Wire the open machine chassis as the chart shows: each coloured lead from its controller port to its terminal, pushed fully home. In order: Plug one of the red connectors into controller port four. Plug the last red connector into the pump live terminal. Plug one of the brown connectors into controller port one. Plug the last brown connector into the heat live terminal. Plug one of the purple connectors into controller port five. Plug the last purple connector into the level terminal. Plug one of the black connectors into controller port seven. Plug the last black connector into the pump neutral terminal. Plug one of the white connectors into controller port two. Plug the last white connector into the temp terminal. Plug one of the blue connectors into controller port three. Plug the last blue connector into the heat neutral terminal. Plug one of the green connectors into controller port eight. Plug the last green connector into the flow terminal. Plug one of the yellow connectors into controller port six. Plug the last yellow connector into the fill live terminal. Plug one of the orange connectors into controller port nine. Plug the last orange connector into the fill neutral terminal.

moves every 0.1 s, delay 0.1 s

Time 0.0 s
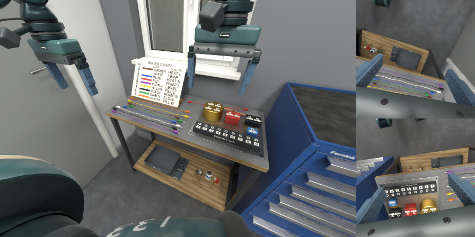C539 R522534323500600501406499535110e575492272 L426543337500600499406500535110e383502277

hold
B504500498
B516501493
B531501486
B545501479
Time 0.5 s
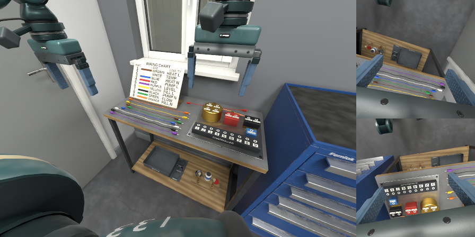C539 R522534323500600501406499535110e575493271 L426543337500600500406500535110e383503276

B555501474
B560501472
B560502473
B554502475
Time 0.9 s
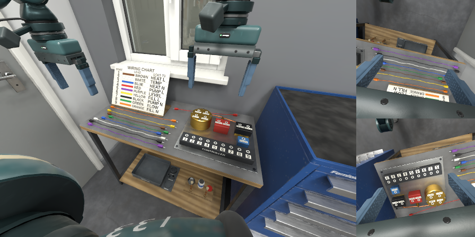C539 R522534323500600501406499535110e574492269 L426543337500600499406500535110e382502273

B545501479
B531500485
B515500493
hold
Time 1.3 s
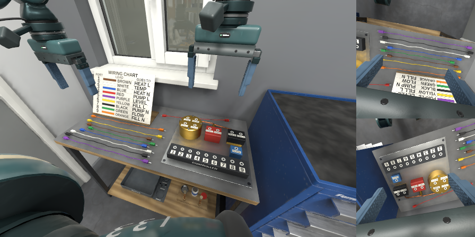C539 R522534323499600500406499535110e575492271 L425543337500600499406500535110e383502275

hold
hold
hold
hold
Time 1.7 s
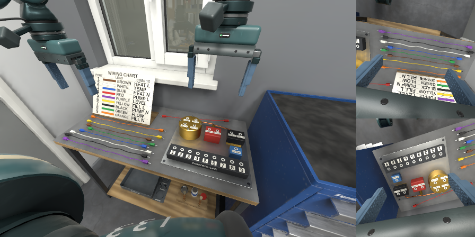C539 R522534323499600501406499535110e575492272 L426543337500600499406500535110e383502277

hold
hold
B506500500
B517500500
B528500500
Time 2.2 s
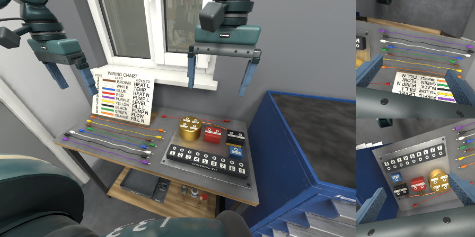C539 R522534323500600501406499535110e575493272 L426543337500600500406500535110e383503277

B530500500
B519500500
hold
hold
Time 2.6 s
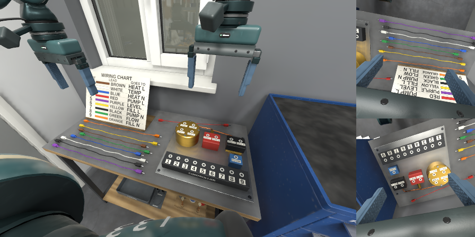C539 R522534323499600500406499535110e575492271 L425543337500600499406500535110e383502276

hold
hold
hold
hold
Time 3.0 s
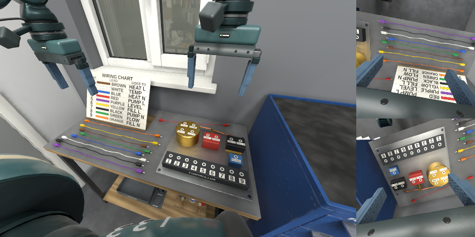C539 R522534323500600501406499535110e575492272 L426543337500600499406500535110e383502277

hold
L499501500
L498504499499498499500
L496508497498497497500
L494512496497496496500
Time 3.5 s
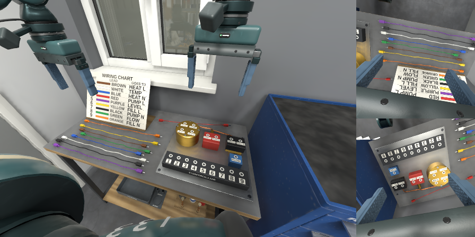C539 R522534323500600501406499535110e575492272 L425544337500600499406501534110e383503277

L493515495496494496500
L494519494494493495500
L496523493493493493500
L498527492492494493500
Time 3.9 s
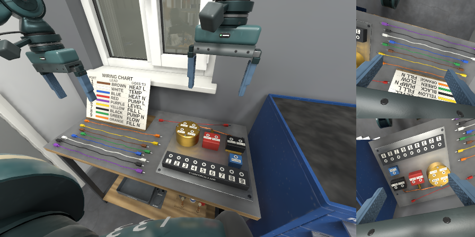C539 R522534323499600501406499535110e575492272 L423550335507600493404508526110e379510276

L501530492492495493500
L505531492491496493500e493532506
L509532493491498493500e495536510
L513532494491500493500e498537513
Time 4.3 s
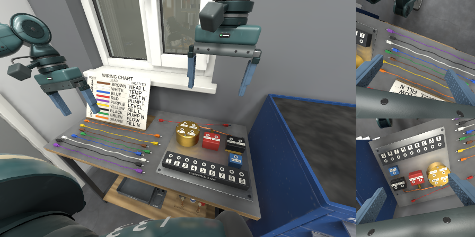C539 R522534323499600501406499535110e575492272 L423562332519597482404521517110e375523277

L517532496492503494500e501534515
L520530498494506495500e504530518
L523529500496509496500e506530520
Re500499500 L524526502498512498500e510525522
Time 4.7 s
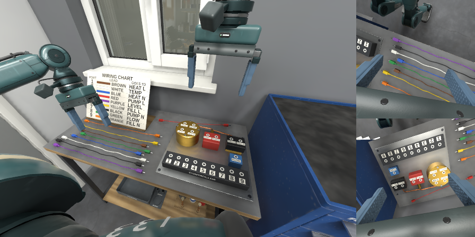C539 R522534323500600501406499535110e575492272 L430575330526592471407532517110e376536283

L525523503499514499500e512519524
L527521505500516500500e515515527
L528519506501517501500e518510529
L526515506503517503500e519504528
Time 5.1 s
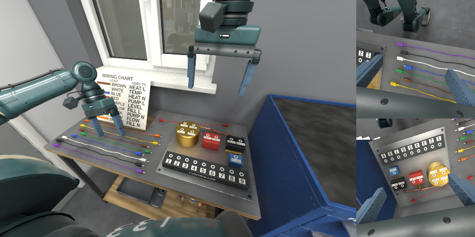C539 R522534323500600501406499535110e575492272 L441585331522591464413534534110e381546293

L525513506504518504500e520500527
L522510507504518506500e522498527
L519507508505518507500e523492526
L517504509506517508500e521487523
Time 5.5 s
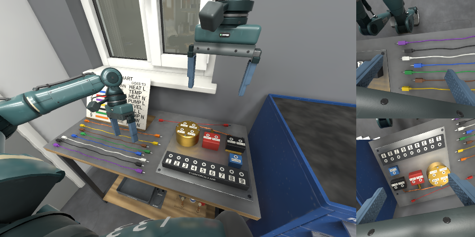C539 R522534323500600501406499535110e575492272 L451591333507593464423527557110e389546305

L513501509506516509500e521484521
Re499500500 L509500510506515510500e521482518
L506498511507514511500e519480515
L503495512507512510500e519478513
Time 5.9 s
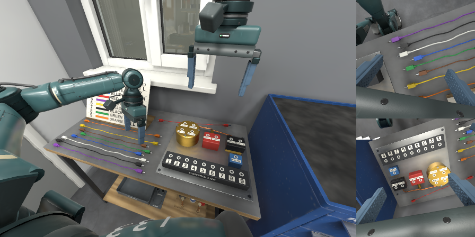C539 R522534323500600501406499535110e575492272 L456592337486595473437512576110e399540314

L501493512507511510500e517477510
L499493512506509510500e514478507
L497493511506508509500e514483506
L496492510505506508500e511484504
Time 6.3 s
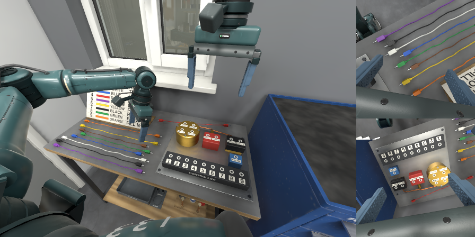C539 R522534323500600501406499535110e575492272 L457589342469594486449496586110e406531319

L496492508505505507500e510486503
L497493507504504506500e508488502
L498496505502503504500e505492501
L499497503501502502500e504495501
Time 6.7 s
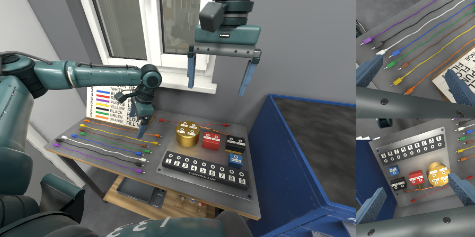C539 R522534323500600501406499535110e575492272 L455586346458591495457485589110e409525320

L499499501
hold
hold
hold
R516500493 L512502511499505504460
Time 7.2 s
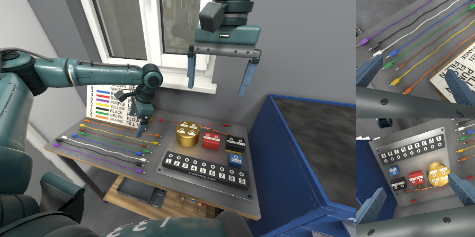C539 R522534323500600501406499535110e575492272 L455586347457590497459483590110e410524320

R533500485 L525505522497511507460
R546500480 L533506527496515509460
R549500477 L533506528496516509460
R549499476e542503471 L531507528496516509460e551502513
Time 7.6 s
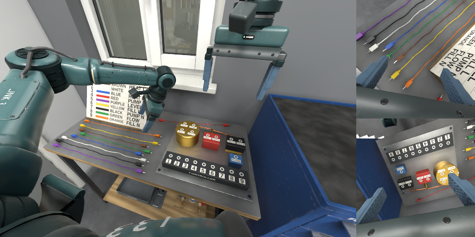C539 R533534318499600501406499535110e587493266 L463587354449586500473484595089e423524326

R550499476e539505469 L531508529497517509460e551503509
R550500476e537508468 L530509530497517509460
R551500477e535511467 L529511531496517509466
R550500477e532512467 L524515532496516509500
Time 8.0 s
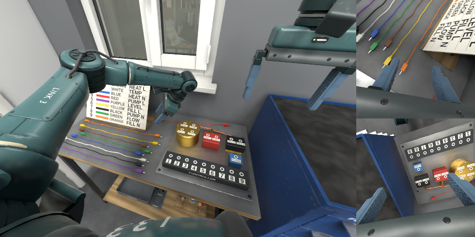C539 R554534308499600501406499535110e604495253 L476591366439579508498488599053e445526330

R551500477e529514466 L520518534497517509500
R550500477e526515466 L514521534497517509500
R550499476e523517466 L510523533497516508500
R550499476e521518466 L505522529497512506500
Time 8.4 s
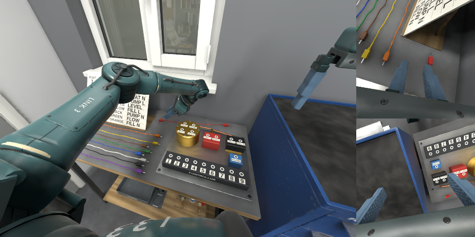C539 R576534298499600501406499535110e617501239 L485598380432571519522495597028e463534329

R550500477e518519468 L502519524499508504500
R546500479e514516471 L500511515500505502500
R540500482
R533500484
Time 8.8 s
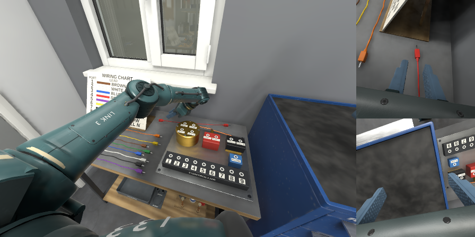C539 R596534288499600501406499535110e625509225 L487606389430567525534500594028e473544327

R526500487
R515500493
hold
L500501500
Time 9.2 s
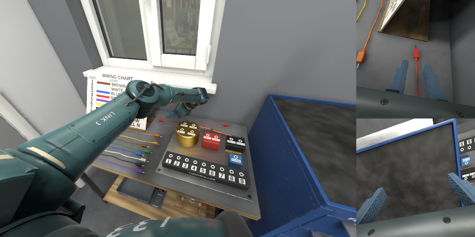C539 R607534283499600501406499535110e627513219 L487606389430567526535500594028e473543327

R500500501
hold
hold
L487505505500501500500
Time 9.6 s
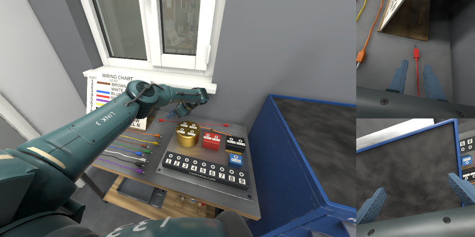C539 R608534283500600501406499535110e627513219 L487606389430567526535500594028e473544327

L474511510
L470514512500501500500
L477515509500502500500
L486515506
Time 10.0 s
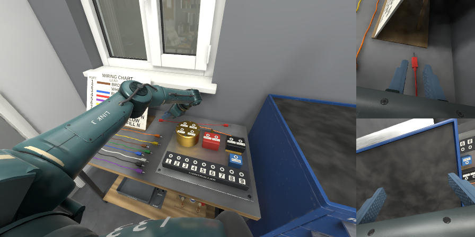C539 R608534283500600501406500535110e627513219 L479610392431567527536500593028e467544328

L493516503
L497515501
L499514500
L500513500
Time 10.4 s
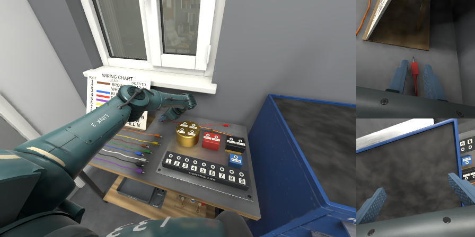C539 R608534283500600501406499535110e627513219 L475616394431567528537500593028e465548329

L500512500
L500508500
hold
hold
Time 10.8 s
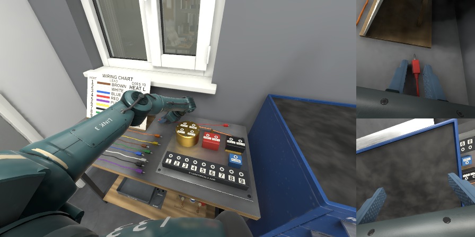C539 R608534283500600501406499535110e627513219 L474619395431566528537500593028e467552328

L501504500
R500500501 L502501499499500499472
L502500499
hold
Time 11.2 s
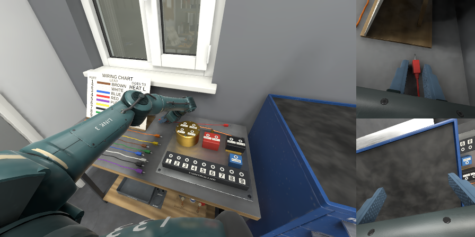C539 R608534283500600501406499535110e627513219 L475619394430567527537501593021e467551328

hold
hold
hold
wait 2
L500484495502498497500
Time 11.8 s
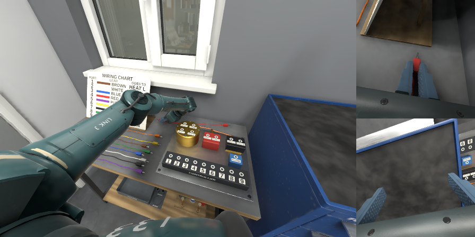C539 R608534283500600501406499535110e627513219 L475619394431567527537500593011e467551328

L501469490504495495500
L504463487506492491500
L508469486506489489500
L512472486507488487500
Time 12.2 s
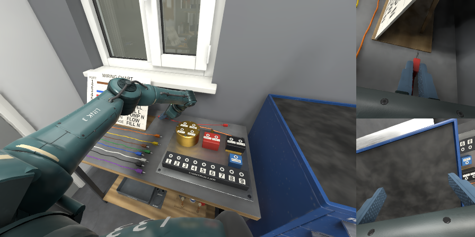C539 R608534283500600501406499535110e627513219 L476609391434571527531493595011e459542330

L516474485507488487500
L518474485507488487500
L519476485507488487500
L519476485507488487500
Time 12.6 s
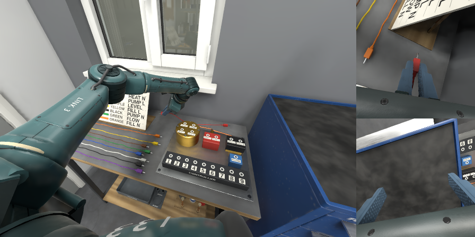C539 R608534283500600501406499535110e627513219 L482598384444579524512479597011e452533331

L519476485507488487500
L519476485508488487500
L518477485508488487500
L519477485507488487500
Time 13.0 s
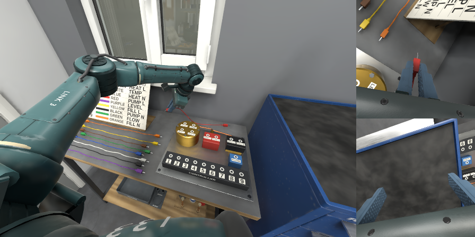C539 R608534283500600501406499535110e627513219 L490588378456586525490468594011e448528330

L519478484507488487500
L519480481507488488500
L518484477507488487500
L517490474507488487500e492493498
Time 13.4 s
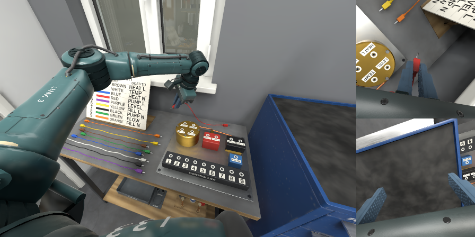C539 R608534283500600501406499535110e627513219 L498578371468591528467462586011e445524330

L515495472507488487500e490494498
L513501470507488487500
L511505469508488487500
L509508469507488488500
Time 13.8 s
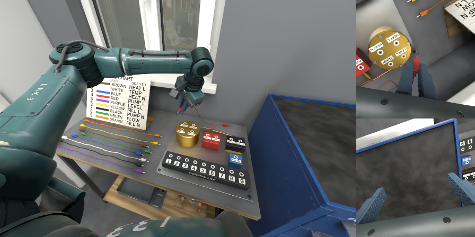C539 R608534283500600501406499535110e627513219 L504576359480592534446461575011e440522329

L510508469507488488500
L510508469507488487500
L510509468508488487500
L509509469508488487500
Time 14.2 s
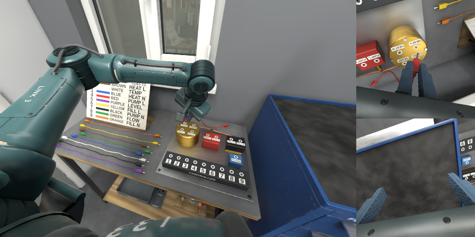C539 R608534283500600501406499535110e627513219 L508579346491591541427466559011e438524329

L509508469507488487500e508502501
L509509469507488487500
L510510469508488487500
L509514471508488487500
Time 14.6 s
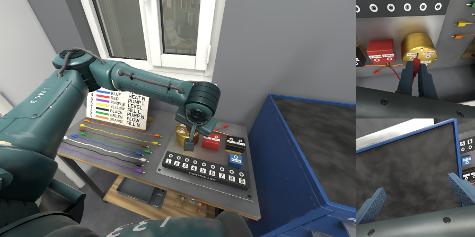C539 R608534283500600501406499535110e627513219 L512582333500586550413475542011e441525330

L508518473507488487500
L506524479507488487500
L504529486507489487500
L502529493506490489500
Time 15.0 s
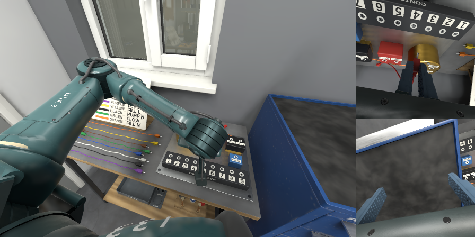C539 R608534283500600501406499535110e627513219 L515590322506580560404489524011e451531331

L501527497505492492500e511519501
L500516500503496495500
L500506500501499498500
hold
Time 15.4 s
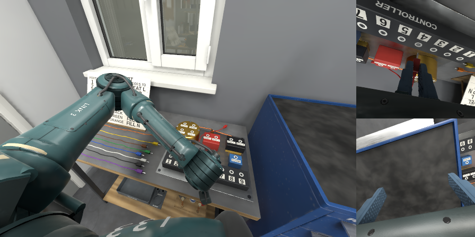C539 R608535283500600501406499535110e627513219 L516600320509574566401500513011e456540331

L500500500
hold
hold
hold
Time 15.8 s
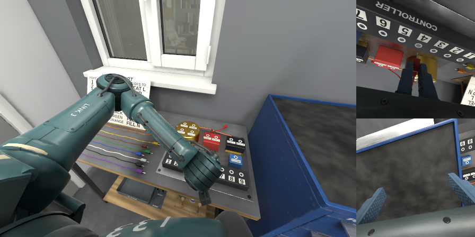C539 R608535283500600501406499535110e627513219 L516600320509574566401500513011e456540331

L501504500
L501508501500500501500
L500509501
L500506500
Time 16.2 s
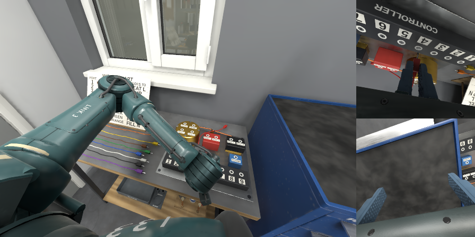C539 R608535283500600501406499535110e627513219 L516602320508574566401500513011e456541331

L500503500
L500501500
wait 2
L500501500
L500502500
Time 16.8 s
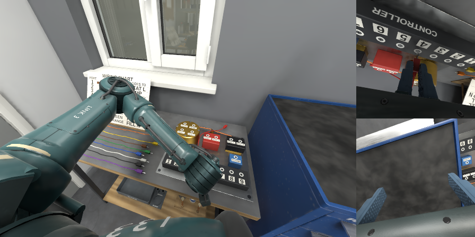C539 R608535283500600501406499535110e627513219 L516604320508575566401499513011e456542331

L500504500
L500505500
L500505500
L500505500
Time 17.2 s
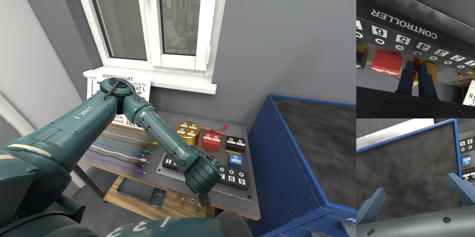C539 R608535283500600501406499535110e627513219 L516605320509574566401500513011e457543331

hold
hold
hold
L499506500
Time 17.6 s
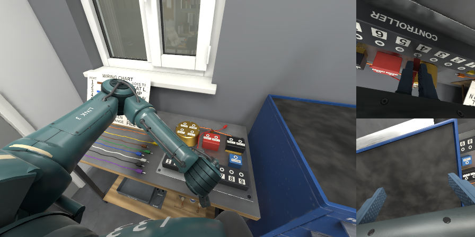C539 R608535283500600501406499535110e627513219 L516606320508574567401500513011e457544331

L499510500
L499511500
L499512500
L500513500
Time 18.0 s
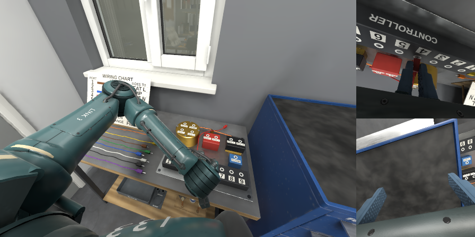C539 R608535283500600501406499535110e628513219 L516607320509573567401500513011e457545331

L500510500
hold
hold
L499506501e499498500
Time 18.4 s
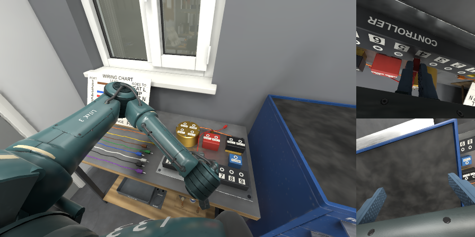C539 R608535283500600501406499535110e628513219 L516608320509573568401500513011e458546331

L499503500
L500501500
L500499500
hold
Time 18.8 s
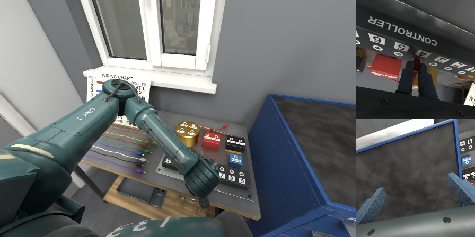C539 R608534283500600501406499535110e627513219 L516607320508574567401500513011e458544330

hold
hold
L500500500500500500510
L500500500500500500508
hold
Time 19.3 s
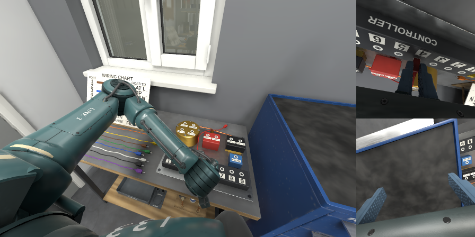C539 R608534283500600501406499535110e627513219 L516607320508575566401500513012e457544331

hold
hold
hold
hold
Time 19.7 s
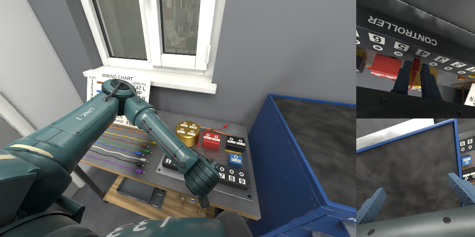C539 R608534283500600501406499535110e627513219 L516607320508575566401500513019e457544331

hold
hold
hold
L499486489e506489500
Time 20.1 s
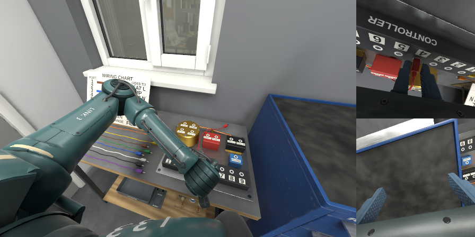C539 R608534283500600501406499535110e627513219 L516607320508575566401500513019e457544331

Re500500500 L499473479500502501503e516472498
L501471480501508505500e519457495
L503479490501513509500e512460494
L505484499502516511500e504471495
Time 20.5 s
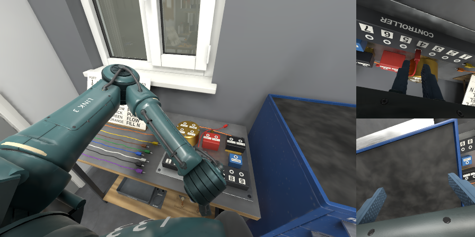C539 R608534283500600501406499535110e627513219 L516598313510574566402495520022e462534330

L507488504502516511500e499480497
L508492507502516510500
L509495510502516510500
L509497511502516511500
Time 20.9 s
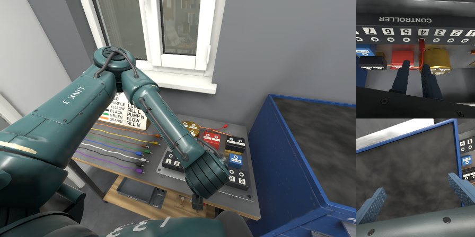C539 R608534283500600501406499535110e627513219 L519594315514574566412480542022e462524328

L508497512503516511500e493494500
L508498512503516511500
L508499512503516511500
L508499512503516511500
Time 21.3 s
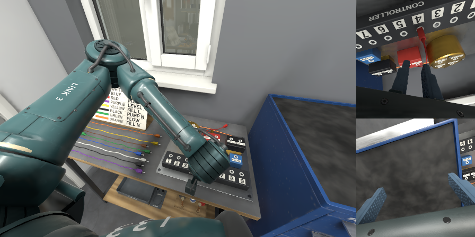C539 R608534283500600501406499535110e627513219 L523593320518574565428465560022e460521328

L508500512503516510500
L508500512503516510500
L508500512504516511500
L508500512504516511500
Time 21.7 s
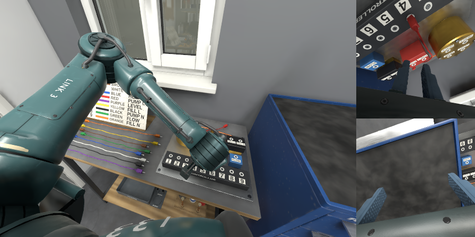C539 R608534283500600501406499535110e627513219 L526593325521574564450452572022e459517327

L508500512504516510500e499490497
L507500512504516510500
L507500512504516511500
L507500512504516511500
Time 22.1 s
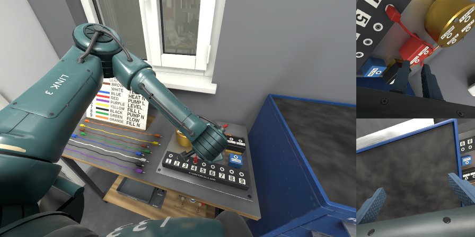C539 R608534283500600501406499535110e627513219 L529593330525574563477442578022e458514326

L508501512504516510500
L508500512504516510500
L507500512504515511500
L507500512505515511500e504492496
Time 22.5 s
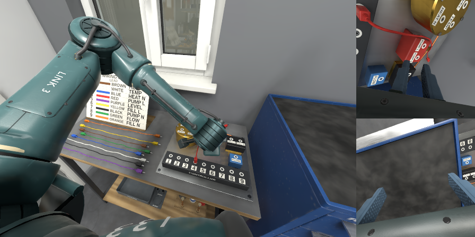C539 R608534283500600501406499535110e627513219 L533593335528574561504436576022e458512325

L508501512505516510500e504492496
L508501512505516510500e504493496
L507501511505515509500
L504500507503509506500
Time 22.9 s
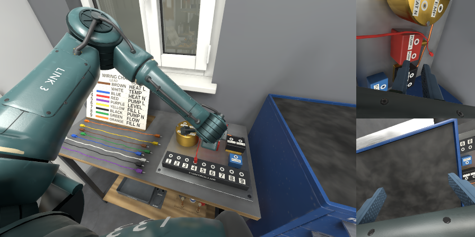C539 R608534283500600501406499535110e627513219 L536594340530574560531433567022e460508323

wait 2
L500500500500500500500
hold
L500500501501501500500
L503500505502506504500
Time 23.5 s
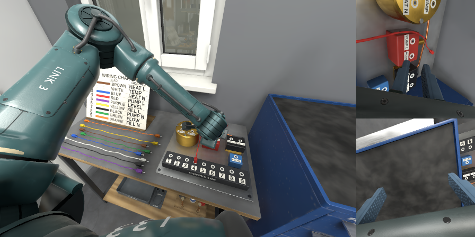C539 R608534283500600501406499535110e627513219 L536593341531574559537433564022e460507323

L506501509504512508500
L507501512506515510500e500503502
L507501512506516510500e497507504
L507501512506516510500e494510506
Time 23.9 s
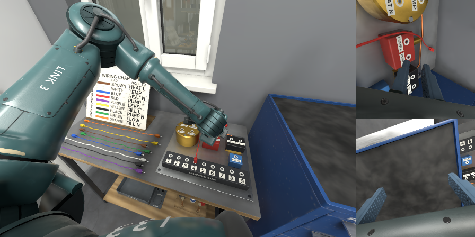C539 R608534283500600501406499535110e627513219 L538594345533574559552434554022e461508323

L507500513506516510500e496508504
L507501513506516510500e498506503
L507501512506516510500e498507503
L506501512506516509500e499506502
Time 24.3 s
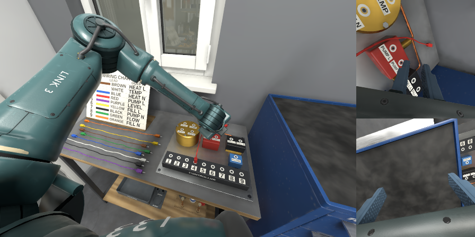C539 R608534283500600501406499535110e627513219 L541594350536574557572439534022e460511325

L507502512506516509500e499507503
L507501513507516509500e499508503
L507502513507516509500e502506502
L507502512507516509500e500509503
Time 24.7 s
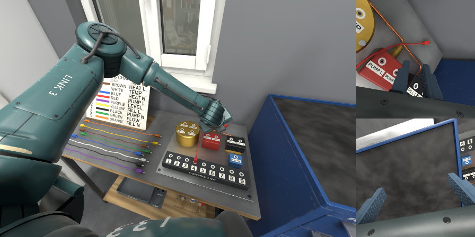C539 R608534283500600501406499535110e627513219 L544595355539574555585448511022e459514326

L507503511507516509500e500509503
L506504512507516509500e502507502
L506504513507516509500e501509503
L507504512507516509500e502510503
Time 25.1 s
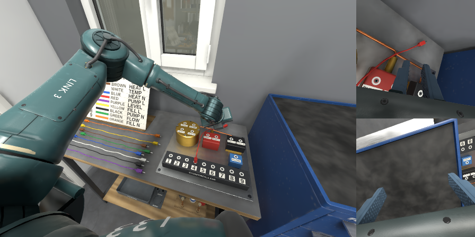C539 R608534283500600501406499535110e627513219 L547596360542574553590459485022e459517327

L507505512507516508500e501511503
L506505511507516508500e502509502
L506506511508516508500e503507501
L506507510508516508500e502510502
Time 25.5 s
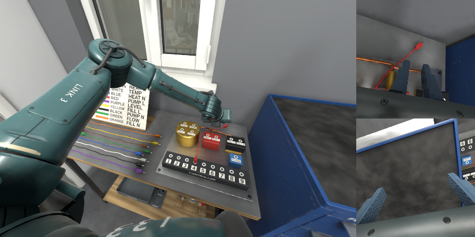C539 R608534283500600501406499535110e627513219 L550598365545574550588473460022e460521328

L506508511507516509500e503511502
L505508511507516508500e503511502
L506509510508516508500e502514502
L506512511507515507500e504516502
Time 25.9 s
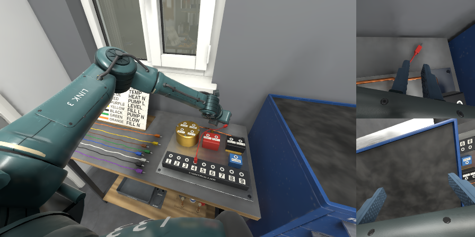C539 R608534283500600501406499535110e627513219 L553602370548574547578488439022e462525328

L507514511506513506500e509512500
L504510507
L502503502
hold
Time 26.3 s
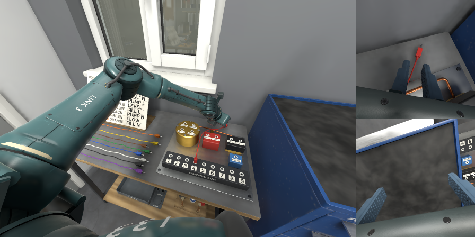C539 R608534283500600501406499535110e627513219 L555606373550574545567500426022e464530329

L500500500500500500500
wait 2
L510505507500502500500
L520509513500503500500
L522512513500503500500
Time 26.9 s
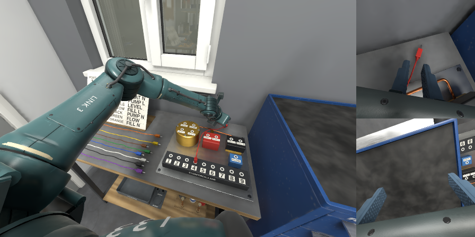C539 R608534283500600501406499535110e627513219 L557607375550574544566500425022e466531329

L517512511500502500500
L510513507
L505514504
L502514502
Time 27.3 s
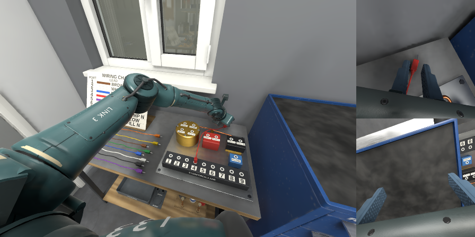C539 R608534283500600501406499535110e627513219 L564612379551574542564500423022e474540327

L500514501
L500513500
L500512500
L500507500
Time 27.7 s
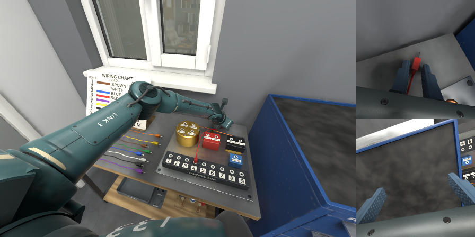C539 R608534283500600501406499535110e627513219 L565618379552574543564500423022e475544326

L500503500
hold
hold
L501502501
L502500502500500500478
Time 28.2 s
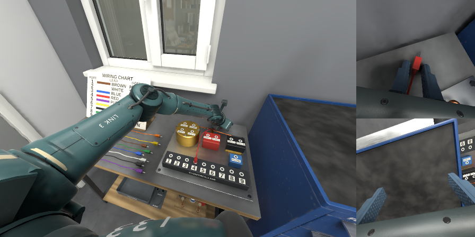C539 R608534283500600501406499535110e627513219 L565619380552574543564500423022e476545326

hold
hold
hold
hold
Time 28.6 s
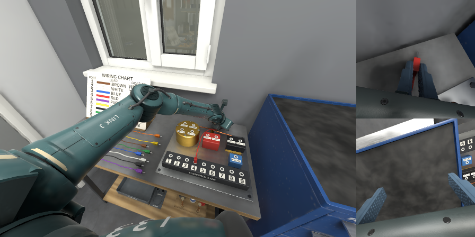C539 R608534283500600501406499535110e627513219 L565619380552574543564500423011e476546326

hold
L498485497497497499500e496484502
L496471494494494496500
L495467493492490494500
L495474493490488493500
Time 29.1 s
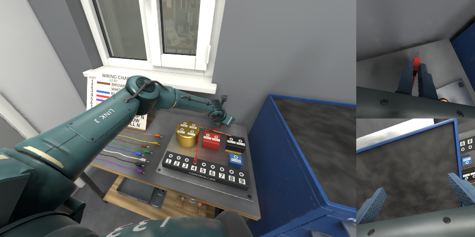C539 R608534283500600501406499535110e627513219 L564612379552574542568494427011e474540327

L496477493489487492500
L495477493488486491500
L495477492489486492500
L495477493489487492500e489484501
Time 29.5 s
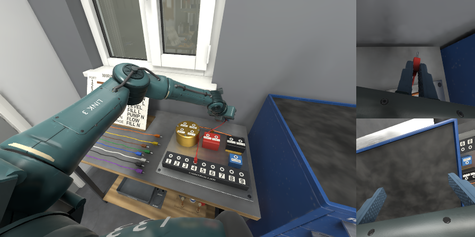C539 R608534283500600501406499535110e627513219 L562602376552575541579475445011e468533328

L495478492489487492500e489483500
L494479492489487492500
L494478491489486492500
L493478491488486492500
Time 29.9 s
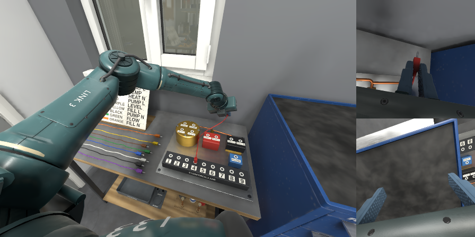C539 R608534283500600501406499535110e627513219 L559592373553575539584458466011e463526328

L493478491488486492500
L493478491489487491500
L493479491489487492500
L494479491489487492500e488485497
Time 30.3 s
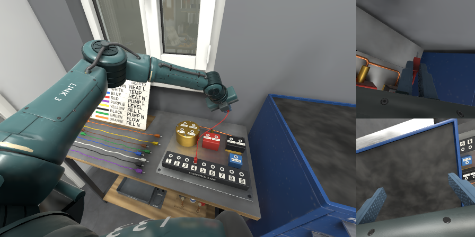C539 R608534283500600501406499535110e627513219 L556583369555575538583444491011e457521328

L493479490489487492500e489486497
L492479490489486492500
L492479490489486492500
L492480489489487492500
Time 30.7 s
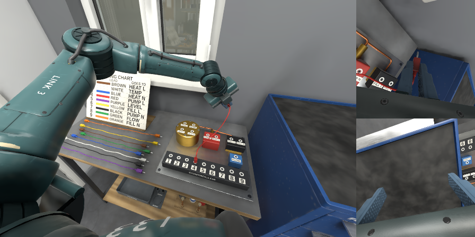C539 R608534283500600501406499535110e627513219 L553574365556575537575436517011e452515327

L492481489489487492500
L491482488489487492500
L490483487489487492500
L489484486489486491500e484488495
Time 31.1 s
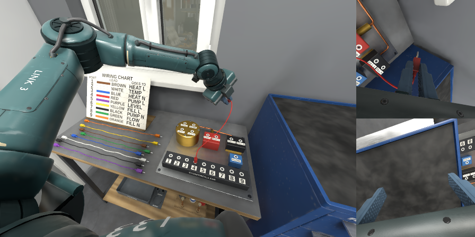C539 R608534283500600501406499535110e627513219 L550566360557574536561432541011e446511326

L488486484489486491500
L487489483488487492500
L486494483488487492500
L486498482489486492500
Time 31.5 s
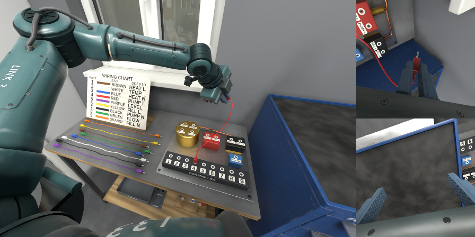C539 R608534283500600501406499535110e627513219 L544561353559572535542435563011e439508324

L486503482489486492500
L486507483489486492500
L487511484489487492500e486503498
L488514485488487492500
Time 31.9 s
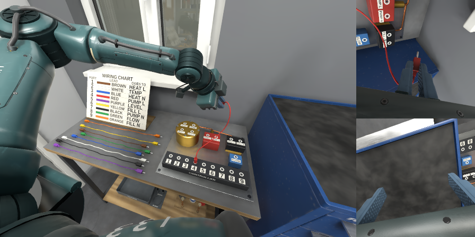C539 R608534283500600501406499535110e627513219 L538562346560571536521442579011e432508323

L488515486488486492500
L489517487489486492500
L490518489489487492500
L491519491489487492500
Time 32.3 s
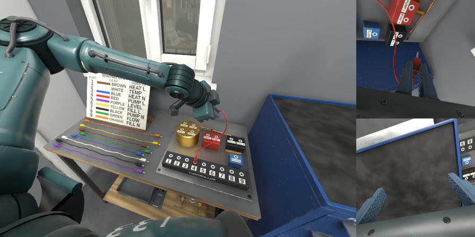C539 R608534283500600501406499535110e627513219 L533569340561570537498455589011e427511323

L492522494489486492500
L493523498489486492500
L496523503488486492500
L499522508489486492500
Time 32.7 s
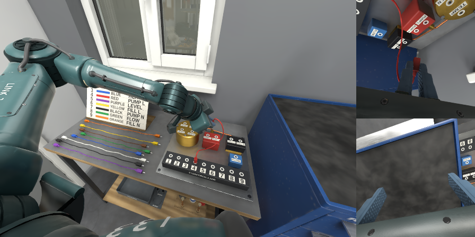C539 R608534283500600501406499535110e627513219 L530577338562569538475471593011e424520325

L502520513489486491500
L503519516489487491500
L504519520490487492500e504517504
L505519521491488493500
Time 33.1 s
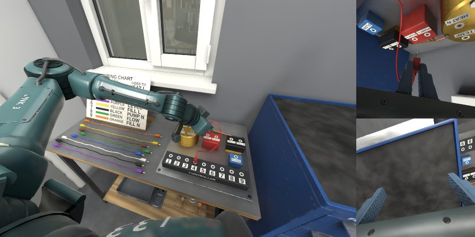C539 R608534283500600501406499535110e627513219 L531586344562568539454491589011e424530327

L506520520494492495500
L506519518
L504511512
hold
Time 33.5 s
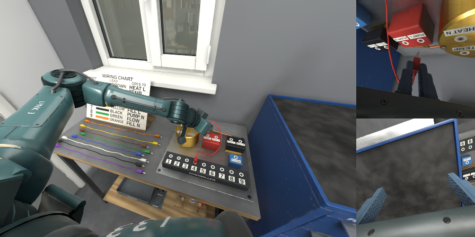C539 R608535283500600501406499535110e627513219 L534594352562567540446500584011e426536328

hold
hold
L500507499
L500512499499500501500
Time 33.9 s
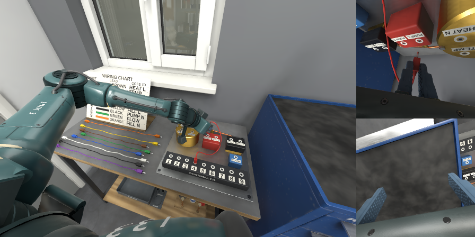C539 R608535283500600501406499535110e627513219 L534595352563567540446500584011e427537328

L500512499
L500507499
L500504499
hold
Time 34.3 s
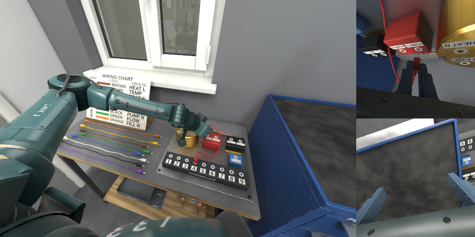C539 R608535283500600501406499535110e627513219 L534599352562568540446500584011e428539329

hold
L501501500
L501502500
L501504500
L500505501
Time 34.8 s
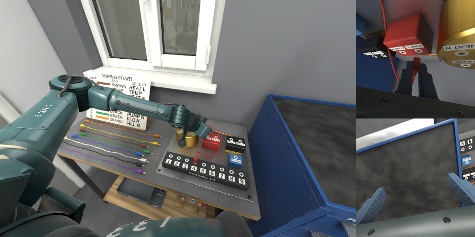C539 R608535283500600501406499535110e627513219 L534600352562568540446500584011e428540329

L500505501
L500506500
hold
hold
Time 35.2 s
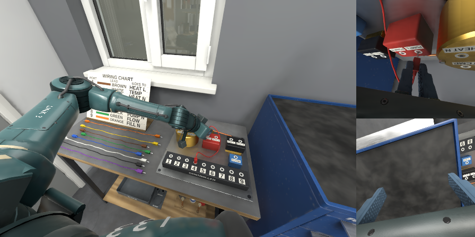C539 R608535283500600501406499535110e628513219 L534600352562567540446500584011e428541329

L500504501
L500502501
L501502501
L502503502
L502504502
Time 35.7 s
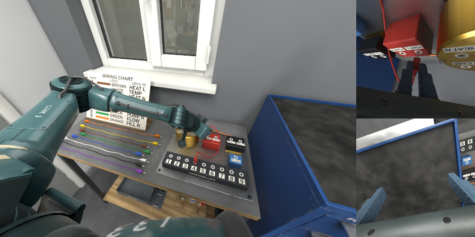C539 R608535283500600501406499535110e627513219 L534600352562568540446500584011e428541329

L502506502
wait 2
L502504502
L502502502
L502502503
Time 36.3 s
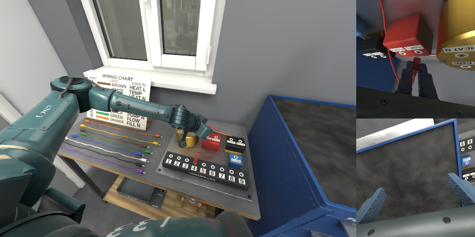C539 R608535283500600501406499535110e628513219 L534600352562568540446500584011e428541329

hold
L503502504
L504503504
L503504504
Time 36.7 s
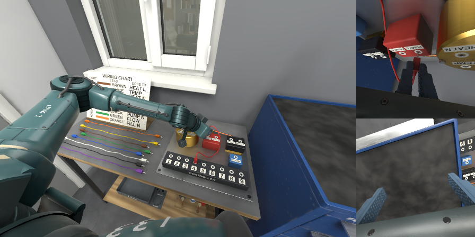C539 R608535283500600501406499535110e628513219 L534600352562568539446500584011e428540329

L503506504
hold
hold
hold
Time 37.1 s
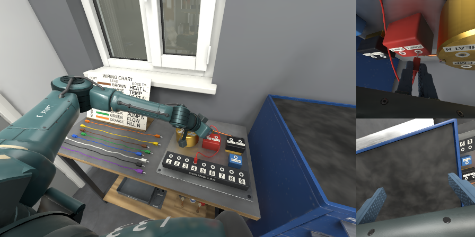C539 R608535283500600501406499535110e628513219 L535600352562568539446500584011e429541329

L502504503
L502502503e502499501
L501502503e502500501
L500503503e500501500
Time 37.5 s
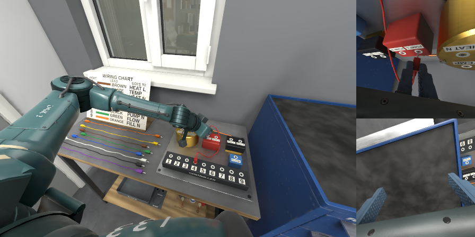C539 R608535283500600501406499535110e628513219 L535600352562568539446500584011e429540329

L500504503e500503500
L500506503e501503500
hold
hold
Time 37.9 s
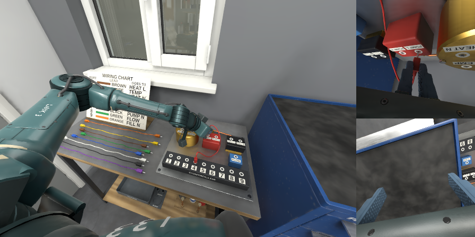C539 R608534283500600501406499535110e627513219 L535600352562568539446501584011e429540329

L500504503
L500503503
L501502503
L501503504
L502503504
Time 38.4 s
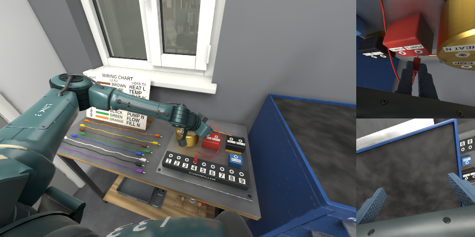C539 R608534283500600501406499535110e627513219 L535600352562568539446501584011e429539329

L502503505
L502504505
L502506505
hold
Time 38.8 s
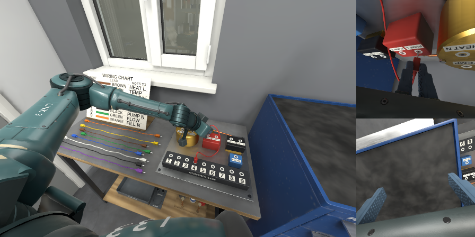C539 R608534283500600501406499535110e627513219 L535600352562568539447501585011e429539329

hold
L501504504
L501502504
L502502505
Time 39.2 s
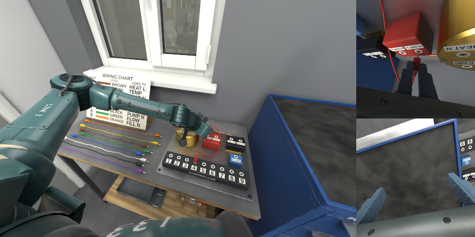C539 R608534283500600501406499535110e627513219 L535600352562568539447501585011e429539329

hold
L503502505
L503503506
L503504506
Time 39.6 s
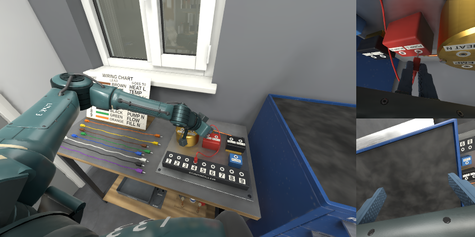C539 R608534283500600501406499535110e628513219 L535600353562569539446501584011e429539329

L503506505
hold
hold
L502504505
L502503505
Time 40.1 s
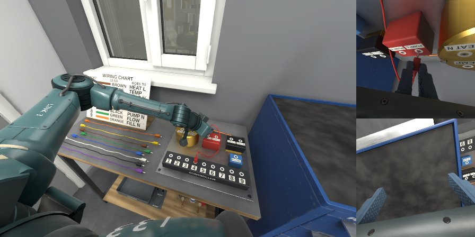C539 R608534283500600501406499535110e628513219 L535600353562568539446501584011e430539330

L501502505
L500503505
L498503505
hold
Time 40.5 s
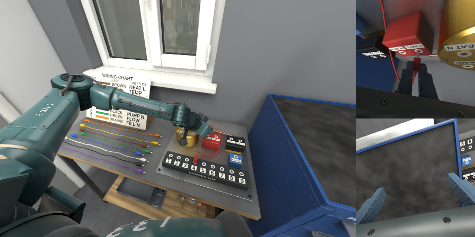C539 R608534283500600501406499535110e627513219 L535600353562568539447501585011e429539329

L498504505
L498506505
hold
hold
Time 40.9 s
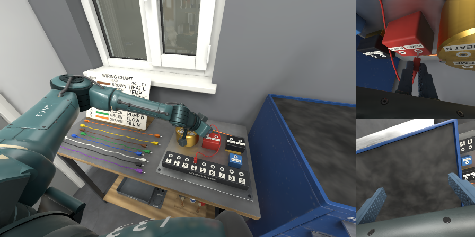C539 R608534283500600501406499535110e627513219 L535600353563567539447501585011e429540329

L498501505
L498496505
L498495504
L500497501
hold
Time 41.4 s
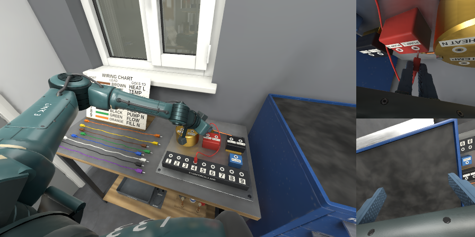C539 R608534283500600501406499535110e627513219 L534599354562568540446500584011e428539329

hold
L499501496503500495500
L498501492506500492500
L498500494504500494500
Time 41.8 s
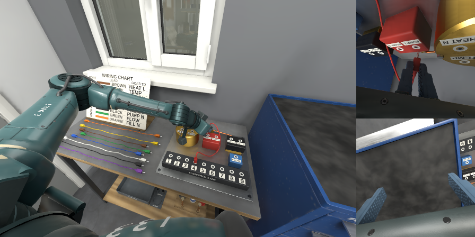C539 R608534283500600501406499535110e627513219 L534598353563566541446500584011e427540329

hold
hold
hold
L499501500
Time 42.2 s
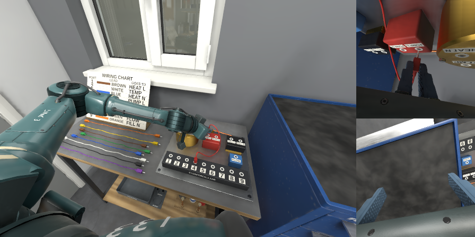C539 R608534283500600501406499535110e627513219 L534598352567561543446500584011e425544328

L500502500
L500504499
L500505500
L500505500
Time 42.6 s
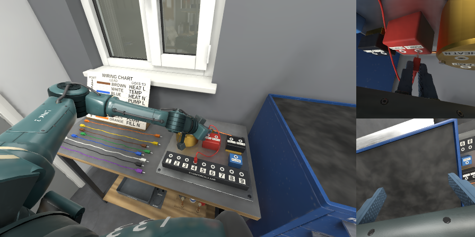C539 R608534283500600501406499535110e627513219 L534599351567561543446500584011e425545328

L499506500
hold
hold
hold
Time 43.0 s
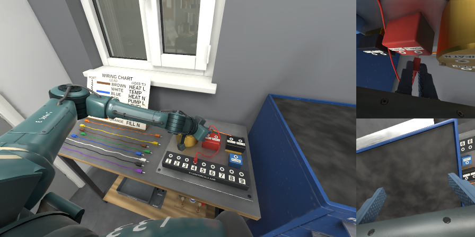C539 R608534283500600501406499535110e627513219 L534600352568560543446500584011e424546328

hold
L499507499
L499511500e504500501
L499513500e504502501
L499512500
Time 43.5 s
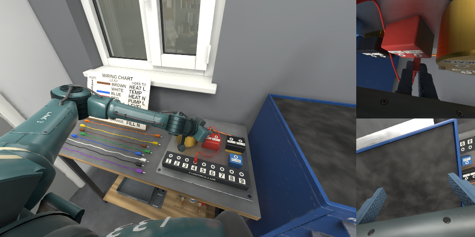C539 R608534283500600501406499535110e627513219 L534602352568560543446500584011e425547328

L499513500
L499514500
hold
hold
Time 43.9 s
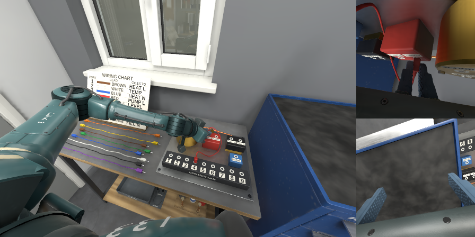C539 R608534283500600501406499535110e627513219 L535602352568559543446500584011e425547328

hold
L499506500
L499503500
L499501499
L499499499
hold
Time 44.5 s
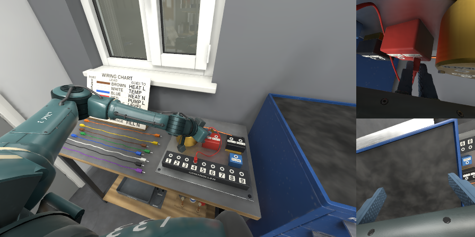C539 R608534283500600501406499535110e627513219 L534602352567560543446500584011e425547328

hold
hold
L499500499500500500510
L499500499500500500508
hold
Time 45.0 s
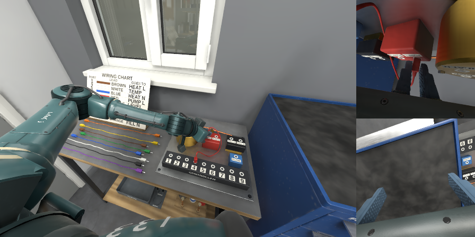C539 R608534283500600501406499535110e627513219 L534602352567560543446500584019e425547328

hold
hold
hold
L488490493
L476480487498499500500
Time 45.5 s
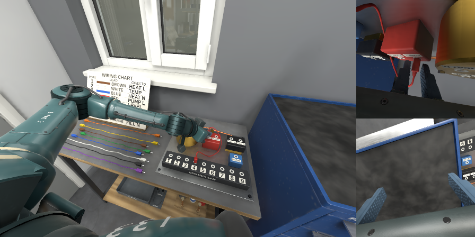C539 R608534283500600501406499535110e627513219 L534602351567561543446500584019e425546328

L472478487493495499500
L477484490488491498500
L480489494486489498500
Re501500500 L481491497485488498500e486488493
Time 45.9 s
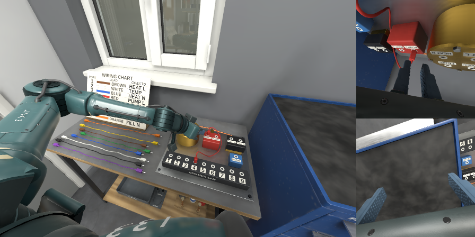C539 R608534283500600501406499535110e627513219 L523594346564564541439511578019e415542324

Re501500499 L481494499484489498500e487488493
L480496501484489498500
L480498502485489498500
L480498503485489498500
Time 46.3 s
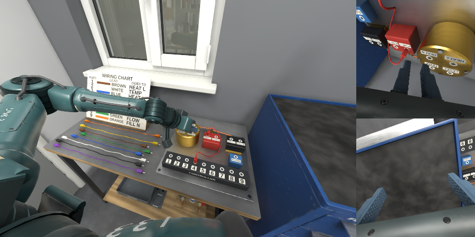C539 R608534283500600501406499535110e627513219 L515592346560572536428528563019e409538321

L480499503485489498500
L479499504485488498500
L480500504485488498500
L480500504485489498500
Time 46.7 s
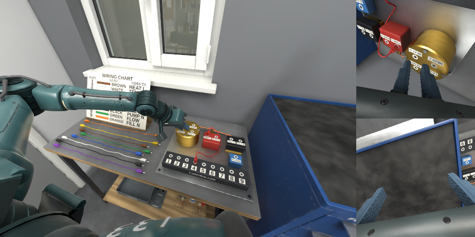C539 R608534283500600501406499535110e627513219 L506592348556577530420542542019e403537317

L480501504485489498500
L479501505485489498500
L480502505485489498500
L480502505485489497500
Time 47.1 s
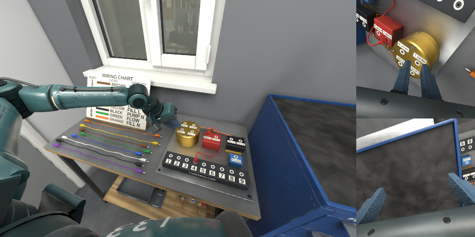C539 R608534283500600501406499535110e627513219 L498592350554581522416551518019e398537314

L480502504485489497500
L480501505485489498500e493498493
L480501505485488498500
L480501505485489498500
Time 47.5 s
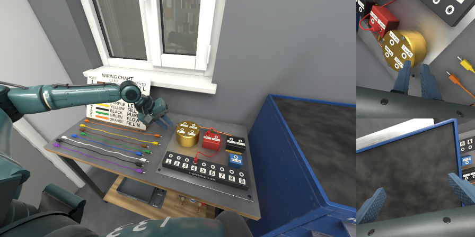C539 R608534283500600501406499535110e627513219 L489593352554583512417555492019e394538310

L479502505485489498500
L479502505485489498500
L480502504485489498500
L480502505485489498500
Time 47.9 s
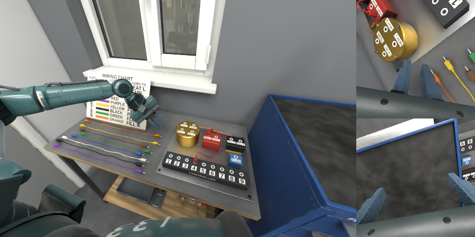C539 R608534283500600501406499535110e627513219 L481594354555583503422553467019e391538307

L480502505485489498500
L480503505485488498500
L480503504485488498500
L480503505485489498500
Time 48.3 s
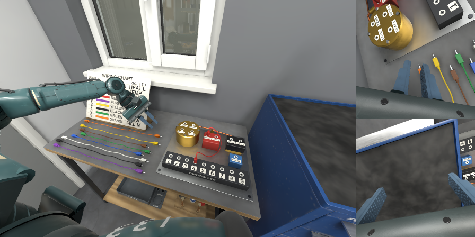C539 R608534283500600501406499535110e627513219 L472595356558581494431545443019e389539305

L480504505485489498500
L480505504485489498500
L481506504485489498500
L481507504485489498500
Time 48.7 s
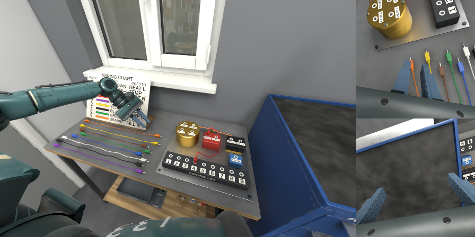C539 R608534283500600501406499535110e627513219 L464596358562578486443532424019e388541304

L482509504485489498500
L482510504485489498500
L483512503485489498500
L484513503486489498500
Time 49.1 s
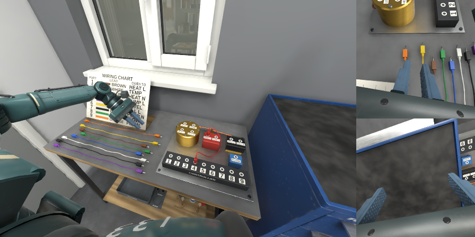C539 R608534283500600501406499535110e627513219 L456600360567572480457515411019e388542304

L484515503488490498500e502502503
L485516503490492499500
L490511502
L496505500498499500500
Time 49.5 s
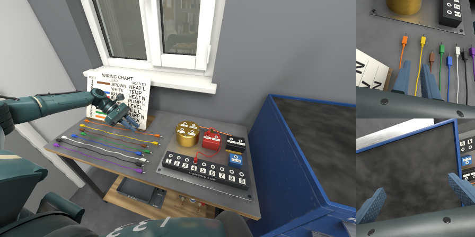C539 R608534283500600501406499535110e627513219 L450606361571567478470500405019e389543305

L500500500
hold
hold
hold
B496500500
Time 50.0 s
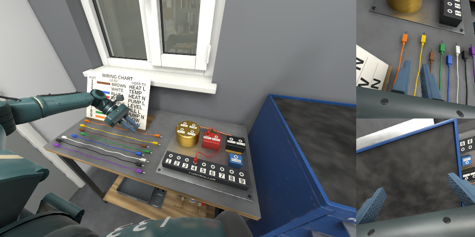C539 R608534283500600501406499535110e627513219 L450606361571567477470500405019e389544305

B484500500
B472500500
B469500500
B478500500
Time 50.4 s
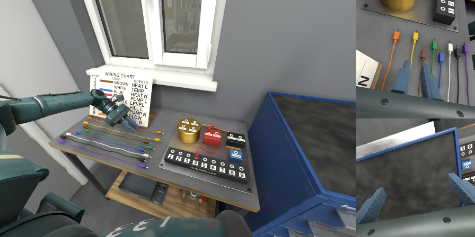C539 R608534283500600501406499535110e628513221 L450606361571567477470500405019e390544307

hold
hold
L500501501
hold
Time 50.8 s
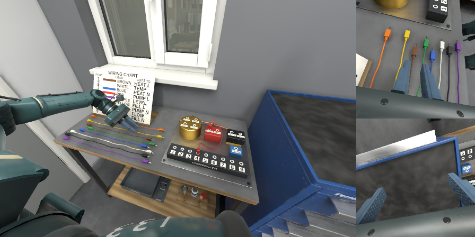C539 R608534283500600501406499535110e627513218 L450606361571567477470500405019e389544305

hold
hold
L511503497
L522507494500499500500
L526508493
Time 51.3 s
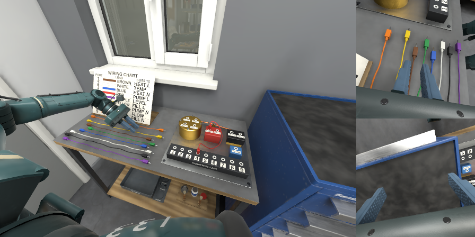C539 R608534283500600501406499535110e627513219 L451607360571567477470500405019e390544305

L523508493500499500500
L519509494
L515510496500499500500
L509511498
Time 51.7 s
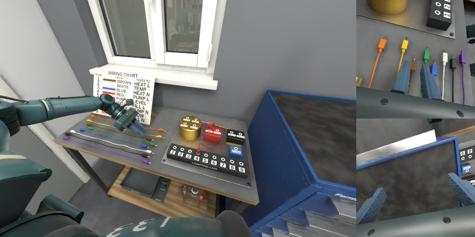C539 R608534283500600501406499535110e627513219 L461610357571567478471500404019e391545307

L504512499
L501513500
L500513500
L500513500
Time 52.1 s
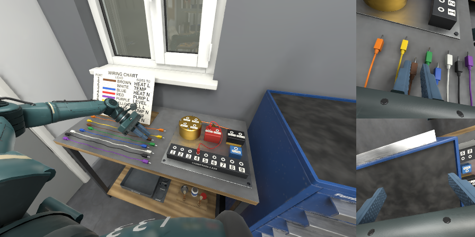C539 R608534283500600501406499535110e627513219 L463615357571567479471500404019e392547308

L500512500
L500507500
L500505500
hold
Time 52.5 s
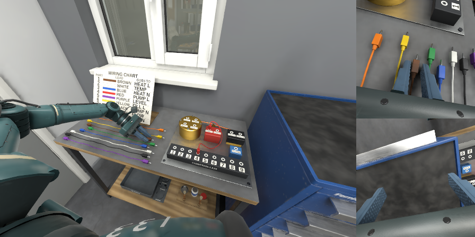C539 R608534283500600501406499535110e627513219 L463619357572567479471500404019e393549309

hold
L500503500
L500501500500500501481
L500500500
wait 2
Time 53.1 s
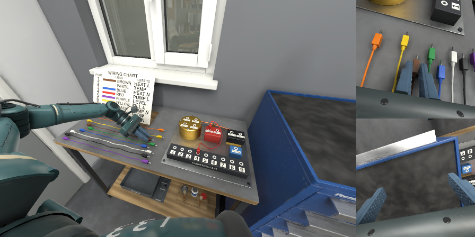C539 R608534283500600501406499535110e627513219 L463619357571567478471499404012e393548309

hold
hold
L502488499503502501500
L504477498506504504500e495486497
L505475499510507506500
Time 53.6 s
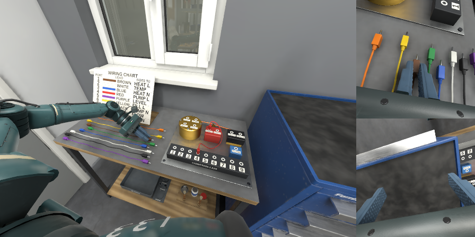C539 R608534283500600501406499535110e627513219 L464617356570568479470501404011e392548308

L504482498512510508500
L503486497513510509500
L504486497513510509500
L505487496513510509500
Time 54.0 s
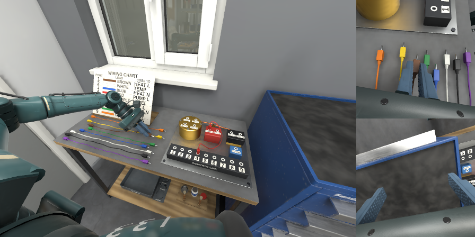C539 R608534283500600501406499535110e627513219 L465609356560578483458512410011e391542307

L506488495513511509500
L506489493513511509500
L507490492513510509500
L508492491513510508500
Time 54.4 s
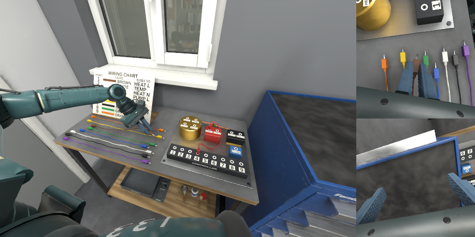C539 R608534283500600501406499535110e627513219 L468604354547588491443523421011e390539306

L509493491513510508500
L510495491513510509500
L511496491513510509500
L511497491513511509500e507490506
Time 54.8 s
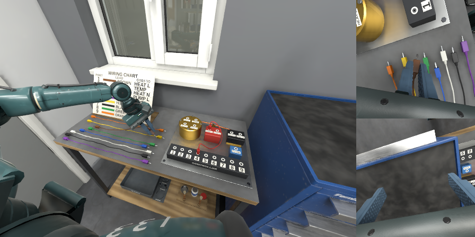C539 R608534283500600501406499535110e627513219 L471601350536593502429529436011e390537306

L512498491513511509500e509490508
L513498492513510509500e509495509
L513499493513510509500e510496510
L513499494514510509500e512495511
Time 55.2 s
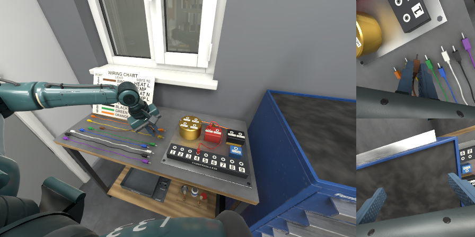C539 R608534283500600501406499535110e627513219 L476599346525596516416529453011e394534309

L513499494514510509500e515494512
L513499494513510509500
L513500494513510509500
L514501494513510509500
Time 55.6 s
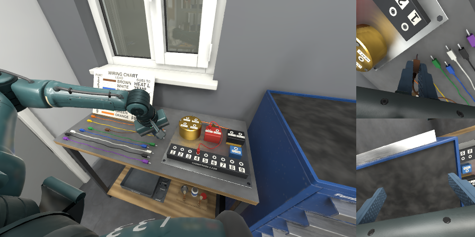C539 R608534283500600501406499535110e627513219 L481599344516593532407525472011e400531314

L514501494513510509500
L514501494513510509500
L513500494513511508500
L513500495513511508500
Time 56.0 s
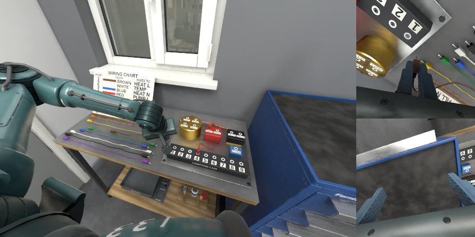C539 R608534283500600501406499535110e627513219 L487599341510587547402517491011e409530321

L514501494514510509500e529496514
L515501494513509509500e533495514
L515500494511508508500
L510501496507505504500
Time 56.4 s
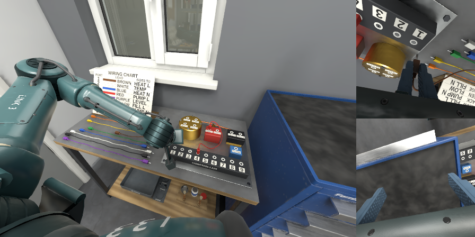C539 R608534283500600501406499535110e627513219 L493599339509578562400505508011e421529326

L504501498
L500500500500500500500
hold
hold
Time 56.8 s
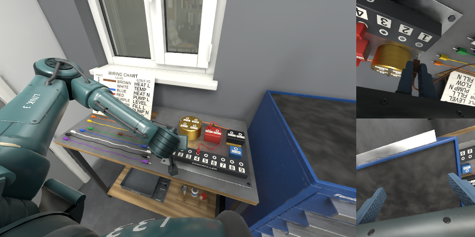C539 R608535283500600501406499535110e628514219 L496600338509574566401500513011e427530328

hold
hold
L500506500
L500512499499500501500
L500512499
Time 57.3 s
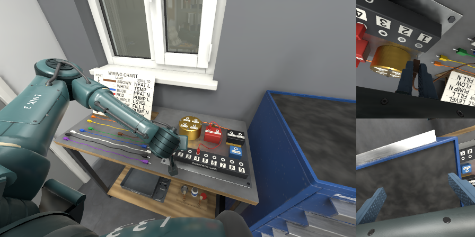C539 R608535283500600501406499535110e627514219 L496601338508575566401500512011e427530328

L500507500
L500504500
hold
hold
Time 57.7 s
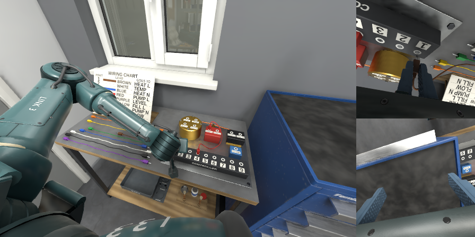C539 R608535283500600501406499535110e627514219 L496604338508575566401500512011e428532328

hold
L501501500
L501502500
L501503500
L500504500
L500505500
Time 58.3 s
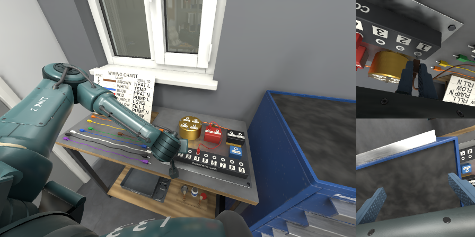C539 R608535283500600501406499535110e627514219 L496605338508575566401500513011e428533329

L500505500
L500504500
hold
hold
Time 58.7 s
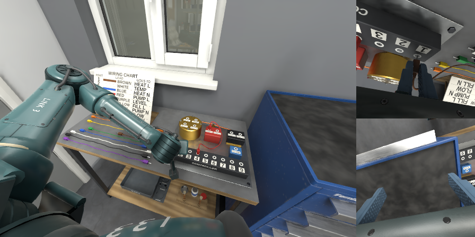C539 R608535283500600501406499535110e628514219 L496606338508575566401499512011e429534329

L500506500
L500510500
L500511500
L500512500
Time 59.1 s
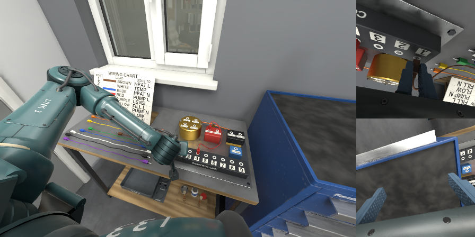C539 R608535283500600501406499535110e628514219 L496607338508574567401500512011e429535329

L500513500e502502501
L500510500e503502500
hold
hold
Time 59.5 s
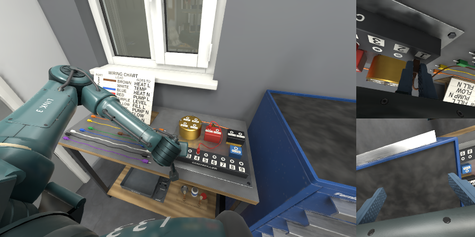C539 R608534283500600501406499535110e627513219 L496607338508574567401500512011e430534330

hold
hold
L500507500
L500503500
L500501500
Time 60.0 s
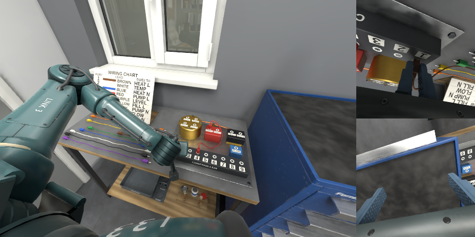C539 R608533283500600501406499535110e627513219 L496607338508574567401499512011e430534329

L500499500
hold
hold
hold
hold
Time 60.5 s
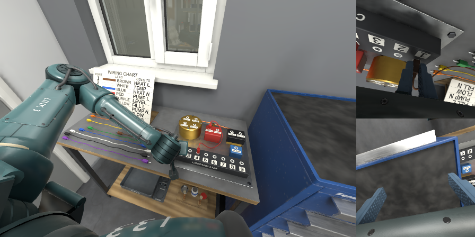C539 R608533283500600501406499535110e627513219 L496607337508575565401500513011e429533329

hold
L500500500500500500510
L500500499501500500508
hold
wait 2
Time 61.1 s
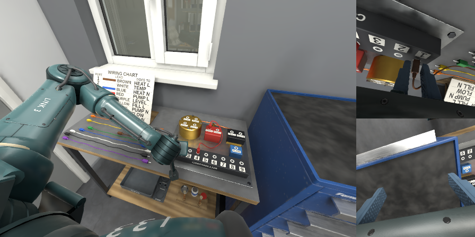C539 R608533283500600501406499535110e627513219 L496607337508575566401500513019e429534329

hold
L497487490
L495475480498501501500
L493473480495503505500e496479496
L492480487491506510500e494475495
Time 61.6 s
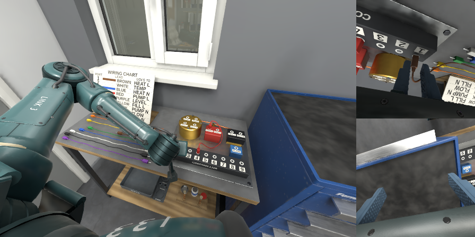C539 R608533283500600501406499535110e627513219 L495602333508575565401499513019e428531328

L491484494489507513500
L489487497488508513500
L487491501489508513500
L486493504489508513500
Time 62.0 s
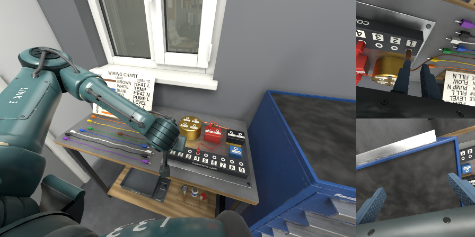C539 R608534283500600501406499535110e627513219 L491596330501584554404486524019e424523326

L486495507489508513500
L486497508489508512500
L485498509489508512500
L485499509489509513500
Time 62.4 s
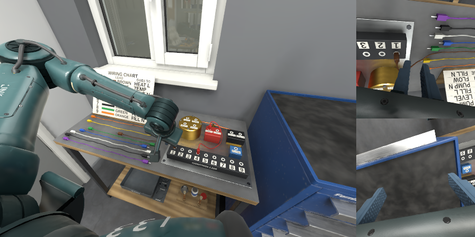C539 R608534283500600501406499535110e627513219 L485593332490591540411473538019e420520323

L485500510490510513500
L485500510490510512500e501497499
L484500511490509512500e502496499
L485500511491510513500
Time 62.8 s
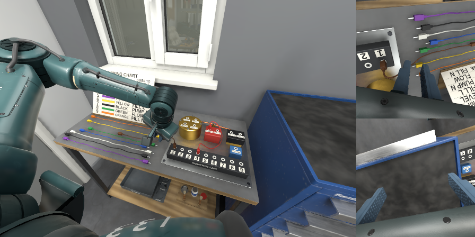C539 R608534283500600501406499535110e627513219 L478593336478593528423465554019e419519323

L485501511491510512500
L485501511490510512500
L484501511490511512500
L484501512491511512500
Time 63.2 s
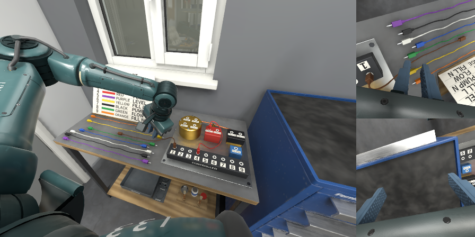C539 R608534283500600501406499535110e627513219 L472593341465592519439462569019e420518323

L484501512491511511500
L484502512491511511500
L484502512491512511500
L484502512492513511500e506498502
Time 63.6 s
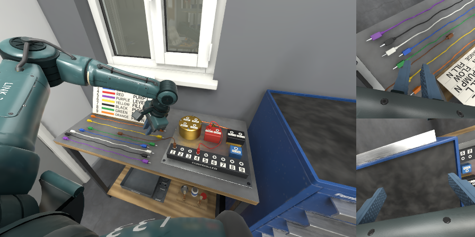C539 R608534283500600501406499535110e627513219 L465594346453587514458464583019e422519324

L483502512492513511500
L483502512492513510500
L483504512491513510500
L483505512491513510500
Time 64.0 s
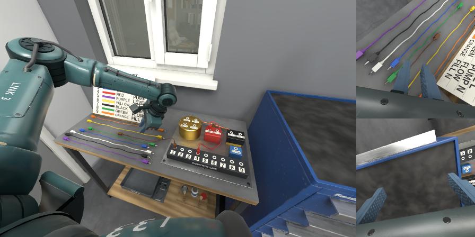C539 R608534283500600501406499535110e627513219 L458595351442580513480470593019e424520325

L483505512492513509500
L483506512492514509500
L483508512492514508500
L484510511492514508500
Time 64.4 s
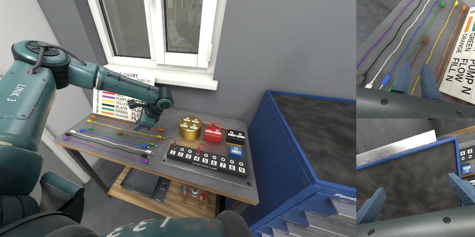C539 R608534283500600501406499535110e627513219 L451597356434574516502481598019e424521325

L484511510492515508500
L484513509492515507500
L485516509493513505500e492513500
L486517508495510504500e490518500
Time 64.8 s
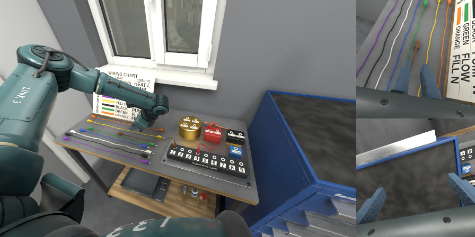C539 R608534283500600501406499535110e627513219 L444602361430568521524494597019e423523326

L491511505e493513500
L497504502499502501500
hold
L500500500
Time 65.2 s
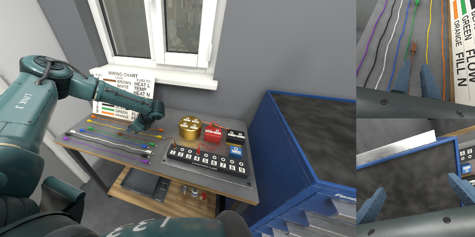C539 R608534283500600501406499535110e627513219 L440607363430567525533500594019e421528326

L498500501
L488503503501498500500
L476506505501497500500e479512493
L471508505500497500500e477514492
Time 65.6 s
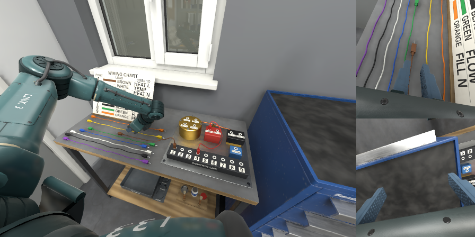C539 R608534283500600501406499535110e627513219 L439607364430567524533500594019e420528325

L473508505500497500500e480512492
L479508505500498500500e486511494
L484509504500498500500e489510495
L490511502
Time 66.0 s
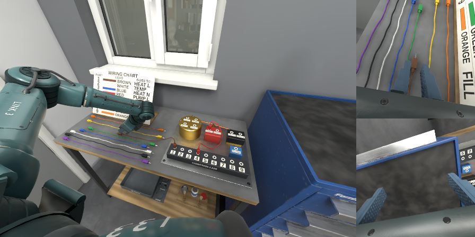C539 R608534283500600501406499535110e627513219 L428610366429567521529500596019e411534322

L495512501
L498513500
L500514500
L500513500
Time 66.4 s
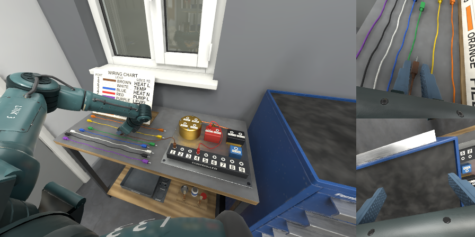C539 R608534283500600501406499535110e627513219 L425615367429567521528500596019e410537322

L500511500
L500507500
hold
hold
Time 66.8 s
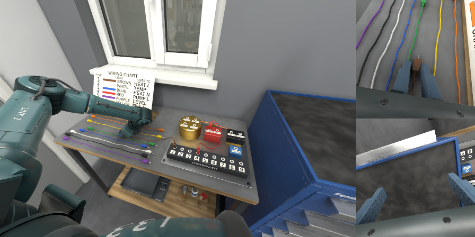C539 R608534283500600501406499535110e627513219 L425618367428566521527500596019e412539323

L500503500
L500501500500500499481
L500501500
hold
hold
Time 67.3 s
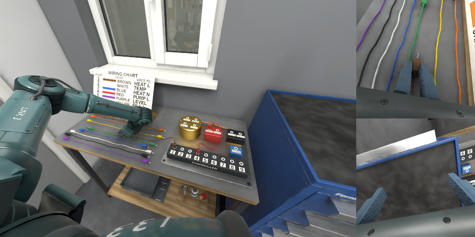C539 R608534283500600501406499535110e627513219 L425618366428566520527501596012e412538323

L501501502500501499500
hold
hold
hold
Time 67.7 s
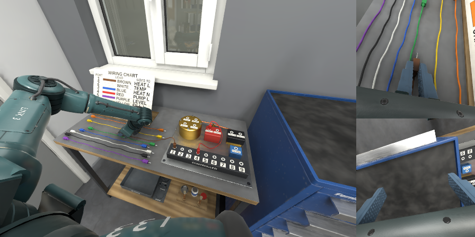C539 R608534283500600501406499535110e627513219 L425618366428567520528501596011e411538323

L503485500503498497500
L506469499505495494500
L508462498507491491500
L509465497508489490500
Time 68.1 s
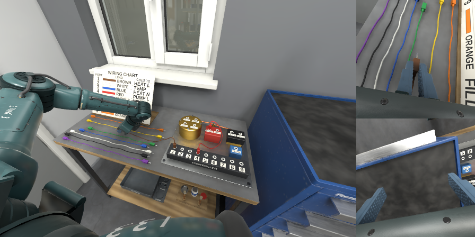C539 R608534283500600501406499535110e627513219 L427610366431570520523495597011e409536321

L511467497509488489500
L512468497508488489500
L513468497508488488500
L514469497509488488500
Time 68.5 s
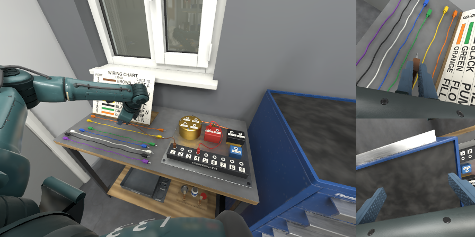C539 R608534283500600501406499535110e627513219 L431596365440578518504480598011e403531317

L515469497510488488500
L516470497509488489500
L517470498509488489500
L517471498509488489500
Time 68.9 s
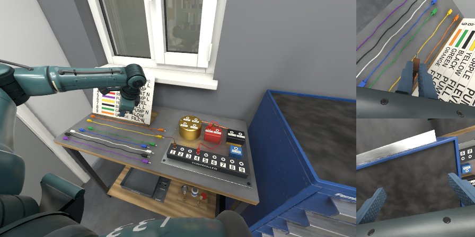C539 R608534283500600501406499535110e627513219 L438583364450585520483468593011e400528314

L517470498509488488500
L518472498509488488500e501489498
L520473500509488488500
L523475502509488489500
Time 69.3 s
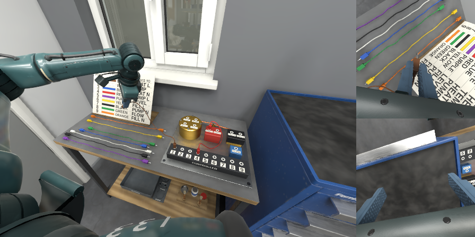C539 R608534283500600501406499535110e627513219 L445570363462589524461461583011e400525313

L525478504509488489500
L527481506509488488500
L529486509509488488500
L531491511509488488500
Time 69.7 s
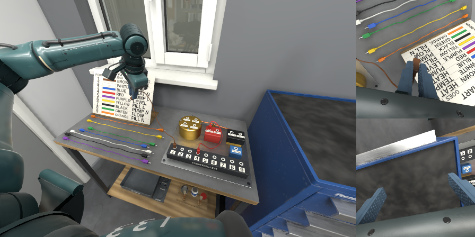C539 R608534283500600501406499535110e627513219 L456561365472591530440459569011e403521315

L532497511509488489500
L531501511510488488500
L531507510510488488500e512500507
L530512508509488488500e512501507
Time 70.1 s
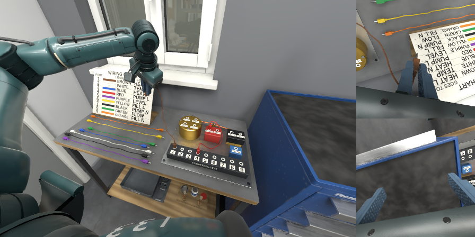C539 R608534283500600501406499535110e627513219 L469561369482591538422463551011e410520319

L529516505509489489500
L527520504509488488500
L526522503510488488500
L525523501510488488500
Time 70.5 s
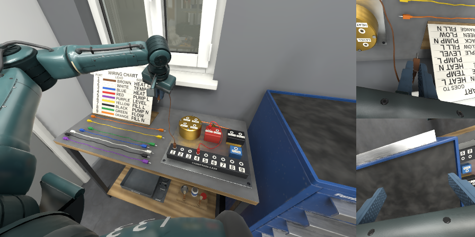C539 R608534283500600501406499535110e627513219 L481568372489587547409472532011e415522322

L526523499510488488500
L526522499509488488500
L527521497509488488500
L527521495509488489500
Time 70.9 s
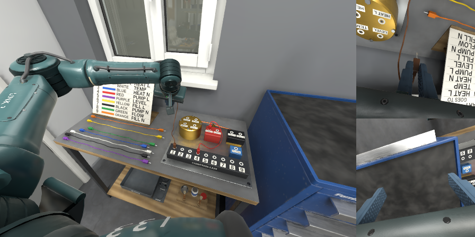C539 R608534283500600501406499535110e627513219 L492577371495582558402485512011e420527325

L528521492509489489500e525511509
L528520492508491491500e525510508
L526519492505494494500e526511507
L521517494e522510505
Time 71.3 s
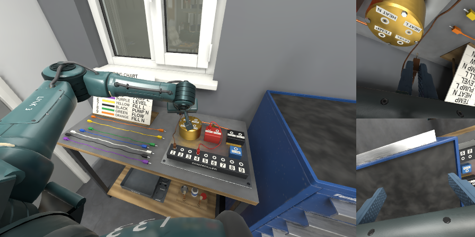C539 R608535283500600501406500535110e628513219 L504587368497575566400499497011e430532329

L512510496
hold
L500500500
hold
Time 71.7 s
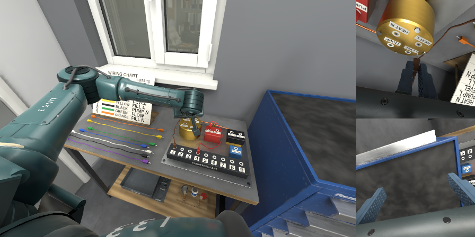C539 R608534283500600501406499535110e627513219 L508590366497574567400500495011e436535330

L500501500
L500506501
L500511502
L500511502
L500508500
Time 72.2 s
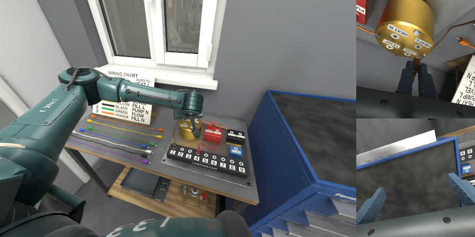C539 R608534283500600501406499535110e627513219 L508592367497575567400500495011e436536330

hold
hold
L500500500
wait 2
L500501501
L500502501
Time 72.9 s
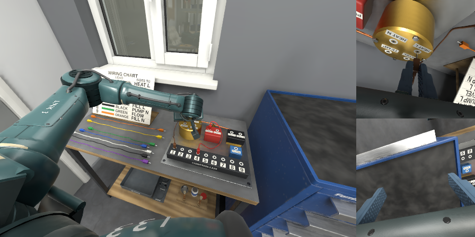C539 R608534283500600501406499535110e627513219 L508594367497575567400500495011e436537330

L501503500
L501504500
L500505500
L500505500
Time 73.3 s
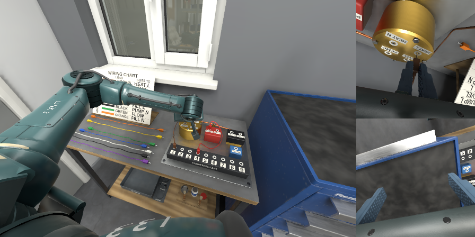C539 R608534283500600501406499535110e627513219 L508595367497574567400500495011e437538331

hold
hold
hold
L500507500
L500511500
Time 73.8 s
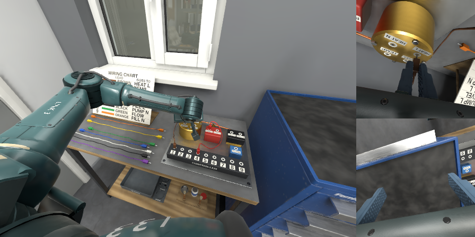C539 R608534283500600501406499535110e627513219 L508596367497574567400500495011e437538331

L500513500
L499513500
L499514500
L499513500
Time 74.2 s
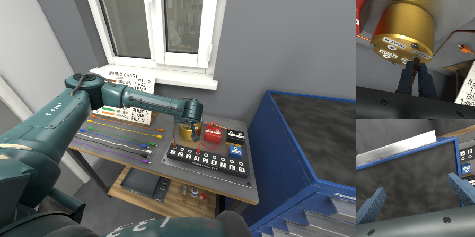C539 R608534283500600501406499535110e627513219 L508598367497573568400500495011e437540331

L499511500
hold
hold
L499507500e501499501
L499503500e501497500
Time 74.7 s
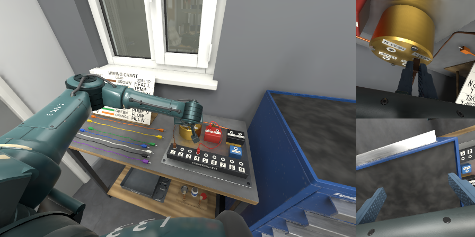C539 R608534283500600501406499535110e627513219 L508599367497573568400500495011e437540331

L499501500e500498500
Re499499500 L499499500e500498500
hold
hold
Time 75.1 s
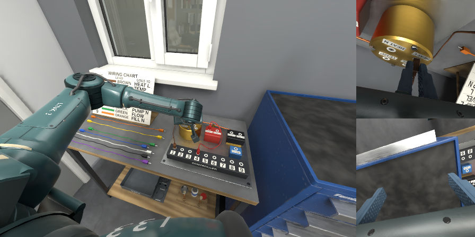C539 R608534283500600501406499535110e627513219 L508598367497574567400500496011e437539330

hold
hold
hold
L499500499500500501510
L499500499500500501508
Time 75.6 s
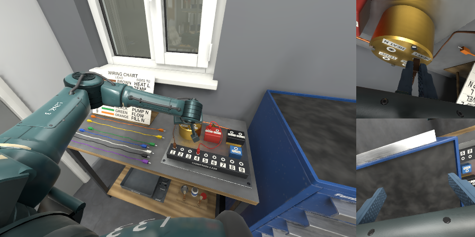C539 R608534283500600501406499535110e627513219 L508598367497575567400500496011e437539330

hold
hold
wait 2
L500487488
L500476477499499499500
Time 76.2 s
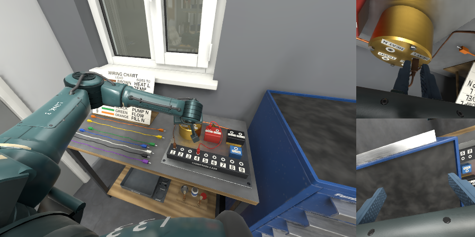C539 R608534283500600501406499535110e627513219 L508598367496575567400499496019e437539331

L497474474494495495500
L493480477489492492500
L488487481487491490500
L486492484487490490500
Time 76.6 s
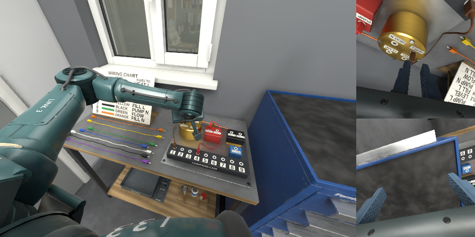C539 R608534283500600501406499535110e627513219 L507589357497580560401505490019e433535330

L483496485487490490500e474498493
L482499487487490490500e471500492
L480501488487491489500
L479502489486491489500
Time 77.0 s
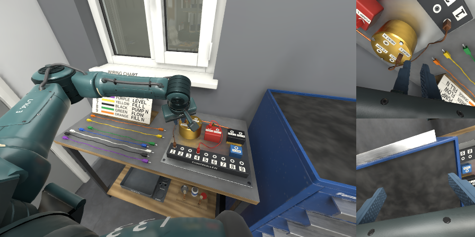C539 R608533283500600501406499535110e627513219 L500586351503590545405516474019e423534327

L479504489486490490500
L480504490487490490500
L480505490487491490500
L479505491487491490500
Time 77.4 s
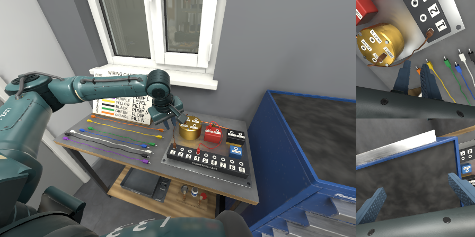C539 R608534283500600501406499535110e627513219 L491588346512596527413523457019e410538322

L479505491487491490500
L479506491487491490500
L479506491487490490500
L479506492487490490500
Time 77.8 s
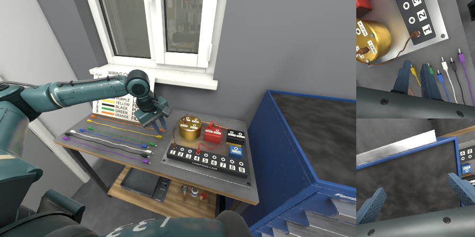C539 R608534283500600501406499535110e627513219 L482590342523597511423525441019e398541313

L479506491487491489500
L479507491487491489500
L479508491487490490500
L480508492487491490500
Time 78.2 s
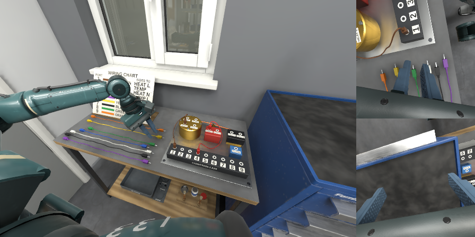C539 R608534283500600501406499535110e627513219 L474593338537593497436523426019e387542303

L480509491487491490500
L480510491487491490500
L481511491487491490500
L481512491487490490500
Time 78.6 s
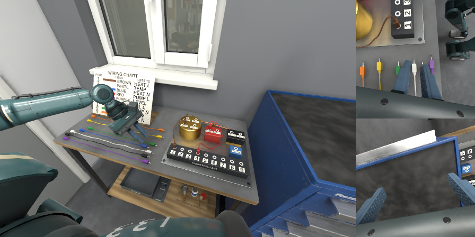C539 R608534283500600501406499535110e627513219 L465596335551585486450516415019e380542293

L482513491487490490500
L483515492487491490500
L485516492490493491500
L486517492492494494500
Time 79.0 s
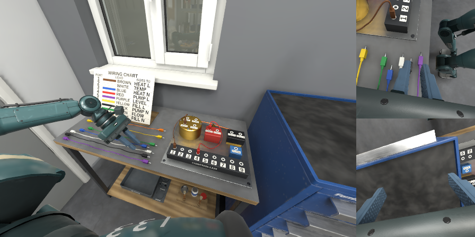C539 R608534283500600501406499535110e627513219 L458602331565573479465505407019e376542286

L491511495496497497500
L496504498498499499500
hold
L500500500
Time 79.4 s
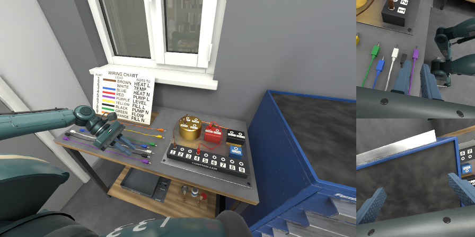C539 R608534283500600501406499535110e627513219 L454606329571567478470500405019e375541283

L503501500
L513505496
L523509491500501500500
L525511490
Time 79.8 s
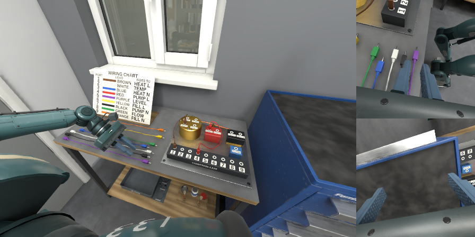C539 R608534283500600501406499535110e627513219 L456607328571567478470500405019e376542284

L521512492500501500500
L513513495
L507514497
L502515499
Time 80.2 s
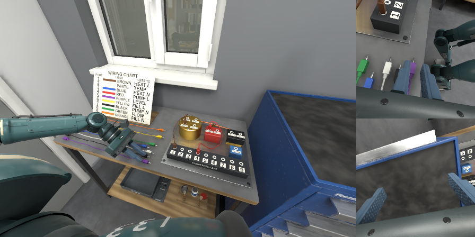C539 R608534283500600501406499535110e627513219 L464612325571567477469500405019e378544288

L501515500
L500513500
L500511500
L500506500
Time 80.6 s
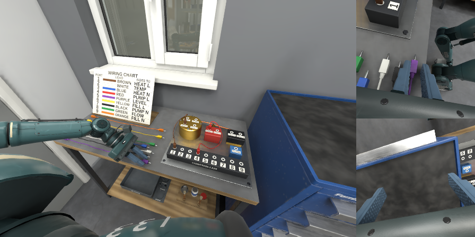C539 R608534283500600501406499535110e627513219 L465618324571567477469500405019e379546290

hold
hold
hold
L500503500
L500501500501500501481
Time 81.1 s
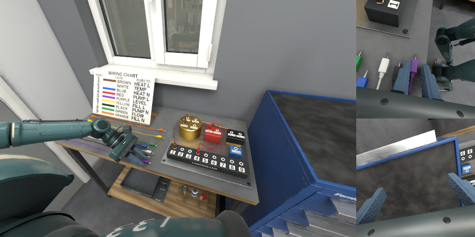C539 R608534283500600501406499535110e627513219 L465618325571566476469500405019e379546291

hold
hold
hold
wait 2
L503485500503502501500
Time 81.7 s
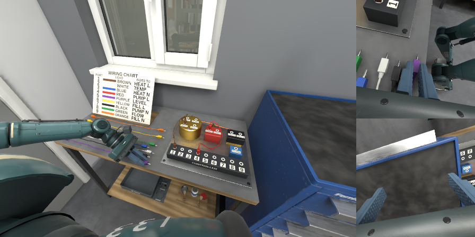C539 R608534283500600501406499535110e627513219 L465618324571567476468500405011e379546290

L506470498506504503500
L509465495509507505500
L512470493511510506500
L516476490513511507500
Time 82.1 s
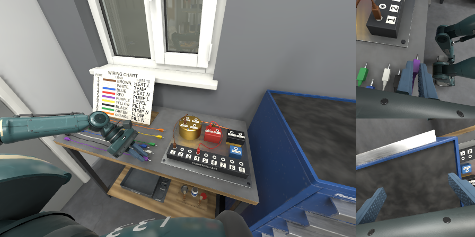C539 R608534283500600501406499535110e627513219 L467609323566571478463506407011e378544288

L520481487514511507500
L524486485513511507500
L528491485513510507500e513501523
L529495487513510507500e518501528
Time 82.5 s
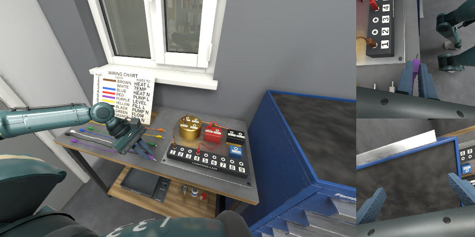C539 R608534283500600501406499535110e627513219 L475600318556581483447519417011e379543292

L530497488514511507500
L530499489513511507500
L530499490513511507500
L531500490514510507500
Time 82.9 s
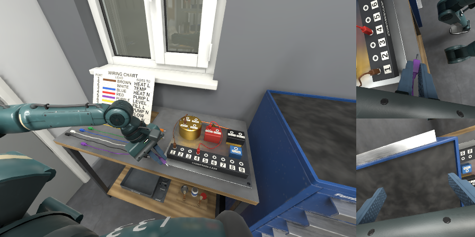C539 R608534283500600501406500535110e627513219 L488599313545589492433528431011e389545305

L532500490514510507500
L531500490513511507500e549499534
L531500490513511507500e553496531
Re500502501 L531500490514511507500e557495528
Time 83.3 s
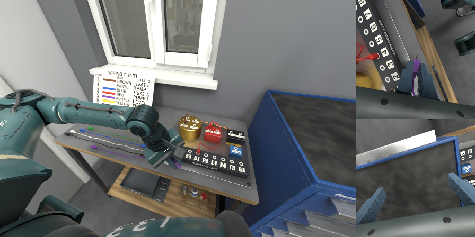C539 R608534283500600501406500535110e627513219 L500599309535594504420532449011e407546320

L531500490514511507500e559494523
L530500491514511507500
L531499490513510507500
L530500490513510507500
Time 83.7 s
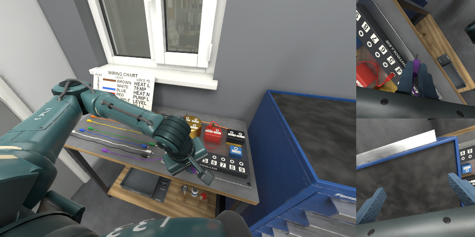C539 R608534283500600501406499535110e627513219 L513599305527594519410532469011e432543330

L531500491514511507500
L530500496514511507500
L529500503514511507500
L520500515513511507500e527488495
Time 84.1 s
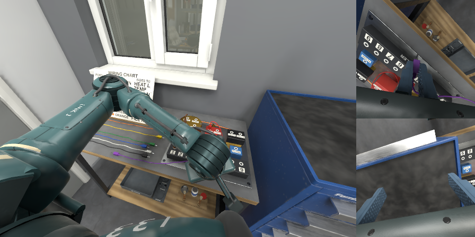C539 R608534283500600501406500535110e627513219 L526599302522592534404527489011e456540331

L510500525513511507500e511485497
L501500530513511507500
L496500531514511507500
L493501532514510507500
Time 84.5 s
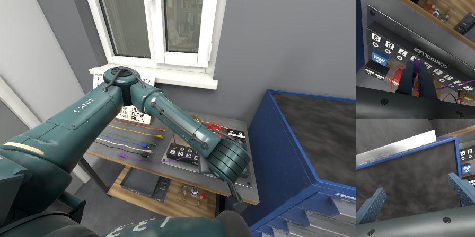C539 R608534283500600501406499535110e627513219 L532599310519586548402517509011e463535329

L492501531513510507500
L493500530512509506500
L494500527510508505500e492490500
L496500516
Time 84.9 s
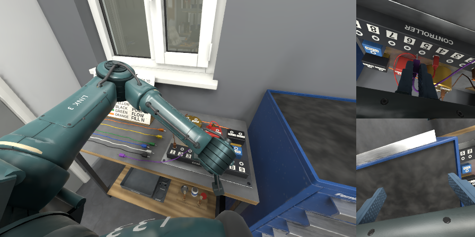C539 R608534283500600501406499535110e627513219 L529599323519577561403504526011e459531330

L498500505502501501500
hold
hold
L500506500
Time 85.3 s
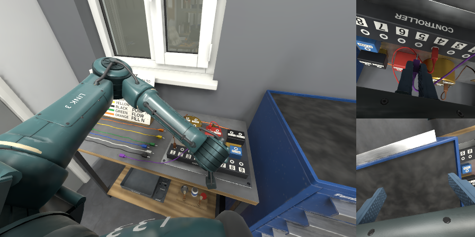C539 R608534283500600501406499535110e627513219 L528600328520574564404500530011e458530330

L501512500
L501512500
L500508500
hold
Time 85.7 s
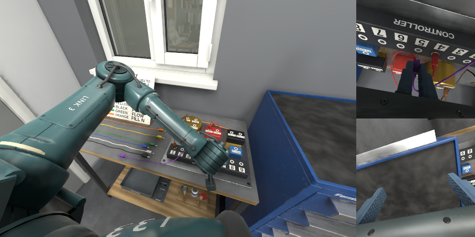C539 R608534283500600501406499535110e627513219 L528603328519575564404500529011e459532330

hold
hold
L501501500
L501502500
L500504500
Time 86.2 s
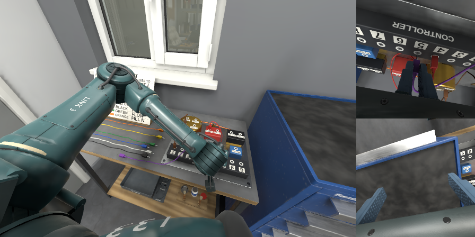C539 R608534283500600501406499535110e627513219 L528604328520575564404500529011e459533330

L500504500
L500505500
L500505500
hold
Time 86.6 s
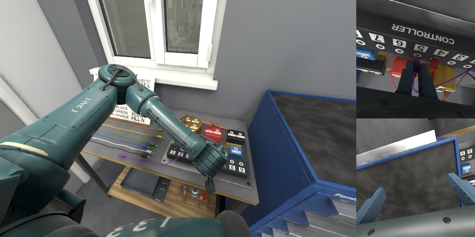C539 R608534283500600501406499535110e627513219 L528606328520574564404500529011e459534330

hold
hold
L500507500
L500510500
L500511500
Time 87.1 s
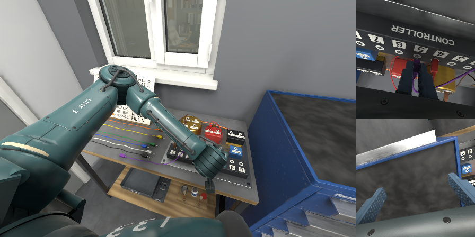C539 R608534283500600501406499535110e627513219 L528607328520574564404500529011e460535330

L500513500
L500513500
L500511500
L500511500498501501500
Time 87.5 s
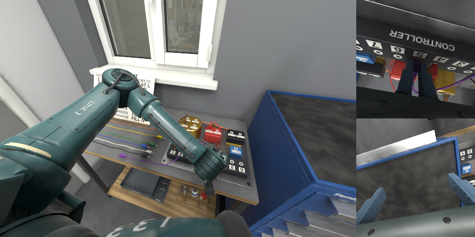C539 R608534283500600501406499535110e628513219 L528608328520573565404500529011e460537330

hold
hold
L499507500
L499503500e498497500
L500501500e499495500
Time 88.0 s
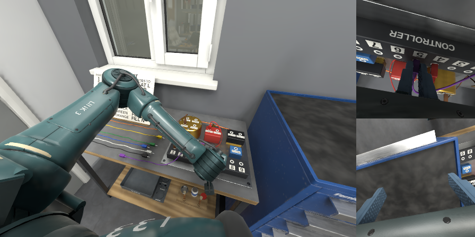C539 R608534283500600501406499535110e627513219 L528608328520573565405500530011e460537330

L500499500
hold
hold
hold
L500500499500500500510
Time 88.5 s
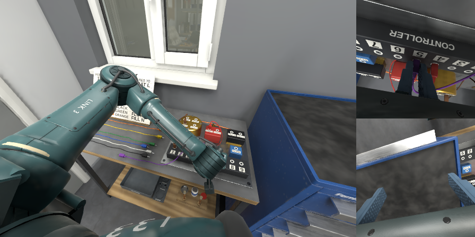C539 R608534283500600501406499535110e627513219 L528608327520575564405500530011e460535330

L500500499500500500508
hold
hold
hold
hold
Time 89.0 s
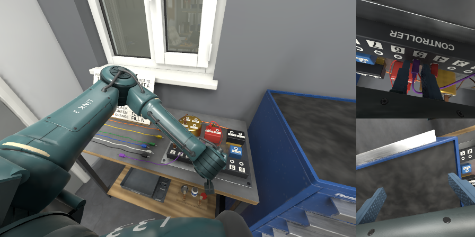C539 R608534283500600501406499535110e627513219 L528608327520575564405500530021e460535330

hold
hold
hold
L495487489
L490474479499501502500
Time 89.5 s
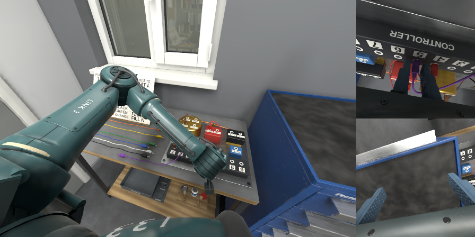C539 R608534283500600501406499535110e627513219 L528608327520575564405500530019e460535330

L486471478496505506500
L485477484494509511500
L483483489493510514500e485477499
L480487493492511515500e482479498
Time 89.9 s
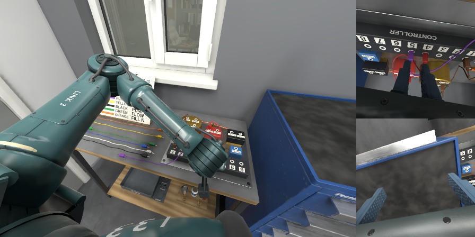C539 R608534283500600501406499535110e627513219 L522597319517580557408492539019e456528330

L477491497492511514500e477483498
L476495500492511514500
L476497502492511514500
L476498503492511514500
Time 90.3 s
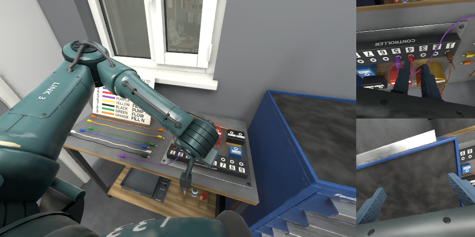C539 R608534283500600501406499535110e627513219 L512594318508588546419479554019e448521329

L475499504493511514500
L475500505493511514500
L476501505492511514500
L476501505492511515500
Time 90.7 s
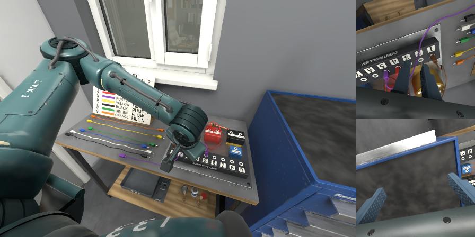C539 R608534283500600501406499535110e627513219 L502593320496593536434471569019e439519328

L475501505493511515500
L475501505493511514500
L475501505492511514500e491497497
L476501506492511514500e493496497
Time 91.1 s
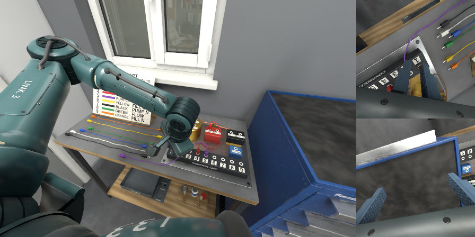C539 R608534283500600501406499535110e627513219 L492594322482594527453467582019e433519327

L476502505493511514500
L476502505493511514500
L476502505493511514500
L475502505492511514500
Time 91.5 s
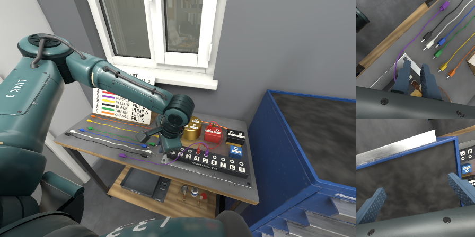C539 R608534283500600501406499535110e627513219 L482594324467592522474469592019e430518326

L475503505492511515500
L476504505493511515500
L477505504493511514500
L476506504493511514500
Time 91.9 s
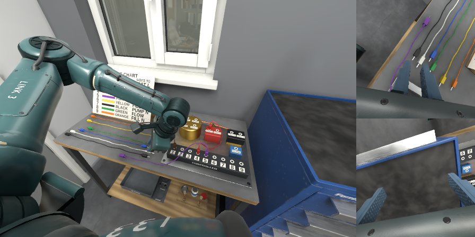C539 R608534283500600501406499535110e627513219 L471595326451585518496476597019e429519326

L476508505493511514500e503501501
L477510504493511514500
L478511504493511514500
L479514503493511514500
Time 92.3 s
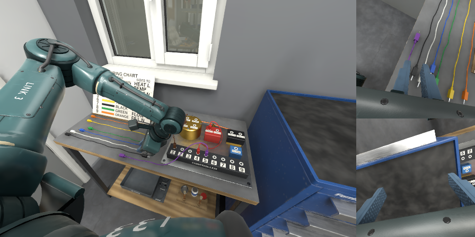C539 R608534283500600501406499535110e627513219 L461599328438576519515488598019e430520327

L481517503494509512500
L483517502495507509500
L489511501497504505500
hold
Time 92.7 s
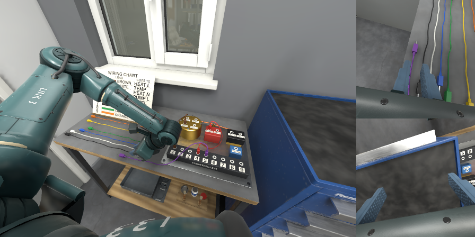C539 R608534283500600501406499535110e627513219 L454605329429567521528500596019e432524328

hold
hold
hold
L488504503
L477507506500499500500
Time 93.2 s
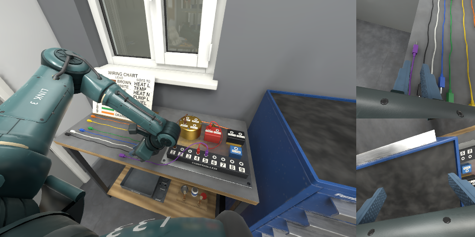C539 R608534283500600501406499535110e627513219 L453606329429567521529500596019e432525328

L472508507
L475508506500499500500
L480508504500499500500
L485509504500499500500
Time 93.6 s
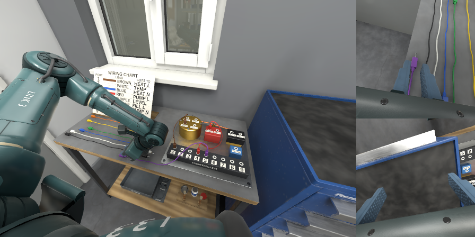C539 R608534283500600501406499535110e627513219 L442609332428567520527500596019e423526326

L490511502
L495512501
L498513500e498513501
L500514500e500514502
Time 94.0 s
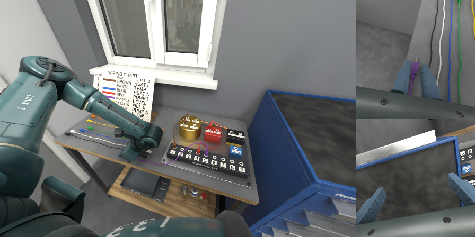C539 R608534283500600501406499535110e627513219 L439614333428567519526500596019e420528325

L500513500e501512502
L501510501
L500507500
hold
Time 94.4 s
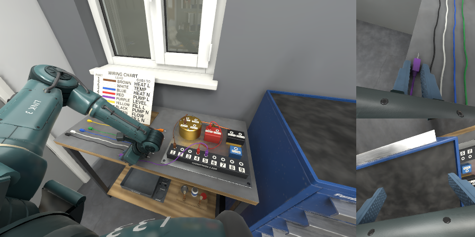C539 R608534283500600501406499535110e627513219 L439618333428566520526500596019e420534326

hold
L500502500
L500501500500500499481
L500500500
hold
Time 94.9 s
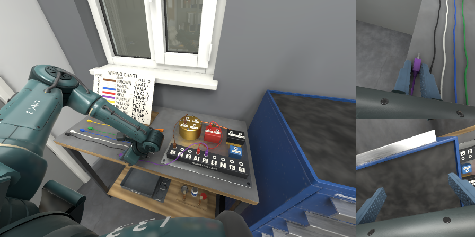C539 R608534283500600501406499535110e627513219 L439618332428566519526501596013e420534326

hold
hold
hold
L503484500500499497500
L506467500500499494500
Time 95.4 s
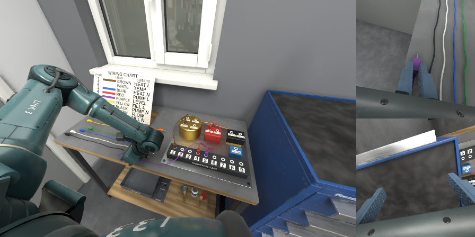C539 R608534283500600501406499535110e627513219 L439618333428567519526500596011e420533326

L509455501499498490500
L511451502498498486500
L513450505498498483500
L514451507498497483500e473481477
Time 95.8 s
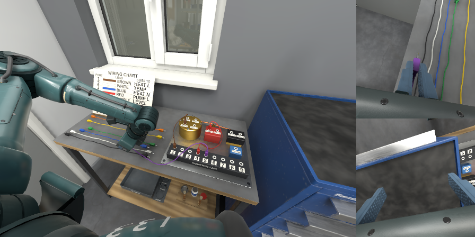C539 R608534283500600501406499535110e627513219 L443599334441579517524497597011e409525320

L516450508498497483500
L518450510498497483500
L519452514498497482500
L522456518498498482500
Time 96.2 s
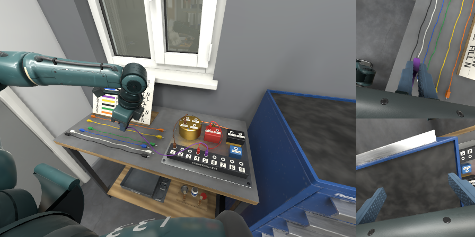C539 R608534283500600501406499535110e627513219 L450578337461591512518495598011e400518311

L527462525498498482500
L530470532498497482500e512489505
L532479538498497482500
L533486541499497482500
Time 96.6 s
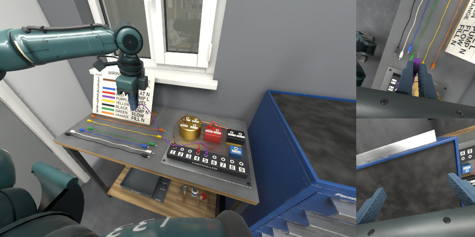C539 R608534283500600501406499535110e627513219 L461563349486599507513494599011e401514310

L534492543499497481500
L534496544499497481500
L534502543499497482500e522506516
L534508542499497482500e523508516
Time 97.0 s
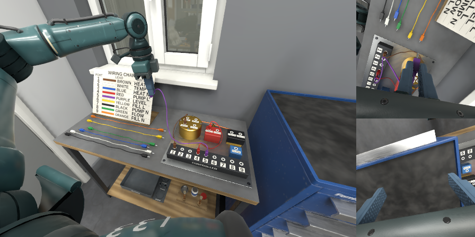C539 R608534283500600501406500535110e627513219 L476560366512599505507494600011e409515316

L534515540499497481500e522515516
L534522538499497481500e521522516
L534529534499497482500e520526515
L534534528499497482500e518528513
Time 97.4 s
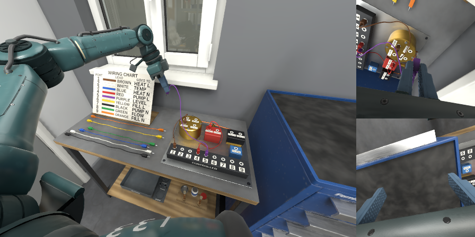C539 R608534283500600501406499535110e627513219 L490566383538592503502496600011e419520323

L534538515499497482500e509532509
L534539501498497482500e500531504
L530534487498497484500
L524528478499498488500
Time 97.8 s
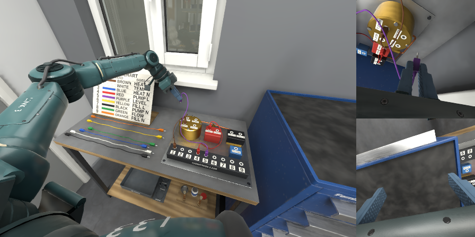C539 R608534283500600501406499535110e627513219 L504581387560580503497499600011e424532327

L518522477500499493500
L513519481
L508512489
hold
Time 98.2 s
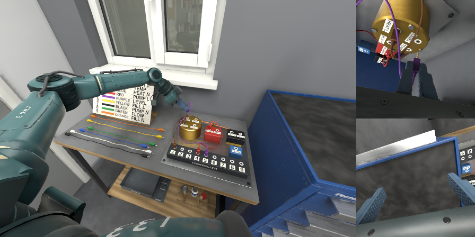C539 R608534283500600501406499535110e627513219 L512589378567574503495500600011e420539326

hold
hold
L500507500
L500513501500500501500
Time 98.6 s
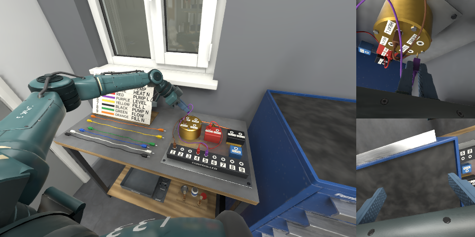C539 R608534283500600501406499535110e627513219 L512590378567574503496500600011e420539326

L500513501
L499508501
hold
L500501500
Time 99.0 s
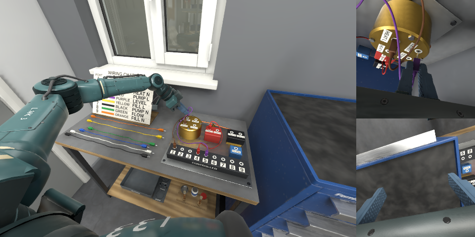C539 R608534283500600501406499535110e627513219 L512594378566575503496500600011e420541326

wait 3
L500501500
L500503500
L500505500
L500505500
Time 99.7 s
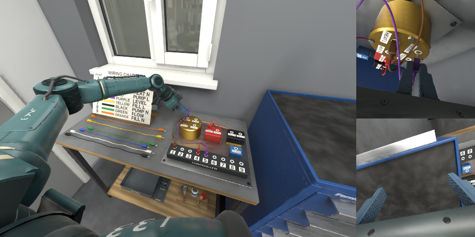C539 R608534283500600501406499535110e627513219 L512595378566575503496500600011e420541326

L500505500
hold
hold
hold
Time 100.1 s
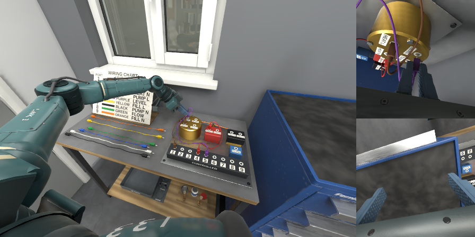C539 R608534283500600501406499535110e627513219 L512596378567575503496500600011e420542327

L500507499e502499501
L500511499
L500513499
L500513499
L500514500
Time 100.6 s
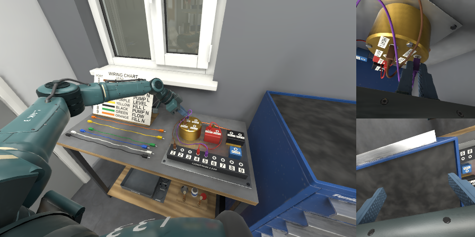C539 R608535283500600501406500535110e628514219 L512599379567574504495499600011e421543327

L500514500
L500511499
hold
hold
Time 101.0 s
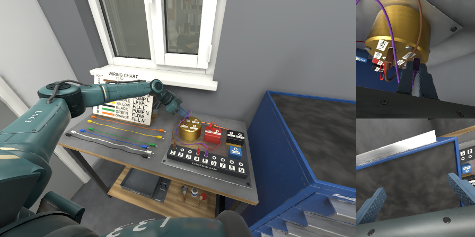C539 R608535283500600501406499535110e628514219 L512600379567574504495499600011e421544327

L500507499
L500503499
L500501499
L500499499
hold
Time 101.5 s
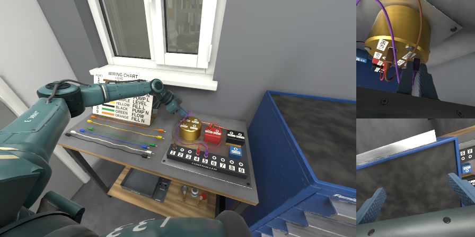C539 R608535283500600501406499535110e627514219 L512600378567574503495500600011e421544326

hold
hold
L500500499500500500510
L500500499500500500508
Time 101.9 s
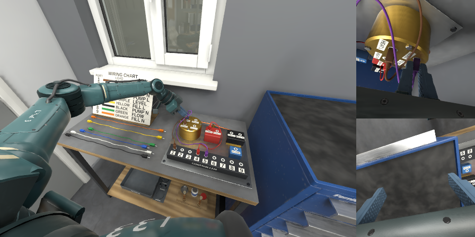C539 R608535283500600501406499535110e627514218 L512600378566575503495499600011e421544326

hold
hold
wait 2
L488487499499500500500
L476476497498499500500
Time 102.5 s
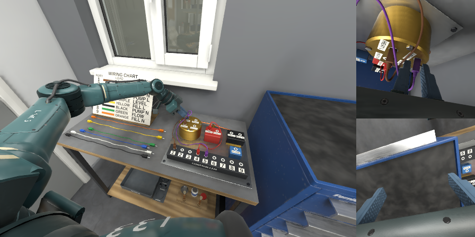C539 R608535283500600501406499535110e627514219 L512600378566575503495500600019e421544326

L474475497494494501500
Re499500500 L480484495489489501500e486486494
L486490495487487502500
L486491495487487502500
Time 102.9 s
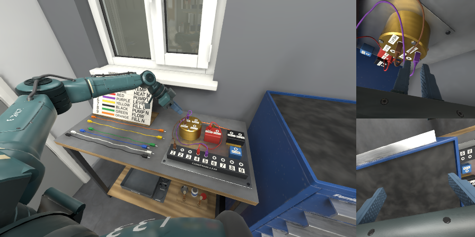C539 R608535283500600501406499535110e627513218 L503591377565576502487508599019e413539323

L487493494486487501500
L486496493486487501500
L486498492486487502500
L487499491486487502500
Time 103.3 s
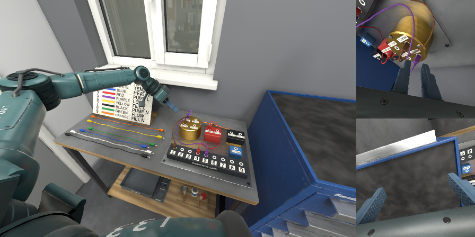C539 R608534283500600501406499535110e627513218 L497588374563577500468526591019e409535321

L488500491487487502500
L488501490487487502500
L487501490487487501500
L487501490486487501500
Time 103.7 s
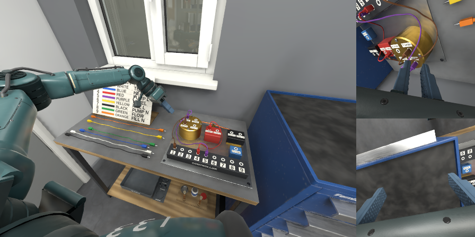C539 R608534283500600501406499535110e627513218 L492587370561579497450541576019e405534319

L488502490486487502500e492497494
L488503490486487502500e493494494
L488503490487487502500e491498493
L488503490487487501500e491499493
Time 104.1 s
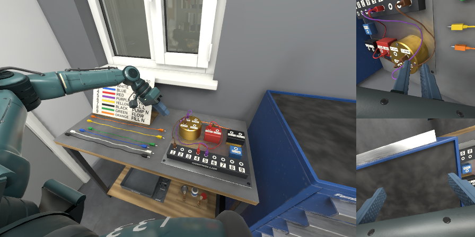C539 R608534283500600501406499535110e627513219 L486588366560580493436553556019e402532316

L488503489486487501500e491500493
L488503489486487502500
L488503490487487502500
L488504490487487502500
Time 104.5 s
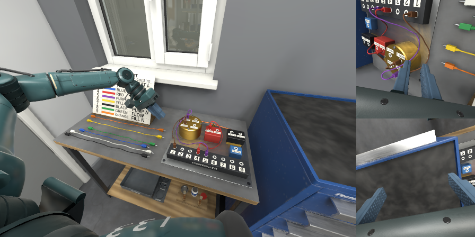C539 R608534283500600501406499535110e627513219 L481589362560579489426560531019e398532313

L488504489486486501500
L488504489486486501500
L488504489486487502500
L488504489487487502500
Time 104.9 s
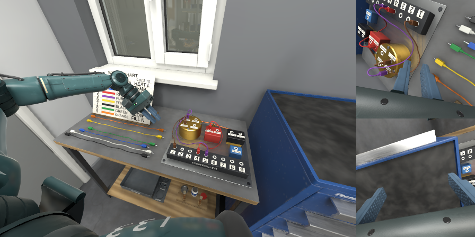C539 R608534283500600501406499535110e627513219 L476590357561578486421562503019e394533309

L488504490487487502500
L488504489487487501500
L488504489486487501500
L488505489486487502500
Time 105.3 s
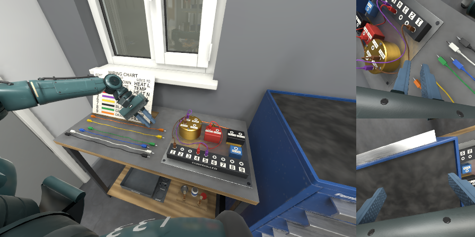C539 R608534283500600501406499535110e627513219 L471592353562577483422558477019e390534306

L489505490486487502500e493498491
L489505490487487502500e492499490
L489505490487487501500
L488506489486487501500
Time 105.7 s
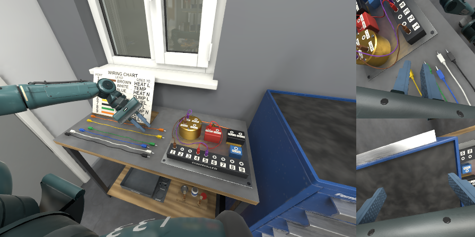C539 R608534283500600501406499535110e627513219 L466594349563575480427548451019e386535302

L488506490486487502500
L489506490487487502500
L489507490487487502500
L489508491487487501500
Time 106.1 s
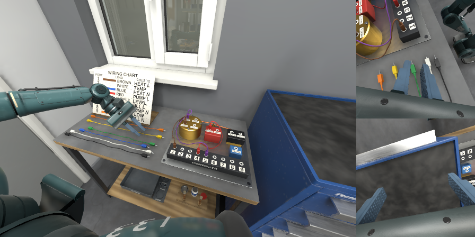C539 R608534283500600501406499535110e627513219 L461596344565572478438535430019e383537297

L489509491486487501500
L490509491486487502500
L490510491487487502500
L490511492487487502500
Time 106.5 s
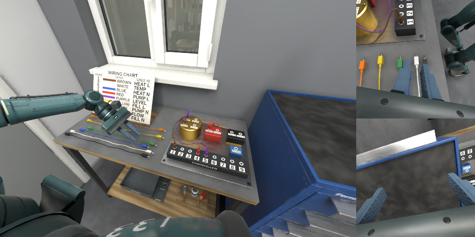C539 R608534283500600501406499535110e627513219 L457600340568569477453518414019e380539293

L489513492489488501500
L489514492491491501500
L492510493494495501500
hold
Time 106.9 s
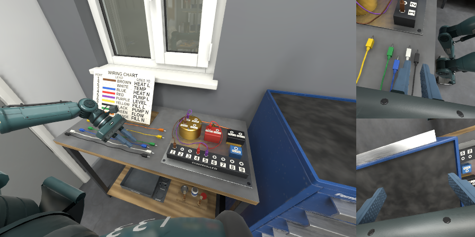C539 R608534283500600501406499535110e627513219 L452605337571567477468502405019e378541288

L500500500
hold
hold
hold
L511505495
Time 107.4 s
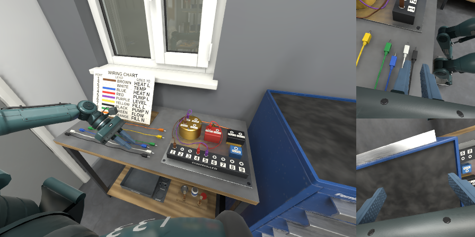C539 R608534283500600501406499535110e627513219 L452606336570567477469500405019e378541288

L522509491
L524512490500501500500
L519512493
L512513495
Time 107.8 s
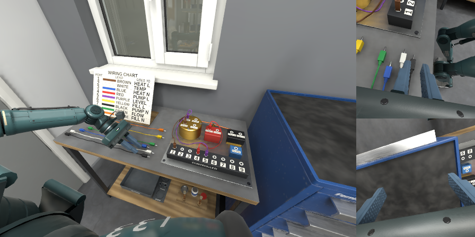C539 R608534283500600501406499535110e627513219 L459609333570567476468500405019e379541291

L506513497
L502511499
L501507500
L500507500
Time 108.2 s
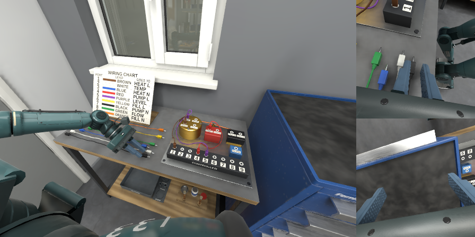C539 R608534283500600501406499535110e627513219 L462614332570567476468500405019e381541294

L500509500
L499511500
L499514499
L500506500
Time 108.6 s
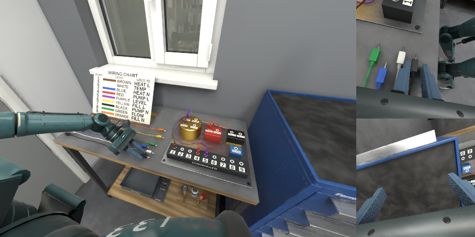C539 R608534283500600501406499535110e627513219 L462618332571567476468500405019e382541295

hold
hold
hold
L500502500
L500501500501500500481
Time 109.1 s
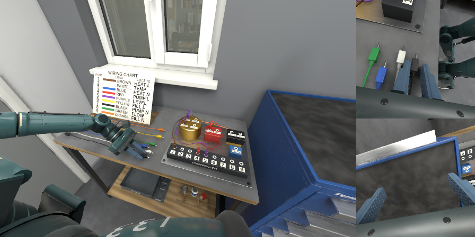C539 R608534283500600501406499535110e627513219 L462618332571567476468500405019e382542296

L500500500
hold
hold
hold
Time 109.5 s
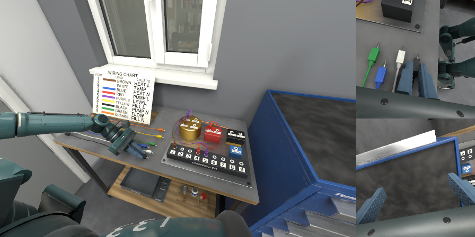C539 R608534283500600501406499535110e627513219 L462618332571567477468500405011e382542295

hold
L503484499502502502500
L507469497505505503500
L510464494509508505500
L513469491512510506500
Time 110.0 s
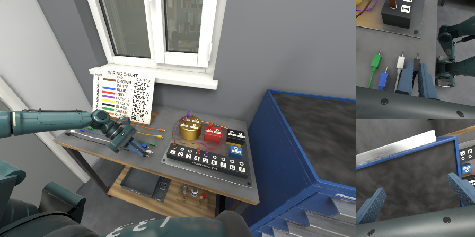C539 R608534283500600501406499535110e627513219 L463612331568569477465503406011e380541293

L518475486513510507500
L522481482514510507500
L526487480514511507500
L529492482513511507500
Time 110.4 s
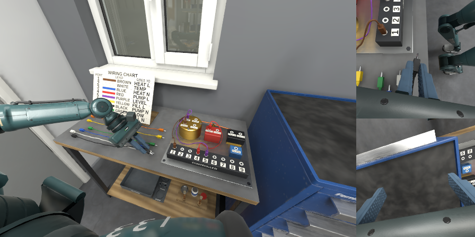C539 R608534283500600501406499535110e627513219 L470601326558579482451516414011e380539292

L531496485513511507500
L533497487513511507500
L533498488514511507500
L534499488514511507500
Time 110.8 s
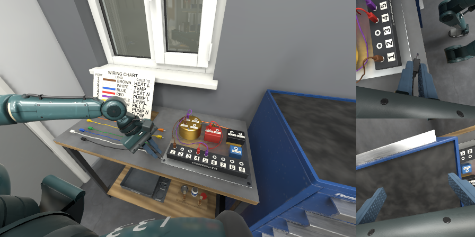C539 R608534283500600501406500535110e627513219 L483598319547588489436526427011e387535302

L534500489514510507500
L535500490514510507500
L534499490513511506500
L533499489513511506500
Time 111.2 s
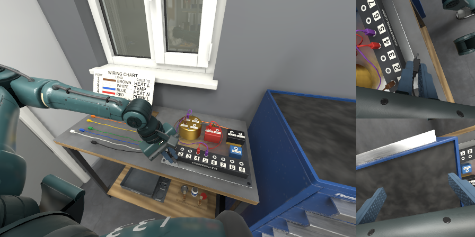C539 R608534283500600501406500535110e627513219 L497598314537593502423532444011e404529317

L533500489514510507500
L534500489514510507500e566483518
L534499490513511507500
L534499490513511507500
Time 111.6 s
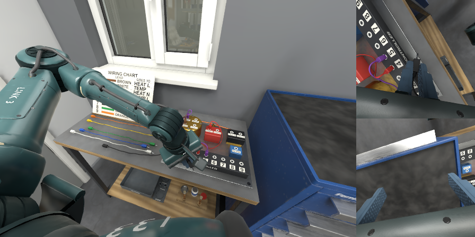C539 R608534283500600501406500535110e627513219 L511598310529595515413532464011e428522327

L534500489514511507500
L534500489514511507500
L534499489514511507500e561490490
L534499490514511507500e558490485
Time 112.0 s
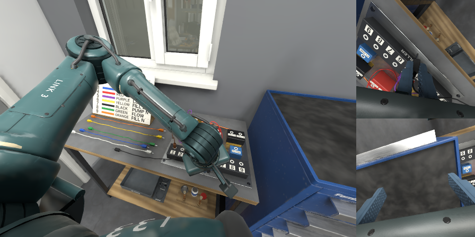C539 R608534283500600501406500535110e627513219 L525599305523593530405528485011e455518328

L534500494514511507500e553494482
L532501500513510507500e544496482
L526500512513510507500
L518500524514511507500
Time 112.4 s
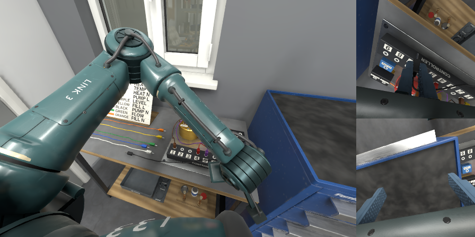C539 R608534283500600501406499535110e627513219 L539599303519588544402519505011e477515321

L510501532514511506500
L503501534513511506500
L500500532512509506500e499494498
L499500528510507505500e499494498
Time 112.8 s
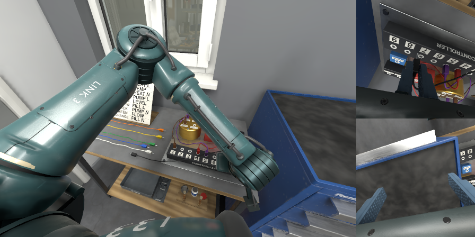C539 R608534283500600501406499535110e627513219 L544599315519579558403507523011e481514318

L499500517
hold
L500500501500500500500
hold
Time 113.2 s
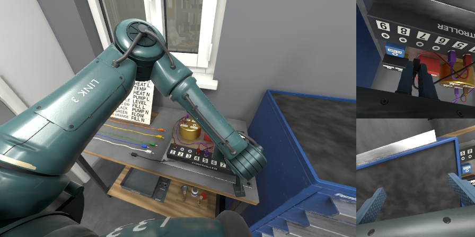C539 R608534283500600501406499535110e627513219 L544599322520575563404500529011e481512318

L500501500
L499507500500500501500
L499512500
L499512500
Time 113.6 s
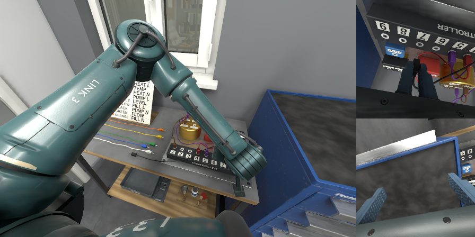C539 R608534283500600501406499535110e627513219 L544600323519575563404500530011e481513318

L499508500
hold
L500501500
hold
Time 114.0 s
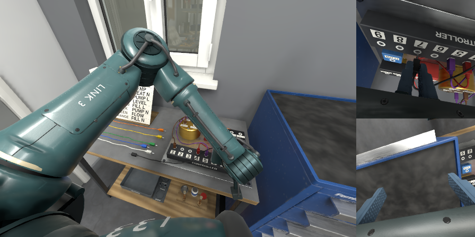C539 R608534283500600501406499535110e627513219 L544604323519575564404499530011e482516318

hold
L501501500
L501502501
L501504501
L500505500
L500505499
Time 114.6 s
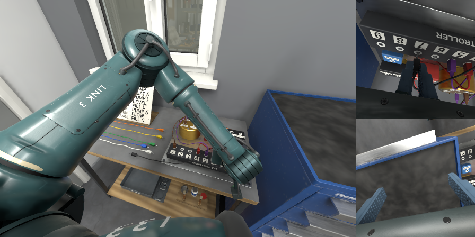C539 R608534283500600501406499535110e627513219 L544604323519575564404499530011e483516319

L500505500
L500504501
hold
hold
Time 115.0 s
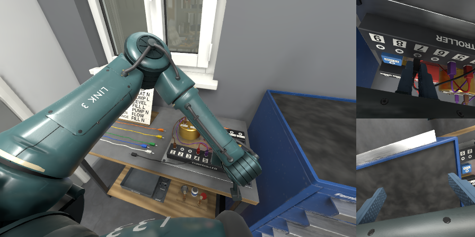C539 R608534283500600501406499535110e627513219 L544605323519575564404499530011e483517319

hold
L500504500
L500508500
L500511500
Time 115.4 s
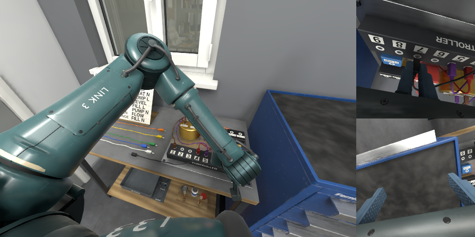C539 R608534283500600501406499535110e627513219 L544606323519575564404499530011e483518319

L500512500e504506500
L500513500e503505500
L500510500e502504500
L500511500
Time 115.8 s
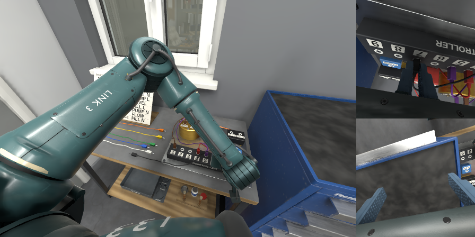C539 R608534283500600501406500535110e627513219 L544608323519574565404499529011e485519319

hold
hold
L500507500
L500503500
L500501500
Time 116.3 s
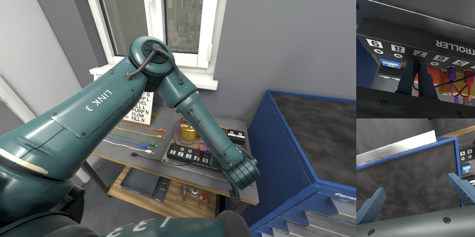C539 R608534283500600501406499535110e627513219 L544608323519574565404499529011e485519318

L500499500
hold
hold
hold
L500500500500500500510
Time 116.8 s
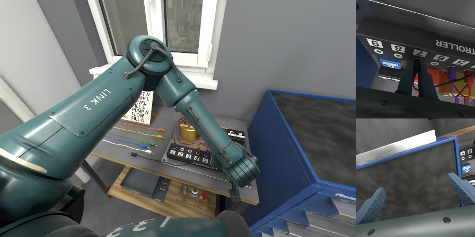C539 R608534283500600501406499535110e627513219 L544608323519575563404499530011e484518319

L500500500500500500508
hold
hold
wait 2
L495487488
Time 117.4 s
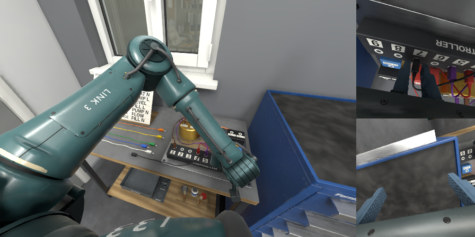C539 R608534283500600501406499535110e627513219 L544608323519575563404500530019e484519319

L490474478499501502500e495478495
L486471478497505507500e489473495
L484476484494509511500e482475498
L480483491492511514500
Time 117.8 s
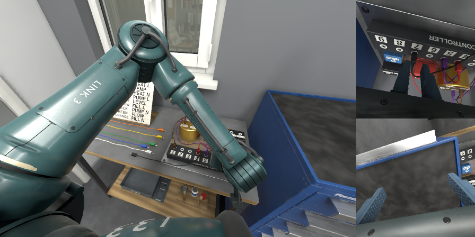C539 R608534283500600501406499535110e627513219 L541600316518577561406496533019e482512317

L477488496492511514500
L476492499492511514500
L475495502492512514500
L474498505493512514500
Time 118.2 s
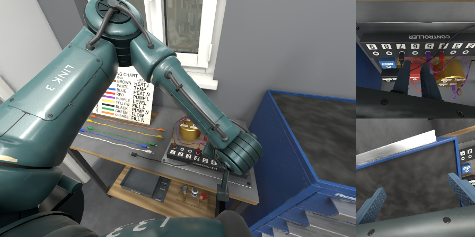C539 R608534283500600501406499535110e627513219 L531594314511586550414483548019e471505319

L473499506493511515500
L474500506493511515500e481496503
L475501507492511514500e482497502
L474501507492511514500e483500503
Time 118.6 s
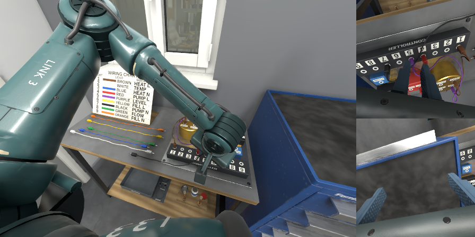C539 R608534283500600501406499535110e627513219 L520593316500592540429472564019e461503321

L474501507493511515500
L474501507493511515500
L475502507493511514500
L475502508492511514500
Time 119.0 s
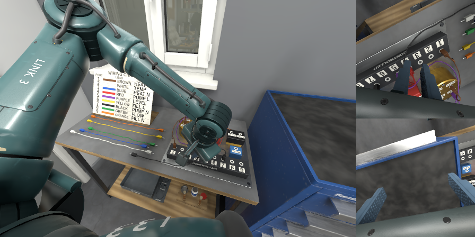C539 R608534283500600501406499535110e627513219 L510594319486594531447467578019e455504322

L474501507492512514500
L474501507493511514500
L474502507493511514500
L475502507493511514500e497501500
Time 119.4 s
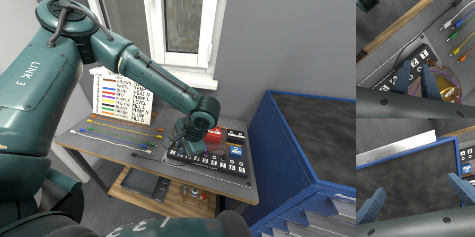C539 R608534283500600501406499535110e627513218 L499594322472593524467468589019e450506323

L475502507493512515500e499500500
L475502507493512515500e499502501
L474504507492511514500e499504502
L474505507493511514500
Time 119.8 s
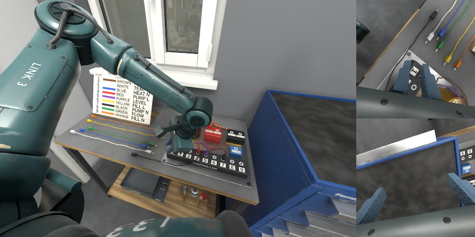C539 R608534283500600501406499535110e627513219 L488595325457588520489473596019e449506324

L475506506493511514500
L475507506493511515500
L476509507493511514500
L477512506493511514500
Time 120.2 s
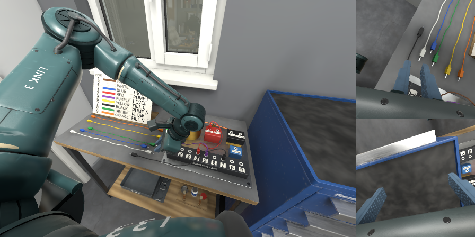C539 R608534283500600501406499535110e627513219 L477597328443580519509483598019e448509325

L478514505493511514500
L480517504494510512500e504517506
L482517503496507509500e497521507
L489511502497504505500e496515505
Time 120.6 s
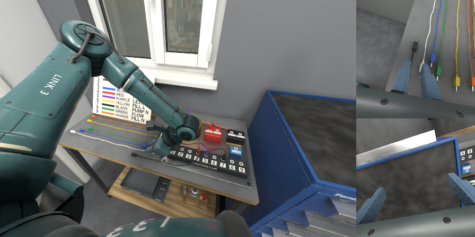C539 R608534283500600501406499535110e627513219 L468603330431569522527497596019e450514327

L496504501e498506502
hold
hold
L489503503
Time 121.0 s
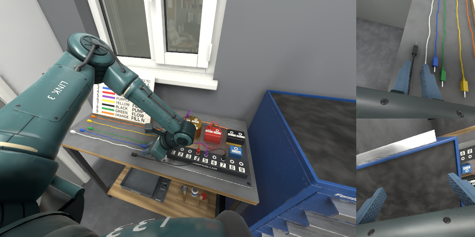C539 R608534283500600501406499535110e627513219 L465606330429567522531501595019e449518328

L478506506e478505501
L473508506e469512502
L475509505500499500500
L480509505
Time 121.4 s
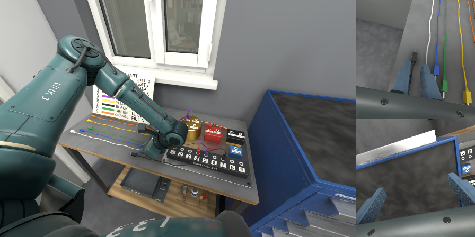C539 R608534283500600501406499535110e627513219 L458608332429567522530500595019e442521329

L485509504e485510500
L491510502e488514501
L495512501e493515502
L499513501501500500500e500513502
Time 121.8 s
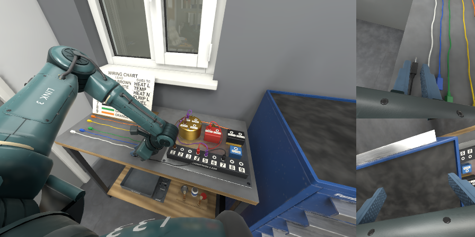C539 R608534283500600501406499535110e627513218 L452612334429567522530501595019e434525329

L500514500
L500513500
L500510500
L500506500
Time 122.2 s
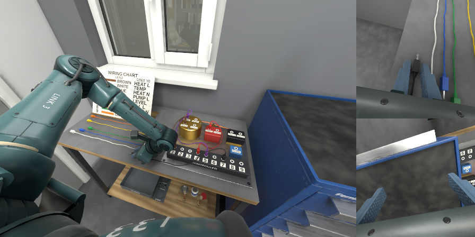C539 R608534283500600501406499535110e627513219 L451617334429567522530500595019e435529329

L500503500
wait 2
L500502500
L500501500500500499481
L500500500
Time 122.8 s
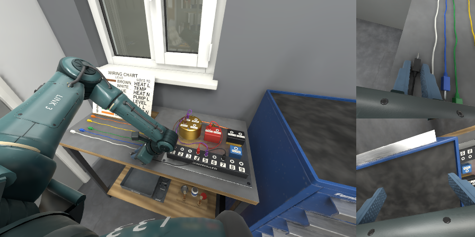C539 R608534283500600501406499535110e627513219 L451618334429566522530500595019e435530330

hold
hold
hold
hold
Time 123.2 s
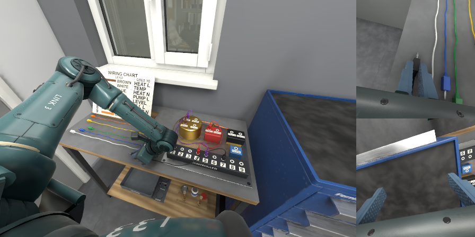C539 R608534283500600501406499535110e627513219 L451618334429567522530500595011e435530330

L503484500500499498500
L507466499501497495500
L510454499503494491500
L513451500504492487500e475469486
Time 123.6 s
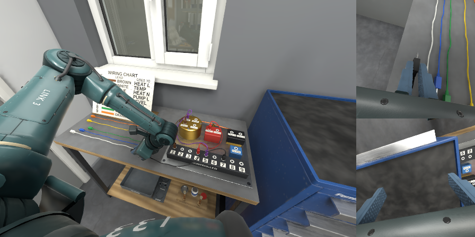C539 R608534283500600501406499535110e627513219 L453609334432570521527497596011e432526328

L516450501505491485500e475470484
L518450501505491485500e478474484
L520451501505490485500e481479485
L522452503505490485500e485481486
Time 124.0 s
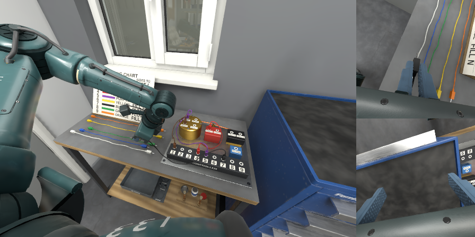C539 R608534283500600501406499535110e627513219 L460588334446582519512486598011e422514322

L524454504504491485500e491483488
L527456505505491485500e496483490
L533463507505491485500
L539469510505491484500
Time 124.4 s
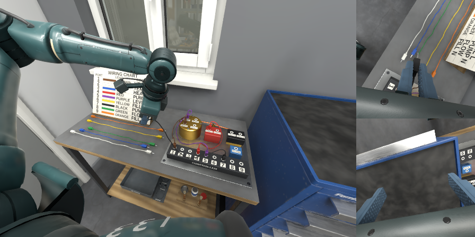C539 R608534283500600501406499535110e627513219 L471569336462591519495478597011e417506317

L545478512505491484500
L547486514505491485500
L549492515505491485500
L549495516505491484500e524497506
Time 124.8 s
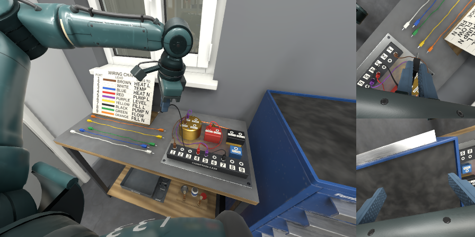C539 R608534283500600501406500535110e627513219 L490561341480596521476475594011e425503318

L550497516505491484500e524498505
L550497516506491484500e524500505
L550497516506491484500e525502505
L549497516505491484500e525502505
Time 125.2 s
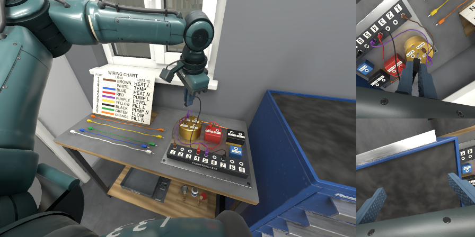C539 R608534283500600501406499535110e627513219 L511559347499596527458475587011e435502320

L549497516505491484500
L549498517506491484500
L548503517506490484500
L546511516505490484500
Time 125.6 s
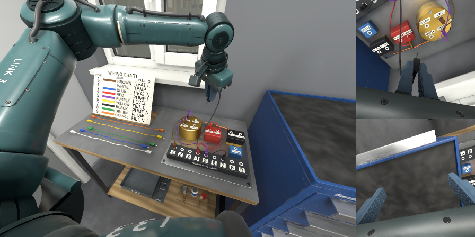C539 R608534283500600501406500535110e627513218 L532558354517592535442481579011e447504322

L539524513506491484500e519512504
L529537510506491484500
L516547507506491485500
L506552503506491485500
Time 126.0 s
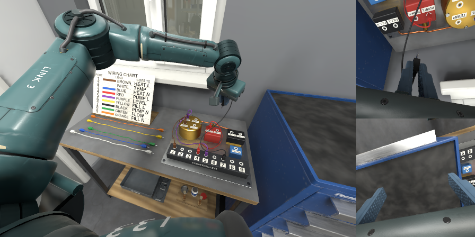C539 R608534283500600501406499535110e627513219 L546569359531584544428490569011e455509324

L500550501505493487500
L499544499503495490500e498524508
L499535500501497494500e502518505
L500529500
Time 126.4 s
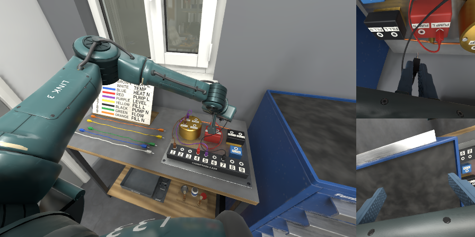C539 R608534283500600501406499535110e627513219 L547589359540575552421499561011e454519328

L500517500
L499506500
hold
hold
L499507501
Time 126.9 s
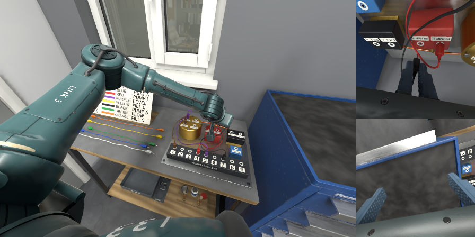C539 R608534283500600501406499535110e627513219 L547594359541575552421500561011e455523329

L499513502501499501500
L499513501
L500508500
hold
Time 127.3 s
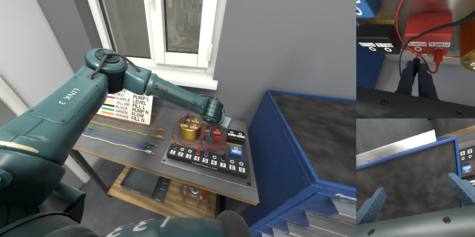C539 R608534283500600501406499535110e627513218 L547598359540575553420499560011e456526329

hold
hold
L501501500
L501502501
L501504500
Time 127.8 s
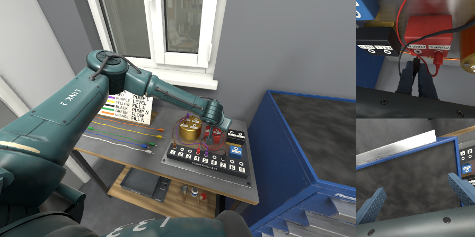C539 R608534283500600501406499535110e627513219 L547599359540575553420499560011e456526329

L500505500
L500505500
L500505500
hold
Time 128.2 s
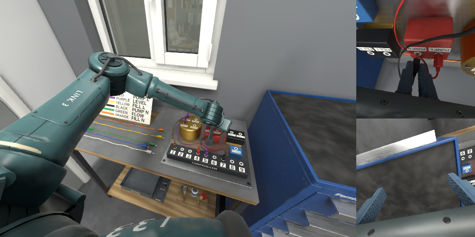C539 R608534283500600501406499535110e627513219 L547601359540575553420499560011e457527330

hold
hold
L500507500
L500511500
L500513500
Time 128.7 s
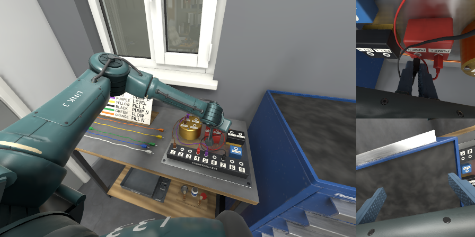C539 R608534283500600501406499535110e627513219 L547601359540574554420499560011e457528330

L500513500
L500514500
L500514500
hold
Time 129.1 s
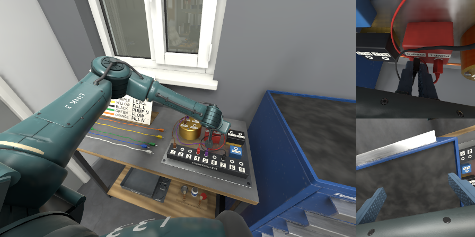C539 R608534283500600501406499535110e627513219 L547603360540574554420499560011e457530330

hold
hold
L500507500e501500500
L500503500e502495499
L500501500
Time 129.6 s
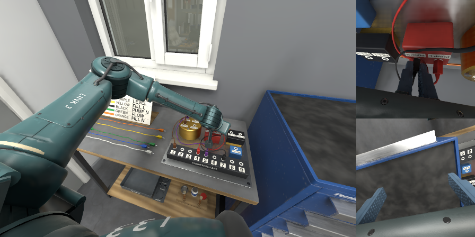C539 R608534283500600501406499535110e627513219 L547604359540574554420499560011e457530330

L500499500
hold
hold
hold
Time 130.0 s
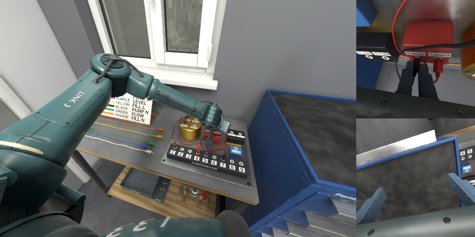C539 R608534283500600501406499535110e627513219 L547603359540575553420499560011e457528330

L500497499
L500493499
L500487499
L500481499
L500477499
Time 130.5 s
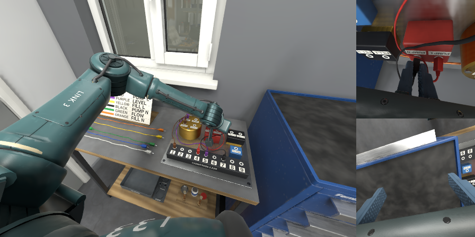C539 R608534283500600501406499535110e627513218 L547601359539575553420499560011e457527329

L500476500
L500475500e496485497
L500477500e496486497
L500486500e497491498
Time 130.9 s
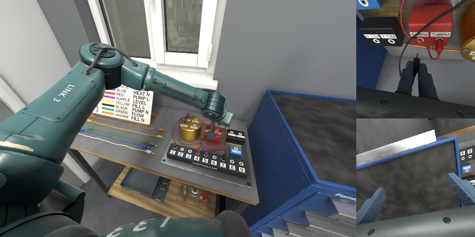C539 R608534283500600501406499535110e627513219 L547591359540575553420499560011e455521329

Le499496499
hold
hold
L502512503
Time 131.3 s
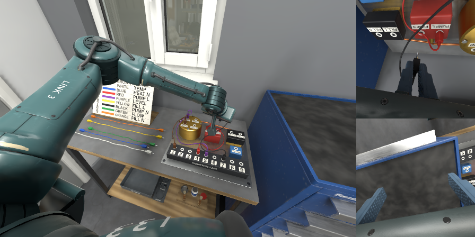C539 R608534283500600501406499535110e627513218 L547588359539575553420499560011e455519328

L503523505
L502527504
L501523501
L500517499
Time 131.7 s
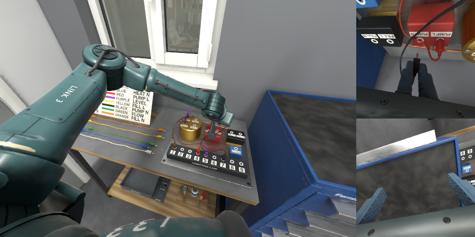C539 R608534283500600501406499535110e627513218 L548595360539575553420499560011e456524329

L499510499
L497504497e498499500
L494501493e495497500
L492499491e493496500
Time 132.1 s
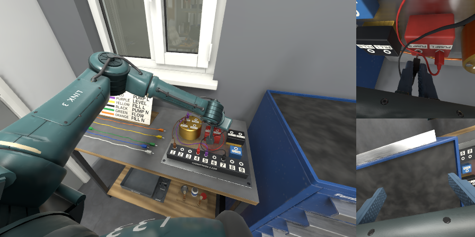C539 R608534283500600501406499535110e627513218 L547600360540575553420499560011e457527329

L492500490e493496500
L492500490
L493501491
L495500495
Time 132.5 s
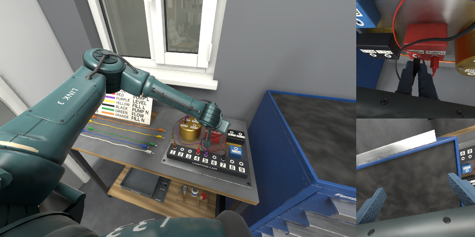C539 R608534283500600501406499535110e627513219 L544600356540575553420499560011e454525330

L499500499
L506499507
L511498512
L510498512
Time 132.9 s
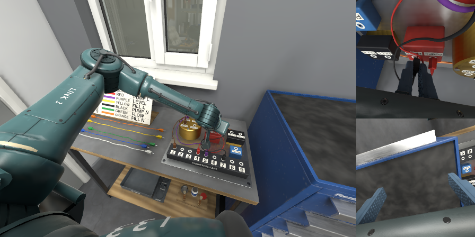C539 R608534283500600501406499535110e627513219 L544599355540575553420499560011e454525330

L507500509
L504500505
hold
hold
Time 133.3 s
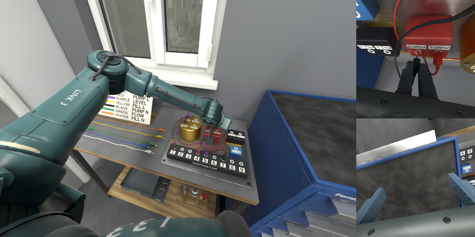C539 R608534283500600501406499535110e627513219 L547599359539575553420499560011e456526329

hold
L500501500
L500502500
L500504500
L500505500
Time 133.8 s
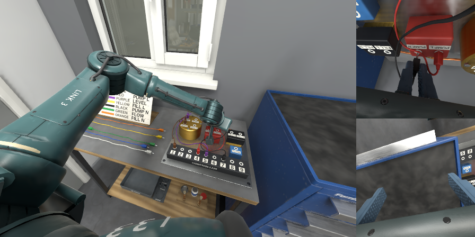C539 R608534283500600501406499535110e627513219 L547600359540575553420499560011e456527329

L500505500
L500504500
L500504500
hold
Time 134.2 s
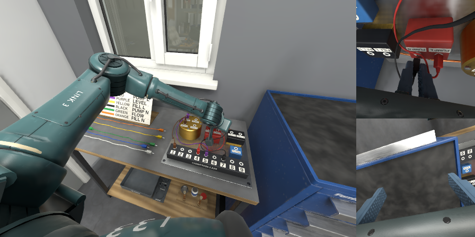C539 R608534283500600501406499535110e627513219 L547601359540575553420499560011e457528330

hold
L500507500
L500511499
L500513500e503503500
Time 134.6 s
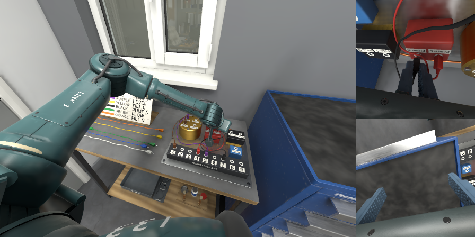C539 R608534283500600501406499535110e627513219 L547602360540574554420499560011e457528330

L500513500e503504500
L500513500
L500514500
hold
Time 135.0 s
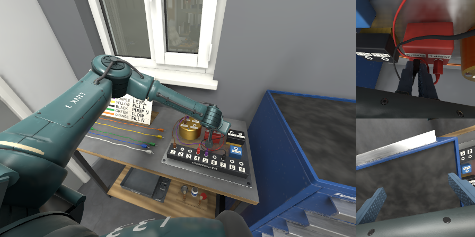C539 R608534283500600501406499535110e627513219 L547603360540574554420499560011e458529330

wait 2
L500507500
L500503500
L500501500
L500499499
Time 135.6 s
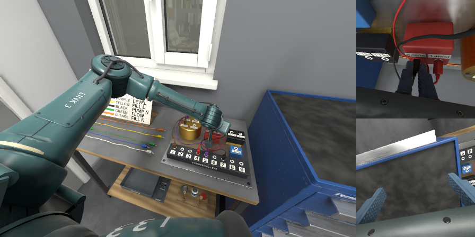C539 R608534283500600501406499535110e627513219 L547603359540574554420499560011e457529330

hold
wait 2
L500500499499500500510
L500500499499500500508
hold
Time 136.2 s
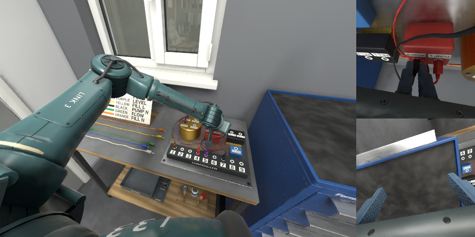C539 R608534283500600501406499535110e627513219 L547603359540575553420499560012e457529330

hold
hold
hold
L492488491
L484476483499499499503
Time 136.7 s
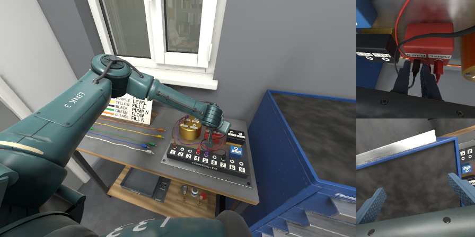C539 R608534283500600501406499535110e627513219 L547603359540575553420500560019e457528330

L480473480494495498500e477479498
L479480483489491496500e479483497
L479486487486489496500
L477491490486488496500
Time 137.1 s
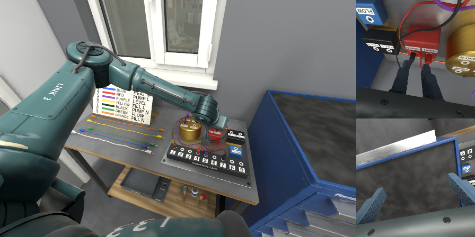C539 R608534283500600501406499535110e627513219 L538593351538579548415509553022e449521329

L476494493486488496500
L475498494486488495500
L475499496486488495500
L474500496485488496500
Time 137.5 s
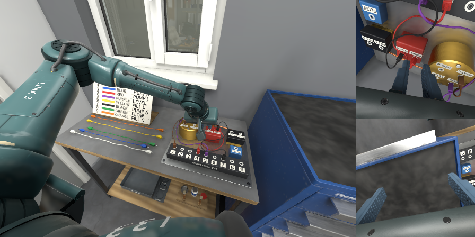C539 R608534283500600501406499535110e627513219 L528591348536585538409523534022e438521328

L474501496486488496500
L474501496486488496500e473503494
L474502497486488495500e473504493
L475502498486488495500
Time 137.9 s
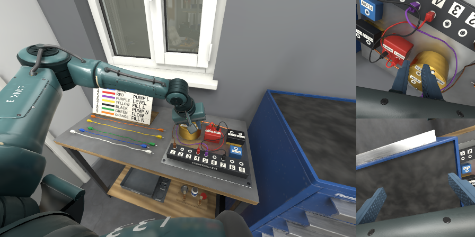C539 R608534283500600501406499535110e627513219 L517591347535590526407534511022e426523326

L474503498486488496500
L474502498486489496500
L474502498486488496500
L475503497486488495500
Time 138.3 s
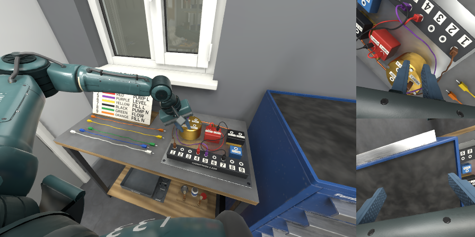C539 R608534283500600501406499535110e627513218 L506592346538591514409540488022e415526323

L474503497486488495500
L474503498486489496500
L474502498486489496500
L475502498486488495500
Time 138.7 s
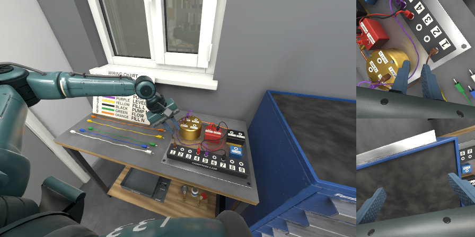C539 R608534283500600501406499535110e627513219 L495593345542591502416540464022e404530317

L474502498486488495500
L474503498486488496500e482505485
L474503497486488496500
L474503497486488496500
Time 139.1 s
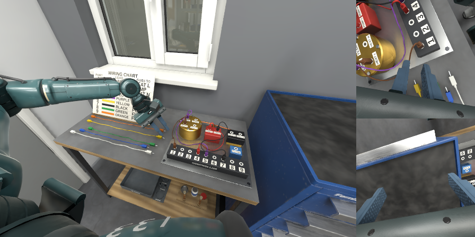C539 R608534283500600501406499535110e627513218 L485594344549587492427536442022e395534311

L474505497486489496500
L474505498486488495500
L475506498486488495500
L475506498486488496500
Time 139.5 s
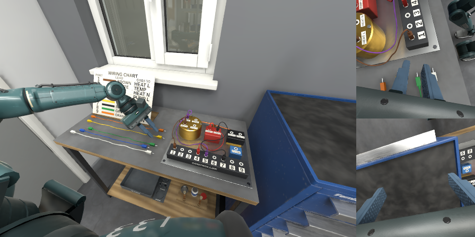C539 R608534283500600501406499535110e627513218 L474596343556581484441526424022e388537303

L475508497486488496500
L476510497486489495500
L477513497486489495500
L479514498487489496500
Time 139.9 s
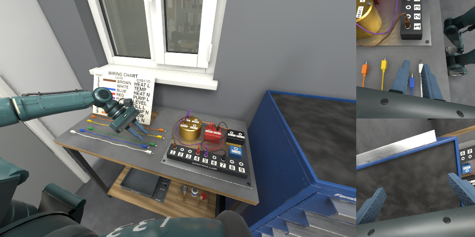C539 R608534283500600501406499535110e627513218 L463599342565573479456513411022e383540297

L480516497489490497500
L482517497491492498500
L489511498
hold
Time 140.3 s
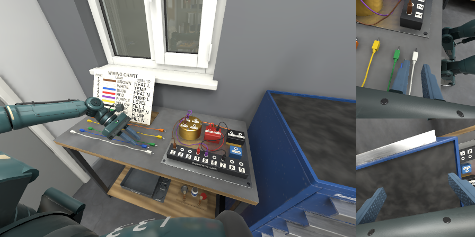C539 R608534283500600501406499535110e627513218 L456606341570567477469500405022e381542293

L500501500500500500500
hold
hold
L512504496
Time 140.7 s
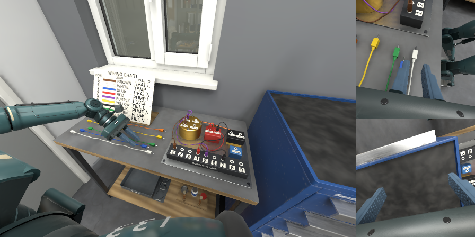C539 R608534283500600501406499535110e627513218 L455606341571567477469500405022e380542293

L523509491
L525512490
L519512493500499500500
L513513495
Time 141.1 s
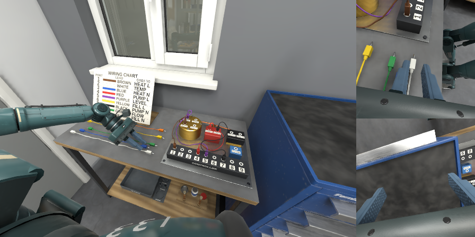C539 R608534283500600501406499535110e627513218 L463610338570567477469500405022e382542295

L507514498
L502515499
L500514500
L499513500e503500505
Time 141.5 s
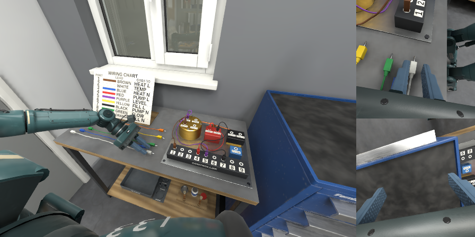C539 R608534283500600501406499535110e627513218 L466616337571567477470500405022e384544298

L500510501
hold
L500503500
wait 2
L500502500
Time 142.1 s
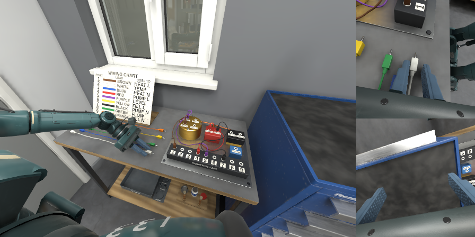C539 R608534283500600501406499535110e627513219 L466619337571567477470500405022e385544300

L500501500500500500478
hold
hold
L501500500
hold
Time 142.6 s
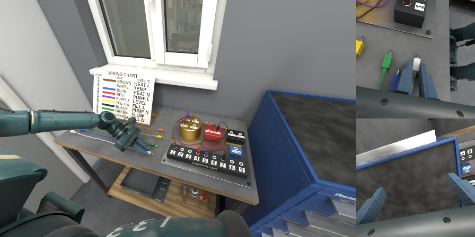C539 R608534283500600501406499535110e627513219 L466618337571567477470500405011e385544300

hold
hold
L503486499503502502500
L505472497506504504500
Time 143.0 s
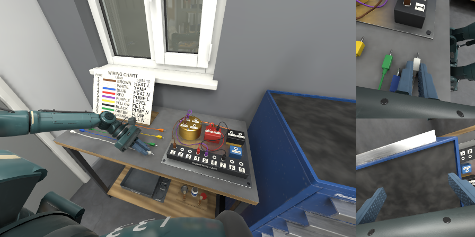C539 R608534283500600501406499535110e627513218 L466618336571567477469500405011e385544299

L506468495509507506500
L506474494512509508500
L508478491513511509500
L509481487513510509500
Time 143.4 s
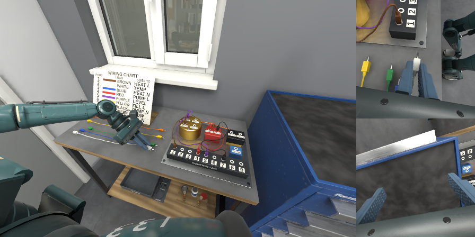C539 R608534283500600501406499535110e627513218 L469606335561577481459511410011e382541296

L510485483513510509500
L512489481513510508500
L515493482513510508500
L518495484513510509500
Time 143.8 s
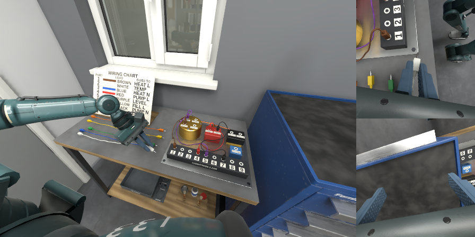C539 R608534283500600501406499535110e627513219 L473600327549586489444521420011e382539296

L521496486514511509500e515488520
L523497487514511509500
L523498489513510509500
L524499491513510509500
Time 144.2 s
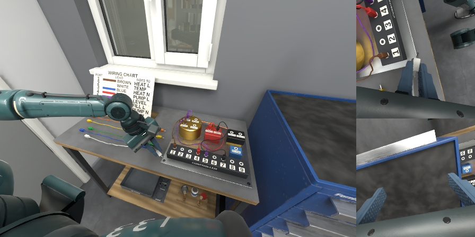C539 R608534283500600501406499535110e627513219 L482598322536593500429528435011e388534304

L525499492513510508500
L525499492513510508500
L525500492514510508500
L525500492514510509500e550482526
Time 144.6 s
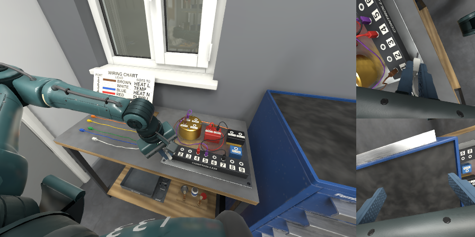C539 R608534283500600501406500535110e627513219 L492598318526596514417529452011e402529316

L525500492514510509500
L525499493513510509500
L524500496513510509500
L523500501513510509500
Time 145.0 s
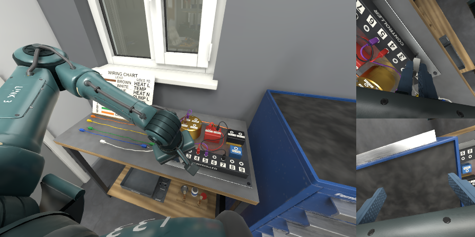C539 R608534283500600501406500535110e627513219 L502598315517594530408526470011e424522326

L517500510514510509500
L509500518514511508500
L501500522513511508500
L496500523513510509500e508492499
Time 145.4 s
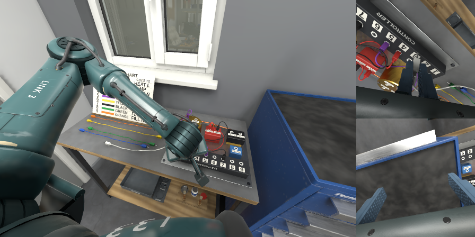C539 R608534283500600501406499535110e627513219 L508598320512588546402518490011e441519328

L493500524514510509500e507492498
L492501524514510509500e506493498
L491501523512509508500
L492500522511508507500
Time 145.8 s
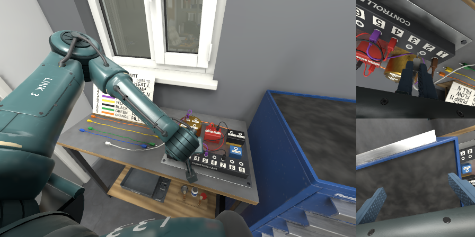C539 R608534283500600501406499535110e627513219 L506599330509579561400506507011e444517328

L494500515
hold
L500500500501500500500
hold
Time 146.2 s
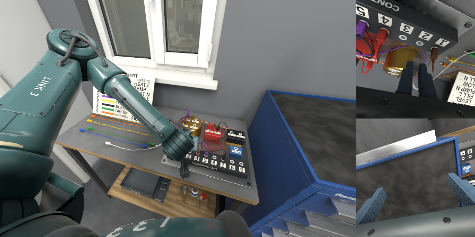C539 R608534283500600501406499535110e627513219 L504599335509574566401500513011e443516327

hold
hold
L499506500499500501500
L499511500
L500511500
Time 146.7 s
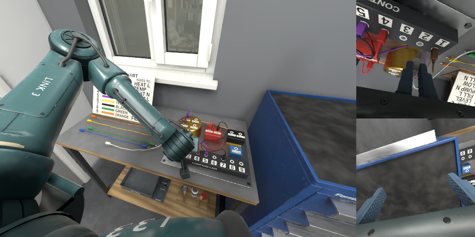C539 R608534283500600501406499535110e627513219 L504600335508574567401500513011e444517328

L500508500
hold
hold
hold
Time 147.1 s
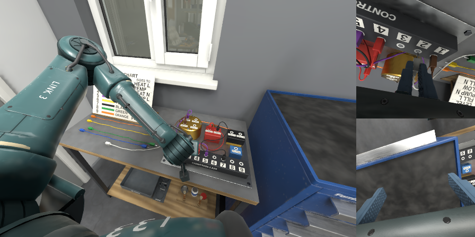C539 R608534283500600501406499535110e627513219 L504603335508574566401499513011e445519328

L500501501
L500502501
L500504501
L500505500
L500505500
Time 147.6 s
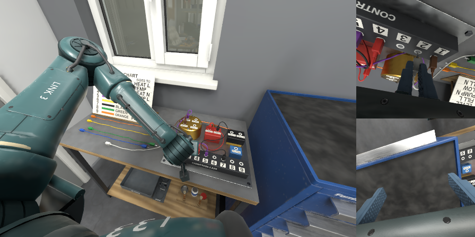C539 R608534283500600501406499535110e627513219 L504604335508574566401499513011e445520329

L500504500
hold
L500503500
hold
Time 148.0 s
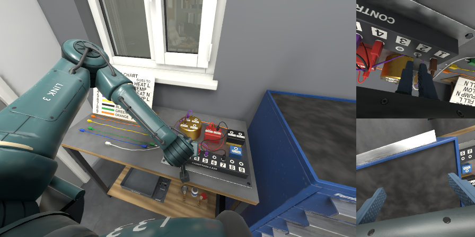C539 R608534283500600501406499535110e627513219 L504605335508574567401500513011e445521329

hold
L500506500
L500510500e498510503
L500511500e498516503
L499512500e496516503
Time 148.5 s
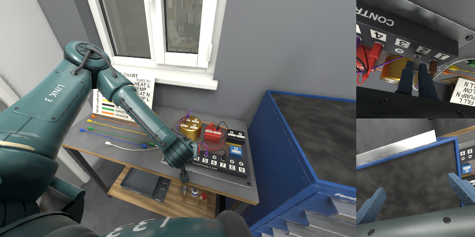C539 R608534283500600501406499535110e627513219 L504606335508574567401500513011e445523329

L499513500
L499510500
hold
L499510500497500501500
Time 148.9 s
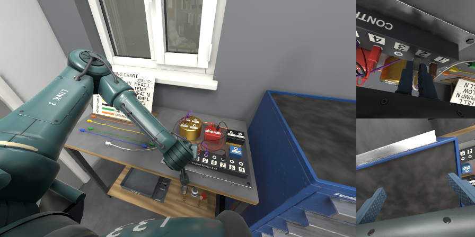C539 R608534283500600501406499535110e627513219 L504608335508573568401500513011e445526330

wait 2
L499507500
L499503500
L499501500
L499499500
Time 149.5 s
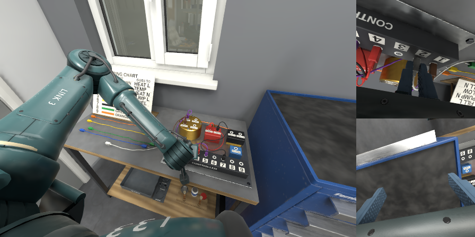C539 R608534283500600501406499535110e627513219 L504607335508574567401499513011e444526330

hold
hold
hold
L500500500500500500510
L499500500500500500508
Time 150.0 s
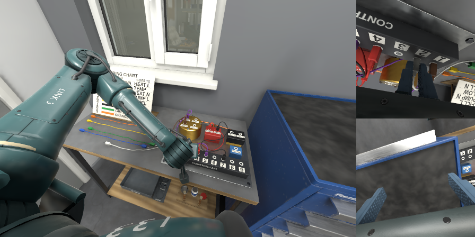C539 R608534283500600501406499535110e627513219 L504607335508575566401500513011e443526330

hold
L500500500
hold
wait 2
L498487489
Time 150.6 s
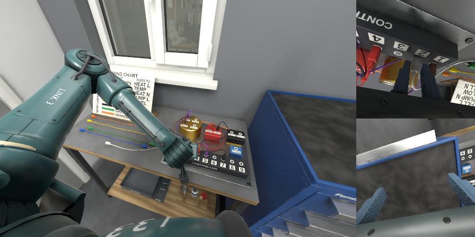C539 R608534283500600501406499535110e627513219 L504607335508575566401500513019e443526330

L495475478499501502500
L492474478495503506500e495476494
L490480485491505510500
L488484491489507512500
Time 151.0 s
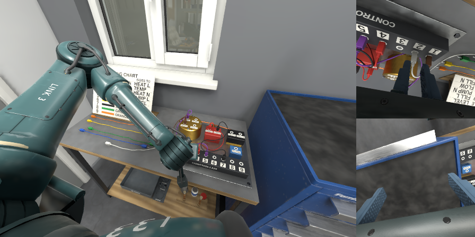C539 R608534283500600501406499535110e627513219 L502600329507577564401496515019e442520329

L486488494488508513500
L484492498488508513500
L483494501489508513500
L482496502489508513500
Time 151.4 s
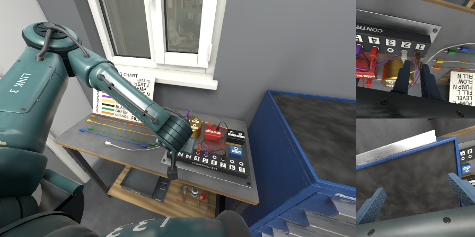C539 R608534283500600501406499535110e627513219 L496594326498586550405482527019e435513325

L481497503489508513500
L480499505489509513500e488495495
L480500506490509513500
L480500506490509513500
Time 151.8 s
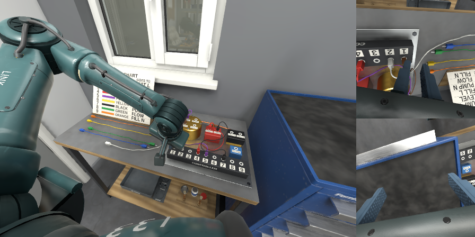C539 R608534283500600501406499535110e627513219 L488593327487592537414471542019e429511323

L480500506490509513500
L480500507490510512500
L480501507490510512500
L480501507490510512500
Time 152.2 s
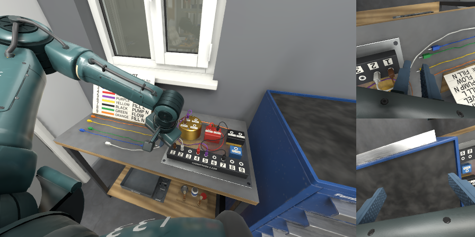C539 R608534283500600501406499535110e627513218 L480593330474593527427463558019e425511322

L479501507490510512500
L479501507491511512500
L479502507491511512500e501499500
L479502507491511512500
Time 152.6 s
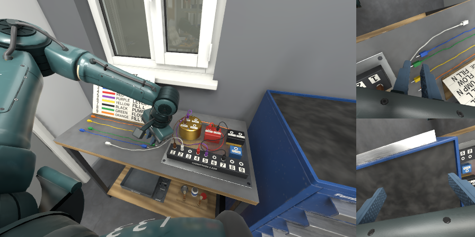C539 R608534283500600501406499535110e627513218 L471593333462591518444462573019e423512322

L478501507491512512500
L478501507491512511500
L477501508491512511500
L478502508491512511500
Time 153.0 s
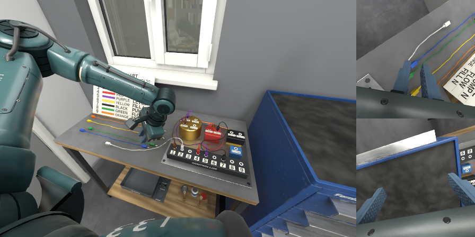C539 R608534283500600501406499535110e627513218 L462594336450585514464465586019e423512322

L477502508491513510500
L477503508492513510500
L477503507492513510500
L477505507492514510500e491511500
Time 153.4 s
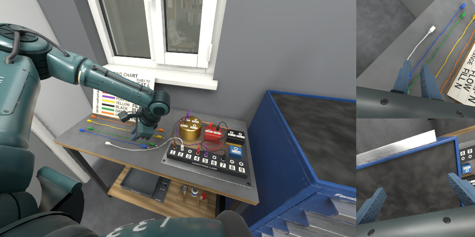C539 R608534283500600501406499535110e627513218 L452595340440579514486473595019e421514322

L477506507492514509500
L477508507492514508500
L477509507492514508500e488510498
L478512506492515508500e485516498
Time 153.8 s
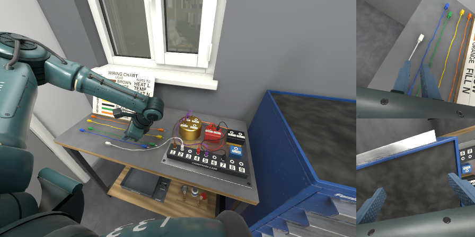C539 R608534283500600501406499535110e627513218 L442597343433572518508484598019e417517321

L479515506492515507500e484518497
L480517505493512506500e486519497
L483516504495509504500e486518496
L490510503497505502500e490512497
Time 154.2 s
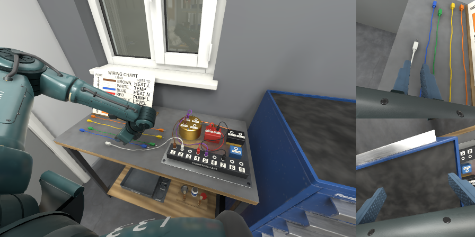C539 R608534283500600501406499535110e627513219 L434603345430568523529497596019e410524320

L496504501
hold
hold
L488504503e486509493
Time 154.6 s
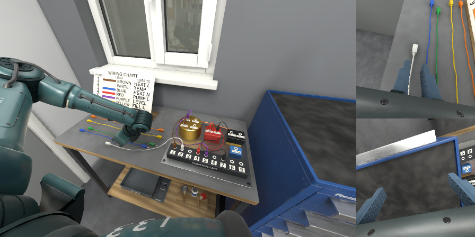C539 R608534283500600501406499535110e627513219 L431606346430567525533500594019e408528319

L476507506e475517486
L471508507500499500500e474517484
L474507507e479516485
L479508506501499500500e484512488
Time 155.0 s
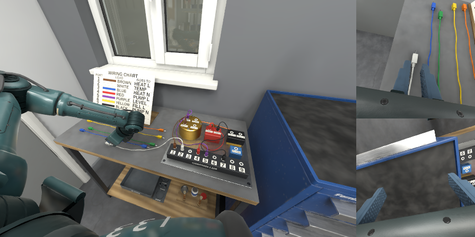C539 R608534283500600501406499535110e627513218 L422609348430567524533501594019e400533315

L484510504e490509492
L490511503e496505497
L495512501e500507500
L498513501e502507502
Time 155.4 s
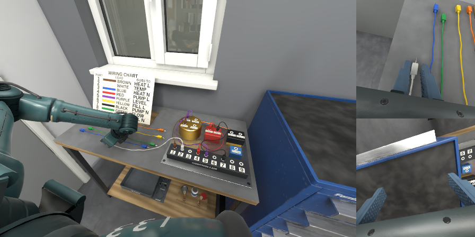C539 R608534283500600501406499535110e627513219 L416613350430567524532500595019e395537311

L500513500e503508503
L501513500500500500500e503508504
L500511500e503507502
L500506500e501504500
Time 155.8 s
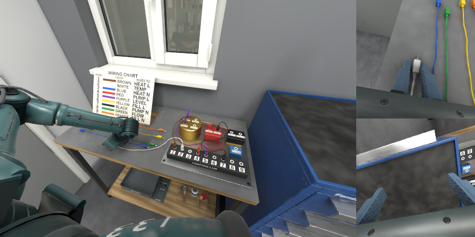C539 R608534283500600501406499535110e627513219 L416618350430567524532500595019e396540312

Le499503499
hold
hold
L500502500
L500501500500500499481
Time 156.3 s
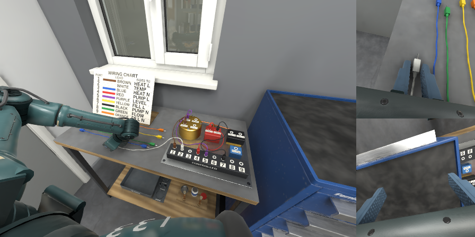C539 R608534283500600501406499535110e627513219 L416618350429566524532500595019e396541313

hold
L500500500
hold
hold
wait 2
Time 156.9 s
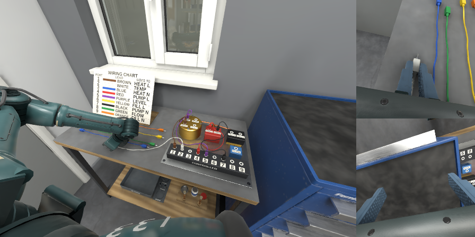C539 R608534283500600501406499535110e627513219 L416618350430567524532500595011e396541312

hold
L502484500501498498500
L506468499502496494500
L508460499505493490500
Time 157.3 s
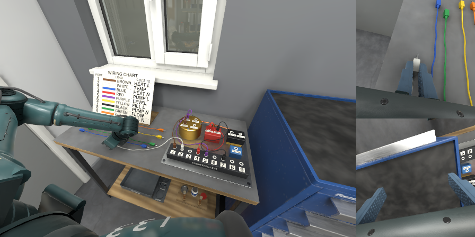C539 R608534283500600501406499535110e627513218 L417614350431568523530498595011e395540311

L509461500506490488500
L510462501507489487500
L512464502507489487500
L514465503507489487500
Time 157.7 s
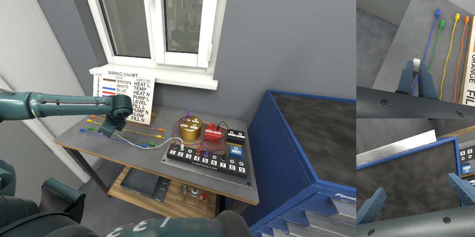C539 R608534283500600501406499535110e627513219 L421597350441578521515485598011e389536305

L517466505507489486500
L523471506507489486500e503489502
L528477506506489486500
L533483507506489487500
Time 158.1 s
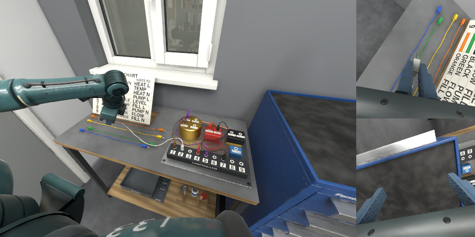C539 R608534283500600501406499535110e627513219 L429584352454586521495474596011e388533303

L536490507507489487500
L538495508507489486500
L538498507507489486500
L538500507507489486500
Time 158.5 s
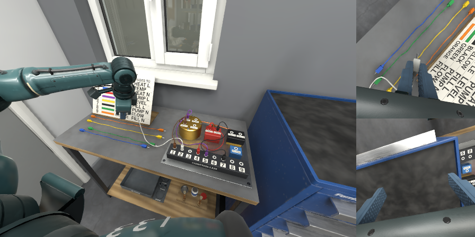C539 R608534283500600501406499535110e627513219 L444580355468592523474468591011e393530309

L538501507508489486500e512496510
L538501507508490486500e513496510
L538501507507490486500e513498510
L537501507507489486500e513500510
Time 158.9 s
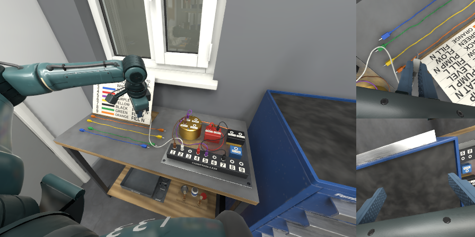C539 R608534283500600501406499535110e627513219 L460581358482594529454466582011e399528313

L538501507507489486500e513500510
L538501507507489486500
L538501507507489486500
L538501507508489486500
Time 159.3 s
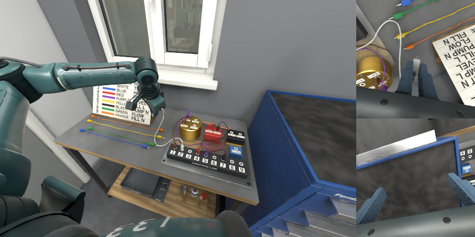C539 R608534283500600501406499535110e627513219 L476582361496593536435470569011e405528318

L538501507508490486500
L538501507507490486500
L538502508507489486500
L537502509508489486500e522503510
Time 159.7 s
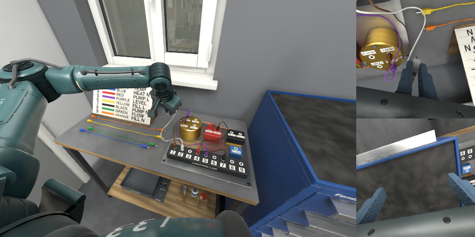C539 R608534283500600501406500535110e627513218 L492582363508588546419478555011e413530323

L536503509508489487500
L537505510507490486500
L536507512507490486500
L534509515507490487500
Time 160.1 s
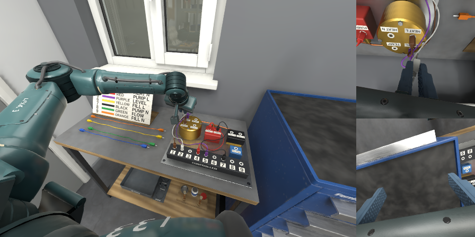C539 R608534283500600501406499535110e627513219 L508584368516581557409490540011e423532327

L532511516506491490500
L527514514504495494500
L521514511
L511509506500500499500
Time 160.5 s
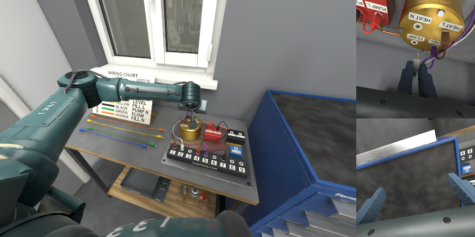C539 R608534283500600501406499535110e627513219 L521589373519574564404499530011e434538330

hold
L500500501
hold
L500501500
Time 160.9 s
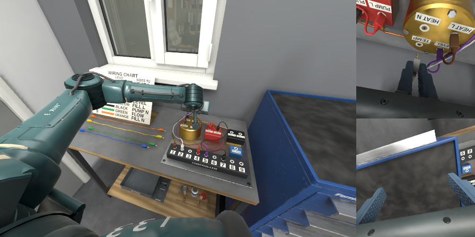C539 R608534283500600501406499535110e627513219 L523590375520574564404500530011e437540331

L500506500e501499500
L500511501500500501500
L500511501
L500508500
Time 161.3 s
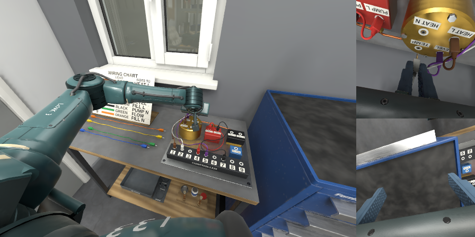C539 R608534283500600501406499535110e627513219 L523593375519574564404499530011e438540331

L500504500
hold
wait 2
L500501500
L500502500
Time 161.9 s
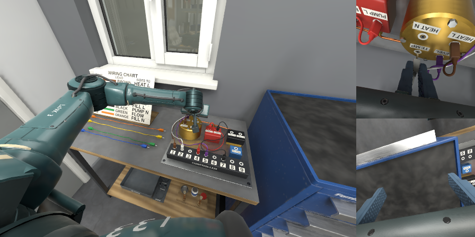C539 R608534283500600501406499535110e627513219 L523595375519574564404499530011e438541331

L500504500
L500505500
L500505500
L500505500
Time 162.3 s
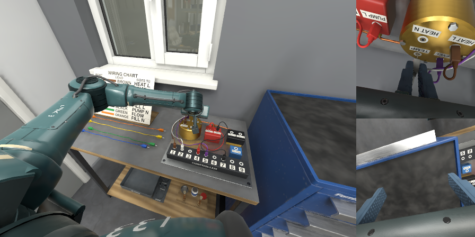C539 R608534283500600501406499535110e627513219 L523596375520574564405500530011e438542331

L500504500499500500500
hold
hold
L500507500
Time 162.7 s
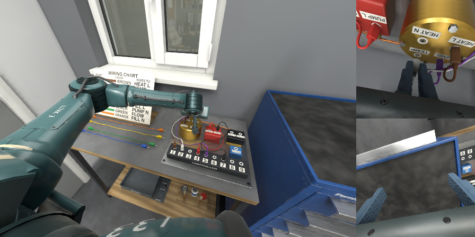C539 R608534283500600501406499535110e627513219 L523596375520574564404500530011e438542331

L500511500
L500513500
L499513500
L499514500
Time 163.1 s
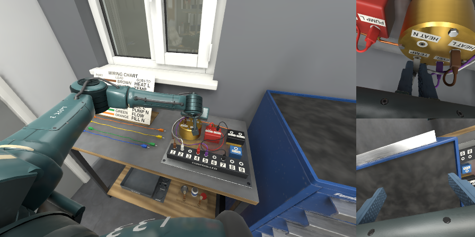C539 R608534283500600501406499535110e627513219 L523598375520574565404500530011e438543331

L499514500
L500511500
hold
hold
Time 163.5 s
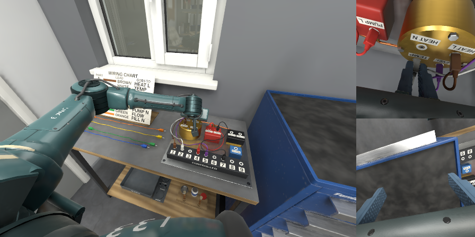C539 R608534283500600501406499535110e627513219 L523599375520573565405500530011e438544331

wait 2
L500507500
L500503500
L500501500
L500499500
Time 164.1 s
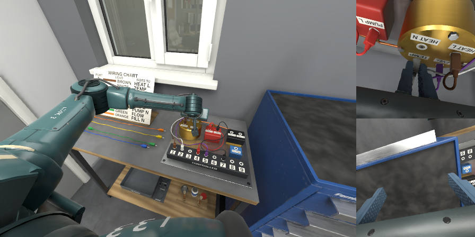C539 R608534283500600501406499535110e627513219 L523599375520574564404500530011e438544331

hold
hold
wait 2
L500500499500500500510
L500500499500500500508
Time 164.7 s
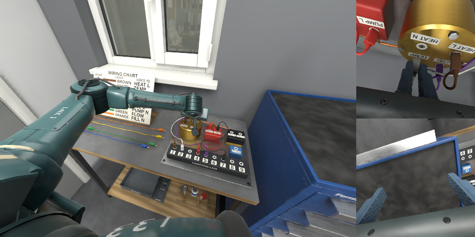C539 R608534283500600501406499535110e627513219 L523599375520575564405500530011e438543331

hold
L499500500
hold
hold
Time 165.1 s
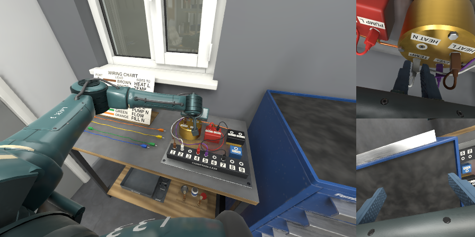C539 R608534283500600501406499535110e627513219 L523599375520575564405500530019e438543331

hold
hold
L496488490e496490500
L492477479499499500500
L488474476495495497500
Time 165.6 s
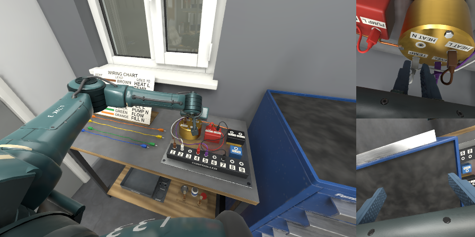C539 R608534283500600501406499535110e627513218 L521595372520575564405500530019e437542330

L486480480490492494500
L483486484487490493500
L481491487486489493500
L480495490486489493500
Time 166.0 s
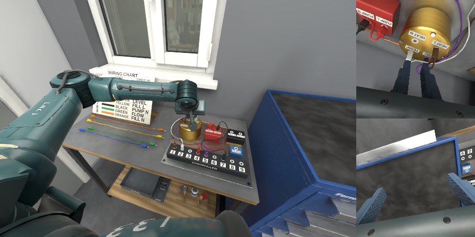C539 R608534283500600501406499535110e627513219 L515587364519582555402511518019e431538329

L479499491486489493500
L477501493486489493500
L477501494487489493500
L477502494487490493500e475500490
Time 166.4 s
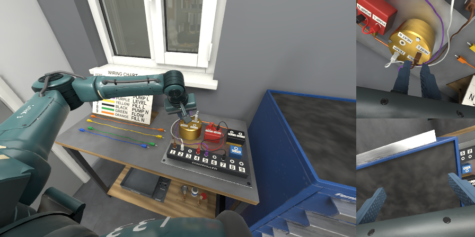C539 R608534283500600501406499535110e627513219 L506587361520589541403522498019e422538327

L477503494487490492500
L476503495487489493500
L477504496486489493500
L477504496486489493500
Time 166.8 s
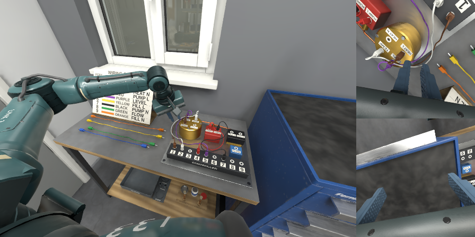C539 R608534283500600501406499535110e627513219 L496588358524593527407530478019e412539323

L477505496487490493500
L477504496487490493500
L477505496487490493500
L477504496487489493500
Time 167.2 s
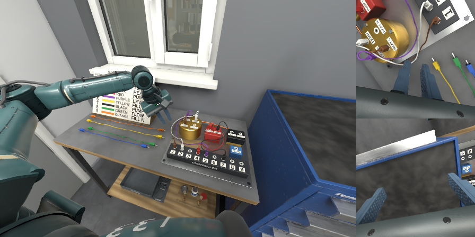C539 R608534283500600501406499535110e627513219 L487589357531594512415533458019e403541317

L476504496487489493500
L476504496487489493500
L477505496487490492500
L477505496487490492500
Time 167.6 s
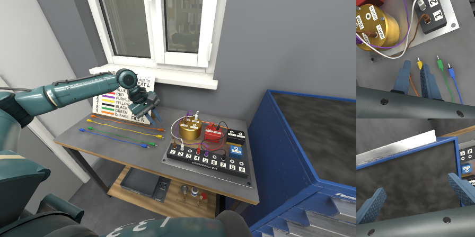C539 R608534283500600501406499535110e627513219 L477591355540592500427532439019e395543311

L477506496486489493500
L477506495486489493500
L478507495487490493500
L477508496487490493500
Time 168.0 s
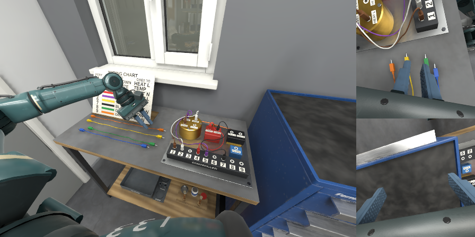C539 R608534283500600501406499535110e627513219 L467594353550586490441525423019e389544304

L478509496487489493500
L478510496487489493500
L479511495487490493500
L480513495487490493500
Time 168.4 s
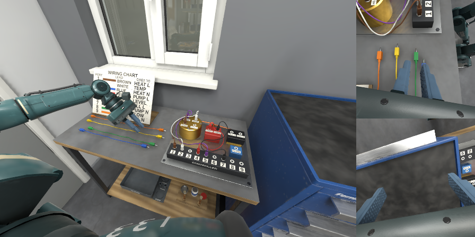C539 R608534283500600501406499535110e627513219 L458597351561578483456514411019e384545299

L481515496487490493500
L483517496489491494500
L484517496492493496500
L490511497496496498500
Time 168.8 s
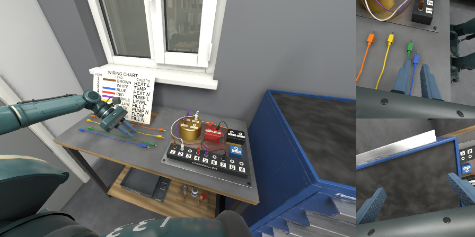C539 R608534283500600501406499535110e627513219 L450604349570568479470502405019e382546295

hold
hold
hold
L512504496500502500500
L524509493500503500500
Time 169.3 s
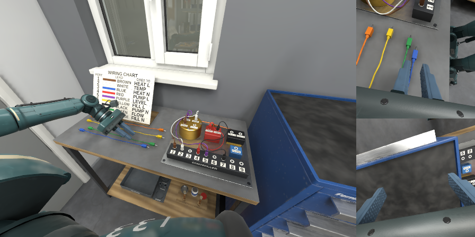C539 R608534283500600501406499535110e627513219 L448606349571567479472500404019e381546294

L526512493500503500500e507503510
L520513494e506503508
L513513496500501500500e504503505
L507514498e504504505
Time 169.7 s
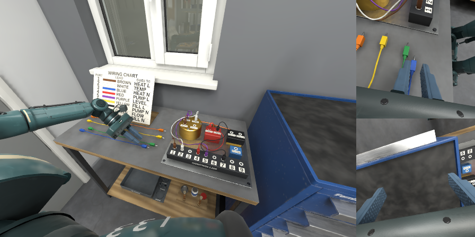C539 R608534283500600501406499535110e627513218 L457611346571567477468500405019e384548297

L503514500
L500514500
L499513500
L500510500
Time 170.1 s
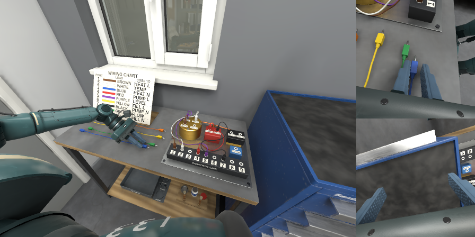C539 R608534283500600501406499535110e627513218 L459617345570567476468500405019e385550299

L500506500
hold
hold
L500501500
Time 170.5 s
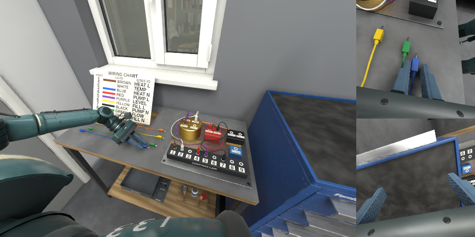C539 R608534283500600501406499535110e627513219 L459619346571567476468500405019e386551300

L500500500500500501481
hold
hold
hold
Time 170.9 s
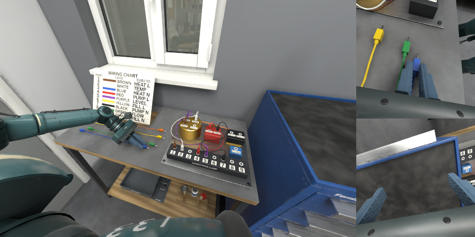C539 R608534283500600501406499535110e627513218 L459619345570567476468500405012e386551300

hold
hold
L502486499503502501500
L505472498506504503500
L507469496510507505500
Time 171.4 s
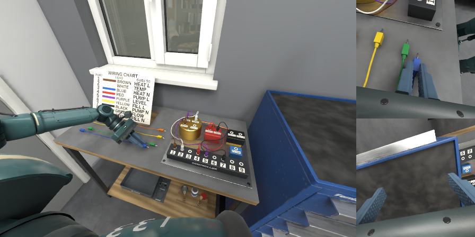C539 R608534283500600501406499535110e627513218 L460615345569568477466502406011e385550299

L507475494512510506500
L508480491513511506500
L509482488513511507500
L511485485513511507500
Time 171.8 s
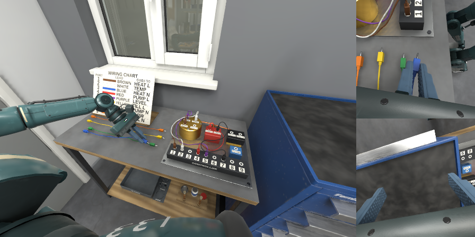C539 R608534283500600501406499535110e627513218 L463605342560578481453515413011e383546297

L513488484513511507500
L515492483513510507500
L516494484513510507500
L518496485513511507500
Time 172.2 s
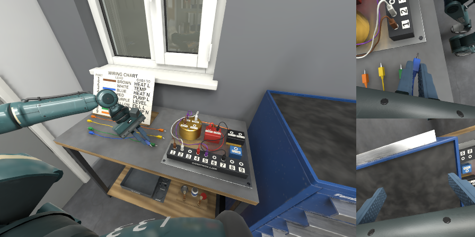C539 R608534283500600501406499535110e627513218 L469600335549587489438525425011e382544296

L520497486513511507500
L521497488513510507500
L522498489513510507500
L523499491513511507500e516498521
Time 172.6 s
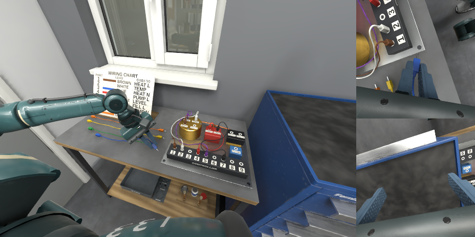C539 R608534283500600501406499535110e627513218 L477599330539592499425531441011e385545300

L523500492514511507500e521498523
L523500493514511507500
L523500492513511507500
L523500493513510507500
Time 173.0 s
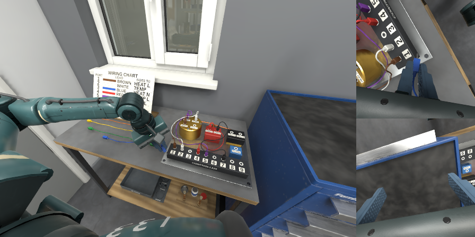C539 R608534283500600501406499535110e627513219 L487598327530594512414533461011e394544310

L523500493514510507500
L523499492514510507500
L523499492513510507500
L523500492513511507500
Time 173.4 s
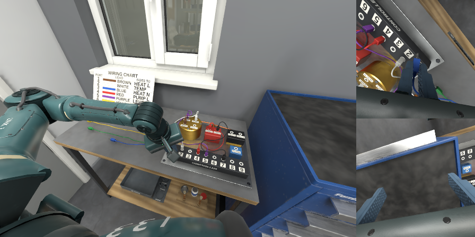C539 R608534283500600501406500535110e627513219 L496598323524593527406529481011e407545320

L524500493514511507500
L523500494514511507500
L523500497513510507500
L522501503513510507500e536495510
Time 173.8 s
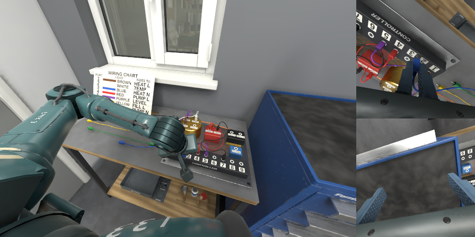C539 R608534283500600501406500535110e627513219 L506598321520588542402521502011e424546327

L519501509513511507500
L512501515513511507500
L504501521513510507500
L499501524513509506500
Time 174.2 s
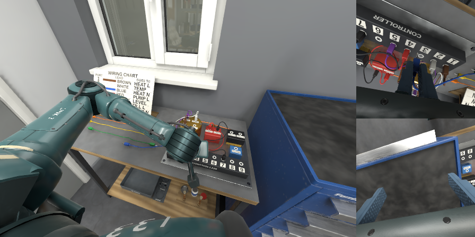C539 R608534283500600501406499535110e627513219 L513599325519581555402509520011e436544330

L496501523511508506500
L497500514507505503500
L499500505502502501500
hold
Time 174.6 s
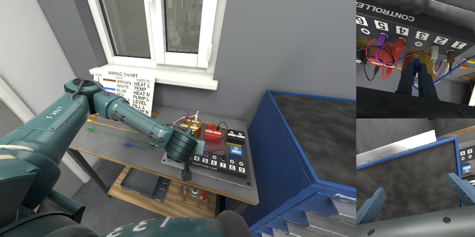C539 R608534283500600501406499535110e627513218 L512599333520574564404500529011e435543330

hold
L500506500
L501511499e505503500
L501511499
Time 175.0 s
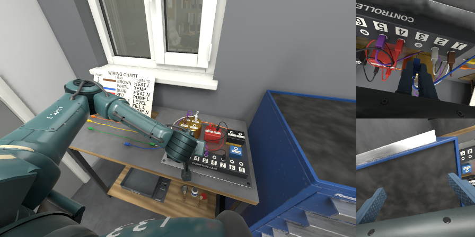C539 R608534283500600501406499535110e627513219 L512601333520575563404500529011e434543330

L501506500
L500504500
hold
hold
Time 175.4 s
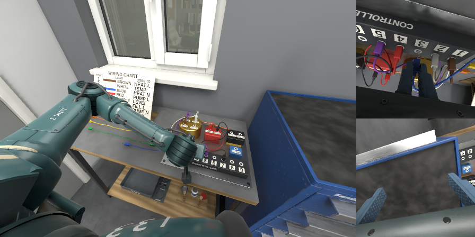C539 R608535283500600501406499535110e627513218 L512604333520575563404500529011e435545330

hold
L500501500
L500502500
L500504500
L500505500
L500505500
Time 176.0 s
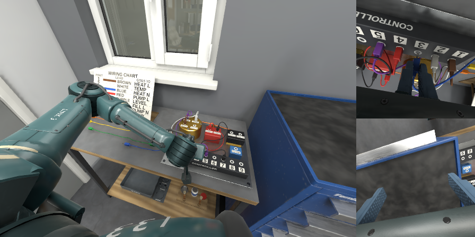C539 R608535283500600501406499535110e627513218 L512604333520575563404500529011e435545330

L500504500
L500504500
hold
hold
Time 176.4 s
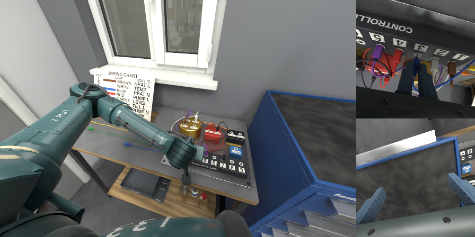C539 R608535283500600501406499535110e627513219 L512605333520574564404500529011e436546330

hold
L500506500
L500510500
L500511500
L499512500
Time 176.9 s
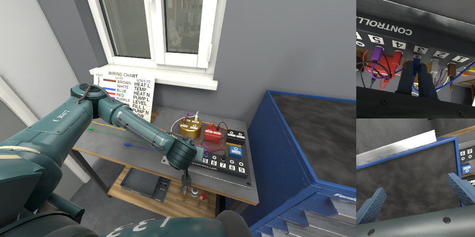C539 R608535283500600501406499535110e627513219 L512606333520574564404500529011e436547330

L499513500
L500511500
hold
L500511500498500501500
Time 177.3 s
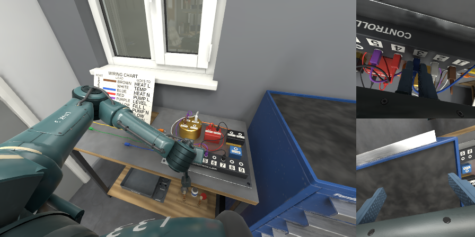C539 R608535283500600501406499535110e627513219 L512608333520573565404500529011e436548330

hold
hold
L499507500
L499503500
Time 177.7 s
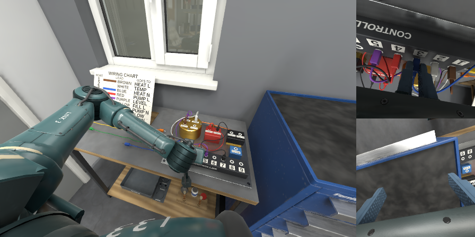C539 R608535283500600501406499535110e627513219 L512608333520573565404500529011e436548330

L500501500
L500499500
hold
hold
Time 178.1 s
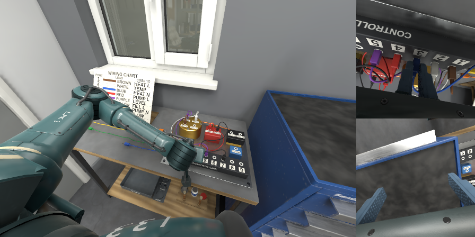C539 R608534283500600501406499535110e627513218 L512608332520575564404500529011e436548330

hold
L500500500500500500510
L500500500500500500508
hold
hold
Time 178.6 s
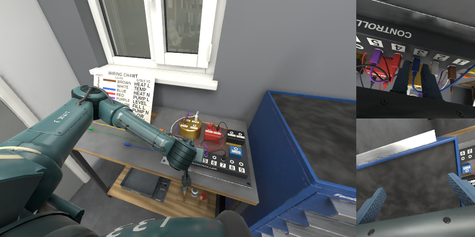C539 R608534283500600501406499535110e627513218 L512608332520575564404500530019e436548330

hold
hold
L495487489e500491501
L491475479499501502503e501485501
L489474479496504507500e499480501
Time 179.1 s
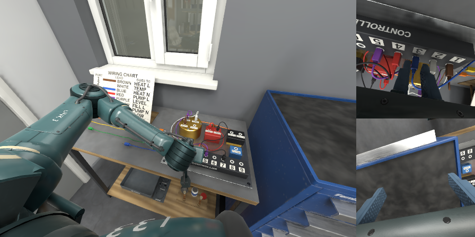C539 R608534283500600501406499535110e627513218 L511604329520575563405500530019e436546330

L489481486493506512500
L489486492492508515500
L489488494492509516500
L487491496492509516500
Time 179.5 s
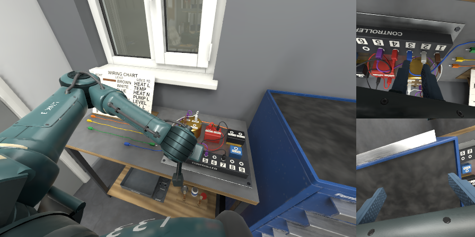C539 R608534283500600501406499535110e627513219 L506596324511583555409486539022e435538330

L485493499492508515500
L484495502492508515500
L484497502492509515500
L483498503493510515500
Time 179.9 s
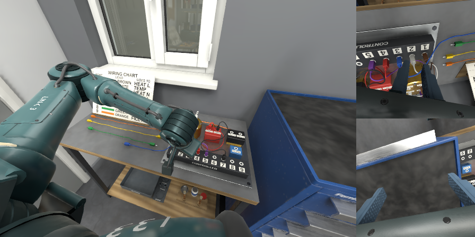C539 R608534283500600501406499535110e627513219 L500593324498590544420472553022e433532329

L483499504493510515500
L483499505493509515500
L483500505493510515500
L482500505493510515500
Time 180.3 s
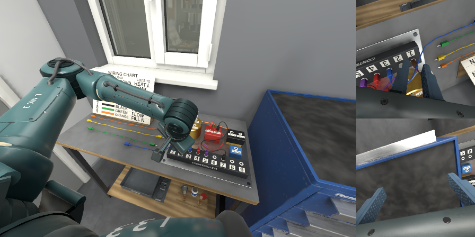C539 R608534283500600501406499535110e627513219 L493593326484592536435463567022e430530329

L482500505493510515500
L482501506493511514500e498495499
L482501506493511514500e498494499
L482501506493511514500e501486498
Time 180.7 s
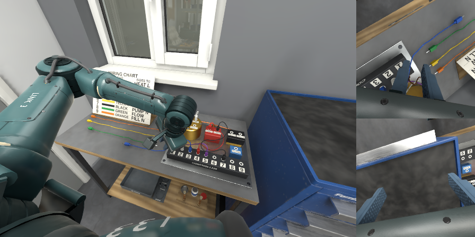C539 R608534283500600501406499535110e627513219 L485593328470590531456459579022e429529328

L482502506493512514500e502486498
L482501506494512513500e501490498
L482501506494512513500e501490498
L482501506494513513500e503486497
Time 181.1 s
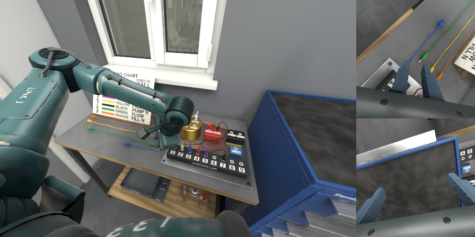C539 R608534283500600501406499535110e627513218 L477594331458586528478460589022e429524328

L481501506494513513500
L481502506494513512500
L480503507494513512500
L480504507494514512500
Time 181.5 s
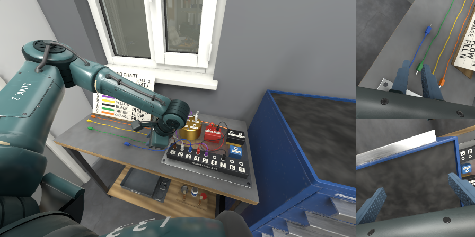C539 R608534283500600501406499535110e627513219 L469594333448580530503467594022e429521327

L481505506494514512500
L481506506494514511500
L481506506494514511500
L480507505494515511500
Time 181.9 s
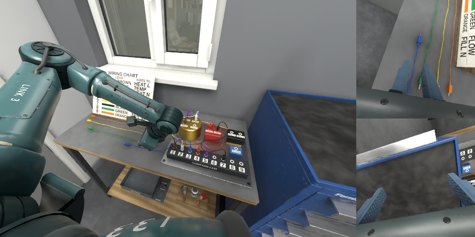C539 R608534283500600501406499535110e627513219 L461597336442574534527478594022e427521326

L481509505494515510500
L482511505493515509500
L483513505493515509500
L483516504494513507500
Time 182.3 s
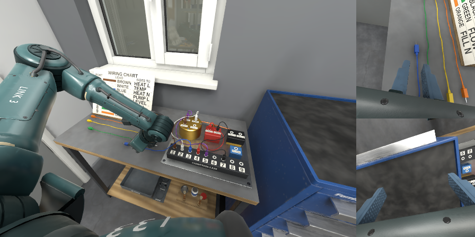C539 R608534283500600501406499535110e627513219 L453601338440569541550492587022e423522325

L484517503496511505500
L490511502498506503500
hold
hold
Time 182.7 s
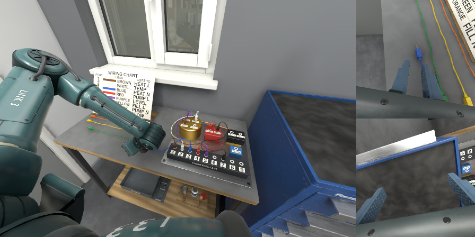C539 R608534283500600501406499535110e627513219 L448606339441567545561500580022e420525325

L500500500500500500500
L499500501500499500500
L494502506500493500500
L488505512500487500500
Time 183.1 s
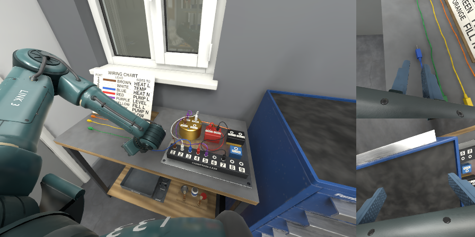C539 R608534283500600501406499535110e627513219 L448606340440567544559500580022e420525325

L485507515500483500500
L486507514500483500500
L488508513500484499500
L489510512500485499500
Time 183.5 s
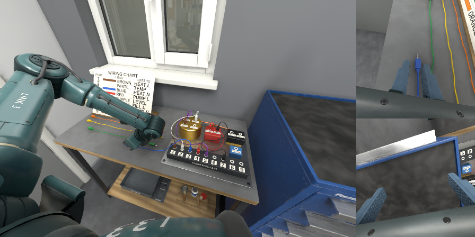C539 R608534283500600501406499535110e627513219 L442609346431567529539500592022e419527325

L492512508500491500500
L496513505500496500500
L499514502
L500514501e502512502
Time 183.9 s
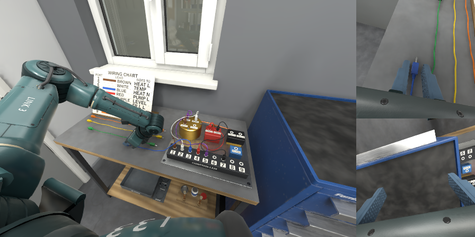C539 R608534283500600501406499535110e627513219 L439614349429567520527500596022e419531325

L500512500e500513501
L500510500e497510500
Le499507500
L500503500
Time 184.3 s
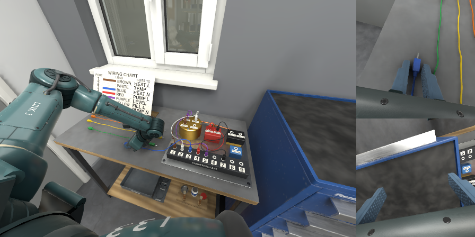C539 R608534283500600501406499535110e627513219 L439619349429567520528500596022e419536326

hold
hold
L500502500
L500500500500500500478
hold
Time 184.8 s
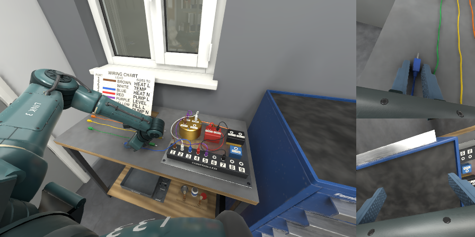C539 R608534283500600501406499535110e627513219 L439618349428567520528500596022e420536326

hold
hold
hold
hold
L503483499499501497500
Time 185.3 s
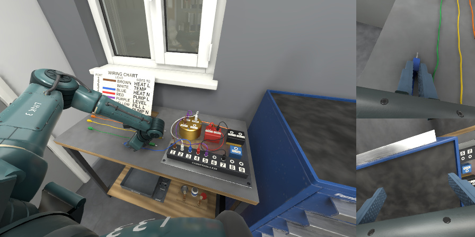C539 R608534283500600501406499535110e627513219 L439618349428567520528500596011e420536326

L506465499498501493500
L510454498497500488500
L513453498495499484500
L516453498494500482500
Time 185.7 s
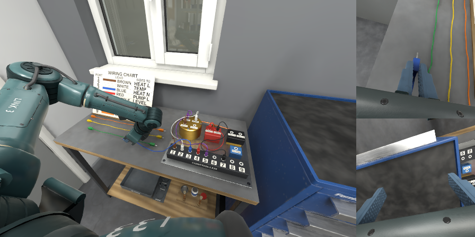C539 R608534283500600501406499535110e627513219 L441607348435574519528500596011e413530322

L518454499494500481500e479482483
L521454499495500481500
L522455499495500482500
L523457499494501482500
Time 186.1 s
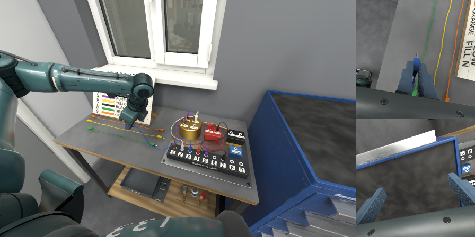C539 R608534283500600501406499535110e627513219 L449587348458590513528500596011e403523315

L526457500494501481500
L530460502495500481500
L534465504495500482500e507489501
L539474507494500482500e513491506
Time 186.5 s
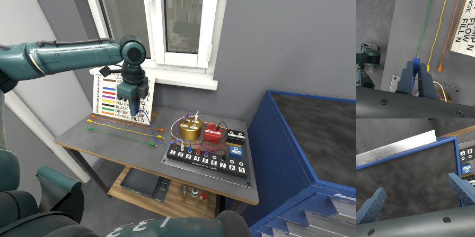C539 R608534283500600501406499535110e627513219 L460569348483598505529500596011e401519313

L543481510494500481500e515496509
L546493511495500481500e516501511
L546503510495500481500
L544514509495500481500
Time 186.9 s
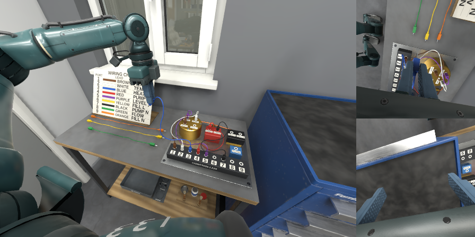C539 R608534283500600501406499535110e627513219 L478561351509600497529501596011e408516316

L541524508495500481500
L539531507495500481500
L537534507495500481500
L536533509495500481500e508525509
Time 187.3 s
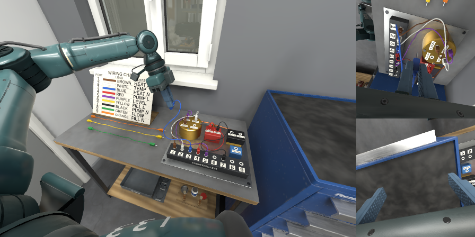C539 R608534283500600501406499535110e627513219 L495569355535593489529501596011e412524321

L535533512495500482500e513525510
L533530515496500484500
L531527516497500486500
L527523515498500491500
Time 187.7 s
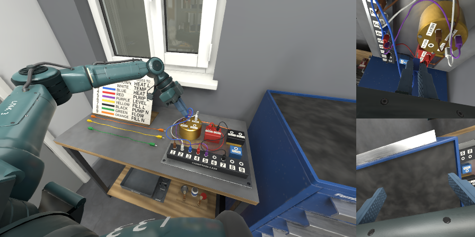C539 R608534283500600501406499535110e627513218 L510582359558580482530501595011e417534325

L521520511
L512512506
hold
hold
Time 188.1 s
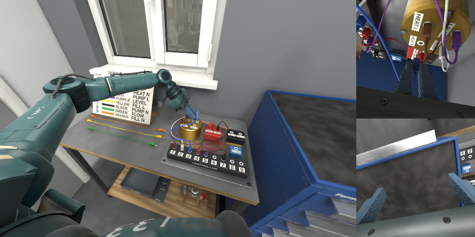C539 R608534283500600501406499535110e627513218 L519590364564574480530500595011e425541328

hold
L500507500
L500512500
L500512500
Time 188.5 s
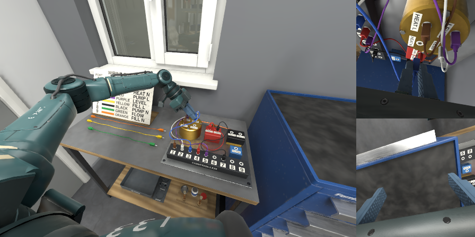C539 R608534283500600501406499535110e627513219 L519591364564575480530500595011e426542328

L500508500
L500504500
hold
hold
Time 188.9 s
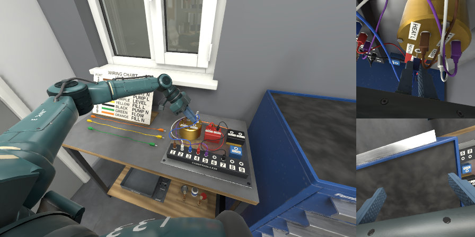C539 R608534283500600501406499535110e627513219 L519594364564574480530500595011e426544328

L499501500
L499502501
L500504501
L500505500
L500505500
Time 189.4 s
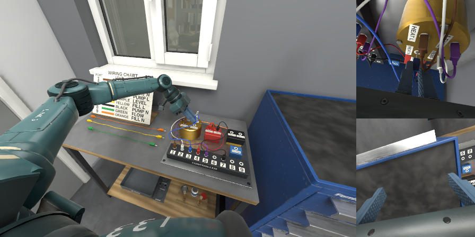C539 R608534283500600501406499535110e627513219 L519595364564574480530500595011e426544328

L499505499500500501500
hold
hold
hold
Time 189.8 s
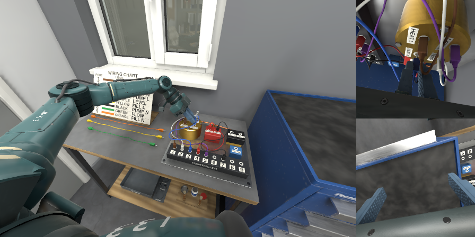C539 R608534283500600501406499535110e627513219 L519596364564574481530499596011e426545328

L500507500e503499501
L500511500
L499512499
L499513499
L499514499
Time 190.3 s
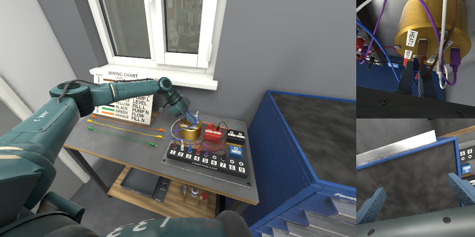C539 R608534283500600501406499535110e627513219 L519598365564574481530499596011e426545329

L500514500
hold
hold
hold
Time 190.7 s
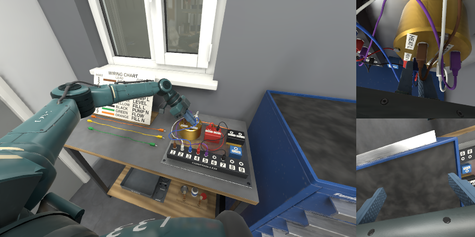C539 R608534283500600501406499535110e627513219 L519599365564574480530499595011e427546329

L499506499
L499503499
L500500499
L500499500
hold
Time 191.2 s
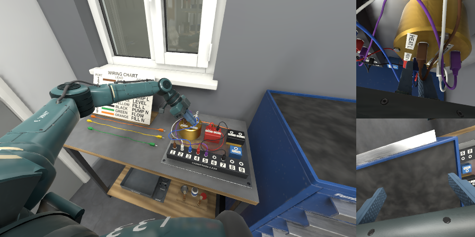C539 R608534283500600501406499535110e627513218 L519599364564575481529500596011e426545328

hold
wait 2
L499500499500500500510
L499500499500500500508
hold
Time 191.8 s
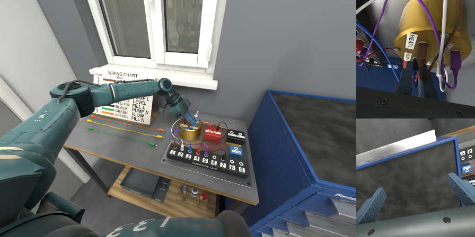C539 R608534283500600501406499535110e627513218 L519599364563575481530500595016e426545328

hold
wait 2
L489487503
L478476506499499500503
L476476506494494501500
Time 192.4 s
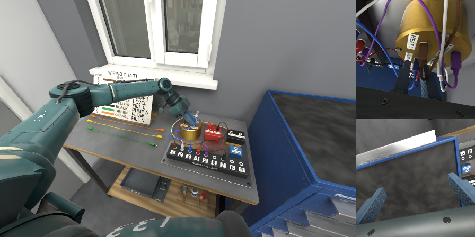C539 R608534283500600501406499535110e627513218 L518597364563575480530500595019e425545328

L482485502489490503500e490489497
L487491501488487504500e492490498
L488493501487486504500e493493498
L488494500487487504500e494495497
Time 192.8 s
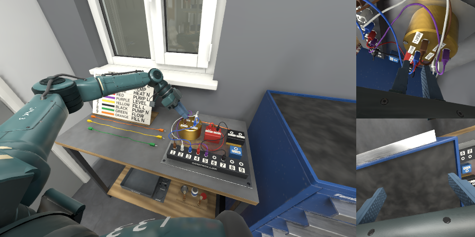C539 R608534283500600501406499535110e627513218 L509590366563575480517512598022e420540326

L488494500487487504500e495494498
L488496499487487504500
L487496498487487504500
L487497498488487504500
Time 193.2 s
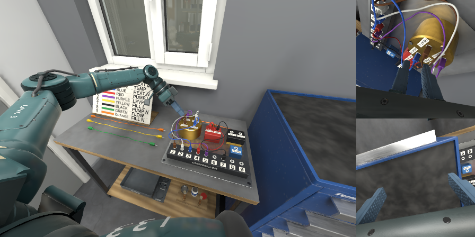C539 R608534283500600501406499535110e627513219 L504586366563575478496531595022e417537325

L487499498488487504500
L487499497487487504500
L487499496487487504500
L487499496487487504500
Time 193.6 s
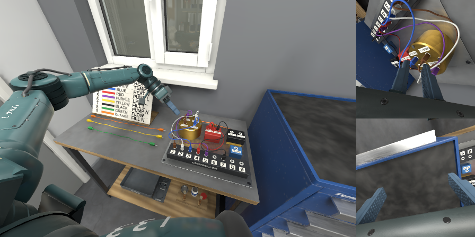C539 R608534283500600501406499535110e627513219 L499586365563574476476547585022e413536323

L488500497487487504500
L488500497488487503500e491496495
L487500496488487503500e490494494
L487500496487487504500e491495494
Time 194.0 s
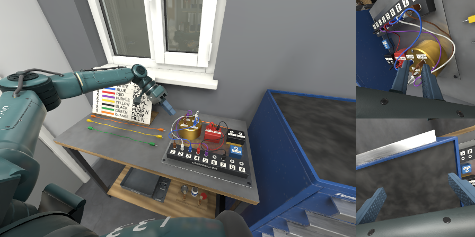C539 R608534283500600501406499535110e627513219 L494586364563573475458559569022e409536321

L487501496487487504500e492498495
L488501496487487504500e491499494
L487501496487487504500
L488500496487487504500
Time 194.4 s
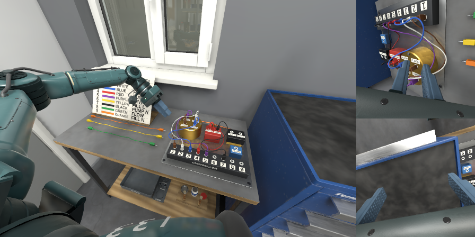C539 R608534283500600501406499535110e627513219 L488586362564572474443567547022e405534319

L487501496488487504500
L487501495488487504500
L487502495487487504500
L488502496487487504500
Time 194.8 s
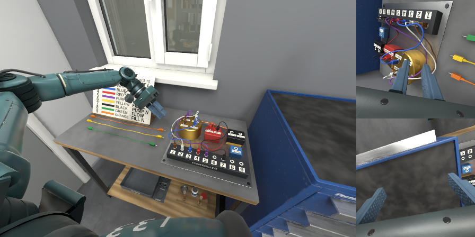C539 R608534283500600501406499535110e627513219 L483586360565572474432570523022e401534316

L487503496487487504500
L487503496487487504500
L488503496488487504500
L488504496488487504500
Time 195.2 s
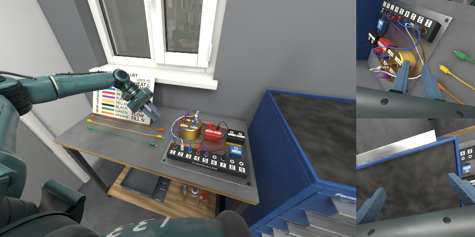C539 R608534283500600501406499535110e627513219 L477587358566570473426567496022e398535313

L488505496487486503500
L488505496487487503500
L488506496487487504500e493498493
L489506496487487504500
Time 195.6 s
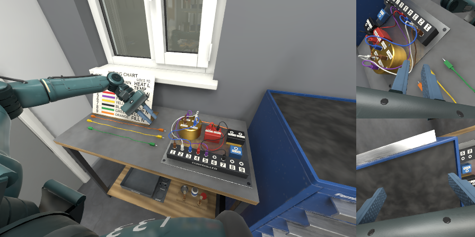C539 R608534283500600501406499535110e627513219 L472589357567569473426560469022e394535310

L489507496488487504500
L489508496488487504500
L490508497487487504500
L491508497487487504500
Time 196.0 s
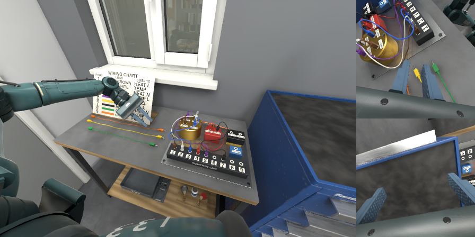C539 R608534283500600501406499535110e627513218 L468592355568568474431548445022e391536307

L490509497487487504500
L491510497488487504500
L491511498488487504500
L492511498488487504500
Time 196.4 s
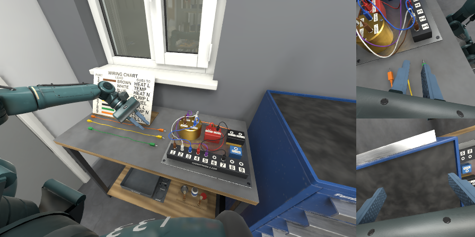C539 R608534283500600501406499535110e627513218 L464596354569568474441532426022e390537305

L492511498487486504500
L493511498487487504500
L493512498488487504500e496507497
L492514498489488503500e495509497
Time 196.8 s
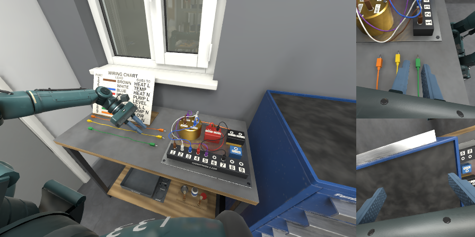C539 R608534283500600501406499535110e627513219 L461601353570567475456513411022e388538304

L491516497491490503500
L495511499495495502500
hold
L500500500500500500500
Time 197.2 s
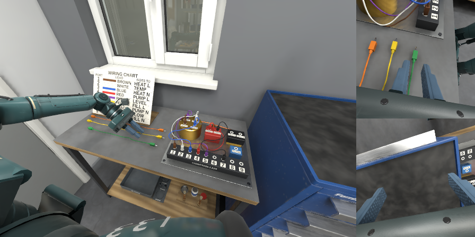C539 R608534283500600501406499535110e627513219 L458606352570567477468500405022e387540303

hold
L502501499
L512505496500502500500
L522509493500504500500
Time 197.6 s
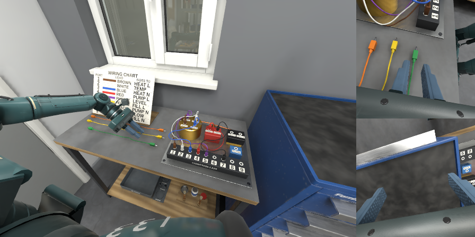C539 R608534283500600501406499535110e627513219 L458606352570567477469500405022e387540303

L525511492500504500500
L521512493500503500500
L513513496
L506514498500501500500
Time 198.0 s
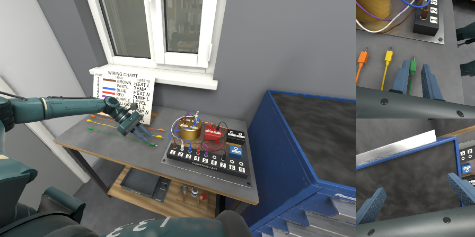C539 R608534283500600501406499535110e627513219 L467611349569567473464500407022e391542307

L502514500
L501514500
L500513500
L499510500
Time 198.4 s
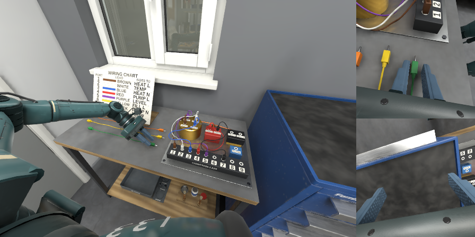C539 R608534283500600501406499535110e627513219 L469616348569567472463500407022e393544309

L499506500
L500503500
hold
hold
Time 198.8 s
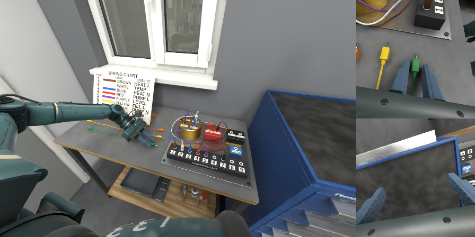C539 R608534283500600501406499535110e627513219 L468619348569567472463500407022e393545310

L500502500
L500500500500500500478
hold
hold
hold
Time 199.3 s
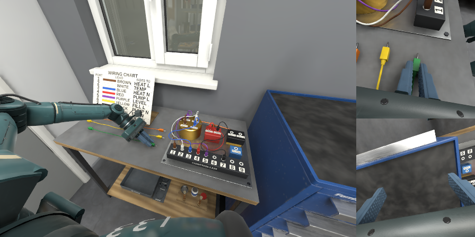C539 R608534283500600501406499535110e627513219 L468618348569567472463500407011e393545309

hold
hold
L503484498503502501500
L505468494506504503500
L507463487509506505500
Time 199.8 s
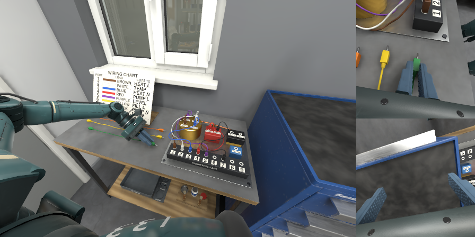C539 R608534283500600501406499535110e627513218 L469614348568568473461502408011e393544309

L507469478511509506500
L507477470513511506500
L507485464514511507500
L507491462514510507500
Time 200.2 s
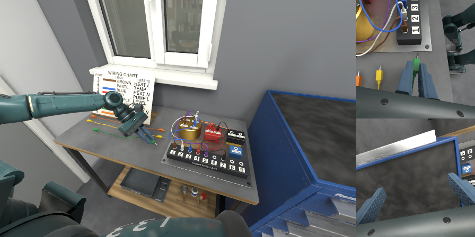C539 R608534283500600501406499535110e627513219 L472602338558578478449514415011e387539302

L508493461514511507500
L512494462513511507500
L518495465513511507500
L526497472513510507500
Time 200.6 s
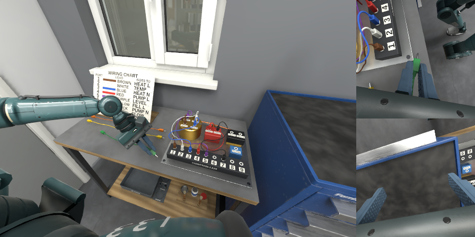C539 R608534283500600501406499535110e627513219 L476599322547587486435524428011e383538297

L533498477514511507500
L537499482514511506500
L539499486514510506500e545482541
L539500488513510506500e555480540
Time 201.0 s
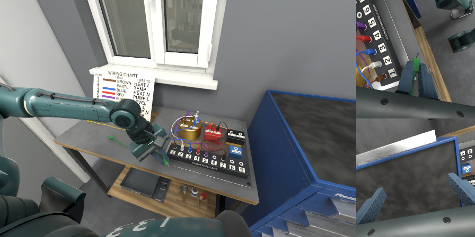C539 R608534283500600501406500535110e627513219 L490599313537593498422530445011e393534309

L539500488514511507500
L539499488514510507500
L539499487514510506500
L540500487514510506500
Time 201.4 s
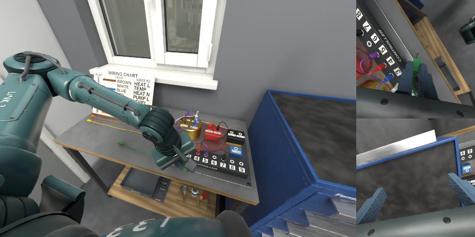C539 R608534283500600501406500535110e627513219 L506598307529595512412531464011e419526324

L539500488513511507500e572486509
L539499488514511507500
L539499488514510506500
L539500487514510506500
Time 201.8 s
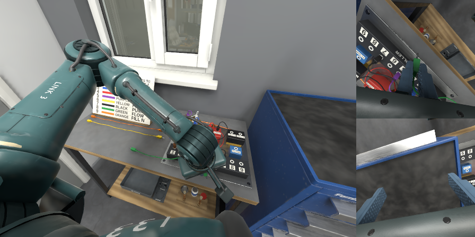C539 R608534283500600501406500535110e627513219 L522599302522593528405527484011e449521329

L540500488514511507500
L540500494514511507500e556493480
L538500503513511506500e545493479
L532500516514511506500
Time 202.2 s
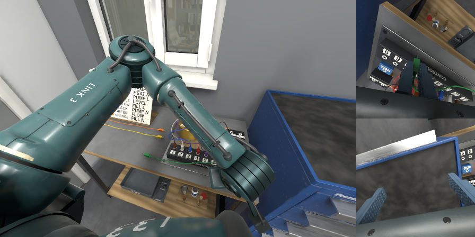C539 R608534283500600501406500535110e627513219 L539599299519588543402519504011e476518323

L525500527514510506500
L518500535514510506500
L513501537513510506500
L510501534511509506500e504497496
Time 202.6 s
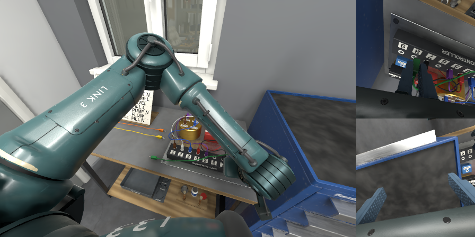C539 R608534283500600501406499535110e627513218 L549599311519580557403508521011e485517317

L509500528509507504500e504497496
L505499516
hold
L500500501500500500500
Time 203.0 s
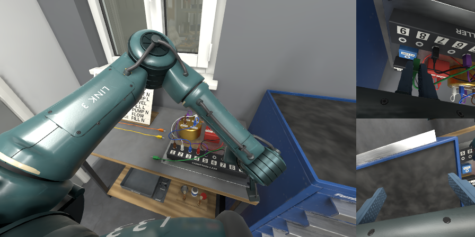C539 R608534283500600501406499535110e627513219 L552599320520575563405500530011e486516316

L500500500
L500501500
L500506500500500501500
L500511500
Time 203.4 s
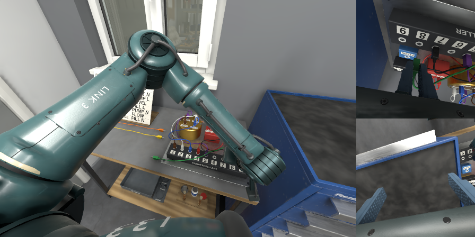C539 R608534283500600501406499535110e627513219 L552599320520575564405500530011e486516316

L500511500
L500507500
L500504500
hold
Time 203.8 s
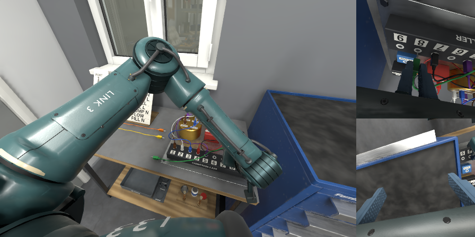C539 R608534283500600501406499535110e627513219 L552603320519575564405499530011e488519316

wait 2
L500501499
L501502499
L501504499
L500504500
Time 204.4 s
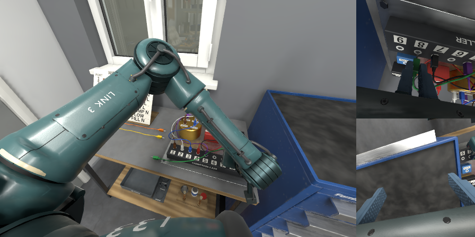C539 R608534283500600501406499535110e627513219 L552604320520575563405500530011e488520316

L500505500
L500505500
hold
hold
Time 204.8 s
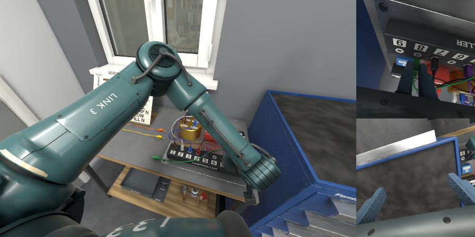C539 R608534283500600501406499535110e627513219 L552605320519574564405499530011e489521316

hold
L500506500
L500510500
L500512500
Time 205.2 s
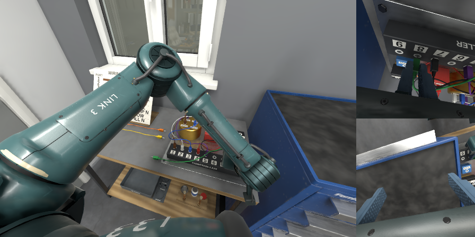C539 R608534283500600501406499535110e627513219 L552606320520574564405499530011e489521317

L500512500e500512503
L500513500e498515505
L499510500e497513505
L499511501498500501500e498511504
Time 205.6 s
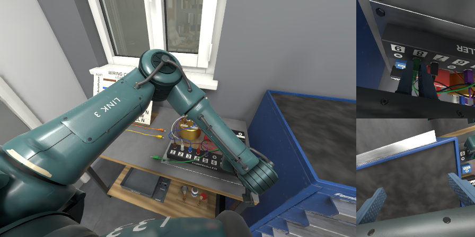C539 R608534283500600501406499535110e627513219 L552608320520573565405499530011e489524317

hold
hold
hold
L499507501
L499503500
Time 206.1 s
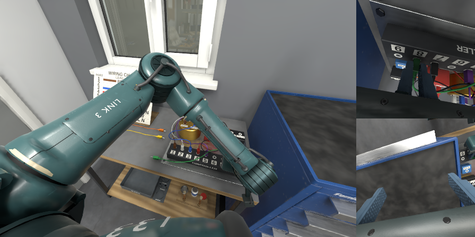C539 R608534283500600501406499535110e628513219 L552608320520573565405499530011e489526318

L499501500
L500499500
hold
hold
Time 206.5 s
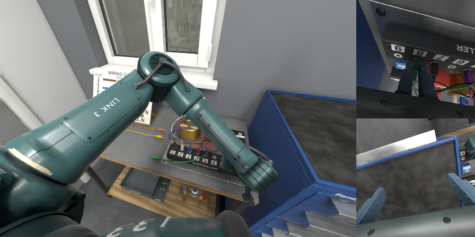C539 R608534283500600501406499535110e627513218 L552608320519575564405499530011e488525318

hold
L499500500500500500510
L499500500500500500508
hold
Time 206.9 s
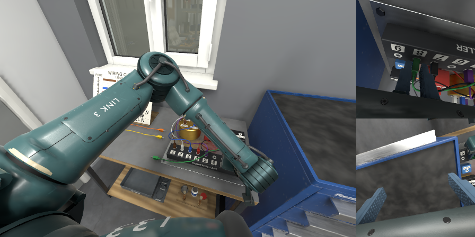C539 R608534283500600501406499535110e627513219 L552608320519575564405499530019e488525318

hold
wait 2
L496487489
L491474479499501502503
L489473479495504507500e492477498
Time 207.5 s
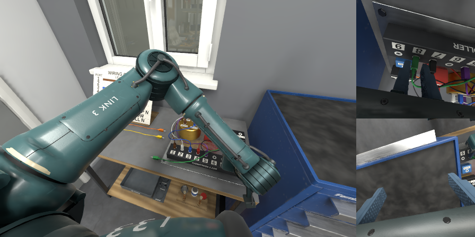C539 R608534283500600501406499535110e627513218 L551604317519575563405499530019e487524318

L489481486492507512500
L488486491490509514500
L486489494490509514500
L484491497490509514500
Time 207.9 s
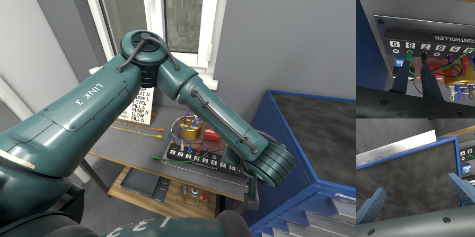C539 R608534283500600501406499535110e627513219 L546596312512584553409488541022e483516318

L483494499491510515500
L482496502491510515500
L481498503491510514500
L480499504491510514500
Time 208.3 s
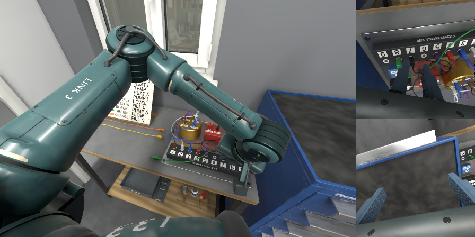C539 R608534283500600501406499535110e627513219 L539593312500591540420476555022e477514321

L480500504491511514500
L480500505491511514500
L480501506492511513500
L479501506492512513500e492500503
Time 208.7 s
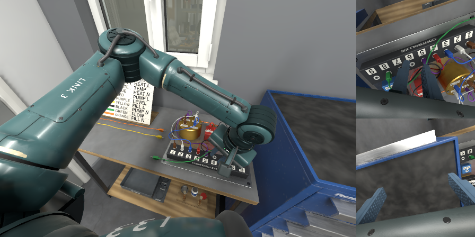C539 R608534283500600501406499535110e627513219 L530593314487595529436470570022e471515323

L479502506492512513500
L479501506492512513500
L479502506492513513500
L478502506492513513500
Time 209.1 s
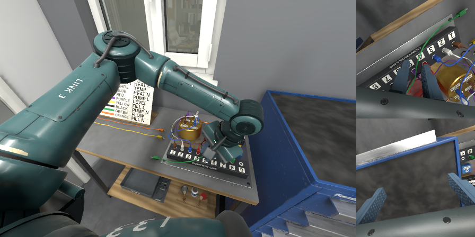C539 R608534283500600501406499535110e627513218 L521594316474594522456468584022e468516325

L478502506492513512500
L477502507493514512500
L478502507493515511500
L477503506493515511500
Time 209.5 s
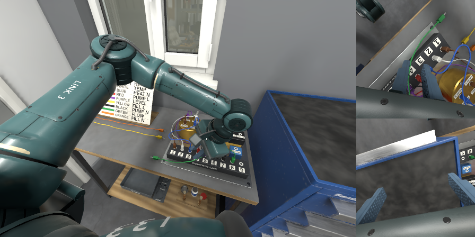C539 R608534283500600501406499535110e627513218 L512595319462591518479472594022e465518326

L477504506493515511500e492501502
L477505507493515510500e493500501
L477506507493515509500
L476508506493516509500
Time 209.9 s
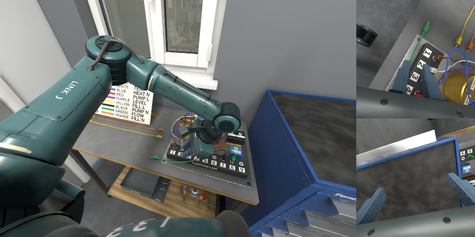C539 R608534283500600501406499535110e627513219 L502596322452586518504481598022e461519327

L476509505493516509500
L478511505493516508500
L479514505493516507500
L480517504494514505500
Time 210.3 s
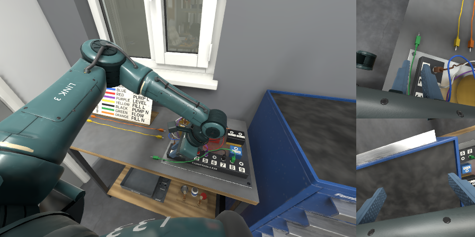C539 R608534283500600501406499535110e627513219 L493601324447582521529494596022e457521328

L482517504496511503500
L489511502498506502500
hold
L500501500
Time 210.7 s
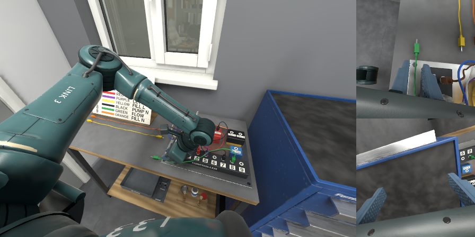C539 R608534283500600501406499535110e627513219 L487606325446581524541500591022e453524329

L500500500
L498501501
L489504505500499500500
L478509509500498500500e482500501
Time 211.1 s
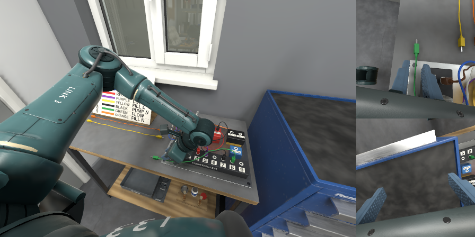C539 R608534283500600501406499535110e627513219 L486606325446581524541500591022e453524329

L476512510500498500500
L481512508500498500500
L488513505
L493514503
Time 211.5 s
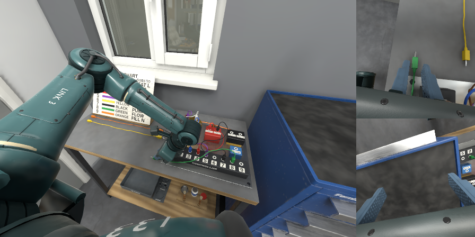C539 R608534283500600501406499535110e627513218 L477612329446581522538500592022e446525330

L497514502
L499514500
L500512500
L500511500
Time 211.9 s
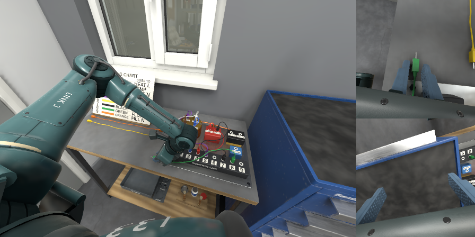C539 R608534283500600501406499535110e627513218 L476617330445581522538500592022e445529330

hold
L501503500
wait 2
L501502500
L501500500500500499478
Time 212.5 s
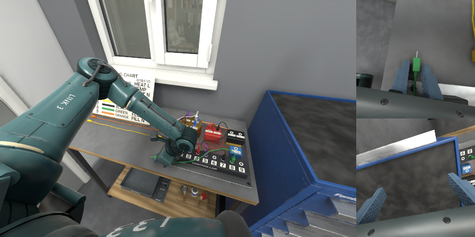C539 R608534283500600501406499535110e627513219 L476619330445580522538501592022e446531331

hold
hold
L500500500
hold
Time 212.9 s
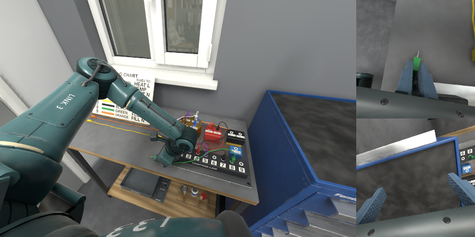C539 R608534283500600501406499535110e627513219 L476619330445581522538500592011e446530331

hold
L503484500499500497500
L508467499498500494500
L512457500495500490500e476472493
L514458502493501486500e471475491
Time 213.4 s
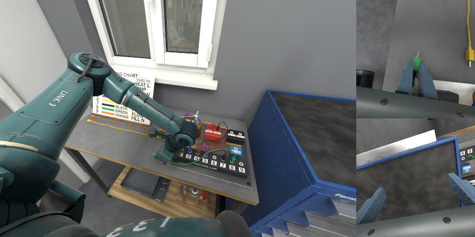C539 R608534283500600501406499535110e627513218 L478612329449583521538500592011e443526330

L521460506492501483500
L528466510492501483500
L535477513492501484500
L540486514493501483500
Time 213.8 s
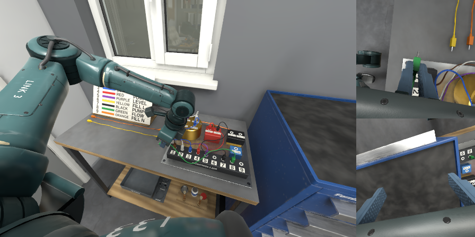C539 R608534283500600501406499535110e627513219 L486596332469594512539501592011e432518327

L544494514493501483500
L544498514493501483500e510509504
L544500514492501483500
L544500513493501483500
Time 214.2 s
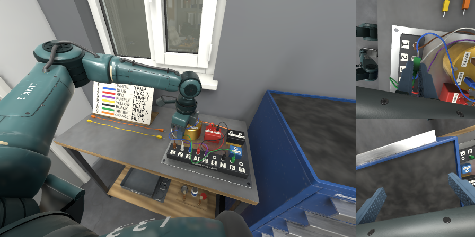C539 R608534283500600501406499535110e627513218 L504592337492600501541502591011e435521328

L544501513493501483500
L545501513493501482500
L544501514493501483500
L544501514492500483500e519518503
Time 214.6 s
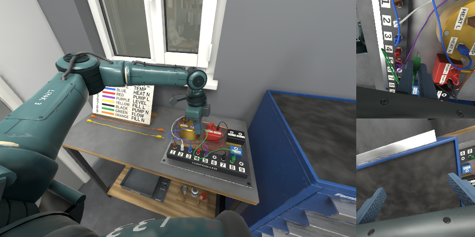C539 R608534283500600501406499535110e627513219 L523592343517598490543502590011e441528330

L544502513492500483500
L544502513493501483500
L544502512493501483500
L545502510493501482500
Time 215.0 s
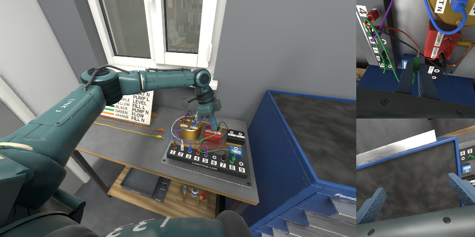C539 R608534283500600501406499535110e627513219 L541592349539589479544502590011e450537331

L544504502493500483500
L540506492493500483500e520522496
L526508478494501485500e501521498
L512510468495501488500
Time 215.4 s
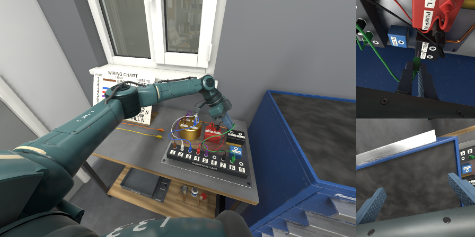C539 R608534283500600501406499535110e627513218 L559594349559574469545501589011e461548330

L503512468496500493500
L501512474498500497500
L500509485
hold
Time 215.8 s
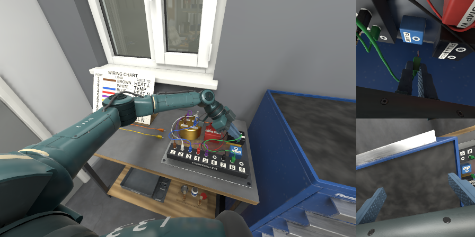C539 R608534283500600501406499535110e627513219 L563598337568565465546500589011e455555329

hold
hold
L501505499
L501511499500500499500
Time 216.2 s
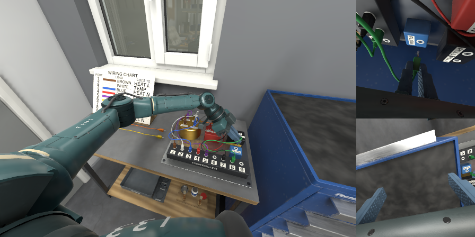C539 R608534283500600501406499535110e627513219 L562599336567565465546500589011e455555329

L501511500
L500507501
L500503500
hold
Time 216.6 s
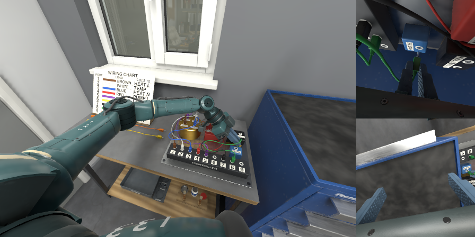C539 R608534283500600501406499535110e627513219 L563602336568564465546500589011e455558329

hold
hold
L500501501
L500502501
L500504500
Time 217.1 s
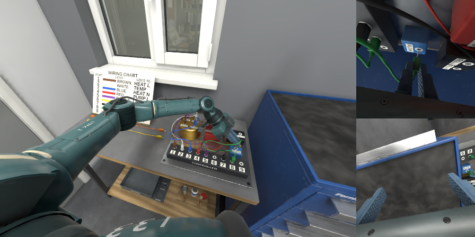C539 R608534283500600501406499535110e627513219 L563603336568564465546500589011e455558329

L500505500
L500505500
L500504500
L500504500
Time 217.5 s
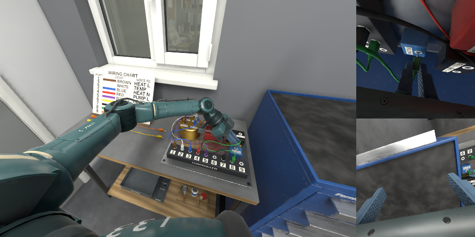C539 R608534283500600501406499535110e627513219 L563604336568564465546500589011e455559329

hold
hold
L500507500
L500511500
L500513500
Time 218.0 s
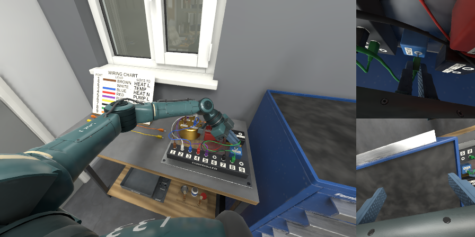C539 R608534283500600501406499535110e627513219 L563605336568564465546500589011e455560328

L500513500
L500514500e502502499
L500513500
L500511500
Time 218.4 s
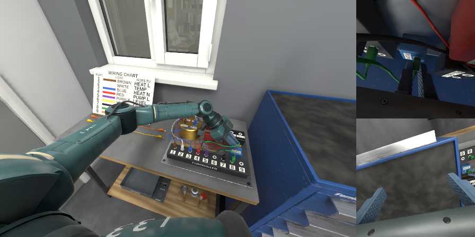C539 R608534283500600501406499535110e627513219 L563607336569563465546500589011e456561328

hold
hold
L500507500
L500503500
L500501500
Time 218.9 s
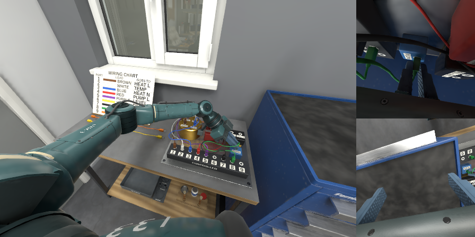C539 R608534283500600501406499535110e627513219 L563607336569564465546500589011e456561328

L500499500
hold
hold
hold
L500500500500500500510
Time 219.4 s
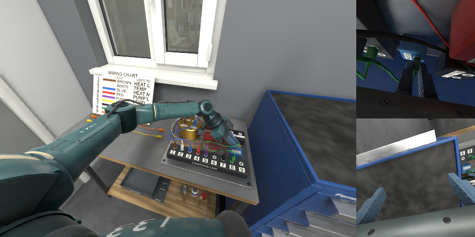C539 R608534283500600501406499535110e627513219 L563607336568564465546500589011e456560328

L500500500500500500508
hold
hold
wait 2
L488488506499499500500
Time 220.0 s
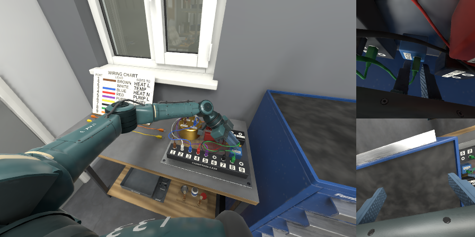C539 R608534283500600501406499535110e627513219 L563607336568564465546500589019e456560328

L476476511498498501503
L474473513494494502500
L480478508489490504500e482485504
L485482506486488505500
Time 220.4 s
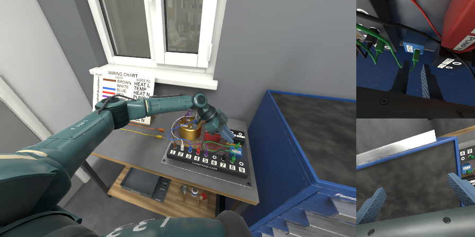C539 R608534283500600501406499535110e627513219 L555600339569564465542504591022e449557329

L486483506486488506500
L486484505486488506500
L485484505486487505500
L484486505486487505500
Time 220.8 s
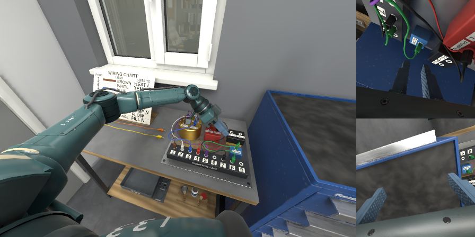C539 R608534283500600501406499535110e627513218 L549593342569563465524525594022e442551330

L482489506486488505500
L481492505486488506500e484490499
L480493505486487506500
L480494506487487505500
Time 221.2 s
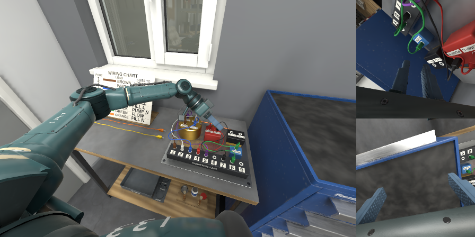C539 R608534283500600501406499535110e627513218 L542588344571562466504545589022e435548330

L479496506487488505500
L479498506486488505500
L479499505486488506500
L479500505486488506500
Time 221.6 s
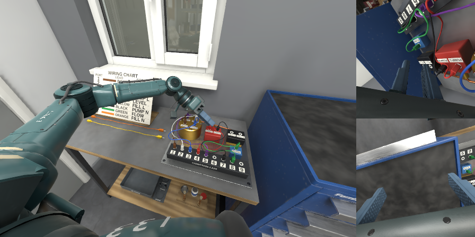C539 R608534283500600501406499535110e627513219 L533586347572561467484561578022e427546328

L479500505486487505500e483493495
L478500505487487505500
L478500506487487506500
L479501505486488506500
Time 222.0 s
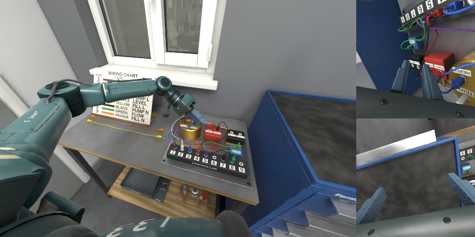C539 R608534283500600501406499535110e627513218 L524586349573560469465573559022e420544326

L479501505486488505500
L479501505486488505500
L478501506486487506500
L479501506487487506500
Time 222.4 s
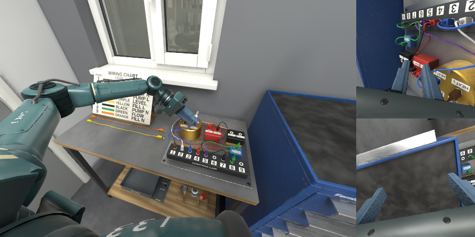C539 R608534283500600501406499535110e627513218 L515586351574560470450579536022e414543324

L479501505487487505500
L479501505486488505500
L478501505486488505500e488494494
L478501505486488506500
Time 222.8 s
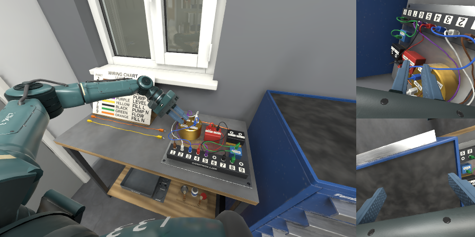C539 R608534283500600501406499535110e627513218 L506587354574561472439579510022e408542321

L479501505487487506500
L479501505487487505500
L479501505486488505500
L479501505486488506500
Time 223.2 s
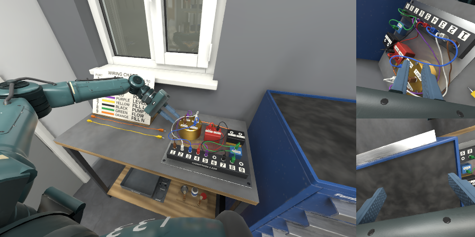C539 R608534283500600501406499535110e627513219 L497587356574562474434573483022e403540318

L479502506486487506500
L478503505487487505500
L478504505487487505500
L479505505486488506500
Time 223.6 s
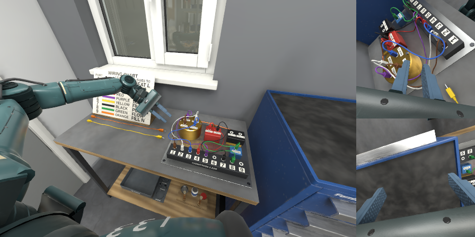C539 R608534283500600501406499535110e627513219 L488588358574563475434561457022e399539315

L480506505486488506500
L481507505486488505500e496497496
Re501503501 L481509504486487505500e496497496
L481511505487487506500
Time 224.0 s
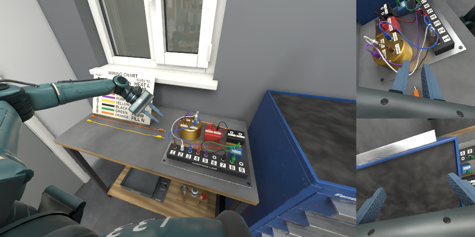C539 R608534283500600501406499535110e627513218 L480590360573564476439545434022e397539313

L482513505487487506500
L484513504487488505500
L485516503486488505500
L487517503486487506500
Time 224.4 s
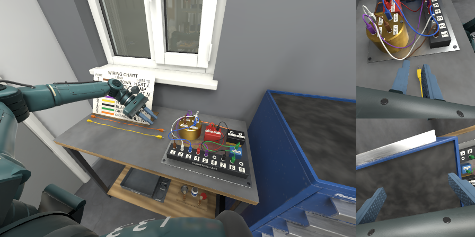C539 R608534283500600501406499535110e627513219 L472595362572565477451526417022e396539312

L489518503487487506500
L488521503488489505500
L489521503491492504500
L493514502495495502500
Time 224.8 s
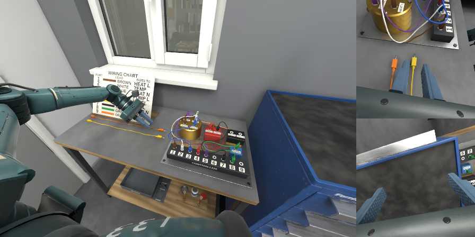C539 R608534283500600501406499535110e627513219 L467603363571567477465505406022e396540312

hold
hold
hold
L512505496
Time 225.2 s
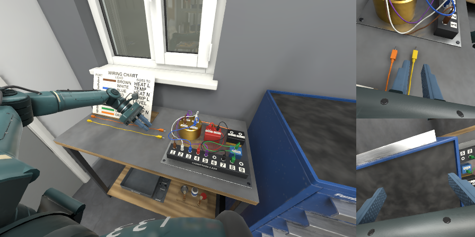C539 R608534283500600501406499535110e627513219 L465606364571567477470500405022e396542312

L524509493
L526512492
L520512495e505508503
L513513496e504513503
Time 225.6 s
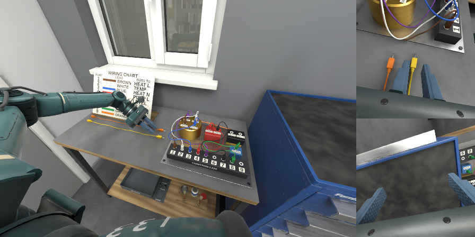C539 R608534283500600501406499535110e627513219 L472609361571567477469500405022e398543314

L507514498
L502514500
L501513500
L500513500
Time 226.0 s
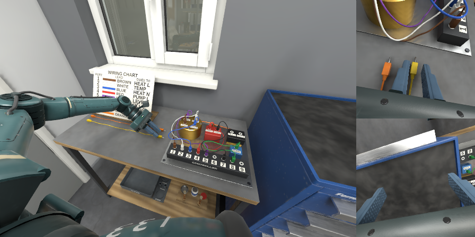C539 R608534283500600501406499535110e627513219 L476614360571567477469500405022e400546315

L500511500
L499506500
hold
hold
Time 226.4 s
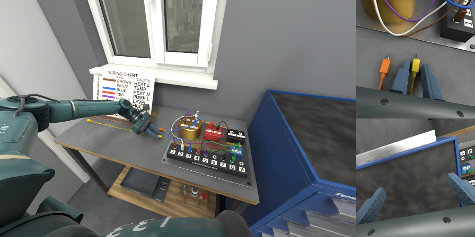C539 R608534283500600501406499535110e627513219 L476618360571567477469500405022e401548316

L500501500
L500500500500500501478
hold
L500500501
hold
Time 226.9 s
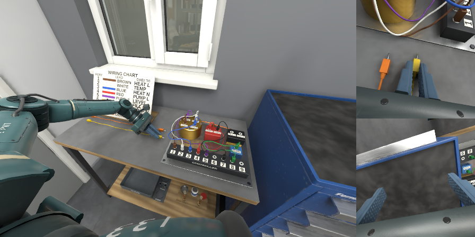C539 R608534283500600501406499535110e627513219 L476618360571567477469500405011e401548315

hold
hold
L502485499503502501500
L505471497506504503500
L507466495509507505500
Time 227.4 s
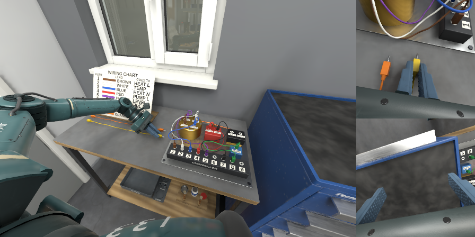C539 R608534283500600501406499535110e627513219 L476614360570568478468502405011e400547315

L507471493511510507500
L508475491513511507500
L509476488513511507500
L509478485513511507500
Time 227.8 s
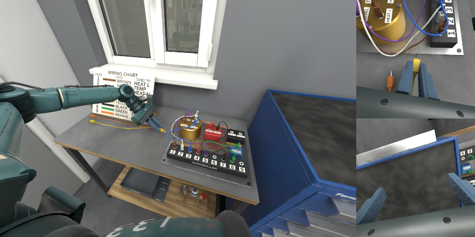C539 R608534283500600501406499535110e627513219 L480602357560578482454515412011e398540313

L510480483513511507500
L511481482514511507500
L513483482513511507500
L516486482513511507500
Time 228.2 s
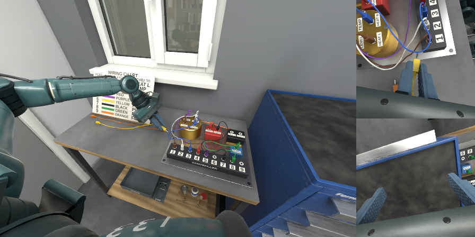C539 R608534283500600501406499535110e627513219 L484594350549587490439526425011e396535312

L519488483513511507500
L522490485513510507500
L524493486513510507500
L526496488514511507500e524483514
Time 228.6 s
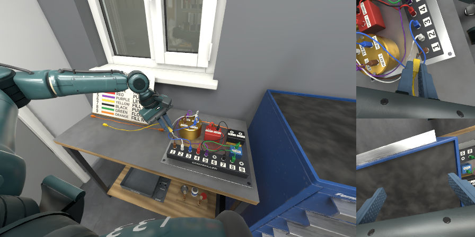C539 R608534283500600501406499535110e627513219 L492589343539592500426532441011e400530314

L527498490514511507500
L527498492514511507500
L526500491513511508500
L527499492513510507500
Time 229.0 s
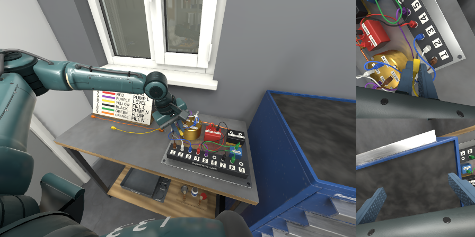C539 R608534283500600501406500535110e627514219 L503589339530594514414533461011e411524320

L527500491514510507500
L527500491514511507500
L528500491514511507500e541486507
L527500491514511507500e542486504
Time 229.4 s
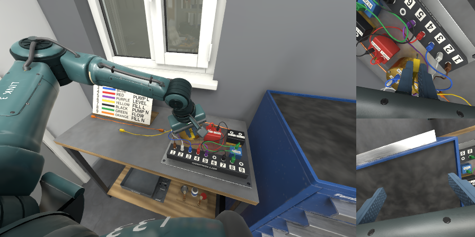C539 R608534283500600501406500535110e627514219 L514589335524593528406529481011e426519325

L527499490514511507500e543487502
L526500489513511507500
L526500489513510507500
L525501488514510507500
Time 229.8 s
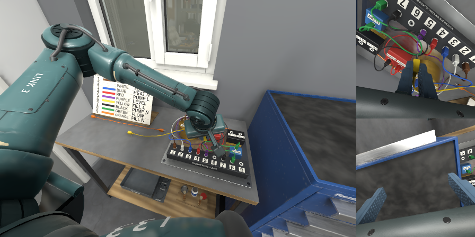C539 R608534283500600501406499535110e627513219 L525589331520588543402521502011e444514327

L524503487514511507500
L519510489513511507500
L515519491513511507500e538503493
L508524495512509506500e532506494
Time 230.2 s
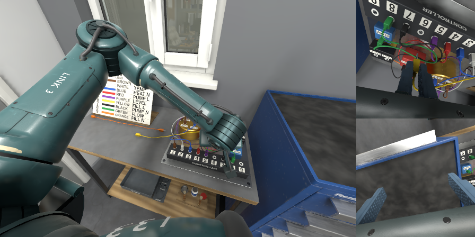C539 R608534283500600501406500535110e627513219 L534592326519580556402509520011e462512325

L503524498510507505500
L500515499506505503500
L500505500502502501500
hold
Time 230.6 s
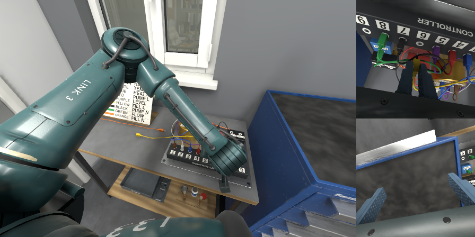C539 R608534283500600501406499535110e627514219 L536599325520574564405500530011e472515323

L500500500
L500501500
L500506500
L500511500499500501500
L500511500
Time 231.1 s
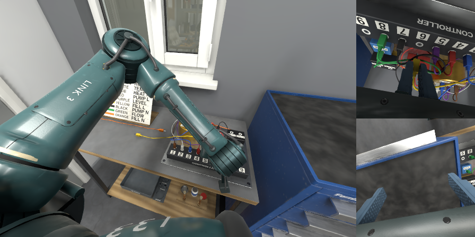C539 R608534283500600501406499535110e627514219 L536600325520574564405500530011e472516323

L500507500
L500504500
hold
hold
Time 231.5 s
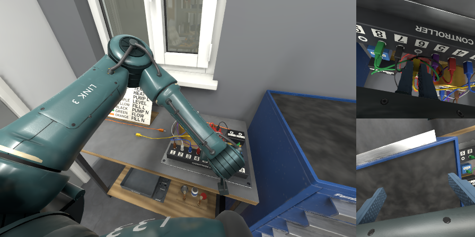C539 R608534283500600501406499535110e627514219 L536604325520575563405500530011e473519324

hold
L499501500
L499502500
L499504500
L500505500
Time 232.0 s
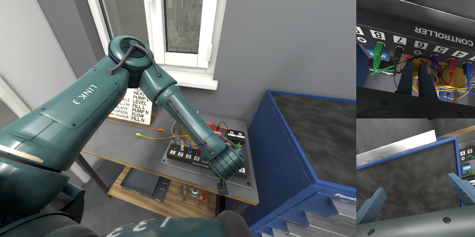C539 R608534283500600501406499535110e627514219 L536604325520575563405500530011e473519324

L500505500
L500504500
L500504500
hold
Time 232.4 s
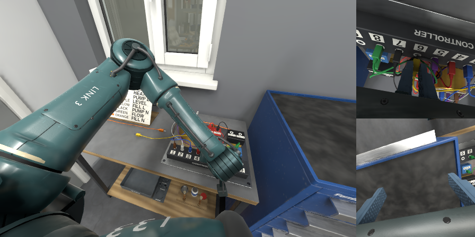C539 R608534283500600501406499535110e628514219 L536606325520575564405500530011e474520324

hold
hold
L500506500
L500510500
L500512500e505504499
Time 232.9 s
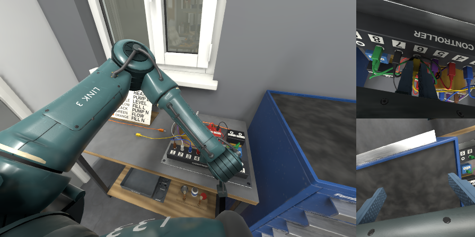C539 R608534283500600501406499535110e628514219 L536607325520575564405500530011e474521324

L500512500e505505499
L500513500499500501500
L500512500
hold
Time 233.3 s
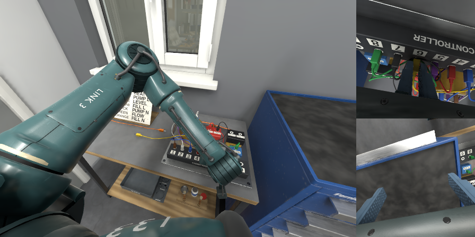C539 R608534283500600501406499535110e628514219 L536608325520573566404499530011e476521324

L499512501
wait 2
L500507501
L500503501
L500501501
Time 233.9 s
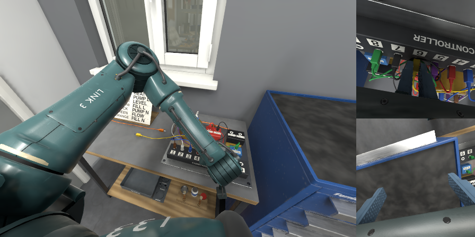C539 R608534283500600501406499535110e628514219 L536608325520573565405499530011e476521324

L500499500
hold
hold
L500496500
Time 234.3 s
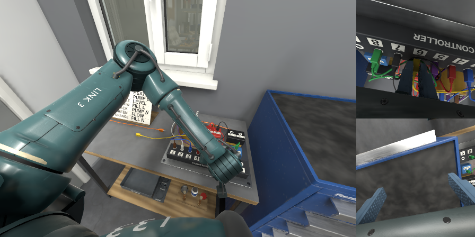C539 R608534283500600501406499535110e627513219 L536607325519575564405499530011e475521324

L500493500
L500491500
L500491500
L499495498
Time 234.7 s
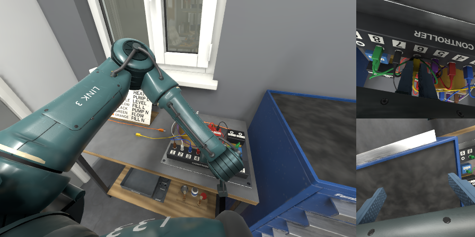C539 R608534283500600501406499535110e627513219 L536605325519575563405499530011e474520324

L498499496
L497500490
L495501483e508498496
L494501480
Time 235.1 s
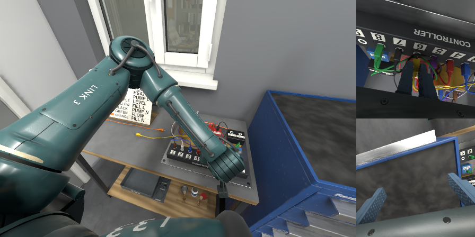C539 R608534283500600501406499535110e627513219 L535604323519575564405499530011e474519323

L494500482
hold
L501500502
L505501516
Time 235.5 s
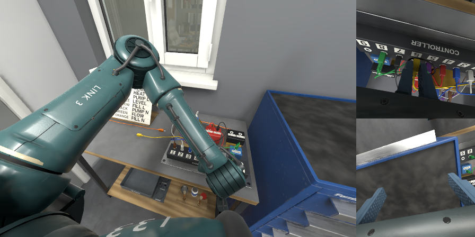C539 R608534283500600501406499535110e627513219 L533604316519574564405499530011e477519322

L508501526
L509500529e491499503
L509499528e493498502
L507499524e494499502
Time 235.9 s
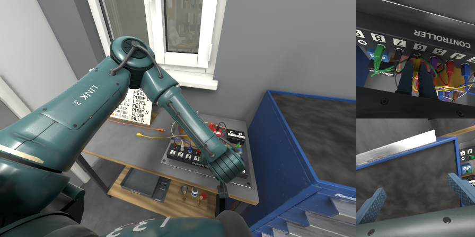C539 R608534283500600501406499535110e627513219 L536604325519575564404499530011e474519323

L505500518e496501502
hold
L500500498
L496499488
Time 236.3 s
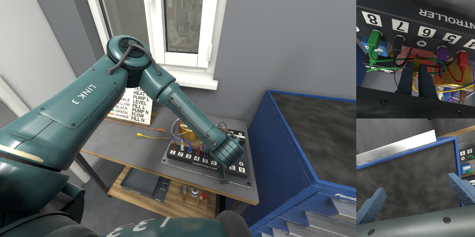C539 R608534283500600501406499535110e627513219 L538604333519575564405499530011e472519324

L495498482
L495499483
L497500488
L498500494
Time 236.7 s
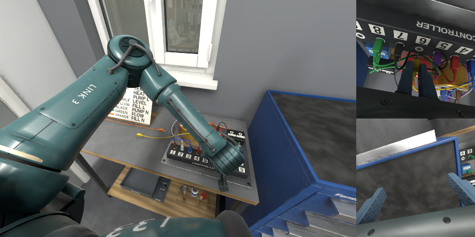C539 R608534283500600501406499535110e627513219 L536604327519575564405499530011e473519324

hold
hold
hold
L500501500
L500502500
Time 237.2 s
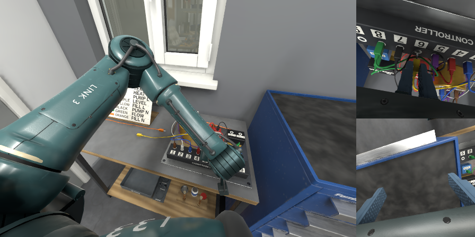C539 R608534283500600501406499535110e627513219 L536604325519575564405499530011e474519323

L500504500
L500505500
L500505500
L500504501
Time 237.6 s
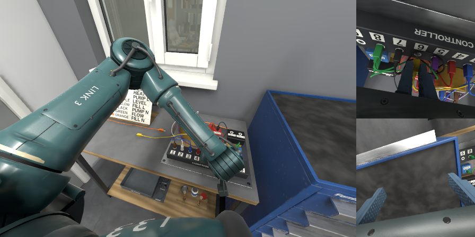C539 R608534283500600501406499535110e627513219 L536605325519575564405499530011e474520324

L500504501e502499499
hold
hold
L500506500
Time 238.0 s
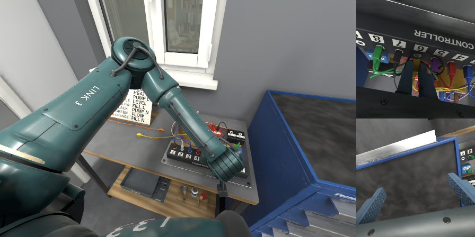C539 R608534283500600501406499535110e627513219 L536606325519574564405499530011e475520323

L500510500
L500511500
L500512500
L500513501
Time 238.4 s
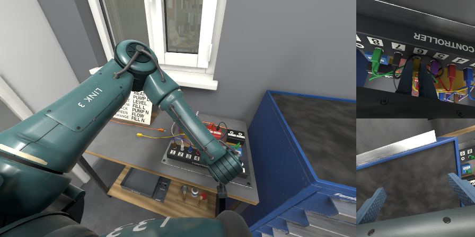C539 R608534283500600501406499535110e628514219 L536607325519574565404499530011e476521324

L500510501
L500510501
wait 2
L500506501
L500503500
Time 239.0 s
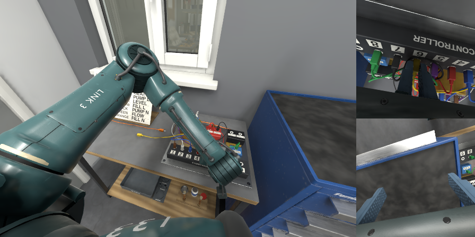C539 R608534283500600501406499535110e628514219 L536608325520573565404499530011e476522324

L500500500
L500499500
hold
hold
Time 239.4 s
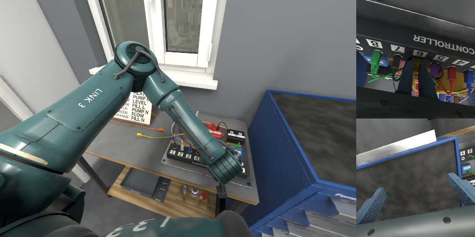C539 R608534283500600501406499535110e627513219 L536608325519575564405499530011e475521324

hold
L500500500500500500510
L500500500500500500508
hold
hold
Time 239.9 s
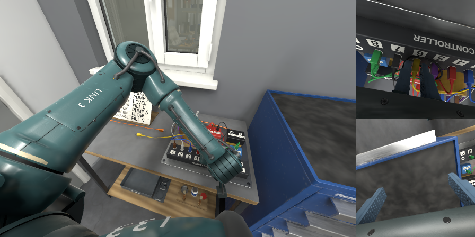C539 R608534283500600501406499535110e627513219 L536608325519575564405499530019e475522324

L500500500
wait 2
L496487489
L491475480499501501503e496479495
L488472481495503506500
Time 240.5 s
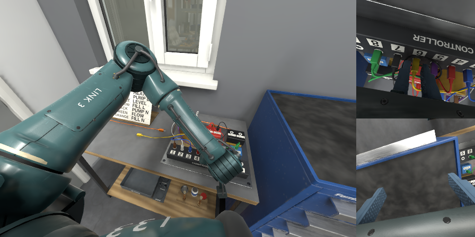C539 R608534283500600501406499535110e627513219 L535606323519575564405499530019e475520323

L486477488492505511500
L484483495490506514500
L483488500489507515500
L482492505489507514500
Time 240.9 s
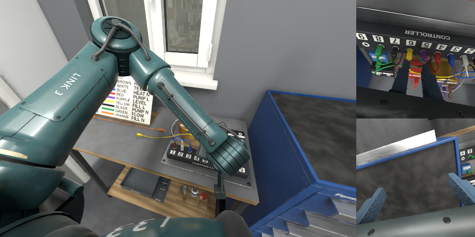C539 R608534283500600501406499535110e627513219 L529596318513582555407490536022e468511322

L481494508490507514500
L480497511490508514500
L480498512490508514500e484498502
L480499513490508514500e486499502
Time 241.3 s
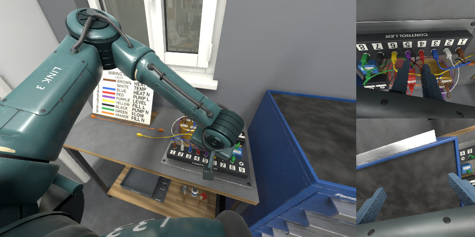C539 R608534283500600501406499535110e627513219 L522593321500591541415478549022e459509324

L480500513490508514500e489501502
L480501513490509514500
L480501514491509514500
L480501514491509513500
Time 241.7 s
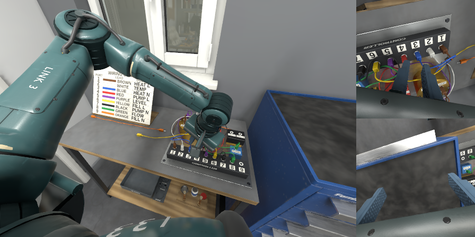C539 R608534283500600501406499535110e627514219 L513593327485595529427470562022e454509324

L479501514491509513500
L478501515491510514500
L479501515491510513500
L479501515491510513500
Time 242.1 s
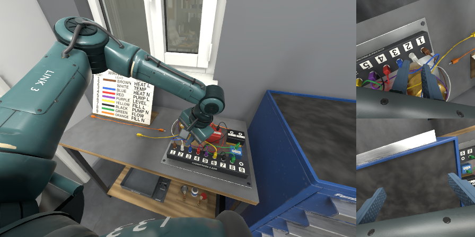C539 R608534283500600501406499535110e627514219 L505593333470594519443466575022e452512326

L478502516492511513500e500503501
L477502516492511513500e501503501
L477501516492511512500e500503501
L477501516492511512500
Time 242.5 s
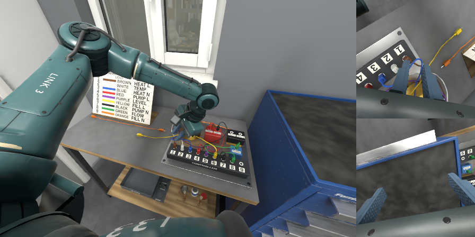C539 R608534283500600501406499535110e627513219 L495594339456589513462468587022e451514326

L477501517492512512500
L476502517492513511500
L475503517492513511500
L476504517492513511500
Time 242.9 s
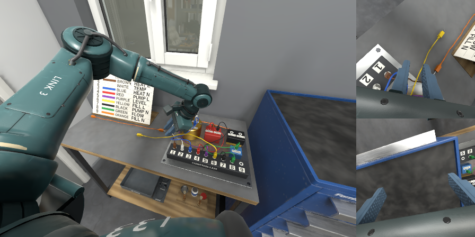C539 R608534283500600501406499535110e627513219 L485594346443582512483474595022e450516327

L476505517492513511500
L475507517492514510500e497503501
L475509517492514509500
L476512516492514508500
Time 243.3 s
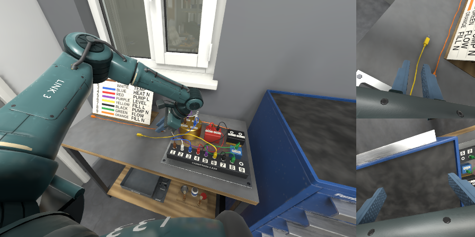C539 R608534283500600501406499535110e627513219 L475597353434574514505485599022e449518328

L477517514493514508500
L480519512494512506500
L483519510496509505500e490518504
L490511506498505502500
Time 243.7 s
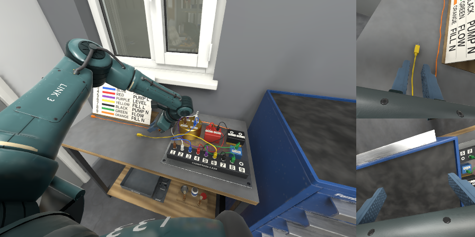C539 R608534283500600501406499535110e627513219 L466603360429568520525498597022e446521329

hold
L500500500500500500500
L501500500
hold
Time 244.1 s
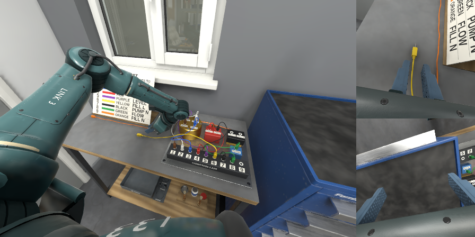C539 R608534283500600501406499535110e627514219 L463606361429567522529500596022e444525330

L498501501
L486504503500499500500
L473509506500497500500e475512500
L471511506500496500500e475515500
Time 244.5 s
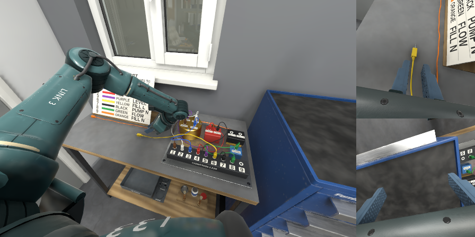C539 R608534283500600501406499535110e627513219 L461607362429567521529500596022e442525330

L475512505
L485513504500499500500e487511499
L491514502e490516500
L496515501
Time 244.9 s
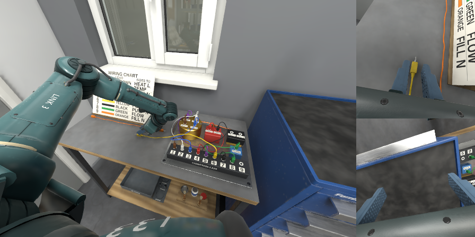C539 R608534283500600501406499535110e627513219 L451612364428567518525500597022e434531330

L499514500
L501513500501500500500
L500510500
L500506500
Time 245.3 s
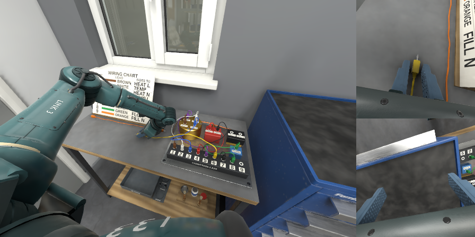C539 R608534283500600501406499535110e627513219 L450618364428567518525500597022e434536330

hold
hold
L500501500
L500500500500500499478
hold
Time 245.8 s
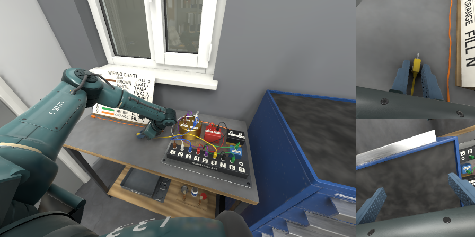C539 R608534283500600501406499535110e627514219 L450618364428566518525500597022e434537330

L500500501500500500500
hold
hold
hold
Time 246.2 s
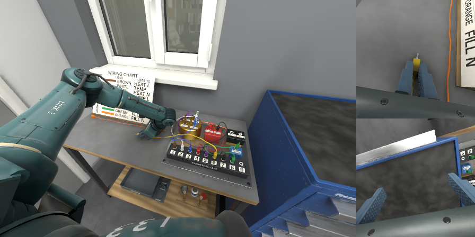C539 R608534283500600501406499535110e627513219 L450618364428567518525500597011e434537330

L503483498499500497500
L507465497499500493500
L511453497498499488500
L516454496497499484500e477474490
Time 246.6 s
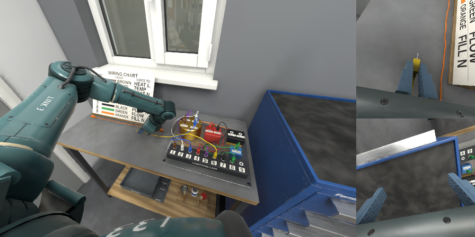C539 R608534283500600501406499535110e627513219 L452609363433572518525499597011e431532329

L526459496496499481500e484477491
L536466495496499481500
L544478494496499481500
L548487492496498481500
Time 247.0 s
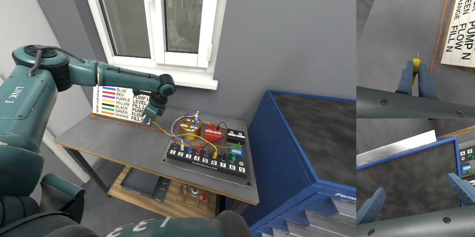C539 R608534283500600501406499535110e627513219 L464593362454588512523498597011e424523326

L550494491496498481500
L552496491497499481500e512501504
L551498492497499481500e509502503
L551498492497499480500e510505504
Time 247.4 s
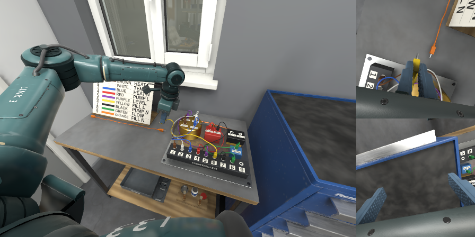C539 R608534283500600501406499535110e627513219 L485590358479597507520498598011e427523327

L551499491496499480500e509508504
L552498491496499480500e511508504
L551498491497499481500
L551498492497499481500
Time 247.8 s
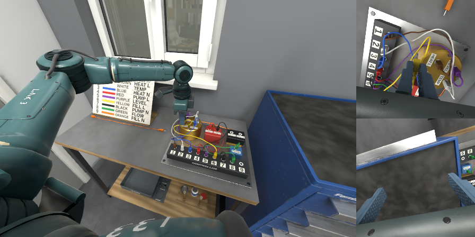C539 R608534283500600501406499535110e627513219 L507589354507600501518498598011e432526328

L550498492497499480500
L550498492497499480500
L551499492497499480500e513512503
L552500494496499481500
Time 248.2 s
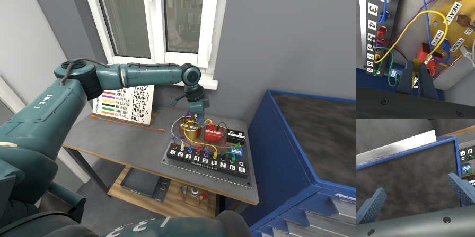C539 R608534283500600501406499535110e627513219 L528588350534594497515498599011e437531330

L552501498497499481500
L551503502497499481500
L546506510497499482500
L540510516498499485500
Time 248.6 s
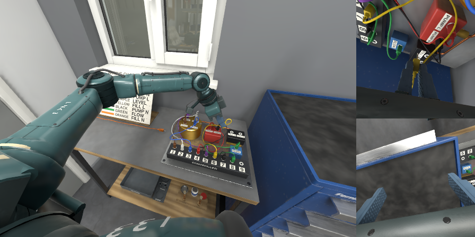C539 R608534283500600501406499535110e627513219 L550589350558581492514500599011e445539331

L532513517499499491500
L524514513
L513509507
hold
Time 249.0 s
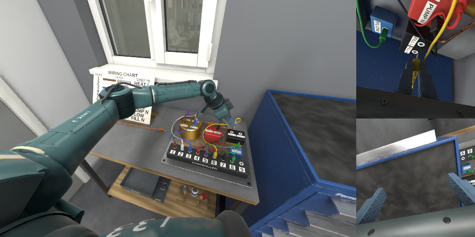C539 R608534283500600501406499535110e627513219 L562594355566574491513501599011e456548330

hold
hold
L500506501
L500511501e501503499
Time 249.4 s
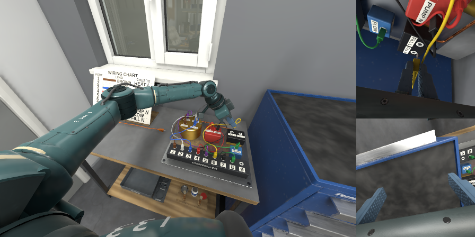C539 R608534283500600501406499535110e627513219 L563594356566574492513500599011e457548330

L500511500e503502500
L500507500
hold
hold
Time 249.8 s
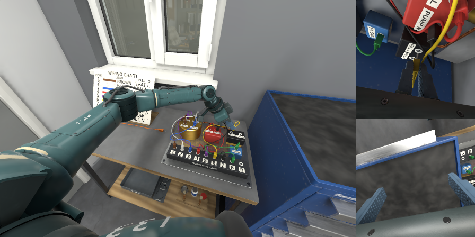C539 R608534283500600501406499535110e627514219 L563599356566575491513500599011e458550330

hold
L500501501
L500502501
L500504500
L500505500
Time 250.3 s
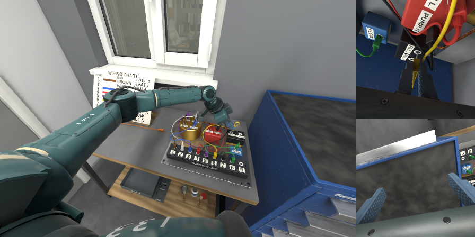C539 R608534283500600501406499535110e627514219 L563599356566575491513500599011e458550330

L500505500
L500505500
L499504500
hold
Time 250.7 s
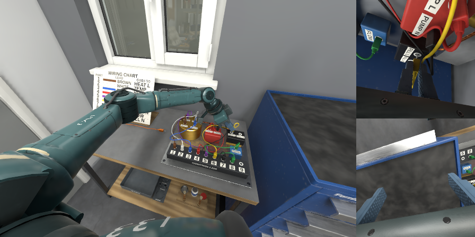C539 R608534283500600501406499535110e628514219 L563601356566574491513500599011e458551330

hold
L499507500
L500510500
L500513500
L500512500
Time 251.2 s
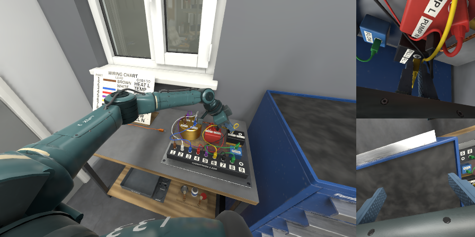C539 R608534283500600501406499535110e628514219 L563602356567574492513500599011e458552330

L499513500
L499514500
hold
hold
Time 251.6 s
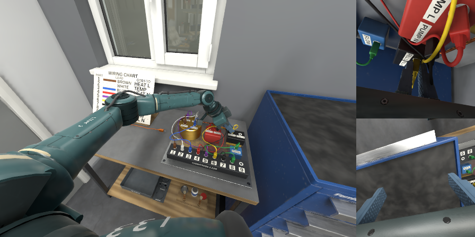C539 R608534283500600501406499535110e628514219 L563603356567573492513500599011e458553330

L500506500
L500503500
L500501500
L500499500
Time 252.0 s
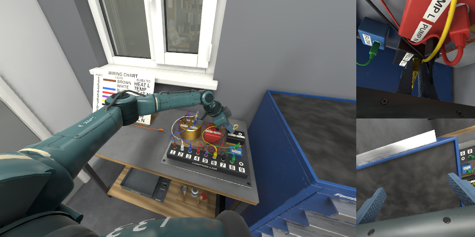C539 R608534283500600501406499535110e628514219 L563603356567574491513500599011e458553329

hold
hold
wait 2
L499500500499500500510
L499500500499500500508
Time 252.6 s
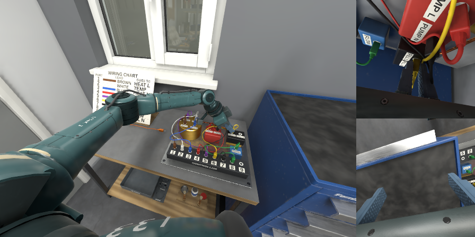C539 R608534283500600501406499535110e627514219 L563603356566574492513500599011e458553329

hold
L500500500
hold
hold
L489487501
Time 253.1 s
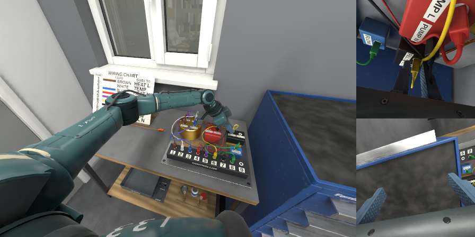C539 R608534283500600501406499535110e627514219 L562603356566574491513501599019e458553329

L478474502499498500509
L475469504494493501500e473480504
L479475503489489501500e480483503
L484479502486487501500
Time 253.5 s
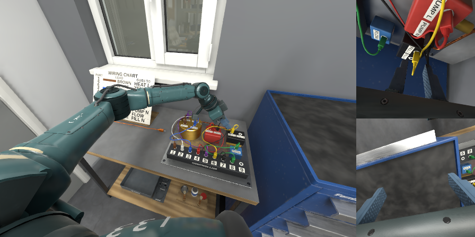C539 R608534283500600501406499535110e628514219 L556594357566574492508504600028e451548331

L486482501486487501500
L486481502486487501500
L485483503486487501500
L484485503486487501500
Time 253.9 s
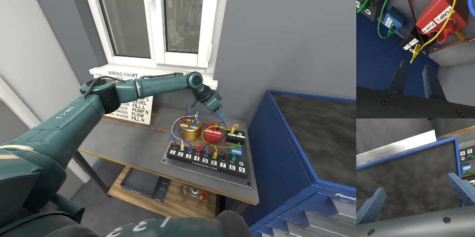C539 R608534283500600501406499535110e627513219 L549586358567574490489524597028e444543331

L482487503487487501500
L480490503487487501500
L479492504486486501500e481494498
L479494504486487501500e482494498
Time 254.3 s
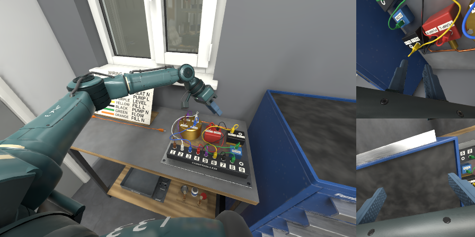C539 R608534283500600501406499535110e627513219 L541580359568573489470541586028e437541331

L478495504487487501500e482495496
L478497504487487501500
L477498504486486501500
L478499504486487501500
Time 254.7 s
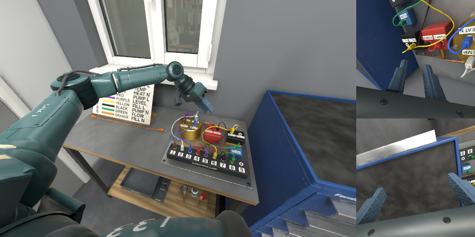C539 R608535283500600501406499535110e627514219 L532578361569572488454556569028e429539329

L478500504487487501500
L477501504486487501500
L477501504486487501500
L477501504487486501500
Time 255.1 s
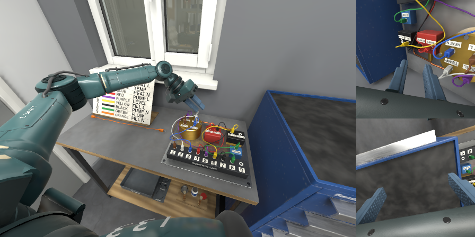C539 R608534283500600501406499535110e627514219 L523578363570570488441567546028e422539327

L478501504487486501500e484497493
L477501505486487501500e485496493
L477501504486487501500
L477501504487487501500
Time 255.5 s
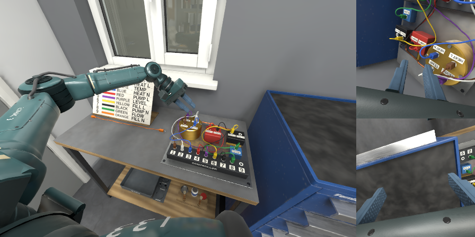C539 R608534283500600501406499535110e628514219 L513579365571569488434572519028e415539324

L478501504487487501500
L478501504486487501500
L477501504486486501500
L477501504487486501500
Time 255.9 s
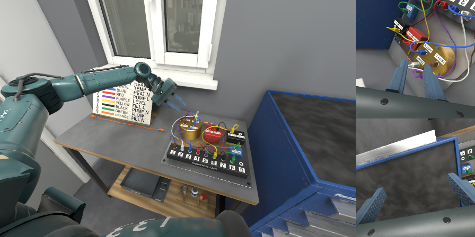C539 R608534283500600501406499535110e627514219 L504579366573568489431572491028e409539321

L477501504487487501500
L478502504486487501500
L478503504486487501500
L478504504486487501500
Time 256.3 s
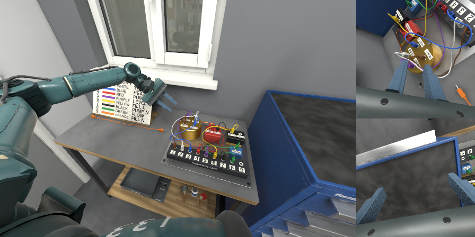C539 R608534283500600501406499535110e627514219 L494579368574567490435567464028e403539318

L478504504487487501500e490497492
L478506504487486501500
L478507504487486501500
L479511504486487501500
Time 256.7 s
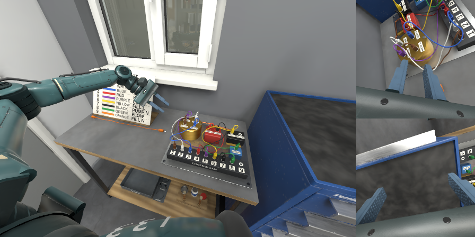C539 R608535283500600501406499535110e628514219 L485582370574566492443556440028e399539314

L481512504486487501500
L482514503486487501500
L483515502487486501500
L485517502487486501500
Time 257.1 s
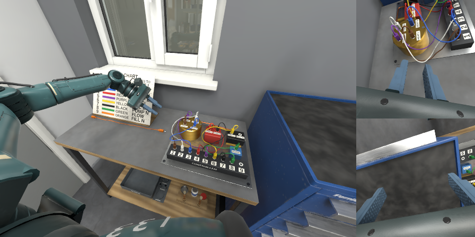C539 R608535283500600501406499535110e628514219 L477587371575566493456541420028e396540312

L486518502487486501500
L487519503486487501500
L489520502486487501500
L491521502486487501500
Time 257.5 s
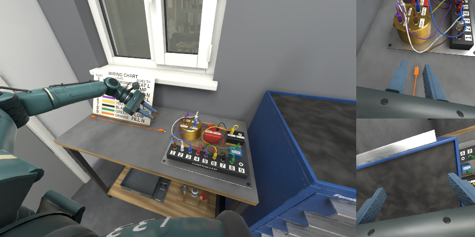C539 R608535283500600501406499535110e628514219 L470594372575566495473523406028e394542310

L491522502487487502500
L491523502489488502500
L492522501491491501500e501503501
L495515500495495500500e501501501
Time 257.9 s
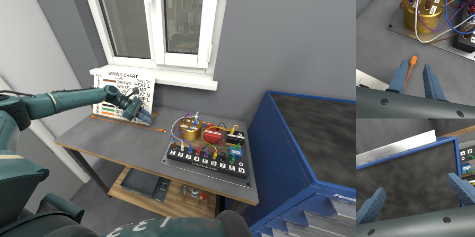C539 R608535283500600501406499535110e628514219 L467603373574567497491505400028e394544310

hold
hold
L499500500
L502501500
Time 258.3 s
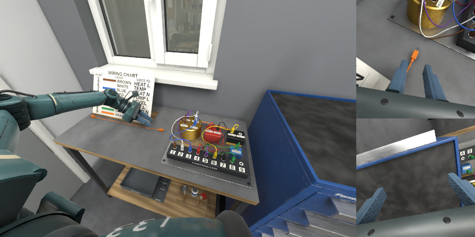C539 R608534283500600501406499535110e627513219 L465606373574567497496500400028e394544310

L513504500
L524509500
L526512499
L521512499500499500500
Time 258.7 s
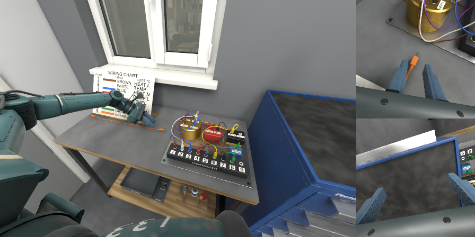C539 R608534283500600501406499535110e627513219 L472609373574567497496500400028e396545312

L514512500
L508514500
L502515500
L500514500500500500500
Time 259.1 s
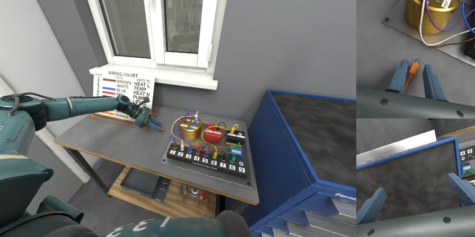C539 R608534283500600501406499535110e627513219 L477614373574567497496500400028e400547315

L500513500
L500510500
L499506500
hold
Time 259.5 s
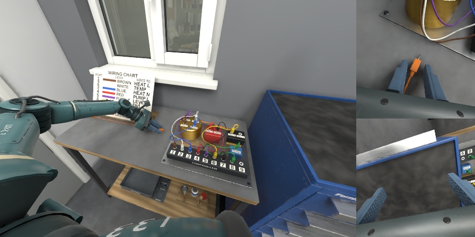C539 R608534283500600501406499535110e627513219 L477619373575567497496500400028e401550315

hold
L500501500
L499500500500500501472
hold
hold
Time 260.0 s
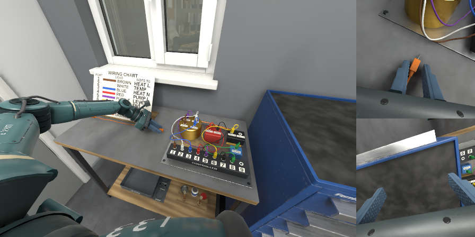C539 R608534283500600501406499535110e627513219 L477619373574567497496500400018e401550315

hold
hold
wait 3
L503483499502502501500
L506466496505505503500
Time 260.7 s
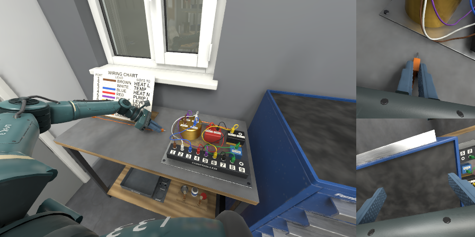C539 R608534283500600501406499535110e627513219 L477619373574567497496500400011e401550315

L506461486508508506500
L504469474511511508500
L502480465512512509500
L500488459512512509500
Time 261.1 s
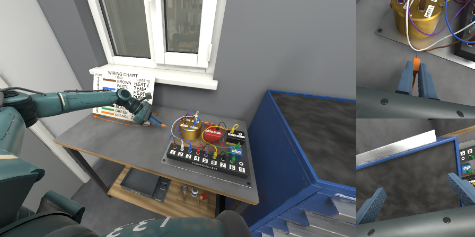C539 R608534283500600501406499535110e627513219 L479605367569573498485510402011e396542312

L499494457511512509500
L499496457511512509500
L499496457512512509500
L499496456512512509500
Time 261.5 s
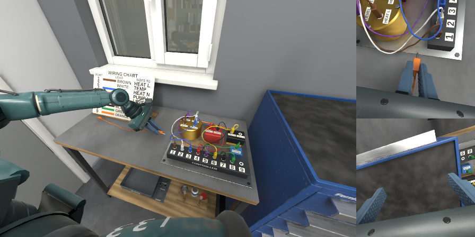C539 R608534283500600501406499535110e627513219 L478601350558581500467524409011e388539304

L500496456512512509500
L503497458512512509500
L512497460512513509500
L522497465512512509500e515491519
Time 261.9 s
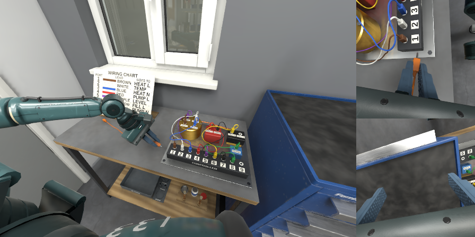C539 R608534283500600501406499535110e627513219 L478599331548587507448535422011e384538298

L531498473512512509500
L538499480512512509500
L542500484511512509500
L543500486512512509500e563485544
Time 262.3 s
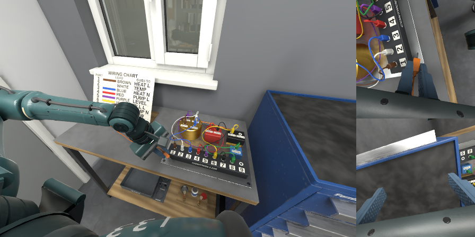C539 R608534283500600501406500535110e628514219 L490599319538591515431539440011e395534311

L543499487512512509500e570485537
L543499487512512509500e574486529
L543499486512512508500e575488520
L543499486513512508500e575488512
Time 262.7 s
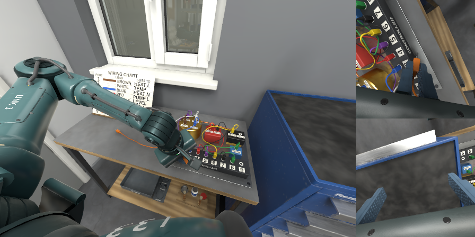C539 R608534283500600501406500535110e627513219 L508599314529592525417538460011e424528327

L542500486513512509500
L542500487512512509500
L542499487512512508500
L543499486512513508500e563492485
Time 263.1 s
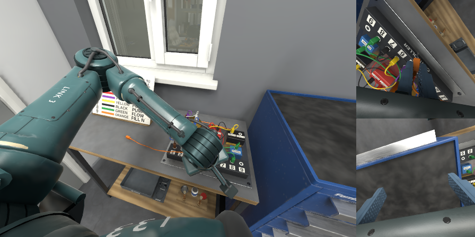C539 R608534283500600501406500535110e627513219 L526598308523590537407532482011e455524329

L543500486512513509500e560491480
L542500489512512509500
L541500497512512509500
L539500507512512508500
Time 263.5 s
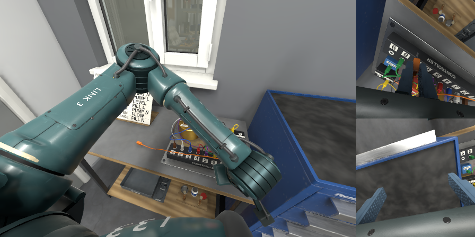C539 R608534283500600501406500535110e627513219 L544598303520585549402521504011e480522321

L533500521512512508500
L524501531512512508500e513497490
L515501534510510506500e504496496
L510500530507507504500
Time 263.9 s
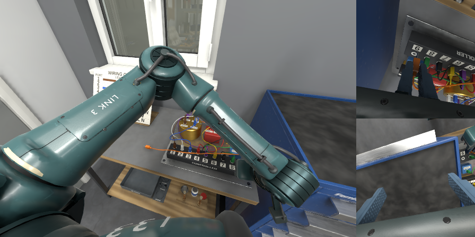C539 R608534283500600501406499535110e627513219 L557599310519578560403506523011e491521315

L505500517503503502500
L501500506501501501500
hold
hold
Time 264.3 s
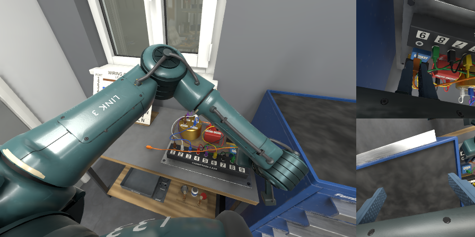C539 R608534283500600501406499535110e627513219 L560599318520575563404500530011e491521315

hold
L500506500500500501500
L501511500
L501512500
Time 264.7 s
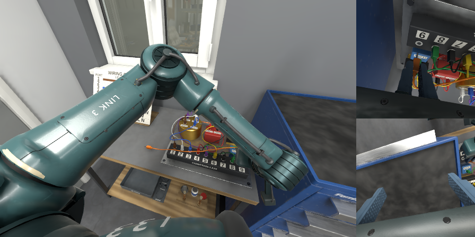C539 R608534283500600501406499535110e627513219 L560600318520575564405500530011e491522315

L500508500
hold
hold
hold
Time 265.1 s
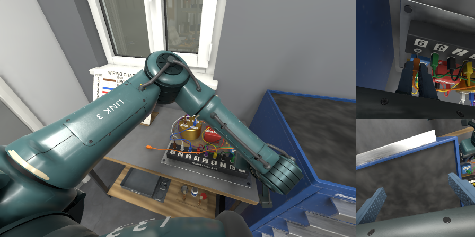C539 R608534283500600501406499535110e627513219 L560603318519575564405499530011e492524315

L501501500
L501502500
L501504499
L500505500
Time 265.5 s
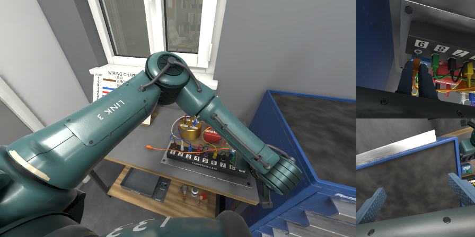C539 R608534283500600501406499535110e627513219 L561604318519575564405499530011e493524315

L500505500
L500506500e498507503
hold
hold
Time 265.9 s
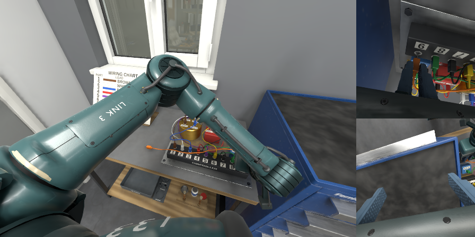C539 R608534283500600501406499535110e628513219 L561604318519574564404499530011e493526315

hold
hold
L500506501
L500510500
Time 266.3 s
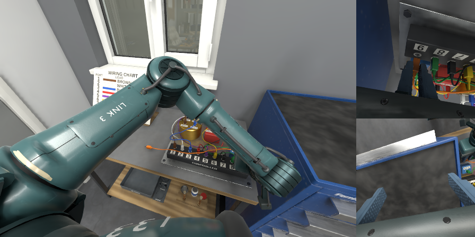C539 R608534283500600501406499535110e628513219 L561605318519574564405499530011e493527315

L500511500
L500512501e498514504
L500513501e497517505
L500510501e497513504
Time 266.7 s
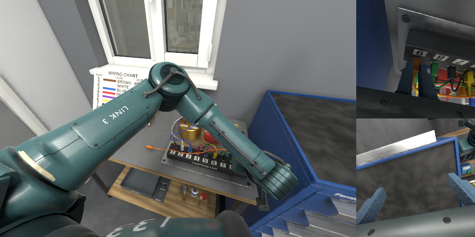C539 R608534283500600501406499535110e628514219 L561608318520574565404499530011e493529316

L500511501e499510502
Le500508501
hold
hold
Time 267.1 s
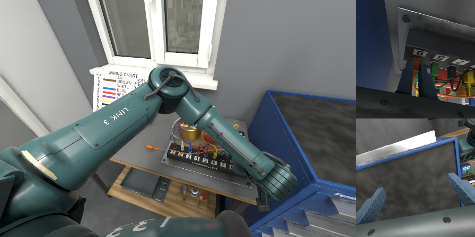C539 R608534283500600501406500535110e628513219 L561607318520573565404500530011e493532317

L500506501
L500503501
L500500501
L500499500
hold
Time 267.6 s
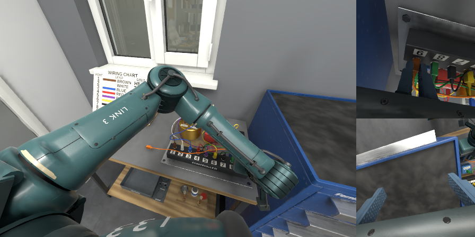C539 R608534283500600501406499535110e627513219 L560607318520574564405500530011e492531316

hold
hold
L499500500500500500510
L499500500500500500508
hold
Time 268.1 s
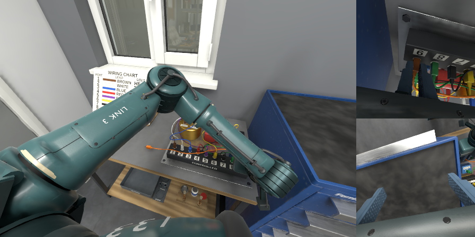C539 R608534283500600501406499535110e627513219 L560607318520575564405500530011e492531317

L500500500
hold
hold
L496487489500500501500
L491474479499501502509
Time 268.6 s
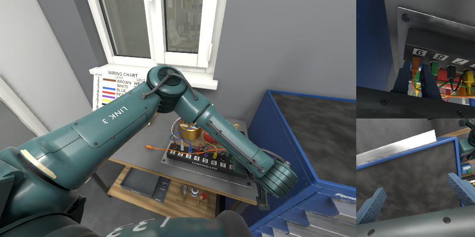C539 R608534283500600501406499535110e627513219 L560607317519575564405499530019e492531317

L488472479496504507500
L486478486494507512500
L484485492493509515500
L482488496492509515500
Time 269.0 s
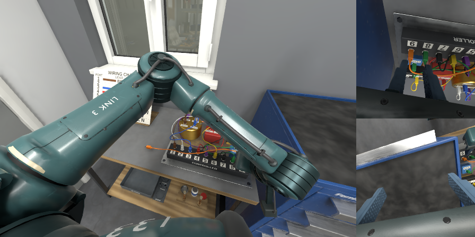C539 R608534283500600501406499535110e627513219 L555596310515580558408490537028e489525317

L480492500492509515500e485488506
L479495503492509515500
L479498505493510515500
L478498507493510515500
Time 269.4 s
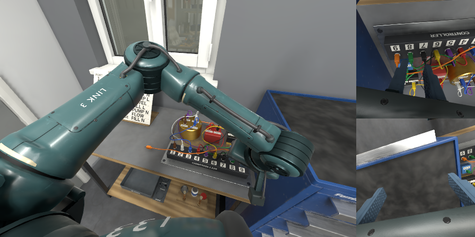C539 R608534283500600501406499535110e627513219 L546593310503588547417476551028e483520319

L478499507493510515500
L478500507493510515500
L478501508493511514500
L478501509493511514500
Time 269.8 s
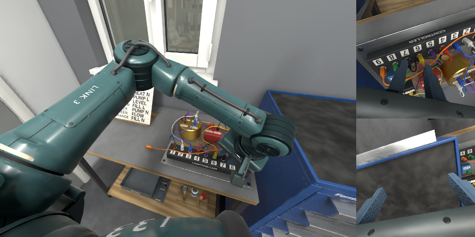C539 R608534283500600501406499535110e627513219 L537593313490592539433465566028e478520322

L477501509494511514500
L477501509494511514500
L477501509494512514500e491499503
L477501509494512514500e492497502
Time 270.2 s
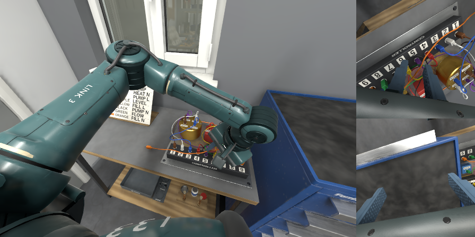C539 R608534283500600501406499535110e627513219 L527593317478592533453460579028e473520324

L476501509494512513500
L476501509494512513500
L476502509494513513500
L476502509494513513500
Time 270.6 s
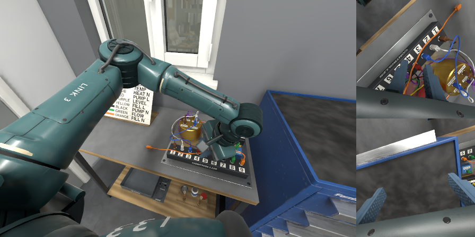C539 R608534283500600501406499535110e627514219 L517594321466589530476461589028e469520326

L475501509494513512500
L475501509495514512500
L475501510495514512500
L475502510494514512500e489496501
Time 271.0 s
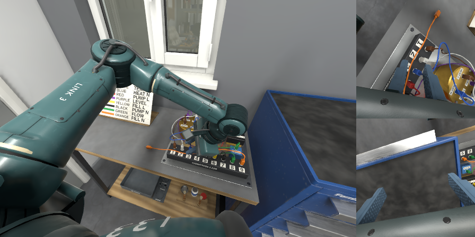C539 R608534283500600501406499535110e627514219 L507594325456585531501466594028e464520327

L475502510494514511500
L475503509494515511500
L474504509495515510500
L474506510495515510500
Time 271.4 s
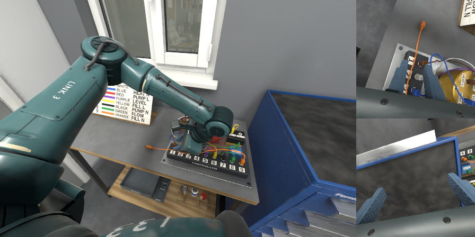C539 R608534283500600501406499535110e627513219 L496595329450580534526477594028e458519328

L474507509494516509500
L475509509494516509500
L475512508494516509500
L477515508494515508500
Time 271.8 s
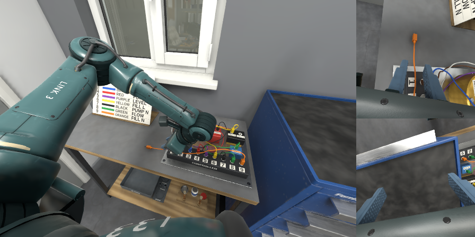C539 R608534283500600501406499535110e627513219 L485599333448576539549489586028e451520328

L479517507495513506500e488504501
L482517505496510505500e491503501
L489511503498506503500
hold
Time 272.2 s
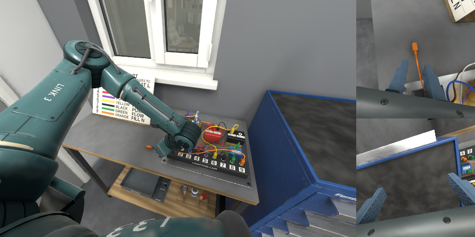C539 R608534283500600501406499535110e627513219 L477606335449574543564500577028e446522329

L500501500
hold
L499501500500499499494
L493503505499493497500
L487505510497487495500
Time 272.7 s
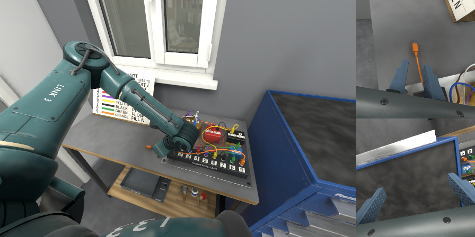C539 R608534283500600501406499535110e627514219 L476606336449575543564500577022e445522329

L483507513496485494500
L483507512496485494500
L484509511497485494500
L487510510497486495500
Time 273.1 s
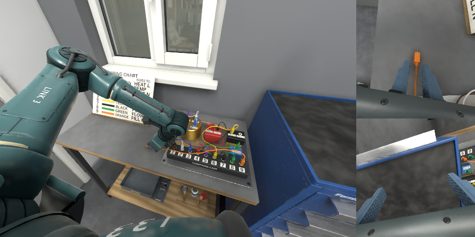C539 R608534283500600501406499535110e627514219 L470609341448581527545500589022e436524329

L491512507498491497500
L495513504
L498514501500499500500e499515502
L500514501e499516502
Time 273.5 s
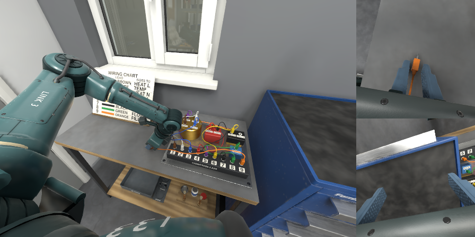C539 R608534283500600501406499535110e627514219 L466614343448583519535500594022e431528329

L500513500e498511501
L500510500
L500505500
L500502500
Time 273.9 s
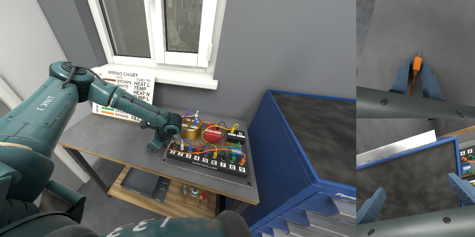C539 R608534283500600501406499535110e627513219 L466618343448583519535500594022e431532329

hold
hold
L500501500
L500500500500500499478
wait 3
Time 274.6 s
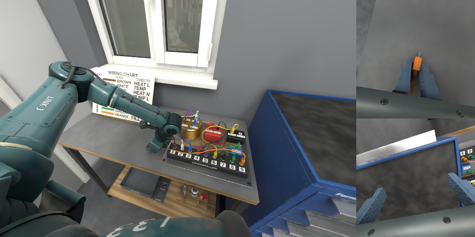C539 R608534283500600501406499535110e627513219 L466618343448584519535500594012e431532329

hold
hold
L506483499501499498500
L512466497501497495500
L517455497502493491500
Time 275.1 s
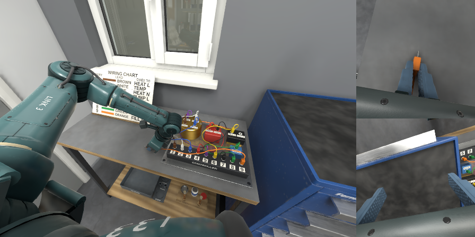C539 R608534283500600501406499535110e627513219 L467616343449584519534499594011e430531329

L519453497502491487500
L522451499503490485500e486479492
L524452500503489485500e489478492
L529456502503489484500e497481494
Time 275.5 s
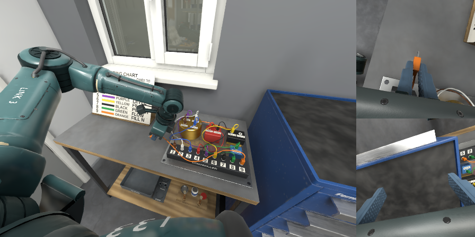C539 R608534283500600501406499535110e627513219 L475597342462591517522491597011e425523326

L534461504503489484500
L541469505503490484500
L547479506503490485500
L551487507503490485500
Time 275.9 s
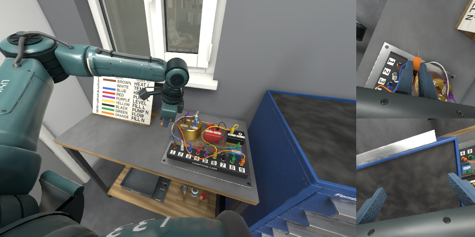C539 R608534283500600501406499535110e628514219 L489581344481597517504484599011e426517324

L552492507503489484500e525499505
L552495507503489484500e524499504
L552496507504490484500
L553497507504490484500
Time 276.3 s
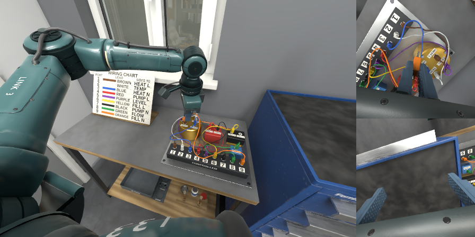C539 R608534283500600501406499535110e627513219 L511576346500598519484481597011e436516327

L552497507503490484500
L552497507503489484500
L552497507504489484500e528504501
L552497507504490484500e529502499
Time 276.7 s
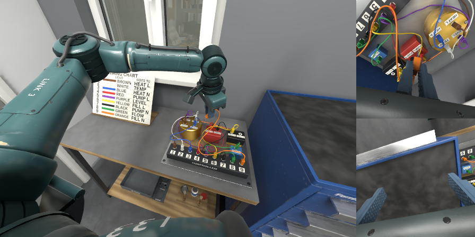C539 R608534283500600501406500535110e627513219 L533575349518595525465483592011e448518328

L552496507504490484500
L552498507504489484500
L551502507504489484500
L547512507504490484500
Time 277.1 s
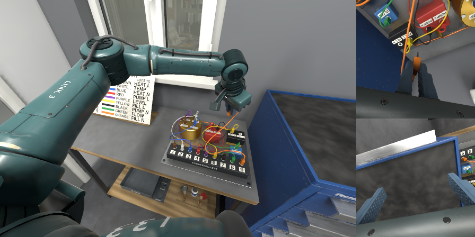C539 R608534283500600501406500535110e627513219 L555573351534588533448488585011e461520327

L541523507504490484500
L528534505503491486500e516520499
L514539503503493489500
L504536501502496494500
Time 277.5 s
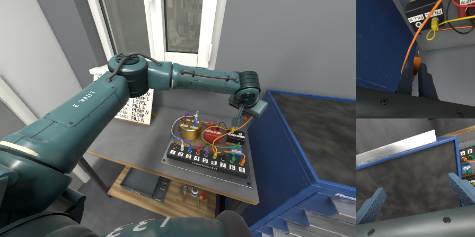C539 R608534283500600501406499535110e627513219 L572582354547578543435498576011e471528326

L501531500
L500518500
hold
hold
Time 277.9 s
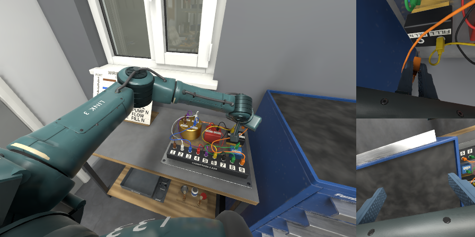C539 R608534283500600501406499535110e627513219 L573594354549574545432500573011e472535327

hold
L500506501
L500512501500500501500
L500513500
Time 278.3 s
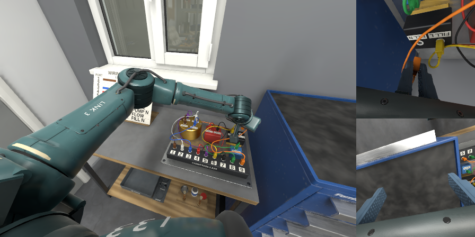C539 R608534283500600501406499535110e627513219 L573596354549574545432500574011e473535327

L500508500
L500504500
hold
hold
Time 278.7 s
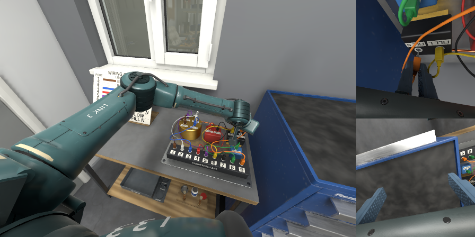C539 R608534283500600501406499535110e627513219 L573599354549575545432500574011e473537327

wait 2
L500502500
L500504500
L500505500
L500505499
L499505500
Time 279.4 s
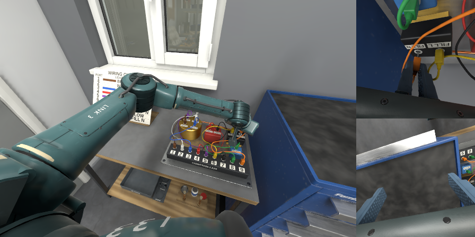C539 R608534283500600501406499535110e627513219 L573600354549575545432500574011e473538327

hold
hold
L499507500
L499511500
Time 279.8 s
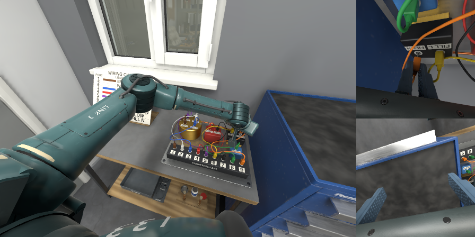C539 R608534283500600501406499535110e627513219 L573600354549574546432500574011e473539327

L499513500e503504500
L499513500e503503499
L499514500
L499514500
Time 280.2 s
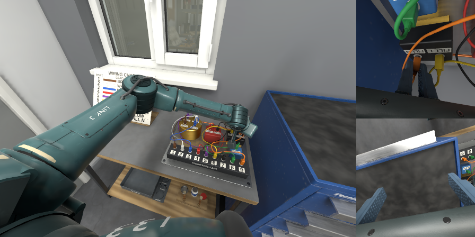C539 R608534283500600501406499535110e628514219 L573603354550574546432500574011e474539327

hold
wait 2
L500507500
L500503500
L500500500
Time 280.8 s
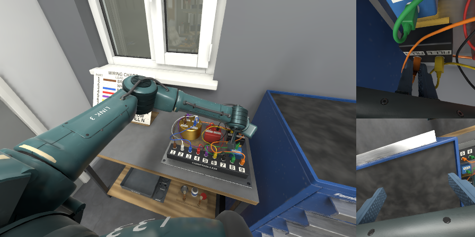C539 R608534283500600501406499535110e628514219 L573603354550574546432500574011e474540327

L499499500
hold
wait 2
L500500500500500501510
L499500500500500501508
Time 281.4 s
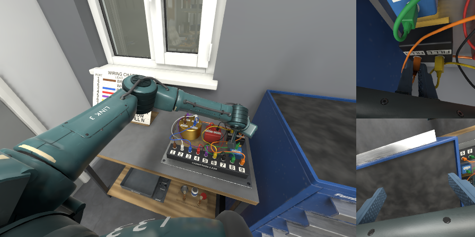C539 R608534283500600501406499535110e627513219 L573603354549574545432500574011e474539327

hold
hold
hold
hold
L493488493
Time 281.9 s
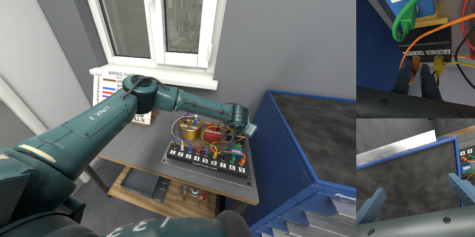C539 R608534283500600501406499535110e627513219 L573603354548575545432499574019e474539327

L486475486499500500500
L482466482496498502500e483472503
L481464483493497504540
L480465486489496507540
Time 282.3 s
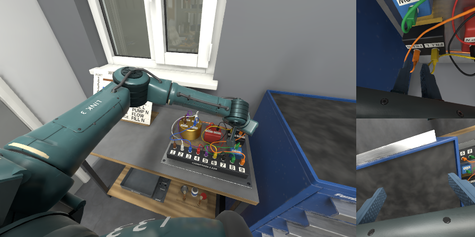C539 R608534283500600501406499535110e628513219 L568594349547576544432500573019e469533328

L478467489487495509540
L477468491486494510540
L475469493485494510540
L474469494485494509540
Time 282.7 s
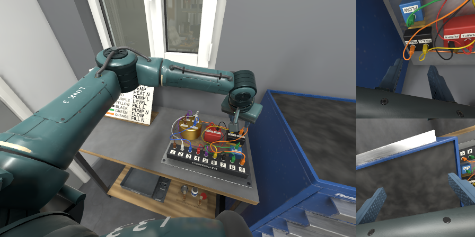C539 R608534283500600501406499535110e627513219 L559580344535587534426503568050e464523327

L473469494485495509540
L473468494485495509540e495484497
L473468494485494510533e497482495
L473468494486494510500
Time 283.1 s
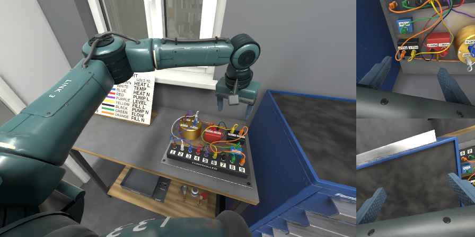C539 R608534283500600501406499535110e627513219 L548567342521596517421507560086e461517327

L474469494486495509500
L474469494486495509500
L476471495487495509500
L479474495489495508500
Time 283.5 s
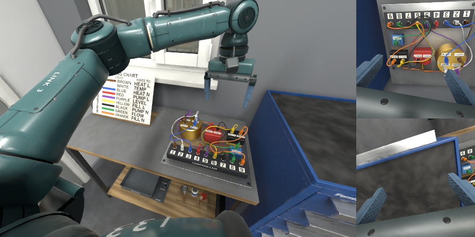C539 R608534283500600501406499535110e627513219 L537554340507600498415507552110e460512325

L483479496491497506500
L489488498495498504500
hold
L500500500
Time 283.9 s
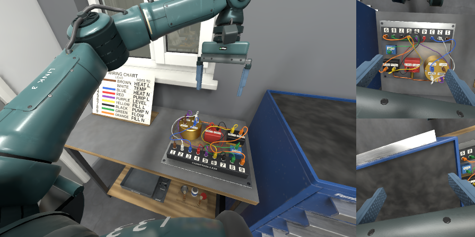C539 R608534283500600501406499535110e627513219 L529545339499599486412505547110e461509324

hold
hold
hold
hold
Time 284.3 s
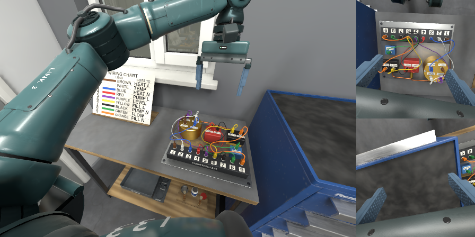C539 R608534283500600501406499535110e627513219 L529545338498599486412505547110e461509324

hold
hold
hold
hold
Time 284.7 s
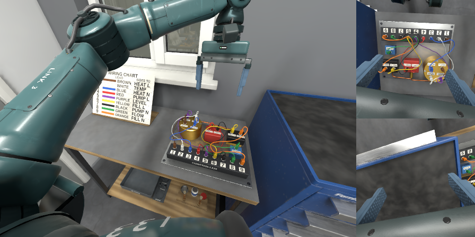C539 R608534283500600501406499535110e627513219 L529545338498599486412505547110e461509324

done
